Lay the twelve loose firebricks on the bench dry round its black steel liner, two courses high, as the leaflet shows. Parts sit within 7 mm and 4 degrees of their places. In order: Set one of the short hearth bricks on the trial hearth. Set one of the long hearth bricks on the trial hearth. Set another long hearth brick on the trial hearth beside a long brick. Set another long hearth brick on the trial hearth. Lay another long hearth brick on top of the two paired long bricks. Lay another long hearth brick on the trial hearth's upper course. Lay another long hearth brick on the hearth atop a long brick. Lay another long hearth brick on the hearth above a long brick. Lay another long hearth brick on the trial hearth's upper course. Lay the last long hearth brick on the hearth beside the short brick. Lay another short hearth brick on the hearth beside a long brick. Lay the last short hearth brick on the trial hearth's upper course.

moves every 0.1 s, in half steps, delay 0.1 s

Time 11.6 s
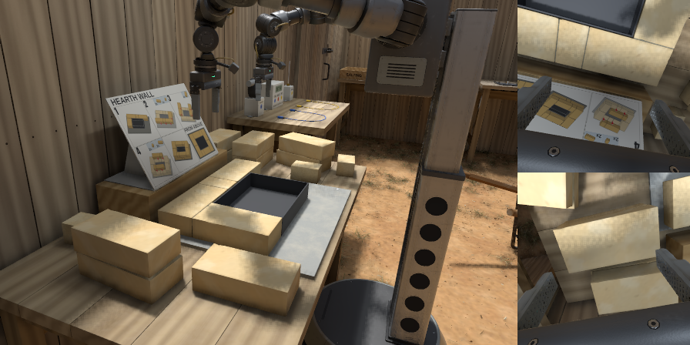C521 R508568654500600500464500407110e562477673 L463562531500600500464500407110e489473479

hold
R499504494
R500512487500498500496
R498528470
R499546453500496500494
R496564435500494500500
R496576421500492500496
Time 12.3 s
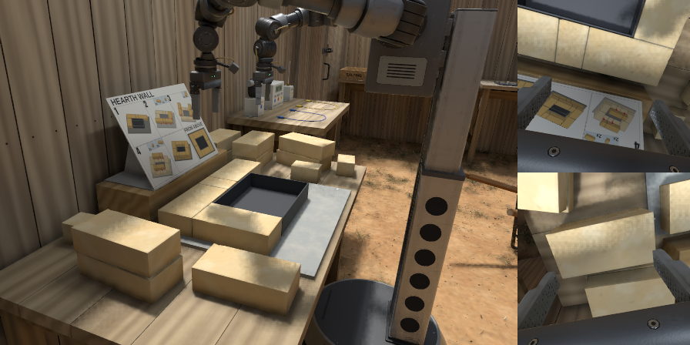C521 R508574648500600500466500406104e558482670 L463562531500600500465500407110e489473479

R495582415500492500500
R496582412500492500500e456554453
R495578420500492500500e461552450
R497568428498492501500e466548454
R499554445498494501500
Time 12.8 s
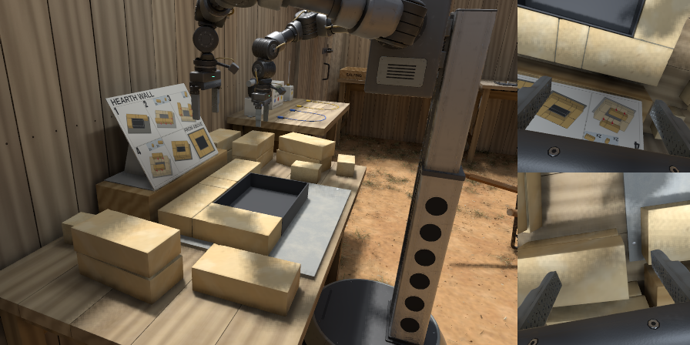C521 R508594628501600500473500404100e549496659 L463562531500600500465500407110e489474479

R497534463499496503497
R500524478501498502497
hold
hold
hold
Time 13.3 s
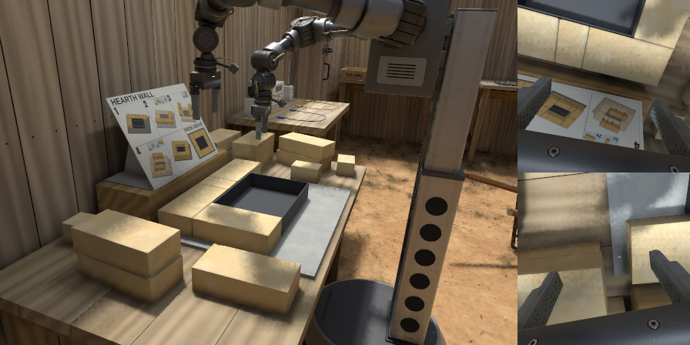C521 R507600621500600500475500403097e547499655 L463562531500600500465500407110e489473479

hold
hold
B499500500
B492500498
B479500494
B464500490
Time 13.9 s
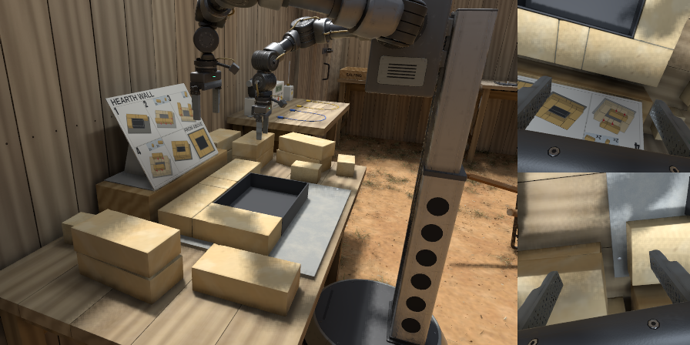C521 R510601621500600500475500403097e551499654 L465562531501600500464500407110e492473478

B453501486
B444501484
B439501483
B436501484
B439501483
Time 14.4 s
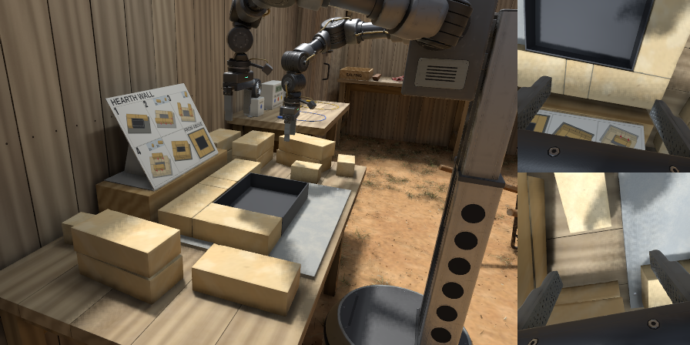C521 R544600615499600500469500405097e585499647 L494561528500600500459500409110e516473475

B446501485
R495504503499500498500 B454501488
B466500491
R500500500 B480500496
hold
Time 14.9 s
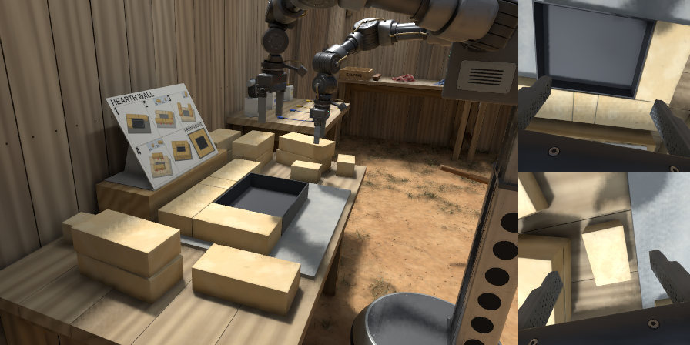C521 R567600610500600500465500406097e609499641 L514561525499600500455500411110e533473471

hold
hold
hold
hold
hold
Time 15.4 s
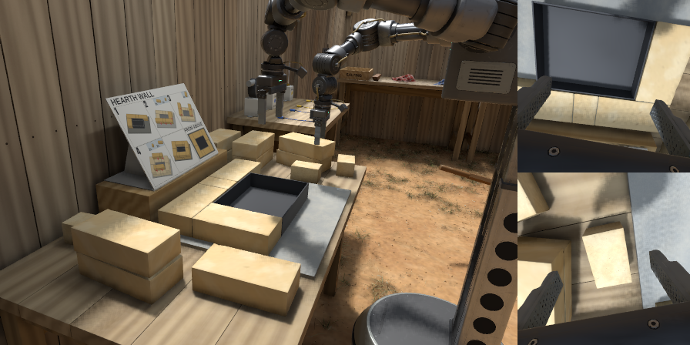C521 R566600611500600500465500406097e609499641 L513562525500600500455500411110e533473471

hold
hold
R489508505
R482512509
R467522514500502500500
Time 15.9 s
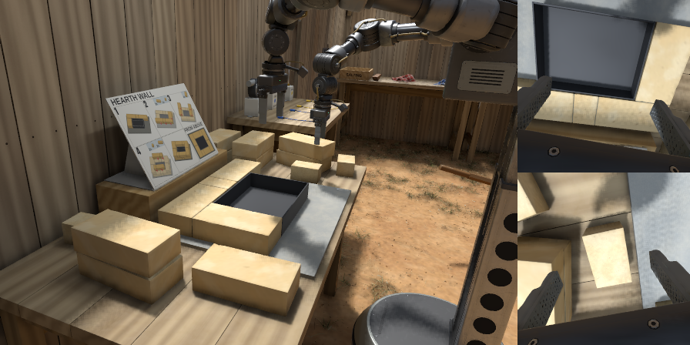C521 R564601611500600500465500406097e608500640 L512562525500600500455500411110e533473471

R454534519
R454552519500502500500
R461568515
R478584509
R491590505
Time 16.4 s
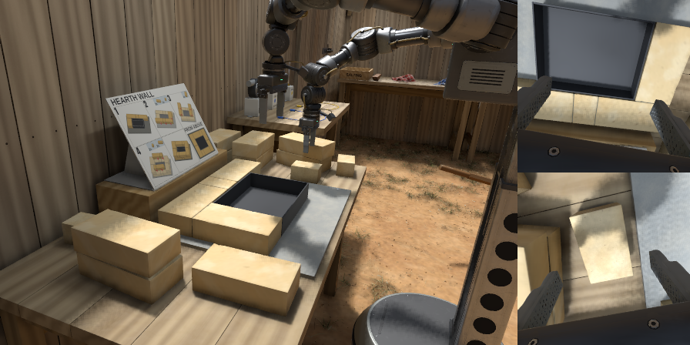C521 R555615615501600499464500407097e604511630 L512562525500600500455500411110e533473471

R501584502
R500568500501502502500e495548464
R500556500
R500546500
R502538499
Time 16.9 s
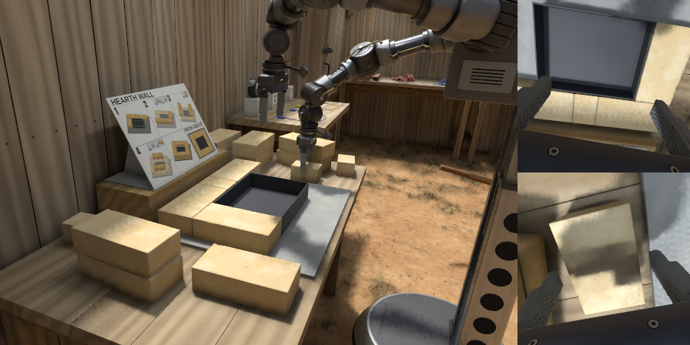C521 R555631615500600500463500407097e603523621 L513562525500600500455500411110e533473471

R500530500
R500520500
R500510500
hold
hold
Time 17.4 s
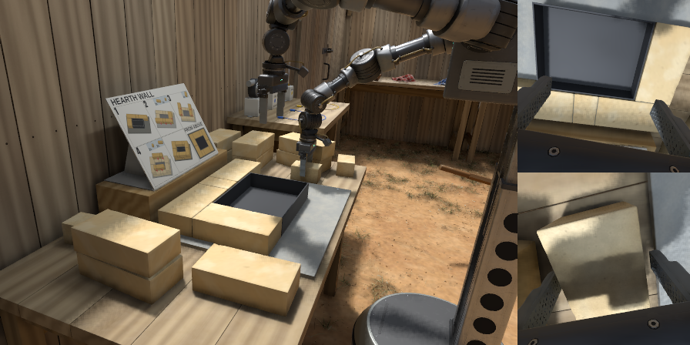C521 R555636615500600500463500407097e603527618 L513562525500600500455500411110e533473471

R500500500500500500460
R500500500500500500460
R500500500500500500460
hold
hold
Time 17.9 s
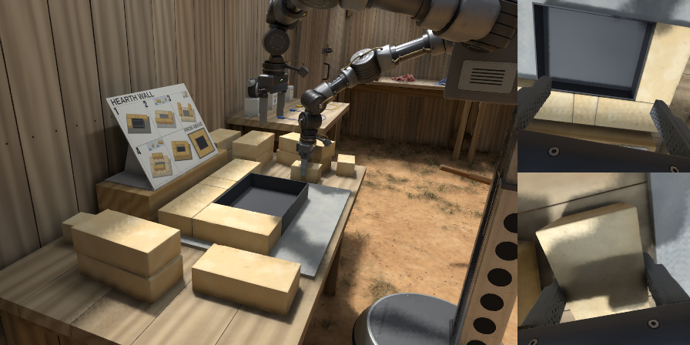C521 R555636615500600500463500407074e603528617 L513562525500600500455500411110e533473471

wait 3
R500498500
R500494500
R498486501
R498476501
R498454501
R500434500
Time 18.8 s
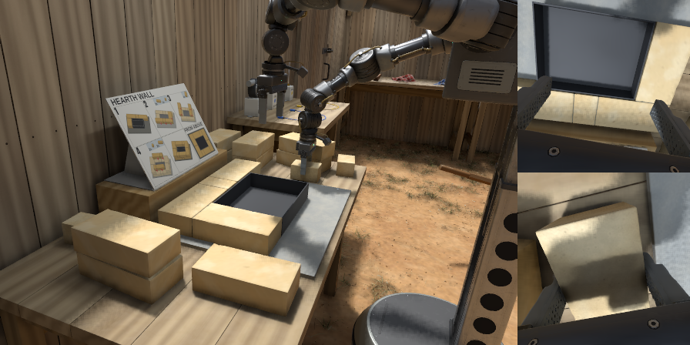C521 R555633615500600500463500407074e603525620 L512562525500600500455500411110e533473471

R498406501
R500394500e498422550
R499388498e500414545
R501390497e504416538
R500394496500496500500e504426530
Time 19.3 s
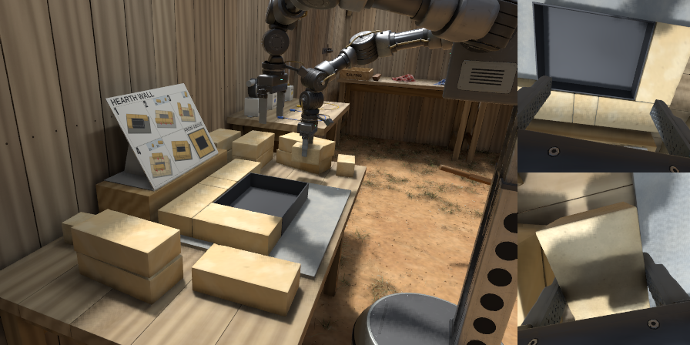C521 R555611615500600500463500407074e604508631 L512562525500600500455500411110e533473471

R503402492500490500500e505430524
R505418484500478500500e500436513
R507438474500464500500
R509460460500448500500
R511478447500434500500
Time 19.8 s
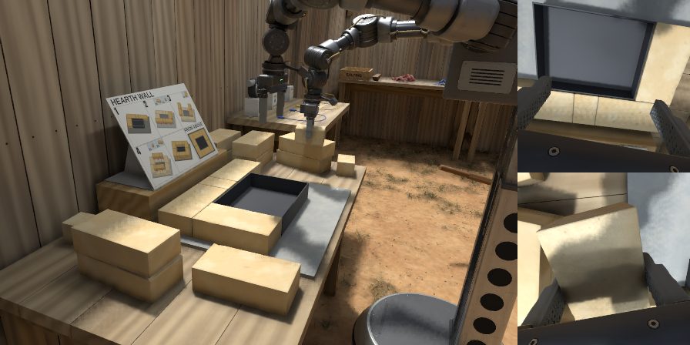C521 R556594611500600500485500401074e604494634 L513562525500600500455500411110e533473471

R513488442500426500500
R513492442500426500500
R514492444500426500500e483480471 Le500502500
R513492442500424500500e481472467
R514492444500424500500e480478465 Le500502500
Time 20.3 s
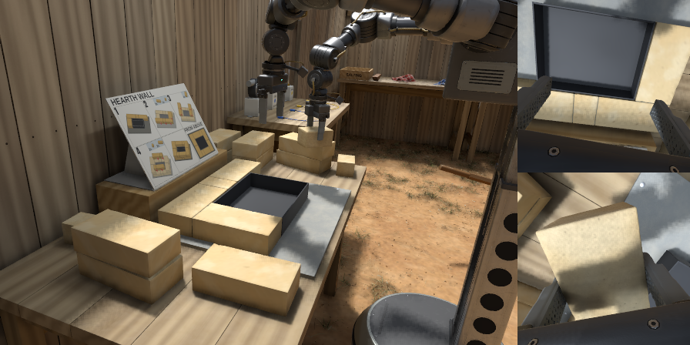C521 R559594597500600500547500412074e600490628 L512562525500600500455500411110e533473471

R513492442500424500500e482476464
R515492441500426500500e481482462 Le501500502
R515492441500424500500e483476462
R513492442500424500500e484482459 Le500500500
R514492444500424500500e484478459
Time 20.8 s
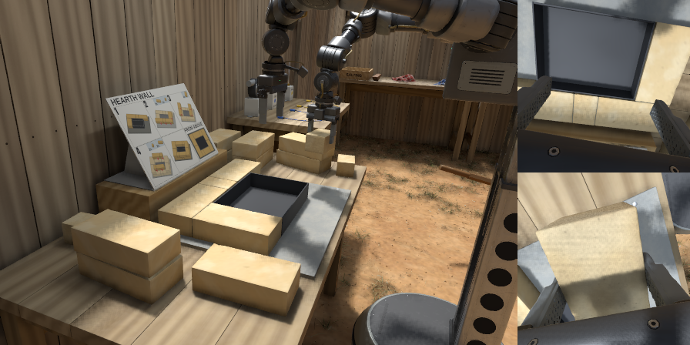C521 R562594583500600500591500458074e596486618 L512562525500600500455500411110e533473471

R514492444500426500500
R516492443500424500500e487494466
R513492442500426500500
R514492444500424500500e489500465
R513492442500424500500e489500465
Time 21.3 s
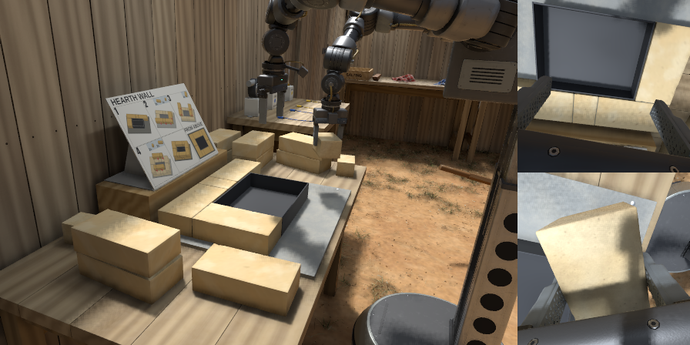C521 R566594569500600500598500520074e593485609 L512562525500600500455500411110e533473471

R514492444500426500500e491506469
R512492449500432500500e493514472
R511492454500442500500e493504472
R509492469500458500500e495500482
R507492479498472501500e498498487
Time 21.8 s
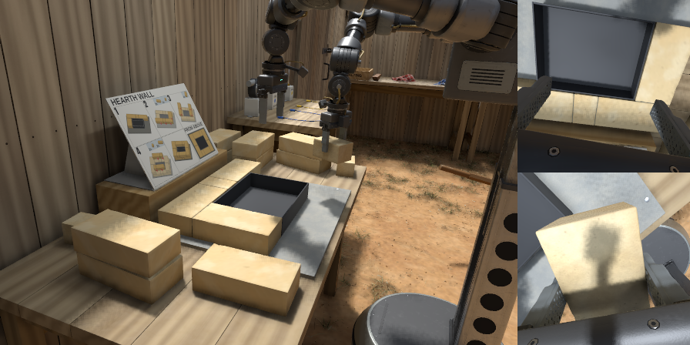C521 R569594558500600500574500567074e591487602 L512562525500600500455500411110e533473471

R504494491500486500500e499500498
hold
hold
R502494499501500502500
hold
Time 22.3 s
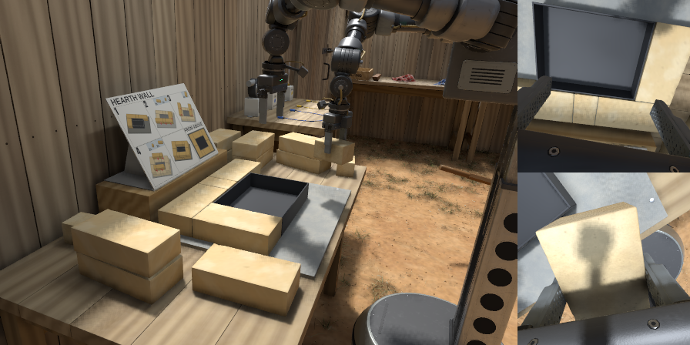C521 R569594557500600500570500572074e591488601 L512562525500600500455500411110e533473471

hold
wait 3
R502490499
hold
hold
hold
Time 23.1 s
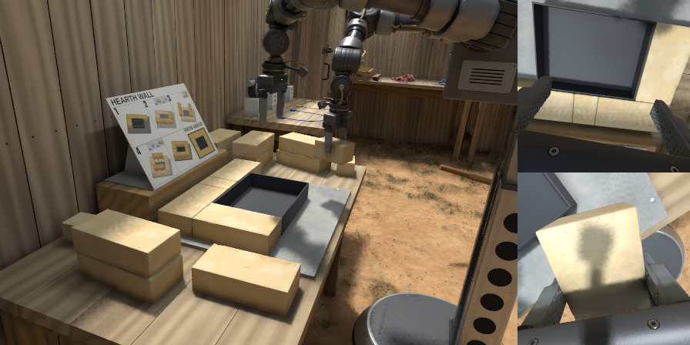C521 R569594556500600500569500572074e591488601 L512562525500600500455500411110e533473471

B500500501
B502500509
B505500524
R501494497500498500500 B509500542
L499500494 B512501557
L498500492 B514501566
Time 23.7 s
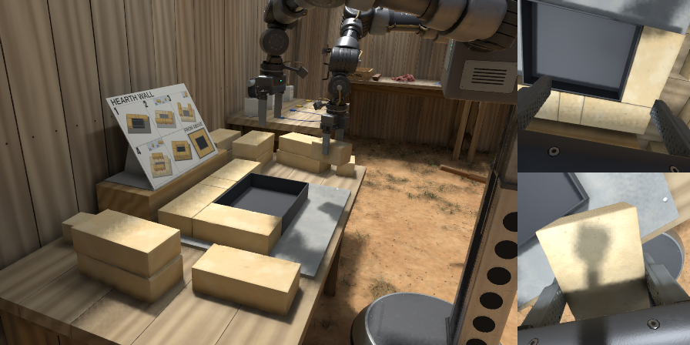C521 R563594547500600500561500579074e580488593 L510562510500600500465500406110e536473458

R499492494 B515501570
L503498496 B515501569
B514501564
B512501554
R501492502 L502498504 B509500540
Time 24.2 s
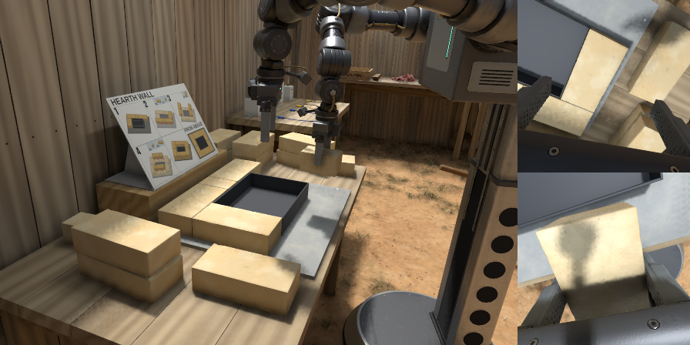C521 R552594523500600500540500591074e558488572 L509562474500600500488500401110e547473430

B505500524
R503492505 L504498507
R504492507 L504496507
hold
hold
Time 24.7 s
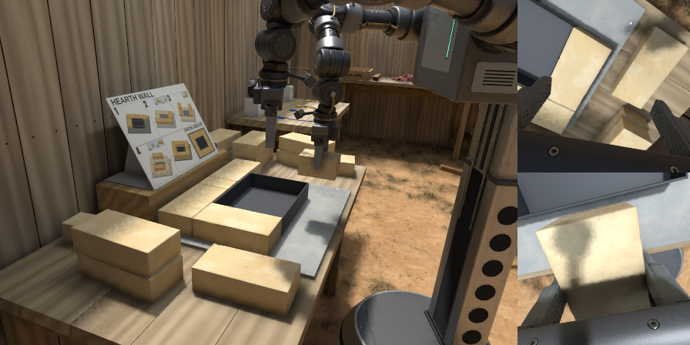C521 R551594519500600500536500593074e554488568 L510561469500600500492500400110e549473426

hold
hold
L502500499
hold
hold
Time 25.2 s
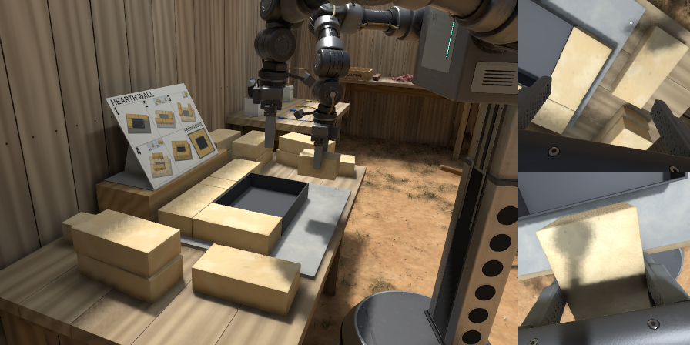C521 R551594519500600500537500593074e554488568 L510562468500600500492500400110e549473426

hold
hold
R502500499
R503512501
R503530501e498536501
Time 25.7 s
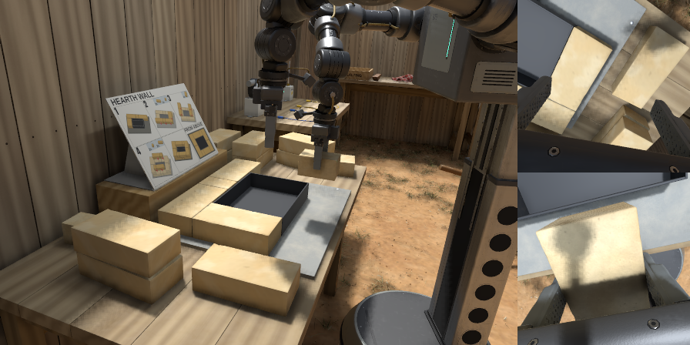C521 R551595519500600500537500593074e554489568 L510562468500600500492500400110e549473426

R503546501e500558504
R502562499e503586505
R502572499e508598507
R503578501500502500500e513596503
R503578501
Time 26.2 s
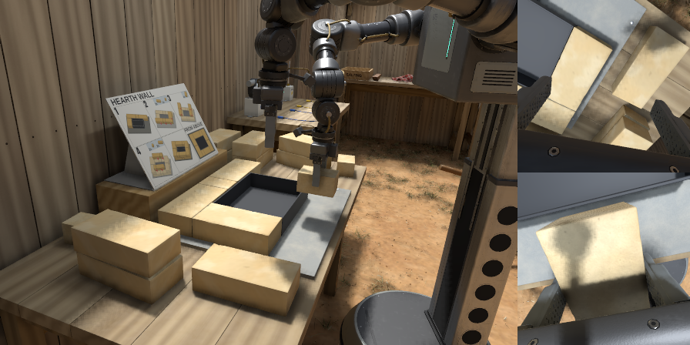C521 R551612519500600501537499593074e556509569 L510562468500600500492500400110e549473426

R502572499e520576499
R502566499
R503556501
R500546500
R502534499e515542495
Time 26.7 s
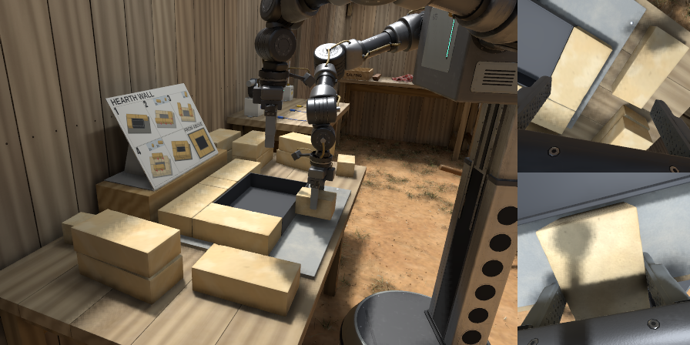C521 R551629519500600500537500593074e561524568 L510562468500600500492500400110e549473426

R502522499
R503512501
R501504502
R501502502
R501504502
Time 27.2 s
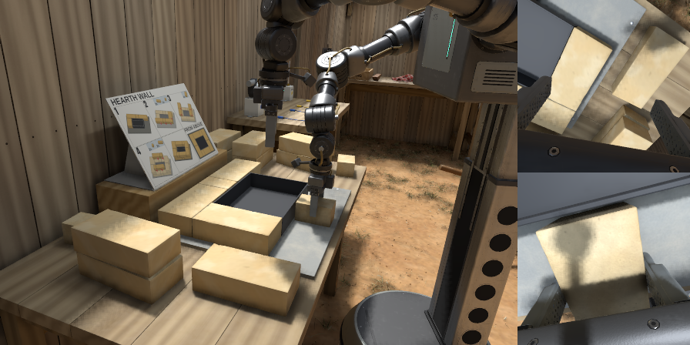C521 R551633519500600500537500593074e562529568 L510562468500600500492500400110e549473426

hold
hold
R501510502500500500514
hold
hold
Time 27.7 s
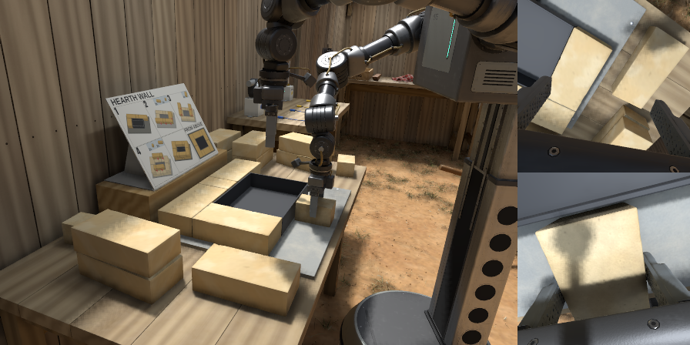C521 R551634519500600501537499593088e563530567 L510562468500600500492500400110e549473426

hold
hold
R502492499
R502484499
R500468500
R499452503
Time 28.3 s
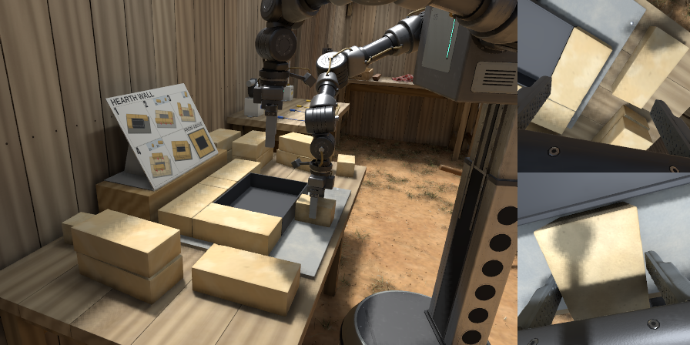C521 R552632519500600500537500593088e562528568 L510562468500600500492500400110e549473426

R500434500
R500420500
R500410500 L501500502
R496406506500500500492 L503502505500502500489
R488412520499502498500 L511510517500504500500
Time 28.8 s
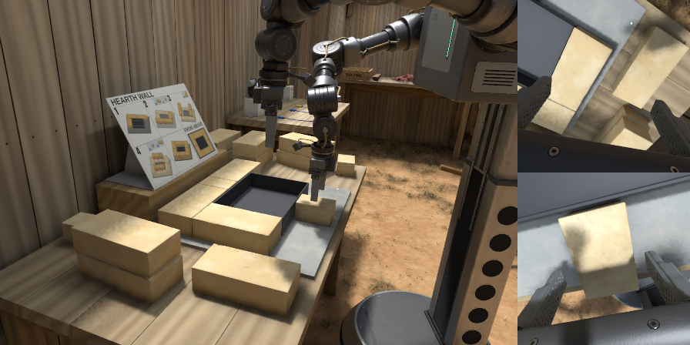C521 R551614519500600500537500593088e557516573 L510562469500600500492500400110e549473426

R476424537499504498485 L519520533500508500477
R461444560499506498500 L530532550500512500500
R451458576500506500492 L539542563500516500489
R442470590501506497500e495462574 L545548571501518502500
R439476596501508497492e498466572 L545550576501518502489
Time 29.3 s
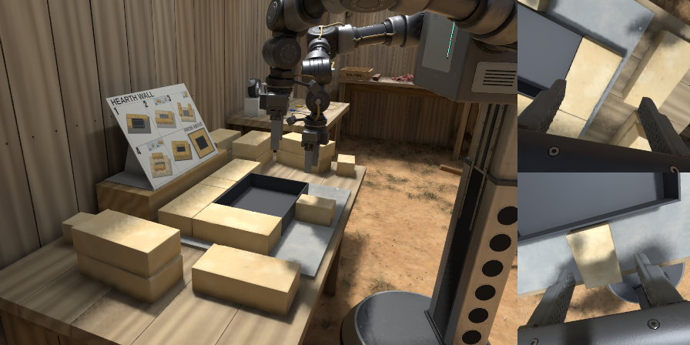C521 R543599531500600500541500591065e553505587 L516569479500600500483500401076e546478432

R436478599499508498500e501470573 L547552579501520502500
R439478598500508500493 L546554582500520500489
R439478598500508500500 L546556587500520500500e487536576
R441478592500510500492 L544554588501520502488e490534579
R447480581500508500500 L539548581501518502500
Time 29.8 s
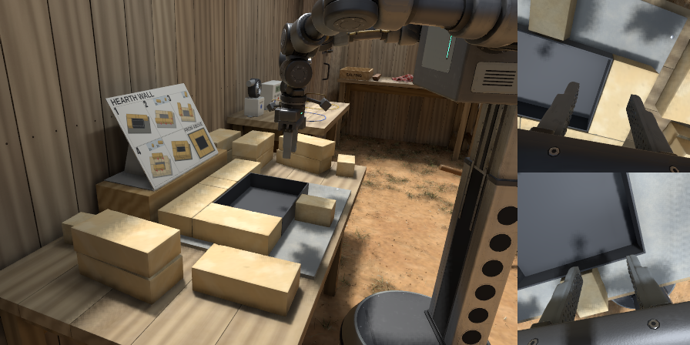C521 R527594554501600499547500588044e554499603 L526582499499600500467500406047e542487448

R455482565500506500500 L534542572503514501500
R469486545500504500500 L524530553502510499500
R479490529500504500500 L517518534502508499500
R491496513 L506508517
hold
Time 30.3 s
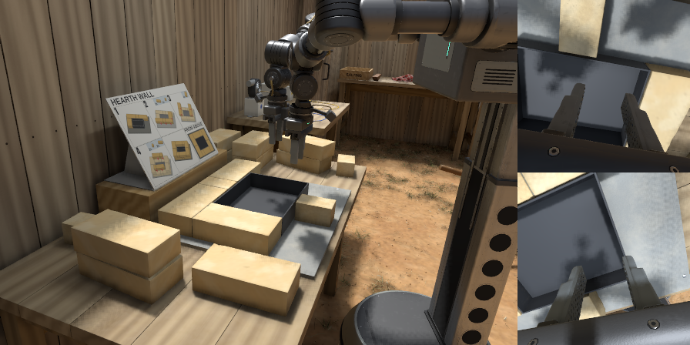C521 R518590567501600499551500586042e555496608 L532590513499600501457501409042e542492459

hold
hold
hold
R499500498
R499502498
hold
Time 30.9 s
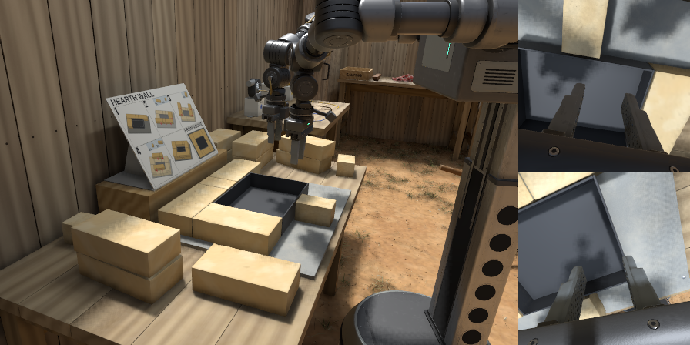C521 R518590567501600499551500586042e555496608 L532590514499600501457501410042e542493459

hold
hold
B500500499
B501500491
B504500477
B507500460
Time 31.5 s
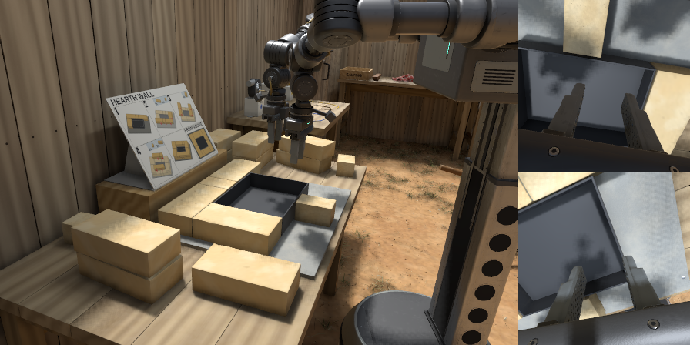C521 R519590570501600499553500585042e557497611 L532590517499600502455501411042e540493463

R499502507 B509500446
L499500507 B510499436
B512499429
R503498501 B512499429
B511499433
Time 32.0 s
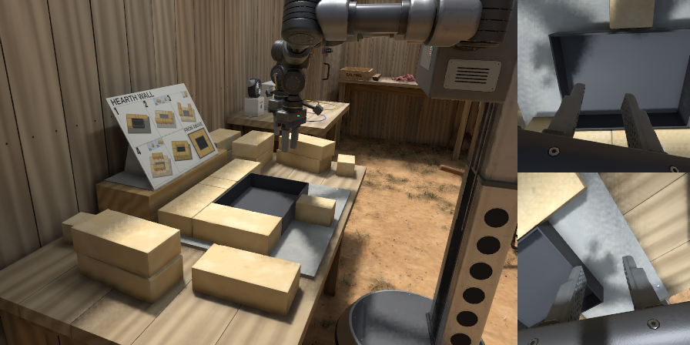C521 R528591603501600499571500570042e575497633 L529590548499600501435501424042e524493493

B510499439
B508500450
B506500465
R500498496 B503500481
R499498494 B504500493
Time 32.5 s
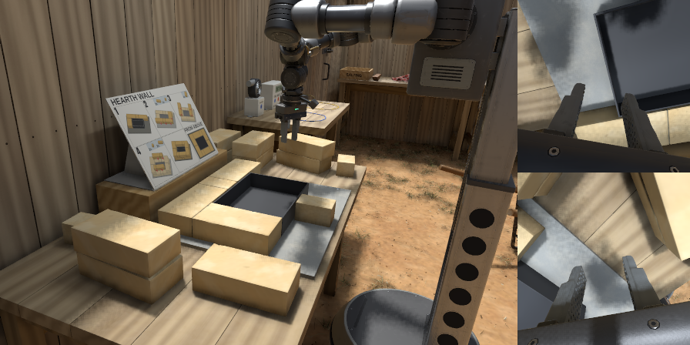C521 R539591624501600498582500558042e590496646 L531590570499600501424500435042e517493516

R496498493 L499500494 B512500497
R496500497 B525500494
B538500491
B548499490
B556499488
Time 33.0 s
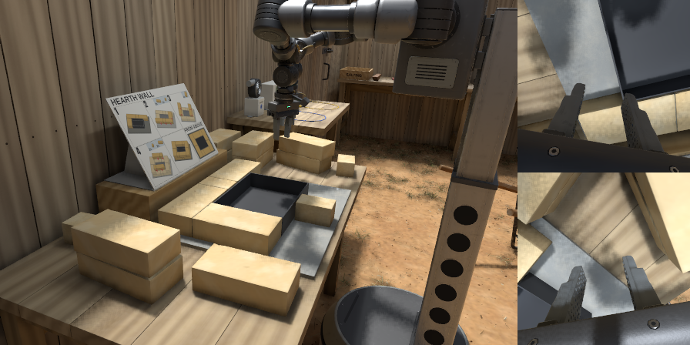C521 R529590633501600499583500556042e580497654 L520590579499600502422501437042e504493526

B561499487
B562499487
B560499486
B556499488
B550500489
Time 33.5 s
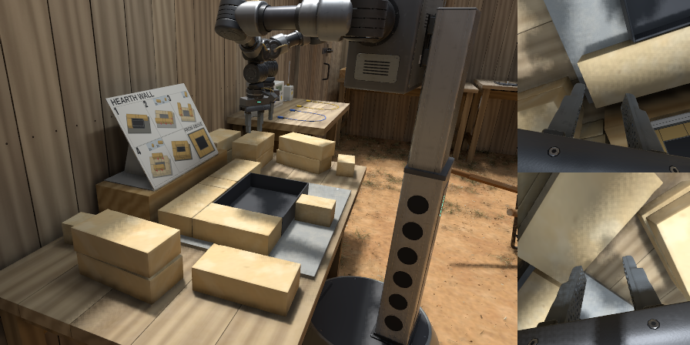C521 R507591655501600498586500551042e560497674 L495590602500600502419501441042e478493549

B541500491
B528500493
L504496496501500502500 B516500495
hold
hold
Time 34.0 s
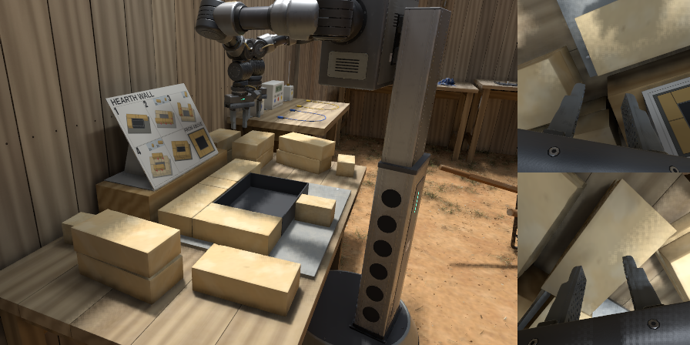C521 R498591665501600498587500550042e551497682 L485590611500600502418501442042e467493559

hold
hold
hold
R498502510 L504502504500502500500
R498498519500502500500 L515500508500504500500
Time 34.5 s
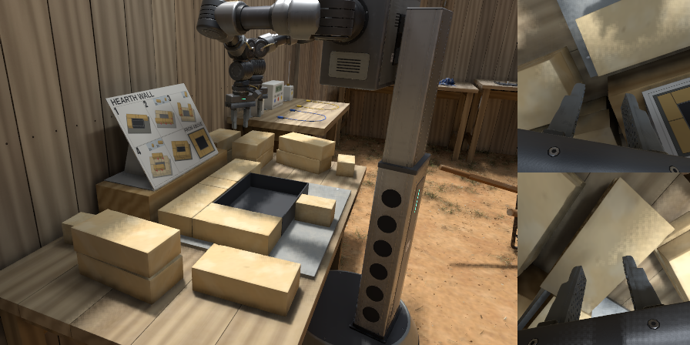C521 R499591665501600498587500550042e552497682 L485590611499600502418500443042e467493560

R498498537 L529498517500506500500
R497498553500504500500 L539498525500508500500
R496500572500506500500 L550500533500512500500
R492500582500506500500 L558500540501514502500
R493500580500506500500 L555500537501514502500
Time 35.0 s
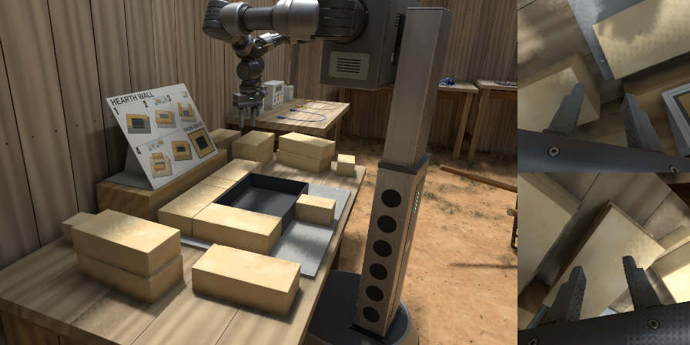C521 R497590679501600498589500547042e553496683 L495590618499600502414500450042e472494568

R493500566 L547498530501512502500
R495500547500504500500 L534500519500508500500
R497500529 L522500512500506500500
R498498514 L510500506
hold
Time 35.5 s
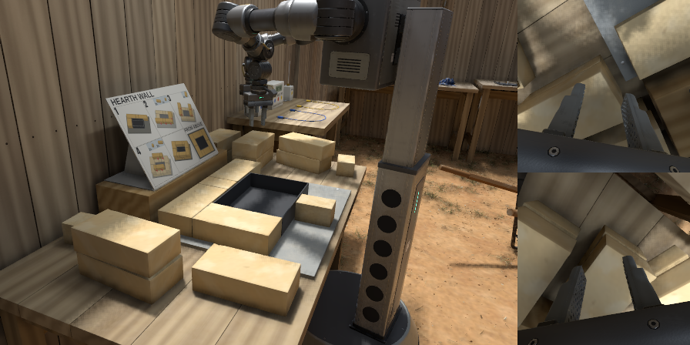C521 R496591689501600498590500544042e551497681 L503590623499600502410500456042e478494574

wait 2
R500500500
L500500500
R502506499 L501504502
R504512496 L502514504e505506506
R505528493 L501532506e509518509
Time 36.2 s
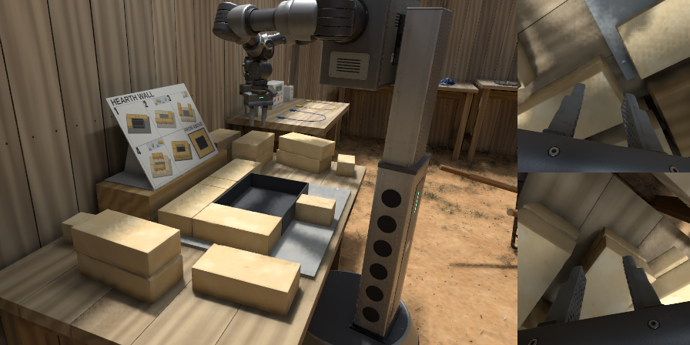C521 R496591689501600498590500544042e551498682 L503591624499600502410500456042e478495574

R505548488 L499550507e511534508
R505566488 L500566509e516546510
R505578488 L499580507e517554507
R504576494500498500500 L500578504502498499500e517554507
R502570495 L501570502
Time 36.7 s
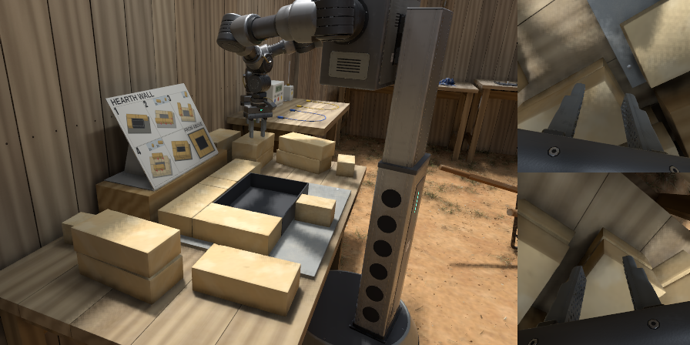C521 R498607687501600498590500544042e550509678 L503607625499600502410500456042e482506577

R500554500 L500554500
R501546497 L500546500
R501534497 L497534504
R503526492 L497524508
R504516489498500501500 L499514512e509520500
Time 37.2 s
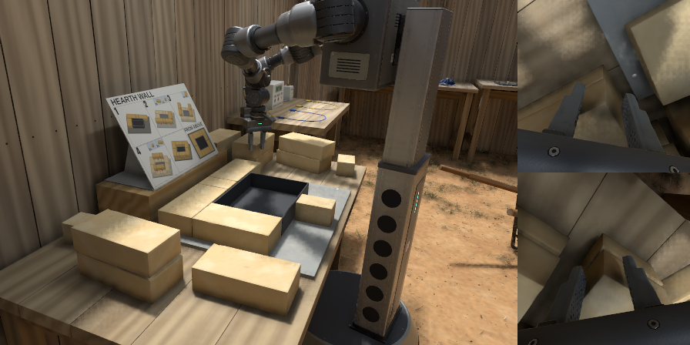C521 R498617686501600498589500545042e549517673 L502617626499600503411500455042e485513577

R503508487 L499506512503500501500e505520497
R502504486497502499495 L500502513504502500496e503516496
R500504482496502500500 L499498516
R500504478493500499494 L501496520506502499500
R500504473491500500500 L503496523509502500504
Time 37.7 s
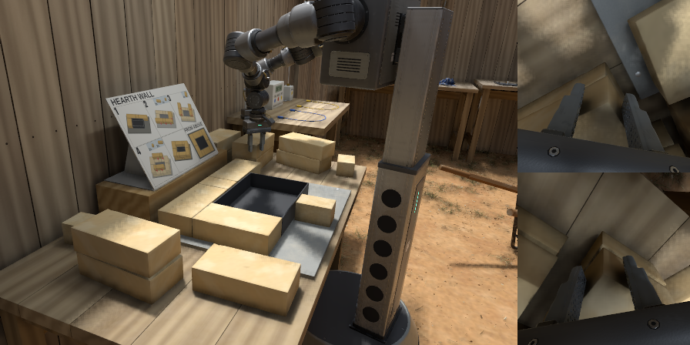C521 R498618685501600498590500544043e549517673 L502618627499600503410500455043e486516577

R499504471 L504496525
R498506470 L503494528
hold
hold
R497504468 L503492528
R498500470488500499500 L503490528512502501500
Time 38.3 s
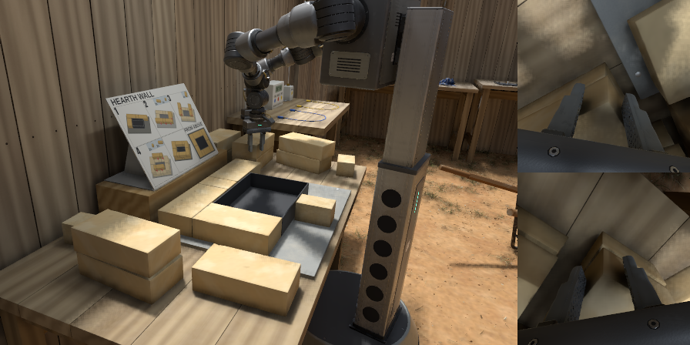C521 R498618685501600498590500544042e549517673 L502618627499600502410500456042e486516577

R498492470 L503482528
R496480470 L502472530
R496460470 L502450530
R495434469 L505426527
R495408464 L505404524
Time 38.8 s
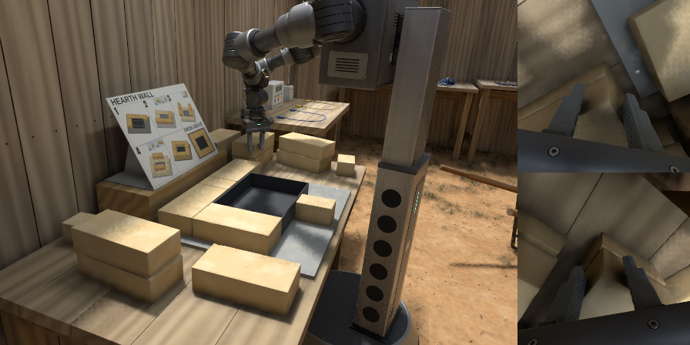C521 R498616686501600497590500543042e550513677 L502616628500600502410501456042e484513577

R497398463 L505394520514502502500e472428494
R498398461491504500500 L500396518514506502500
R503410458489508501500 L496406513512512501500
R511430452489518501500 L489426510512520501500
R519448444489526501500 L483444502512528501500
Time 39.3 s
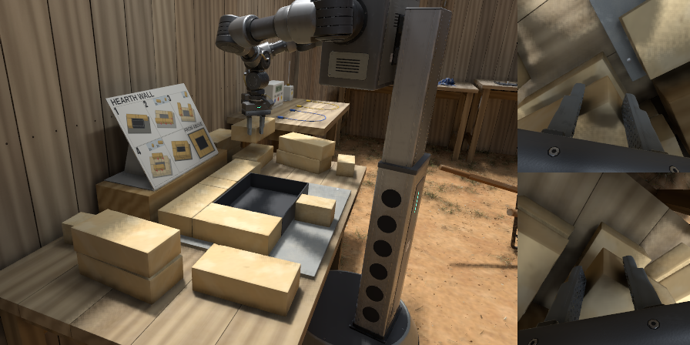C521 R499598685501600498592500540042e555501685 L500597626499600502409500460042e478500574

R525464434490532503500 L479462497513536500500
R526474427488536504500e532496529 L475472495513540500500
R526480422488538504500e532500524 L473478496514542497500
R525480420489540505500e529496521 L475480499514544497500
R524478419489540505500e522492518 L479480502514544497500
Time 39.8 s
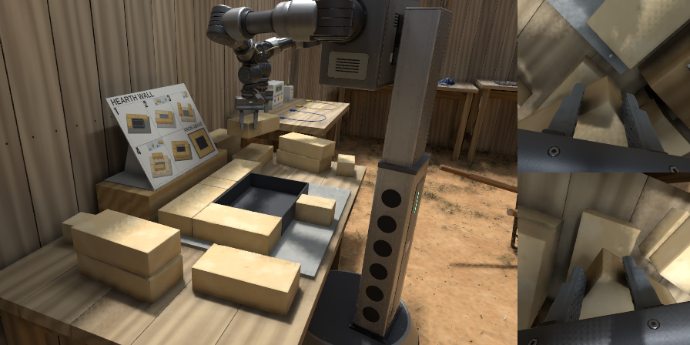C521 R507594676501600498599500510042e562501691 L492594620500600502401501488042e472495567

R523478417487538506500e519498515 L484480504513542498500
R519478414487538506500e514504511 L485478505512542496500
R517478413490538507500 L488478508512544496500
R514478412491540509500e504502503 L489480510513544494500
R509478411491540509500e497490499 L492480511513544494500
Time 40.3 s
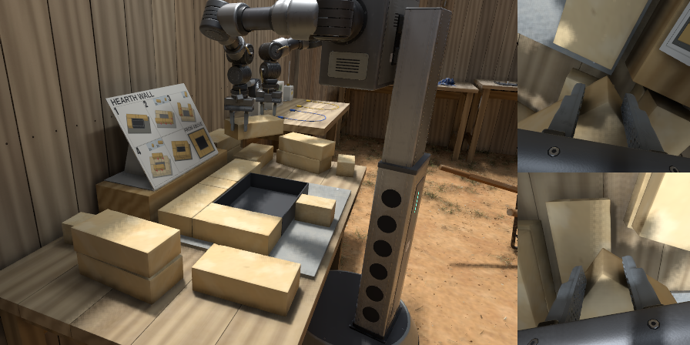C521 R517594663500600498597500477041e565502693 L483594615501600502403500523042e469493562

R506478410489540510500e490492494 L495480512513544494500
R504478411489538510500 L498482510511542495500
R501478417491536509500 L505482513510538493500
R496478426492530511500e482494487 L509482513510534493500
R490478440492522511500e484482490 L517482516509526491500
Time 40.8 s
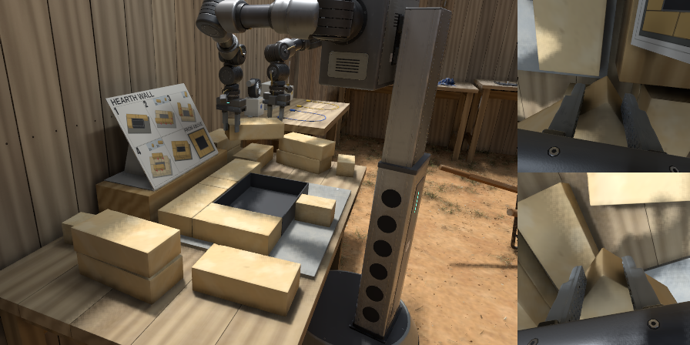C521 R523594648499600498585500447041e561503690 L476594613502600502415501553041e468490561

R486478454492514511500e487478493 L522482516509518491500
R481478467492508511500 L526482516
hold
hold
hold
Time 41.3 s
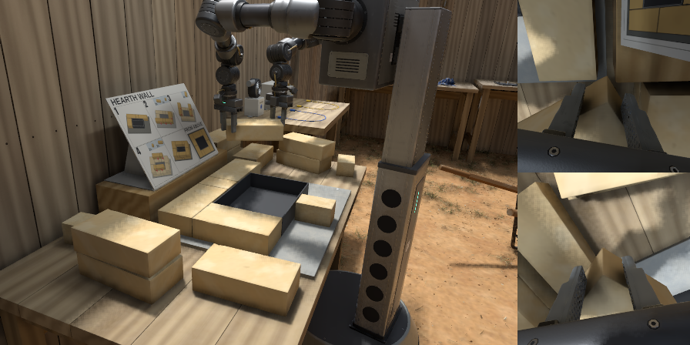C521 R525594643499600498580500439041e559501689 L474594613502600502420501560041e468490561

B496500501
B486500501
R481478480 B472500500
B458500500
B447500500
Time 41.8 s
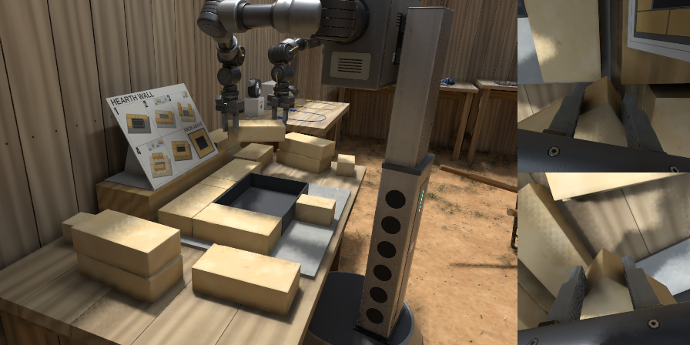C521 R529595640499600497580499439041e568501683 L479595610503600501420501560041e476489554

B441500500
B439500500
B442500500
B448500500
B458500500
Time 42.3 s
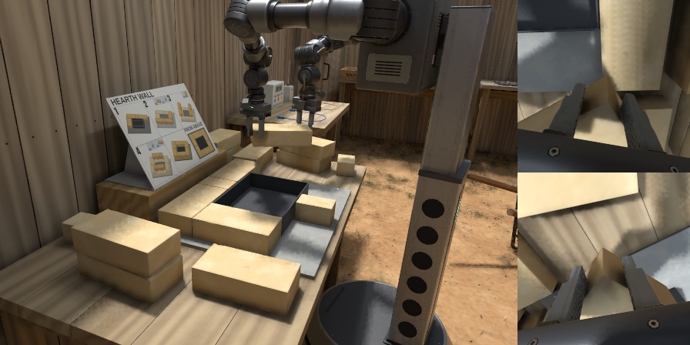C521 R558593621498600498579501439041e593501666 L508593590501600502420500560041e501489537

B472500500
B488500500
hold
hold
hold
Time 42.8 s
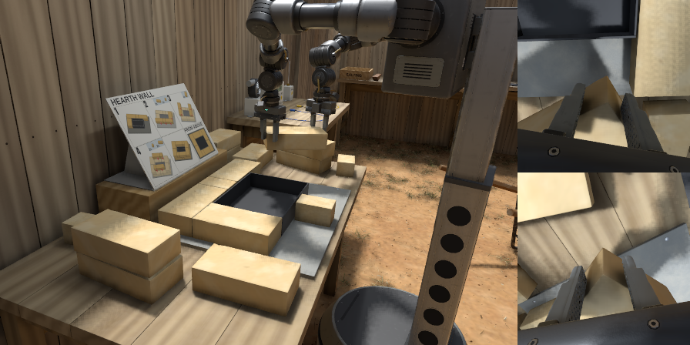C521 R563595617499600498580499440041e599501662 L513595586502600502420501560041e507490534

L536476513
hold
hold
hold
hold
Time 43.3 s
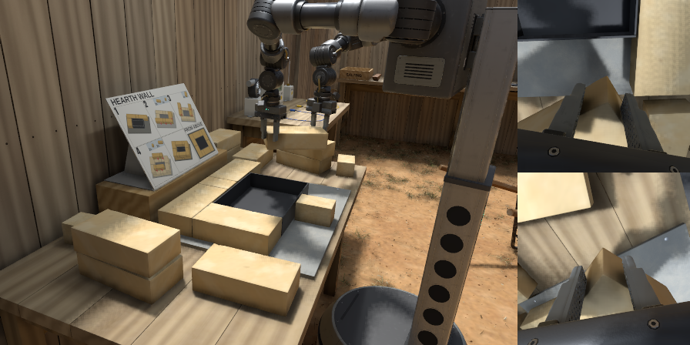C521 R564594616499600498580500439041e599501662 L514594586502600502420501560041e507490534

hold
hold
R481478476495504512500 L530480514507506492500
R482480469495510512500 L526482516507512492500
R484480454495516512500 L522482513507520492500
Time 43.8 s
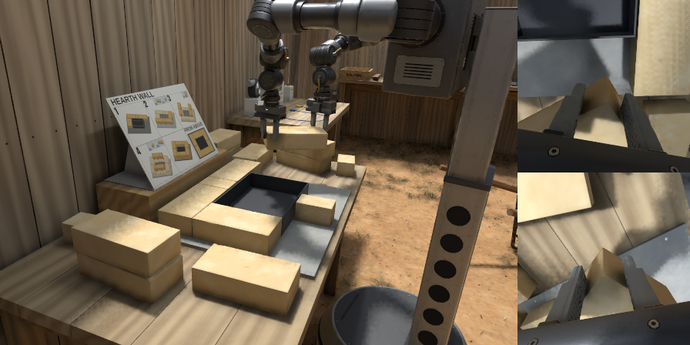C521 R565594616498600498579500438041e598501662 L514594586502600502421500561041e507490534

R486478442495524512500e477488480 L522482512508526489500
R490478427495532512500e465478471 L521482510506534490500
R490478418495536512500 L520484508506540490500
R489480416495538512500e459490458 L522486509506542490500
R486486420495538512500e456486453 L524490508506540490500
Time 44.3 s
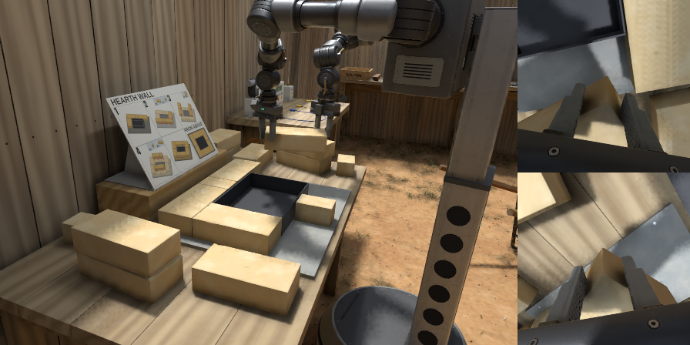C521 R567594603498600499562500422041e590501653 L511594586502600501437500578041e508488535

R484498432496534511500e459490454 L529502508504536491500e499510503
R483514444497528513500 L530518505504530489500e497530499
R480534461499520512500 L531542504504520489500
R477552476497512513500 L531558504504512489500
R477564489 L534570505502508490500
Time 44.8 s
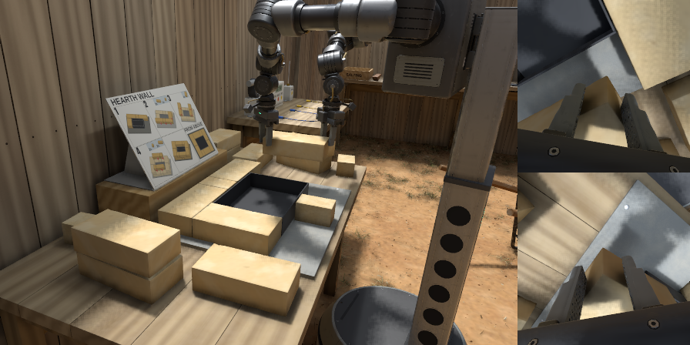C521 R569601591498600499544500410041e584507643 L511602586503600501456500590041e509496536

R476568497e517566498 L535572507
R477566498499504512500e519564497 L535572507e517572507
R476560497e515556495 L535568503e517572503
R474550497e513540495 L535558503
R474538497 L535546503
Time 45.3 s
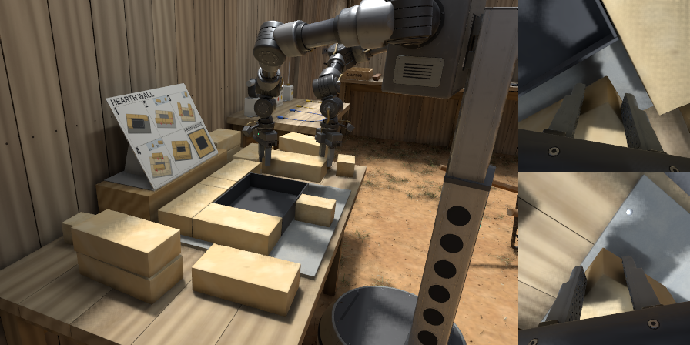C521 R569621590498600499543499410041e587523641 L511622586502600501457500590041e513513538

R472524498 L534532505
R474514497 L536522504
R474504497 L535512503
R475496499 L537504502
R474490497 L535498503501504488500e503512496
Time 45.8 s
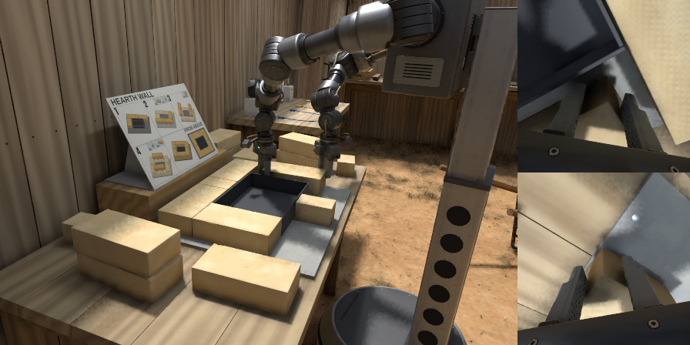C521 R569631590498600499543500410041e589529640 L511631586502600501457500590041e516519540

R472488498501504511500 L534500501e503516496
L534500501499504489500e503512496
hold
hold
hold
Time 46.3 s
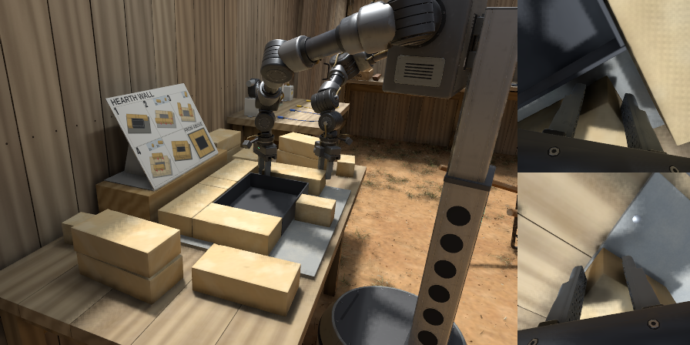C521 R569631590498600499543500410041e589529639 L511631586502600501457500590041e517521539

R477488498
R479488497 L531498500500502491500
R485490496500502509500 L526498498
R491490496498502505510 L521496498499500494510
R496492496500500504500 L516496496500500496500
R502492495499500503500 L510494497501500497500
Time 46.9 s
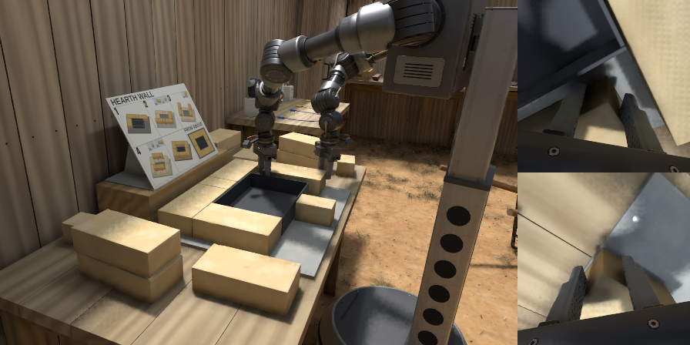C521 R569631590498600499543500410043e589529639 L512631586502600501456500590050e516521539

R510498497 L502492499
R509500500499500498540 L497488499500500500500
R504500500499500498540 L497474499500500500500
R501500502500500500539 L497462499
R496500502 L497450499
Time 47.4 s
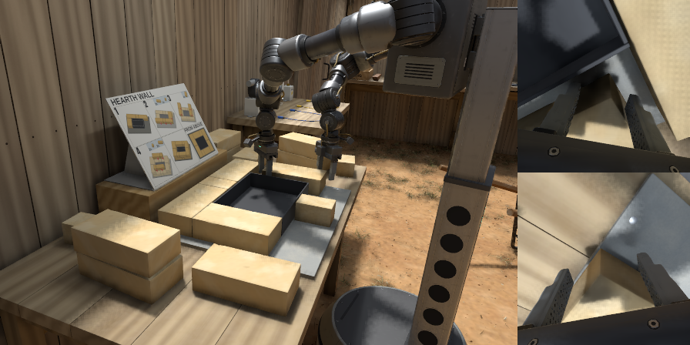C521 R570630589498600499543500410086e589529640 L511628586502600501456500590051e514518537

R496500502 L500448500
R496498502 L500456500
R496498502500500500506 L503470501
R498498501
L500494500
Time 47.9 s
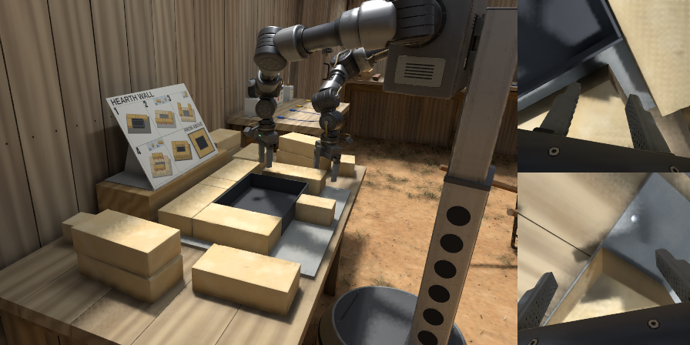C521 R569630590497600499543500410110e589529640 L511618586502600501456500590051e511511536

R496500500500496500500 L497496499
R489500501500490500500 L496492500
R478498500500484500500 L492488502
R470498499500480500500 L487484505
R463498498500478500500 L479482504
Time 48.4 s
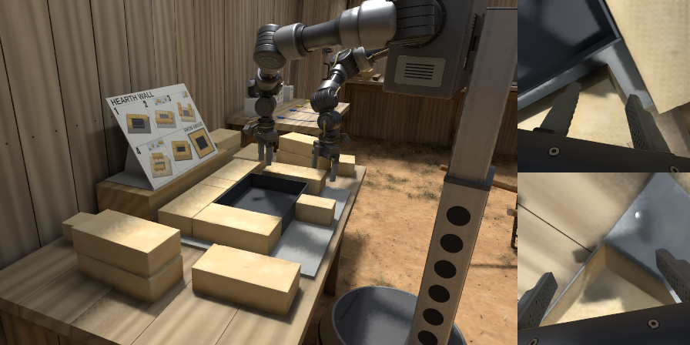C521 R567630590498600498550500413110e588528638 L510616586502600501456500590051e511510536

R462500499500480500500 L471482501
R462498497500486500500 L468484498
R465498497498492501500e486490485 L464486496
R463498494e485490483 L463488494
R455498491497498504500 L460488491
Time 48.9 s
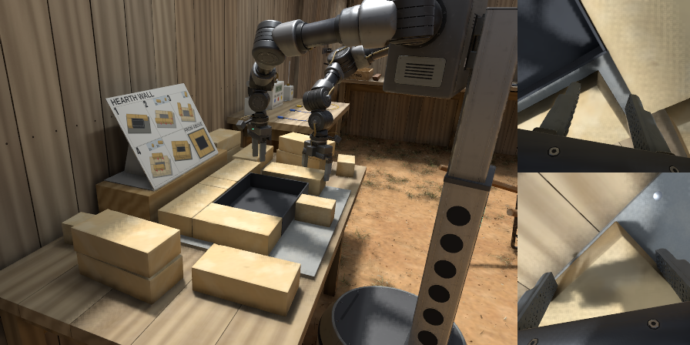C521 R560630590499600498560499420110e584526634 L504612586502600501456500590051e509508535

R451498487 L460492491
R446496482496498504500 L464496491
R448496477495496507500 L472498494
R452494471 L482498496
R459494467 L489500496
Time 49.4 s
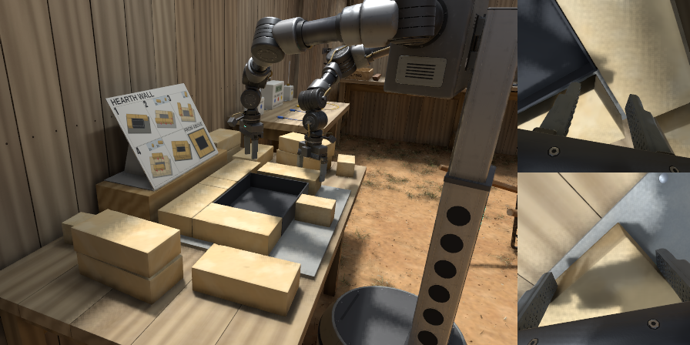C521 R555631588500600498561499421110e582526630 L496610584502600501456500590051e508506533

R466492463493496508500
R473494469493494508500 L497502499
R477492471
R480492474
hold
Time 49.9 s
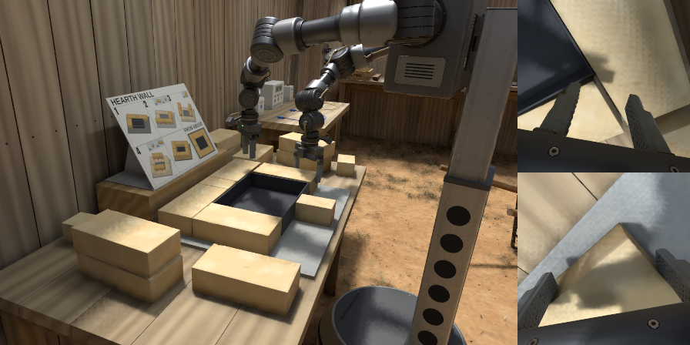C521 R551631586499600498561499420110e581526627 L496610584502600501456500590051e508506534

hold
hold
hold
hold
hold
L499500494
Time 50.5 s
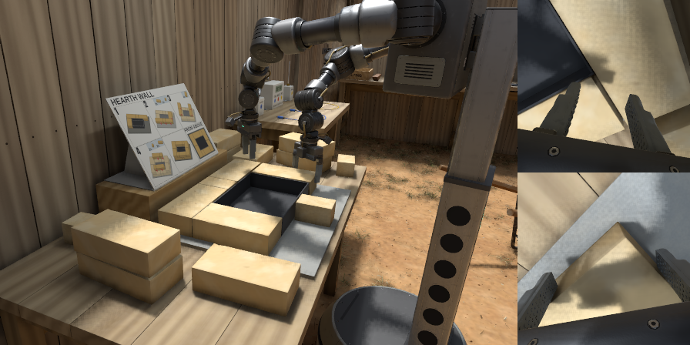C521 R551631585498600498561499421110e581526627 L496610584502600501456500590051e508506534

L498500492
hold
L498498496
hold
hold
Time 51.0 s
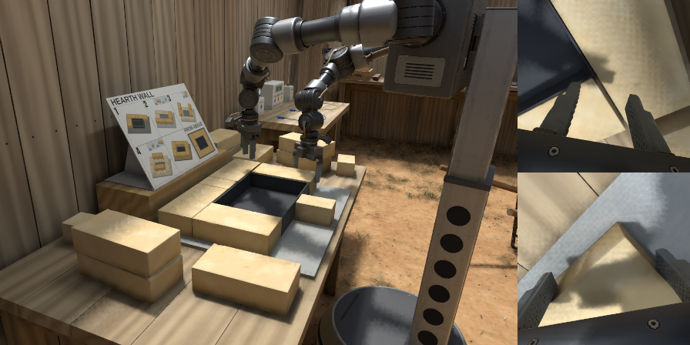C521 R551631585498600498561499421110e581526627 L495610584502600501456500590051e508506533

hold
hold
R488494477
R487494478
R484494477
R482494478
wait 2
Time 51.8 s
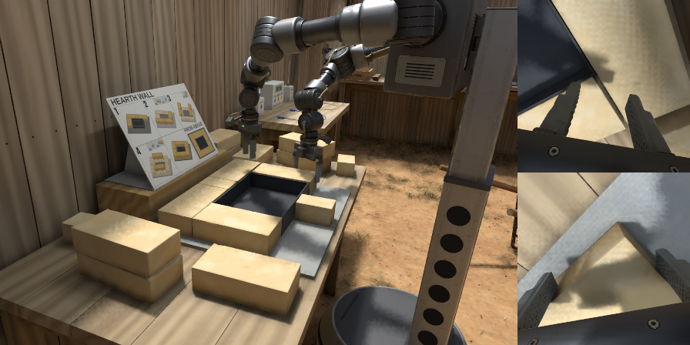C521 R551631585499600498561499421110e581526626 L496610584502600501456500590051e508506533

hold
R484494481
R487494482496496504500
R493494486496498504500
R499494489497500504500
R505490493
R512484496499502503500
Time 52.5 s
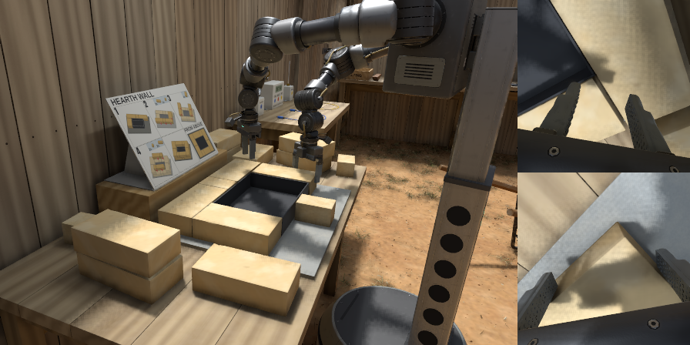C521 R551630585499600498560499420110e581526627 L495610583502600501456500590051e508506533

R513470498
R509458500 L503494501
R504440503500500500500e491454518 L501488502
R501424502 L501478502
R500410504 L499468498
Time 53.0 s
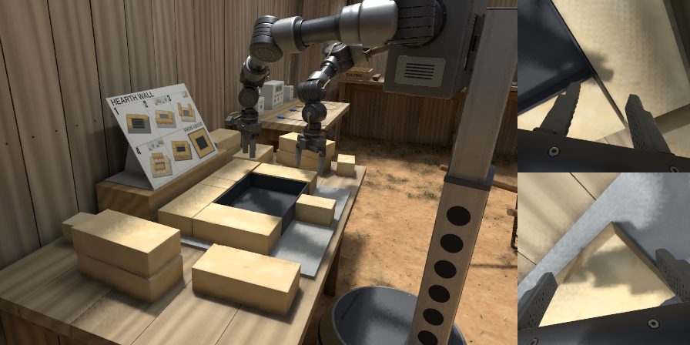C521 R553619585498600498560500420110e580518632 L495608584502600501456500590051e508505533

R502406508500500500489 L503462496
R503418528 L509462495500496500500e489466492
R506436548500498500480 L518470495500492500497
R507462577 L527480495500490500500
R509480598499496498477 L538490495500488500500
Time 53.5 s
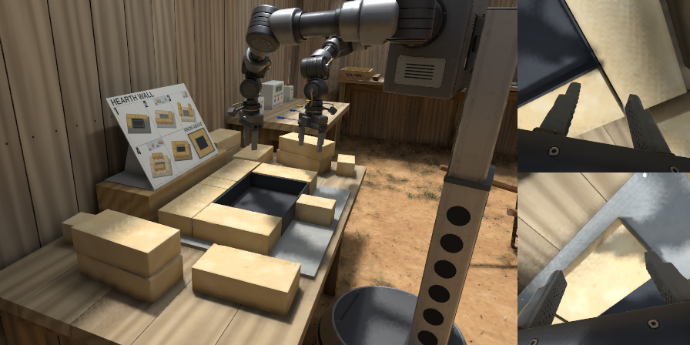C521 R553601594497600498560500420088e582505642 L498601583502600502453500588048e505498530

R508494613e548474568 L547496492500486500497
R504498619502498499480 L553498489499484498495
R502500620500498500500 L554500486499484498500
R500500616500496500488 L553500485500486500500
R501500609 L549500486500488500500
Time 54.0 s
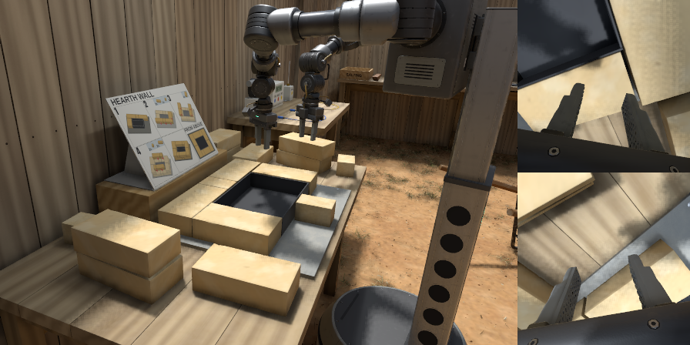C521 R553600622498600498562499422041e595501658 L510600580502600502442500581043e504499527

R501500591 L542500490500488500500
R502500566 L528500493499490498500
R502500544 L520500495
R500500522 L507500496500498500500
R500500509500498500500 L504500498
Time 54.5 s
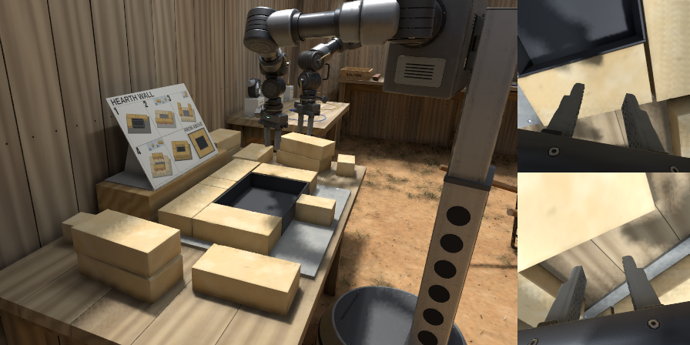C521 R553600637498600498563500422042e600499664 L517600579502600502437500578043e504500527

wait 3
L500500500
hold
L501500502
L502500504
hold
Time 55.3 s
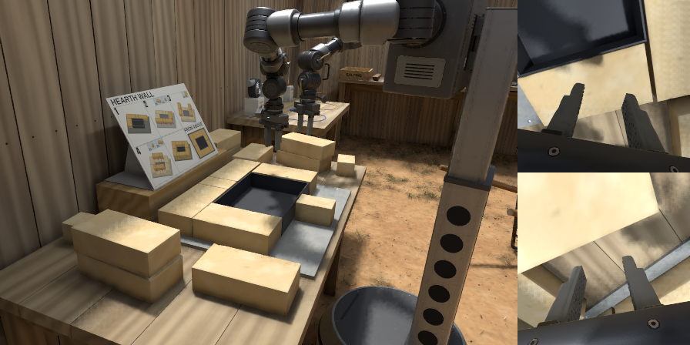C521 R553600638498600498563499423042e601499664 L517600579502600502437500577043e504500527

hold
hold
B500500501
B497500509
B492500523
R500498496 L500500496 B486500540
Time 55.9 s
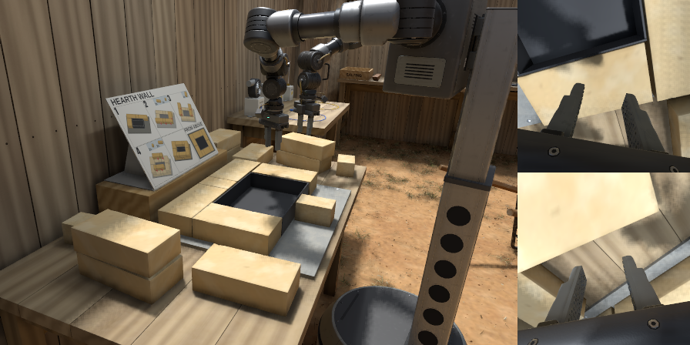C521 R552601636498600498565499424042e598499662 L517600578502600502436500577043e505500523

R498496492 B482499555
L500498491 B479499566
B476498571
B476498571
B477499567
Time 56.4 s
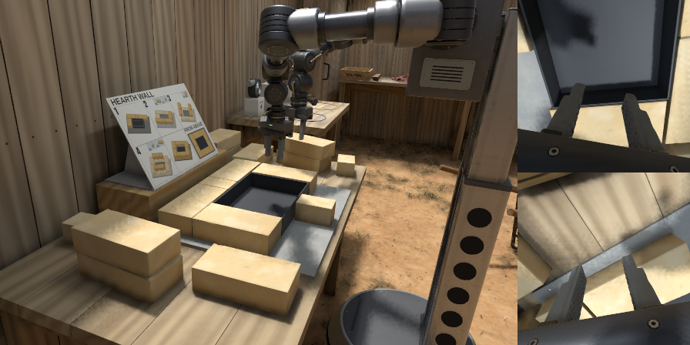C521 R540600609499600497580499440042e578499643 L518601544502600502421500561043e520500486

B480499559
B483499549
B489499535
B494500517
R500502504 L498500505 B500500507
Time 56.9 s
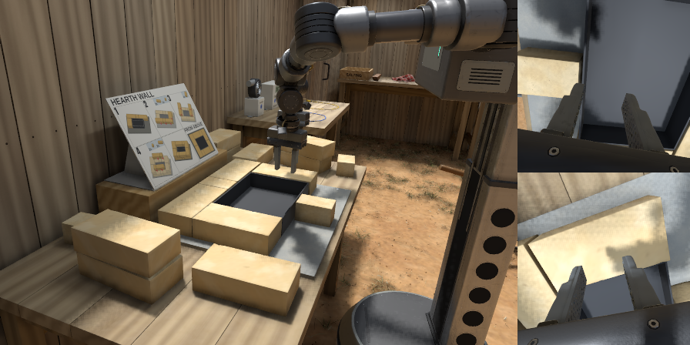C521 R535600585499600498589500455042e567499628 L525600518501600503411499546043e534500464

B506500511
B511500523
B516500536
R496500493 L496504493 B521501546
B525501556
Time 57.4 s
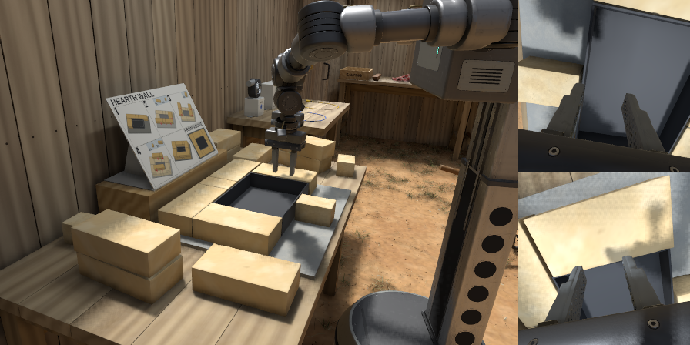C521 R525600577499600497592500462042e551499621 L521600509501600502408500539043e533500454

R496500497 L498502496 B529501564
B532502570
B535502576
R500500496 B536502580
B537503582
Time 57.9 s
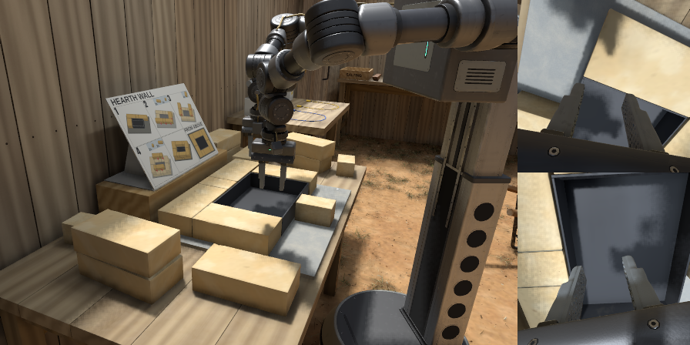C521 R499600544500600497599499485042e512499591 L511600477500600503401500515043e537500426

B537503584
R502498499501500502500 B537503580
B535503575
L503498501 B533502573
B530502566
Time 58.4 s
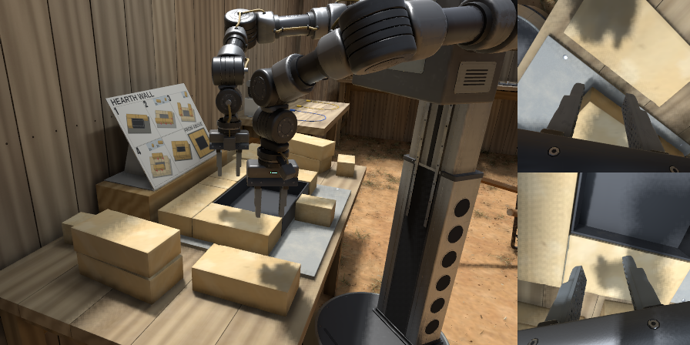C521 R480600497500600497599500515042e479499547 L511600437500600503401500485043e551500396

B527502559
L501498502 B524502551
R501500502 B519501539
R500500504 B514501528
L500498504 B508501517
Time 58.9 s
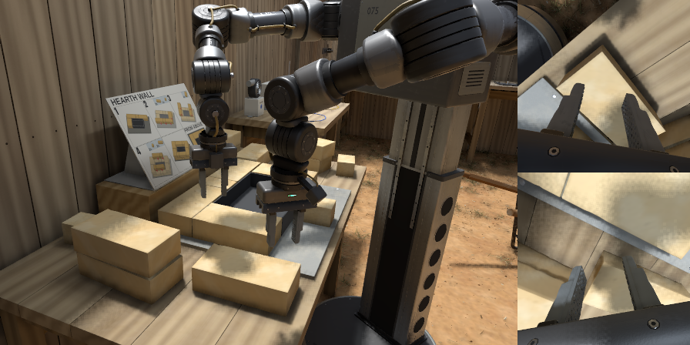C521 R475600465501600498594500533042e466499518 L517601412499600503406500467043e562500381

R501498506 B503501508
L500498504
hold
hold
hold
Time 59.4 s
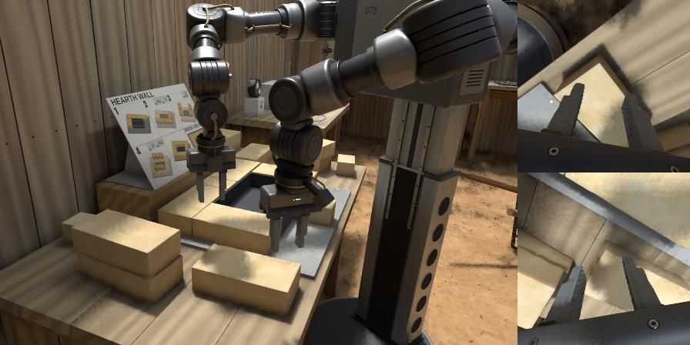C521 R475600463501600498594500535042e465499516 L518600410499600502406500465043e563500380

R501506493 L500506500 B500500500
R504514487 L503514501
R509530478500498500500 L506530504500498500500
R511544472500496500500 L508546503500496500500
R510566470 L507568501
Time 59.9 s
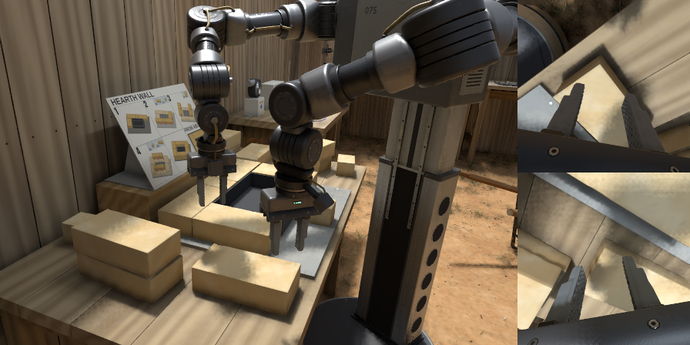C521 R476604460501600498593500536042e467503511 L518604410499600503407500464043e563504381

R507580474 L504580500500498500500
R505588484 L504588503
R501582493 L501582502
R500572500 L500572500
R501560502e520538486 L498560501
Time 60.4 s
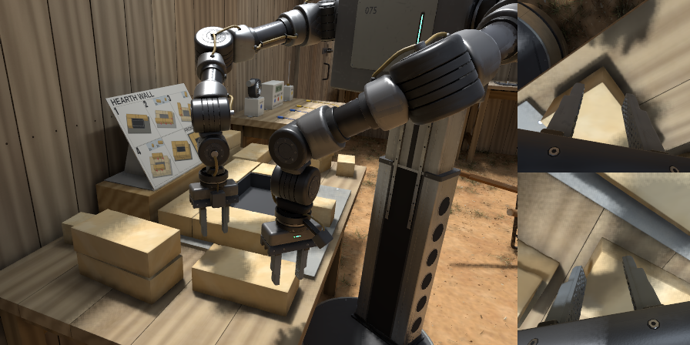C521 R477623455501600498593500537042e474518505 L519623410499600503407500463043e563518386

R502548499 L501548502
R501538497 L501538502
R502528495 L498528505
R504518491 L496520509
R508510489497498499500 L493510513501500502500e496502509
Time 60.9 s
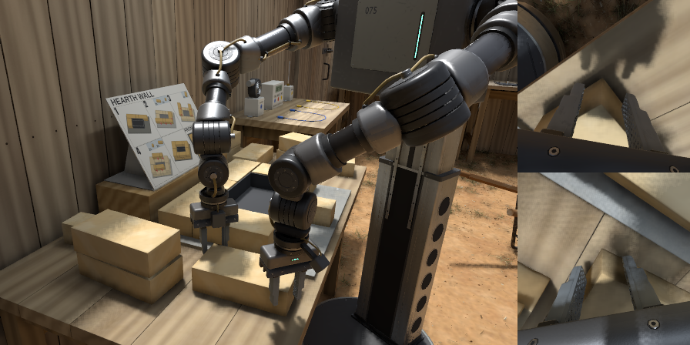C521 R477633455501600498593500537042e478524503 L519634411499600503407500463043e562525390

R509506487496498497495 L492502511502498504494
R512504483496498497500 L490500512
R515502481496498497500 L487498513504498504500
R518502478494498496500 L480498514
R521502476493498495500 L478496518505500506500
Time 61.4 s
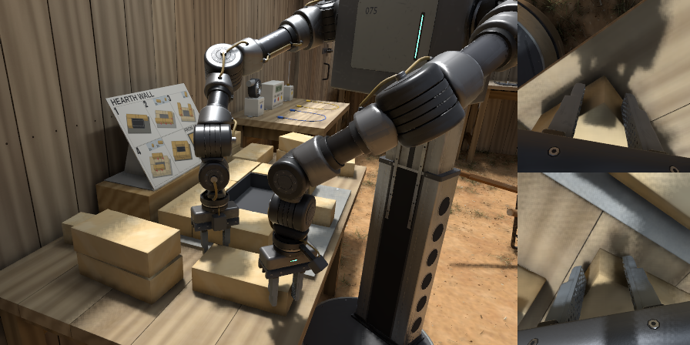C521 R478634454501600498593500538042e478524502 L519634412498600503407500462042e562525390

R522502473 L476496519505500506500
R522502473492498493500
R524502472
hold
hold
R524500472 L474494520
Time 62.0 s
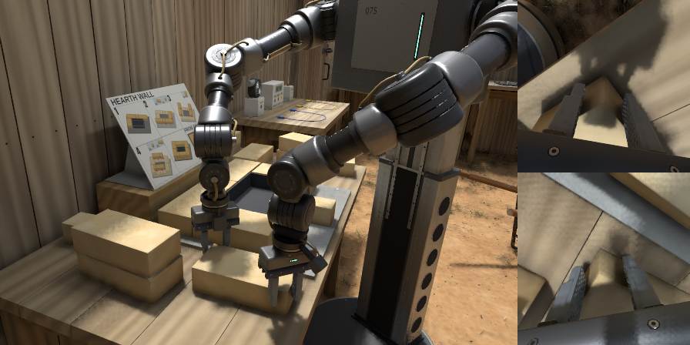C521 R478634454501600498593500537042e478524502 L519634412499600502407500463042e561525391

R523498470490496494500 L474492520
R521490471 L474484520509498509500
R521480471 L474474520
R520458470 L474454520
R521434471 L475430522
R525410474488498495500 L479406524
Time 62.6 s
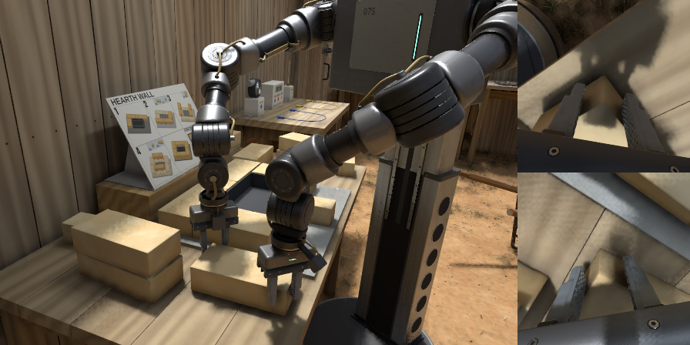C521 R477630453501600499593499538042e476521503 L518630411499600503407500462042e562522388

R527396478e469432518 L480394528
R527388478e470426515 L480386528
R523384475e472424516 L479384524
R526386476e476428519 L480386523509500509500e503424474
R529388478 L481388525
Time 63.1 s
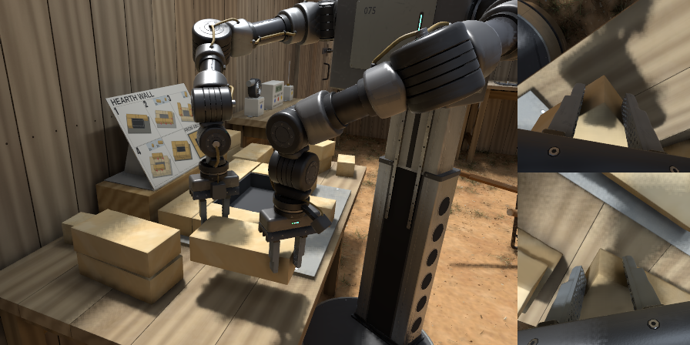C521 R477609454501600498593500537042e470506506 L518609411499600502407500462042e563507382

R542398486488500495500 L491398527509504509500
R558414491488506495500 L501412529509510509500
R579438501490512494500 L514436531509516509500
R596454508490516494500 L523454533511520508500
R610468514490520494500e495498512 L531470536511526508500
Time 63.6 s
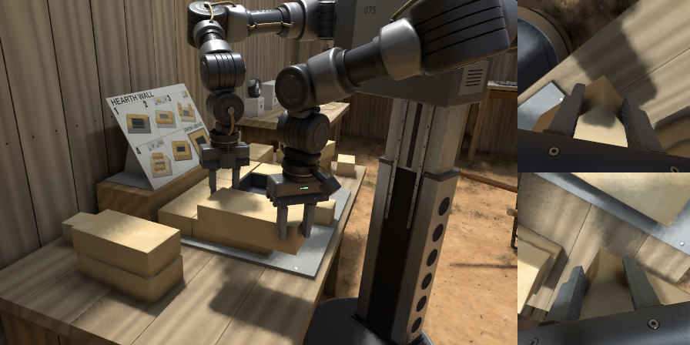C521 R487595458500600498596500527042e467498510 L523595412499600502404500472042e566496377

R618476517488524495500e499506503 L535476538510528506500
R623480517488524495500e504510491 L537480542510530506500
R620480516488524495500e510508479 L537480542510528506500
R610480509488522495500 L532482542510526506500
R596482503488518495500e515496468 L525482541510522506500
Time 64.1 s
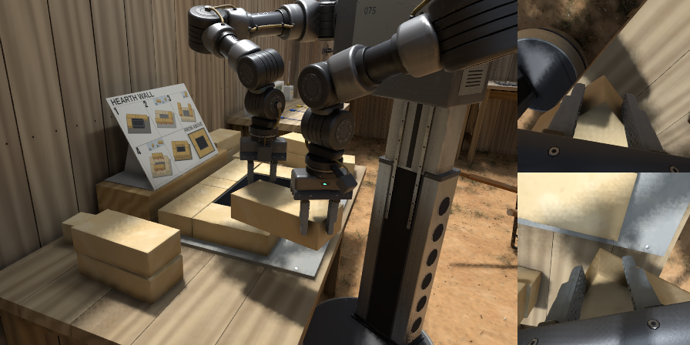C521 R510594468500600498600500504041e469501507 L535594415500600502400500495042e569495374

R573482494488512495500e517484467 L514482538512516505500
R553482489487506497500e510480475 L505482536512510505500
R534482483e505482484 L497482533
Re501488493
hold
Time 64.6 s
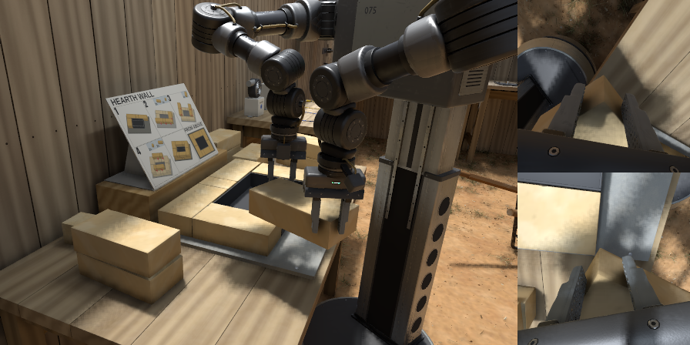C521 R518594471500600498600500496041e472499501 L539594417500600502400500503042e570495373

hold
hold
B499500498
B497500492
B495500484
B492500475
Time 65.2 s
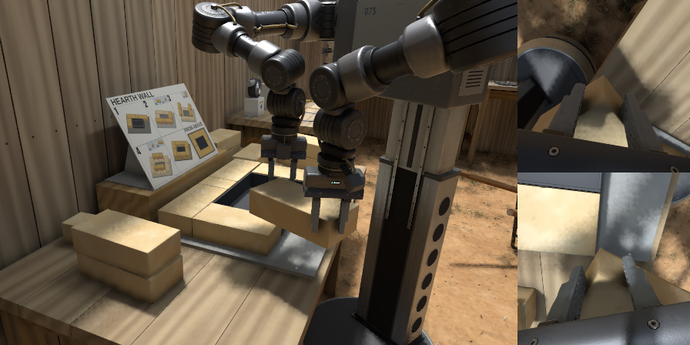C521 R518594473500600498600500494041e473499505 L538594418500600502400500504042e568495374

R512480480 L486480534512500505500 B488500466
B485501457
B482501450
R513480478488496499500 B480501444
B478501439
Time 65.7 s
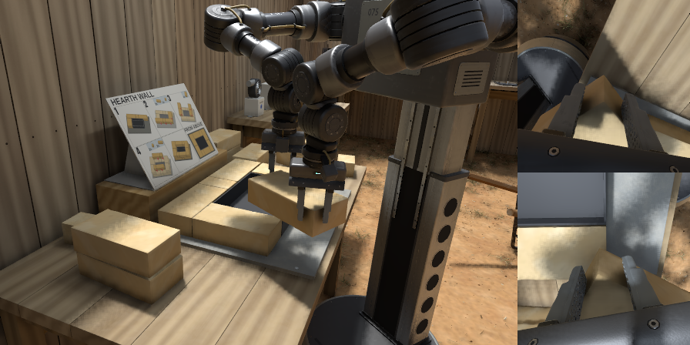C521 R520594490500600498598500480041e481499531 L531594433500600502402500519042e554495386

B477501432
R510482475 L497482533 B475502427
B473502422
L500480536 B471502419
R507480474487496502500 B471502418
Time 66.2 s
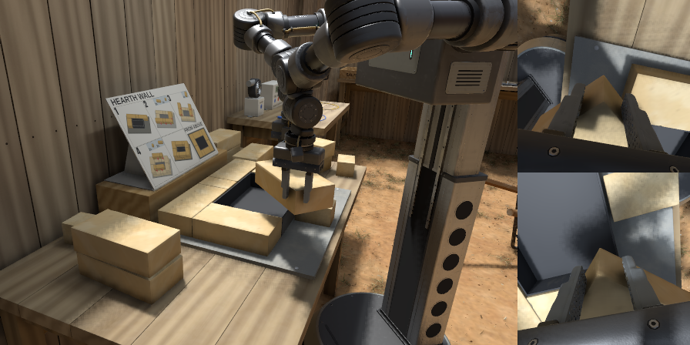C521 R530594520499600498589500455041e503499570 L526595462501600502410500544042e535496411

B470502416
B470503414
B470502415
B471502418
L510482529512500496500 B472502421
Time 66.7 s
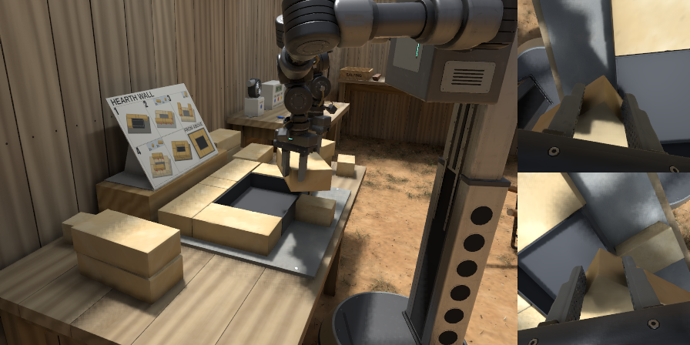C521 R551594550499600498571500430041e541499606 L529594496502600501428500570042e523495445

L512482528 B473502421
B474502426
B476502431
B478502437
L516482523 B480502443
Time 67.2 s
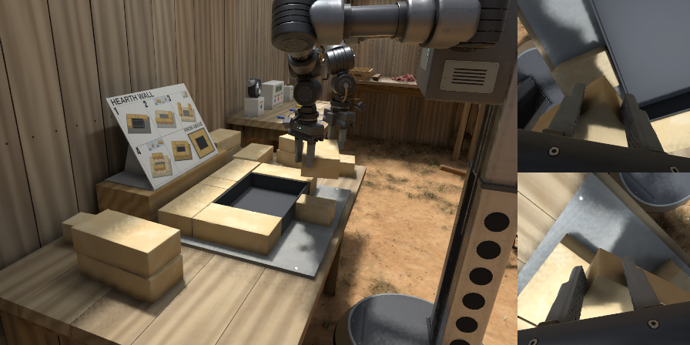C521 R577594571498600499549500413041e581499627 L541594524502600501450500587042e521495477

R484482472 B482502451
B485501458
B488501465
B491501473
L520482521 B494501480
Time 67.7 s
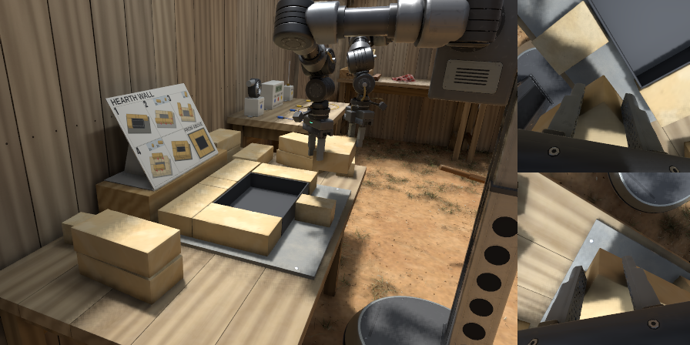C521 R594594578498600499535500406041e605499633 L551594538502600500465500594042e523496493

R479482477 L522482521509498491500 B497501490
R478480475 L521482519
hold
hold
R482482478
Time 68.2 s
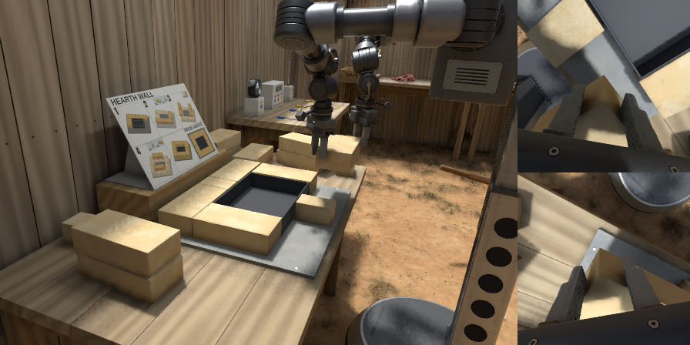C521 R596594579499600499532500405041e607499633 L553594540502600500467500594042e523496494

hold
hold
hold
hold
R481482476 B500500500
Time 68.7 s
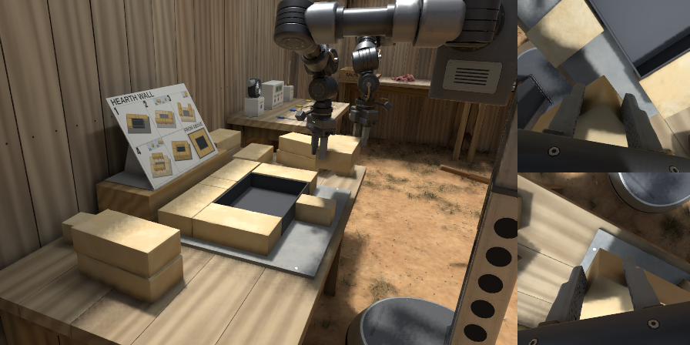C521 R596594579498600499532500405041e607499634 L553594540502600500467500594042e523496495

R481490476 L523488520
R481500476495494512500 L523500520
R481520476 L525522519509498491500
R481540476494494510500 L525540519
R479558477 L523558520
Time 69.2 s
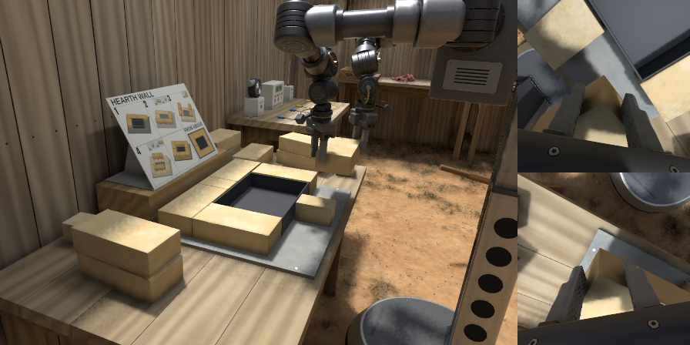C521 R596599579498600499533500406041e608505633 L553599540502600501466500594042e524501495

R479568477 L522568522509498491500
R480572479 L525574523
R481570476e514560493 L525570523
R481560476e513548494 L525560523
R481548476e510538493 L523550524
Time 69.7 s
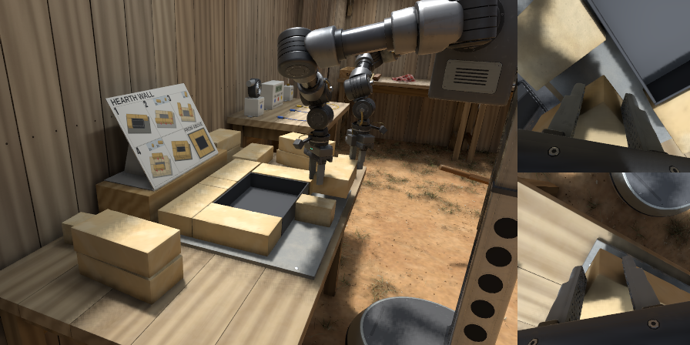C521 R596620579498600499534500406041e611521630 L553620539502600501466500594042e527517495

R479534477 L526536525
R479520477 L526522525
R481508476 L525508523
R481498476 L525500523
R483492475 L525494523
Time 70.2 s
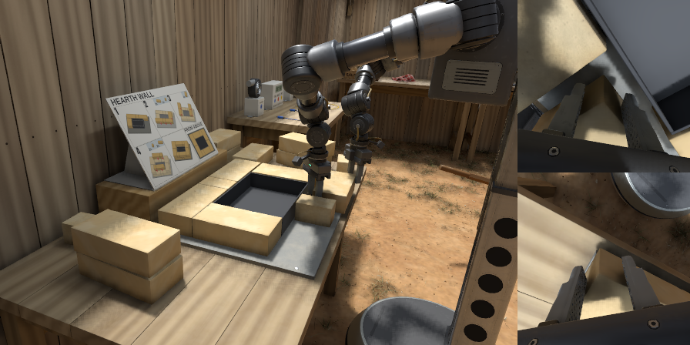C521 R596631579498600499534500406041e613528629 L553631539502600501466500594042e530523496

R483492475493498508500 L525492523e500496504
Le499496503
hold
hold
R484492477 L524492521508498494500
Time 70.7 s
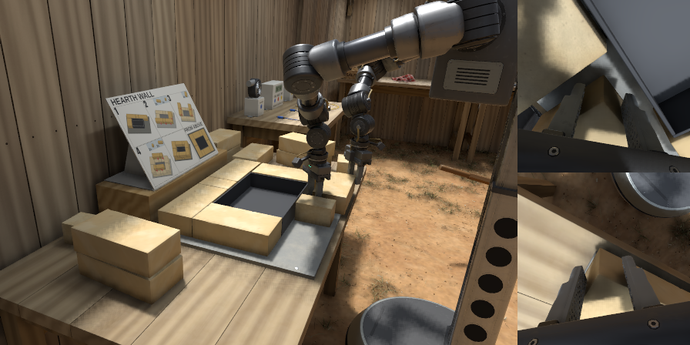C521 R596631579498600500534500406041e613528629 L553631539502600501466500594042e529522496

R485492479 L522492518
R488494481494498505500 L519492515506498495500
R493494486496498504510 L514494511504500496510
R495494489496498502500 L511494508
R499496494 L508494503503500496500
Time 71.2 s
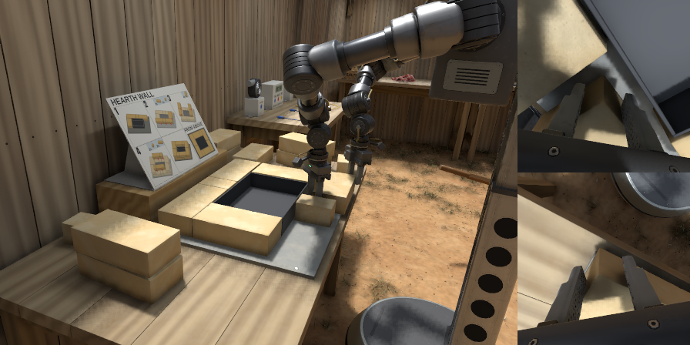C521 R596631578498600499534500406051e612528628 L553631540502600501467499594052e530522497

R501496502498500501500 L500494496
R504498503500500500540 L497490495499498498500
R503498501500500500540 L496478496
R502500499501500502539 L498464496498500501500
R499498498 L500450500
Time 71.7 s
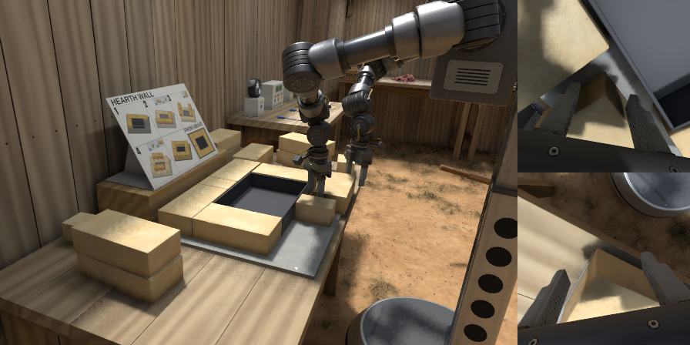C521 R596630578498600499534500406091e613528629 L553627539503600501466500594052e528520496

R498498496 L500448500
R498498496 L498456501
R498500496500500500506 L500470500
hold
L500494500
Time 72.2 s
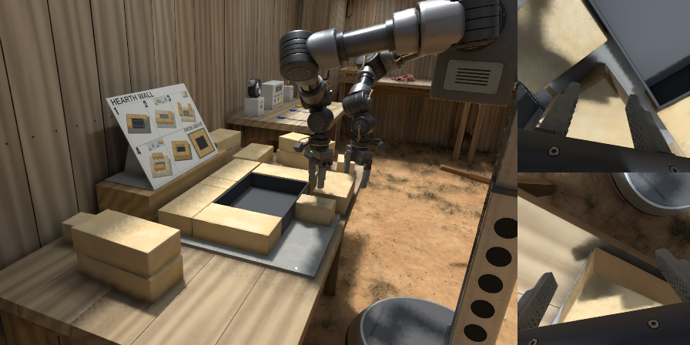C521 R596630578497600499534500406110e612528628 L553618539502600501466500594052e526514495

R498498496500504500500 L499496498
R494498492500508500500 L497494495
R486498485500514500500 L495490491
R478500479500520500500 L493484486
R472500476500522500500e481502471 L487480484
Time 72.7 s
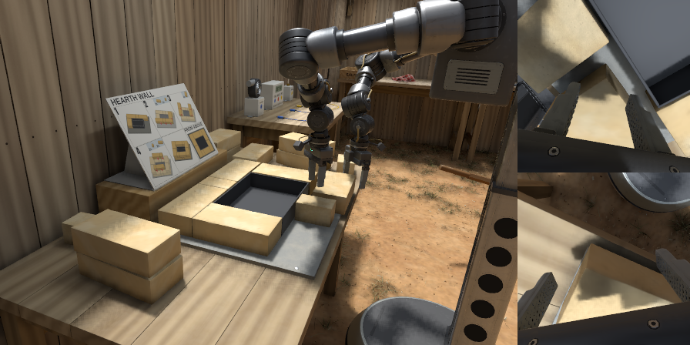C521 R593630575497600499526500403110e611529626 L552616538502600501466500594052e525512494

R470500475500520500500 L481482480
R470498477500514500500 L475484481
R474498480500510500500 L471486479
R470496475499504503500 L468486480
R462496470 L464490478
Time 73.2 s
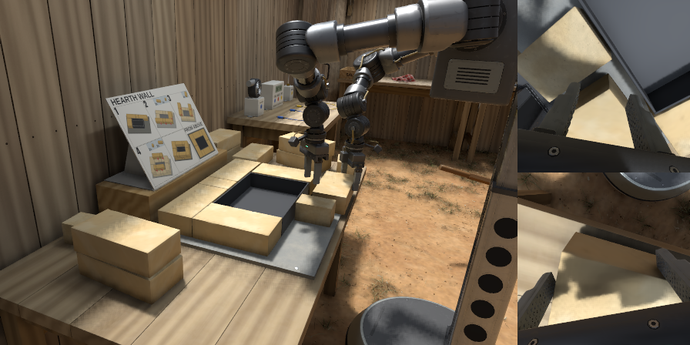C521 R589631572498600501514501401110e608529620 L547612533502600500466500594052e523509487

R455496469498500505500 L466492477e489480474
R451494469499502507500 L469494478
R448494477 L478496484
R449492483500504509500 L484498490
R455490496500504509500
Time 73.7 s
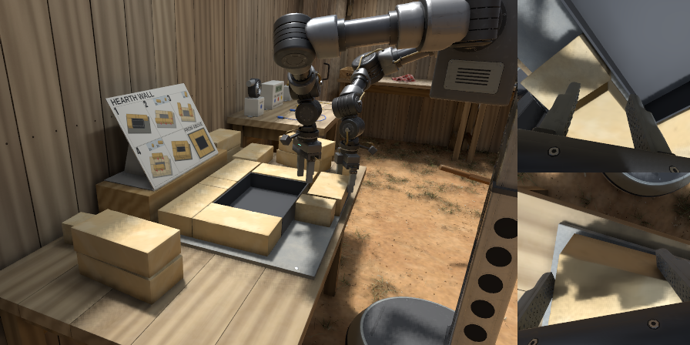C521 R583631569499600501515501401110e605530616 L541611529502600501466500594052e521506482

R458490501500506509500
R461490502
R463492503500508509500
hold
R467492505
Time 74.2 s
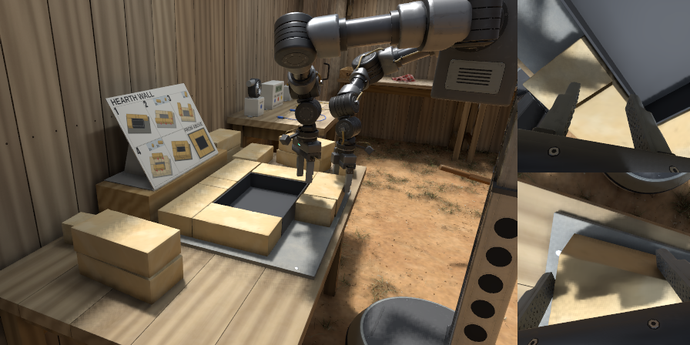C521 R581631568499600501514501401110e604529614 L541610529502600501466500594052e521506482

hold
L496502502
hold
hold
hold
L494502501
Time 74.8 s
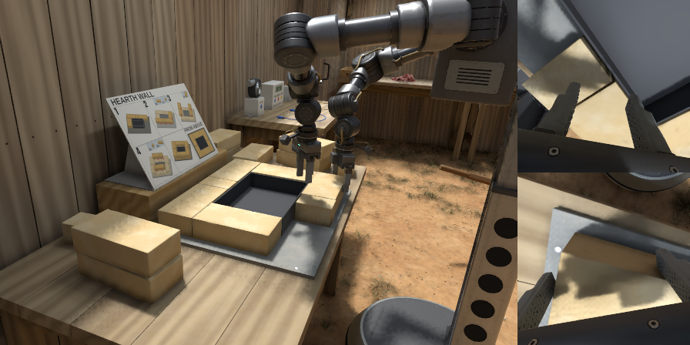C521 R580630568498600501514501401110e604529614 L541610529502600501466500594052e521506482

hold
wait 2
R480494505
R483494506499506507500
R489496505498504505500
R495496503500502504500
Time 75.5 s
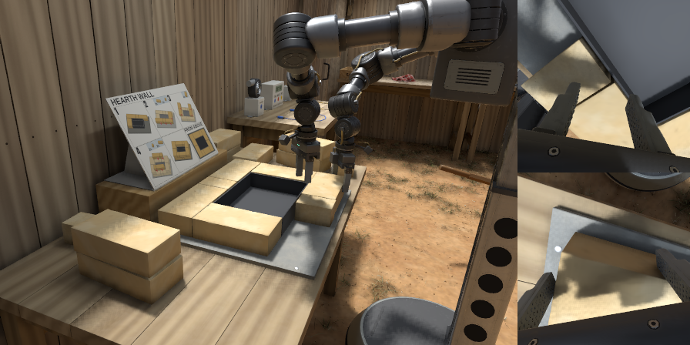C521 R580630568498600500514501401110e604529615 L540610529502600501466500594052e521505482

R501492502499500503500
R507486501498498501500e499486512
R509474500
R508460498 L502496499
R502442499 L502488499
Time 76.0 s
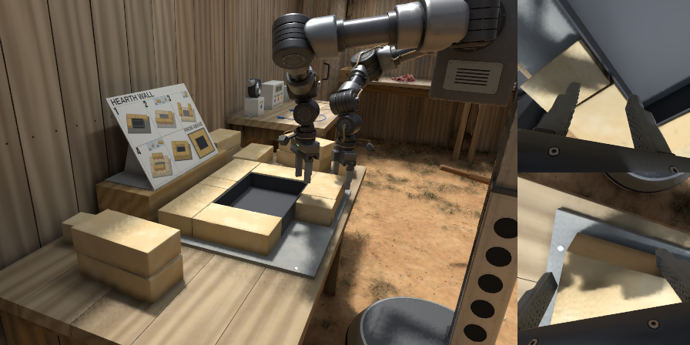C521 R581626568497600500515500401110e604526617 L540610529502600501466500594052e521505482

R500426500 L500480500
R500414504500498500500 L501470502500498500500
R502410508500494500489e490432521 L503462505500496500497
R498418523499484498500 L511462512500486500500
R496434540501474497478 L520470521500476500500
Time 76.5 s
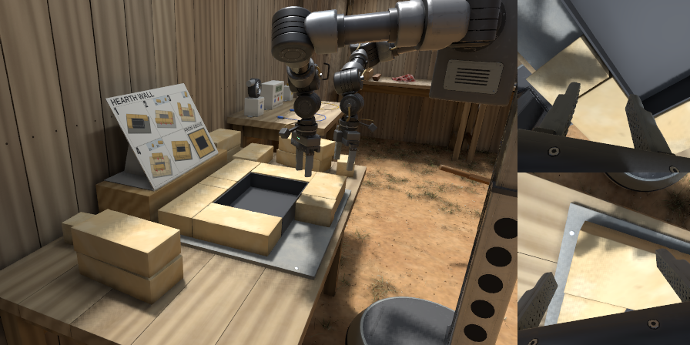C521 R581606570497600499520500402108e602512622 L541603530502600501463500593050e521501482

R493456566501458497500 L530480537500462500500
R490476583502444499483 L537488551500450500500
R489492598500434500500 L544496556498440501500
R489498602500430500489 L547498562498436501496e523512569
R485500604500426500500e535466547 L550500564500434500500
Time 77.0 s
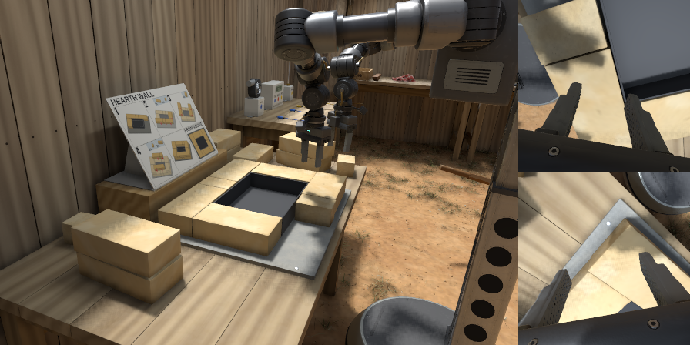C521 R578600590498600499561500421065e609503635 L549601542501600501428500569045e524503494

R484498602500426500488 L553500565500434500500
R482498601500426500500 L553500565500434500500
R483500600502428499489 L551498566500436500497
R485500590502434499500 L548500559500442500500
R488500578500444500500 L540500549500450500500
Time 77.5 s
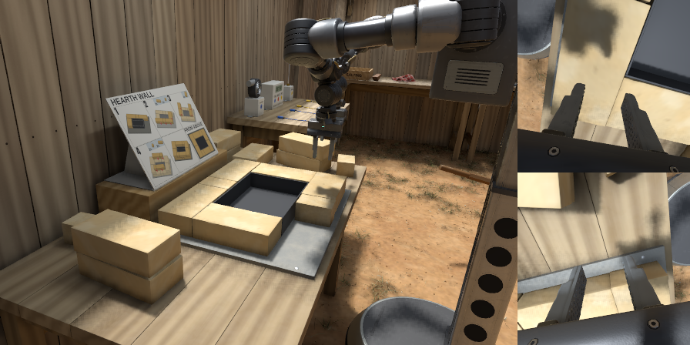C521 R573600614500600498595500469042e615496643 L561601558501600502403500523042e531507510

R490498556500458500500 L529500535500464500500e522500536
R494498537500474500500 L518500522501476502500e515490526
R496500515500486500500 L507498510501488502500
R500500504 L504500503
hold
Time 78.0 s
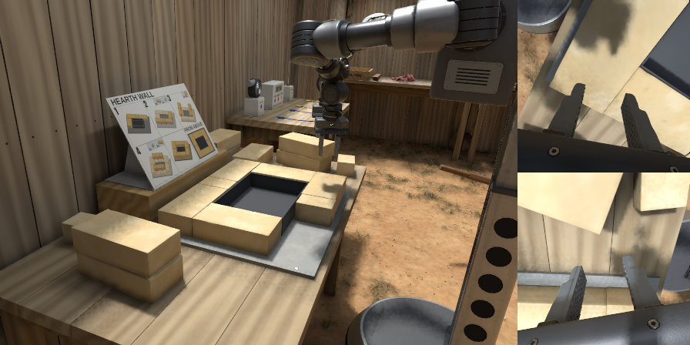C521 R572600622500600498600499491042e617495644 L565601563499600502400499504042e535507516

hold
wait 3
L503498496
hold
hold
hold
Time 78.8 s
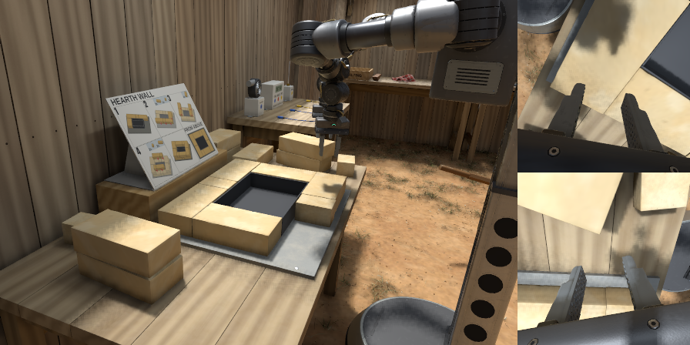C521 R572600622500600498600500490042e617495644 L566601563500600502400499504042e535507516

hold
B505500500
B515500500
L498500501 B527500500
B537500499
B546500499
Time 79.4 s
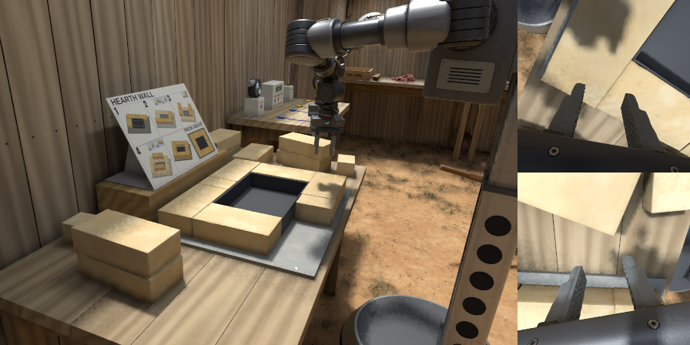C521 R564600627500600498600500491042e608495649 L558600568499600502400499504042e527507521

B554500499
B560500499
B564500499
B567500500
B567500500
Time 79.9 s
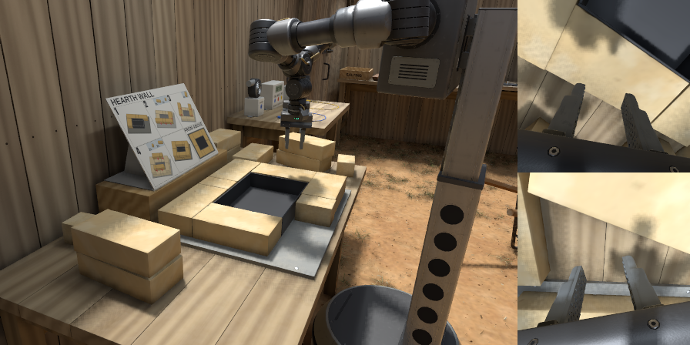C521 R537600644500600498600500490042e582495666 L531600585499600502400499504042e500507538

B567500500
B564500500
B558500500
B551500500
B543500500
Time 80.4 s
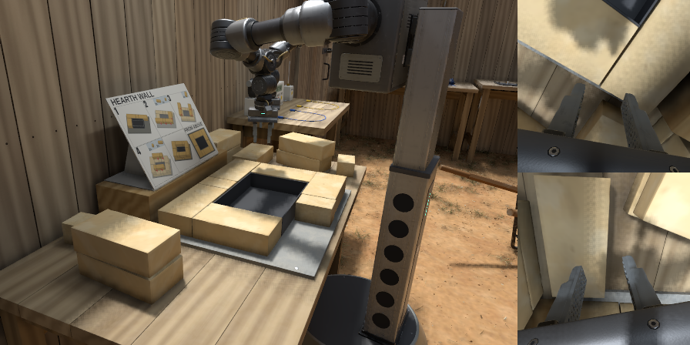C521 R509601661501600498600499490042e555495683 L503601602500600502400500504042e473507555

B534500500
B523500500
B512500500
hold
hold
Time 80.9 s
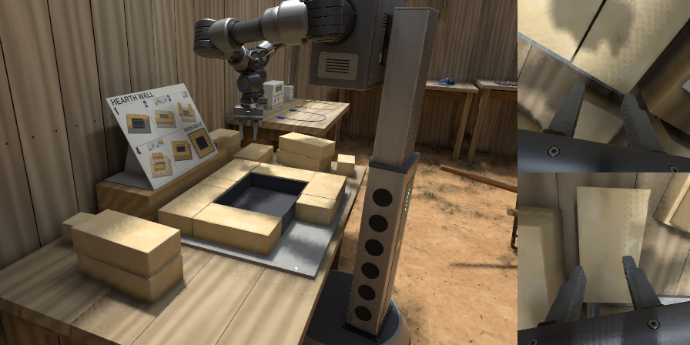C521 R500601667501600498600499490042e545495689 L494601608500600502400500504042e464507561

hold
hold
hold
R497502508500494500500 L503500505500496500500
R497500517500488500500 L510500511500488500500
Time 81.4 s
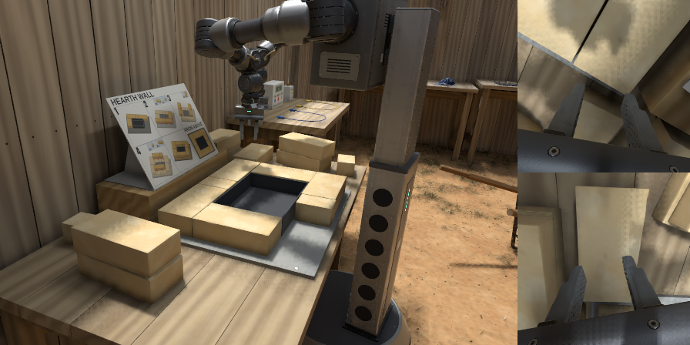C521 R500600667500600498600499491042e546495688 L495601608500600502400500503042e464507561

R495498534500476500500 L517498521500478500500
R492498551500466500500 L522500531500468500500e522494531
R487500567498454501500 L531500543500460500500e534490546
R485500577498448501500e505502506 L533500548501454502500e540494549
R486500574498448501500e507514505 L532500546503454501500e535504538
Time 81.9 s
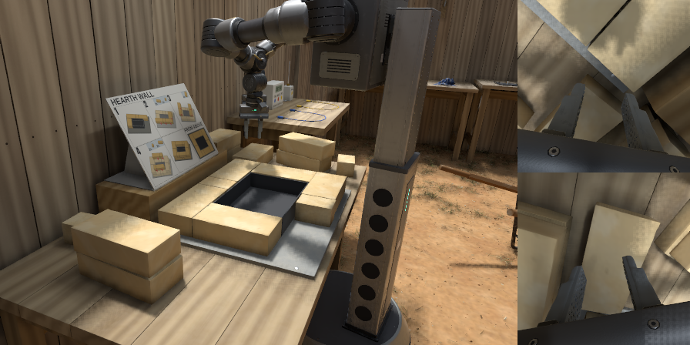C521 R497600679501600497598500522042e546493689 L500600616499600502403499476042e470506569

R491500563500456500500e506522504 L528500537502460499500
R493498544500468500500e503516501 L520500526502472499500
R494500528500480500500 L513500518500482500500
R497500513500490500500 L506500508
hold
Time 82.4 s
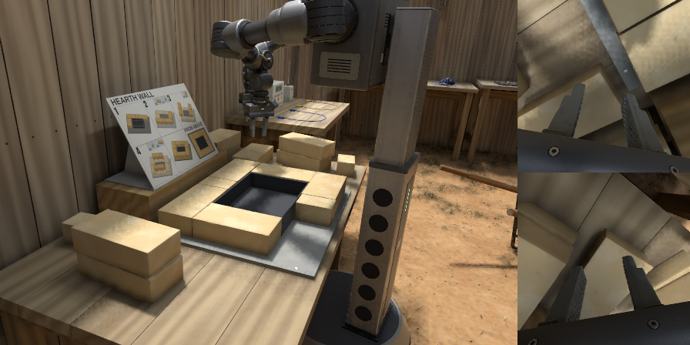C521 R496600689502600497589500545042e546497689 L505601622498600502411499455042e475508574

hold
hold
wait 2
R500500500501504502500 L500502500
R501502502503508501500
R504506503502516499500 L498506501
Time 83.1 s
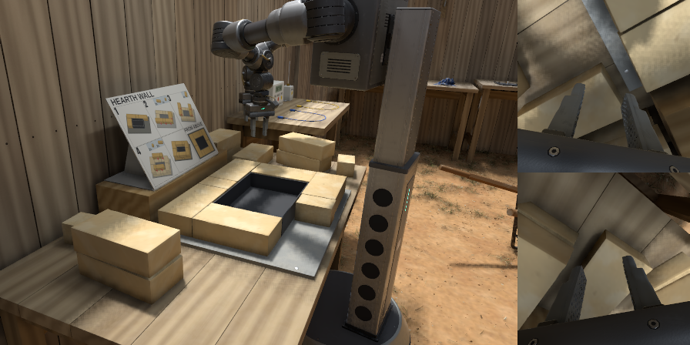C521 R496600689501600497590500544042e547497690 L504601622498600502411499455042e475508574

R504508503502524499500 L499508503
R504510503500534500500 L496510502
R506512504500538500500 L497510504
R506512504502540499500 L496510504500498500500
R506512504502540499500 L497512504
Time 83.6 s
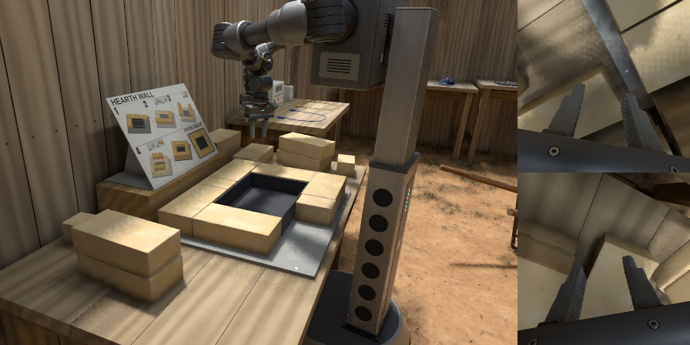C521 R497603690501600498598500521042e548500690 L504603623498600502411499455042e476510575

R504512504503542501500 L496512502
R506512504503542501500 L496512502
R504510504503540501500 L495512503
R506514504500540500500 L497514504
R506524504500536500500 L496524502
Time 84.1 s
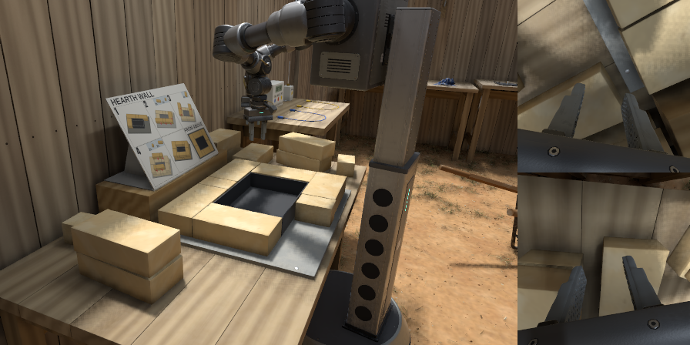C521 R498605691500600500599500486042e550504692 L503606623498600502411499455042e477512575

R505536502500530500500 L497536504
R504556503503522501500 L496556502
R501570502503514501500 L500570500
R502578499500506500500 L500576500
R500574500 L500574500
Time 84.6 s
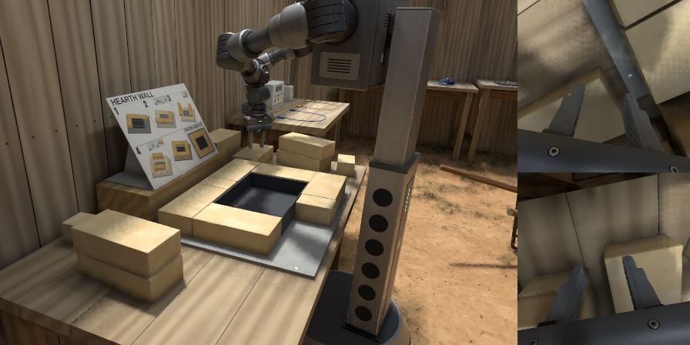C521 R499618692500600500594500467042e549515688 L502618624499600502411499455042e481521575

R500566500500500500500 L500566500
R500554500 L500554500
R499542498 L500542500
R499532498501496502500 L499532498e512516501
R498522496500490500500 L500522500e507506501
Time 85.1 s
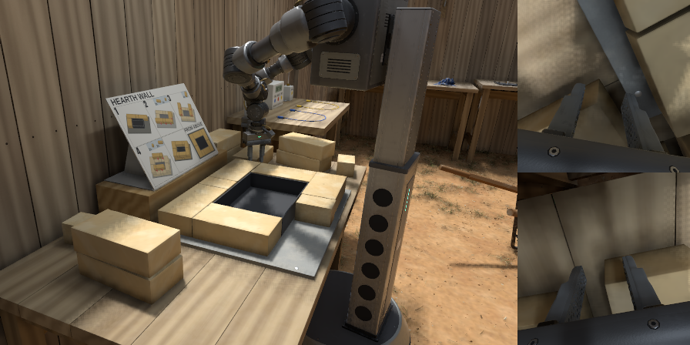C521 R499632692500600500594500466042e547525681 L502632624499600502411499455042e486529575

R496514493500482500500 L500514500
R496506488498474501500
R496502484498466501500
R495500485498462501500
R493500481497460499500
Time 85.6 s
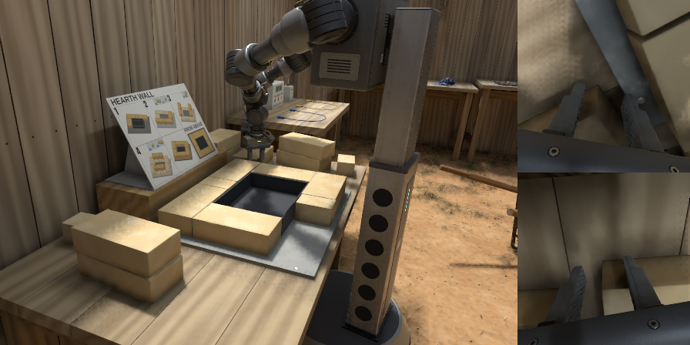C521 R498634690500600499599500485042e545526679 L502634624498600502411499455042e486530576

R493500477496460500500
R494500474496458500500
R492500471496458502500
R492500466495460503500
R491500464494462501500 L499500498502500499500
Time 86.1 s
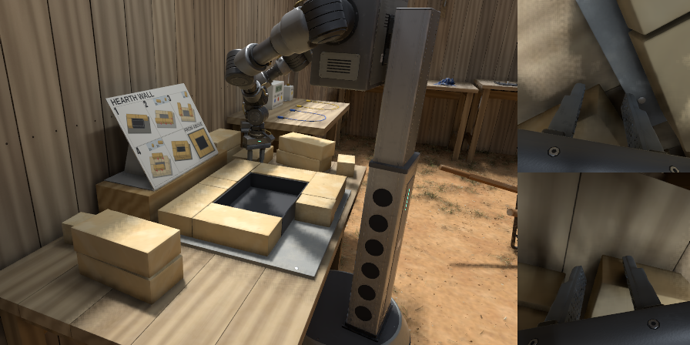C521 R497634688500600499598500520043e543524678 L502635624498600502411499455042e486530576

R492500462494464501500e496506493 L500500500
R492500462494470501500 L498498505
R494502465492478502494 L498496510503500501495
R495502464493486499500 L498496514504502500500
R497504463493494499500 L496496515506502499500
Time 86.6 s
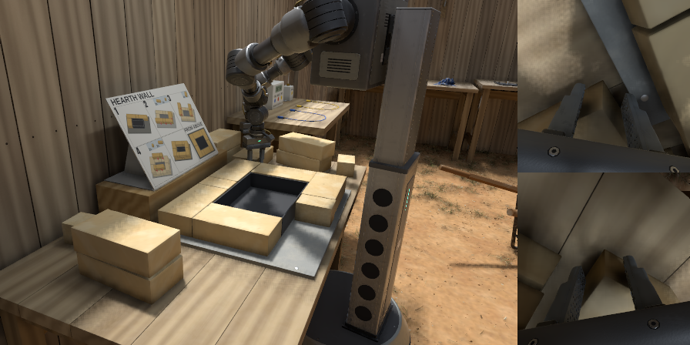C521 R497634686500600498590501544043e543524678 L502634626498600503411500455040e487530576

R495504460493498499500 L494496514
R494504458 L495496516507500501500
R494504456488502499500 L496494518
L496494520
hold
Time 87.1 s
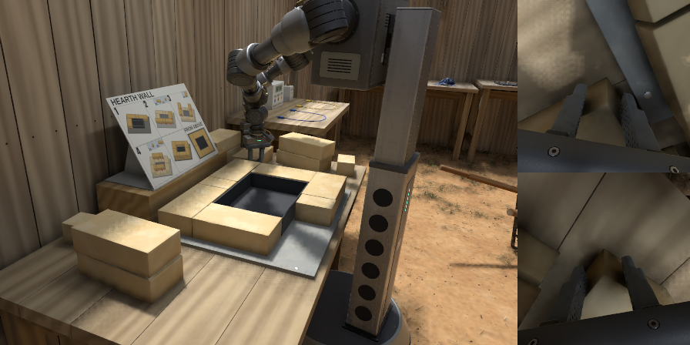C521 R497634686501600499589500546040e543524678 L502634627499600503410501455038e487530576

R494504456
L496494520
hold
hold
R494502456 L496492520
R494500456 L496490520
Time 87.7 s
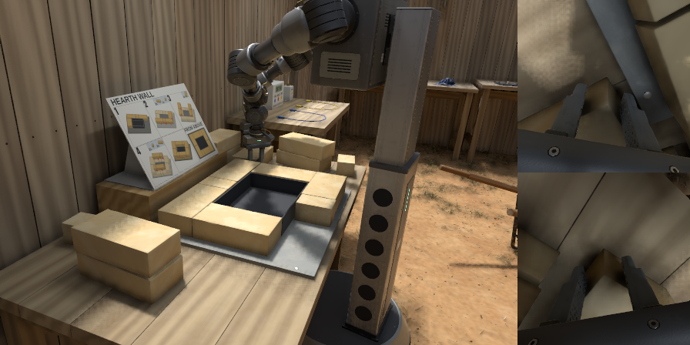C521 R497634686501600499589500546040e543524678 L502634627499600503411500455039e488530577

R492492457 L495482521
R492480457 L496472522510502502500
R490460458 L497452521
R489434461 L501430524
R486406464 L505406524
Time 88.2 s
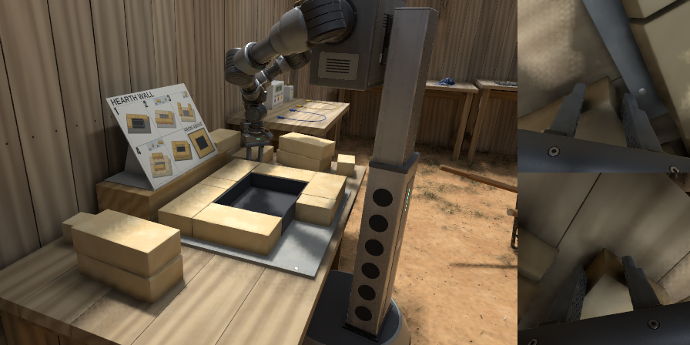C521 R497631685501600498589500545041e544520681 L501630626499600501411500455041e485527576

R491392464 L508392525514502502507e462430499
R495390467 L511386526
R495388469 L509384527
R495388469 L508384525
R495388462489504501500 L505386520512506501500
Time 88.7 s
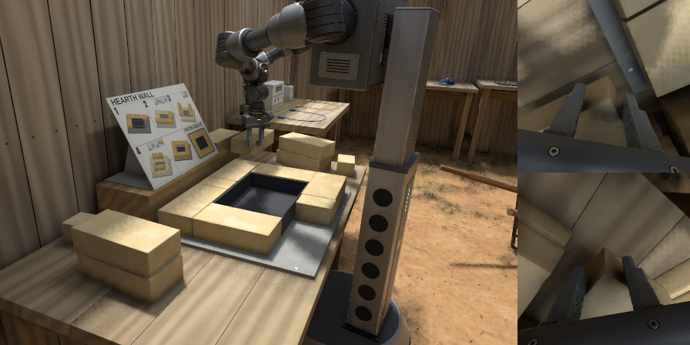C521 R497608685501600498589500545041e548504689 L501608626499600502411500454041e478513575

R501400448489508501500 L504400503512512501500
R507416429489516501500 L499416485512518501500
R518440406489524501500e513468513 L493440463512528501500e452454459
R522458388490530503500 L486458449512534501500e445460445
R526472373490534503500 L483472439511538499500
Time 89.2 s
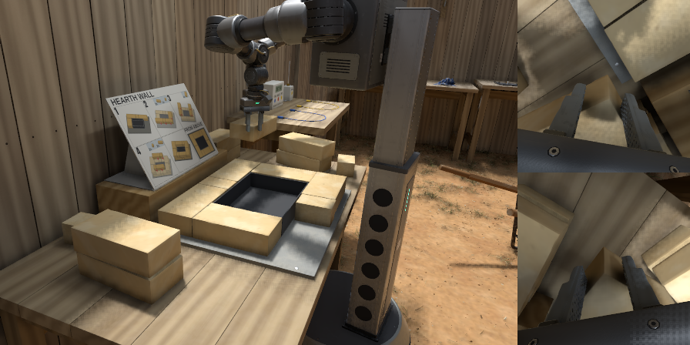C521 R502595675501600498595500532040e552495694 L498594616499600503406500467041e468502568

R526476368488534504500 L484478437511540499500
R522480375487532502500 L488480445513536498500
R518480388487528505500 L494482458513532498500
R510482410488522504506 L500480478513524498500
R502482432489516505500 L507480496513518498500
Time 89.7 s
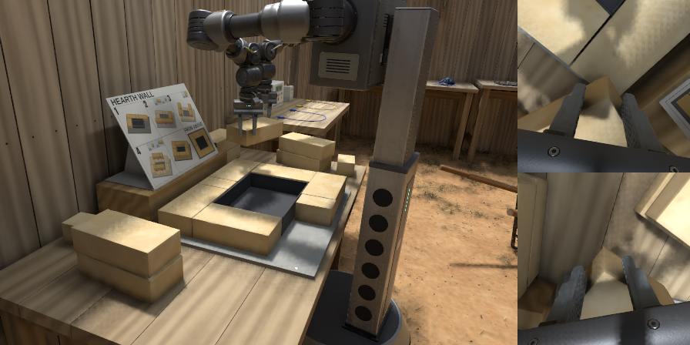C521 R510594654500600498600500509041e550498693 L493594598500600502400500491041e459501553

R494480454 L511480512
L515482521
hold
hold
hold
hold
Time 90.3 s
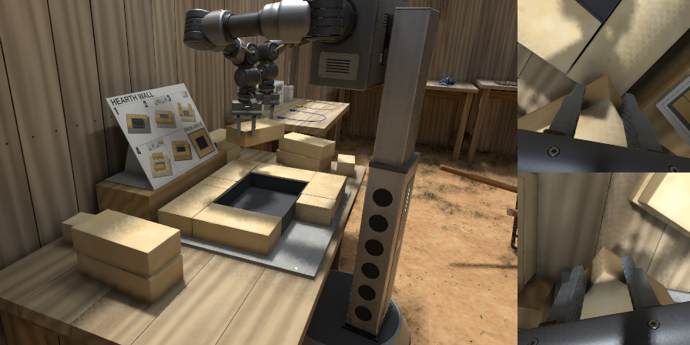C521 R511594652500600498600500506041e550498692 L492594597500600503400500494041e458501552

hold
R485480470 L517480525
hold
R484480468487502506500 L518480527
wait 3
B498500504
B495500513
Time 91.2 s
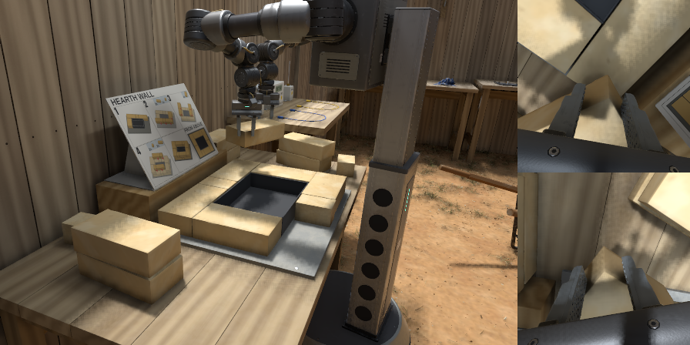C521 R511594652500600498600500506041e550499692 L492594597500600502400500493041e458501551

B491500524
R484478463 L518478522 B488500535
B484499544
B481499552
B478499559
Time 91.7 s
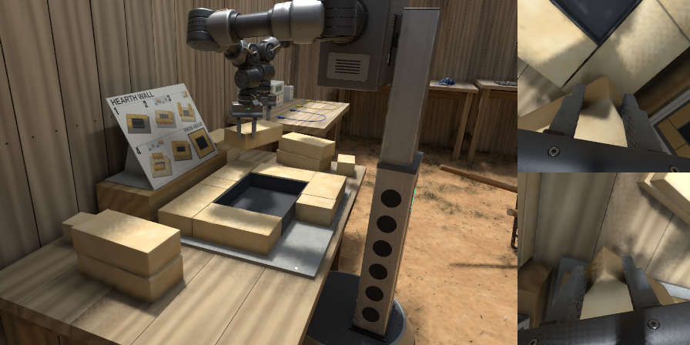C521 R506594639500600498598500518041e538499682 L493594582500600502402500482041e466501530

R491478464488502504500 L516480528 B476499565
B474498572
R493480463 B472498578
B470498581
L510480529 B469498582
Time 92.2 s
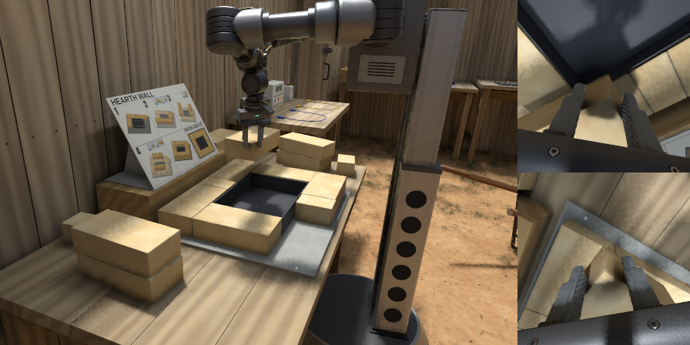C521 R499594609501600498591500542041e519499657 L501594551499600502410500457041e489501492

R500478464 B469498583
L508478534513504503506 B469497585
B470497583
B471498579
R507480465 B472498573
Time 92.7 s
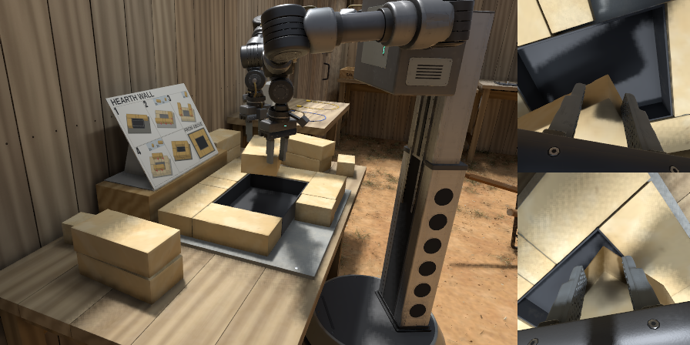C521 R502594572502600499574499568041e507499624 L522594517499600502427500432041e528501458

B474498571
B476498567
B478498557
R513480469 B481499550
L488480535511506508500 B484499542
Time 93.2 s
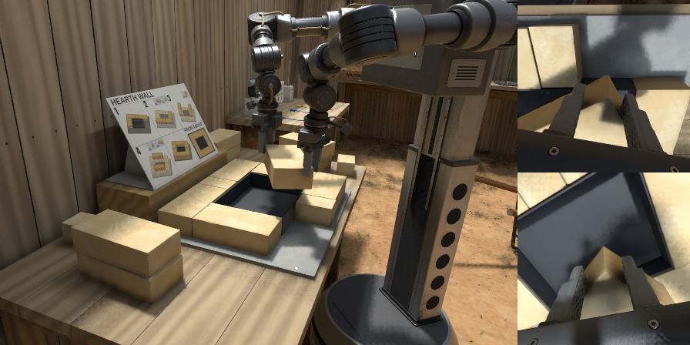C521 R513594545502600499555499583041e504499598 L545594496498600501445500416041e563501441

R513480473 L487480536 B488499533
R513482473 B491499524
B495499513
R516482474 L483480533
hold
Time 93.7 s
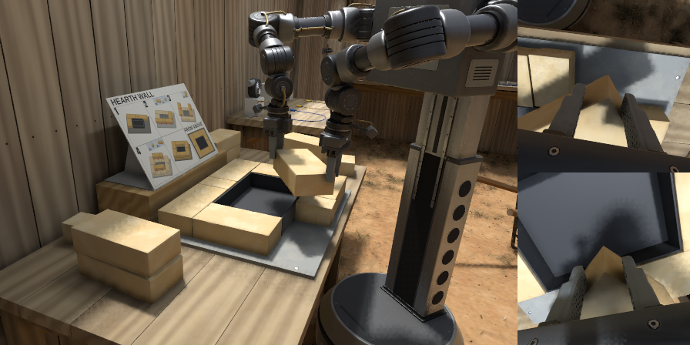C521 R519594536502600499548500588041e505499590 L555594490498600501453500412041e575501437

L485480532
hold
hold
R523478461488506495500 L488480520510508511500
R527478455487510493500 L484480508509514509500
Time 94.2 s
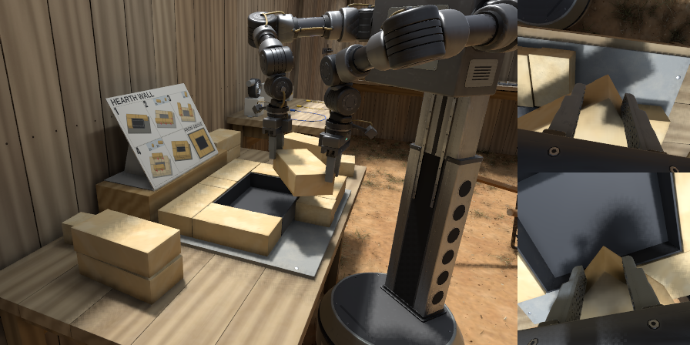C521 R518594536502600499548500588041e505499590 L555594490498600501453500412041e575501437

R531480442487518493500 L478480487509520509500
R538480429487524493500 L473480469509528509500
R545478412488532495500 L469480446509534509500
R553476401488538495500 L465480435511538508500
R556476393488540495500 L464482429511542508500
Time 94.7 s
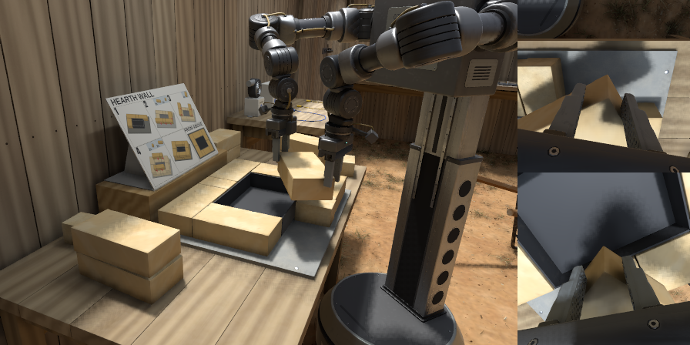C521 R523594528502600499562500579041e507501580 L552594477499600502438501421041e582498427

R557478391487540496500 L462482429511544508500
R554478390487542496500 L461482432509544509500e532472461
R553480392485542496500e527494426 L462484438509544509500e524476468
R546490401485536496500e528492430 L468496454510540506500
R540508410486530498500e527504442 L475512468512534505500
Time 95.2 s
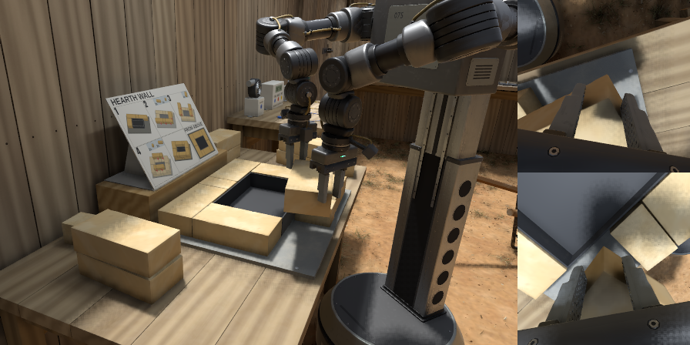C521 R534595510501600498584500555040e514503561 L545595452499600502417500445041e589495419

R527526426486522498500 L481532489512524505500
R519544444486516498500 L486550507509518504500
R511556459 L493564526
R506562468 L495568534
R503562470 L498568537
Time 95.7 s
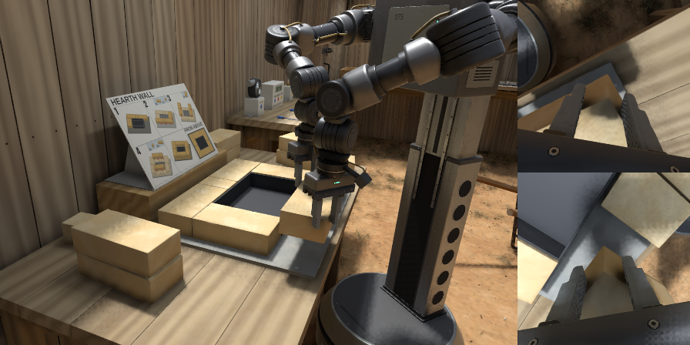C521 R539609502501600498589500545041e520514554 L543609443500600502411501455041e588505421

R504556469 L498564537
R503546467 L500554536
R504536469 L500544536
R504522469 L501530538511506504500e497522513
R503510471 L499518538
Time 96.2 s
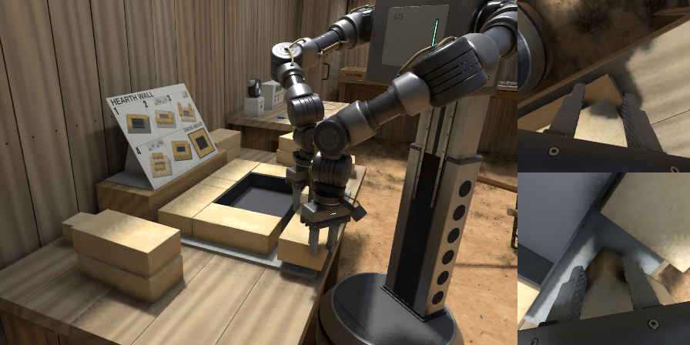C521 R538626502501600498589500545041e525525553 L543626443499600502411500455041e587517426

R503498470 L499506538
R503492471 L501500538510506502500
R504488469 L503500537
R505488470 L503502537
hold
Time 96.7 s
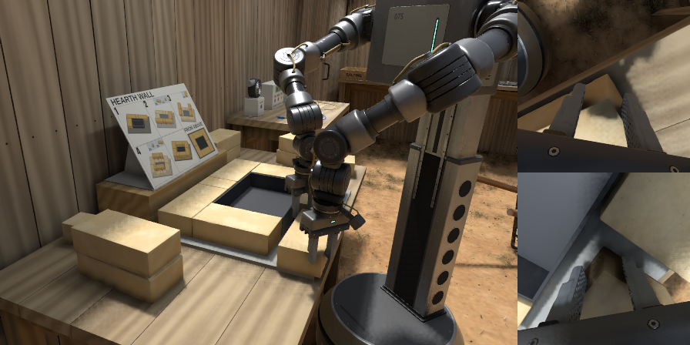C521 R538630502501600497589500545041e526526553 L543629443499600502411500455041e587518427

hold
R505490470491504500500 L504502534511506499500
R505490475 L505502531
R505490479493502499500 L506502526508504498500
R505492484493502499510 L507500519506502499510
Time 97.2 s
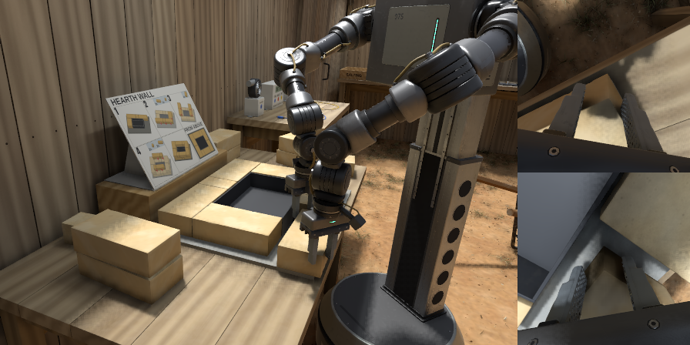C521 R538630502501600498589500545041e526526553 L543629443498600502411499455041e587518426

R505494488496500500500 L509500513504502498500
R505494493497500499500 L507500505502500499500
R503494501 L504500498
R501490506499500498500 L504498496502500499540
R501478506 L504498498500500500540
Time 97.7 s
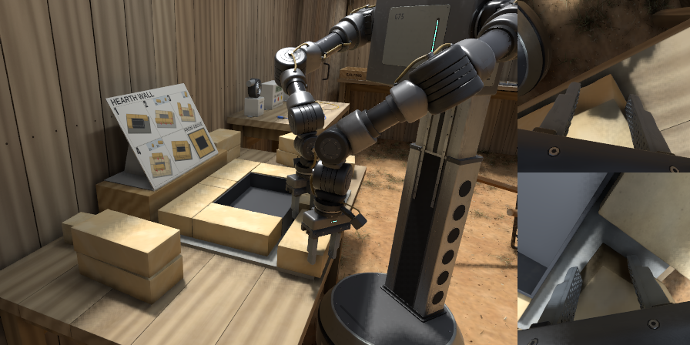C521 R539629501501600497589500545051e526526553 L544630444499600502411500454058e588519426

R500464504500500500500 L503496501500500500539
R501452502 L502498504
R498448501 L502498504
R498456501
R499470498 L502500504500500500506
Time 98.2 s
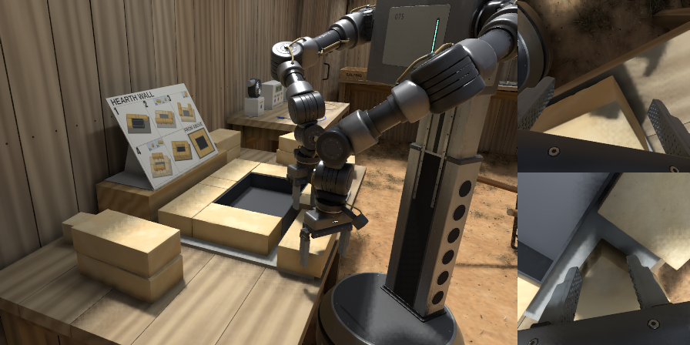C521 R539619502501600497589500546051e522520555 L544629444499600502411500454104e588518426

R502486499
R502494499
R503496501 L500498504500496500500
R502494504 L501498511500492500500
R503488510 L500498522500486500500
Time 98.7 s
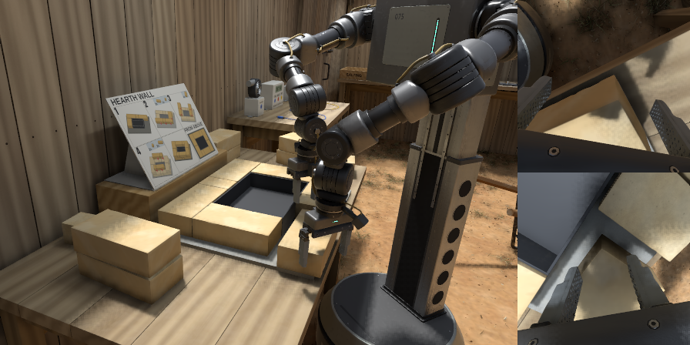C521 R539616502501600497589500546051e522519555 L544629445499600502412500453110e588519426

R504484516 L499500530500480500500
R502482521 L498500537500478500500
R500482527 L497500539500480500500
R497484530 L495498538501486502500
R494486537 L494498537501492502500
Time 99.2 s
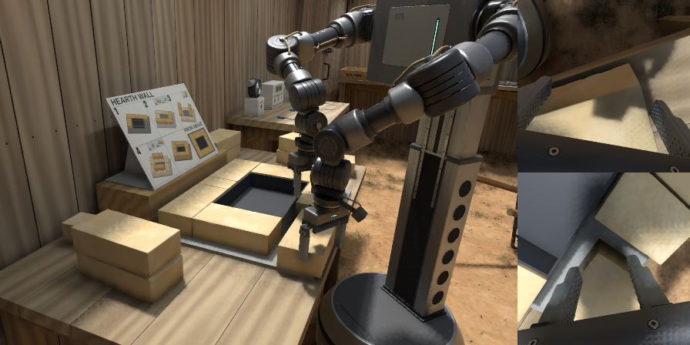C521 R540613507501600497589500546051e518516560 L544629452498600501420499439110e587521428

R493488539 L492496547
R491486545 L491496554
R492488542 L489494557505506502500
R494490537 L482492563506506504500
R496492527 L476490559e481496525
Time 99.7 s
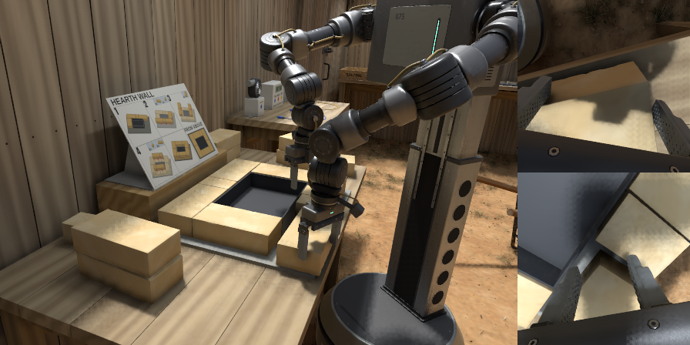C521 R538610515501600498589500546051e514515567 L543630456498600501423499436110e584522432

R498494519 L472490550505502506500
L470490542
L468490534
L469490531507496505500
L472490525
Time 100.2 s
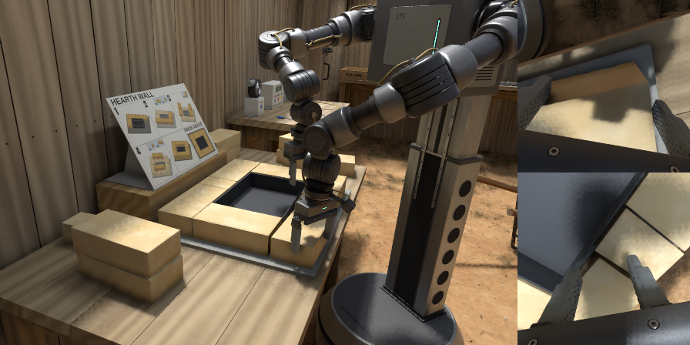C521 R537609518501600498589500546051e513514569 L539630462498600501421499439110e581522437

hold
L480490514
hold
R498500501
hold
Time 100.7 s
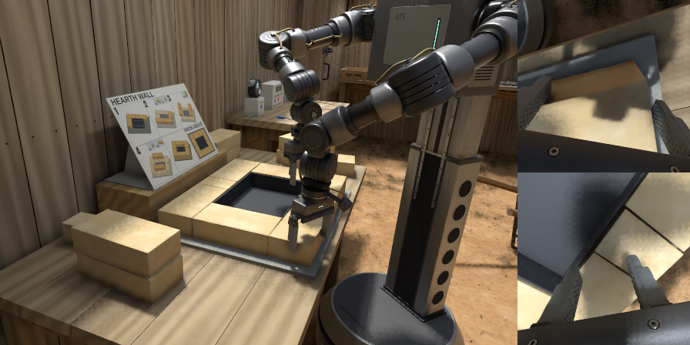C521 R537609518501600498589500545051e513514569 L538629463498600502421499438110e581522437

hold
hold
R495502503
hold
hold
hold
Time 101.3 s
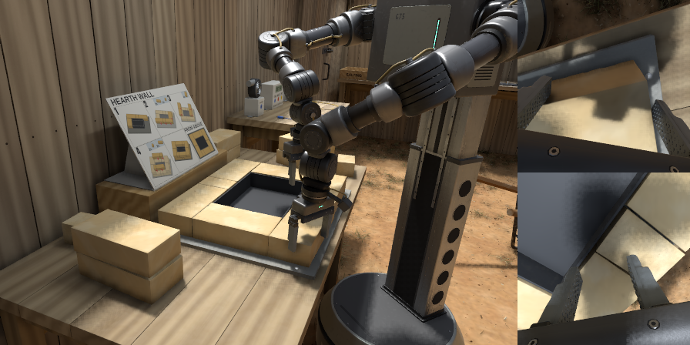C521 R537609518501600498589500546051e513514569 L538629463498600502421499438110e581522437

L485492510
R497500504 L488492508502496504500
L494494505502498504500
L500494500501500502500
L507490496502502499500
L513484494
R502496499 L513470494500502500500
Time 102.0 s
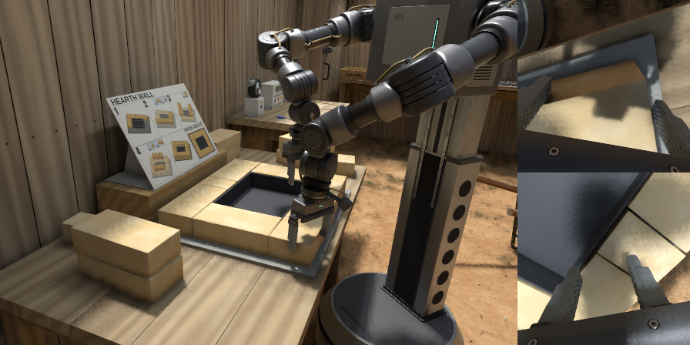C521 R536609518501600497589500545051e513514570 L538628463498600502421500439110e581521435

R502492499 L507454496
R502484499e497484495 L500432500
R501478502 L500416500
R497468508500504500500 L500408500e497432477
R491464518500508500500 L500410500
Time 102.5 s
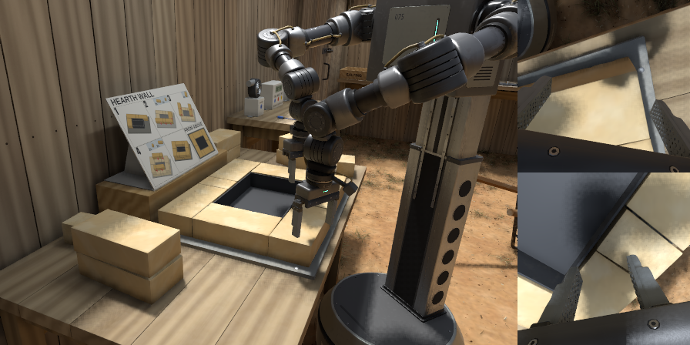C521 R536606518501600497589500545051e512511570 L540614462497600502420499439110e582510429

R480466537502518499500 L500428500
R469472558502530499500 L500448500501500497500
R458480582502542499500 L500472500
R451486599502552499503 L498488501
R445488608502556499500e482488619
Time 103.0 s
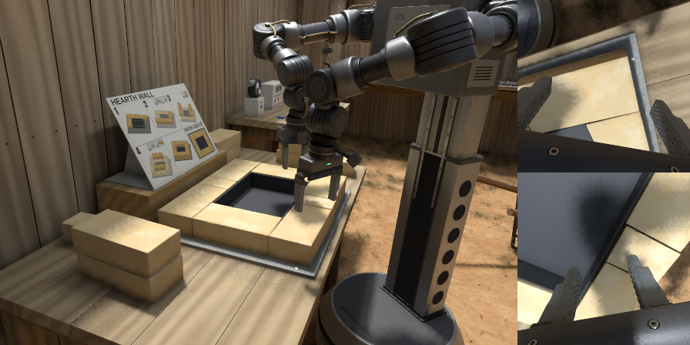C521 R529599531501600498597500524051e506507586 L540600462498600502421500439110e582502427

R444490611500558500500e489484620
R445490608500556500500 L502500499
R445490608502558499500
R445488608502556499500
R444490611502558499500
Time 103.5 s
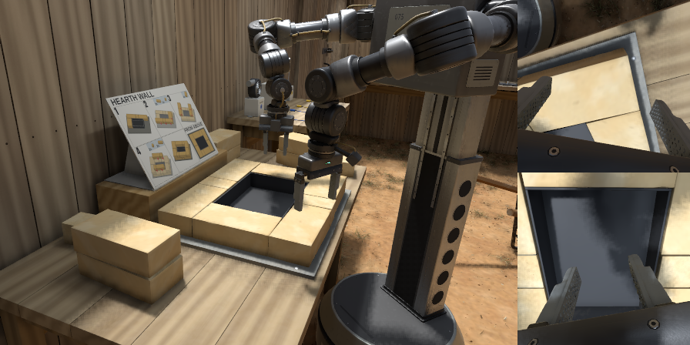C521 R515597557500600498597499476054e505504615 L540600462499600502421500439110e582502427

R444490611502558499500
R444490611502558499503e528482605
R445490608500556500500e531482592
R445490608500558500500e534484586 L500498500
R445488608502558499500e535484579
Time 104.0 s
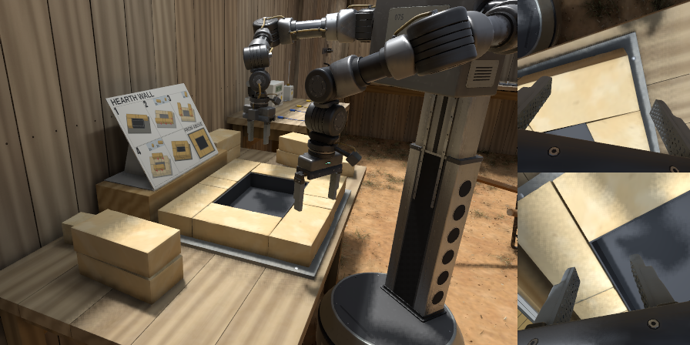C521 R501594583501600499575499433057e511500640 L540600462499600502421500439110e582502427

R445490608502556499500
R443490609503556501500
R444488607501556502500
R445490608501558502500
R446490610500558500503
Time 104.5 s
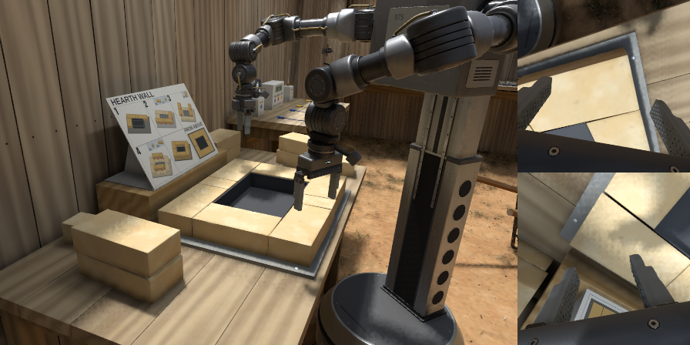C521 R486592609500600499535499406057e519498655 L540600462499600502421500439110e582502427

R445490608502556499500e520490526
R444490607503556501500e510490515
R448490598503552501500
R457492584501544502500
R470494560501532502500
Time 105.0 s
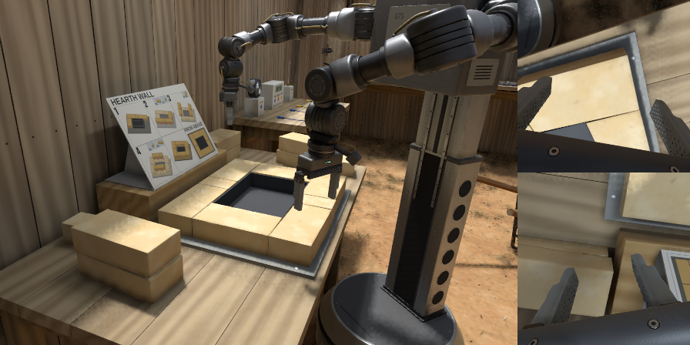C521 R473589634500600500489500401060e522497660 L540600462499600502421500439110e582502427

R480496539501520502500
R489498519500510500500
hold
hold
hold
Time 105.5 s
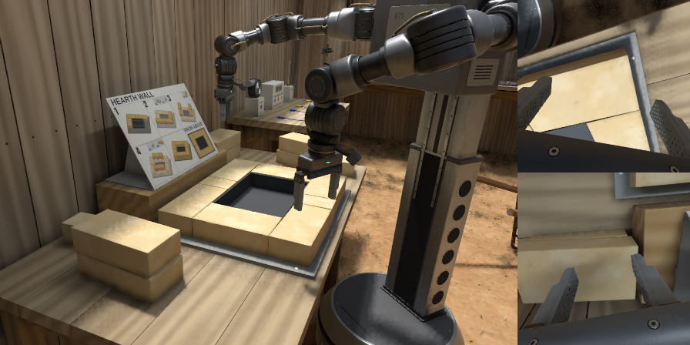C521 R469589641500600499477499403060e522497659 L540600462499600502421500439110e582502427

hold
hold
R504498498
L500500500
hold
hold
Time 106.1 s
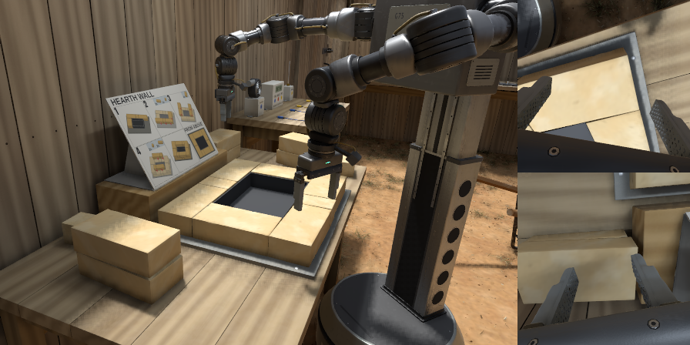C521 R469589641500600500477500403060e522497660 L540600462499600502421500439110e582502427

B501500498
B506500488
B514500471
R499502507 L496500504 B522499459
R496506506 B525499457
B523500464
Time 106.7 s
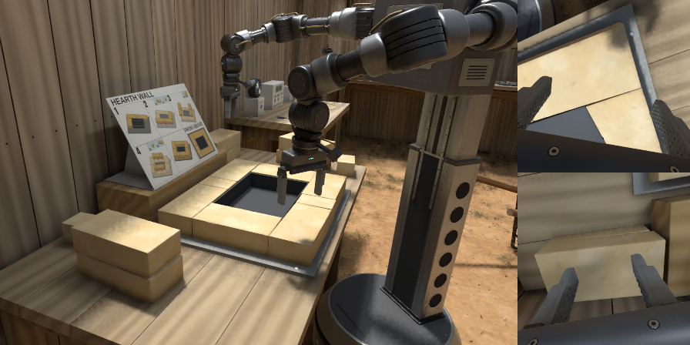C521 R475588658500600500466500406060e531497672 L524600472498600503414500449110e559502434

B516500478
B507501492
R505492493 L510498493
hold
hold
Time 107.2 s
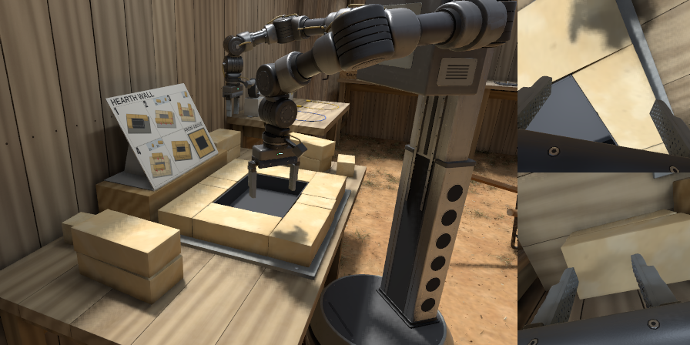C521 R475588664500600500461500408060e531497674 L515600476499600502411500454110e551502435

hold
hold
hold
hold
hold
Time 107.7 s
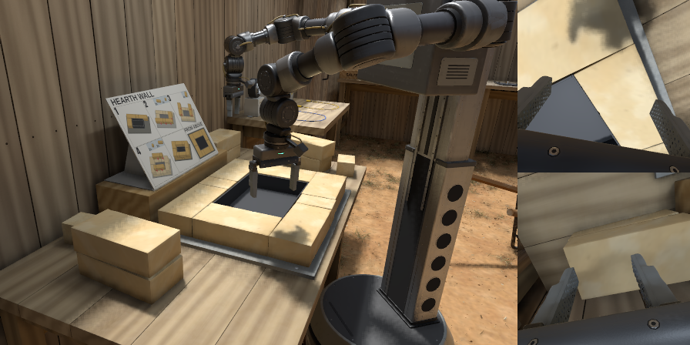C521 R476589666500600500460500408060e532497675 L514600478499600502411500454110e550502436

hold
L498500501
R496502502 B500500500
R491504505502500504500
R482508509504500507500
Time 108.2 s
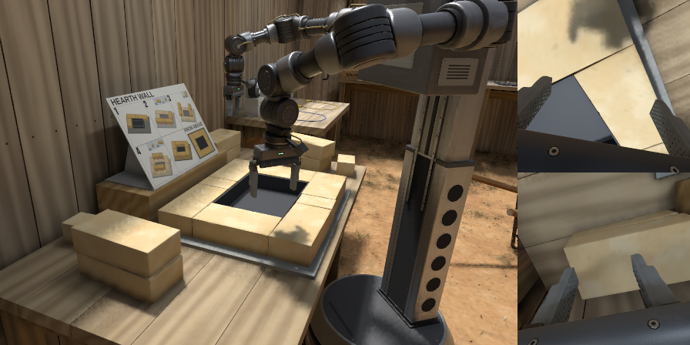C521 R476589666500600500460500408060e531497675 L514600478499600502411500454110e550502436

R466516517507500514500
R447524524510500520500
R429532533513500525500
R418536537513500529500
R417538540514502531500
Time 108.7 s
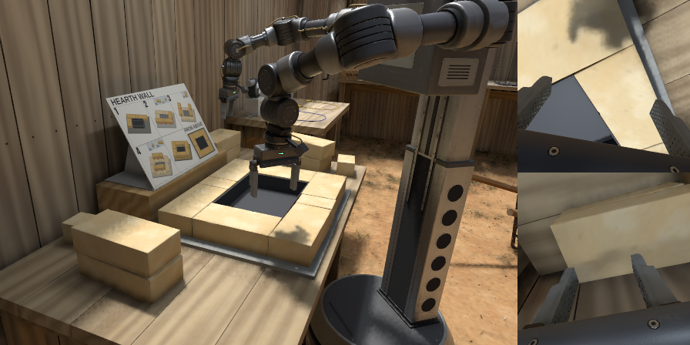C521 R464594671485599506460500408060e529501672 L514600478499600502411500454110e550502436

R421540538514502531500
R431544532514500527500
R446548525511500521500
R463550516507500514500
R480548510
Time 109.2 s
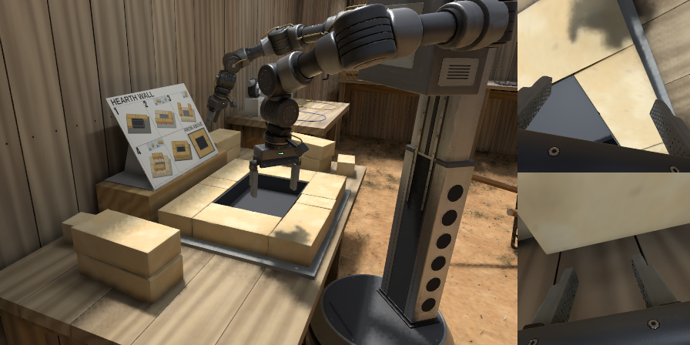C521 R447605678465592515460500408060e525511665 L514600477499600502411500454110e550502436

R493544504502500504500
R500536500
R504530498
R505522497
R510514497500502500500
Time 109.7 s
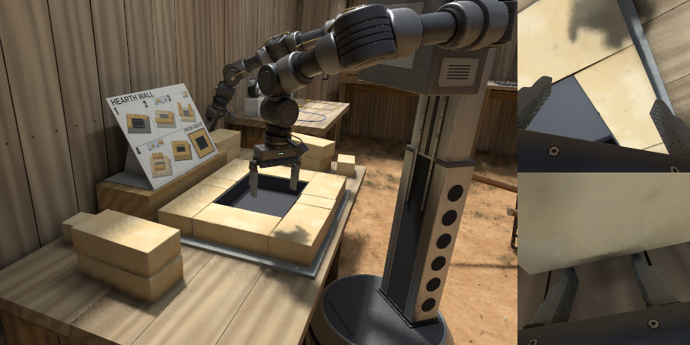C521 R446615679463591516460500408060e524518661 L514600477499600502411500454110e550502436

R516510496500504500500
R524506495499508498500e510490515
R534506492498510496500
R543508487498512496500
R550508484498514496500
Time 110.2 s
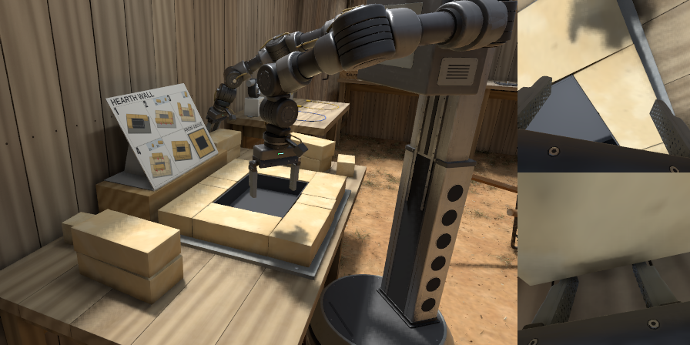C521 R448616678463591518456500410060e526516664 L514600477499600502411500454110e550502436

R549508482498516496500
R547510483498516496500
R538510483
R530510485496506496500
hold
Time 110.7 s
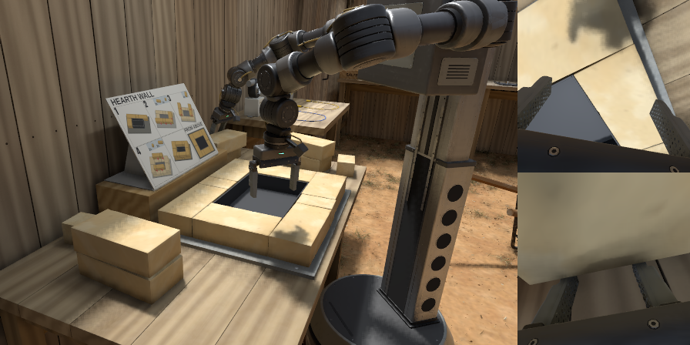C521 R455615678465591523447500415060e529515668 L514600478499600502411500454110e550502436

hold
hold
R512508492
R508508494
R504502496499498498500
R499496498
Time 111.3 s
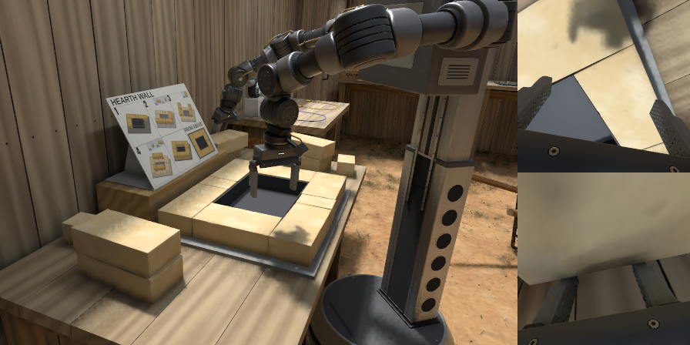C521 R456616677466591522446500416060e529515668 L514600477499600502411500454110e550502436

R496478500
R492458502498498501500 L502496499
R495434503 L502484499
R497420499 L502472499
R506412495502496499500e517446529 L501460502
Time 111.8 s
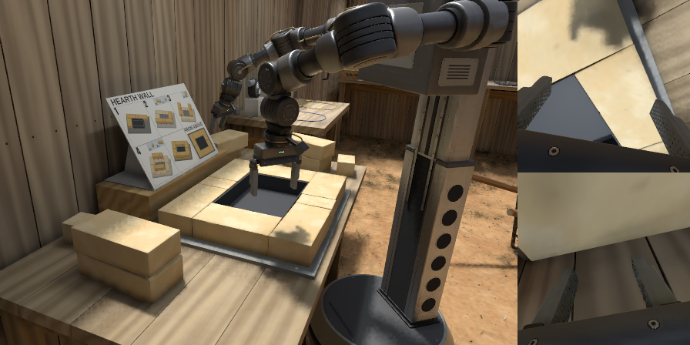C521 R455605677465591521447499415060e531509672 L514598478499600503411500454110e550500435

R513414487503494496497 L501454502500498500489
R530430471504486494500 L500456504
R546448454505480493500 L502466508500496500500
R564472436508470489500 L502482513500496500500
R577490421509464487500 L502492517500494500500
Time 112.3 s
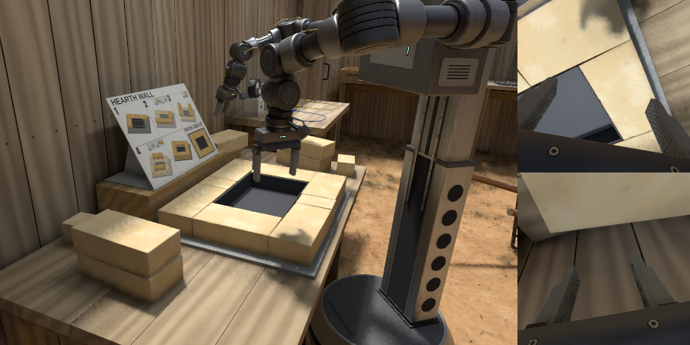C521 R463589669467592520459505409057e537499679 L514589479499600503412500452099e550495434

R582500414510460484500 L502498517500494500500
R581502412510460484500 L502500517500492500500
R568502412510456484500e490496494 L502502517500492500500
R552502413510450484497e477496480 L501502520500492500489
R525502416511442481500e460494469 L501500524500492500500
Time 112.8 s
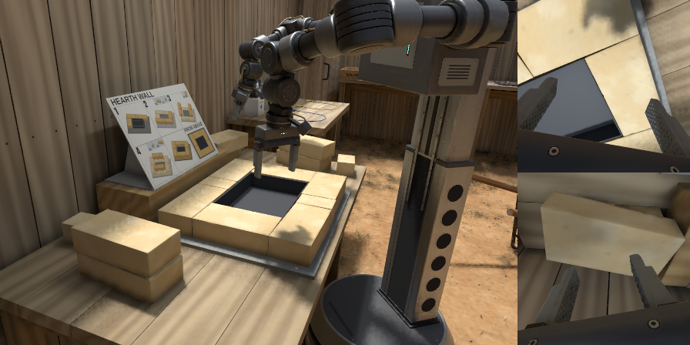C521 R481589649471594518495517402057e537498679 L515589483498600502415500447099e549496437

R503504418512436478500e450502458 L500500527500490500500
R485504422512432478500e445504449 L500500527500488500500
R476502422512430478497e443500446 L501500529500488500488
R470500423511428481500 L504500530500488500500
R471500425511428481500 L504500530500488500500
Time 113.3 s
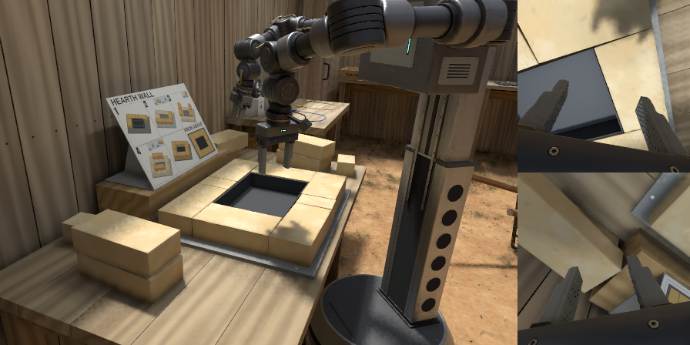C521 R479589630478597513551523417051e525498667 L515589490498600502421500439076e546497442

R473500424509428482500 L503498528500488500500
R476500422507426483497 L504500530500488500489
R478500421505426484500 L503500528500488500500e491496522
R482498420505426484500e458490434 L502500530500488500500e489490528
R489500416504426485500e459488431 L501500529500488500500e491486527
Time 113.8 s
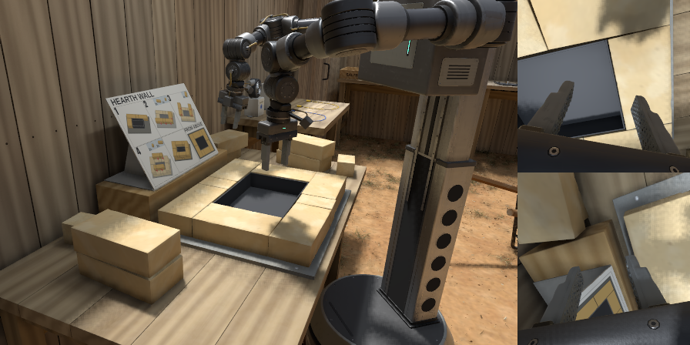C521 R474590611486599508592516464048e514498652 L515589497498600502427500431065e544497447

R494498413504426487497 L502498530500488500489e491490527
R502500411503426487500 L503500528500488500500e491494527
R508498409501426488500 L504500530500490500500
R515498405498426487500 L503500528500490500500
R519502405498424487497 L504502530500488500488
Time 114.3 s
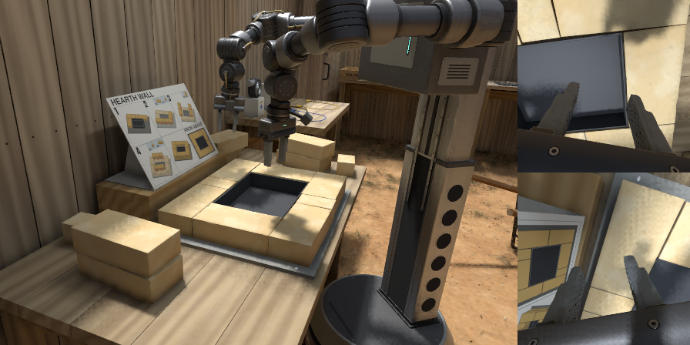C521 R475589590493600504597506525045e507496635 L515589504498600501434500425054e542496454

R520500402496424488500 L502498530500488500500
R519500405497426490500 L501500529500488500500
R518498412496434493500 L502500526500490500500
R516498425495442494500 L502500521500490500500
R511498447496458496500 L502498517
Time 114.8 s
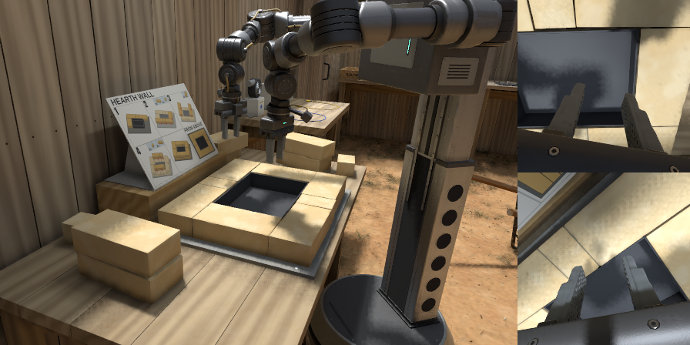C521 R480589568500600499567500574042e503495619 L516589511498600501442500419042e540497459

R507500465496472497500 L502498513500496500500
R505500484 L501500506
R502500495499496498500
hold
R500500500500500500500
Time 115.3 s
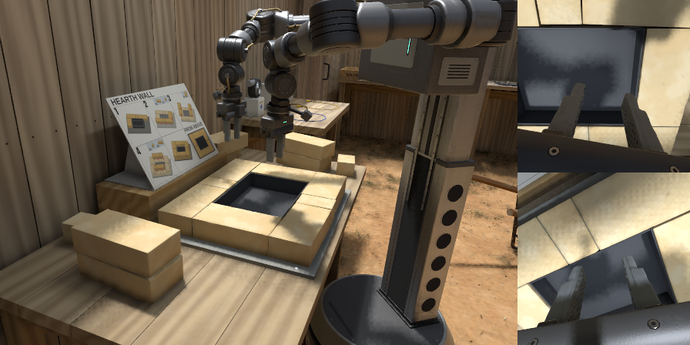C521 R481589564503600498557500582042e502495615 L516589512498600501443500418042e540497461

hold
hold
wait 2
B500500494
B499500485
B498500472
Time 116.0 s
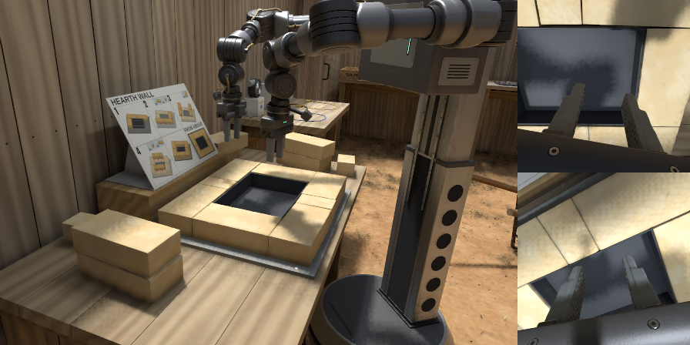C521 R481589565502600498557500582042e504495618 L515589513498600501442500418042e539497462

R501500506 L500498504 B496500461
L501498506500500500500 B496500451
B495500442
B495500434
R501500502 B494500429
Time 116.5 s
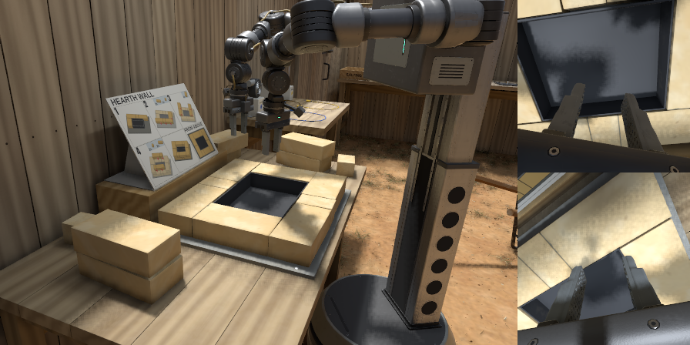C521 R488589591502600498570500571042e521495641 L513589534498600502429500429042e527497481

B494500424
L501500502 B493500419
B493500418
B493500417
B493500420
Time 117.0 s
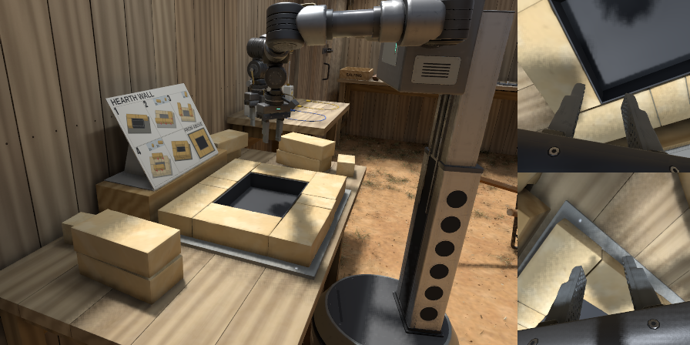C521 R509590630501600497588500548042e556495669 L517589569499600502412500452042e515497515

B494500424
B494500427
B494500435
B495500443
B496500451
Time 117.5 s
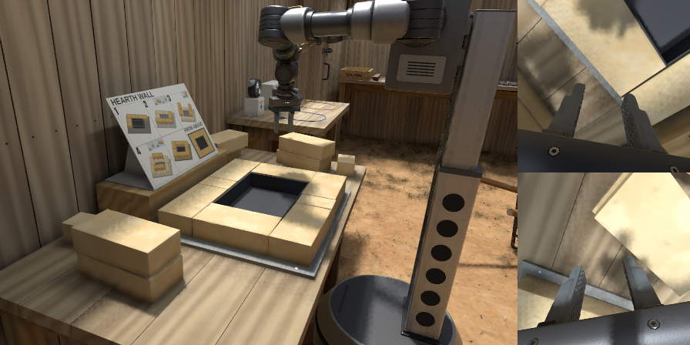C521 R538590660500600497597500524042e591495685 L529589598500600502403500476042e514497545

R498498496 L498498496 B497500462
B497500473
L498500496 B498500484
R496500497 L498500496 B502500495
L498500496 B513500505
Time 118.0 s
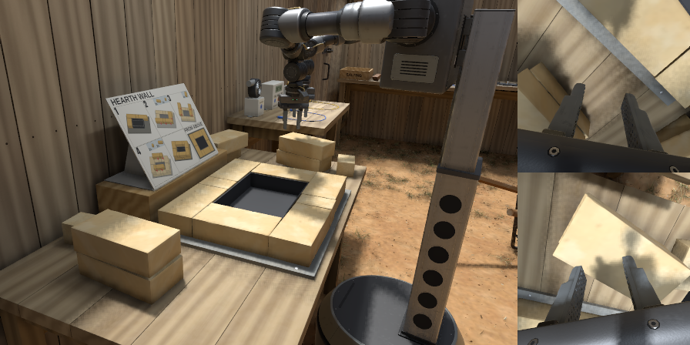C521 R552589669500600497599500513042e604495688 L537589609500600502401500487042e514497556

B529500513
B542501519
B547501521
B544501519
B534501513
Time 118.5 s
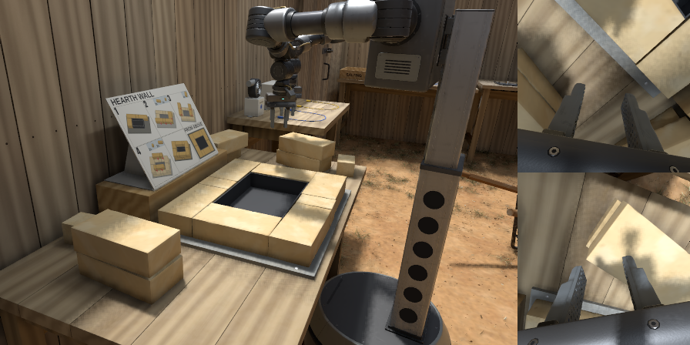C521 R530590674500600497598500518042e579495696 L518589613500600502402500482042e497497559

B517500507
hold
B500500499
B501500499
B503500500
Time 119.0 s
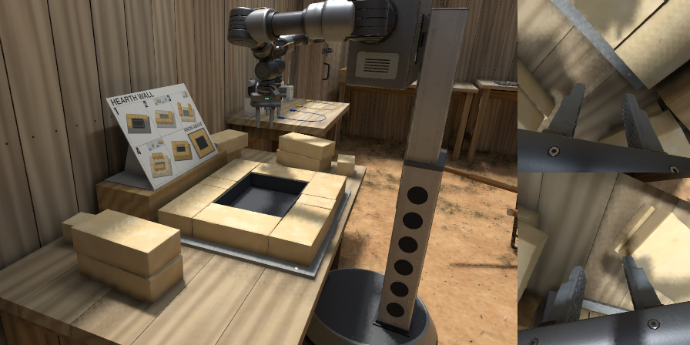C521 R522589675500600497598500520042e574495698 L512588614500600502402500480042e493497559

B504500501
B505500502
B506500502
B507500502
B508500503
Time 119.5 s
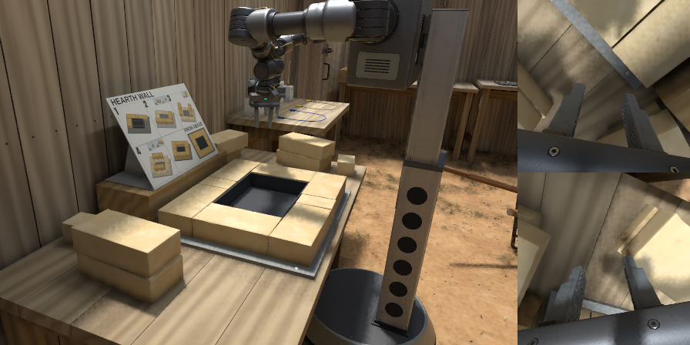C521 R519590676501600497598500520042e570495698 L508589615500600502402500480042e490497560

B508500504
B508500504
B509500504
B510500504
B511500504
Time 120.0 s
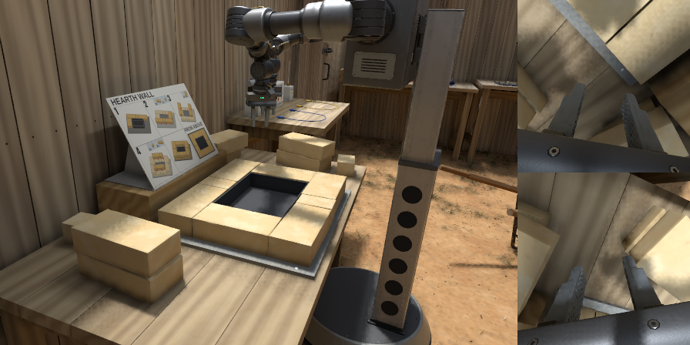C521 R514590677500600497598500522042e564495700 L504589615500600502402500479042e486497560

B511500504
B511500504
B511500504
B511500504
B511500505
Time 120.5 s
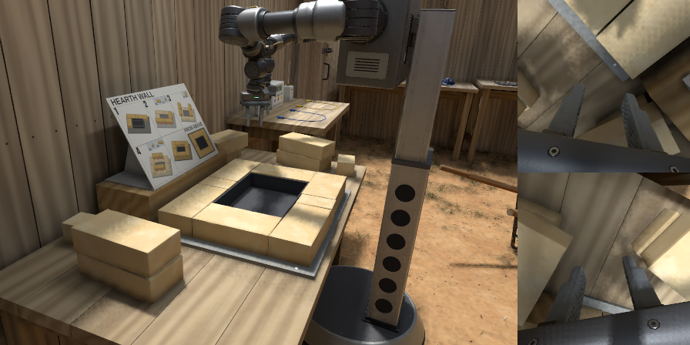C521 R507590678500600497597500523042e557495702 L498589616500600502403500477042e481497561

B511500505
B511500504
B511500504
B510500504
B510500504
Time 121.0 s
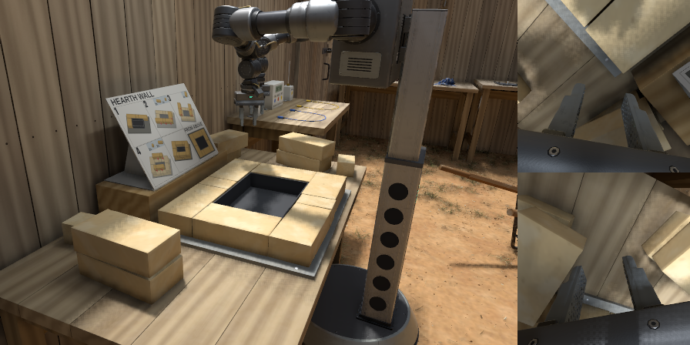C521 R500589679500600497597500525042e550495703 L492589617500600502403500476042e476497562

B509500503
B509500503
B508500503
B508500503
B507500503
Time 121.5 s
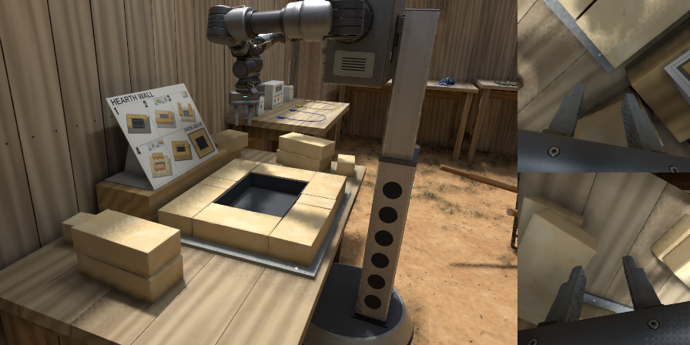C521 R495589679500600497597500526042e544495704 L487589617499600502403500474042e472497562

B506500502
B505500502
B504500501
B503500501
B503500501
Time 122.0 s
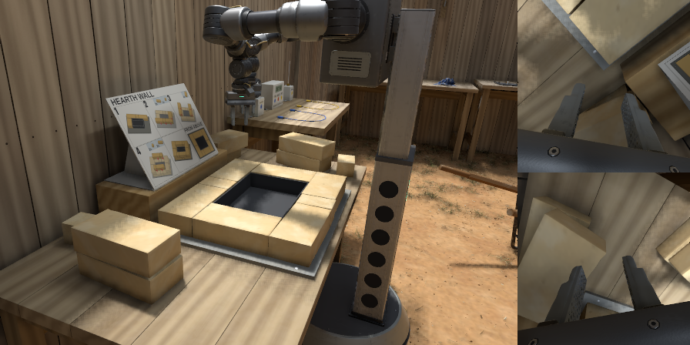C521 R491589680500600497596500527042e541495705 L485589618499600502404500474042e470497562

hold
hold
hold
hold
hold
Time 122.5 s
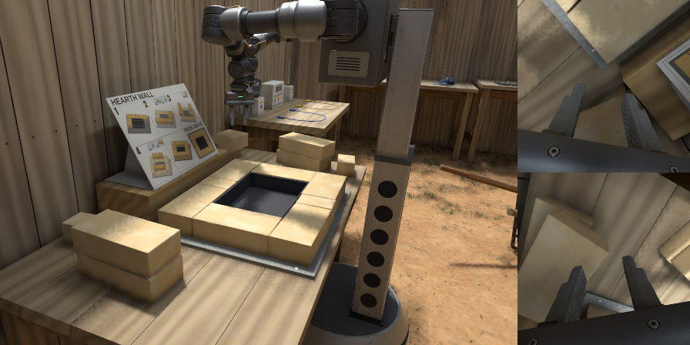C521 R490589680500600497596500527042e540495705 L484589618499600502404500474042e469497562

hold
hold
hold
hold
hold
hold
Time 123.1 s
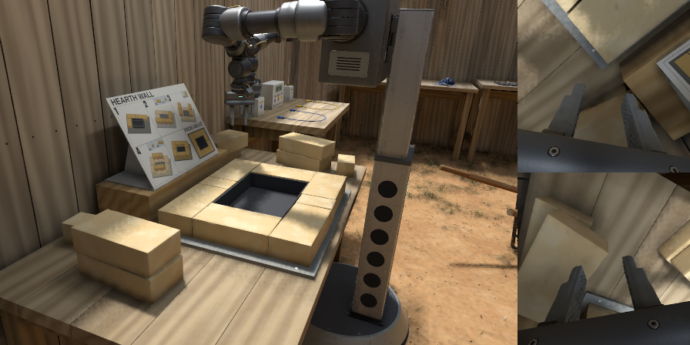C521 R490589680500600497596500527042e540495705 L484589618499600502404500474042e469497562

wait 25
R489500505 L489500505
R476500510 L476500510
R452500520 L452500520
R433500527 L433500527
R421500533 L422500532
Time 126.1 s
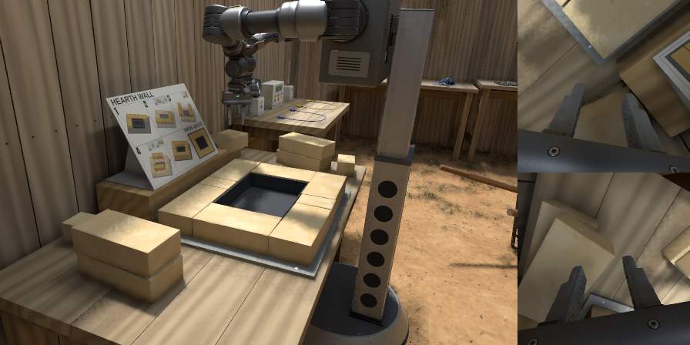C521 R484589682500600497596500527042e535496700 L478589620500600502404500474042e470497564

R422500532500498500500 L425500533500498500500
R438500524 L441498525
R459498516 L460498518
R479498508 L479498508
hold
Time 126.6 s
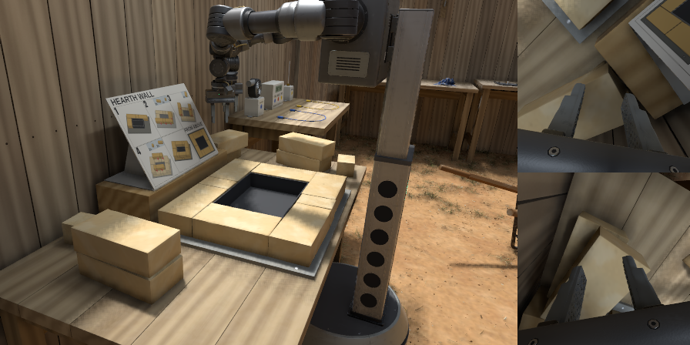C521 R469590688501600497596500528042e526498687 L463589626500600502404501473042e473497569

hold
hold
hold
hold
hold
L502500499
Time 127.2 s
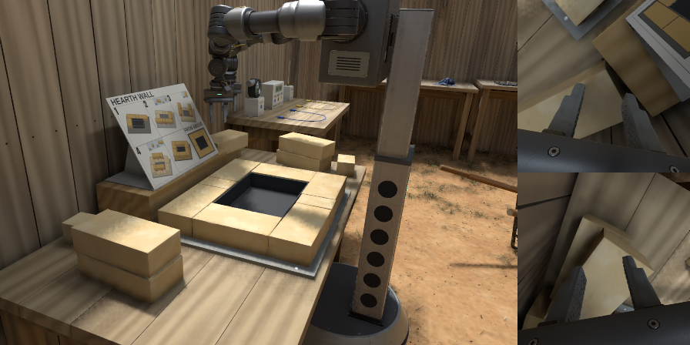C521 R469589688501600497596500528042e526498687 L463589626500600502404500473042e473497569

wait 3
R500498500
Re502498504 Le500498500
hold
Re504506507 L500498500e496504496
R500498500e505510506 Le497508495
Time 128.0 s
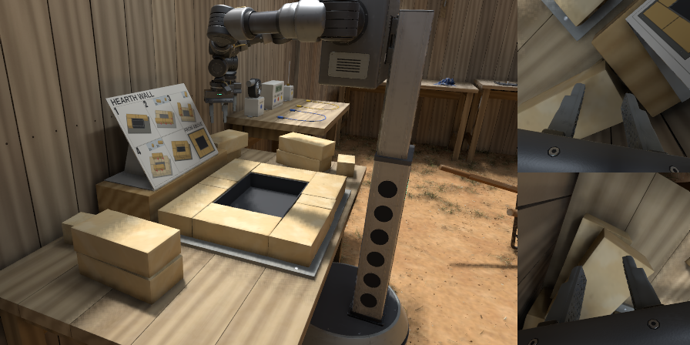C521 R469589688501600497596500528042e526497688 L463589626499600502404500473042e473497569

Re505514506 Le495512494
hold
Re503512505 Le497512495
Re505514506 Le497514495
Re505520506 Le496522493
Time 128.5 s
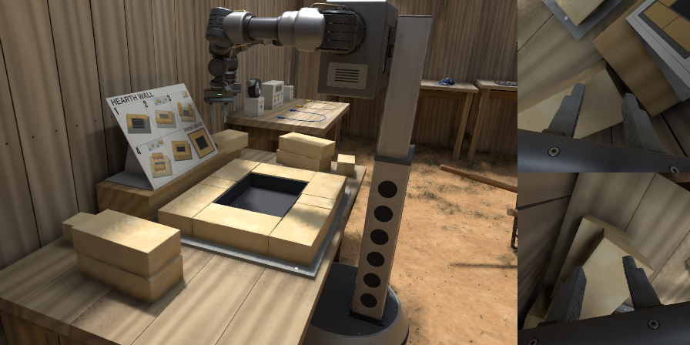C521 R469589688500600497596500527042e527501689 L463589626499600502404500473042e472500568

Re504518504 Le497516495
Re504516503 Le499514494
Re504514503 Le500512496
R502500499 L502500499
Re500508500 Le502508499
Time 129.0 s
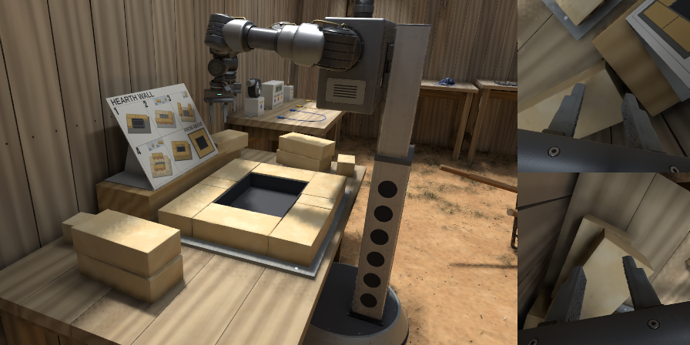C521 R469589688500600497596500527042e528504690 L463589626500600502404500473042e472503567

L500502500
hold
hold
hold
hold
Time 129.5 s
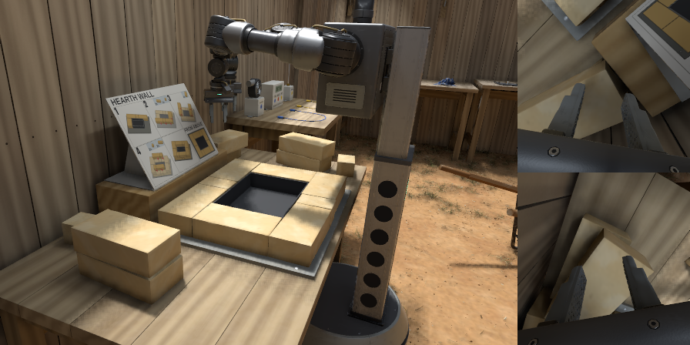C521 R469589688501600497596500528042e528505690 L463589626500600502404500473042e472504567

hold
R500510500 L500510500
R500522500 L499524503e504510507
R501544502e496518497 L497546504497502499500e512516519
R499562503503502501500 L498564505e513532522
R499578503 L497580504497500499500e508548521
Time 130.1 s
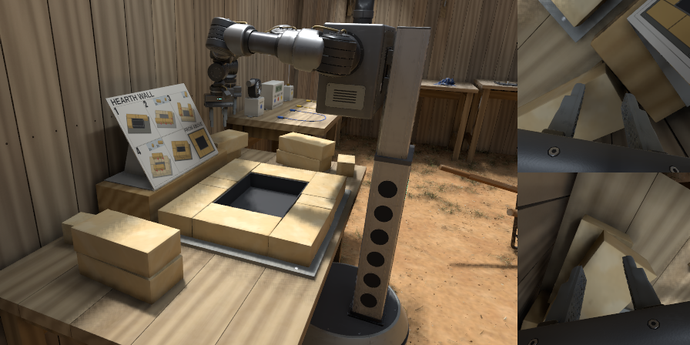C521 R469597688501600497596500527042e527509689 L462597627500600501404500474042e474507569

R499582503 L499584503498500501500
R500574500500500500500 L498576501
R501564497 L501562502
R502544495 L500542504503500501500
R503530492 L499528507504500500500
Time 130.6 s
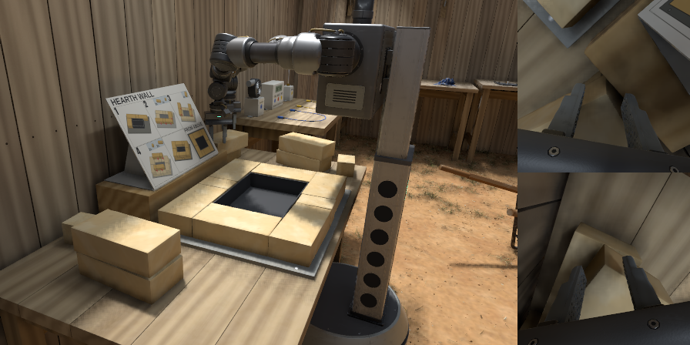C521 R469613688501600498596500527042e525520687 L462613627500600500404500474042e476519573

R501514488498500501500 L499516512505500502500
R499508485498500501495 L500508513507500501496
R496502484496500502500 L504500516506502499500
R496500479494500501500 L505498518506502499500
R494500474492500502500 L509496522508504498506
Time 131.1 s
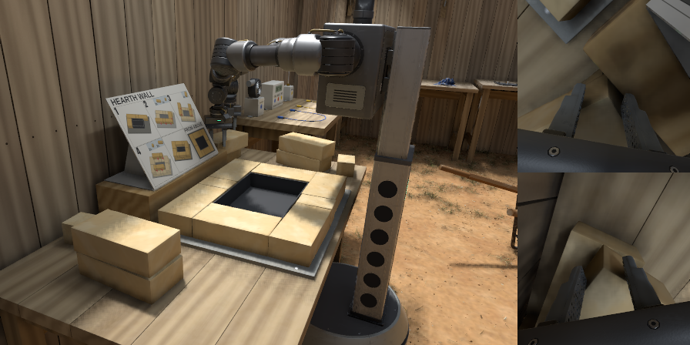C521 R469615687500600498596500526042e526521687 L462615629499600503404500474041e476521573

R492500471 L511496526
R491500469490500503500 L512496528510504497500
R490500467 L513496529
hold
hold
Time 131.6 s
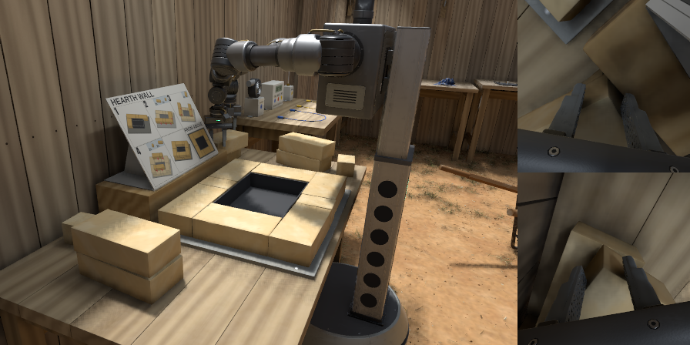C521 R469615687500600498597500526042e526521687 L462615629499600502404500474041e476521573

R490498467 L513494529
R490496467 L511492530
R490490467 L511484530513504498500
R490480467 L511474530
R488460468 L511456530
R488438468 L511434530513504500500
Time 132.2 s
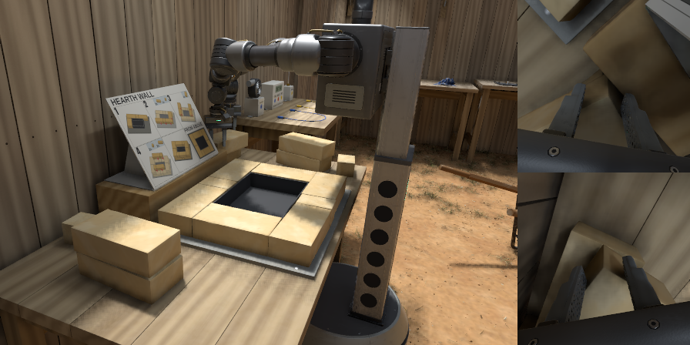C521 R469615687501600498597500526042e526520688 L461615629500600502404501474041e475520572

R492412466 L514410529
R497400463 L518398527e491434487
R501396462 L523396524
R508404458e519432520 L530402520
R527420451 L548418511
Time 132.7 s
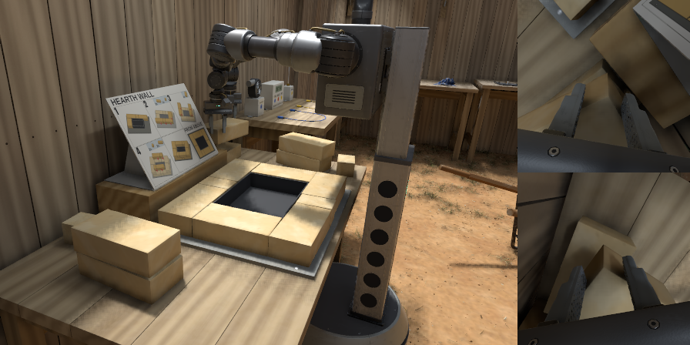C521 R470597687500600498596500526042e529508692 L463597629500600502404500473041e474508570

R543436443e539446541 L563434504e486448469
R553454437e540458540 L575452498e487452471
R553466437e536472536 L575464498
R543476443e527488527 L564476503
R525478452e517492516 L546478511
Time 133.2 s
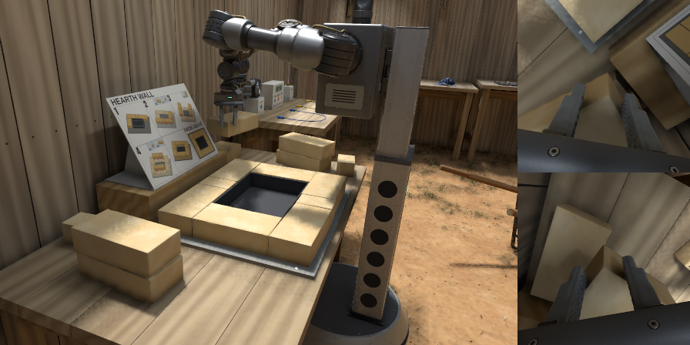C521 R483591681500600498597500526042e537500701 L476591623499600502404500473041e471500564

L528480520
R497480463
L515478526
hold
hold
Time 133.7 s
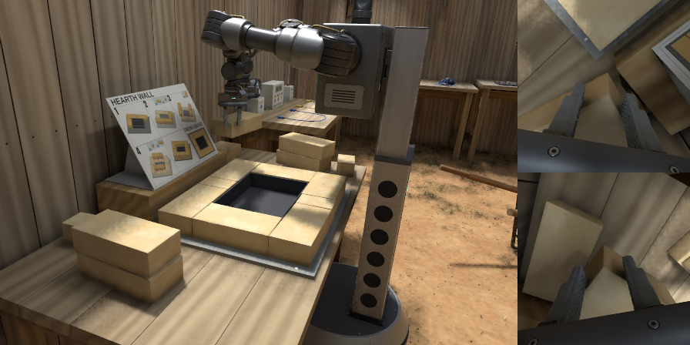C521 R485591680501600498597500526042e538500702 L477591622500600502404500473041e471500563

B498500500
B491500499
B481500498
B471500497
B462500496
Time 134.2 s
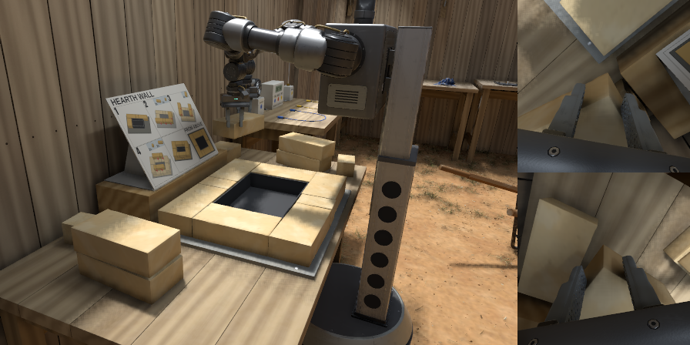C521 R490592678501600498597499525042e545500699 L483592620500600502404501473041e477500561

B453500495
B446500494
B439500493
B435501493
B431501492
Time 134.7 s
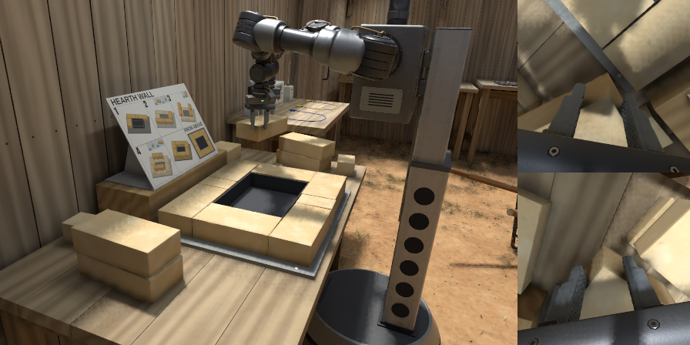C521 R521591668500600498597500523042e574500689 L512591610499600502403500476041e503500551

B429501494
B429500495
B430500494
B433501493
B436501492
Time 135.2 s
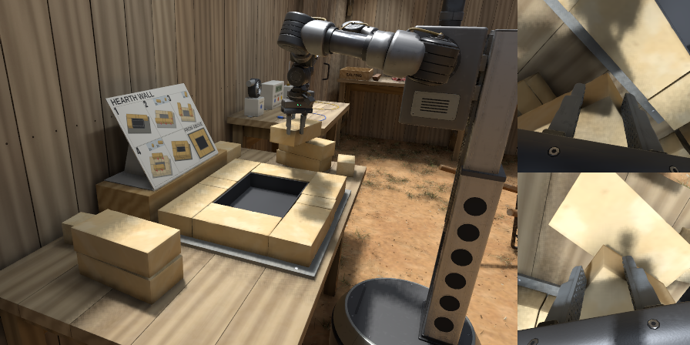C521 R556591654500600498598500521042e611500674 L546591596500600502402500478041e536500539

B442500495
B448500497
R484482468 B456500496
B465500496
B474500497
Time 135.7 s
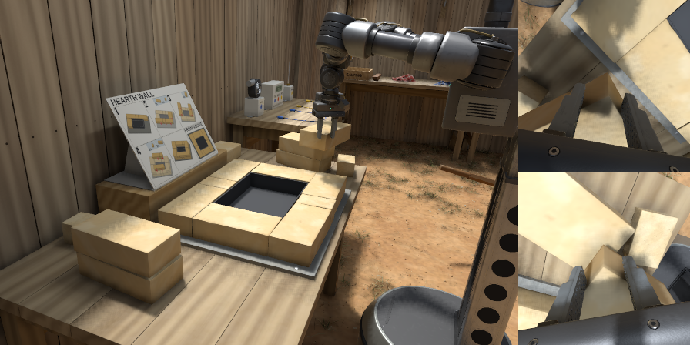C521 R581591644500600498598500519042e636500663 L570591586500600502402500479041e559500529

B484500498
hold
hold
hold
hold
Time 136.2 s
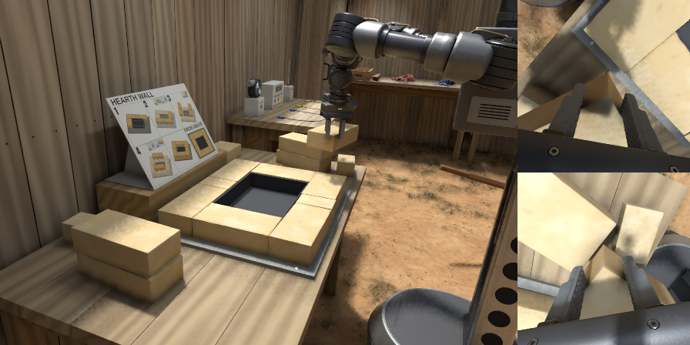C521 R585592643501600498598500519042e640500661 L573591586500600502402500480041e563500527

hold
R494476465
R492478462488504504500 L511478521513510498500
R489480456488508504500 L500478518513514498500
R491478446489516505500 L488478513513522498500
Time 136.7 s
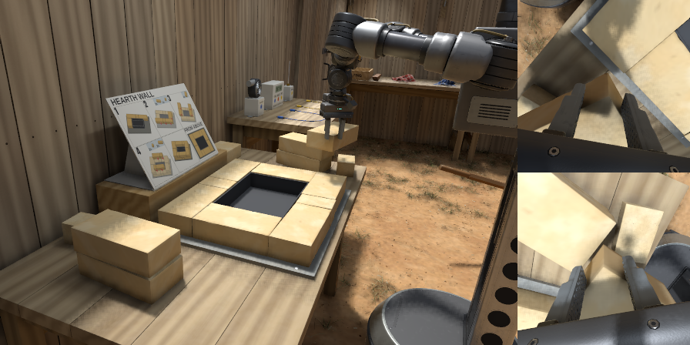C521 R585592642501600498599500517042e640500661 L572591585500600502402500482041e562500527

R494476434489524505500 L479478506515530499500
R498476420489532505500 L470478502514538497500
R498476411489538505500e495492494 L463476498513544498500
R495476406488540508500e489488488 L460476500513546498500
R491476406488540508500e489484488 L461478502514546497500
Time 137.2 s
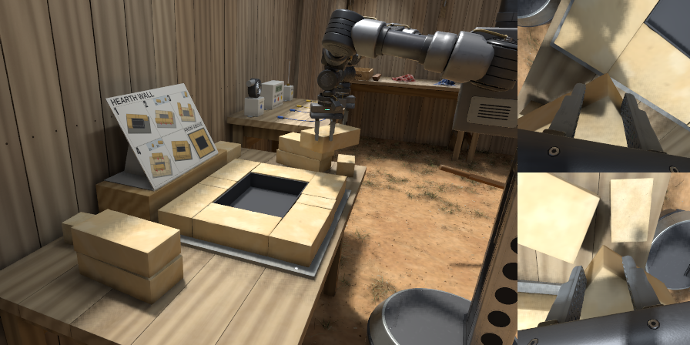C521 R588591631499600498599500489041e638500660 L560591579501600502400501510041e559498521

R490476404488540508500 L464480505513546495500
R489476403488540508500 L467480505512546496500
R486476402491540509500 L471480508512546496500
R484476403489540510500e474492471 L473480509512548496500
R481476400489542510500e470482463 L475480508511548495500
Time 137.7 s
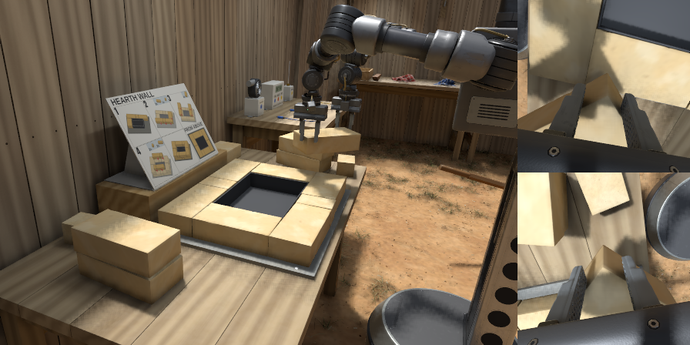C521 R590591614499600499590501457041e632501654 L547591574502600501410501543041e558497517

R479476401489542510500e469484460 L479480508510546493500
R476476403492542511500 L484482508510546493500
R472478404493542513500 L487484509510546493500
R470478405493542513500e465494448 L488484508507546492500
R468478406493542513500e466478441 L491484509507546492500
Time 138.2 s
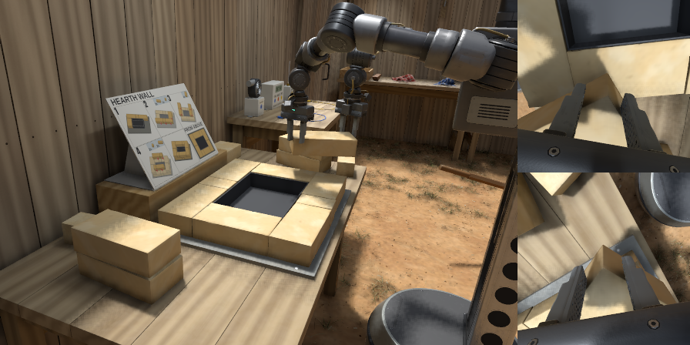C521 R589592595498600499570501429041e624500642 L535591572502600501429501571041e559496518

R465478408495542512500e466478437 L495484507505544493500e503502505
R464482415495540512500e468492440 L500490504505542493500e501514506
R464496429496534513500 L506504504504536491500e498524505
R466512446496526513500 L513522504504530489500
R469532466497518513500 L521540507504520489500
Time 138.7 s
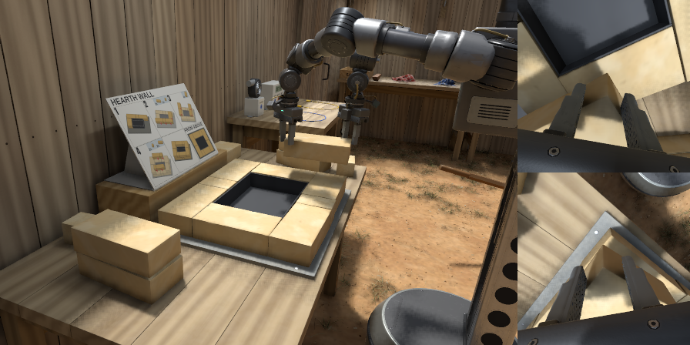C521 R587594578498600500547501412041e616502627 L528595571502600501453500588041e559500521

R473544482497512513500 L526552507e496550506
R476546492 L530554507504508489500e498554505
R478538496 L532546506e500548504
R479526497 L534534505
R479514499 L533522503502504490500
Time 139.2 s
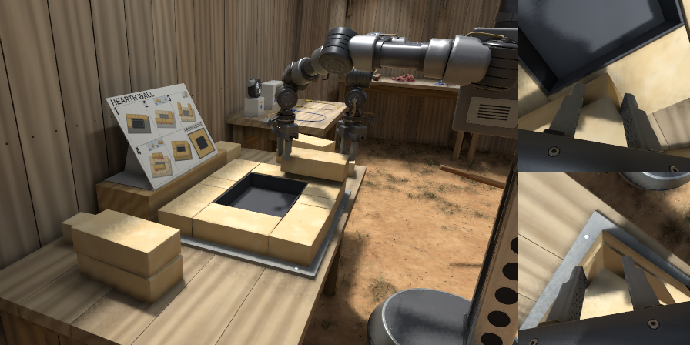C521 R586609575498600499544500410041e614513624 L527609571502600501456500590041e559513523

R478502500 L533510503
R478494500499504512500 L533504503
R478488500 L531498504
R478488500
L531500504
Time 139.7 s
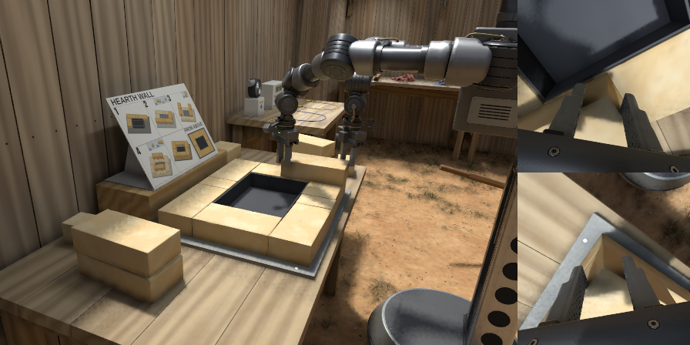C521 R586612575498600499544500410041e614515624 L528612571502600501456500590041e559515524

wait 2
R479490499
R481490498500502509500 L530498503500504491500
R486490498 L527498500
R490492498501500506510 L524496499501502493510
R494492496 L519496497502502495500
R500492496500500504500 L515494495500500496500
R507494496501498502500 L511492495501500497500
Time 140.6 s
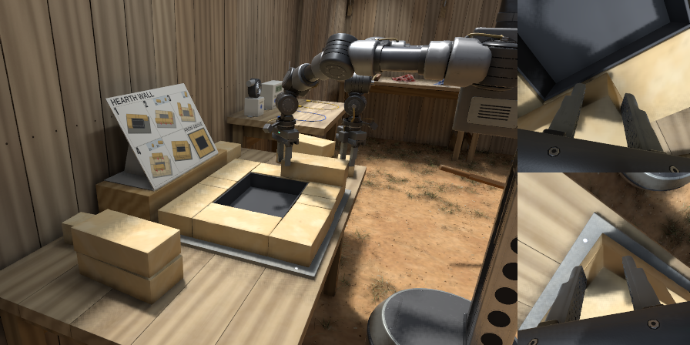C521 R585611575497600499544501410051e614515624 L528612571502600501455500590048e559515522

R512494501500498500500 L501488497
R507484501 L499478498
R504472500499500498500 L499468498500500500500
R502460504 L502458499500498500500
R500454513500498500500 L504452500500496500500
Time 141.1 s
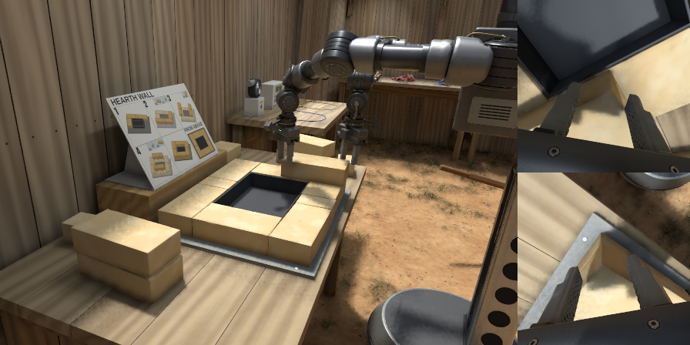C521 R587608575498600499545500411051e614512625 L529608570502600501455500589051e558511521

R497454535500492500500e514454529 L510454502500494500500
R495460556500488500497 L516458505500488500497
R491468581500482500500 L523468506499484498500
R490474599500480500500 L527474509499478498500
R486478610500476500500 L532480511500476500500
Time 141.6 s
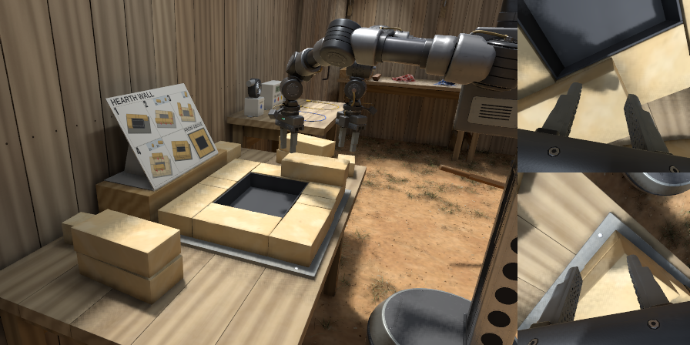C521 R586598587497600499553500415048e620503636 L532598571502600502447500585048e557505519

R483480614502474499497 L536482513500474500497
R481482613502474499500 L541482515500476500500
R478482612500474500500 L544480516500474500500
R471480611500474500500e530474532 L549480518500474500500
R468480610500474500500 L552480519500474500500
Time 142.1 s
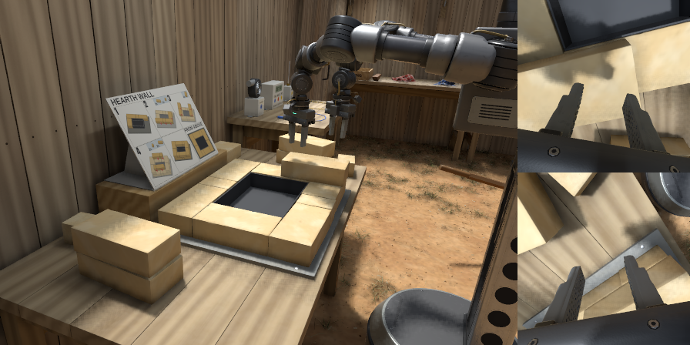C521 R580594614498600498570500429045e628499648 L541594575501600502430499571045e557503518

R465480609500476500500 L556482517499476498500
R466482607501476502497 L554482513499476498497e505488506
R471484598503478501500 L546484511500478500500e508478507
R477486583503480501500 L538486510500482500500e508476507
R485488559500486500500 L528490506500488500500e507480505
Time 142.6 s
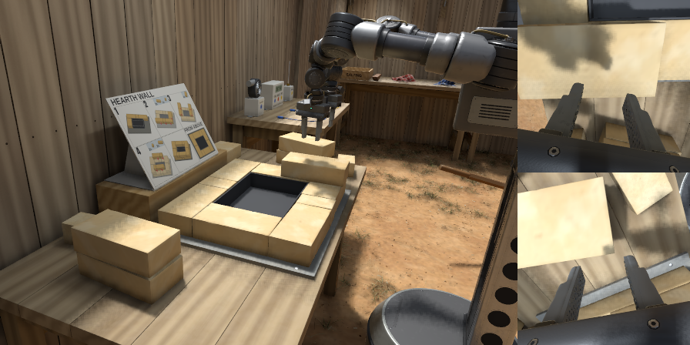C521 R572590639498600498583500444042e630496649 L553590579501600502417499556042e559499520

R490490538500492500500 L517494503501492497500e503490501
R496496518 L507498501e501498502
L503498501500498500500e500500500
L500498500
R500500500
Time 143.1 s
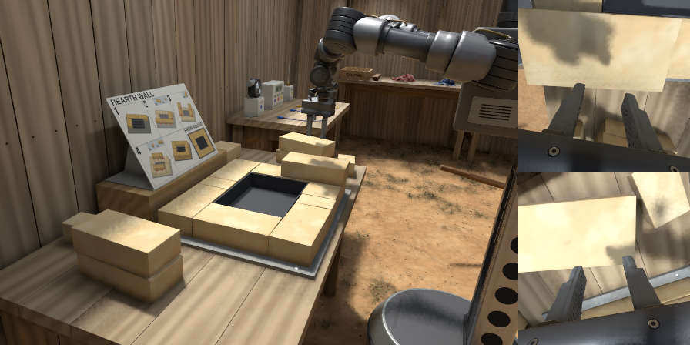C521 R570588646499600498586500448042e629496649 L556588580501600502414500552042e559498521

hold
hold
B500500502
B501500508
B501500518
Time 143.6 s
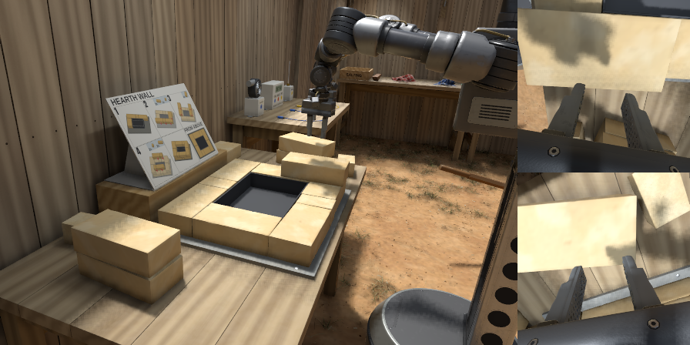C521 R569588646499600498586500448042e628496648 L556588580501600502414500551042e559498520

B502500529
R498500496 L498500496 B502500538
R497500495 L497500495 B503500547
R498500496500498500500 B504500554
B504500561
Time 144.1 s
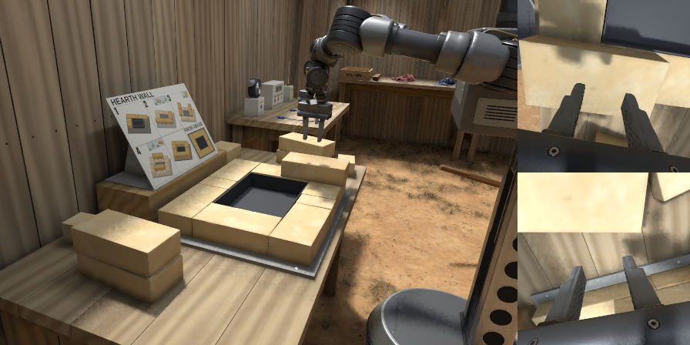C521 R554588630499600498592500460042e610496639 L549588562501600502408500540042e560498501

R499500498 B504500567
B505500573
R501498497 B506500579
L501500497 B506500582
B505500583
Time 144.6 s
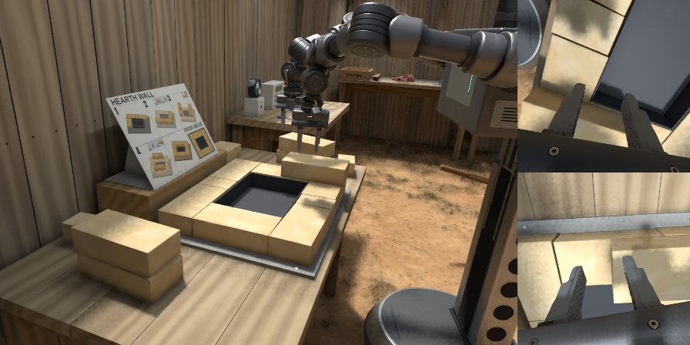C521 R529588592500600497599500486042e580496614 L542588526500600503401500515042e569498469

R501498497 B505500584
R502498499 L502498499 B505500585
B506500584
B506500582
B505500577
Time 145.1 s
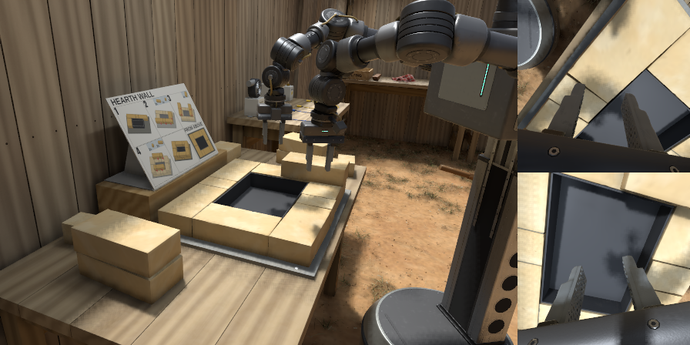C521 R514588542500600497599500516042e556496579 L546588483499600503401500484042e589498437

B505500574
B505500568
L502498504 B504500562
R501500502 B503500553
B503500544
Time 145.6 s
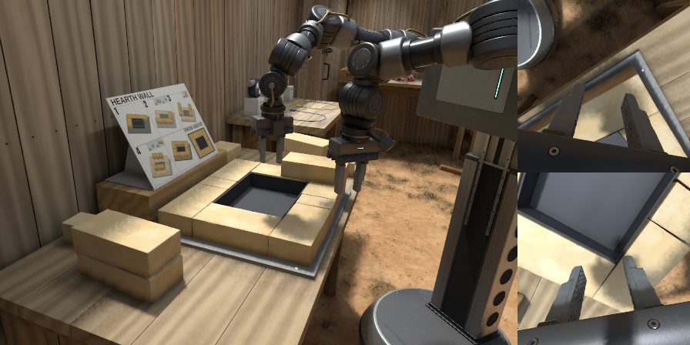C521 R513588499501600498592500540042e545496547 L559589450499600502408500460042e611498417

R500498504 B503500536
B502500527
R497500504 L499500503 B502500517
R498500505 L497500504 B501500507
B504500501
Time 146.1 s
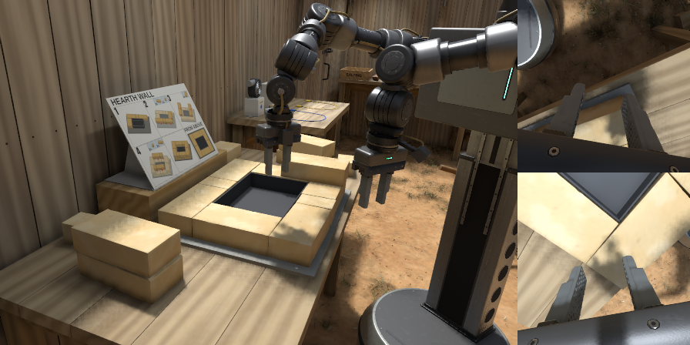C521 R516588482501600498587500550042e543496535 L567588437498600502413500451042e620498411

B511500497
B520500494
B528500492
R496504496 L496504496 B536500491
B545500489
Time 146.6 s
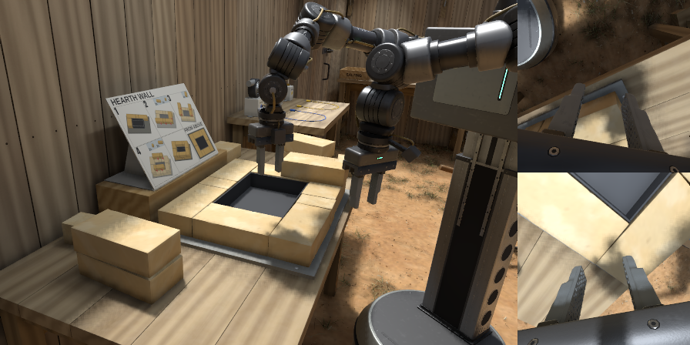C521 R507588481501600498588500548042e533496533 L557588435498600502412499453042e607498407

B551499487
B557499484
B560499484
B564499484
B568499482
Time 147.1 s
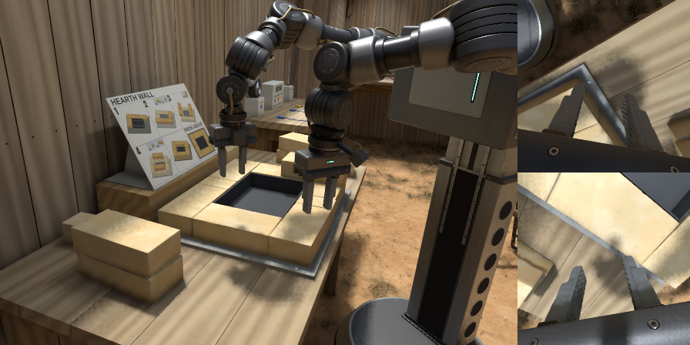C521 R480588475501600498590500543042e508496525 L528588427499600502409500458042e575498396

B570499481
B570499480
R499502503500502500500 B569499481
B567499481
R503498501 B564499482
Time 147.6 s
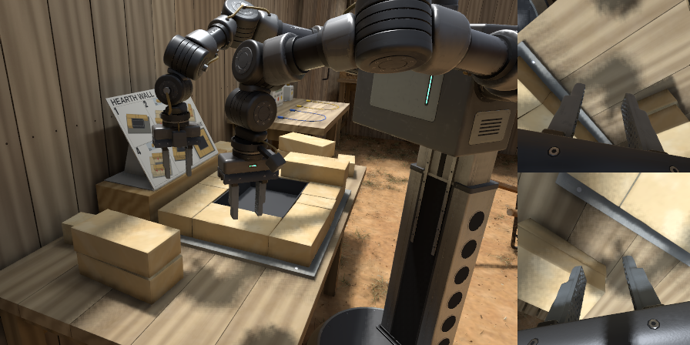C521 R446588471501600498593500536042e477496519 L490589419499600502407500464042e535498385

R502498499 B561499483
B556499485
B549499487
B542499489
B535499491
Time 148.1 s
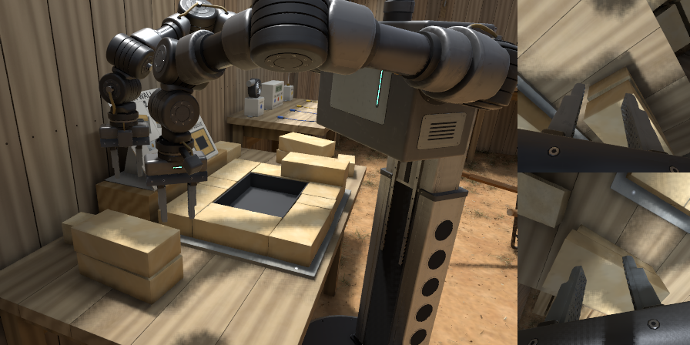C521 R417589469501600498595500530042e453496515 L458589415499600502405500469042e503498378

B526500493
B518500496
B509500498
hold
hold
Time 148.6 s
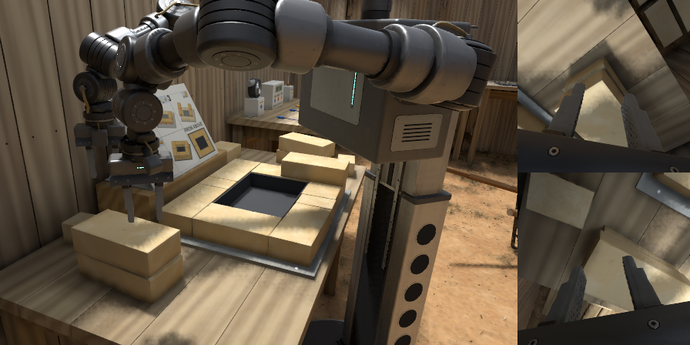C521 R408589468501600498596500529042e446496514 L448589413499600502404500471042e494498376

hold
hold
hold
hold
hold
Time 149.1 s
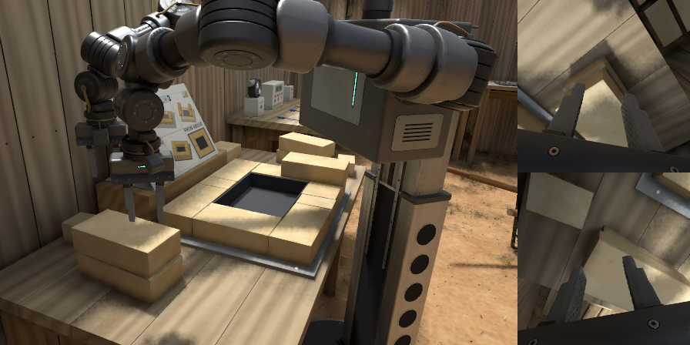C521 R408588469501600497596500529042e446496515 L448589414499600502404500471042e494498377

L501500502
R500506500 L498506505
R496518497 L495518512
R496540497 L491538518
R496558496 L489558523
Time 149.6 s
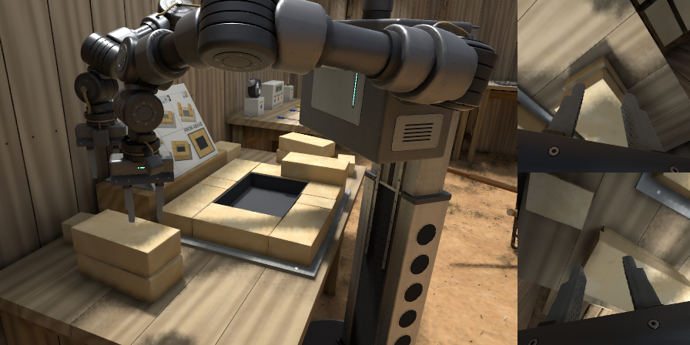C521 R408590468501600497596500529042e446498514 L447591415499600502404500471042e493501379

R498576496 L488574522
R497582495e495570487 L491584518
R499578498 L496580509
R500570500 L500570504
R500556500 L500556500
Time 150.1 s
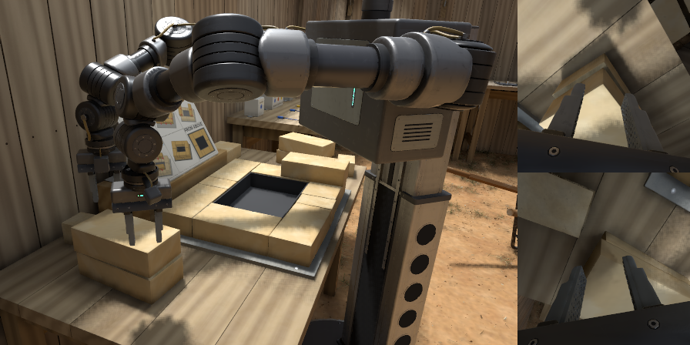C521 R407608468501600498596500529042e445513511 L445609419499600502404500471042e490514384

R501546497 L501544502
R502532495 L498532505
R503524492 L499524507
R504512489498498501500 L494514510501500502500
R507508487497498499495 L495506512503500501495
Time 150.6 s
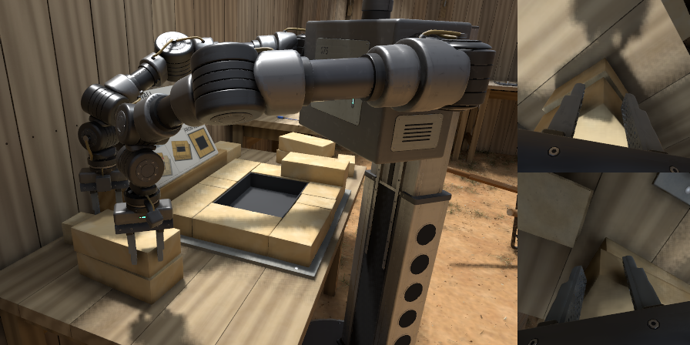C521 R407618467501600497596500529042e446519508 L445618420499600502404500471042e490520387

R509502487496498497500 L493500513504498503500
R513502482496498496500 L492498515504498504500
R516502478496496496500 L488496517
R517502476495496494500 L486496521505498506500
R519504475 L484496522
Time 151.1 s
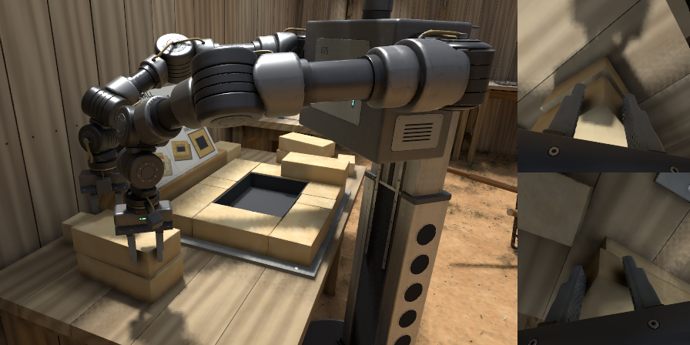C521 R408618466500600498596500529042e446519508 L445618421499600502404500471041e490521388

R520504474492496493500 L482494522508500507500
hold
hold
R520500472
R520498472 L482490522
R520488472 L482480522
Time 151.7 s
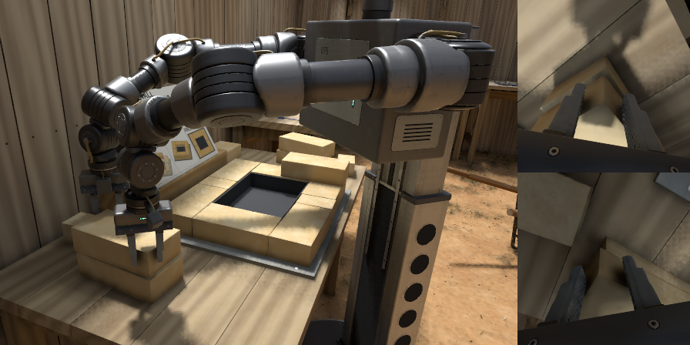C521 R408618466500600498596500529042e446519508 L445618421499600502404500470041e490521388

R519476470490496494500 L482468522
R517452471 L482446522e500462491
R520424472 L484420526511498508500e499446485
R522398473 L489396528e504432480
R528390475489494496500 L495386530
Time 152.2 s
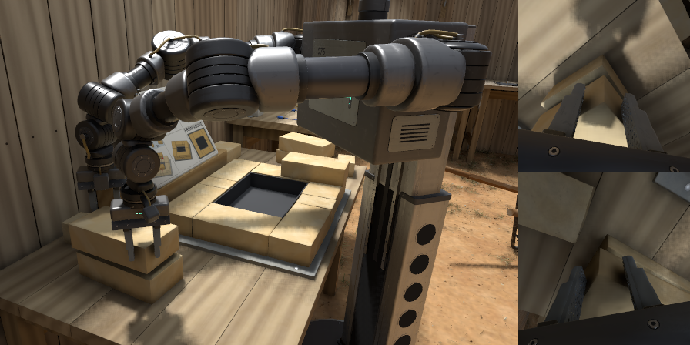C521 R407611466501600498596500529042e445513510 L444612421500600502404500471041e490513386

R532396479489492496500 L503392537511496508500
R539412489489488496500 L515408548511492508500
R553436503491484496500 L535432565511488508500
R566454511488482495500e498460568 L553450579511486508500
R579470523490478494500e500466576 L568466591510482506500
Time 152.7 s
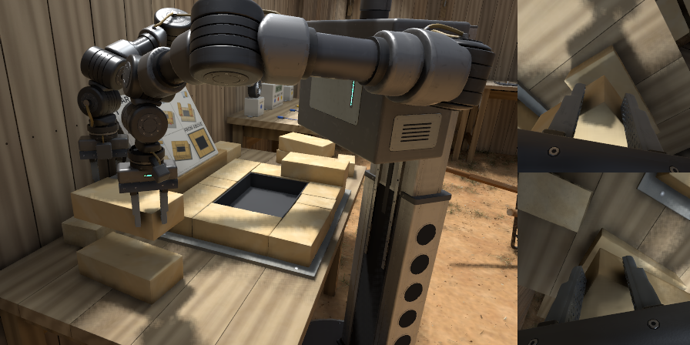C521 R411595470500600498594500534042e445500520 L450595426499600502406499466041e491504384

R582476526490478494500 L573472595511482508500e498490514
R586482528490476494500 L575476596511480508500e497478526
R585484527490476494500 L575478595511482508500e497476533
R581484524492478493500 L566480587511482508500e496486536
R574482519492480493500 L555480578511484508500
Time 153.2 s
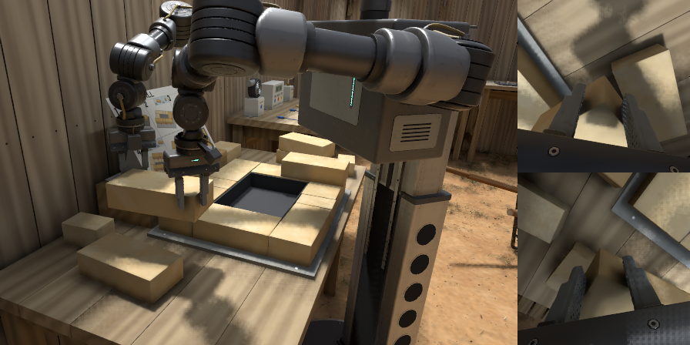C521 R425594482500600498588501547042e445496536 L470594444499600501412499452041e490501391

R562484507492484493500 L536480562509488509500
R548484498492488493500 L518480545509492509500
R535484489 L500480531509494509500
hold
hold
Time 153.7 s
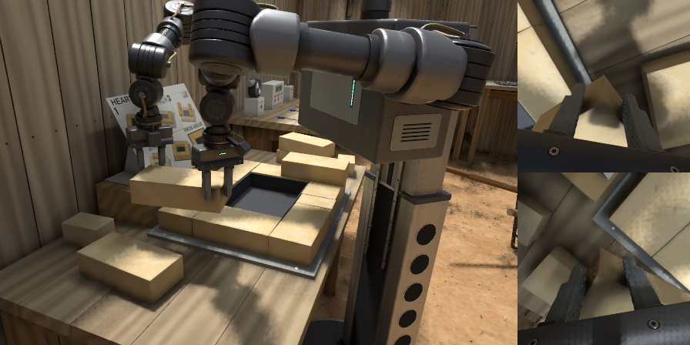C521 R432594487501600498585500553042e445496541 L479594453499600501415500447041e489502396

L485480514
hold
B499500495
B496500481
L484480517 B493500462
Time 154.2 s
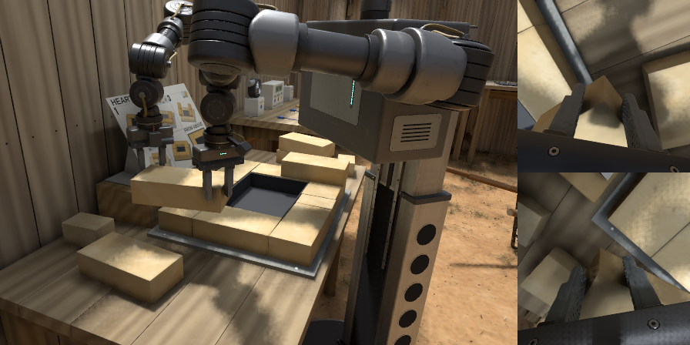C521 R433594489501600499586500551042e447496543 L479594454499600502415500448041e488502398

R525482487 B490500448
L487478527509498509500 B489501443
R524484486 B489501446
B492500460
B496500481
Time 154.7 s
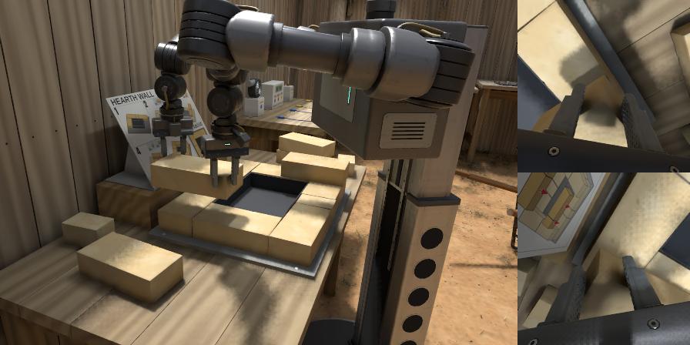C521 R443594519501600498594500535042e467496568 L483594476499600501406500465041e480502417

R514482466
L484482508
R516484470
hold
R521482480
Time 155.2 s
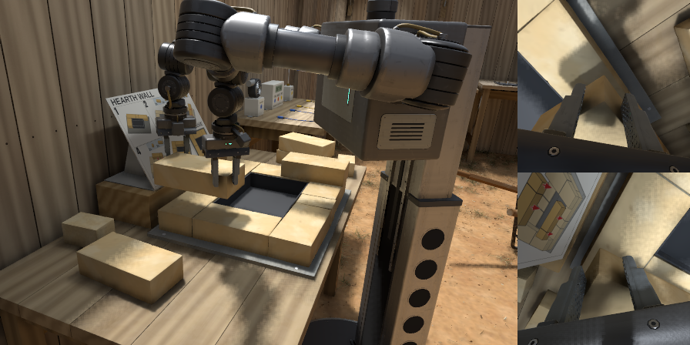C521 R443594518501600498594500534042e467496568 L482594474499600502406500465041e480503417

hold
hold
hold
R519490475 L488486517
R520500477 L489494519
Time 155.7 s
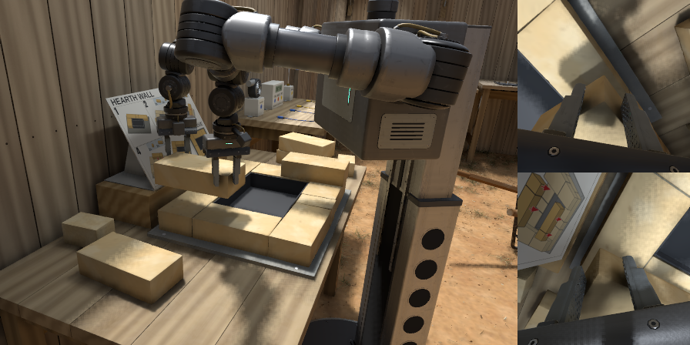C521 R443594518501600498594500534042e467496568 L483594475499600502406500465041e480503417

R520514477 L489510519
R520528477 L489524519
R519542475 L488538517
R519550475 L487546518
R519546475 L487542518
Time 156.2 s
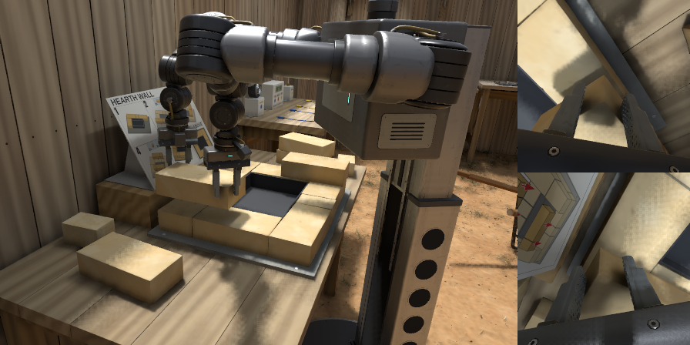C521 R443605518501600498594500534042e466504567 L483605475499600502406500465041e479511418

R519538475 L488534520
R519524475 L488520520
R520514477 L488508520
R520504477 L488498520509496509500
R521498476492494493500 L488494517
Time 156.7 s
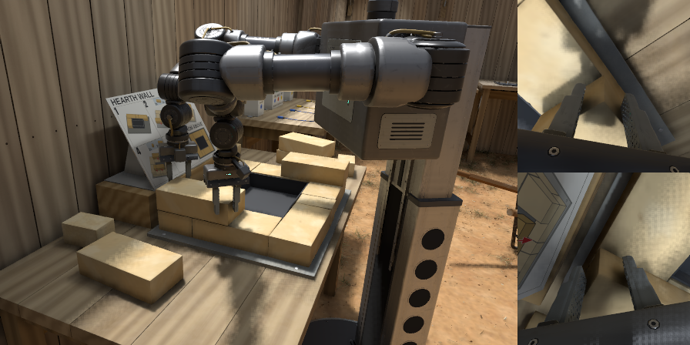C521 R443615518501600498594500534042e465511566 L483615475499600502406500465041e479519419

R520494477 L487490518
R520496477 L487490518
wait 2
R521496478492496493500 L488490517507496505500
R519496479 L489490514
R515496481493496495500 L490492512506498504500
R514496484496498496510 L493492508506498504510
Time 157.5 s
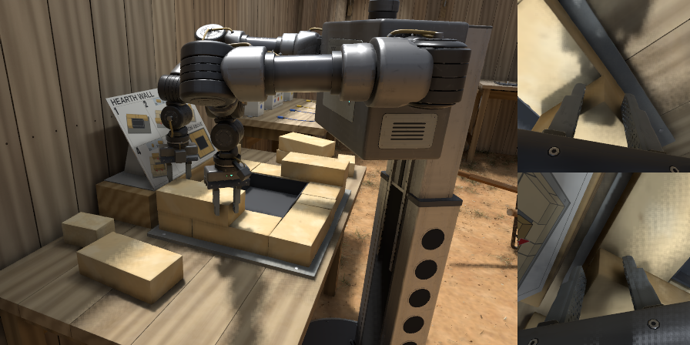C521 R443615518500600498594500534042e465511566 L483615475499600502406499465041e479519419

R510494488496498497509 L496494504504498503500
R506494490496498497500 L498494501503500501500
R505492493496498497500e500488500 L500492500
R500488500499500498500e500484500 L506490495500500500500
R499476503500500500500 L504480496
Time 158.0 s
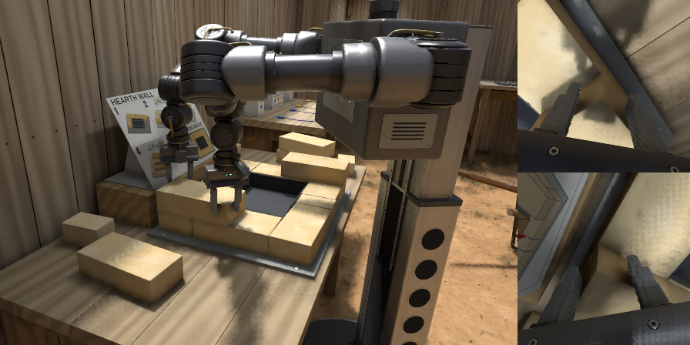C521 R444614517501600498594500535051e464510565 L483614475499600503406500466051e479518418

R499466503 L503468496e498472496
R498454501500502500500 L499454494500502500500e497458490
R499446498500504500500 L494446487500504500500
R500448491500510500500 L483450471500510500500
R499460485500516500494 L472462449500516500494
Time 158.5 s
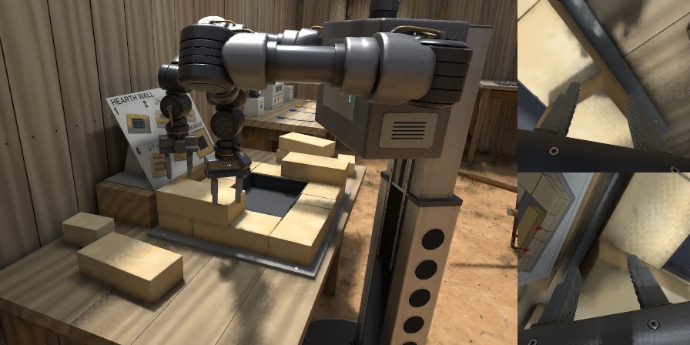C521 R443605517501600498594500533051e465503566 L482605473498600502406499467051e479510415

R497476477500522500500 L459476427500522500500
R496488475500528500491 L449488412500528500492
R498496474500528500500 L450496409499528498500
R497498477500526500500 L455498420499526498500
R498500483500518500500 L469498442500518500500
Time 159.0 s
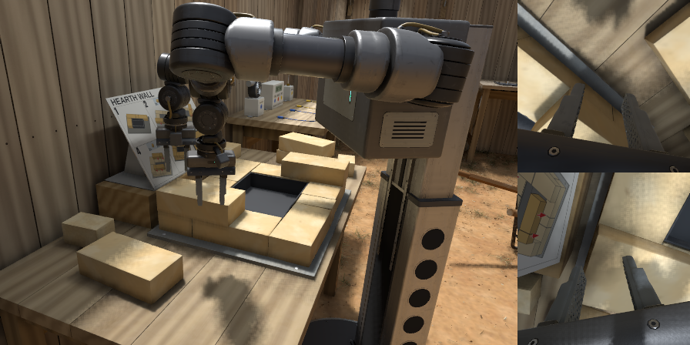C521 R443600512500600498599500513042e464502563 L473601454500600503401500487043e480505396

R499500489500512500500 L478498462500512500500
R500500496500506500500 L489498483500506500500e504492489
Le502490499
hold
hold
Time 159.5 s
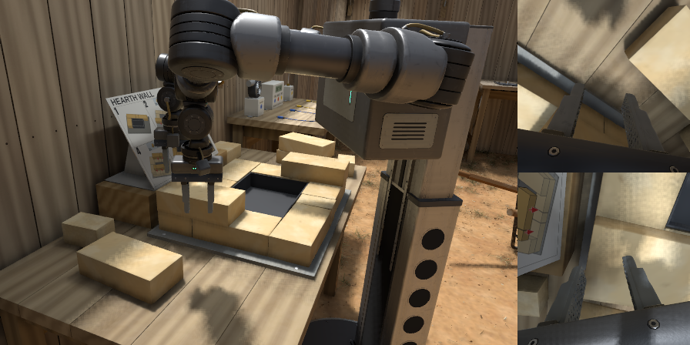C521 R443600510500600498600500506042e464503561 L469601447500600503400500495043e481504392

hold
B501500505
B504500519
L499500498 B507500538
R497500495 L499502494 B510500553
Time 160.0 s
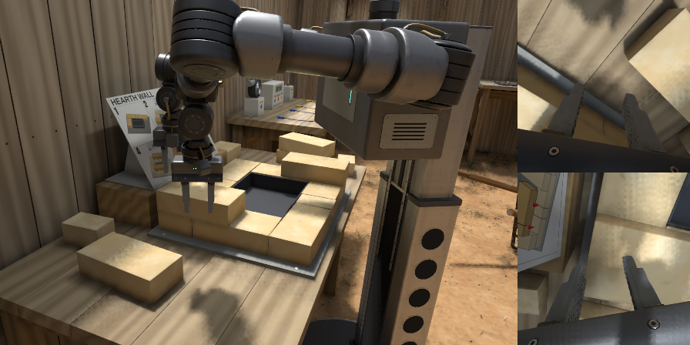C521 R441600506500600497600500509042e459503555 L469600444500600502400500491043e484504387

B511501558
B511501554
B508500540
B504500520
hold
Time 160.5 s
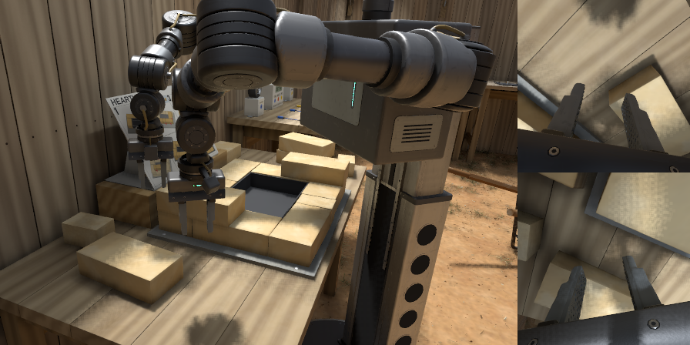C521 R433600478501600498596500526042e443503533 L472601422499600503404500474043e496504371

R502498508 L501498506
hold
hold
L499500498
hold
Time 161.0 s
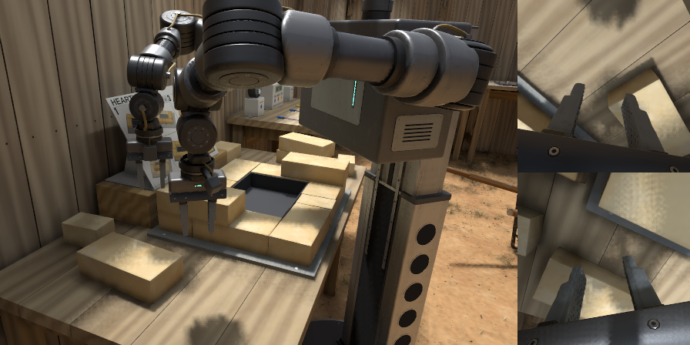C521 R433600479500600498596500527042e443503534 L472601423499600503404500474043e495504372

hold
R493500499 L493500499
R481500494 L481500494
R462500488 L462500488
R446500482 L446500482
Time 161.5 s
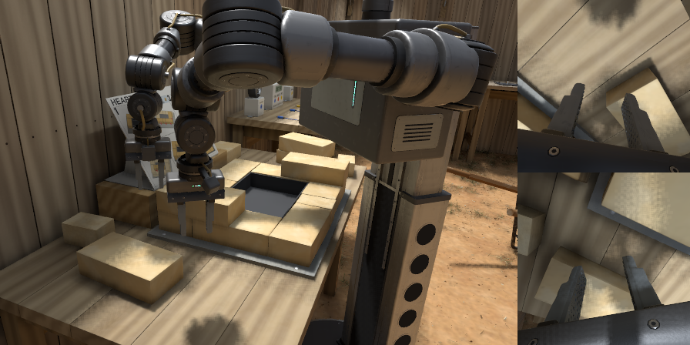C521 R431600478500600498596500526042e443503532 L470601422499600503404500474043e495504372

R430500477 L430500477
R420500475 L419500473
R423498476 L422500474
R433498478 L434500480
R452498484 L453500486
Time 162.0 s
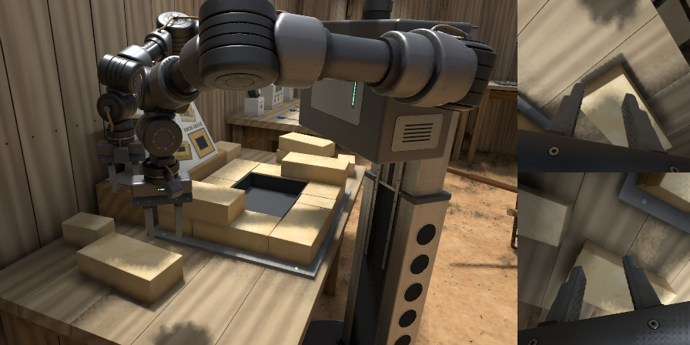C521 R414600472501600498596500527042e444506520 L453601416500600503404500474043e493505377

R470500490 L469500491
R487500496 L485500496
L495498498
hold
hold
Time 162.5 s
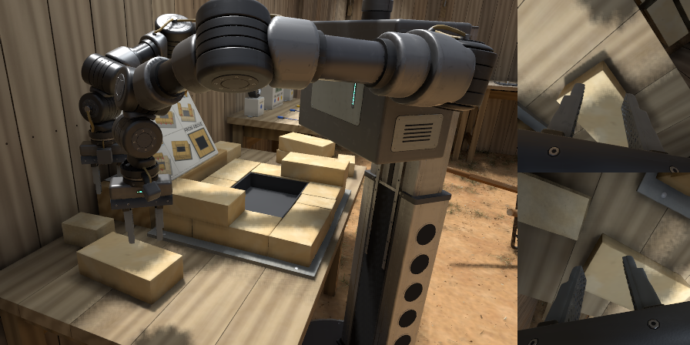C521 R409600470501600498596500527042e444507516 L447601414499600503404500474043e493506379

hold
R499506498 L500508504
R499518494 L497518508
R501538488 L496538511e493522521
R502556486 L495554512
R502574486 L496574511
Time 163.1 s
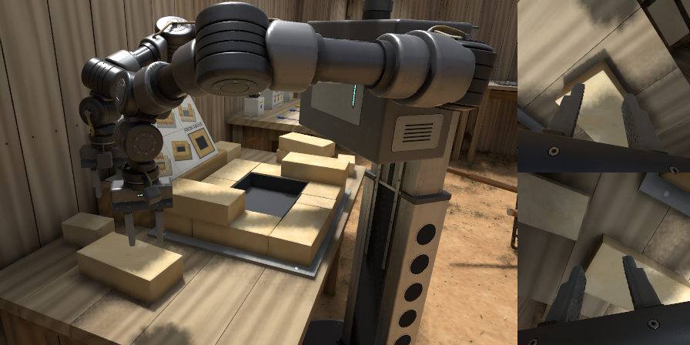C521 R409605469500600498596500527042e444511513 L447605416499600503404500474043e491509382

R501586488 L496586511
R501586493 L498588505
R499580498 L499580503
R500566500 L500566500
R500554500 L501554502
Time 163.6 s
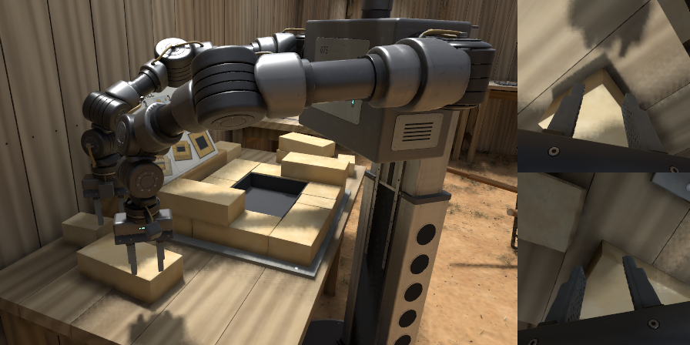C521 R409624467501600498596500526042e446526507 L446625417500600503404500474043e490524387

R501542497 L501542502
R500534496 L500534504
R501524493 L498524505
R503516492 L497516508
R507508487497498499500 L496506511501500502500
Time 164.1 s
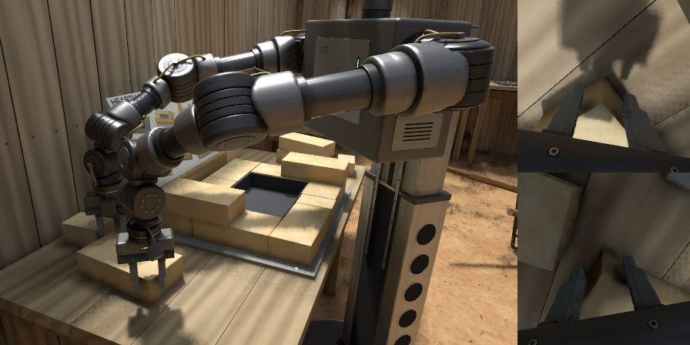C521 R409634466501600498596500526042e449532504 L446634418499600503404500474043e491531390

R509504487497498499495e500496496 L493500513504500503495
R511502486496498497500 L491498513504498503500
R512502483496498497500 L488496517504498504500
R514502479496498496500 L487496518504498504504
R517502476493496495500 L484496522507498505500
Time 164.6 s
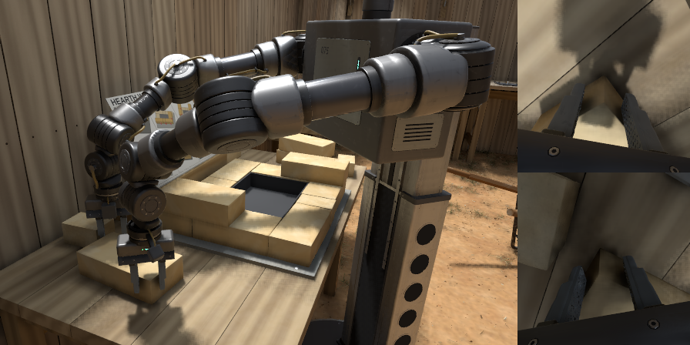C521 R410634465500600498596500527042e448532503 L445634419499600503404500473042e491531391

hold
R519502475 L482494522
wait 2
R518500473 L482492522
R518496473 L482490522508498507500
R516488474490496494500 L480480523
R515476472 L480468523e498472492
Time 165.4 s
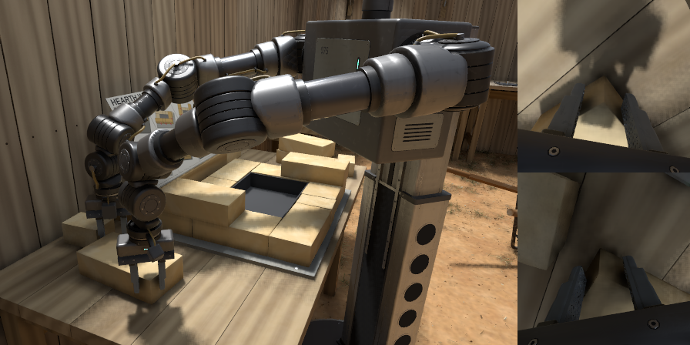C521 R410634465500600498596500527042e448531504 L445634419499600502404500473042e490531391

R515452472 L480446523
R517426471 L484420526
R520400474 L488396526511500508500
R522388473 L490384525
R520380472 L488378524
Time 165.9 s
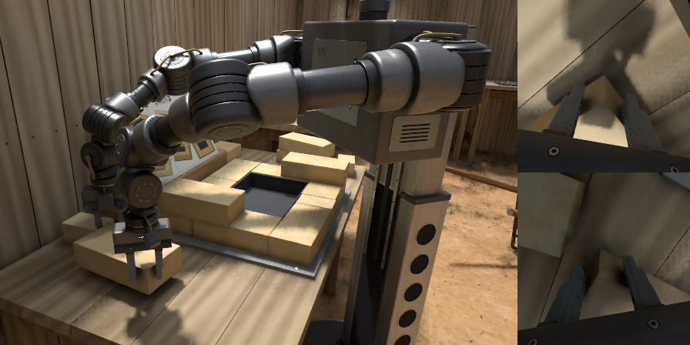C521 R409623465501600498596500527042e446521508 L445623419500600502404500473042e490520387

R520380472 L488378524
R520382470489494496500e497418521 L491380522511498508500
R528388466489492496500 L500386522509496509500
R538404456489488496500 L520402517509492509500
R551424445489484496500 L538422510510488506500e521448449
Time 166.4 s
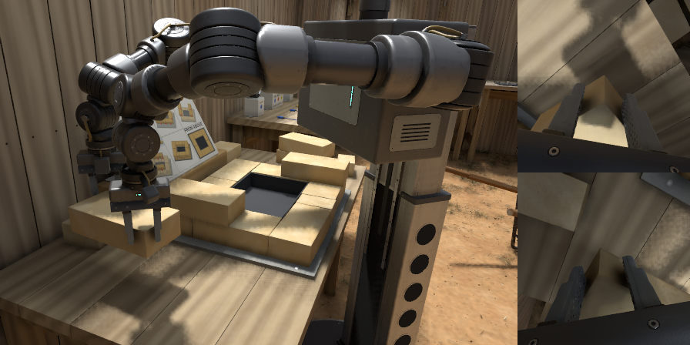C521 R410600464501600498596500528042e445505511 L446600419499600502404500472042e492505381

R561448434491478496500 L551444503510482506500
R563466430491478496500 L555462502510482506500
R559478439491480496500 L545474504511484508500
R549480451488484495500 L528476511511490508500
R536480464 L507476519
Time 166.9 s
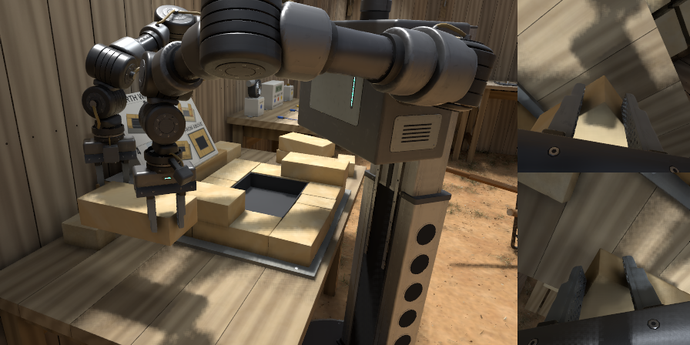C521 R418594456501600499592500539042e447501507 L460594415499600502408500460042e497501369

hold
R522482478491494496500 L486476525509498509500
hold
hold
hold
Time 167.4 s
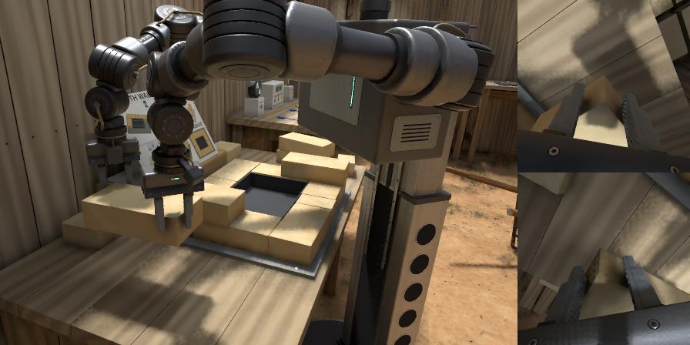C521 R419594455501600498591500541042e447501507 L462594415499600502409500458042e497501369

B498500500
B490500499
B480500498
B468500496
B459500494
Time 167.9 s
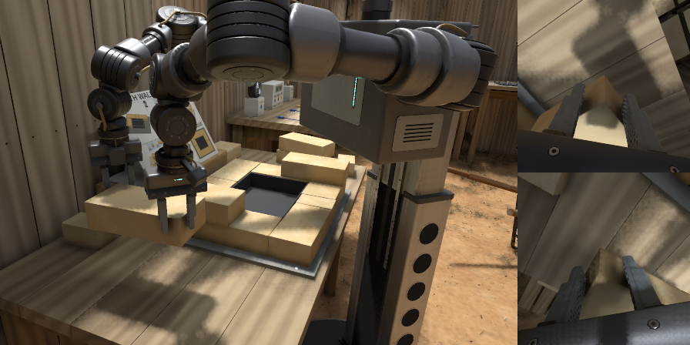C521 R423595456502600499591499541042e454501510 L465595416500600502409501458042e504501371

B450501492
B443501491
B437501492
B433500494
B431500493
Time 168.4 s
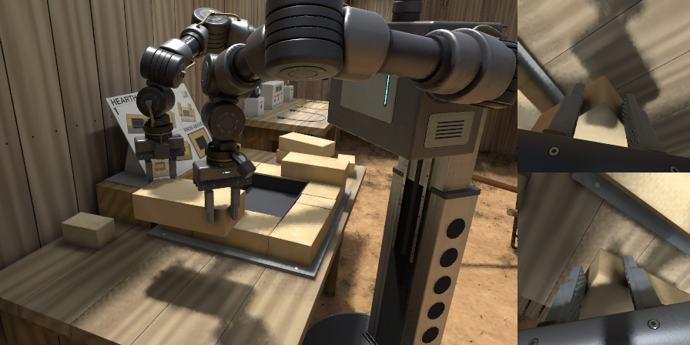C521 R450595471501600498592500538042e483500526 L491594429500600502408500461042e530500383

B430501492
B431501491
B435501493
B440500494
B447500494
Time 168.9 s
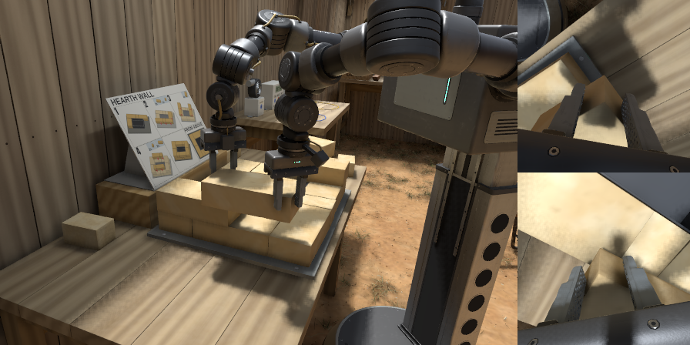C521 R485594486501600498593500536042e518501538 L525594444499600502407500464042e560501397

B455500495
B464500495
B473500497
L478482522 B485500498
hold
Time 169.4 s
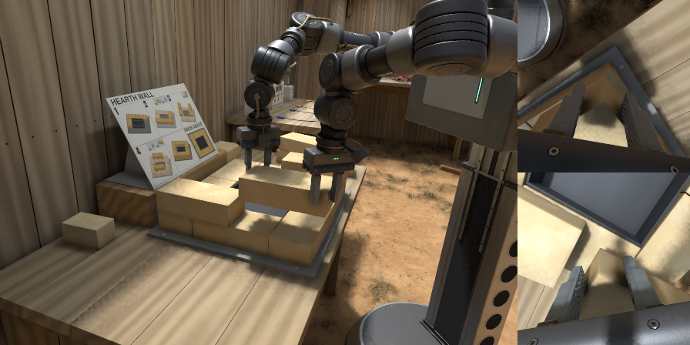C521 R505594494501600498594500534042e535501544 L544594451499600502406500465042e575501403

hold
hold
hold
hold
hold
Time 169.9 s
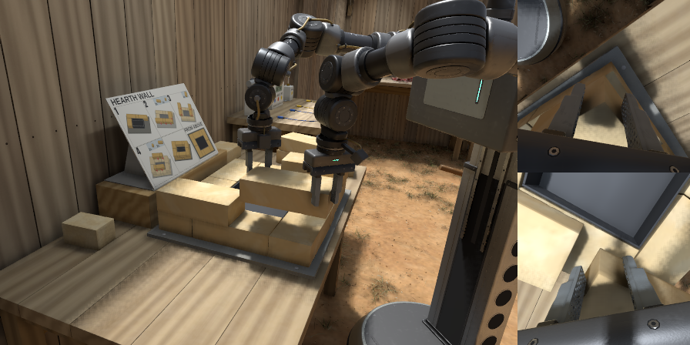C521 R504594494501600498594500534042e535501544 L543594451499600502406500465042e575501403

hold
hold
R520488474 L487484522
R522494473 L488490522
R524510472 L490506521
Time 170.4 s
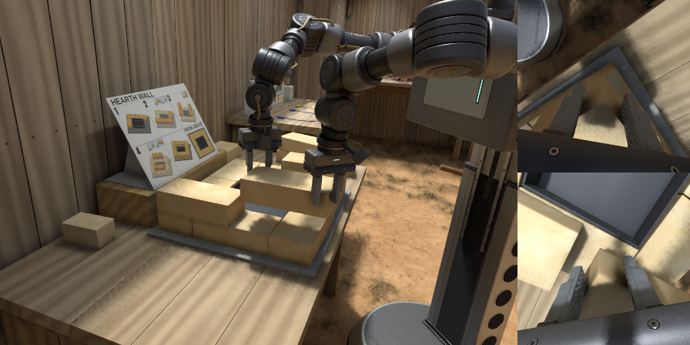C521 R504595494501600498594500534042e535502544 L543595451499600502406500465042e575502403

R521524471 L488520522
R522542473 L488536522511498508500
R520548474 L487542522
R520546474 L488540524
R521536476 L486530525
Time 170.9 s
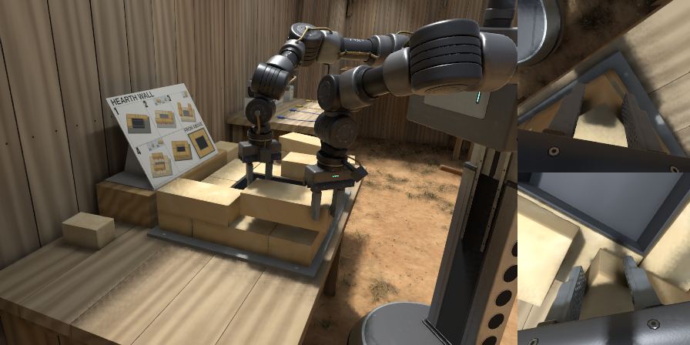C521 R504607493501600498594500534042e535512542 L544607450499600502406500465042e574511403

R521522476 L486516525
R523512475 L488506524
R523502475491494496500 L488498524509498509500
R523496475 L487492522
R521494476 L487486522
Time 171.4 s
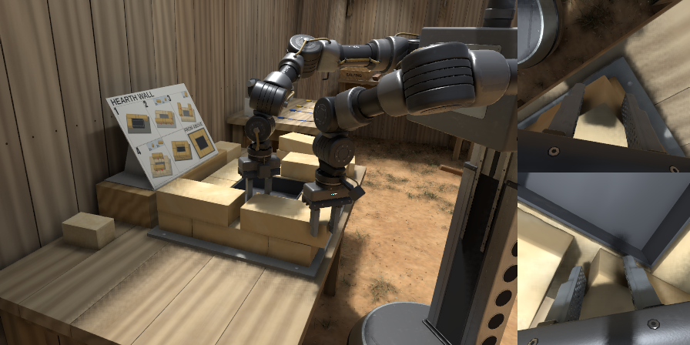C521 R504615494501600498594500535042e535517541 L544615450499600502406500465042e574517404

L487486522
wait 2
R522494478493496495500 L488488520508498507500
R519494479 L489488519507500505500
R516494483496496496500 L492488515
R513494487496498496510 L495490512504500504510
R509494491496498497509 L497490508504500503500
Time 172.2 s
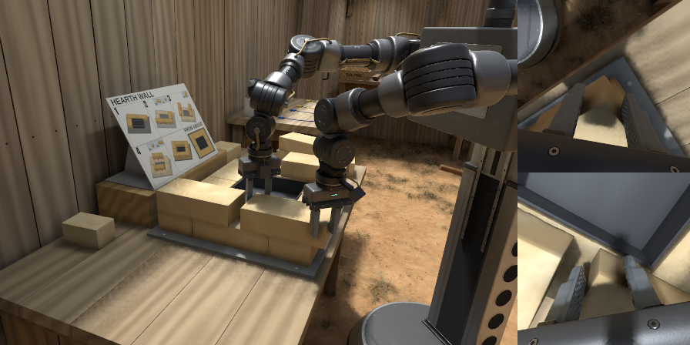C521 R504615494501600498594500535042e535517540 L544615450499600502406500465042e574517404

R506494495497498499500 L500492504503500501500
R499492503 L504494498500500500500
R497488504500500500500 L505500493500500500540
R497474504 L503500496500500500540
R499462503 L500500500500500500539
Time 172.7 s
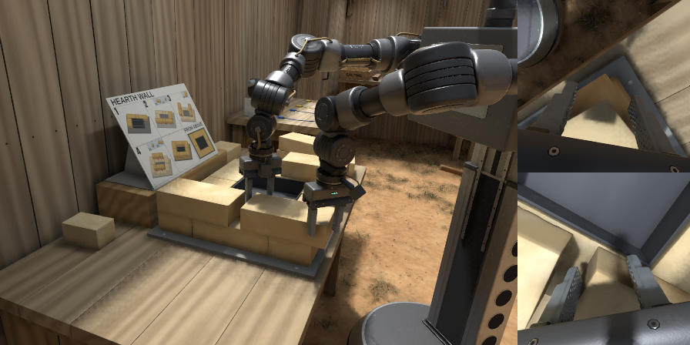C521 R505614493500600498594500535051e535515541 L544615450499600503406500465073e574516403

R501450502 L496500502
R501448502 L496498502
R500456500e502464504 L496498502e497492508
R500470500 L498498501500500500506
hold
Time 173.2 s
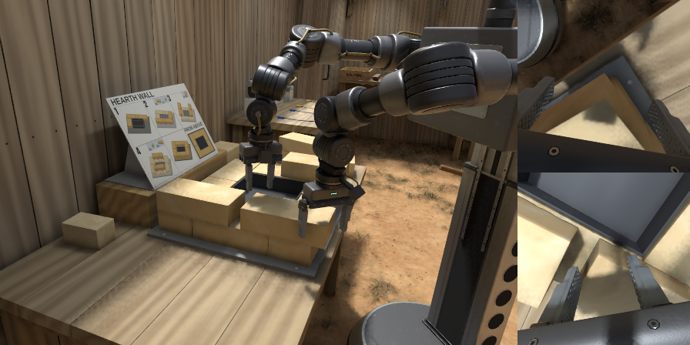C521 R505603494500600498594500535051e535507543 L544615451499600502406500465110e574515405

R500494500 L498500501
R498496501 L496500504500504500500
R496492502 L493500508500508500500
R493488504 L488498515500514500500
R487484506 L481498521500520500500
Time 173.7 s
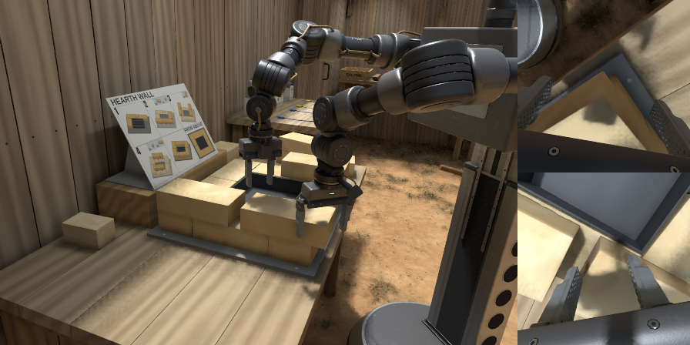C521 R504601494501600498594500535051e535506543 L543615452499600502405500468110e573515407

R481484507 L474498524500522500500
R478482509 L470498524501520502500
R474484511 L469498522501512502500
R472484512 L471498517501506502500
R471486513 L464498518
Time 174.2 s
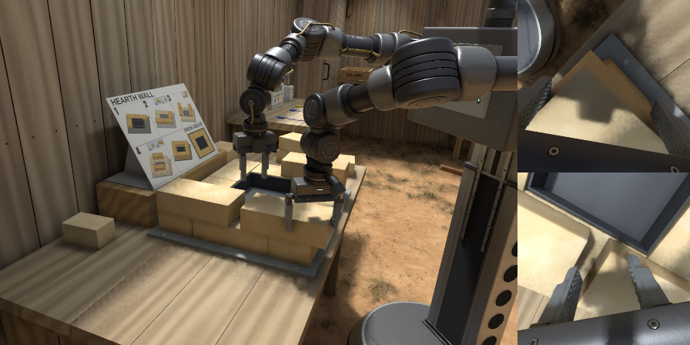C521 R499597496501600498594500535051e535505542 L537615456501600502401501483110e571515414

R467490514 L456496520503496505500
R468494516 L454494523
R470496515 L454494523
R479498511 L462494522504492507500
R487498506 L468492516
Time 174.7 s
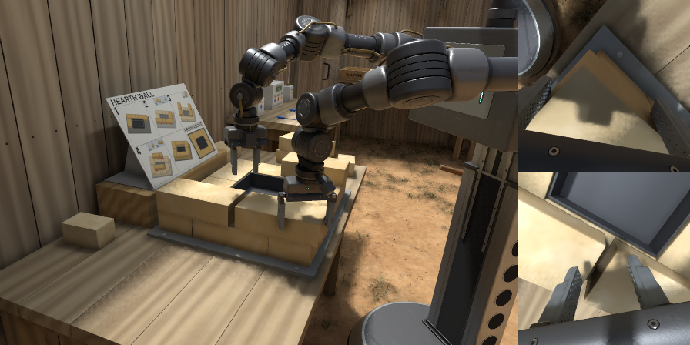C521 R493594498501600498594500535051e535504540 L532615458501600502401501485110e570516419

R493500504
R495502503
L482494509
R498502501
hold
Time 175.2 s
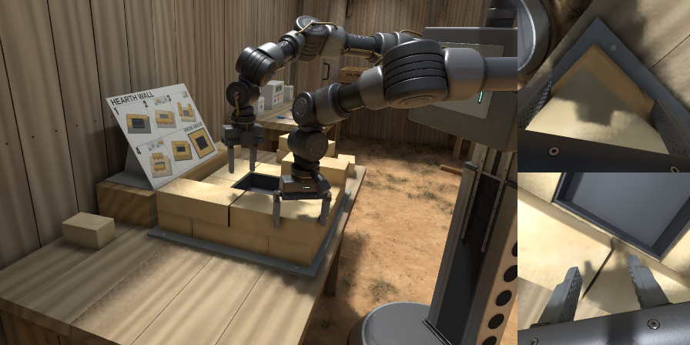C521 R492594499501600498594500535051e536504540 L530615459499600503401499484110e569516420

hold
hold
R496502502
hold
hold
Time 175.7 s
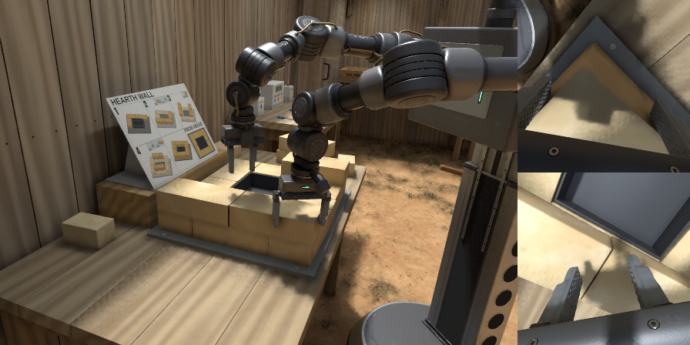C521 R492594499500600498594500535051e536505539 L530615459499600503401499484110e570516420

R498502501
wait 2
L491496505
L495496503501496502500
L498496501
L502496499500498500500
L505492497
L506484495501500497500
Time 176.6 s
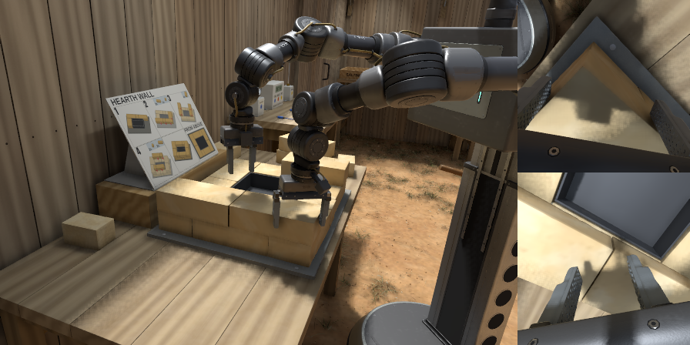C521 R491594499501600498594500535051e536505539 L530614459499600503401499484110e570516419

L506470495
R503500501500502500500 L505458497
R503502505500510500500 L509450500
R506502513500520500518 L514448502
R512504523500536500500 L523456506e504462491
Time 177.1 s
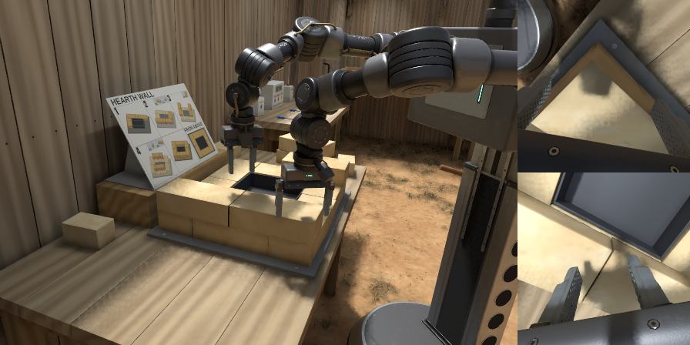C521 R492595500501600498596500529051e535505541 L532604459499600503401500483110e570509416

R518506531502552499526 L534468510
R522510540502564499500 L542484512
R526512543501572497509 L547494512
R527512545499576498500e495510570 L548500511
R525512546500576500509e498508559 L548502511
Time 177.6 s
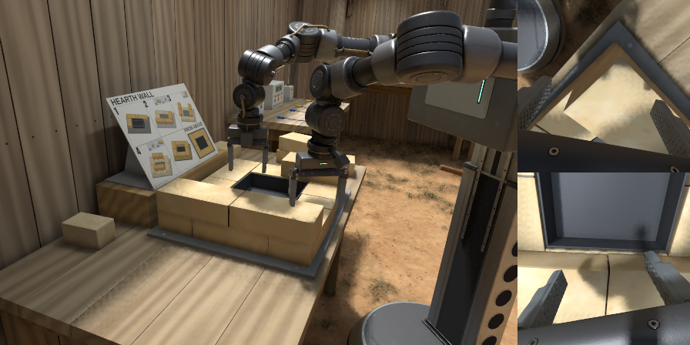C521 R497597509500600498597499477086e533508555 L542600462499600503401500483110e572505413

R526510547502576499500e500500554 L548500511
R527510545502576499509e501502555 L548500511
R524508539502570499500e502500548 L544500511
R520510535500560500500e504498538 L538502510
R514506527500544500500 L526500507
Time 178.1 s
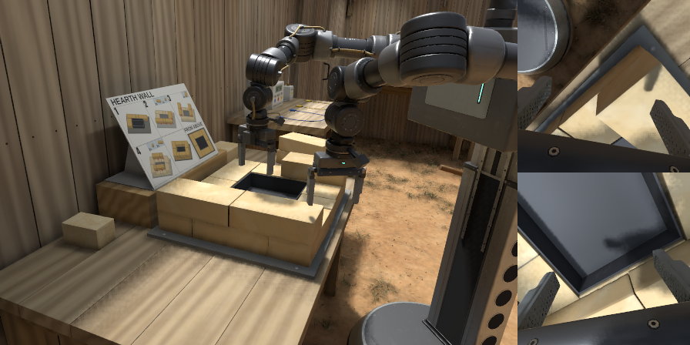C521 R502600519500600499568500426104e533508567 L553601465499600503401500483110e572506411

R511504517500528500500 L518500504
hold
hold
hold
hold
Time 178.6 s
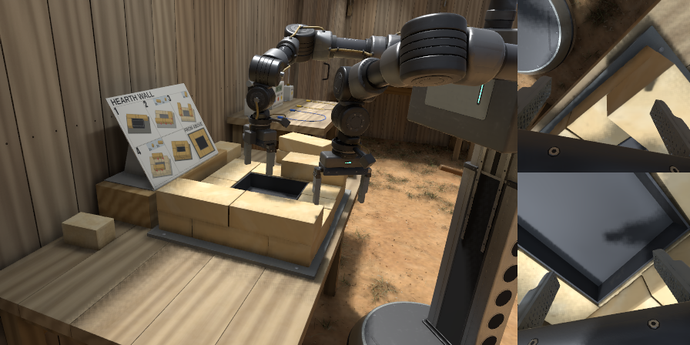C521 R504600521500600499558500419104e533508570 L555601465499600503401500483110e572506411

R500500500 B499500496
B497500489
R501500502500502500500 B496500479
B494500470
L500498504 B492500462
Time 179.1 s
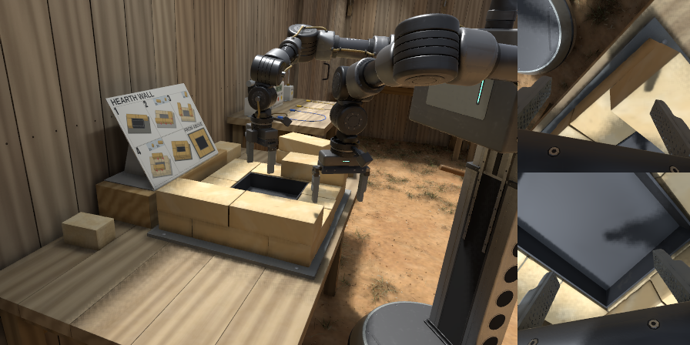C521 R506600530500600500553500415104e538508577 L554601471500600503401500489110e569506416

R502500504 B490500455
B488501448
R501498502 B487501441
B486501436
R501498502 B485501431
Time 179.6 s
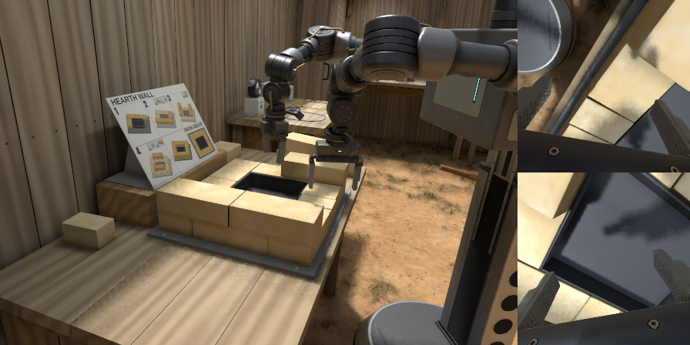C521 R521600561500600500536500407104e561508601 L556600494500600503400500508110e560506437

B483501426
R503498501 B482501422
R503498501 L503498501 B482501418
B482502415
L501500502500502500500 B481502414
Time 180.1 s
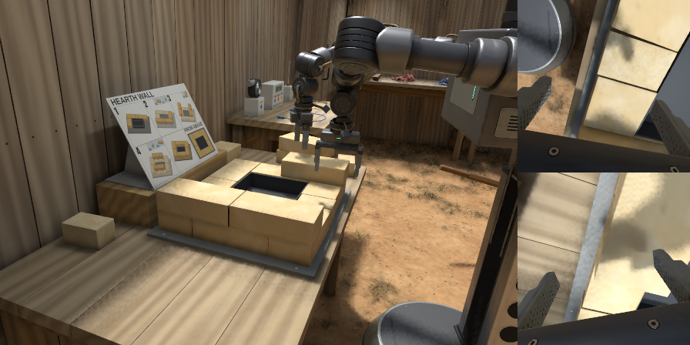C521 R552600601499600500508500400104e602508627 L567600526501600503407500536110e554506470

B480502414
B481502416
B481502415
B482502417
B482502421
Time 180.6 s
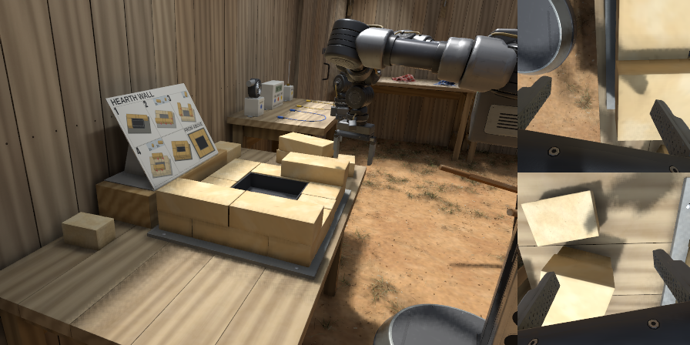C521 R597600631499600500477500403104e653508641 L589600556502600502423500564110e559506506

B483501424
B484501430
L498498496 B486501434
B486501437
B488501445
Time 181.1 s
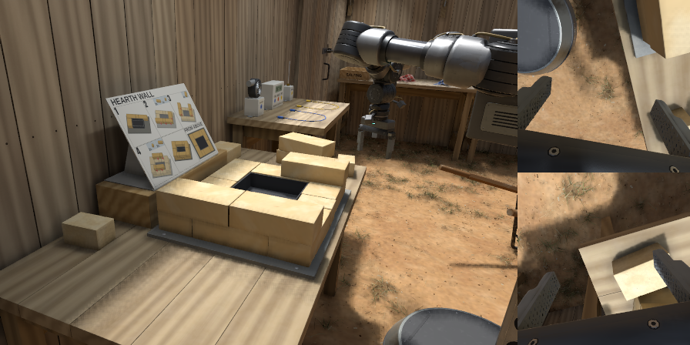C521 R640600644499600500452500412104e697508640 L612600574502600502442500581110e571506534

B489501453
R497500499 L499500498 B491501460
B493501467
L497500499500498500500 B495501476
R497500499 B497501484
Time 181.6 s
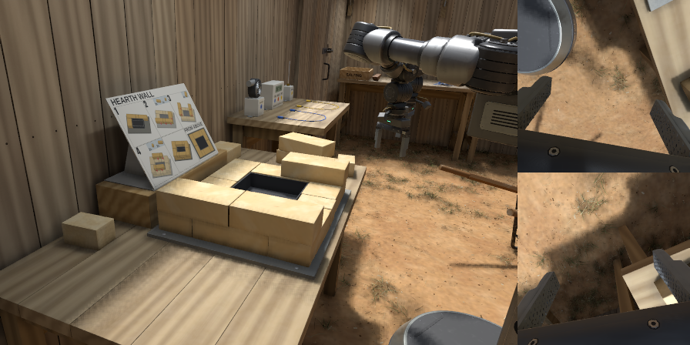C521 R664600647499600500441500419104e719508635 L627600580502600501453500588110e581506547

R496500500 L497500499
B503501501
B511501511
R497500499 B520501520
B530501527
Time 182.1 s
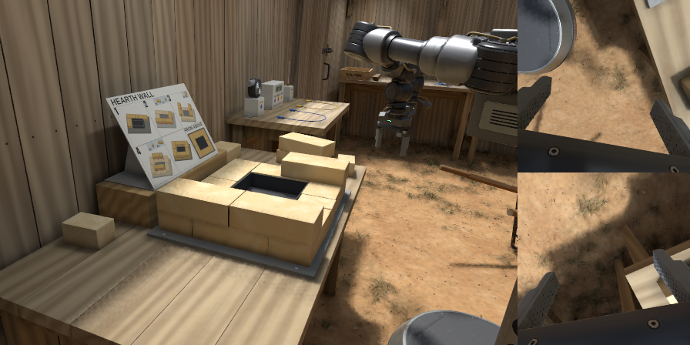C521 R658600649499600500443500418104e713508638 L623600581502600502451500587110e577506547

R495504503 L495504503 B538502534
R495502503 B546502542
L497502499 B553502549
B559503555
R496502500499498498500 B563504564
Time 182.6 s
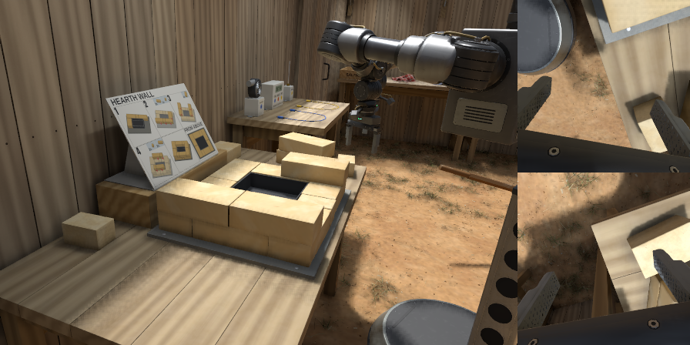C521 R616600659499600500457500410104e672508658 L593600587502600502437500577110e553506545

B567504568
B569504568
B570505570
L499498498 B570505572
B570505570
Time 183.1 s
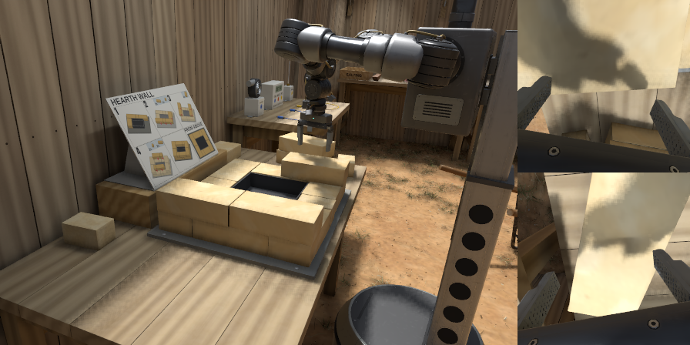C521 R550601660500600499483499401104e605508673 L547600584502600502419500558110e520506533

B568504567
B564504563
L502500499 B558503558
B553503553
B546502546
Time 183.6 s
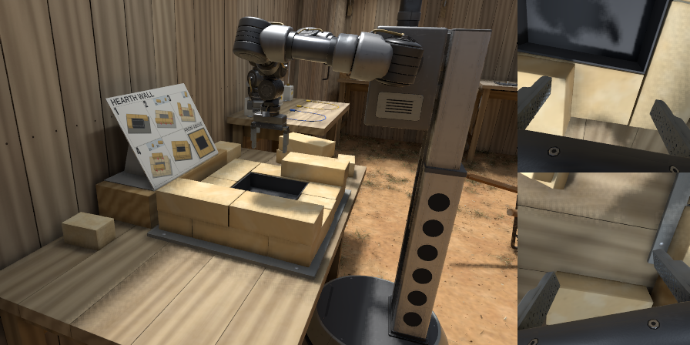C521 R494601646500600500506500400104e545508671 L508601572501600502408500538110e494506516

B538502538
R503498501 B530501529
B521501519
L505496502 B512501509
R508496503
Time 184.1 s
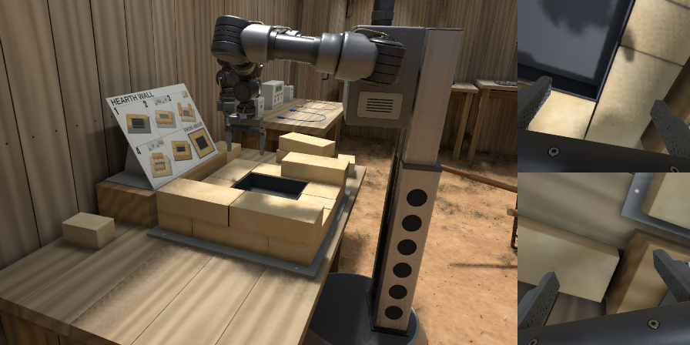C521 R471601637501600500516500401104e519508667 L492601564501600503404501529110e484506507

hold
hold
R499500498 L500500500
hold
hold
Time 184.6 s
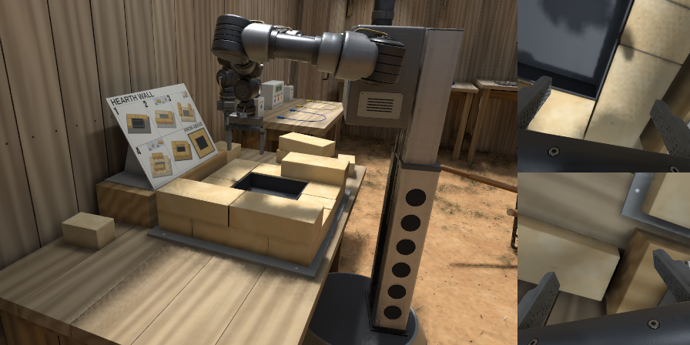C521 R471600637500600500516500401104e519508667 L492600564501600503404500529110e484506508

hold
hold
hold
hold
R493502504501504502500 B500500500
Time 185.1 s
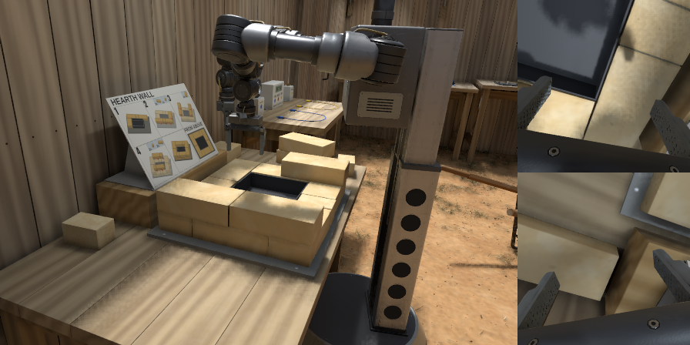C521 R471600637500600500516500401104e519508667 L492600564501600503404500529110e484506507

R483504511503508505500
R469510522505516509500
R455514531505522515500
R442520540507528519500
R434522547506532521500
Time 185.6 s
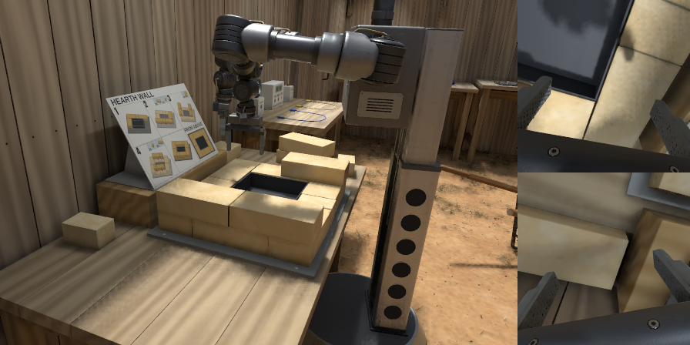C521 R463603642491600504502504400104e518511666 L492600564501600503404500529110e484506507

R429522549505534524500
R429522549504534525500
R428522548505534527500
R429522547502534526500e493526486
R438528540501530524500e493534486
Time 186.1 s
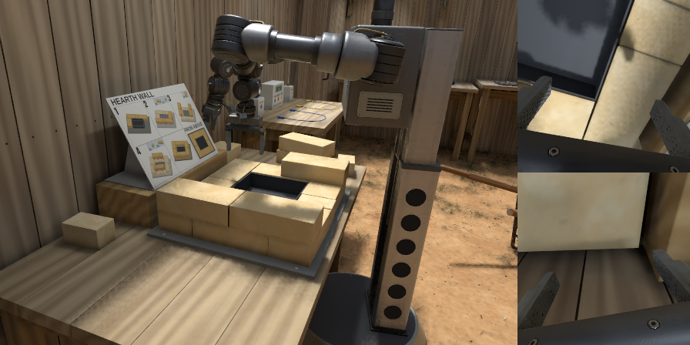C521 R445609653474596511473504404104e517518664 L492600564501600503404500529110e484506507

R448538535501524520500e493538481
R465552524500514513500
R480558514500508509500
R492564506
R496560502
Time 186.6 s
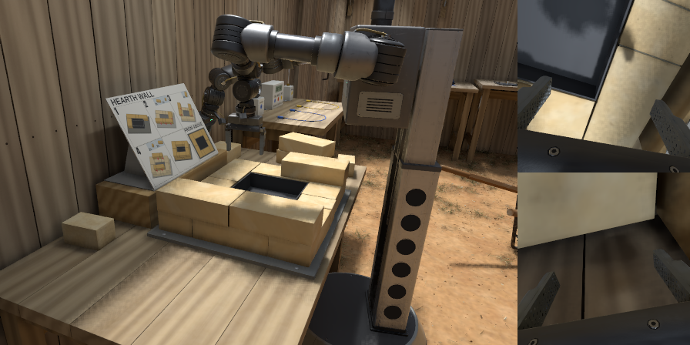C521 R437621659466593515461500408104e515529659 L492600564501600503404500529110e484506507

R499552498
R502542499
R504532498
R507524496500498500500
R512518492499496498500
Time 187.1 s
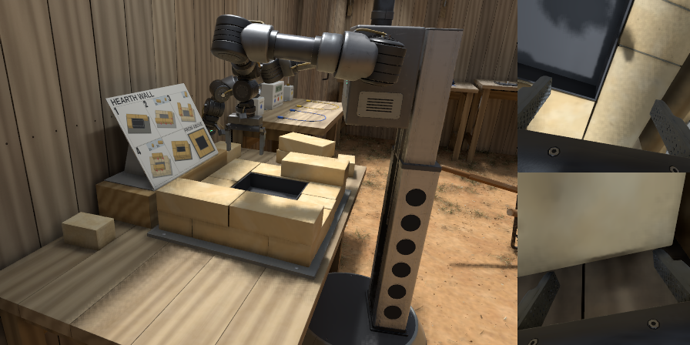C521 R438631659466593515461500408104e515537655 L492600564501600503404500529110e484506507

R517512489499492494500
R521506485498488492500
R534508478497482490500
R542510472497476490500
R548512471499474489500
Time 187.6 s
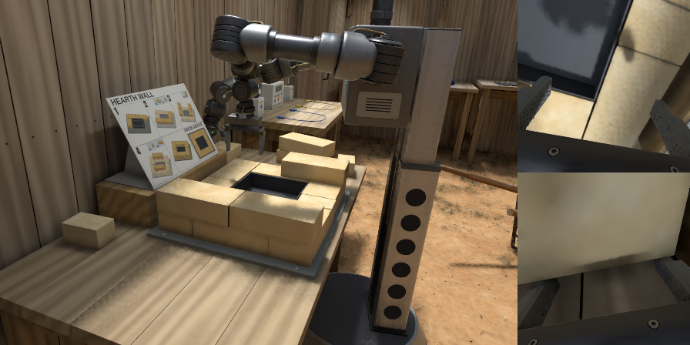C521 R440631656467594510468499405104e516536659 L492601564501600503404500529110e484506507

R549512473501472488500e511484521
R549514477502472490500
R545512482503476492500
R538512487503480492500
hold
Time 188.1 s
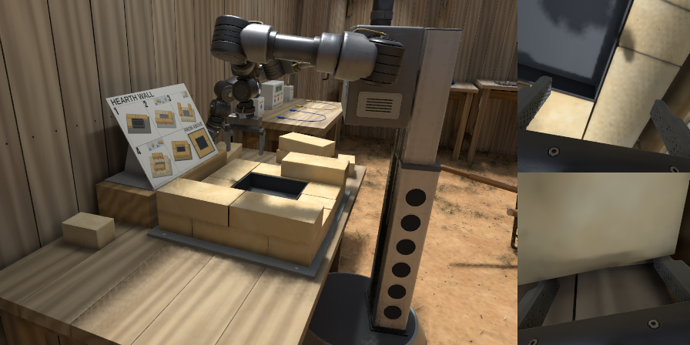C521 R445631652468594506479499402105e518533664 L492601564501600503404500529110e484506507

R527514495
hold
hold
hold
hold
R521514498504490494500
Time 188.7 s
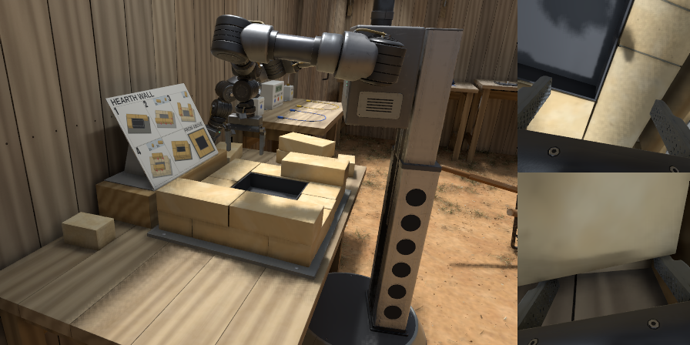C521 R446631652468595505481498402105e519533664 L492600564501600503404500529110e484506507

R525512496505488493500
R532514493505484493500
R540514491504478494500
R549514486504474494500
R555514486504472494500
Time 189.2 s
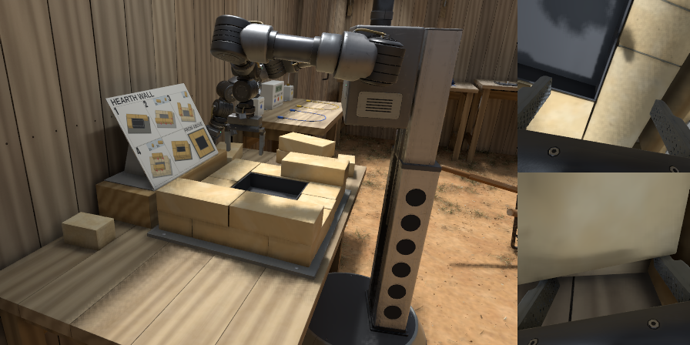C521 R449631651468595502488499401105e520532667 L492601564501600503404500529110e484506507

R563514486504472494500
R568514488504472494500
R572516491
R577516497
R583518501e520494526
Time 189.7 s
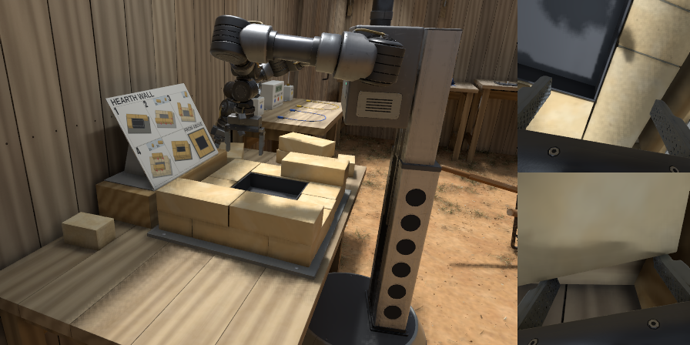C521 R456631647466594498501498400103e525530675 L492601564501600503404500529110e484506507

R590520506504496489500
R594522509 L505496502
R587522512 L506496504
R578522512
R564522512
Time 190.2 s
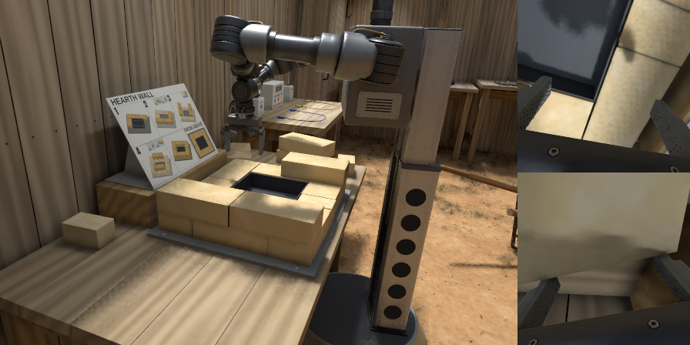C521 R467630647466594497505499400104e530528681 L492601564501600503404500529110e484506508

hold
hold
R538522508 L504498500
hold
hold
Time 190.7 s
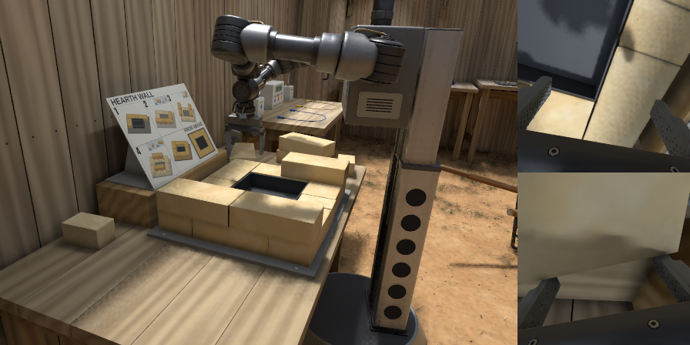C521 R470631648467595498505500400104e531528682 L492601564501600503404500529110e484506508

hold
hold
R523518506
R519516506
R512512505499504494500
R502506504500502496500
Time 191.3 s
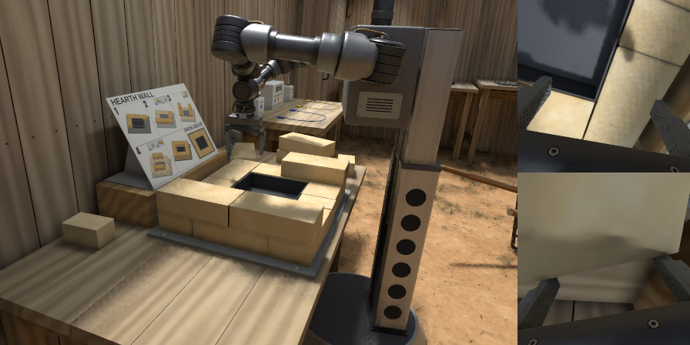C521 R470631648468595499505501400104e530528681 L492600564501600503404500529110e484506508

R496490504499500498500
R490468503
R489440501e498454505
R493420495500500500500
R497406495
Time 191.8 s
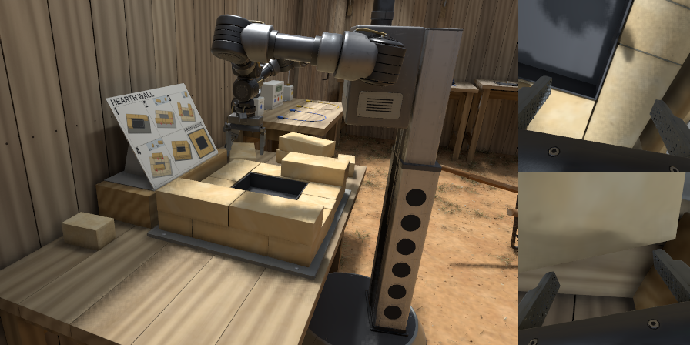C521 R468624649469595499505500400104e530522682 L492600564501600503404500529110e484506508

R500402496502496499489 L498500496500500500489
R500412496503488496500 L493500499
R502428490507476492481 L484500499500500500477
R501452475510460488500e478452473 L472500498500502500500
R501474466513446487479 L462500495500502500474
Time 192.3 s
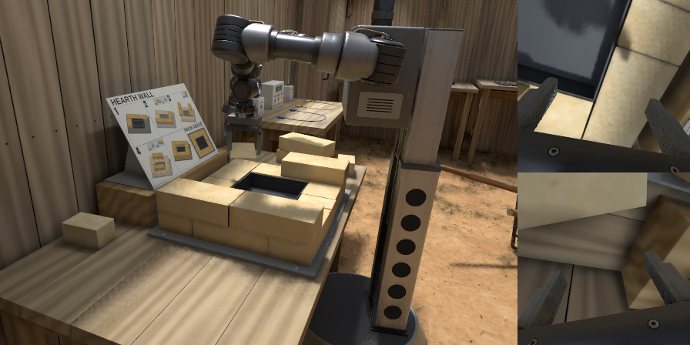C521 R468603646472596498516503401083e530508682 L490600564501600503404500529087e484506507

R500490460514436484500 L454500494500502500500
R503498461513432482473 L452500493500502500469
R503500462512434483500 L455500496500504500500
R502500468509442487500 L462500495
R501500475506458490500 L471500497
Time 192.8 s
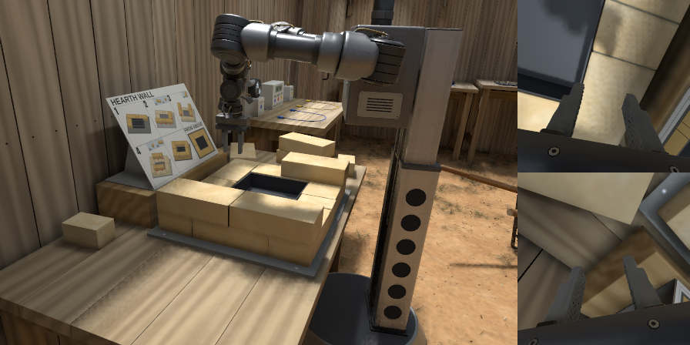C521 R469601637486599498564508424042e522504671 L480600562501600502405501531042e483506505

R501500484504472494500 L481500498
R503500492501486497500
L498500501
R500500500
hold
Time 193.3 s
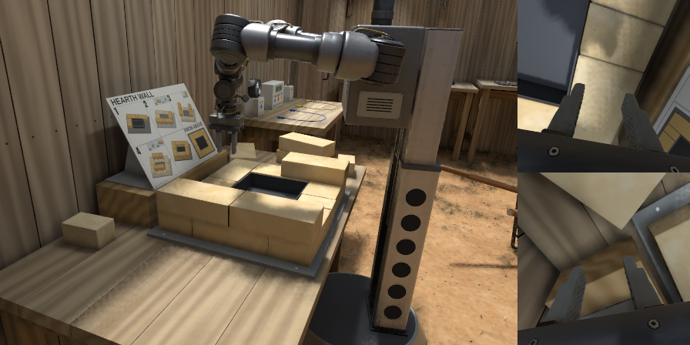C521 R469601635490599498577506436042e520503668 L476600562501600502405501531042e483506505

hold
hold
B500500499
B501500492
B502500478
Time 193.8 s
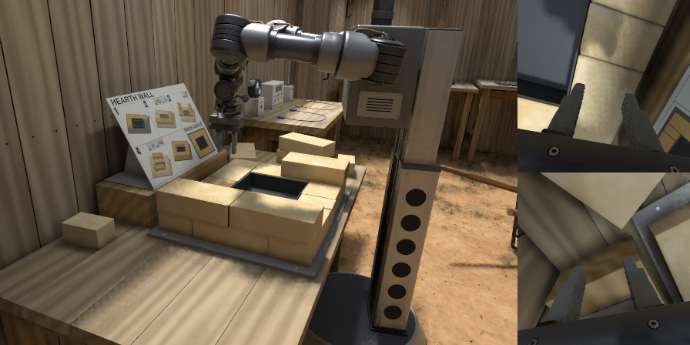C521 R469601635490599498576507436042e521503669 L476600562501600502405500532042e483506506

R502500504 L501500502 B504500461
B505500447
L501500506500502500500 B506500436
R502500504 B506500429
R503500501 B506499427
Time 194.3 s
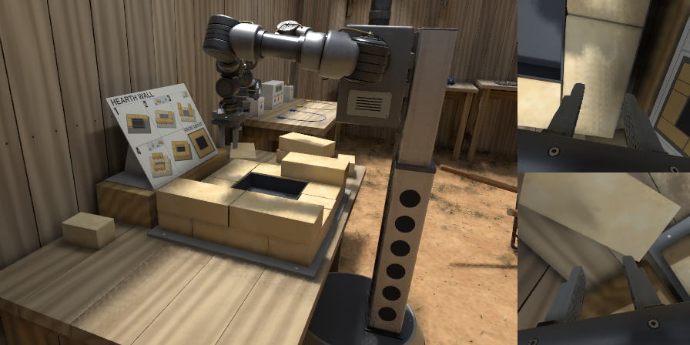C521 R483601658490599500564506424042e543503684 L478600585502600502412500548042e474506531

L502500499 B507499428
B506500434
B505500442
B504500454
L500498496 B504500469
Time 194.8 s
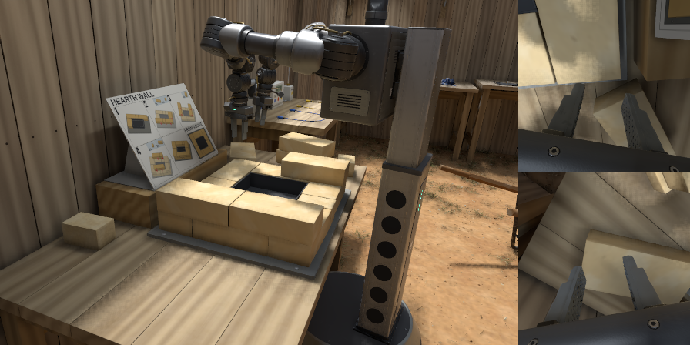C521 R510601685490599502544506411042e572503696 L487601615502600502426501568042e470506562

R497498495 B502500486
R494498496 L496500496
R496498496
hold
hold
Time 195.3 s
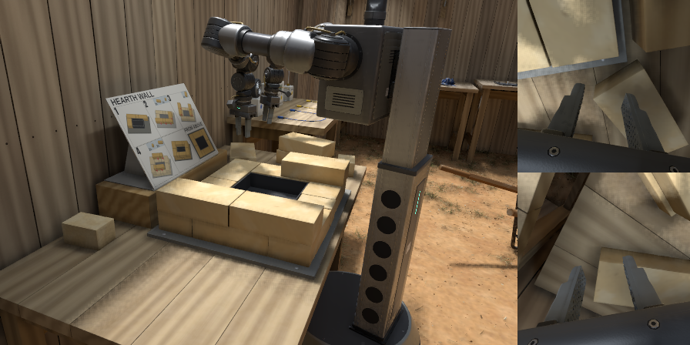C521 R514601688490599503541507409042e575503696 L488600619502600502429500570042e470506565

hold
hold
hold
R493500499499494498500 L491500505
R486500503499488498500 L481500512
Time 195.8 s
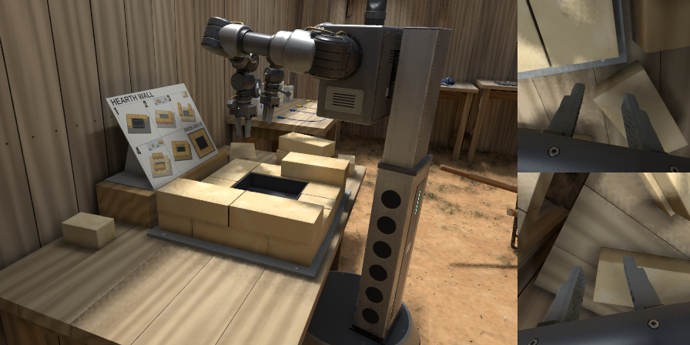C521 R514601688490599503541506409042e574503696 L489600619502600502429500570042e470506565

R473500505499478494500 L464500522
R462500505498468492500 L448500531500502500500
R456500506498462492500 L439500535
R456500506498462492500 L440500532
R464498505499470494500 L454500528
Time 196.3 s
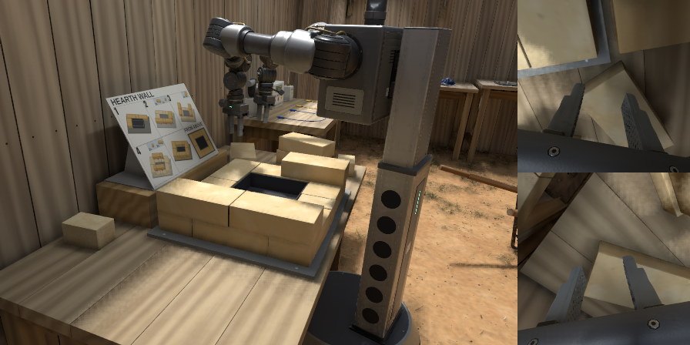C521 R506601689495600499561503421042e564504689 L478601625503600502430501571042e472507569

R477498503498480496500 L470498520
R489498501 L485498510501502502500
hold
R500500500
hold
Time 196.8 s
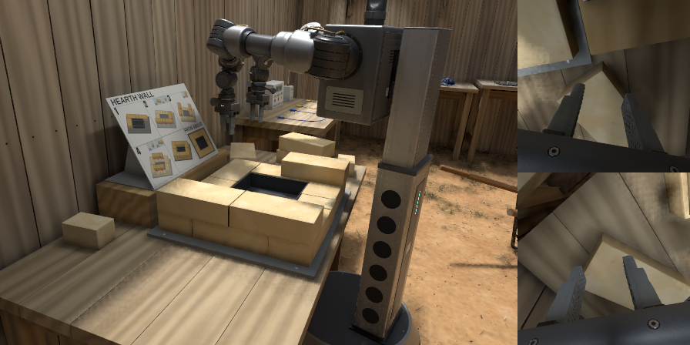C521 R502601690498600498570500429042e560504685 L472600629502600502430500572042e474507571

hold
R497508499 L504510503500498500500
R494520496502498499500 L507520505498498501500
R490540494e484538490 L512542510
R489558492 L511560512497498504500
R491578496 L513582512
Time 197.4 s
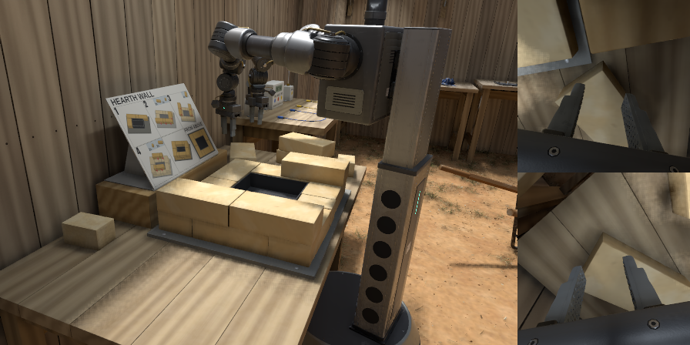C521 R501606689498600499571500429042e557510683 L474606630502600501430500571042e476512574

R491588496500498500500 L510590511
R495584498 L506584504
R497570499 L500572500
R499552498 L500552500
R502540499e498540492 L502540499
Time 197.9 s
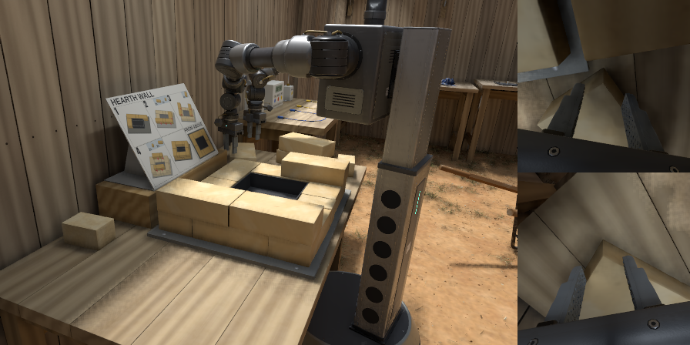C521 R499625688498600498571500430042e554525679 L475625632501600500429500570042e481526578

R500530500 L501528502
R502526499 L502526499
R499522498 L500522500
R499522498 L500522500
R496518497 L504518503
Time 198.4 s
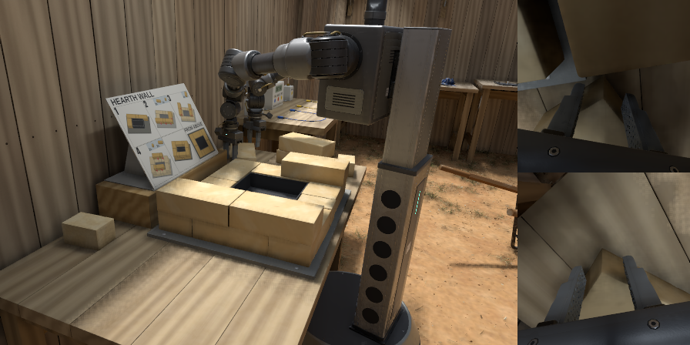C521 R499632688498600499571500430042e553531677 L475632632501600500429500570042e483531579

R495514494 L504514504501500497500
R493508490498500501500 L505508506503500496500e503500501
R491504487496500502495 L506504508505498497495
R493500486496498502500 L506498513505498497500
R491500482496498502500 L507496514505498497500
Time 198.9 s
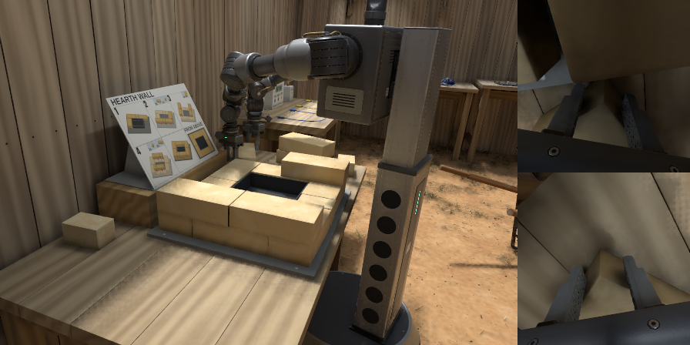C521 R498635687498600498571500430043e552533675 L476635633502600502429500570043e483532579

R489500479495496503500 L507496519507500496500
R487500475493496504500 L509494522508500498505
R486500473493496504504 L510494524
R486500471 L511494526510500497500
R486500471491496505500
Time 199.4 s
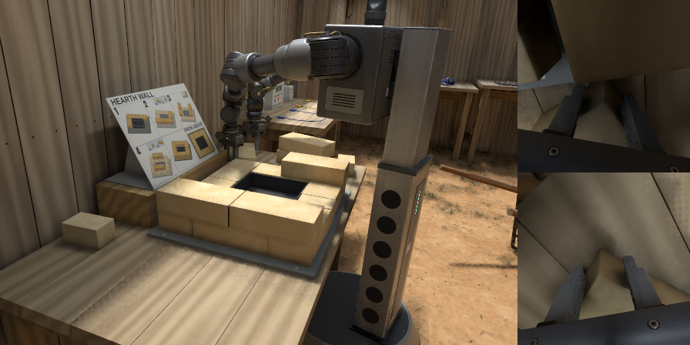C521 R498635687498600498571500430043e552533674 L476635633502600502428500570042e484532579

hold
hold
R486498471 L511492526
R486496471 L511488526
R484486472 L509480527
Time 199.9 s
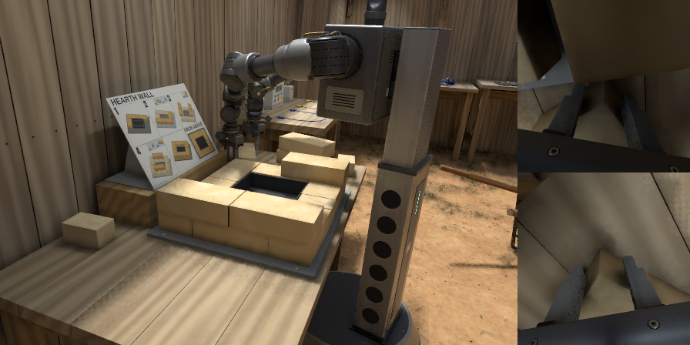C521 R498635687498600498571500430043e552533675 L476635633502600502428500570042e483532579

R484474472 L509468527
R484452472492496506500 L509446527
R485424470 L513420525
R486400469 L516398523
R486388469 L518384522511498495500
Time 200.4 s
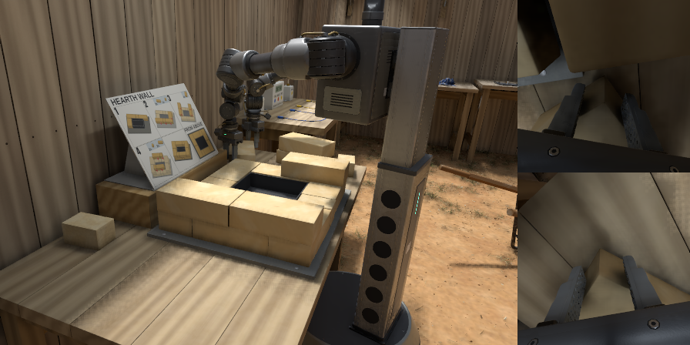C521 R498628687499600498571500430043e553526678 L475628633502600502429500570042e480525577

R487382471 L516380523
R486380471 L514378524
R487382471493494508500e518418518 L518382522e484420481
R488388468491490509500 L523384515511494495500
R493404463490484507500 L538400505512488496500
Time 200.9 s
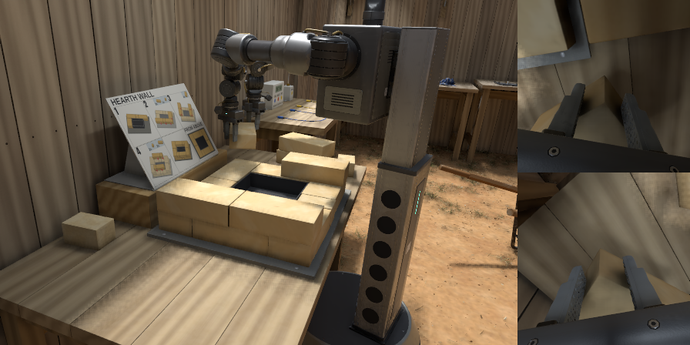C521 R498605687499600498571500430043e557509682 L476605633502600502428500570042e477508574

R494424458492476506500 L554420495512480496500
R500448451492468506500 L572444486512472496500
R502466445491460505500 L586462479511464495500
R504476437491456505500 L597472476511460495500e486492480
R505480435491452505500 L600476476512458496500e495480489
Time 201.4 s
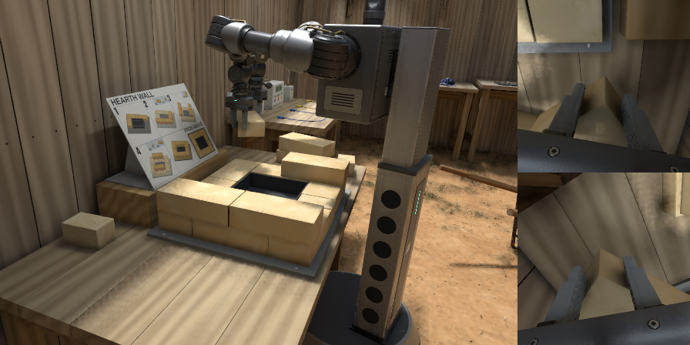C521 R499595683499600498584499446042e558502683 L488594626501600502415500553041e473504568

R507482429489452505500 L598476477513458498500e504478500
R509484428488452504500 L597476480513458498500e507484505
R511484425489454501500 L595478484513458498500e515476512
R510484423489454501500 L591480485513456498500e524476521
R511484425489458501500 L580480491512460501500
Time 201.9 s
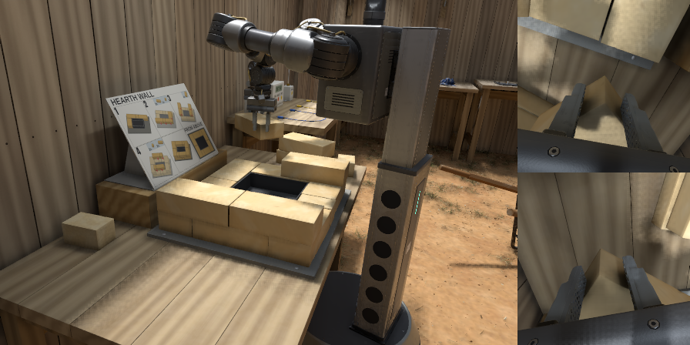C521 R502594674500600498598500478042e558499682 L511594616500600502402500521041e476500572

R514486430488462499500 L570480496512466501500
R513486442490472498500 L547480505512474501500
R511486450490480498500 L530482510512482501500
R507486461
L500482518513494503500
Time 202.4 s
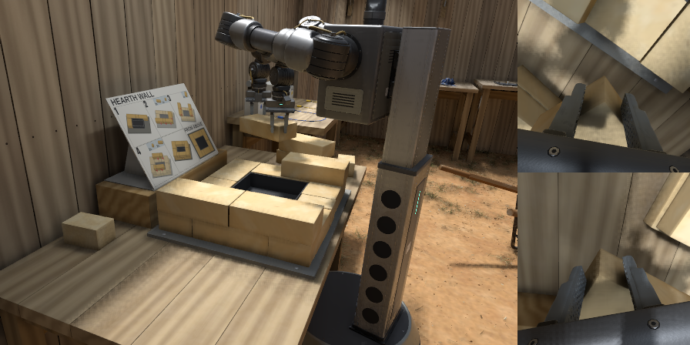C521 R504594666501600498600499500042e557497681 L525594612500600501400500500041e481501577

hold
hold
hold
B498500504
B492500516
B484500534
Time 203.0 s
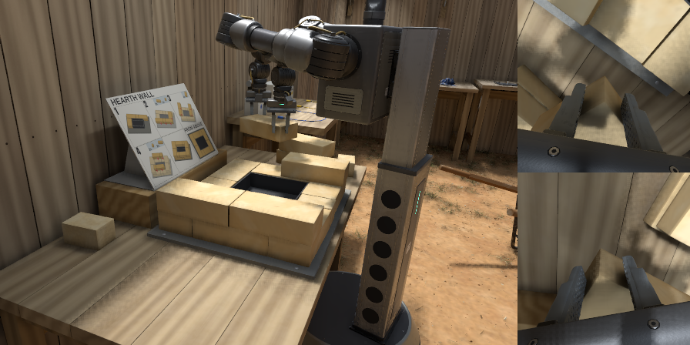C521 R503595665501600498600499501042e557497680 L525594611500600501400500499041e481501575

R507482465 L494480514 B476499552
R507480461491494500500 B471498564
R507480461 L491480509513496504500 B468498570
B468498568
B470498562
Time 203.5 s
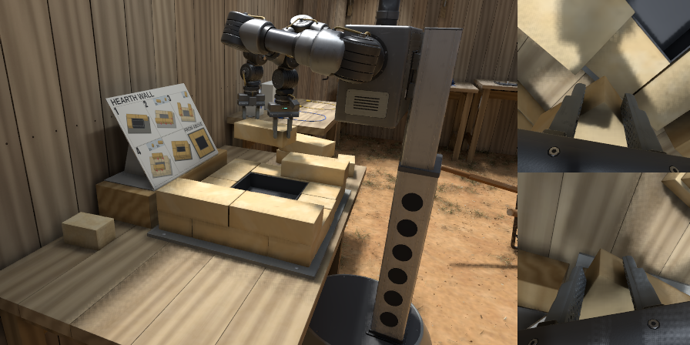C521 R494594635500600498598500522042e542497660 L527594587500600502402500478041e492501540

B475499552
B483499536
R517486480 L487482522 B491500518
R515488481490496494500
R515490486 L484482526
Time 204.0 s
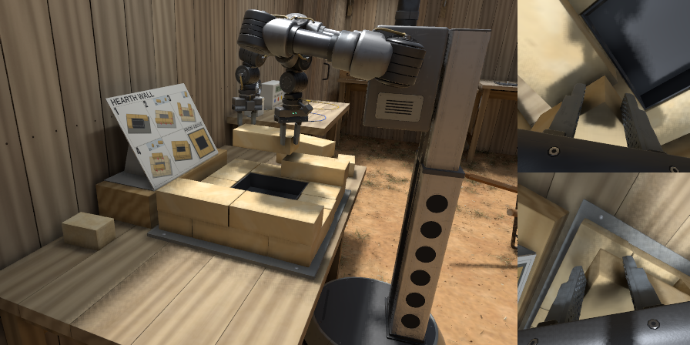C521 R492594614500600499593500535042e537497648 L531594571500600502407500465041e501501524

hold
hold
hold
hold
hold
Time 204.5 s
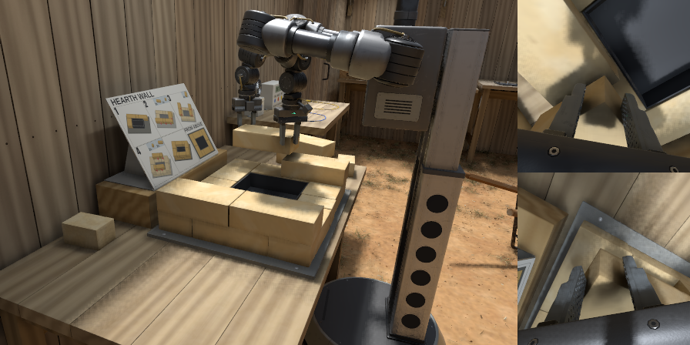C521 R492594616501600498594500535042e538497649 L531594572500600502406501465041e501501524

hold
hold
hold
R506484477 L476480519
R493484481 L464480522
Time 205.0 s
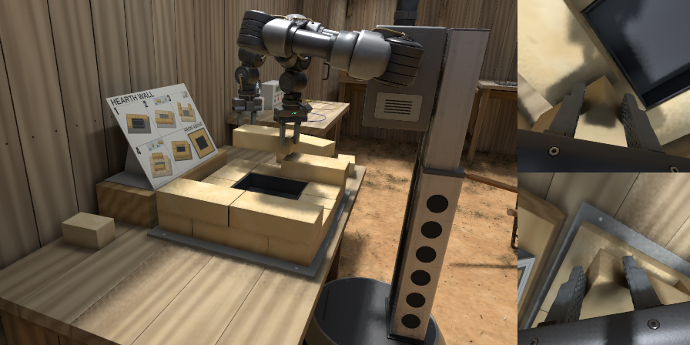C521 R492594616501600498594500535042e537498648 L531594572500600502406501465041e501501524

R471488488 L441484530
R456492493 L428488534
R450506494 L421500535
R457520490 L428514534
R477540485 L447532529
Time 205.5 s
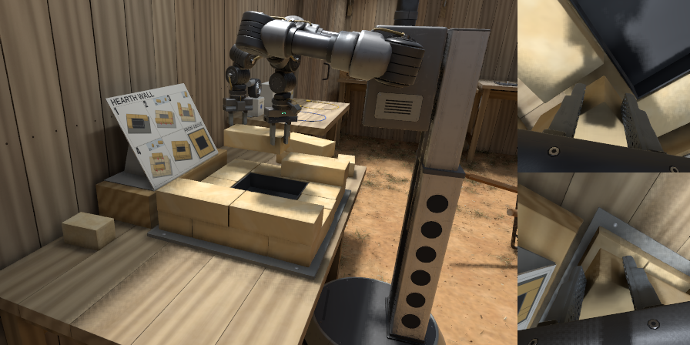C521 R480597619502600498593499536042e533503639 L519596575500600502406501465041e499504522

R495552482 L463544525511494508500e495532498
R509556478 L479548520e499536503
R515550477 L483542520e498532501
R519538475 L487530518
R519522475493496495500 L486514516
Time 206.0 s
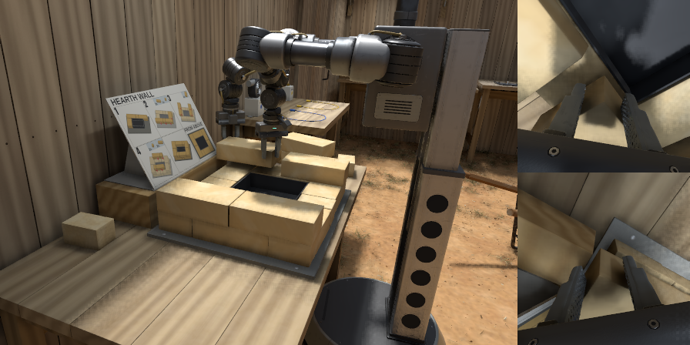C521 R476612620501600498593500536042e531515634 L515611576500600502406500465041e500514524

R520512474 L486504516
R519504475 L486496516
R519498475 L484490517
R519500475492496493500e499512498 L484490517508496507500
hold
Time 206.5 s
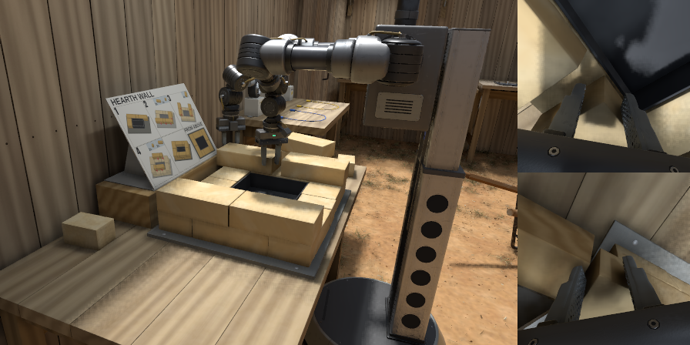C521 R476615620501600499593500536042e531517633 L516615576499600502406500465041e500517524

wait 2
R517500476 L485490514
R517500476493496495500 L488492513507496505500
R514498479 L491492509
R512498483496498496510 L494492505504498504510
R509496487496498497509 L499494503504498503500
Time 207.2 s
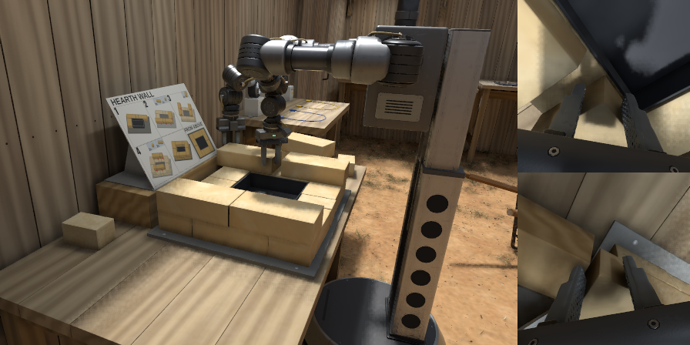C521 R476615620501600498593500536042e531518634 L516615576499600503406500465041e499517524

R506496490497500499500 L502494499503498501500
R501494497 L505496493500500500500
R500496500497500499540 L504492494
R501496502500500500540 L503478496
R503496501500500500540 L502464499500500500500
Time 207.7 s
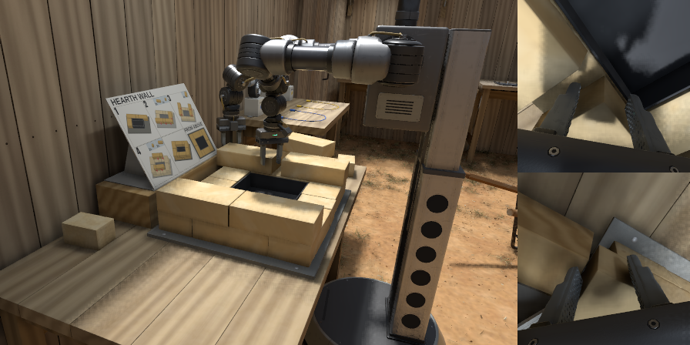C521 R476615619501600498594500535061e531518634 L516614576499600503406500465051e499516523

R504496500500500500536 L500450500
R505498497 L502448499e501456497
L499456498
R504500498500500500506 L500470500
L500484500
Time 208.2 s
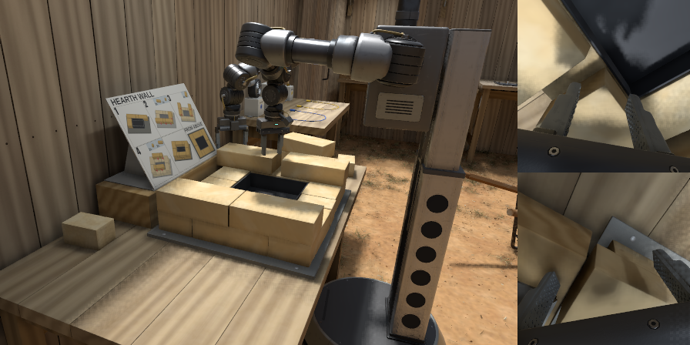C521 R477615618501600498594500535109e531517635 L516603576499600503406500465051e499508522

hold
R504498498500504500500 L502496499
R508498494500508500500 L504494498
R515498486500514500500 L509490495
R521498478500518500500 L513486495
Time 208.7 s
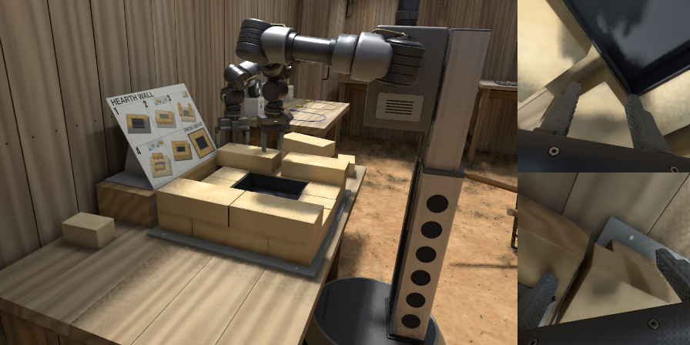C521 R478615618501600498595500532110e531517636 L517602576499600503406500465051e499507521

R526500476500520500500 L519482493
R529500477500518500500 L522480491
R530500480499512498500 L528482488
R533500481498506496500 L529484487
R541500479 L533486486
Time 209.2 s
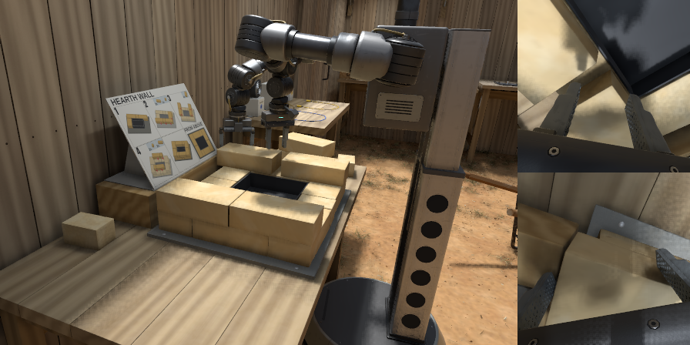C521 R483615614499600498599501517110e533517641 L521598574499600503406500465051e499504521

R546500479497494495500 L535486485
R546500477 L534486487
R545500477496490493500 L529488487
R538500478 L522490491
R531500482 L514492493
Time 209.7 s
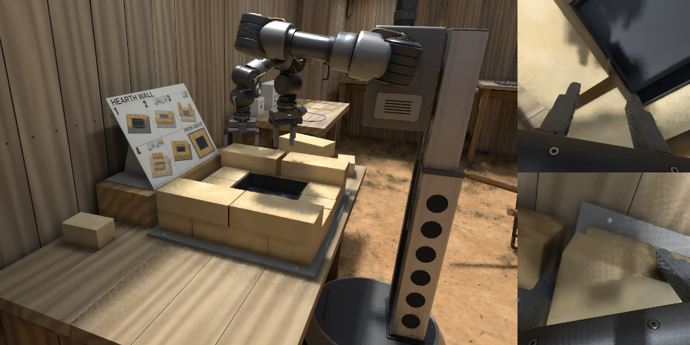C521 R488615612500600498599501515110e534517644 L528595571499600503406500465051e499503522

hold
L507496496
L505498497
hold
hold
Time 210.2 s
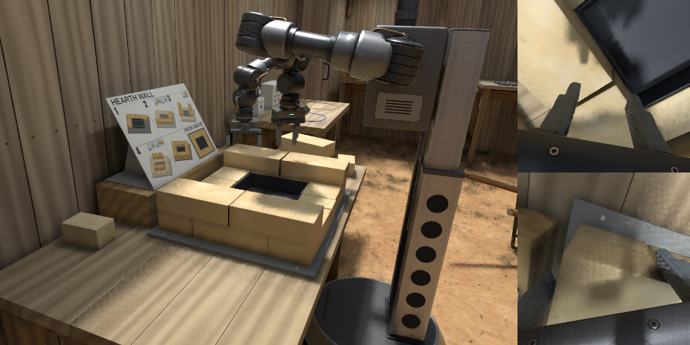C521 R490615611500600498599500516110e534517644 L529595571499600503406500465051e500502522

hold
hold
L504496498
hold
hold
L504498498
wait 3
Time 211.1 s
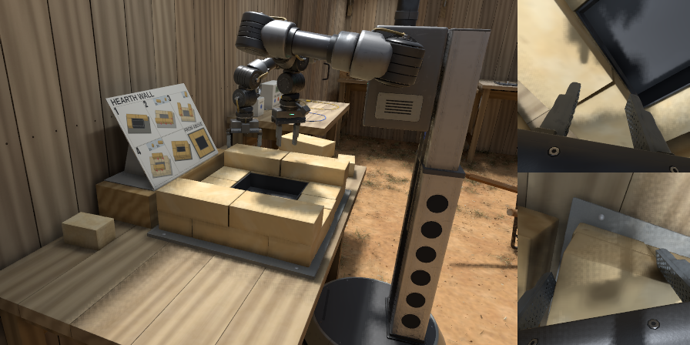C521 R490615611501600497599500516110e534517644 L529594571499600503406500465051e500502522

R510500493498494496500
R508498494
R504496496499496498500
R504494498500498500500
R502486499
R500474500
R500462500500498500500
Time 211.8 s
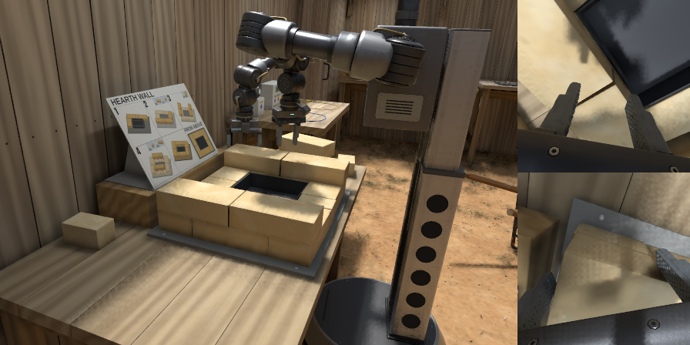C521 R490613611501600498599500517110e534516644 L529594571499600503406500465051e500502522

R504448503500502500500 L496498496500504500500
R509444504500506500489 L487498491500508500500
R519442511498514501500 L468496480500518500500
R533450517500522500478 L451494473500528500497
R548460520500532500500 L426492468500538500500e482482442
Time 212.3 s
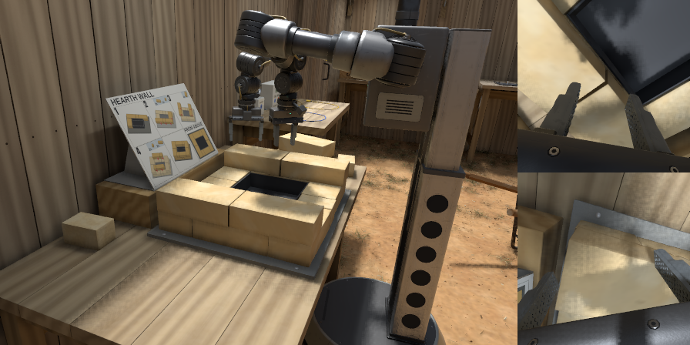C521 R493601613500600498600500508092e537508651 L524594567500600503403500475051e498501516

R558470518500538500484e531476552 L410492467500546500500e485476438
R565476510500542500500e531468545 L397490474500552500500e487476444
R569478499500544500489e527468536 L393488482500556500497e492484457
R572478484499546498500e520478526 L392488499500558500500e498484479
R573478472499546498489e514486520 L392488512501558502500
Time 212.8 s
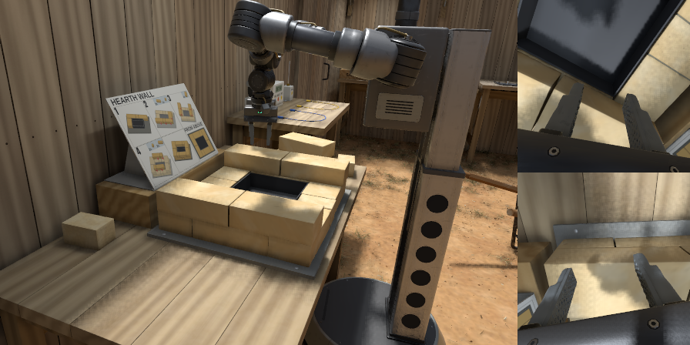C521 R509594615499600498596501473065e544502661 L500591562501600502402501518045e495497504

R571478462499546498500e506474504 L391490524501556502500
R570480456500544500489e499468489 L393490527501554502497
R564484459499538498500e497474486 L406492527501546502500
R555484463499532498500 L421492522501538502500
R539488476499522498500 L444494517501528502500
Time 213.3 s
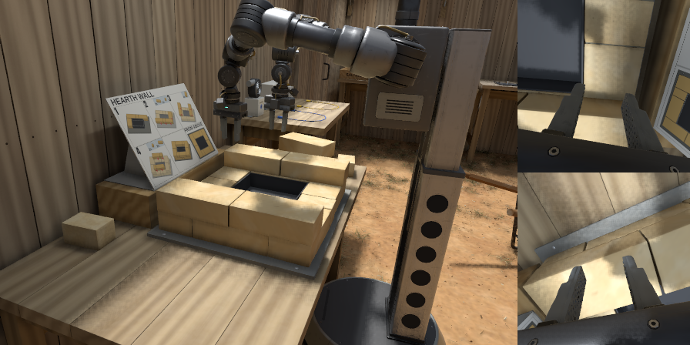C521 R525590606498600498582501443042e544496660 L476589566502600502417501556042e498495512

R526494485500514500500 L463496512501518502500
R514498493 L481498507
L494500501500502500500
hold
hold
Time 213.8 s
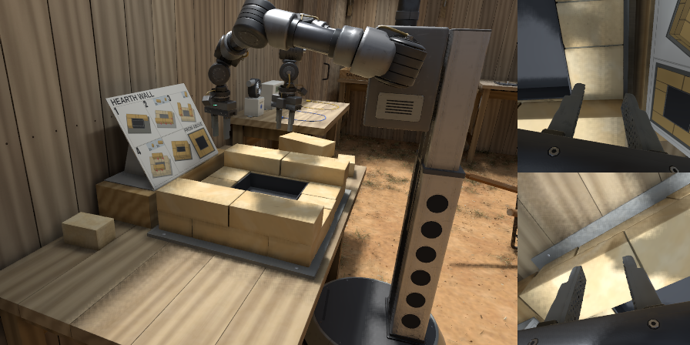C521 R529589604498600498578501438042e544496659 L471589568502600502422500562042e499495516

hold
hold
hold
L498502501
hold
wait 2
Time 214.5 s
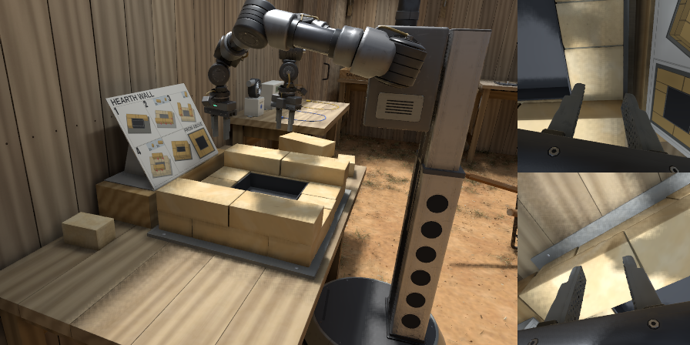C521 R529589604498600498578500438042e544496659 L471589568502600502422500562042e499496516

hold
B500500494
B500500483
B500500470
R502500504 L503498505 B500500458
R503500505 B500500447
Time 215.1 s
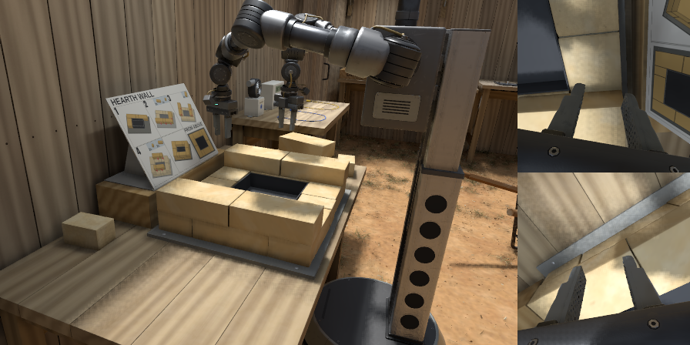C521 R533589611498600499573501432042e553496665 L473589579502600502427500568042e497496525

L503498505 B500500438
B500500431
R502500499500502500500 L503500501500502500500 B500500425
B500500422
R503500501 B500500420
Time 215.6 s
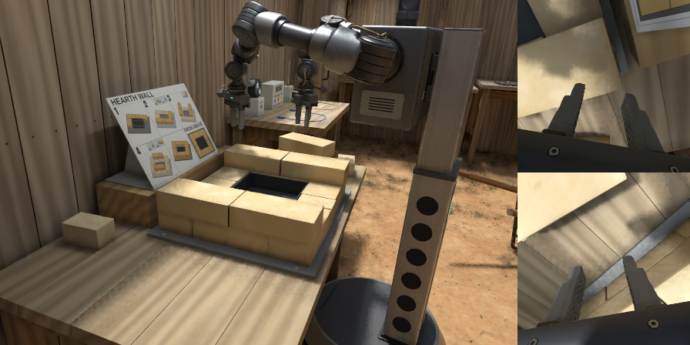C521 R554589631498600499553500415042e586496678 L487589616503600502447500585042e497496557

B500500420
B501500422
B501500427
B500500433
B500500441
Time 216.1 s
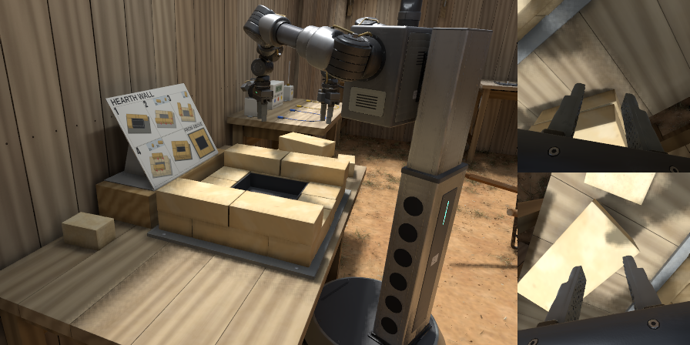C521 R581589646497600500528500404042e624496683 L513589650503600501472500596042e506496591

R499498498 B500500450
B500500461
R497500499 L497500499 B500500473
R496500497 L495500498 B500500485
R495500498500498500500 L494500496500498500500
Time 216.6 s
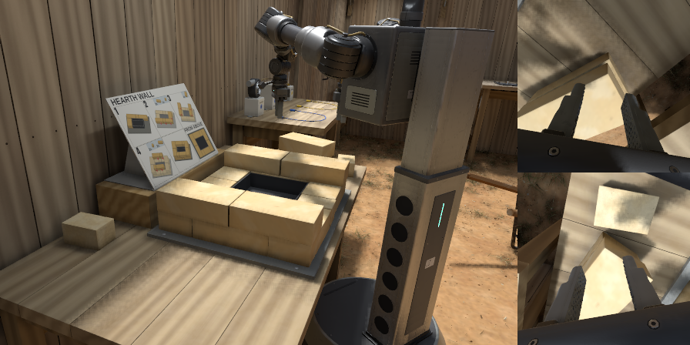C521 R594589651497600500515500401042e642496681 L527589663503600500484500599042e513496605

hold
hold
hold
hold
R496508500 L504508503
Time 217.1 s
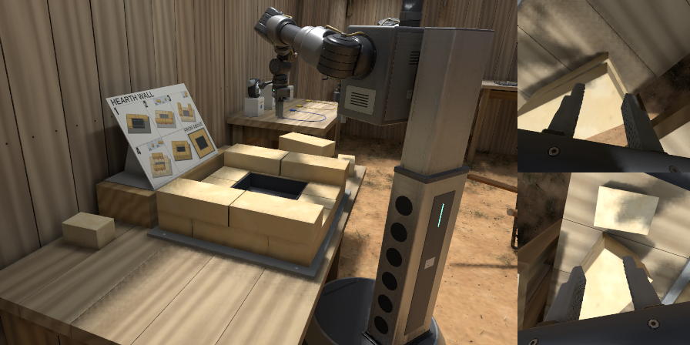C521 R594589650497600500516500401042e642496681 L527589662503600500484500599042e513496605

R488520499 L506520504
R484540499 L507542505
R482558500 L508560507
R483576502 L510576506
R487582502 L507582505
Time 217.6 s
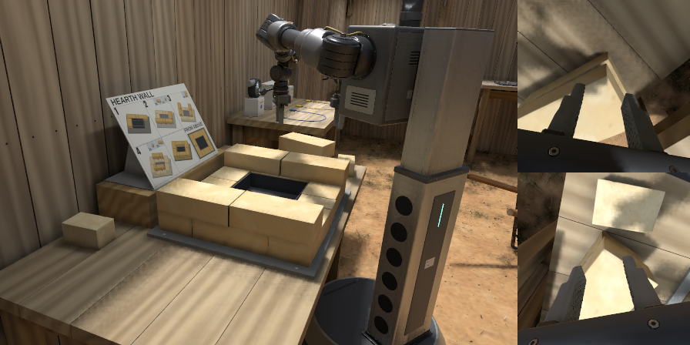C521 R590599650497600500516500401042e638505681 L529600664503600500484501599042e515504608

R493578499 L504578503
R497566499 L503566501
R499554498e490536498 L502552499
R499542498 L502542499
R496532500 L506532499
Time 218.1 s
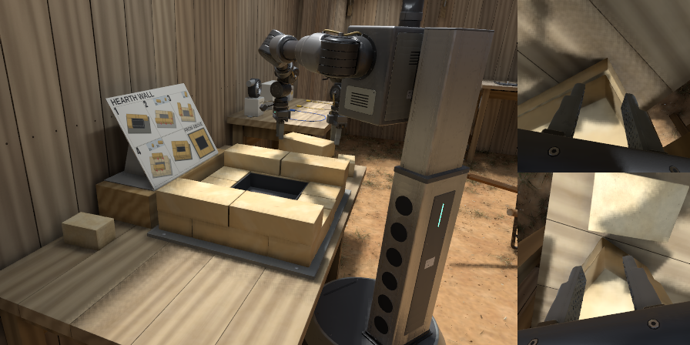C521 R589615650497600500516500401042e635516681 L529615664503600500484501599042e517516610

R491522500 L509522500
R489512501 L513514500
R487504500499502503495 L515508499499502498495
R485498501500502504500 L514502497500502496500
R482496505501502506500 L518502495499502494500
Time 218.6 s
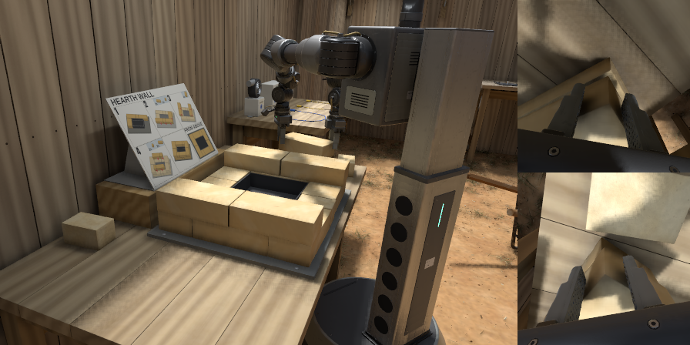C521 R588618650497600499516500401043e634519680 L531618664503600500484501599042e519518610

R480496505504502507500 L522502495
R477494507505502509504 L526502494498504492500
R475494508
L529504495
hold
hold
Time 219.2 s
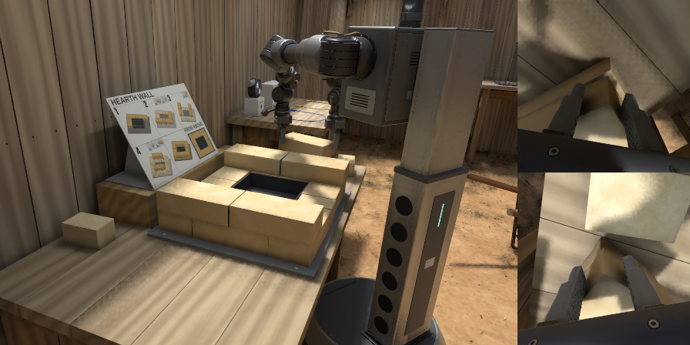C521 R588618650498600499516500401042e633519680 L531618664503600500484500599042e519518610

R473492509504502512500 L529502495
R473490509 L529498495
R473482509 L529490495
R472470507 L529478495
R472448507 L528456497e496464500
R473424505 L530430496e490446498
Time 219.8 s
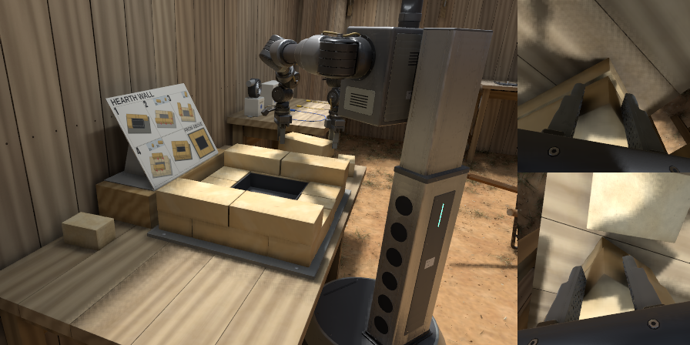C521 R587616651498600499516499401042e633517680 L531617665503600500484501599042e518516610

R476402501 L532406493e486434494
R479392502 L532394488e483430488
R477396507503496514500 L529400487501498488500e478432484
R478410513502490513500 L525414483501492488500e472446480
R477432521502480513500 L523436475501484488500e463460476
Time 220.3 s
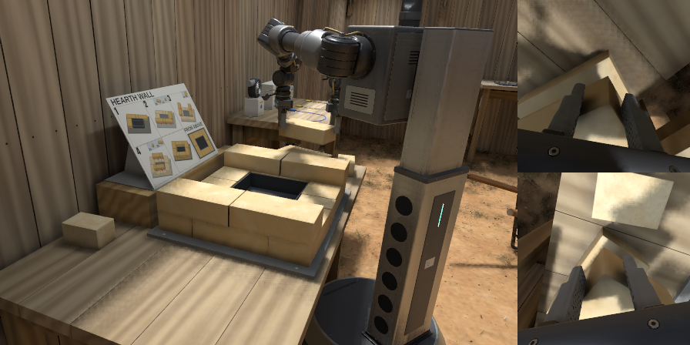C521 R588598652498600499520500402042e636503680 L530598663503600500480500598042e515502607

R474450524502474513500 L520452465500476491500
R472466530502466513500 L521470458501468488500
R469474531502462513500 L524476454501466488500
R467478532502460513500 L527480455501464488500
R463478530500460513500 L529482456502464490500
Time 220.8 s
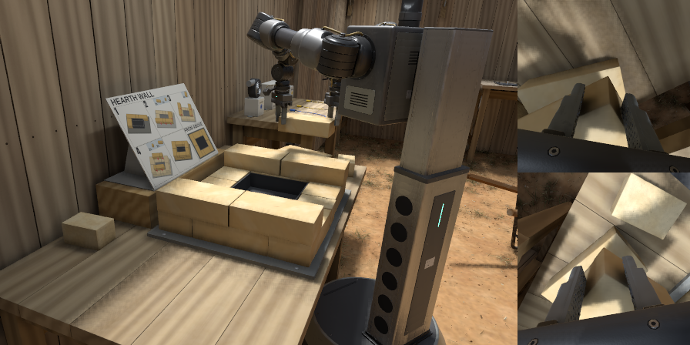C521 R587594659499600498547499412042e639499681 L529594654502600501453500588042e505500601

R461478529500460513500 L533480459504462489500
R458478528500460513500 L536480460504462489500
R454478525500460513500e496484496 L539480462505464488500
R453478522498462514500e490484494 L541480466505464488500
R452478515497464513500 L541478470505468488500
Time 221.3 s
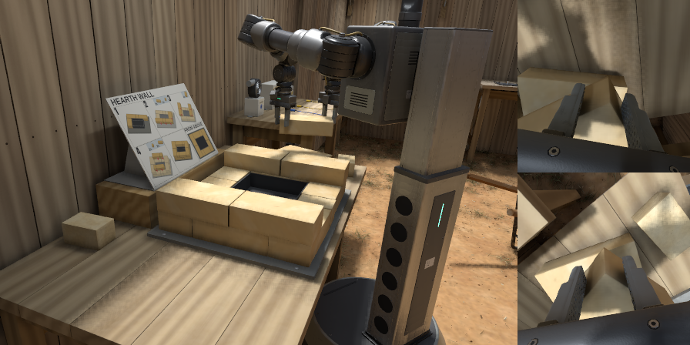C521 R583594668499600498575499433042e638498680 L530594644501600502425500566042e497502596

R454478510497470513500 L540478478505474488500
R459480503497478513500 L538478487508482489500
R464480496496486511500 L537480497508490489500
R468478489495494512500
L531480509
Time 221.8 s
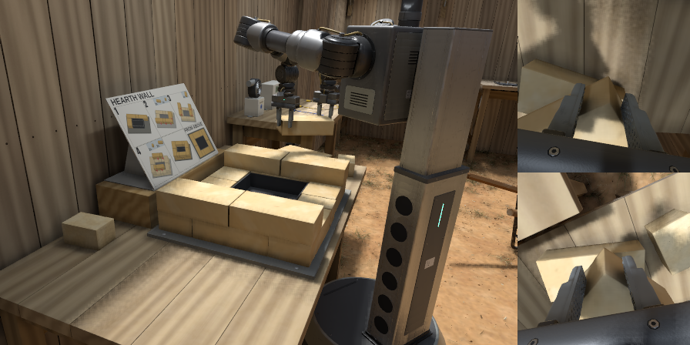C521 R580594672499600498585499448042e635497679 L532594639502600501414501552042e495503594

R473478482 L530478510509504491500
hold
hold
hold
B500500502
B500500508
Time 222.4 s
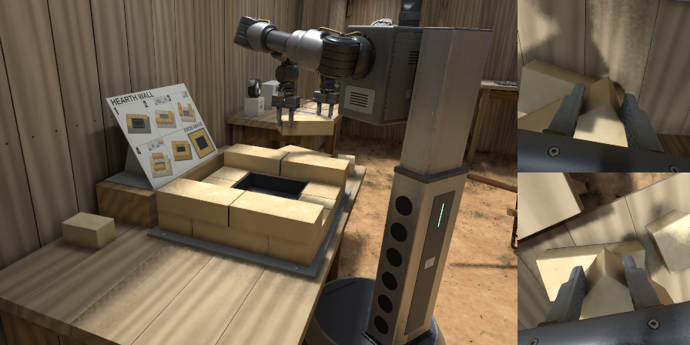C521 R579594672499600498586499448042e635497679 L532594638501600501414500551042e494502594

B501500518
B501500530
R470478480 L525480510 B502500539
B502500548
R471478479 B502500556
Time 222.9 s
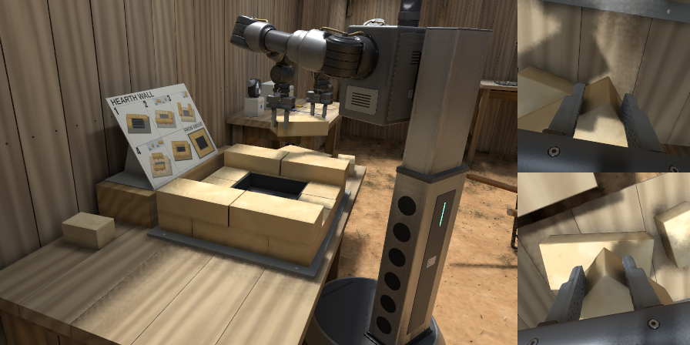C521 R567594668499600497590500457042e619497680 L523594630501600502410500543042e489502580

R473478478 B502500562
L527478513 B503500569
R476478474494502510500 B503500574
B503500579
B504500581
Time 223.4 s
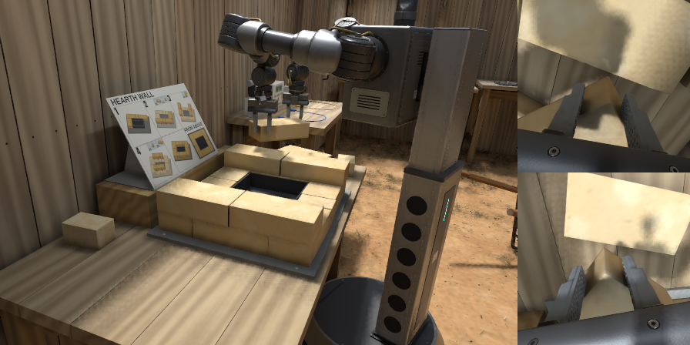C521 R537594652500600497598500480042e583497676 L504594605501600502402500520042e483503546

L523478520 B504500583
B503500583
B503500583
B503500582
B504500579
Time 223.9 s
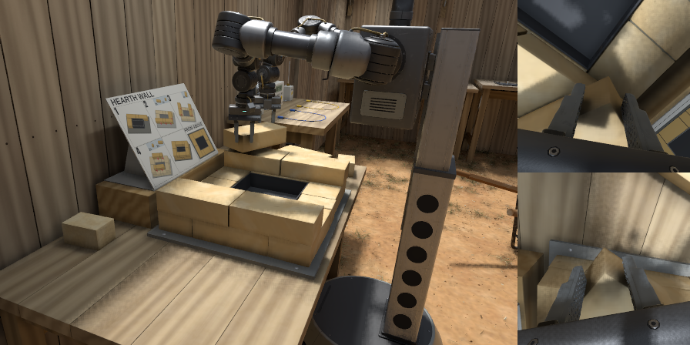C521 R507594623501600498600500510042e544497660 L489594568500600502401500489042e487503506

B503500574
B503500568
B502500561
B503500554
R499478471 L513478534 B502500546
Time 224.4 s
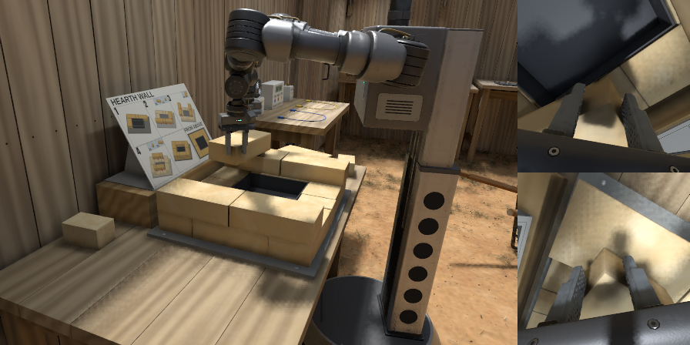C521 R489594593501600498594500535042e517497639 L486594535500600502406500465042e499503476

R499478471 B502500537
B501500527
B501500518
R503478474 L507478537
hold
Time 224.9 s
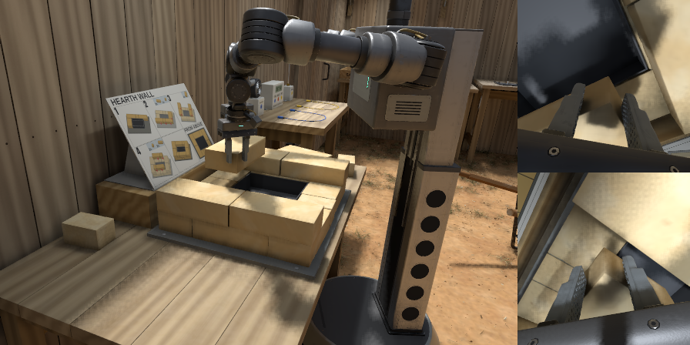C521 R484594579501600498589500545042e508497630 L487594521499600502411500455042e505503465

hold
hold
L506478530
hold
hold
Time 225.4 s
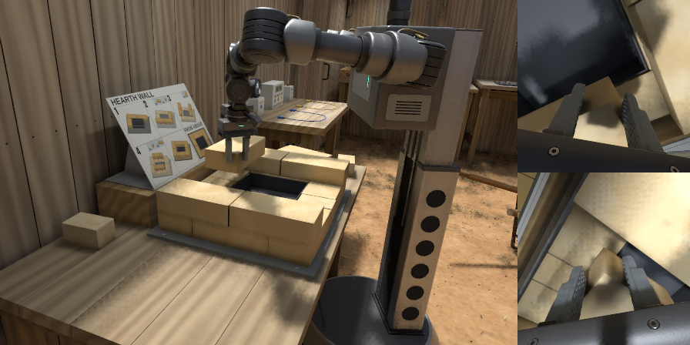C521 R484594580501600498590500545042e509497630 L487594521499600502411500455042e505503466

hold
R491478469 L496478531
R477478467 L482478531
R454480467 L459480530
R437484464 L444484531
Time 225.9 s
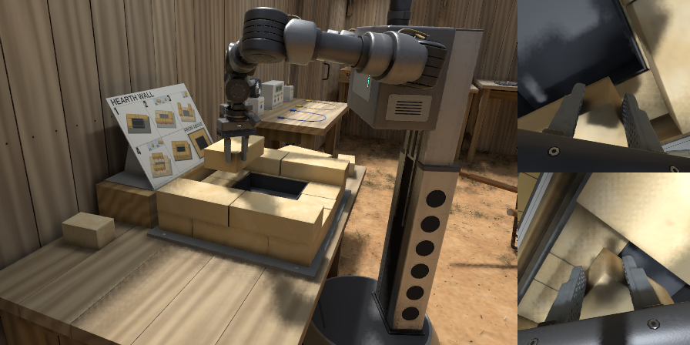C521 R482594580502600498589499545042e508498628 L485594521500600502411501455042e505503467

R431496465 L438496529
R437512464487500502500 L444512531
R458530465 L463530532
R477542467 L480542532
R494546465 L497546533
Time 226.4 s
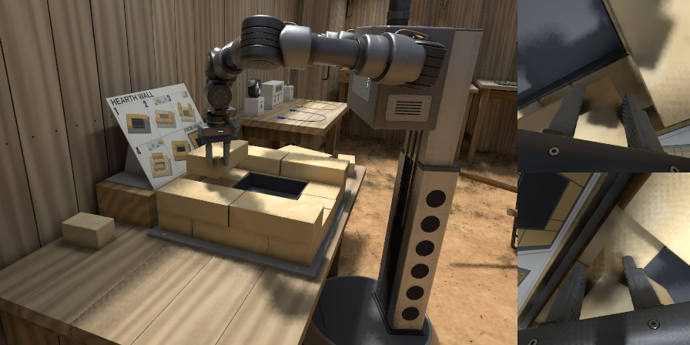C521 R468602579501600498589500545042e506506620 L471602520500600502411501455042e503510472

R501540466 L504540534
R503528465 L507530532
R503516465 L507516532
R503504467 L508504534e500504500
R503496467 L508496534
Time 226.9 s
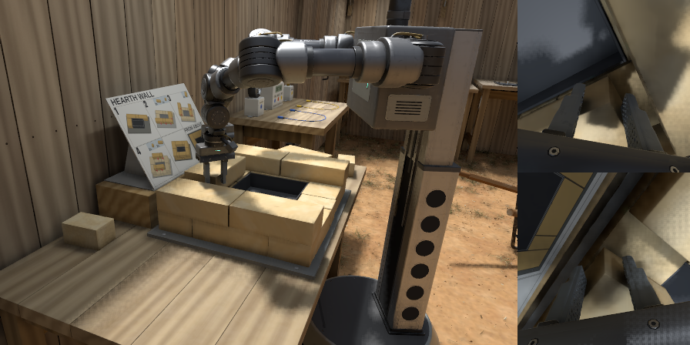C521 R467614578501600498589500545042e505514618 L471615520500600502411501455042e503518474

R502488468489502501500 L506488535
R502490468 L506490535512506501500
hold
hold
hold
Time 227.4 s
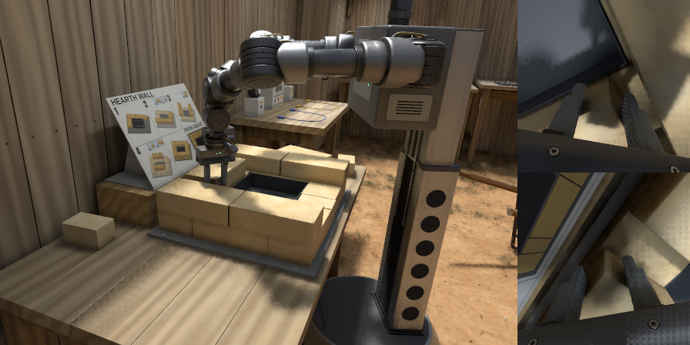C521 R467615578501600498589500545041e505515618 L471615520499600502411500455042e503518474

R503490470 L507490532
R502490472 L507492528509504500500
R502492477492500502500 L507492523
R503492483494500501510 L507492519507504501510
R503492487496500500500 L508492512504502500500
R503492492496500500500 L508492507503502501500
R503494501498500501500 L502492499
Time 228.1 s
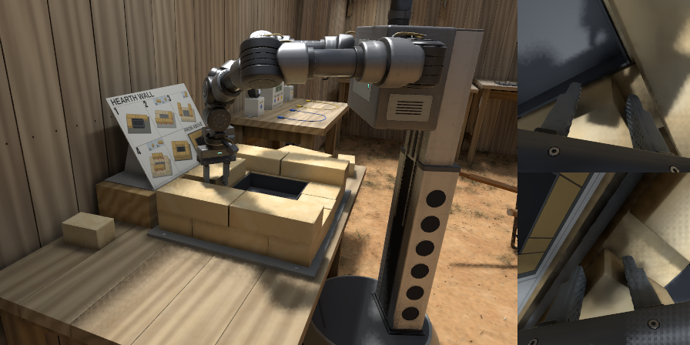C521 R468615577501600498589500545052e505514617 L472615521499600502411500454052e503517474

R501498506500500500540 L503490496500502500500
R500498504500502500540 L500476496
R500498500500502500539 L501464497
R498498496500500500500 L499450498
R499500494 L502448499
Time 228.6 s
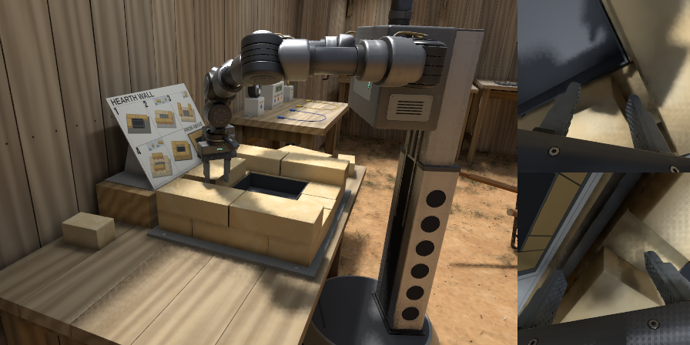C521 R468614578501600497589500545100e505514618 L472610520499600502411500455052e503513473

L499456498
R501500497500500500506 L500470500
R497498499 L500486500
R499498498
R500498496500496500500 L499496498
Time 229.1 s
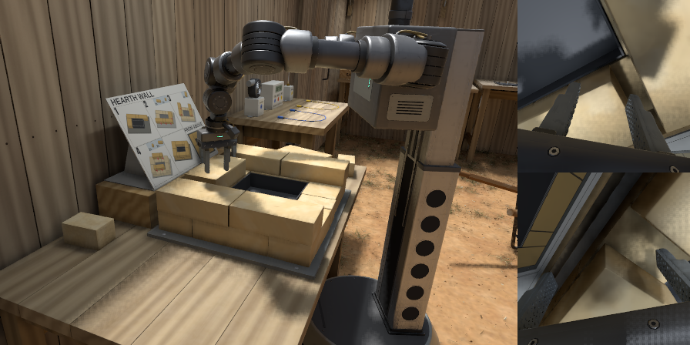C521 R467614577501600498589500545110e505515617 L472602520499600502411500455052e504509471

R501498488500492500500e498492487 L498492496
R499498480500486500500 L498488492
R499498471500482500500 L496486488
R498500465500478500500 L493482481
R496500462500480500500 L490480476
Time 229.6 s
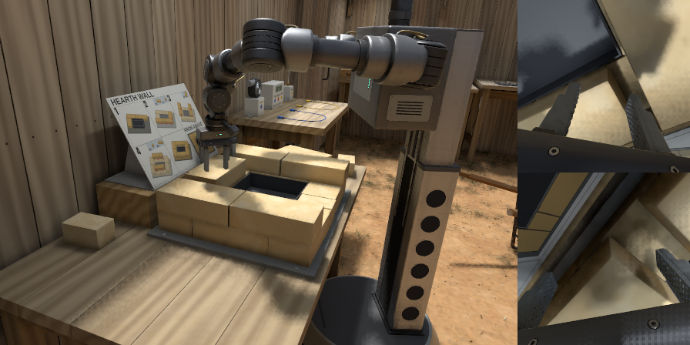C521 R467614573501600498584500554110e505514611 L471600518499600503411500455052e504508470

R494500465498486501500 L488482472
R492498466 L487486471
R486498460 L487488471e504484485
R483496453495502503500 L486490467
R480496447 L487492466
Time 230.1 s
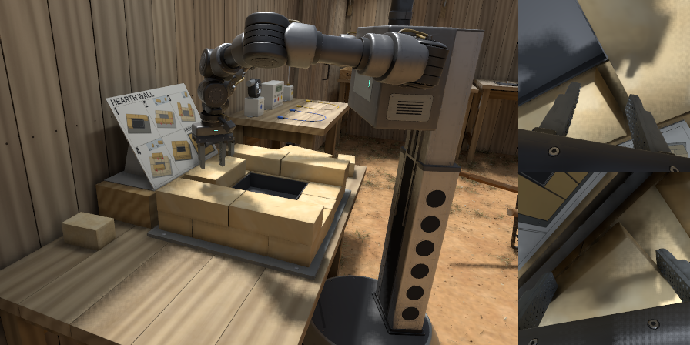C521 R467615569502600499579499561110e505515604 L469596513499600502410500455052e505504466

R482494446 L488494468
R486494454493506504500 L492496475502498499500
R490494462 L495496482
L498498492500500500500
hold
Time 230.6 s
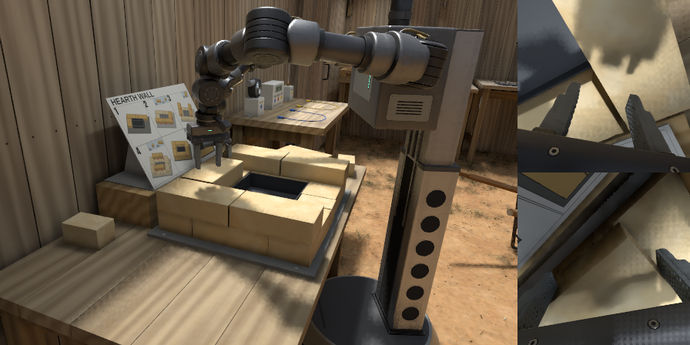C521 R465615563501600499579500562110e505516599 L467594507499600503411501454052e506503462

R495494480 L500502500
hold
hold
R496496488 L499500498
R497496490
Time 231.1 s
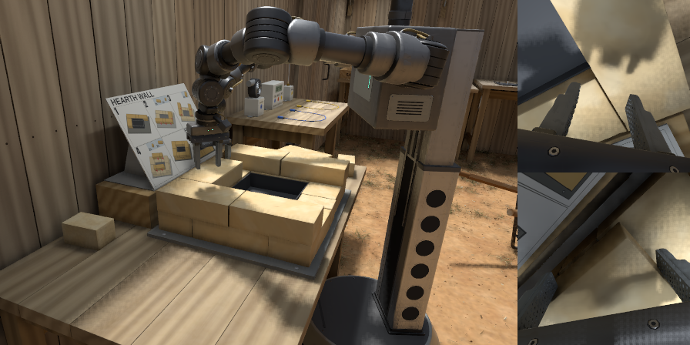C521 R464615562501600498579501561110e505516600 L467594507499600502411500455052e506503463

R497496495 L499500498
R499496498498502501500
R500492500500500500500 L501500497
R499486503
R500476504 L500500500
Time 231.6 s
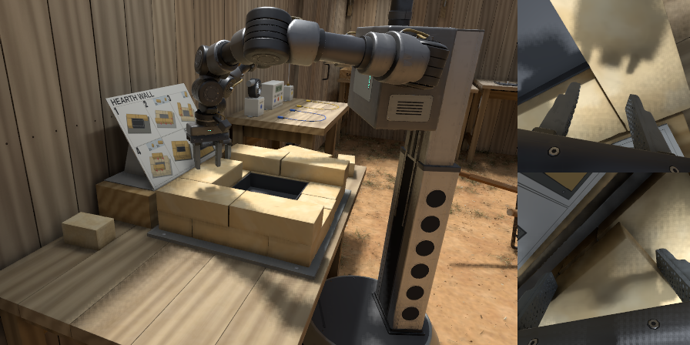C521 R464614562501600497579501562110e505515600 L467595507499600502411500455052e506503463

R503464505502502499500
R510452506502506499500 L503500505500504500500
R521446507502512499489 L504502507500510500497
R542452512500524500500e502454553 L508504512500518500500
R563464518500534500477 L511506521500528500500
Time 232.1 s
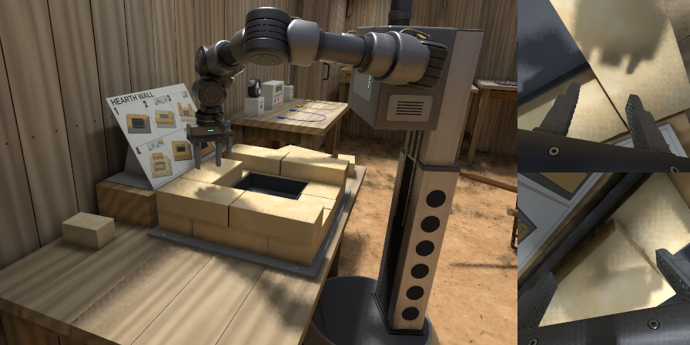C521 R467604563501600498582500557109e505506607 L467595508499600503409500459049e505503464

R586478524499546498500 L513508529500538500500
R601490527499554498477 L514510536500544500497
R610498527499558498500 L514512538500548500500
R613500528500560500480 L514512538500548500500
R613500528500562500500e510508555 L515512539500548500500
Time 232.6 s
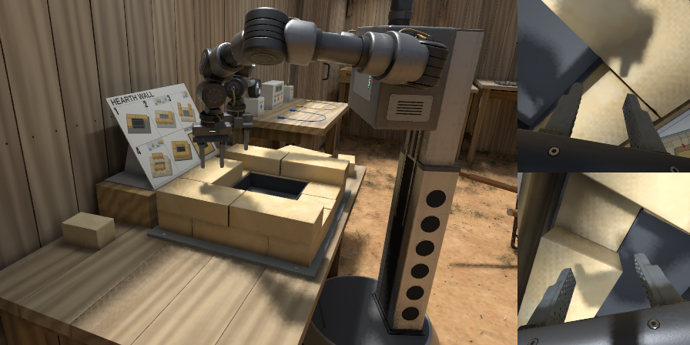C521 R489600570500600498598501519058e506505626 L470597516500600502400501491046e504504470

R611502529499560498489e510506546 L516510537501548502497
R600502526499554498500 L514510533501544502500
R587502521499546498500 L512508528500536500500
R562502516501534497500 L508506521500526500500
R541500511501522497500 L505504513502518499500
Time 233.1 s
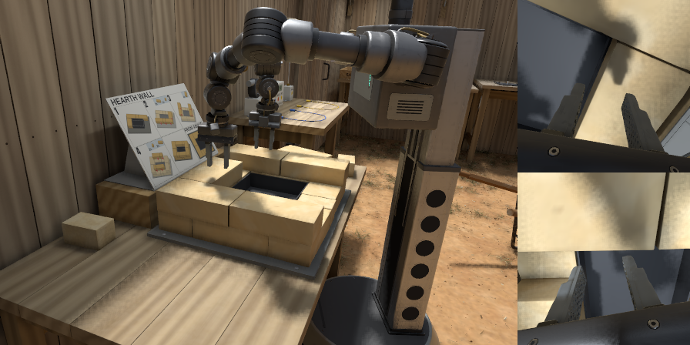C521 R512600577498600497597501475042e508507634 L473600524501600502404500527043e504503477

R521500505499512498500
hold
hold
hold
B500500498
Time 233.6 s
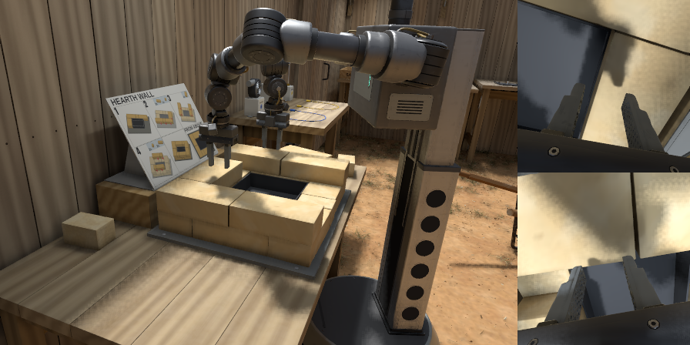C521 R516600578499600497595500467042e508507635 L473600525501600503405500532043e504503477

B500500492
B500500482
B499500471
L500500504 B499500462
R502500504 B499500454
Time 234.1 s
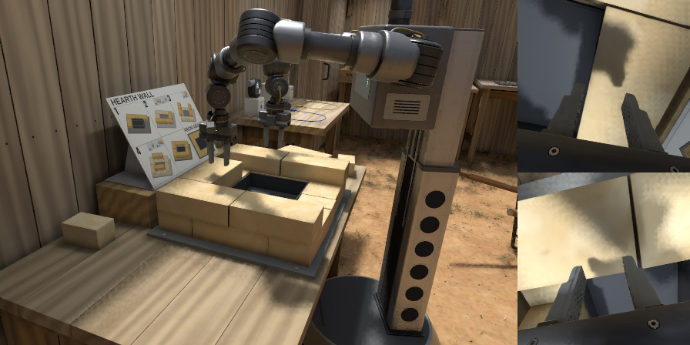C521 R519600585499600497592500461042e515507643 L472600536502600503408500539043e499504486

L502500504 B499500446
B499500439
B499500432
L501498502 B499500427
B498500423
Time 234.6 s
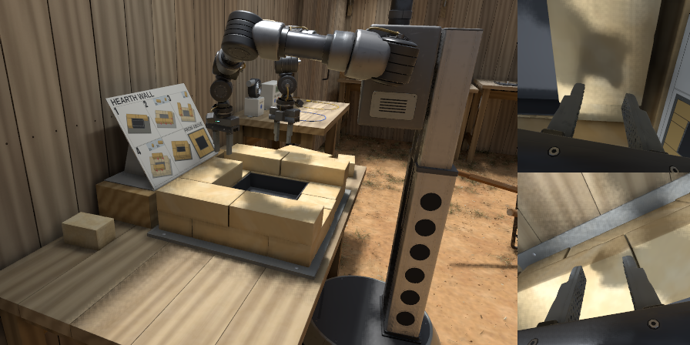C521 R531600607498600498580500441042e541507663 L475601569502600503419500559043e489504514

R503500501 B498500420
B498500417
B498500415
B498500415
B499500417
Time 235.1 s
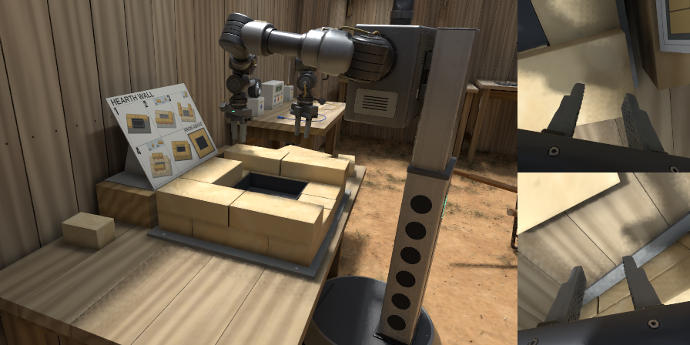C521 R554600629497600498559500419042e580507680 L489600610503600502441500580043e487504554

B499500419
B498500423
B498500427
B499500433
B499500439
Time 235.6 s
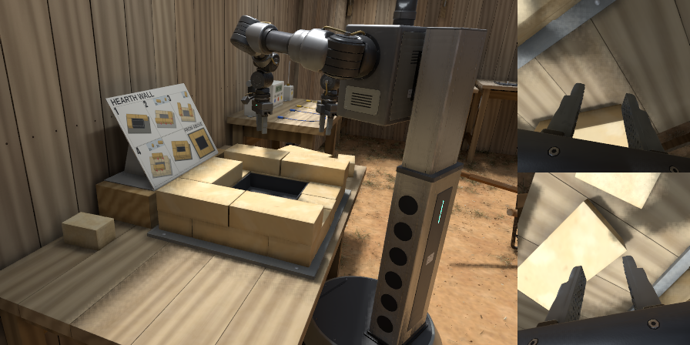C521 R580600643497600499535500406042e619508685 L512600642503600501465500594043e495504589

B499500446
B499500454
R499498498 B499500464
R497498499 L498500496 B499500473
L496500497 B499500482
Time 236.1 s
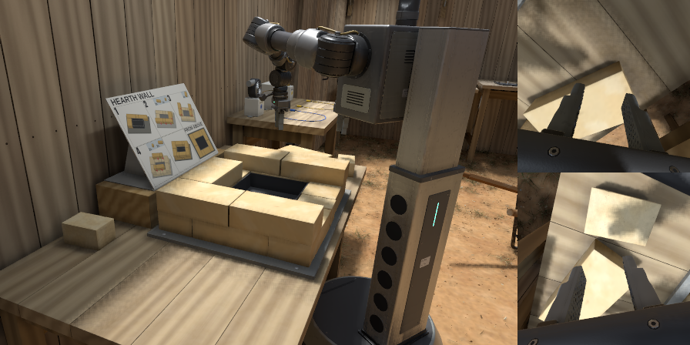C521 R596600647497600499520500402042e641507682 L529600657503600500480500598043e503504607

R497500499 B500500491
R497500499 L497500499
hold
hold
hold
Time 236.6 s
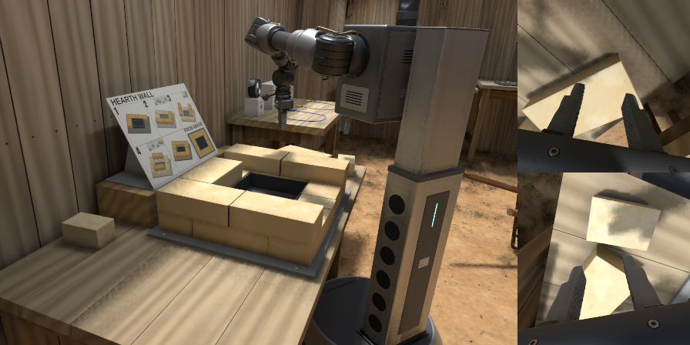C521 R598600647497600499518500402042e643507682 L531600659503600500482500598043e504504609

R495504503 L499504503
R485510505 L495510507
R472522512 L489522514
R462534514 L486534521
R462552517500502500500 L487554522500502500500
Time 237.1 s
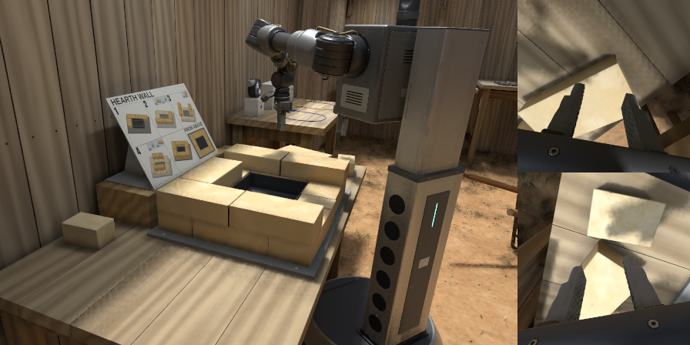C521 R593604649497600499518500402042e640511681 L529604661503600500482500598043e505507610

R465568515 L488570522
R477582512 L492582515
R487586505 L495586507
R494582501e489556492 L498580501
R500570500 L500570500
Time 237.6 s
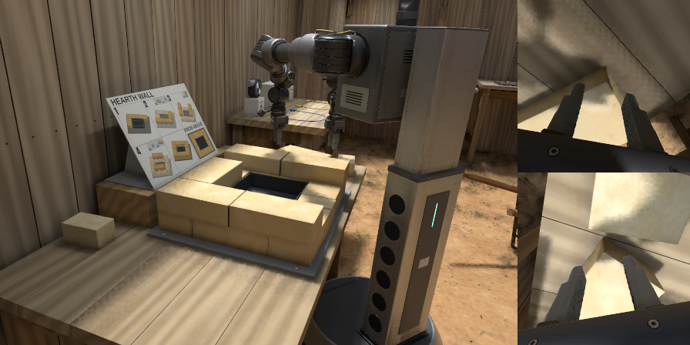C521 R587623651497600499517500402042e635525679 L527623664503600500482501598043e510521613

R500556500 L503554501
R499544498 L502544499
R496532500 L504532500
R493524499 L509524500
R487512500501500502500 L513514500
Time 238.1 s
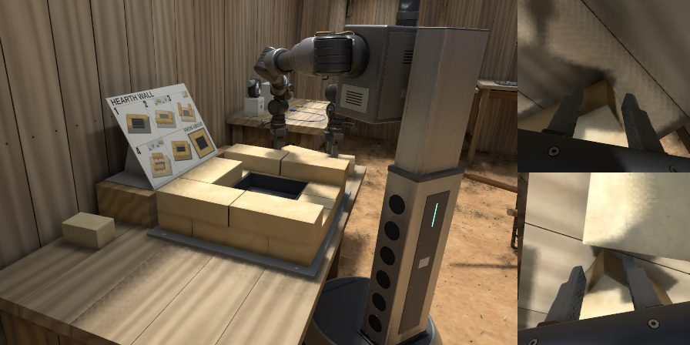C521 R587633651497600499517500402042e634533678 L528633664503600500482500598043e514529613

R487506500501500502495 L515508499499500498495
R484498504502502504500 L514504497498502496500
R481496503501502506494 L518502495
R478496505502502508500 L521504494499504494500
R474494506 L525504492
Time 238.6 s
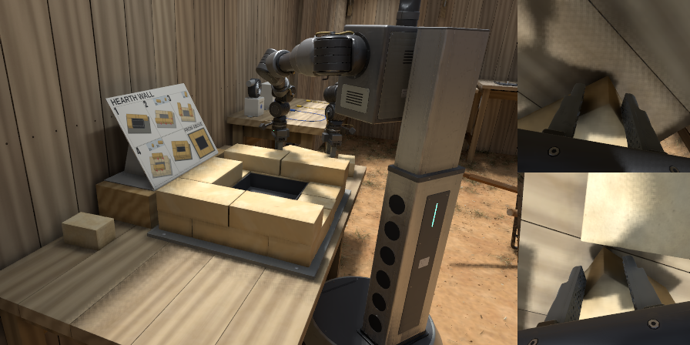C521 R586634651497600500517500402042e633533677 L529634664503600500483500598042e515530614

R472494507503502510500 L527504491498504492495
hold
R470494506 L529504492
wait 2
R470492506 L528502493
R470490506 L528500493
R470482506 L528492493
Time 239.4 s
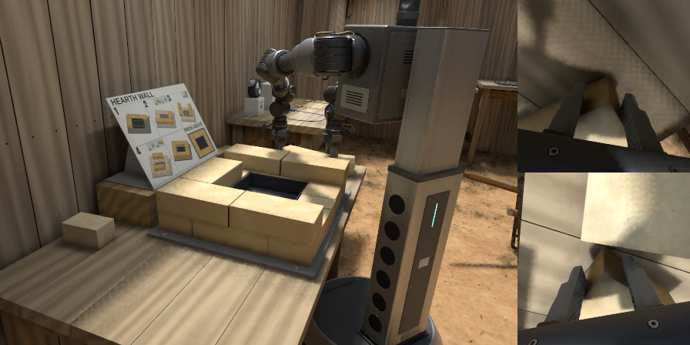C521 R586634651498600500517500402042e633534677 L529634664503600501482500598042e514530614

R470470506502502513500 L529480495e496482500
R470450506 L527458495499504489500e487466502
R471426505 L530432496e481448498
R475404504 L533408495
R478392500 L534396492
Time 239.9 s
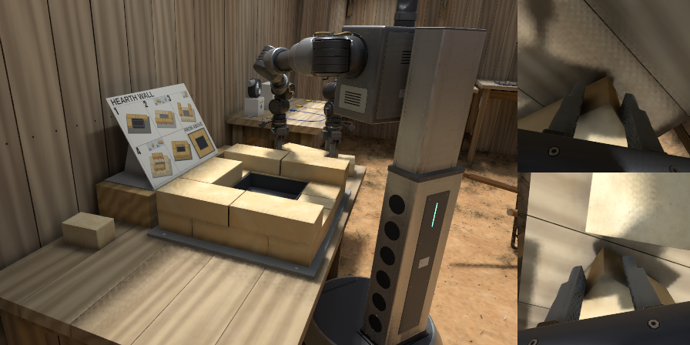C521 R585628652498600499518500402042e633527678 L528628665503600500482500598042e512523613

R477384503e515416512 L533388495
R475382504 L530386496
R475384504 L529388495
R474388502502500513500 L526392489499502489500
R474402502502492513500 L522404478499496489500
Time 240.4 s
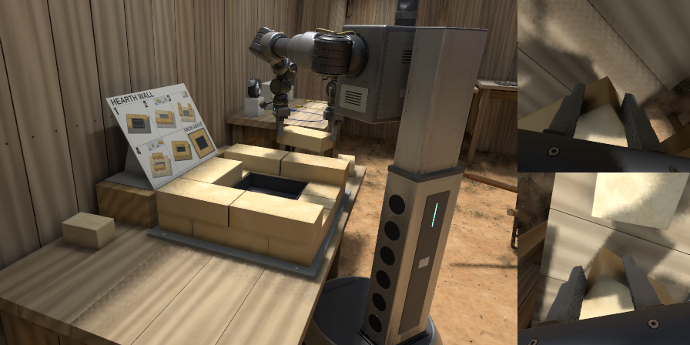C521 R585605652498600499517500401042e635510680 L528606665503600500482500598042e507507611

R470418504502486513500 L517420467499488489500
R465442506504476512500 L511444454502478490500e448464463
R458458510504470512500 L505462444502472490500e441474458
R453472508502464513500 L503474436501468488500
R450476507500462513500 L504478433501464488500
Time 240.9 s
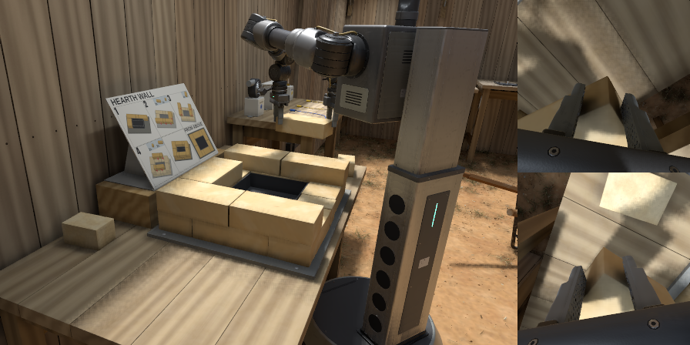C521 R583594653498600499535499406042e635503679 L525594655502600501464500593042e496500603

R447480506500460513500e485484492 L509480433503464487500
R446480505500460513500 L512482436504464489500
R443478502500460513500 L515480436504464489500
R438478498498460514500 L516480438504464489500
R436478497497460513500 L519478441505464488500
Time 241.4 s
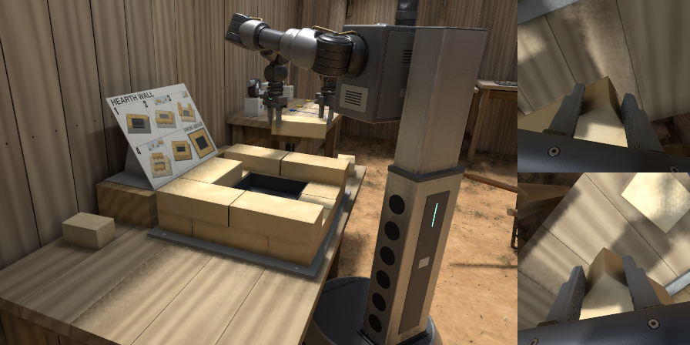C521 R576594656499600498565499424042e630501676 L520594639502600502435500576041e484501592

R433478496497460513500 L521480444505464488500
R431480492497460513500 L522480446506464490500
R429480489497460513500 L524480450506464490500
R428480485495460512500 L525478452509464491500e472494463
R427480481495460512500 L527480455509464491500e473492464
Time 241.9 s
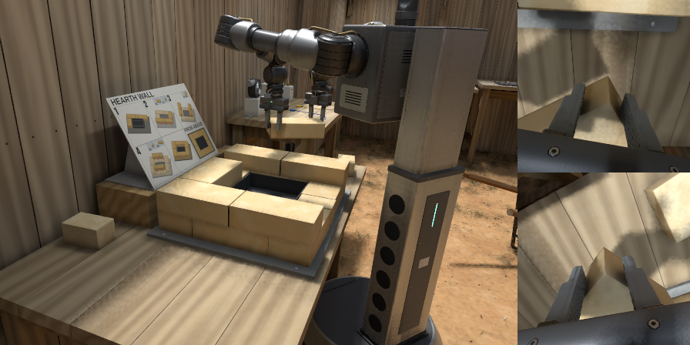C521 R566594658500600497587499451042e620500672 L519594623501600502413500549041e477502583

R430480477494464510500 L529480463509468491500e478492471
R438480475494470510500 L529480472509472491500
R447480475492478511500 L527478486510482493500
R460482473492486511500 L526478498510490493500
R470482475
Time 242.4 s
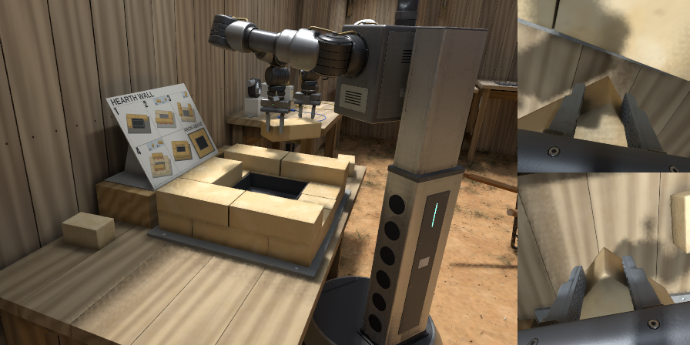C521 R556594658500600497597500475041e612499666 L520594612501600502403500525041e474502579

L524480517513502494500
hold
hold
hold
B498500503
B492500515
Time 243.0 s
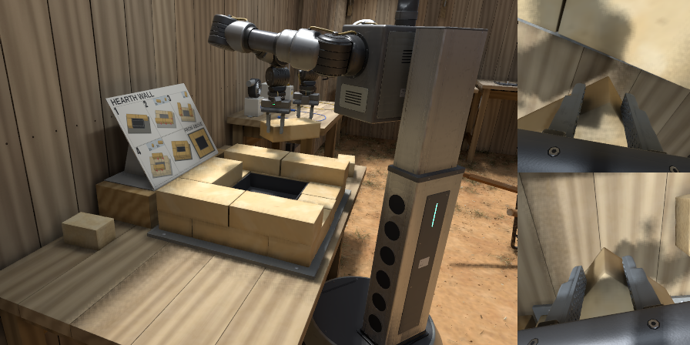C521 R555594659500600498597500477041e612499666 L520594612501600502403500523041e474502579

B484500532
R478478466 L521478510513504494500 B476499549
R478476460 B470498561
B466498569
B464498571
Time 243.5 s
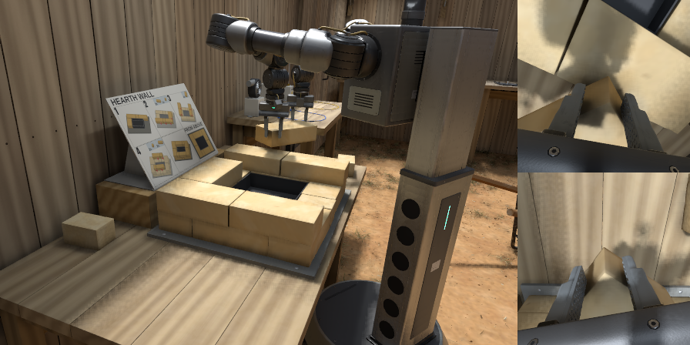C521 R544594638500600498600500492041e597499652 L517594586500600502400500507041e477502541

B465498569
B468498565
R490480471489500505500 B473498554
B479499541
B487499525
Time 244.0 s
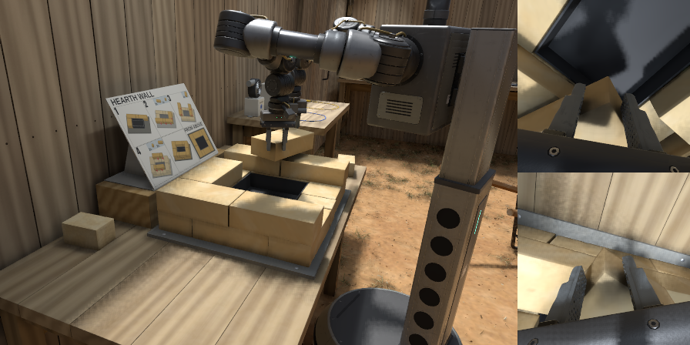C521 R534594604500600498599500516041e583499631 L520594547500600502401500484041e490502497

R492484475488502504500 L513480534 B493500511
R494484479 B488499512
B475499527
R496478462 B459498544
R503472447 B448497555
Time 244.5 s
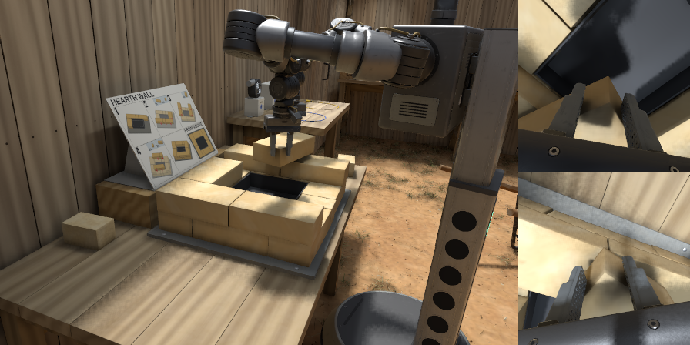C521 R533595594501600497597499523041e583499621 L524595536501600501403501476041e501502479

L530474501 B443497560
B444497558
B452498549
B463499538
L501480542 B478499521
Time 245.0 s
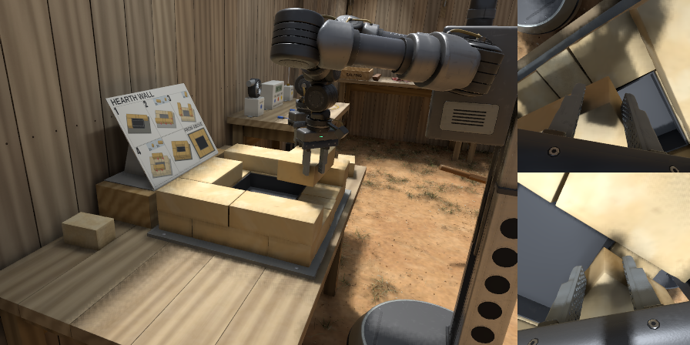C521 R549593552500600499590500543041e587498594 L551593494498600503410500457041e534502439

hold
R462510492 L464502554
hold
hold
R524466454
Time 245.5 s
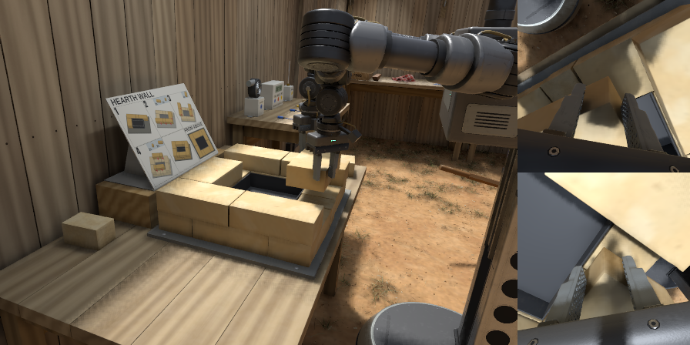C521 R545596553503600497590499544041e588499593 L548595494501600501411501455041e536502438

hold
hold
hold
hold
hold
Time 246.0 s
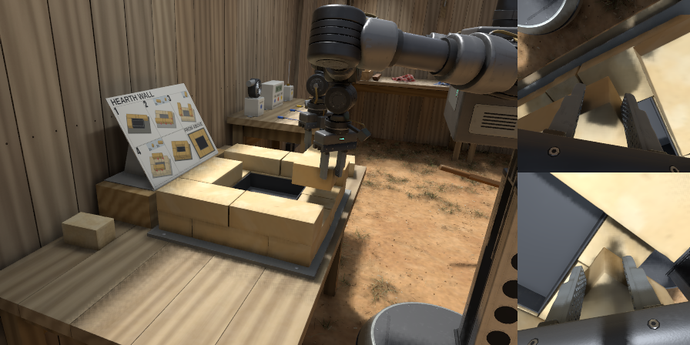C521 R551592549500600499589500545041e588499592 L555593491498600502411500455041e537502437

hold
R497488468 L499486530 B500500500
R504488464 L508488525
R503506465 L507504528
R495526469 L498524532
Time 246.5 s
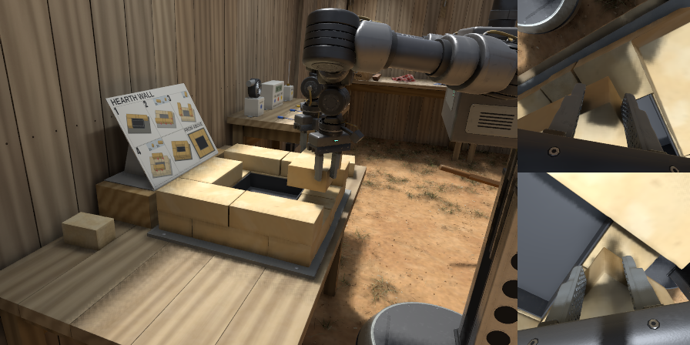C521 R548595550501600498590500545041e587501592 L552596492499600502411500455041e537505437

R490546471 L493544535
R491554469 L495550534
R498548465 L502546530
R504536464487502502500 L507534528
R506524463 L508522529
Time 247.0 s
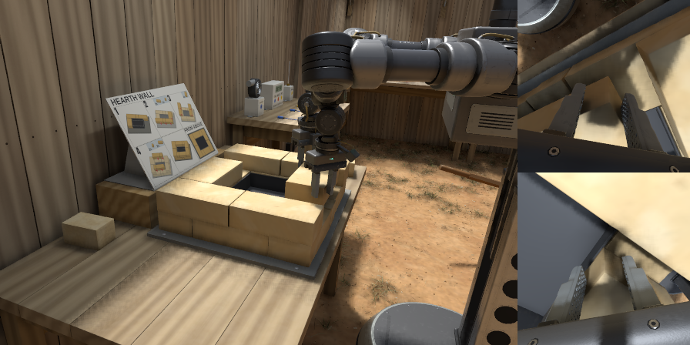C521 R546610551501600498590500545041e586512590 L550611493500600502411500455041e536516439

R503516465 L506512530
R501506466 L505502531512504501500
R501500466 L505496531
R501502466 L505498531
R501504466 L505500531
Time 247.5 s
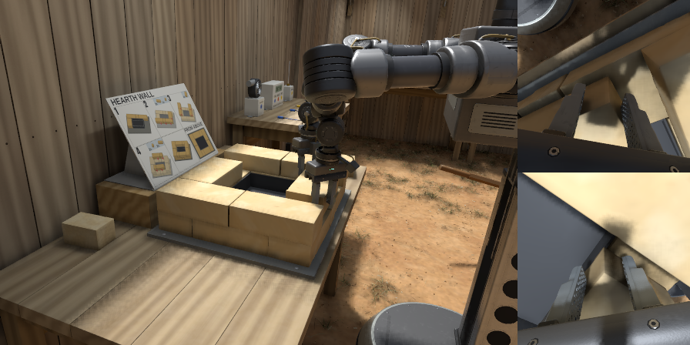C521 R547615551501600498590500544041e585515589 L550615493499600502411500455041e536519439

hold
hold
R501502466 L504498530
R501498466 L505494531
R501494466 L505490531
R501488466 L505484531513504500500e500490496
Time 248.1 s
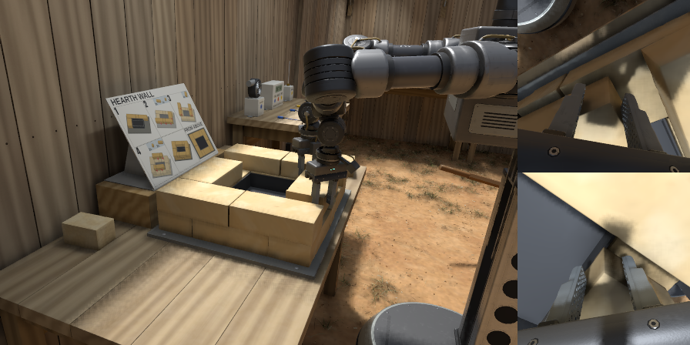C521 R547615551501600498590500544041e586515589 L550615493498600502411499455041e536519439

R504482464 L506480530e499484494
R506480463 L510476529e501488493
R510480462 L514476527e501492493
R511480461 L515478526
R510486462 L514484527
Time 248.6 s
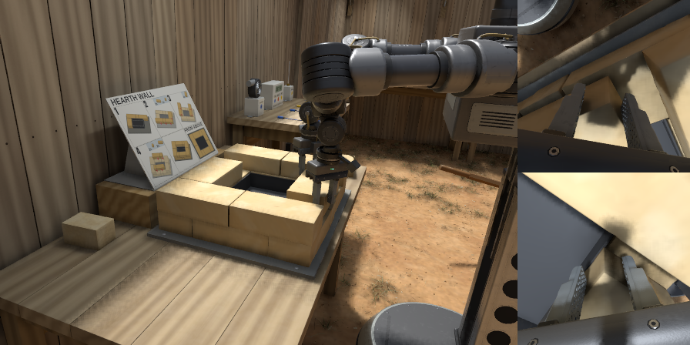C521 R548615551501600498590500544041e586515590 L552615492499600502411500455041e536518439

R504490464 L508488529
R501494466 L504492530512504501500
R503500465 L504496530
R503502465 L505498529
R503504465 L505500529
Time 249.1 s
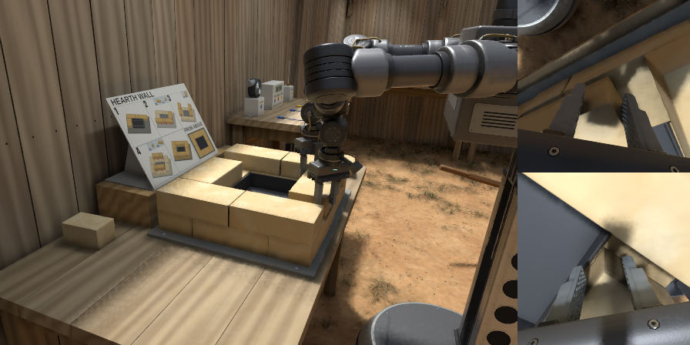C521 R549615550501600498590500544041e586515590 L552615492499600502411500455041e536519439

hold
hold
R502504468489502501500 L505500527
R503504470 L505500524508504498500
R503504476491502500500 L505502520
R502504481494500501510 L505502515505504497510
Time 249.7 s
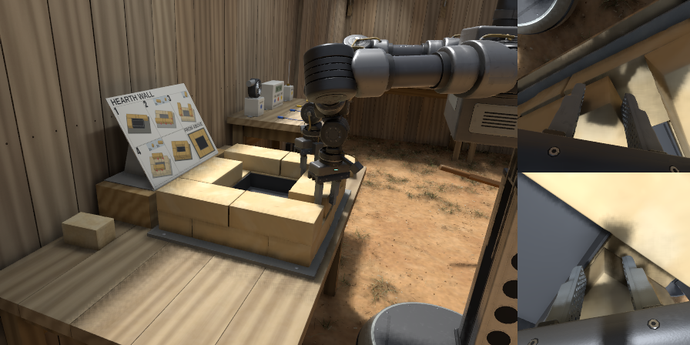C521 R549615550501600498590500544041e586515590 L552615492498600502411499455041e536519439

R503506487496500500500 L505504511505502497500
R502504495 L505504506504502498500
R502500504497502499500 L501504497500502500500
R501492506500502500500 L502502495499502498540
R501478506 L503500496499500498540
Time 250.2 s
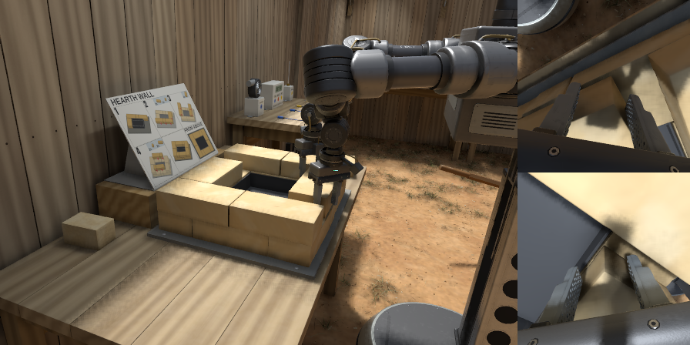C521 R549615550501600497590500545051e586515590 L553616492499600503410500456065e536520439

R501464502 L502498499500500500539
R500452500e503462505 L502498504500500500500
R501448502e504454507 L503498505
R501456502e504466507
R501470502e503480505 L502500504500500500506
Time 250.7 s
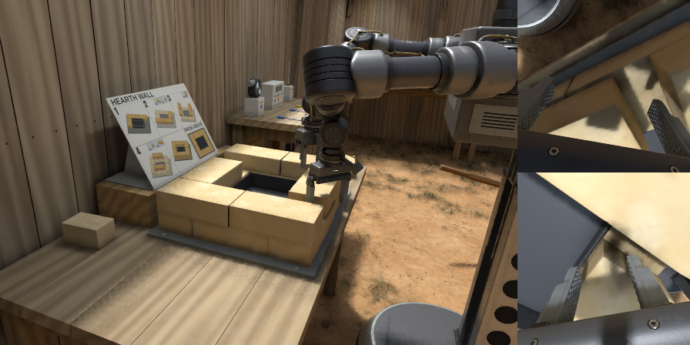C521 R549605550501600497590501544051e586507592 L553616493499600502411500455104e536520440

R500486500e501492502
Re501496502
R501496502 L500500504500496500500
R504494503 L501498511500492500500
R504488507 L501498520500486500500
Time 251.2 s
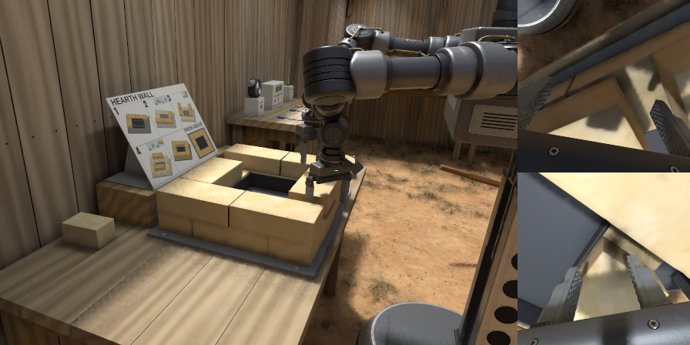C521 R549603551501600497590500544051e587506592 L553616494499600502412501453110e536520441

R506486513 L501498529500482500500
R509484518 L503500537500480500500
R510482524 L505500540500480500500
R512482528 L509500536502486499500
R513484529 L510498533e501494533
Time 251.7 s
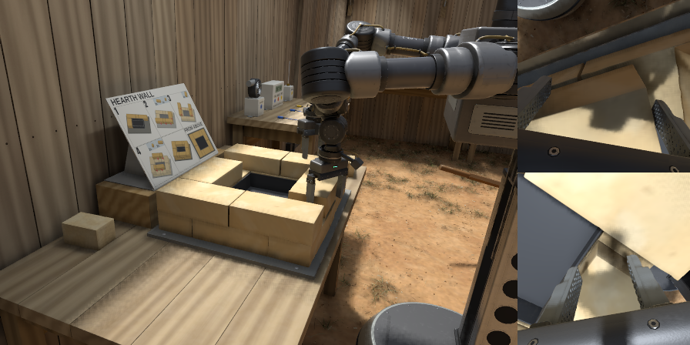C521 R551599555501600498590500544051e588503597 L553616500499600501420500440110e536521449

R515488530 L516496541e501498529
R514490533 L519496546e501502529
R514490533 L519496546506506499500e502506521
R514492529 L520496548508508498500e502500526
R509492522 L520494544e502498521
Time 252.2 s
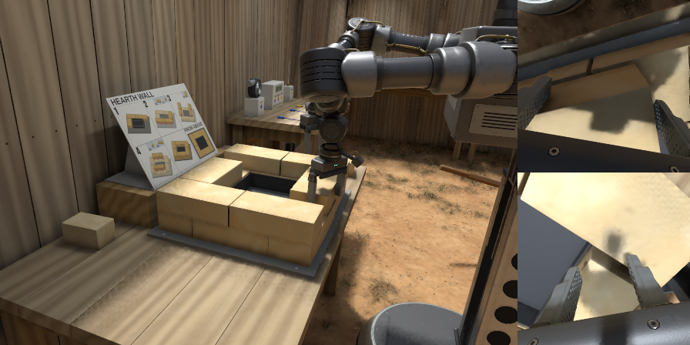C521 R553596561501600498590500544051e591500604 L555616505499600501422500438110e536521454

R506496517 L516494537
hold
R504500504
hold
hold
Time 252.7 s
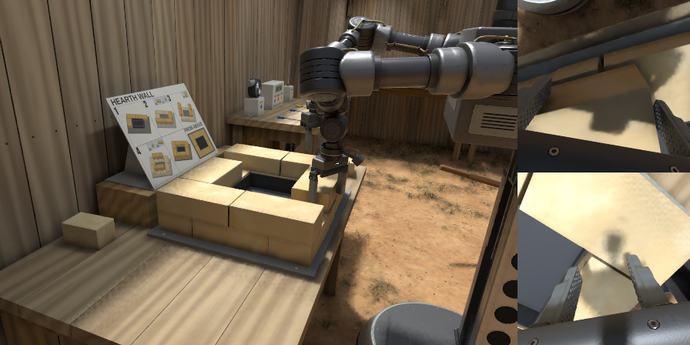C521 R554596563501600498590500544051e592500605 L556616508499600502421500438110e536521457

hold
R501500502
L506494513
hold
hold
R504500503
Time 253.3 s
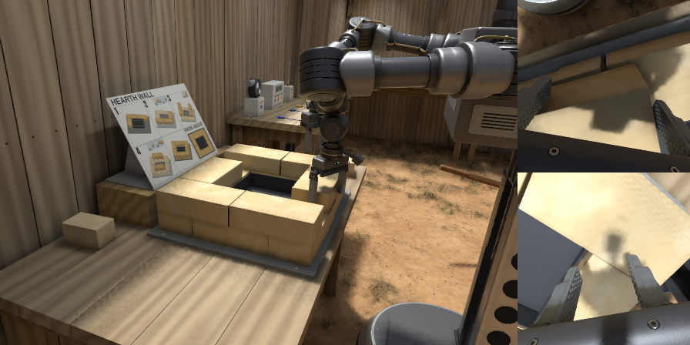C521 R554596563501600498590500544051e592500605 L556616508499600502421501439110e536521456

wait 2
L505496513
hold
R502500504 L505496511
R502500504 L505496509503504501500
L503496505
L503494501501502502500
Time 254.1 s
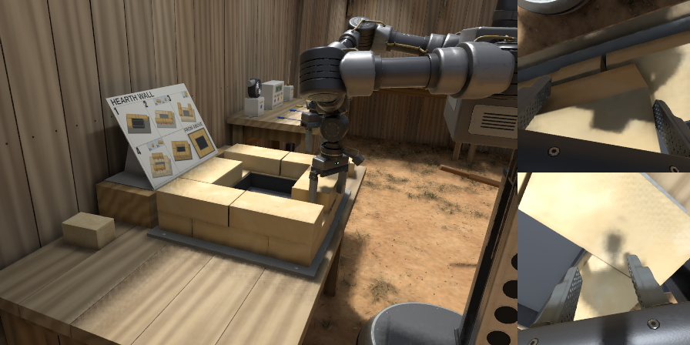C521 R554596563501600498590500544051e592500605 L556616508499600502421501439110e536521456

L502490499
L501478497500500500500
L500466496
R504500503 L500456496
R508500512500502500500 L501450497
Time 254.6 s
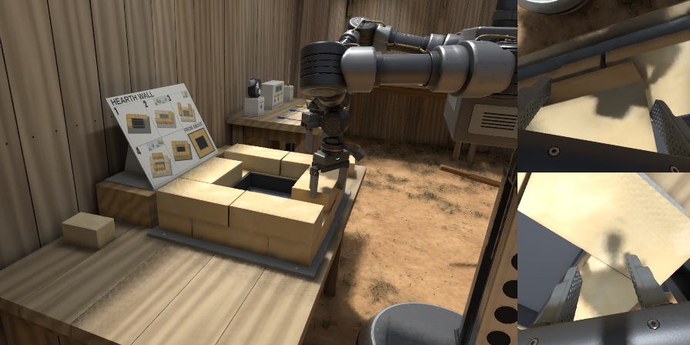C521 R555596564501600497590500544051e592500606 L556610507499600502421501439110e535517455

R517502529500506500508 L500450500
R530502550500512500500 L500458500e501454502
R542504571500516500515 L500472500e503460505
R552506586500520500500 Le503476505
R559510596502522499500 L502498499
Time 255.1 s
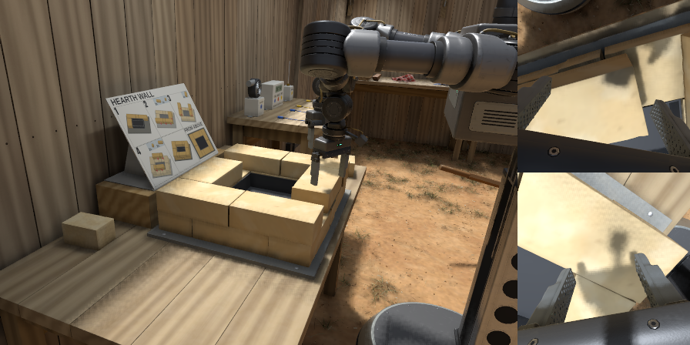C521 R562597576501600497594500535066e598500619 L556602507499600502421501439110e536508455

R562506601502524499500e565498584 L499498503
R564506600502524499508e570496581
R564506600500522500500e574498577
R561506599502522499508
R561506599502522499500
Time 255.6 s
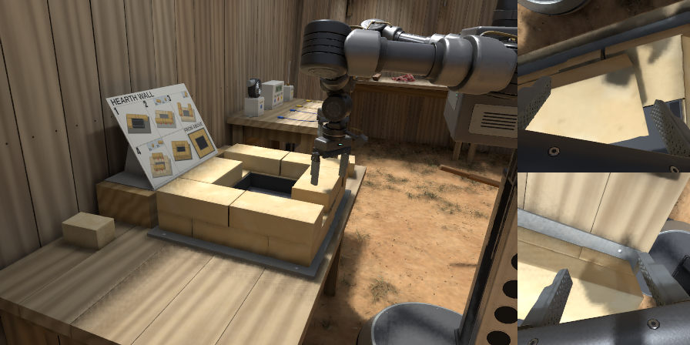C521 R576598601500600498599500516082e615500639 L556602508499600502421501439110e536508455

R561508599502524499500
R561508599500524500500
R561506599500524500508e590506553
R562506601502522499500e591500548
R561506599503522501508e587504539
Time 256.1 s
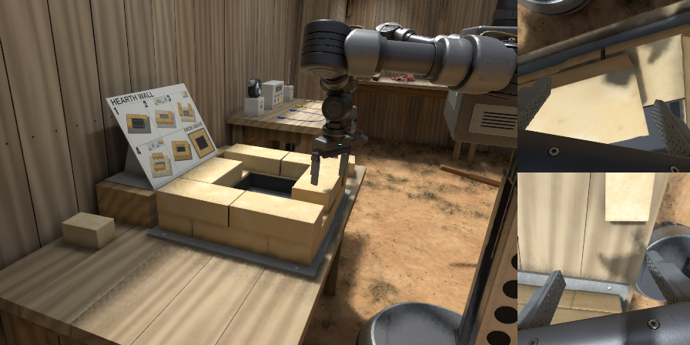C521 R590600626500600498600500497090e636501654 L556602508499600502421501439110e536508455

R561508599503524501500e587508535
R558506592502522499500
R553506583500520500500
R539504563500514500500
R527504545502510499500
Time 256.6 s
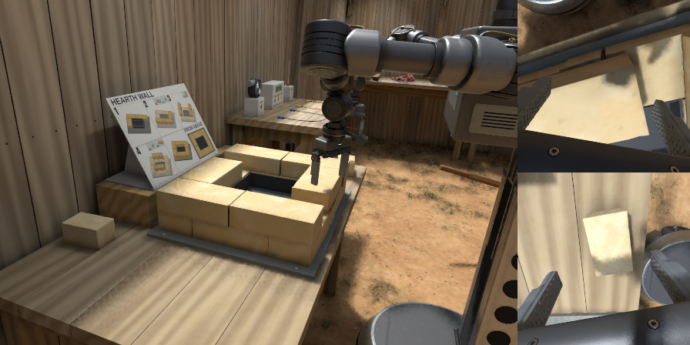C521 R603602647500600499598500480098e655504661 L556602508499600502421501439110e536508455

R515502526502506499500
hold
hold
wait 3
R499498498
R498498496
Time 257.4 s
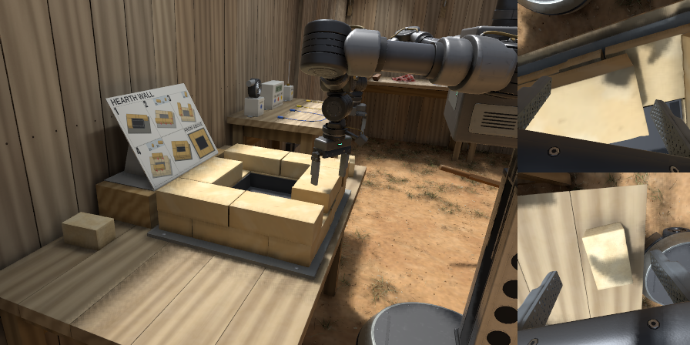C521 R605602650500600500597500477098e657504662 L556602508499600502421501439110e536508455

hold
hold
hold
R498502492
R496502479
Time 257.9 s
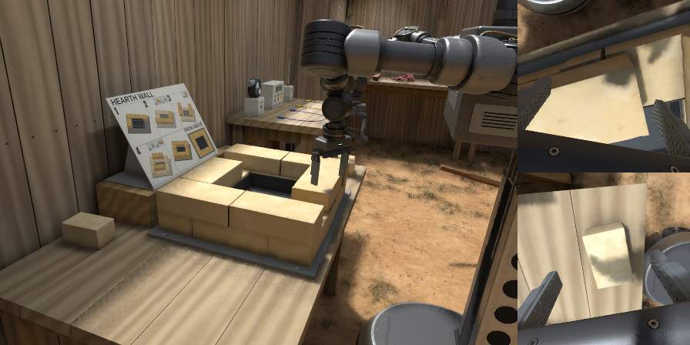C521 R604602650500600500597500477098e657504662 L556602508499600502421501439110e536508455

R490504462
R487506448
R484510437
R483514435
R486528445
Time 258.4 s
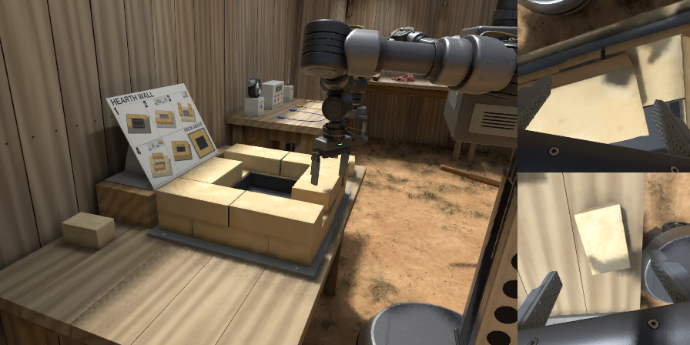C521 R601604637500600500597500477098e650505660 L556602508499600502421501439110e536508455

R489548456
R494572474
R496588488
R499590498
R500580500
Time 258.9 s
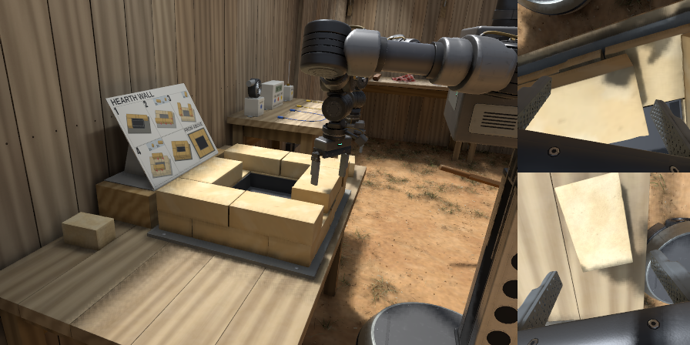C521 R600621631500600500597500477098e642516657 L556602508499600502421501439110e536508455

R500562500e496550496
R500550500
R500544500
R500542500
R500542500
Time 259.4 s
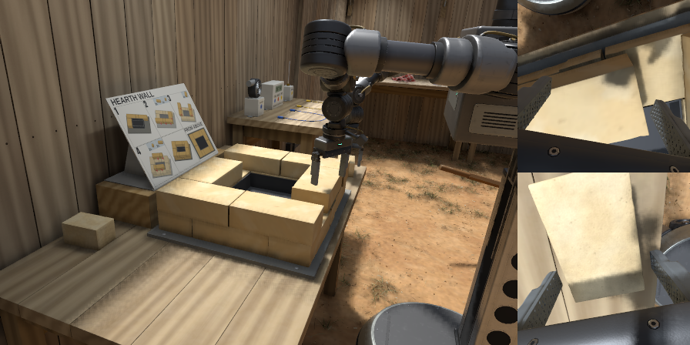C521 R600634631500600500597500477098e641526656 L556602508499600502421501439110e536508455

R500540500
R502536499
R500528500
R500518500
R500508500
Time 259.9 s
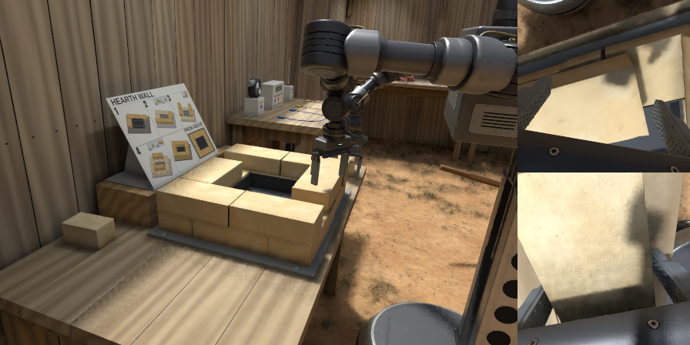C521 R600642631500600500597500477098e639531655 L556602508499600502421501439110e536508455

hold
hold
R500500500500500500460
R500500500500500500460
R500500500500500500460
R499500498500500500472
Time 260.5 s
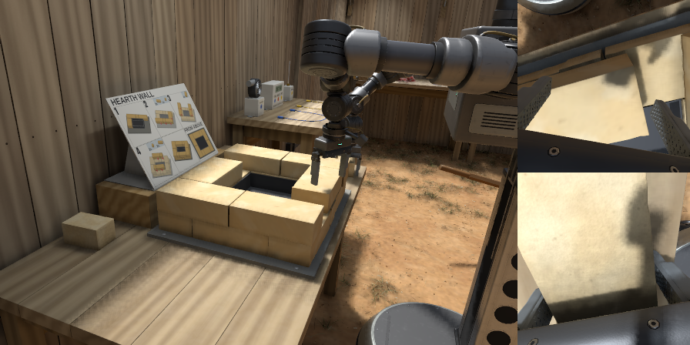C521 R600642631500600500597500477077e639531655 L556602508499600502421501439110e536508455

hold
hold
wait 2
R500498500
R500496500
R498488501
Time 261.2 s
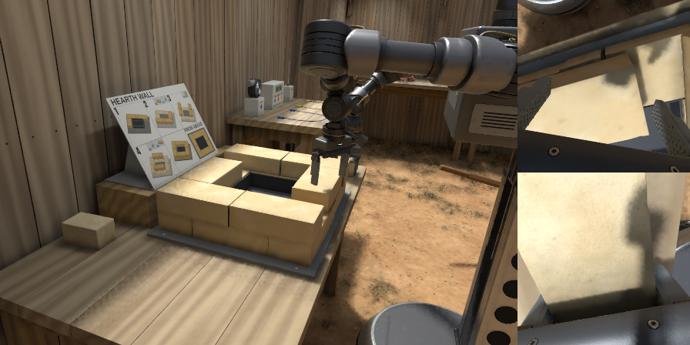C521 R600642631500600500597500477074e639531655 L556602508499600502421501439110e536508455

R498478501503500501500
R498456501
R500436500
R499408498
R499396498e513436512
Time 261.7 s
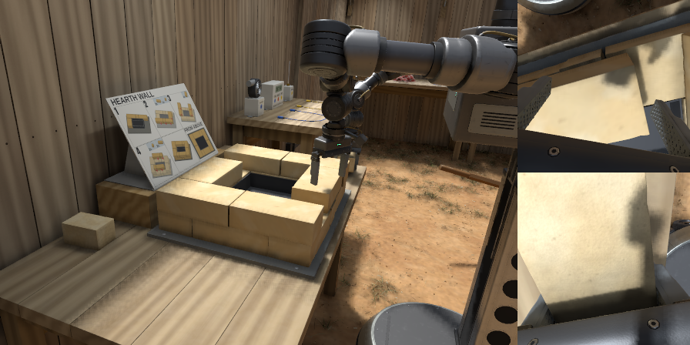C521 R600633632499600500597501477074e642526657 L556602508499600502421501439110e536508455

R499390498e514432511
R500394500e513434509
R500394496e513434504
R496400488502496499500
R494418470502492499500
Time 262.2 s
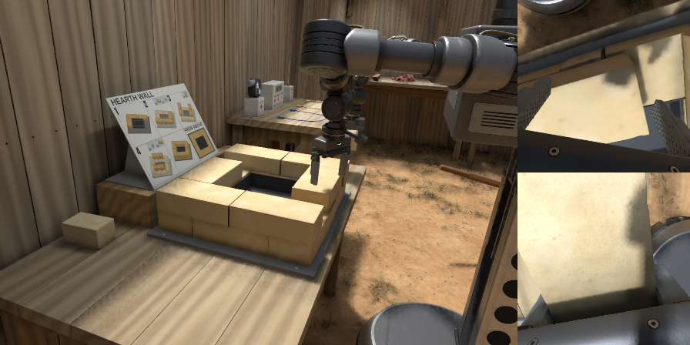C521 R600609631499600500597501477074e646511659 L556602508499600502421501439110e536508455

R486436449502486499500
R479460423502478499500
R473476406502472499500
R470488396502470499500
R470492392503470501500e403490446
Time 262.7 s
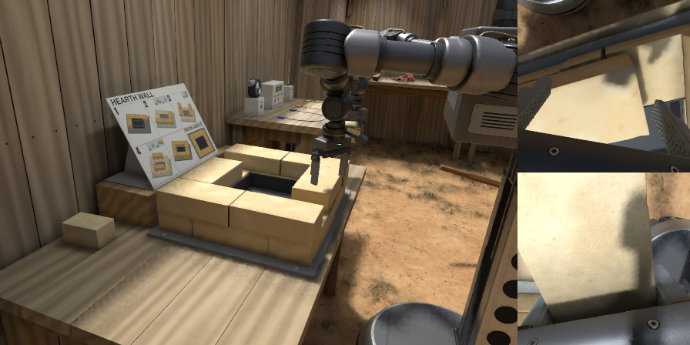C521 R595600613500600500600500495074e633506653 L556602508499600502421501439110e536508455

R471494389503468501500e402488439
R472492391503468501500
R470492392502468499500
R470492396502470499500
R474492403503472501500
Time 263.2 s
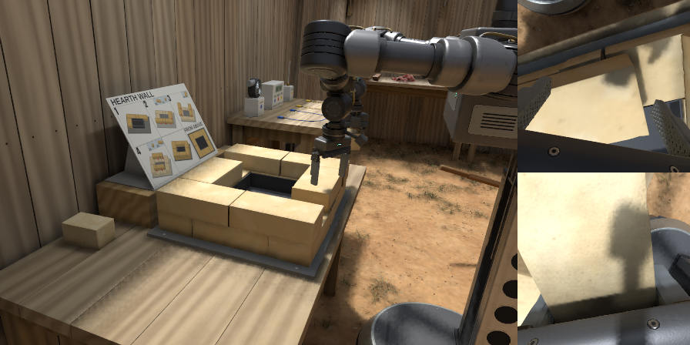C521 R589601587500600500598500521074e612506636 L556602508499600502421501439110e536508455

R477492415503476501500
R485492438503482501500
R489492461501488502500 L502498499
R495492482
hold
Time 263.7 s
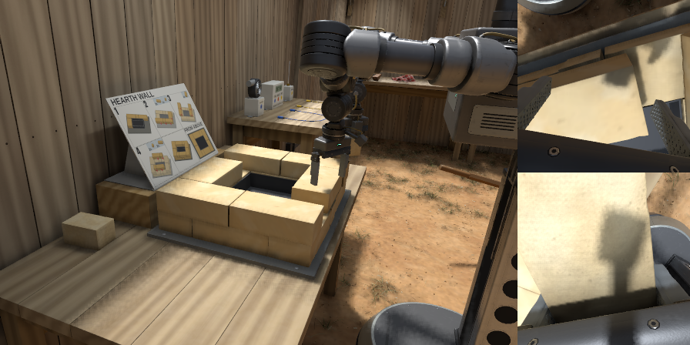C521 R585601572500600500594501535074e602507625 L556602508499600502421501439110e536508455

hold
hold
R500492500504500500500
hold
hold
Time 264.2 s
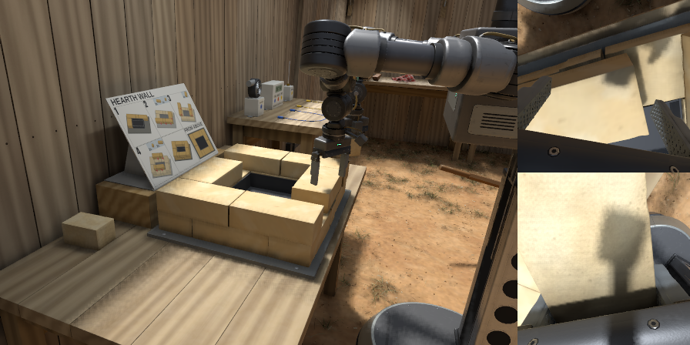C521 R585601573500600500594500535074e602506625 L556602508499600502421501439110e536508455

R500494500504500503500
hold
hold
R502492499
B500500503
B500500510
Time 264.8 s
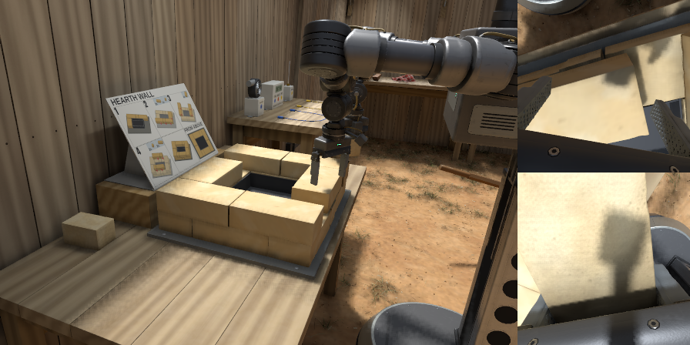C521 R585601573499600501594501535074e601507625 L556602508499600502421501439110e536508455

B501500522
B502500533
R498492496 L500500496 B502500544
B502500553
L502500495 B503500562
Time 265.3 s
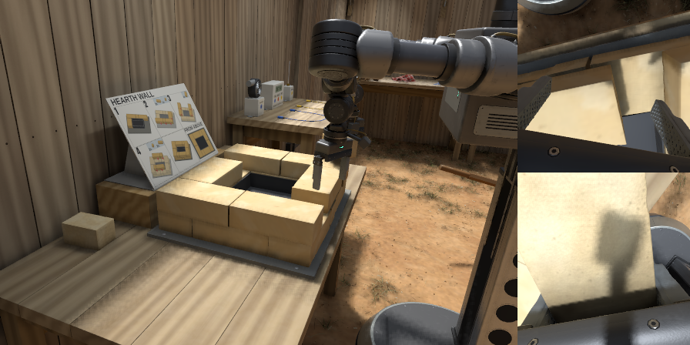C521 R577601563499600500589501545074e586507615 L555602495499600502428501431110e542508438

R501492497 B504500569
B504500574
B504500579
B504500581
B504500582
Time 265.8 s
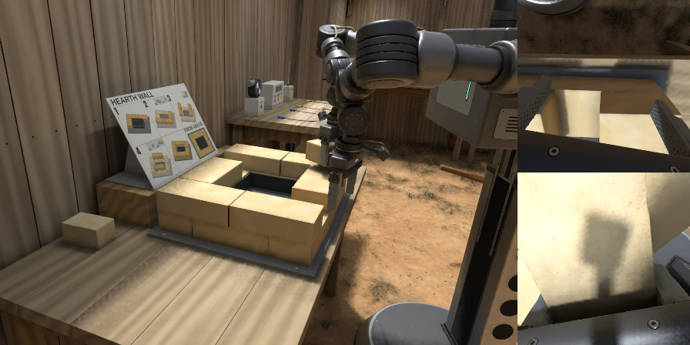C521 R563601537499600500575501567074e556507588 L560602466498600502448501414110e563508406

B504500581
B504500580
B504500576
B504500570
B503500562
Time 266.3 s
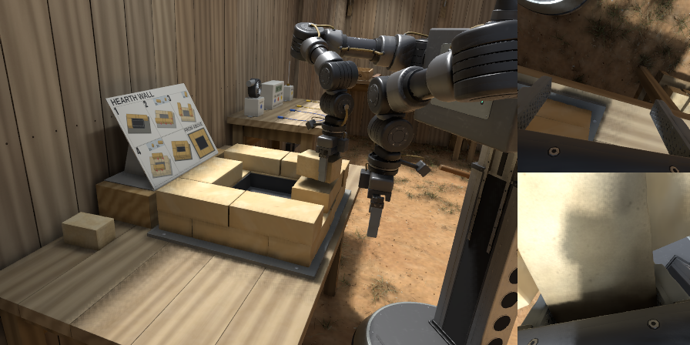C521 R556601505499600500553500585074e535507553 L573602436498600501475501403110e592508380

B502500553
B502500544
B502500533
L499498503 B502500523
R500492504 B501500511
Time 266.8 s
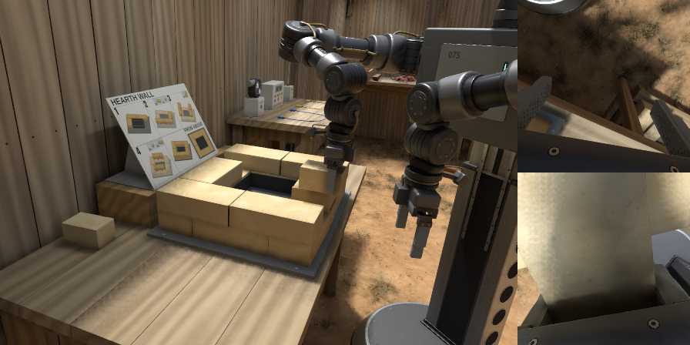C521 R556601486499600500538500593074e528507533 L584602421497600501491501400110e610508370

hold
hold
L502498504
hold
hold
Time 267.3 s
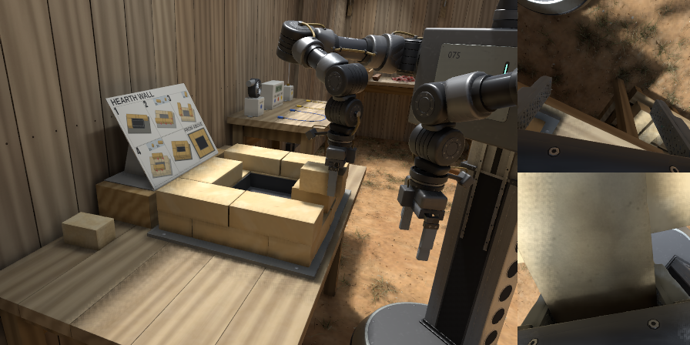C521 R556601486499600500537501593074e528506533 L585602421498600501493501400110e611508370

hold
hold
R501500502
R501510502
R501528502
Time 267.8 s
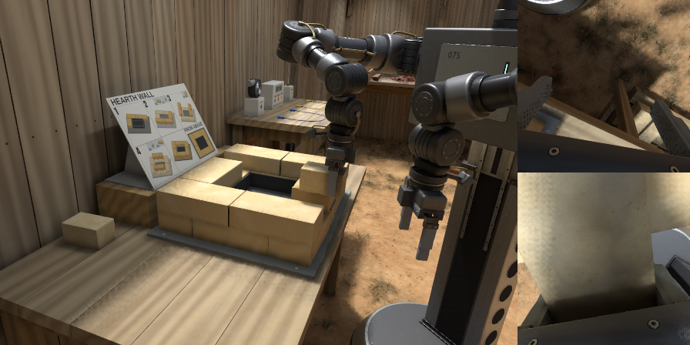C521 R556601486499600500537501593074e528508532 L585602421498600501493501400110e611508370

R500540500
R501554502
R501560502
R501558502
R500550500
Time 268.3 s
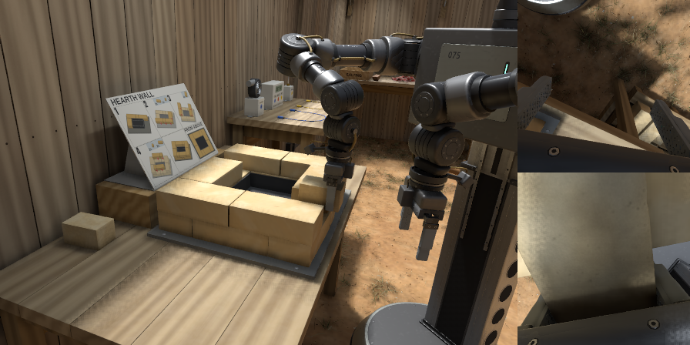C521 R556615486499600500537500593074e528519532 L585602421498600501493501400110e611508370

R502536499
R502524499
R501512502501502502500
R501506502
R501500502
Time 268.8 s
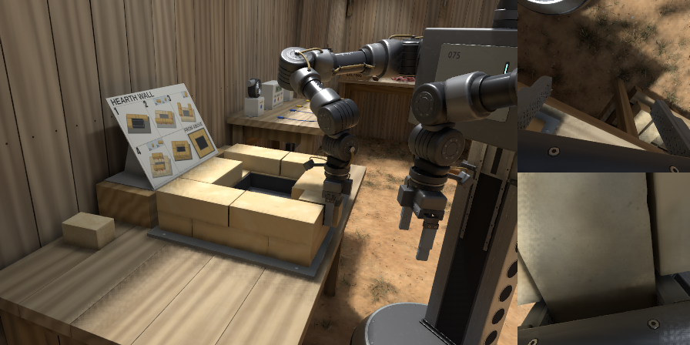C521 R556624486500600500537500593074e528525531 L585602420498600501493501400110e611508370

hold
hold
R501506502499500498514
hold
hold
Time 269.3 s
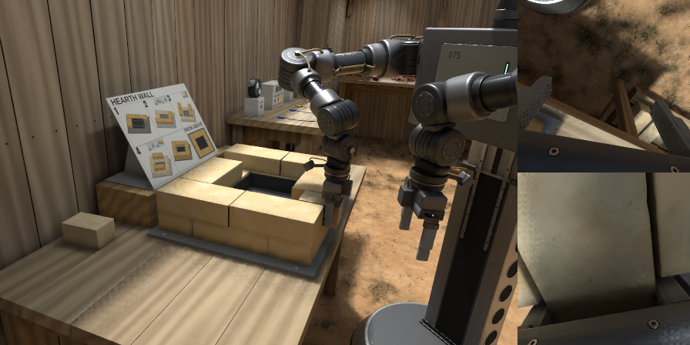C521 R556624486500600500537500593081e528526532 L585602420497600501493501400110e611508370

hold
R504498498
R511490495
R522480491e502482481
R533472486
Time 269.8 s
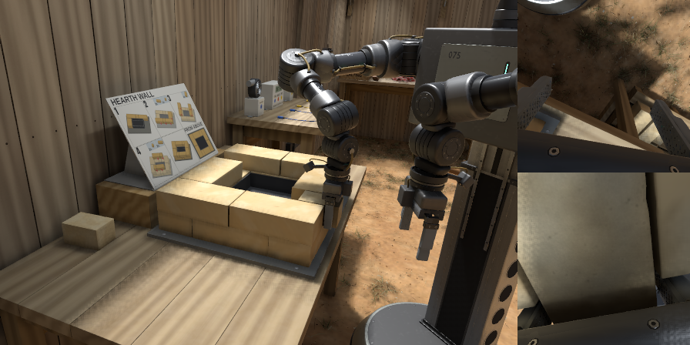C521 R557623485500600500537500593088e529525530 L585602421498600501493501400110e611508370

R538472483
R537478484500500500500
R528486488
R515494495
R506498499
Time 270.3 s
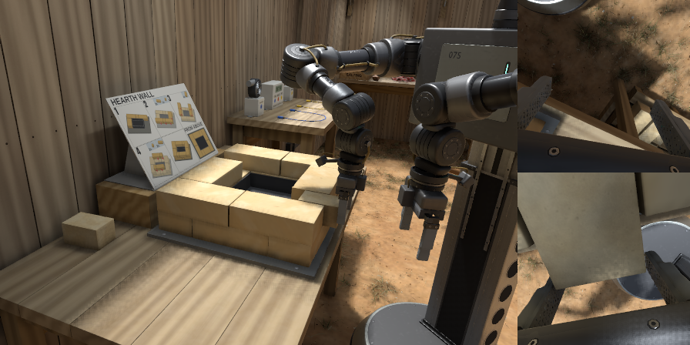C521 R565618482500600500537500593088e530522524 L585602420498600501493501400110e611508370

hold
hold
R500500500500500500466
hold
hold
hold
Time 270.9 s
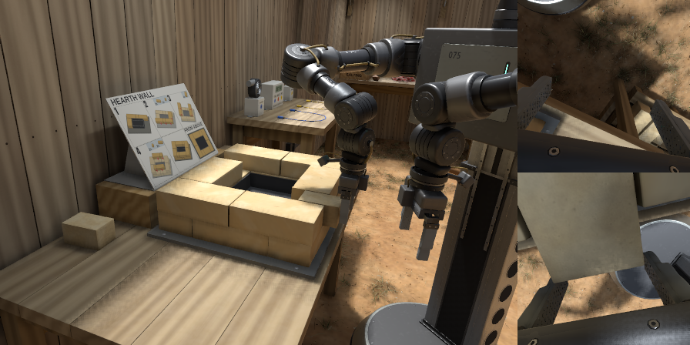C521 R565618482500600500537500593070e530522523 L585602421497600501493501400110e611508370

hold
hold
R500498500500500500492
R498498501
R495498503
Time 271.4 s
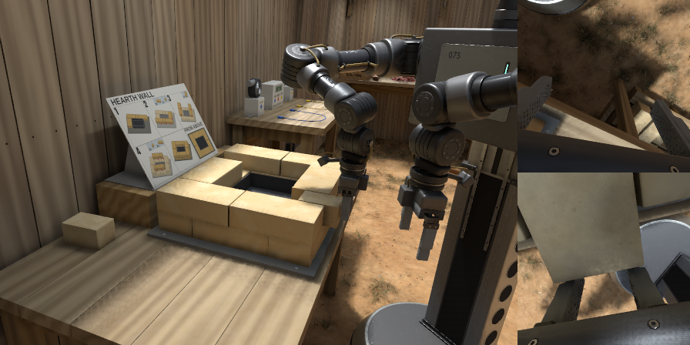C521 R565618482500600500537500593046e530522524 L585602421498600501493501400110e611508370

R489496505
R483494506
R478494509
R471496513
R465498515
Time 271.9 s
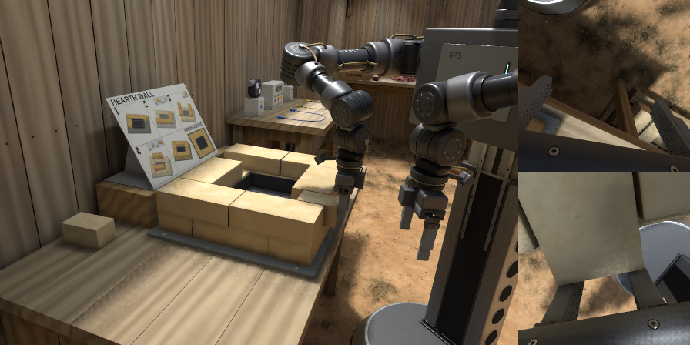C521 R562617483500600500537500593046e529521527 L585602420497600501493501400110e611508370

R462500517
R463500516
R470502515
R477502512
R482502509
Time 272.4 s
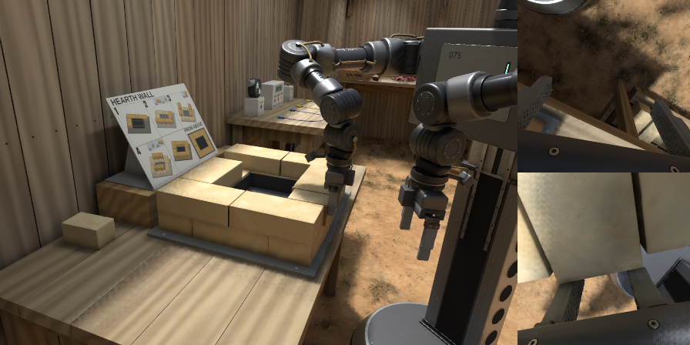C521 R556617486500600499537501593046e528520532 L585602420497600501493501400110e611508370

R486502507
hold
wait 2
R498502501
R500500500
R502492499
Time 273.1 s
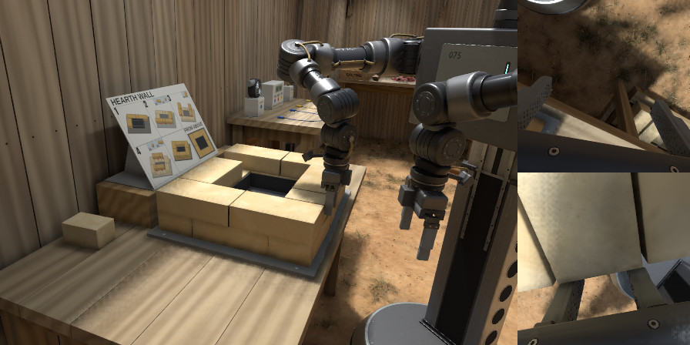C521 R555617486500600500537500593046e528520533 L585602420497600501493501400110e611508370

R504482500
R506464499
R503450501500500500509
R488442511
R471446523e495448538
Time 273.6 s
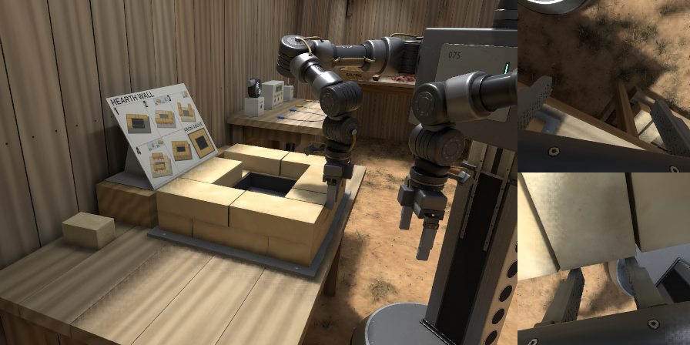C521 R556609486500600500537501593046e527513534 L585602421497600501493501400110e611508370

R451460540500502500500
R435474553500502500508
R421488565
R413496568500502500509
R410500570
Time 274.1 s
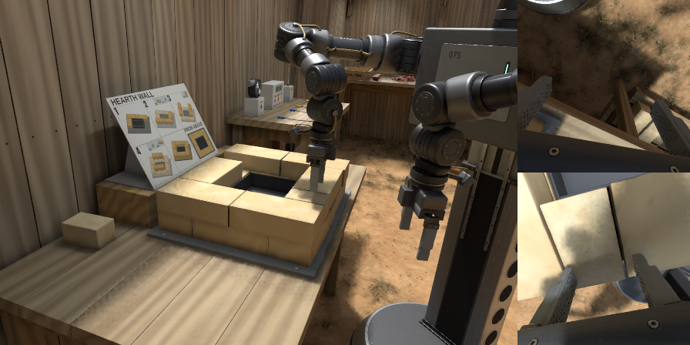C521 R541602497500600500538501592070e526507552 L585602421497600501493501400110e611508370

R410500570500502500509
R413500571e509492567
R413500571500502500508
R411500572
R412500569501502502509
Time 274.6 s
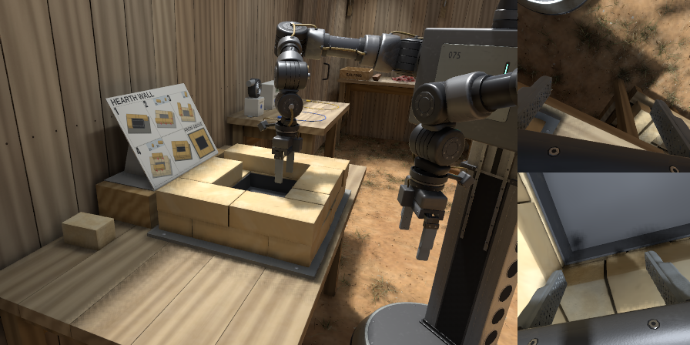C521 R519602514500600499540500592089e527506570 L585602421497600501493501400110e611508370

R421500562501502502500
R436500550
R454500537
R471500523
R486500512
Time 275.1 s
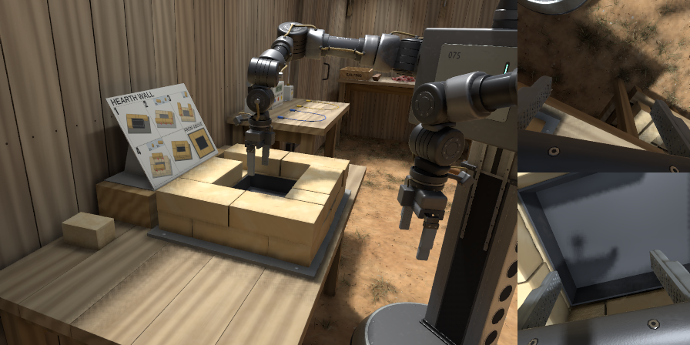C521 R502602526500600500540500592098e528507575 L585602421498600501493501400110e611508370

hold
hold
R500498500
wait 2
R500500500
B505500501
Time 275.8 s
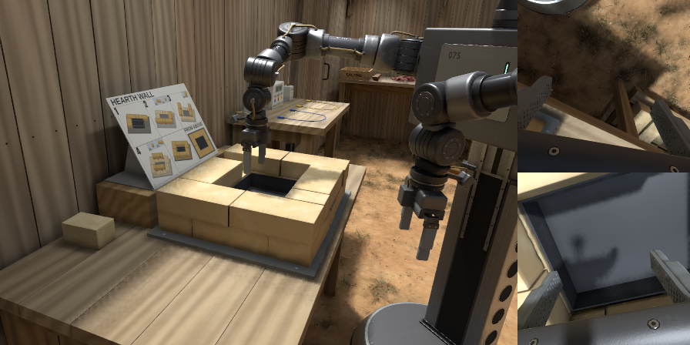C521 R501602527500600500540500591098e528507575 L585602421498600501493501400110e611508370

B515500502
B526500504
B536500507
B545500509
B553501510
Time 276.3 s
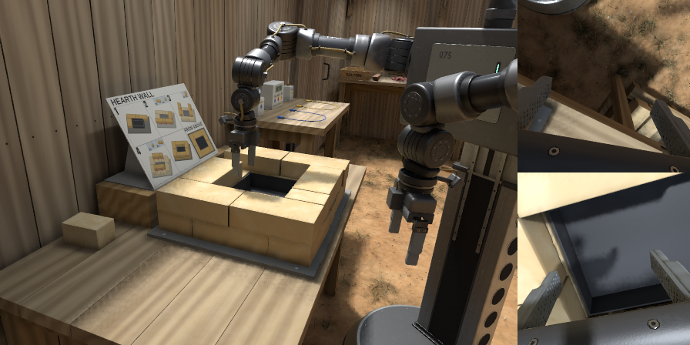C521 R488602518499600500539501592098e514507567 L573602413497600501494501400110e600508363

B560501510
B565501510
B568501510
B569501511
B570501510
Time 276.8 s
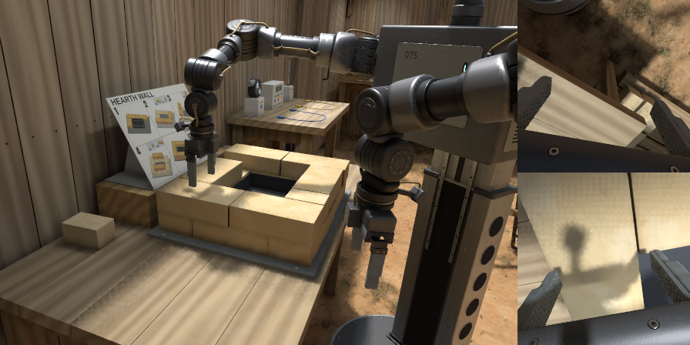C521 R457602495500600500535500594098e482507545 L547602393498600501498501400110e575508345

B568501510
B564501510
B559500509
B553500508
B545500508
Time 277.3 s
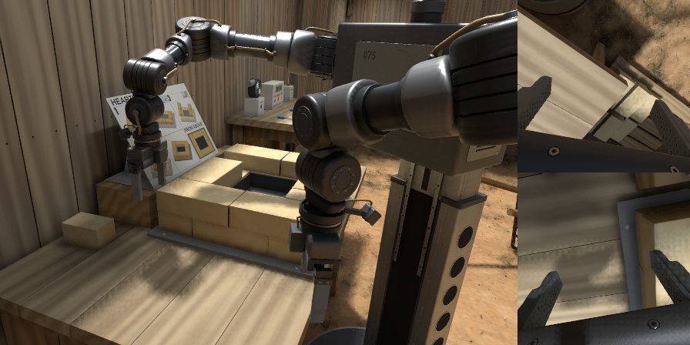C521 R428602473500600500532500595098e451507523 L521602374498600501502501400110e552508326

B535500507
B526500504
B515500503
hold
hold
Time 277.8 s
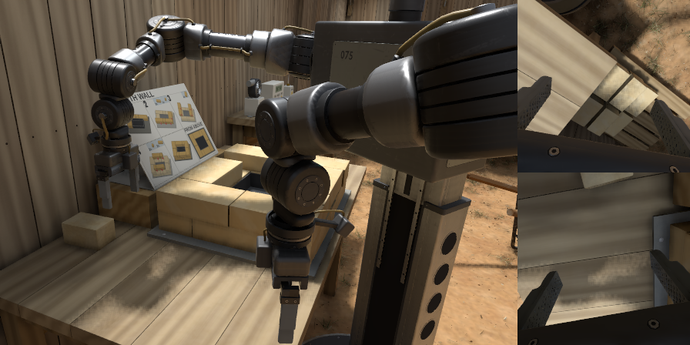C521 R418602464500600500531500595098e440507515 L513602367498600501503501400110e544508320

hold
hold
hold
R489502505
R481500512
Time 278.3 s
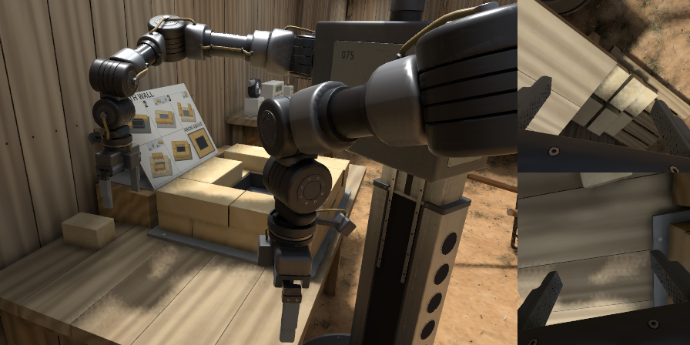C521 R418602464500600500530500595098e441507515 L513602367498600501503501400110e544508320

R465498524
R447498533
R426500544500502500500
R417502549
R421500549500502500500
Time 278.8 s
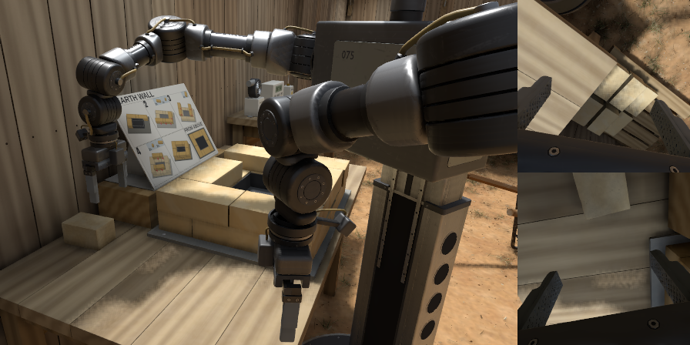C521 R404602472500600499531500595098e441508515 L513602367497600501503501400110e544508320

R434498542
R451498531
R467498519
hold
R495500503
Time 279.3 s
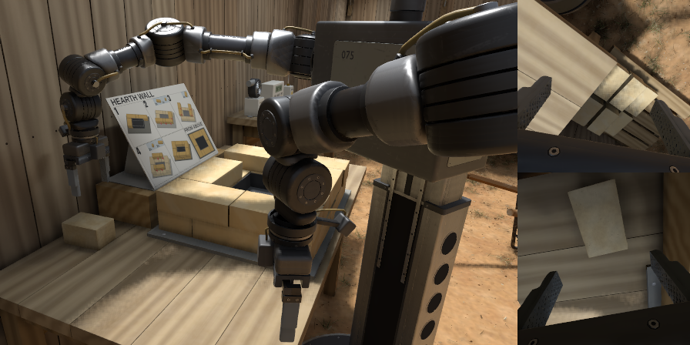C521 R393602479500600499532500595098e440509512 L513602367497600501503501400110e544508320

hold
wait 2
R509508495
R517520494
R527544491500498500500
R529564492
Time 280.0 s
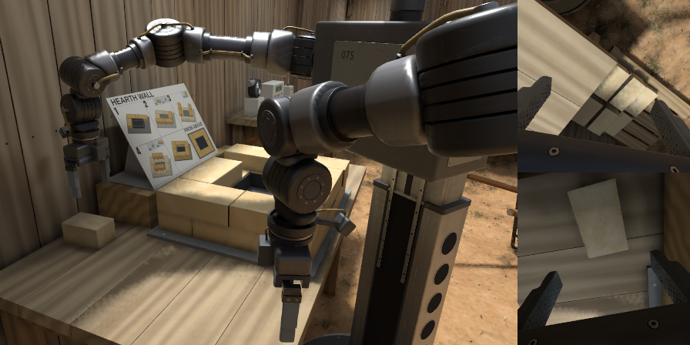C521 R395604478500600500532500595098e440511513 L513602367497600501503501400110e544508320

R525584492500498500500
R513590495500498500500e498546483
R505586497e500548478
R502570499
R502558499
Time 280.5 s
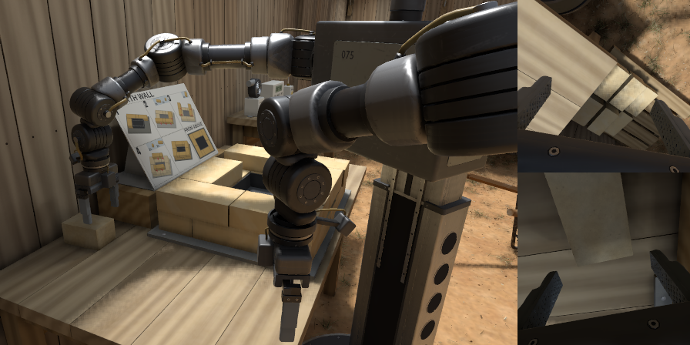C521 R399624477500600500530500595098e440523509 L513602367497600501503501400110e544508320

R500548500
R500542500
R500540500
R500540500
R500540500
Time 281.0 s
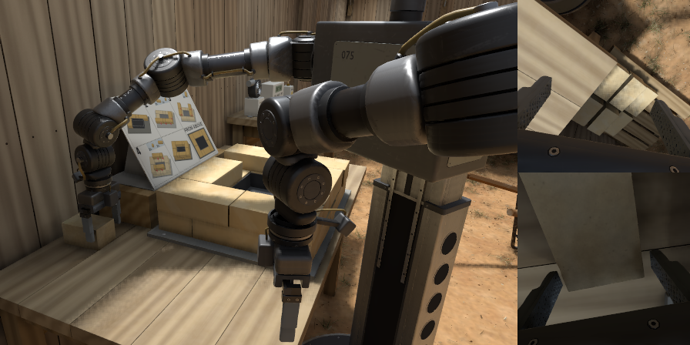C521 R399635477500600500530500595098e441531506 L513602367497600501503501400110e544508320

R500536500
R500528500
R500518500
hold
hold
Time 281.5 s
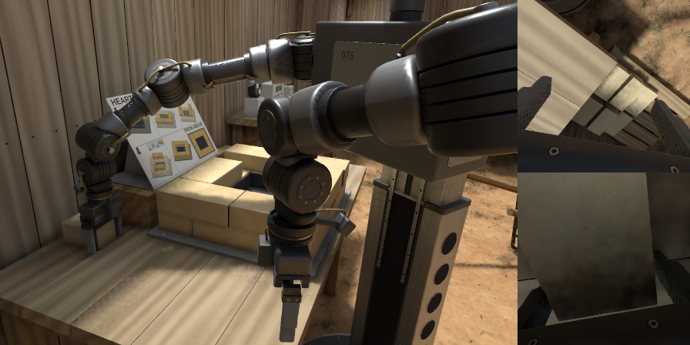C521 R399643477500600500530500595098e442536503 L513602367497600501503501400110e544508320

hold
R500500500501500502460
R500500500500500500460
R500500500500500500460
R500500500500500500466
hold
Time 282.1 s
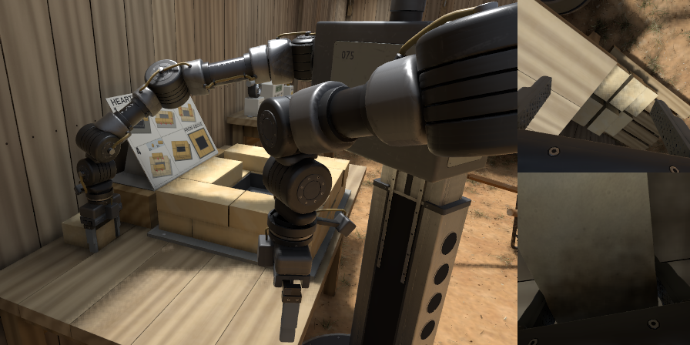C521 R399643477500600500530500595074e442536503 L513602367497600501503501400110e544508320

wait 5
R499498498
R499496498
R499488498501500502500
R497476499
R497454499500500504500
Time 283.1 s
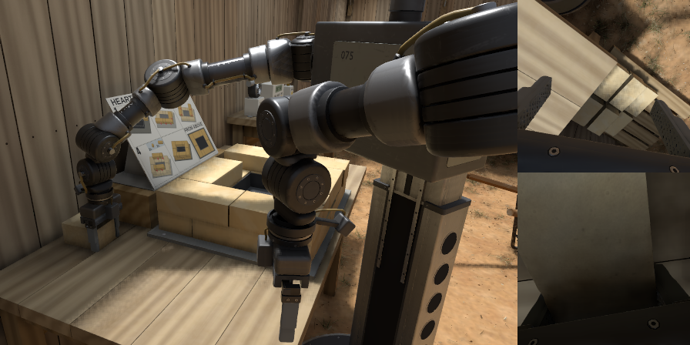C521 R399642477501600500530500595074e441535503 L513602367498600501503501400110e544508320

R496432500
R499406498
R500396500
R499390498
R502392499e498424528
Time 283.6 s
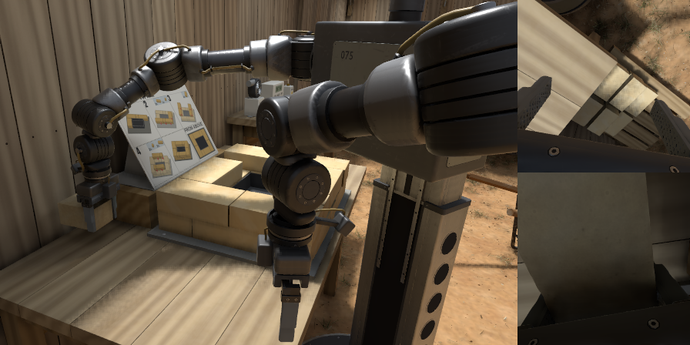C521 R398623477499600500530501595074e440521511 L513602367498600501503501400110e544508320

R504392498
R513400498502502504500
R529416492502506504500
R548436485501510502500
R571460477501514502500
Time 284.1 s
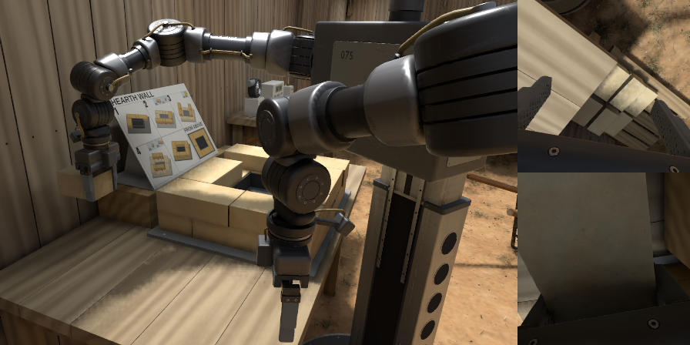C521 R403603476499600500534500594074e441508518 L513602367498600501503501400110e544508320

R591478472501518502500
R604488470501520502500
R607492468501522502500
R606494471501522502500e502498504
R601494474501526502500e500498496
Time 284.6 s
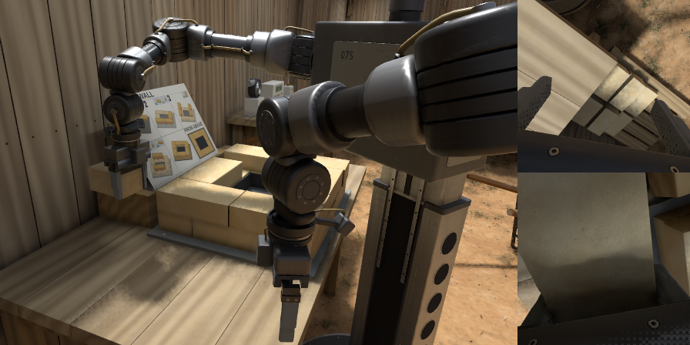C521 R427601470499600500550500587074e442508523 L513602367498600501503501400110e544508320

R589494486501534502500e500498500
R574494501501542502500e502500504
R556496519501554502500e505498518
R541496533501564502500
R530494546503572501500
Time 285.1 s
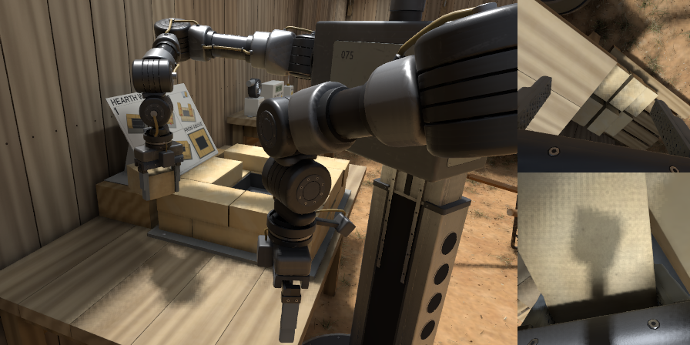C521 R443601471500600499579501561074e443508527 L513602367498600501503501400110e544508320

R526494552503576501500
R525494554503576501500
R525494559503576501500
R523494563504574500500
R518494567504572500500
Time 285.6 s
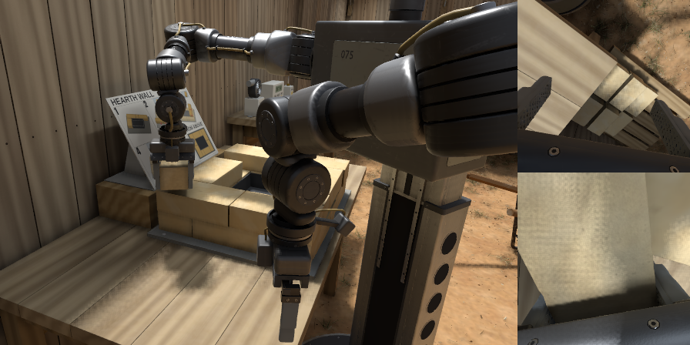C521 R448601485500600499600500502074e448511541 L513602367498600501503501400110e544508320

R506494573504570500500e533498562
R492494578504566500500e538496566
R475492575504556498500
R470492569504544498500
R472492552504532498500
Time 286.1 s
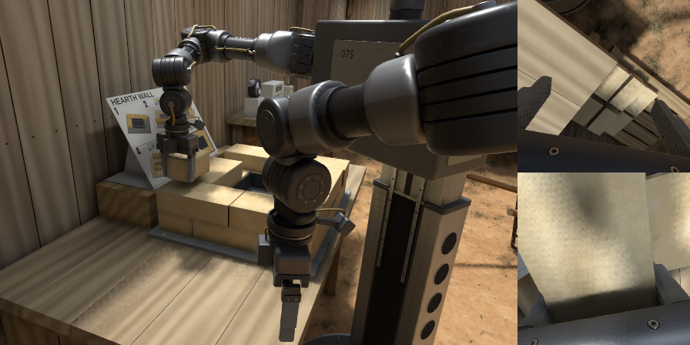C521 R445601502500600499588500452074e457512558 L513602367497600501503501400110e544508320

R481492534504522498500
R492492515
R498492505
hold
hold
R503492501505500497500 B500500497
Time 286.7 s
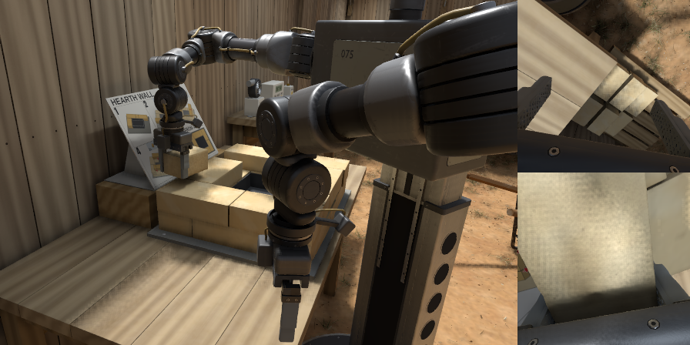C521 R442601507500600499583500444074e460512561 L513602367498600501503501400110e544508320

B499500487
B498500473
L501498502 B497500458
R505494506 B496500446
B495500435
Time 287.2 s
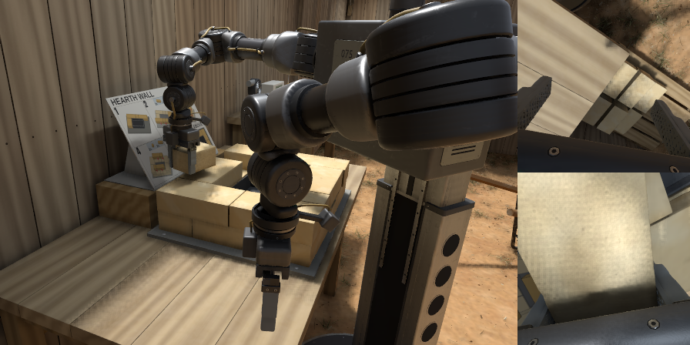C521 R449601522500600501576500435074e472512574 L504602376498600501492501400110e530508326

L501500502 B494500428
B494500425
R504490500 B494500423
B495500425
B495500429
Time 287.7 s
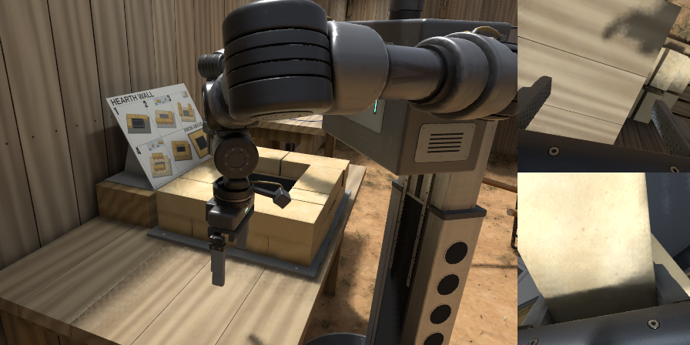C521 R475601558500600500556500417074e511512601 L488602402498600501466501406110e499508346

R502492499503500496500 B495500438
R501492497 B496500448
B497500460
R500492496 L502500495 B498500474
R497492495 B499500488
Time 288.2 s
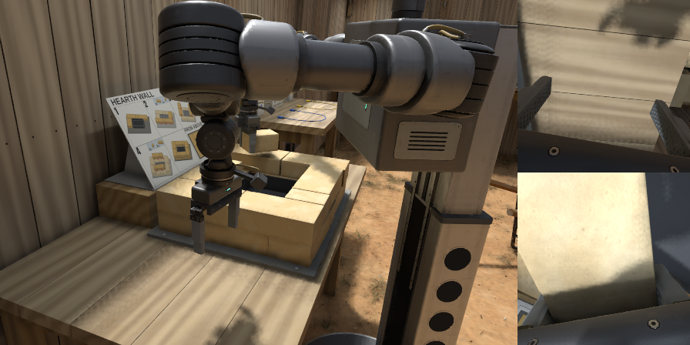C521 R496601576500600500541500409074e539512613 L482602421498600502450501413110e483508364

L501500493
hold
R501492497
hold
hold
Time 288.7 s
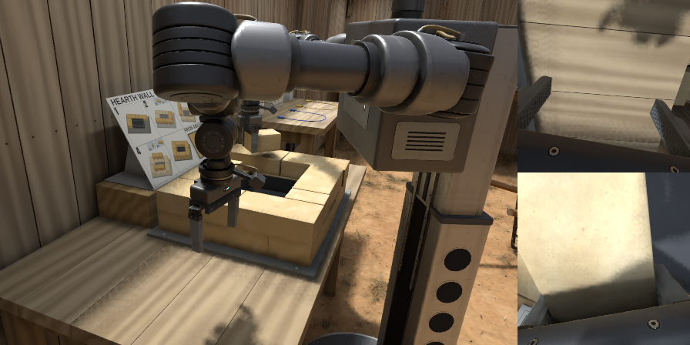C521 R496601576500600501540500408074e539512613 L482602420498600502449501414110e483508364

hold
hold
R491492500503506496500
R479492504503514496500
R457492508501528497500
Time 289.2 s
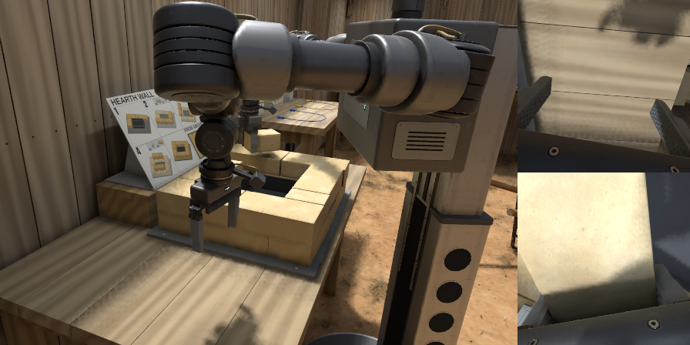C521 R494601577500600501537501407074e537512612 L482602420498600502449501414110e483508364

R440492515501540497500
R420492520501554497500
R411492523501564497500
R409494524501566497500
R417502522501562497500
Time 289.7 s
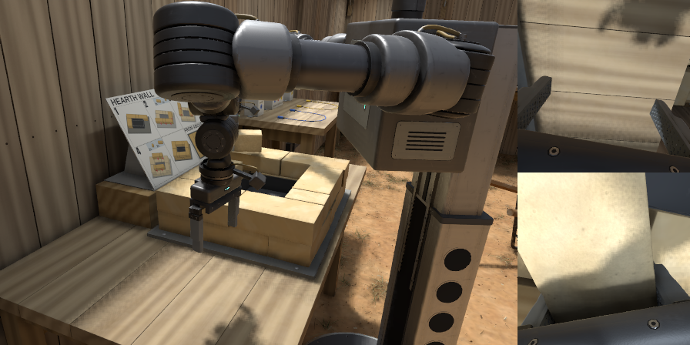C521 R475601581501600500492500400074e525512607 L482602420498600502449501414110e483508364

R433516518501552497500e450506472 Le498500501
R453530513501538497500e461514475 Le498500501
R475548508501522497500e473522482 Le498500501
R490558503501510497500e479528486 Le498500501
R500560500e486528489 Le498500501
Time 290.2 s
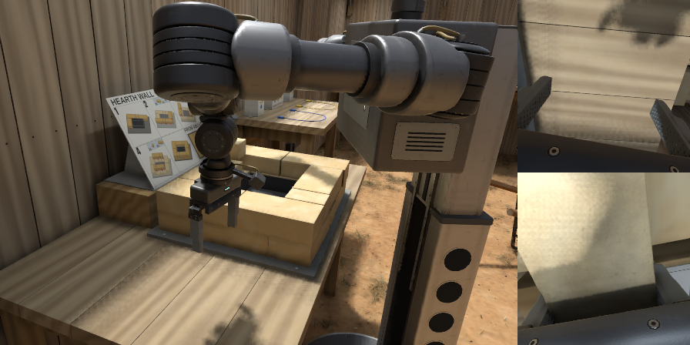C521 R464612584500600501463500407074e516517601 L482602420498600502449501414110e483508364

R504552498e488526490 Le498500501
R504540498e492520493 Le498500501
R504526498e493512495 Le498498501
R504516498e496508496 Le498500501
R503506496499500498500e499502498 Le498500501
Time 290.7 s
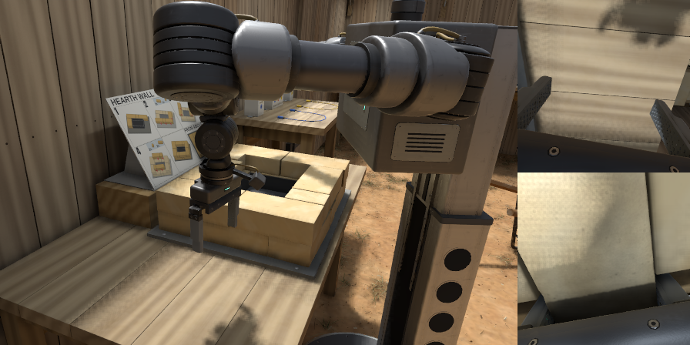C521 R464623584500600501463501407074e514523599 L482602420498600502449501414110e483508364

hold
R504498498
hold
hold
hold
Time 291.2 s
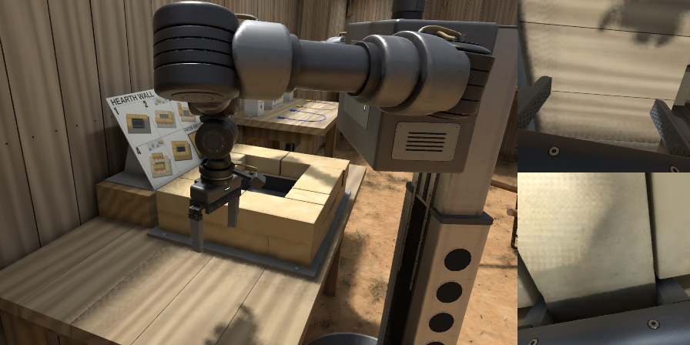C521 R464624584500600500463500407074e514523599 L482602420498600502449501414110e483508364

R502504499499500503514
hold
hold
hold
R502500499501502502500
R500492500
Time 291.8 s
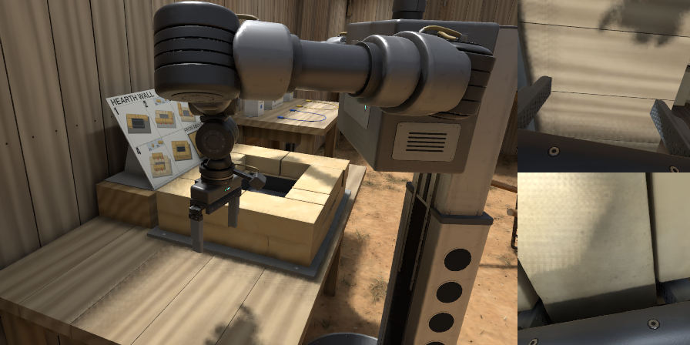C521 R464624584499600500463499407088e515523599 L482602420498600502449501414110e483508364

R498482501
R495464503
R492452502500498500500
R487446505
R483452506e489468496
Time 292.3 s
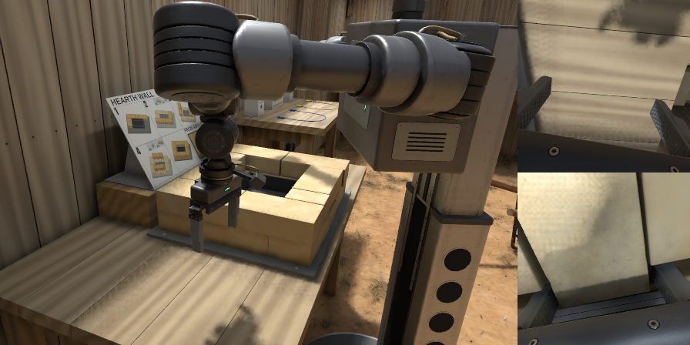C521 R463617584499600500463500407088e515519600 L482602420498600502449501414110e483508364

R480464505e489476492
R483478506
R491492505
R495498503
hold
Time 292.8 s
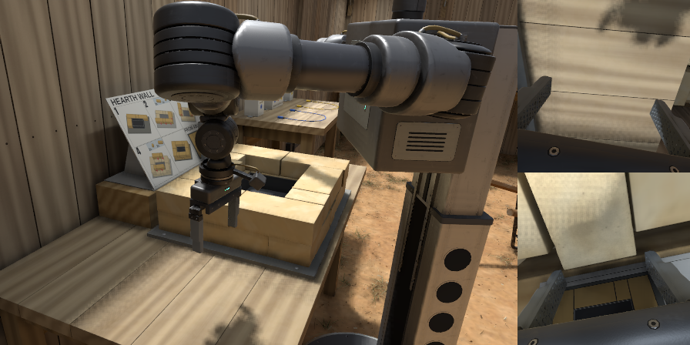C521 R459611586499600500463500407088e513516599 L482602420498600502449501414110e483508364

hold
hold
R500500500500500500466
hold
hold
hold
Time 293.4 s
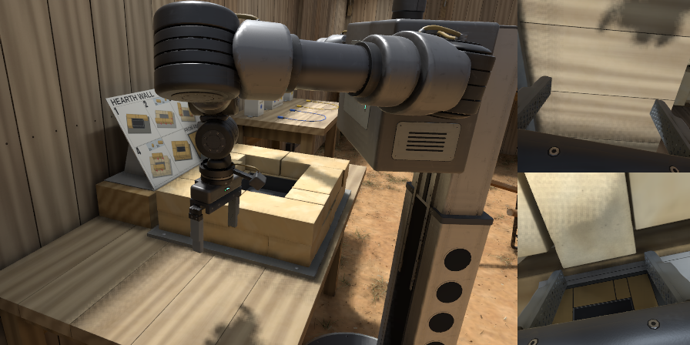C521 R459611586499600500463500407073e513516598 L482602420498600502449501414110e483508364

hold
hold
R500500500500500500492
R502502499
R504506498
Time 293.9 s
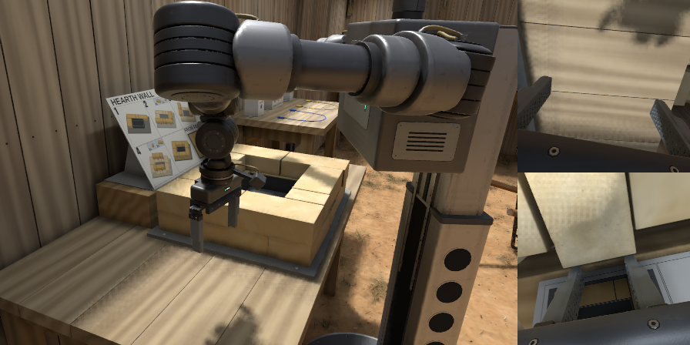C521 R459611586499600500463500407046e513516598 L482602420498600502449501414110e483508364

R507510496
R510514497
R513518495
R517518494
R522522491
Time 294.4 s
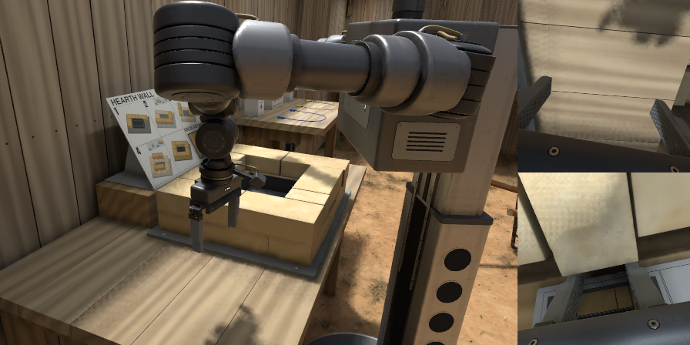C521 R460614585498600500463499407046e514518599 L482602420498600502449501414110e483508364

R526520489
R524514490
R525510492
R523508493
hold
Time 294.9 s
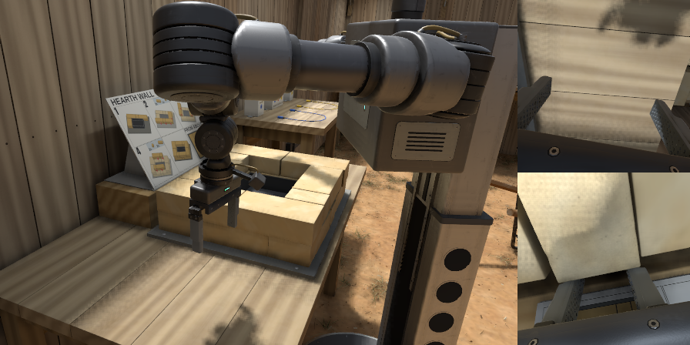C521 R464616583499600500464500407046e516519601 L482602420498600502450501414110e483508364

hold
hold
R505506502
R503504501
R501494502
R499480503
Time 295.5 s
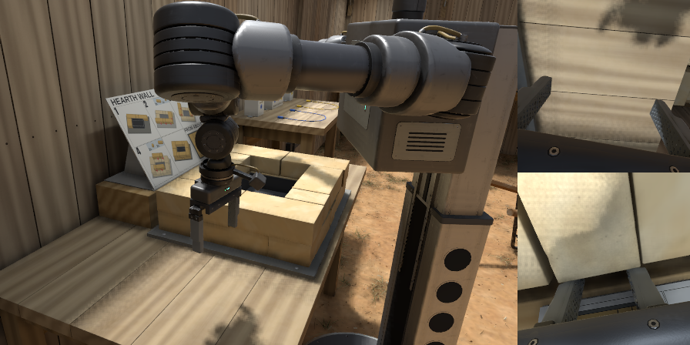C521 R465616583499600500463500407046e516519601 L482602420498600502449501414110e483508364

R499454503 L500496500
R504432498500500500511 L502492499
R518418491e523456515 L502478499
R533414486500500500534e530444516 L500466500
R548420480e539446520 L500452500
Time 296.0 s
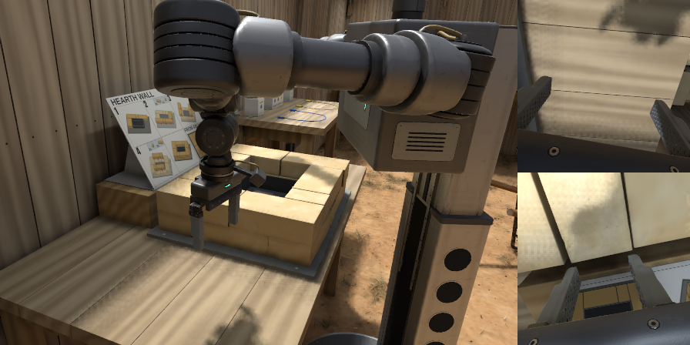C521 R467600582499600500463500407068e521510604 L482598420498600502449501414110e483505363

R552432478e539452519 L502450499e508450498
R545450482e531466513 L499456498e508446503
R531470486 L499472498e507458505
R514486493 L500484500
hold
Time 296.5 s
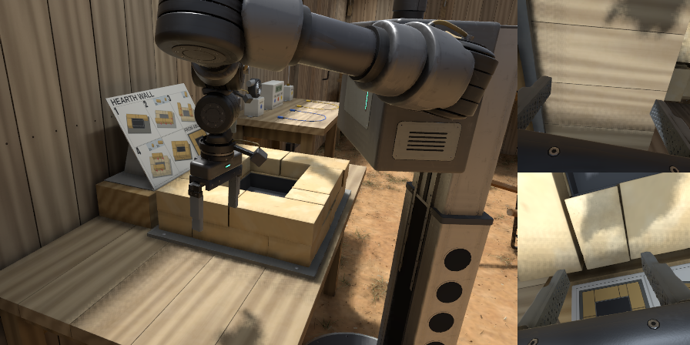C521 R477589579499600500464500407080e527503607 L482589420498600502449501414110e485495364

hold
hold
R502498499
hold
hold
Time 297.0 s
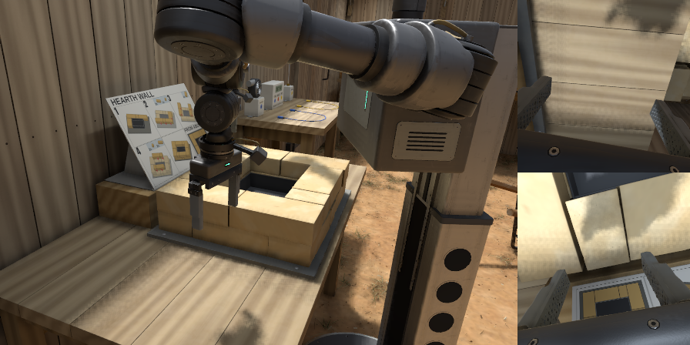C521 R477589579499600500463500407080e527503607 L482589420498600502449501414110e485495363

hold
hold
hold
R500500500
hold
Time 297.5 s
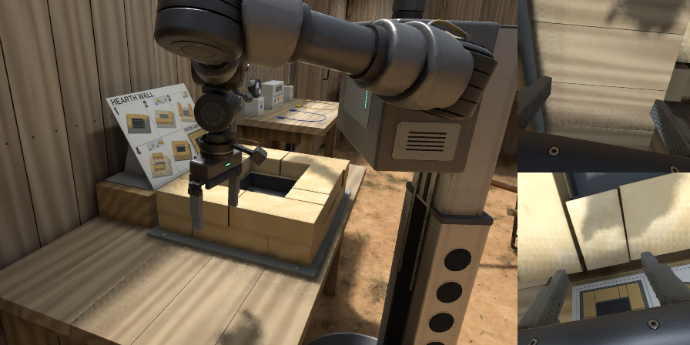C521 R477589579499600500463500407080e527503607 L482589420498600502449501414110e485495363

hold
hold
hold
hold
hold
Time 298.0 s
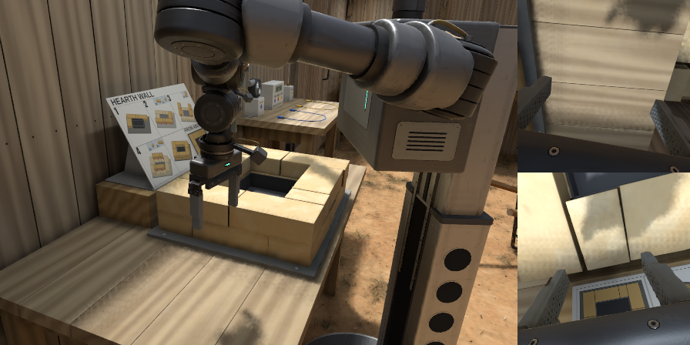C521 R477589579499600500463500407080e527503607 L482589420498600502449501414110e485495363

done
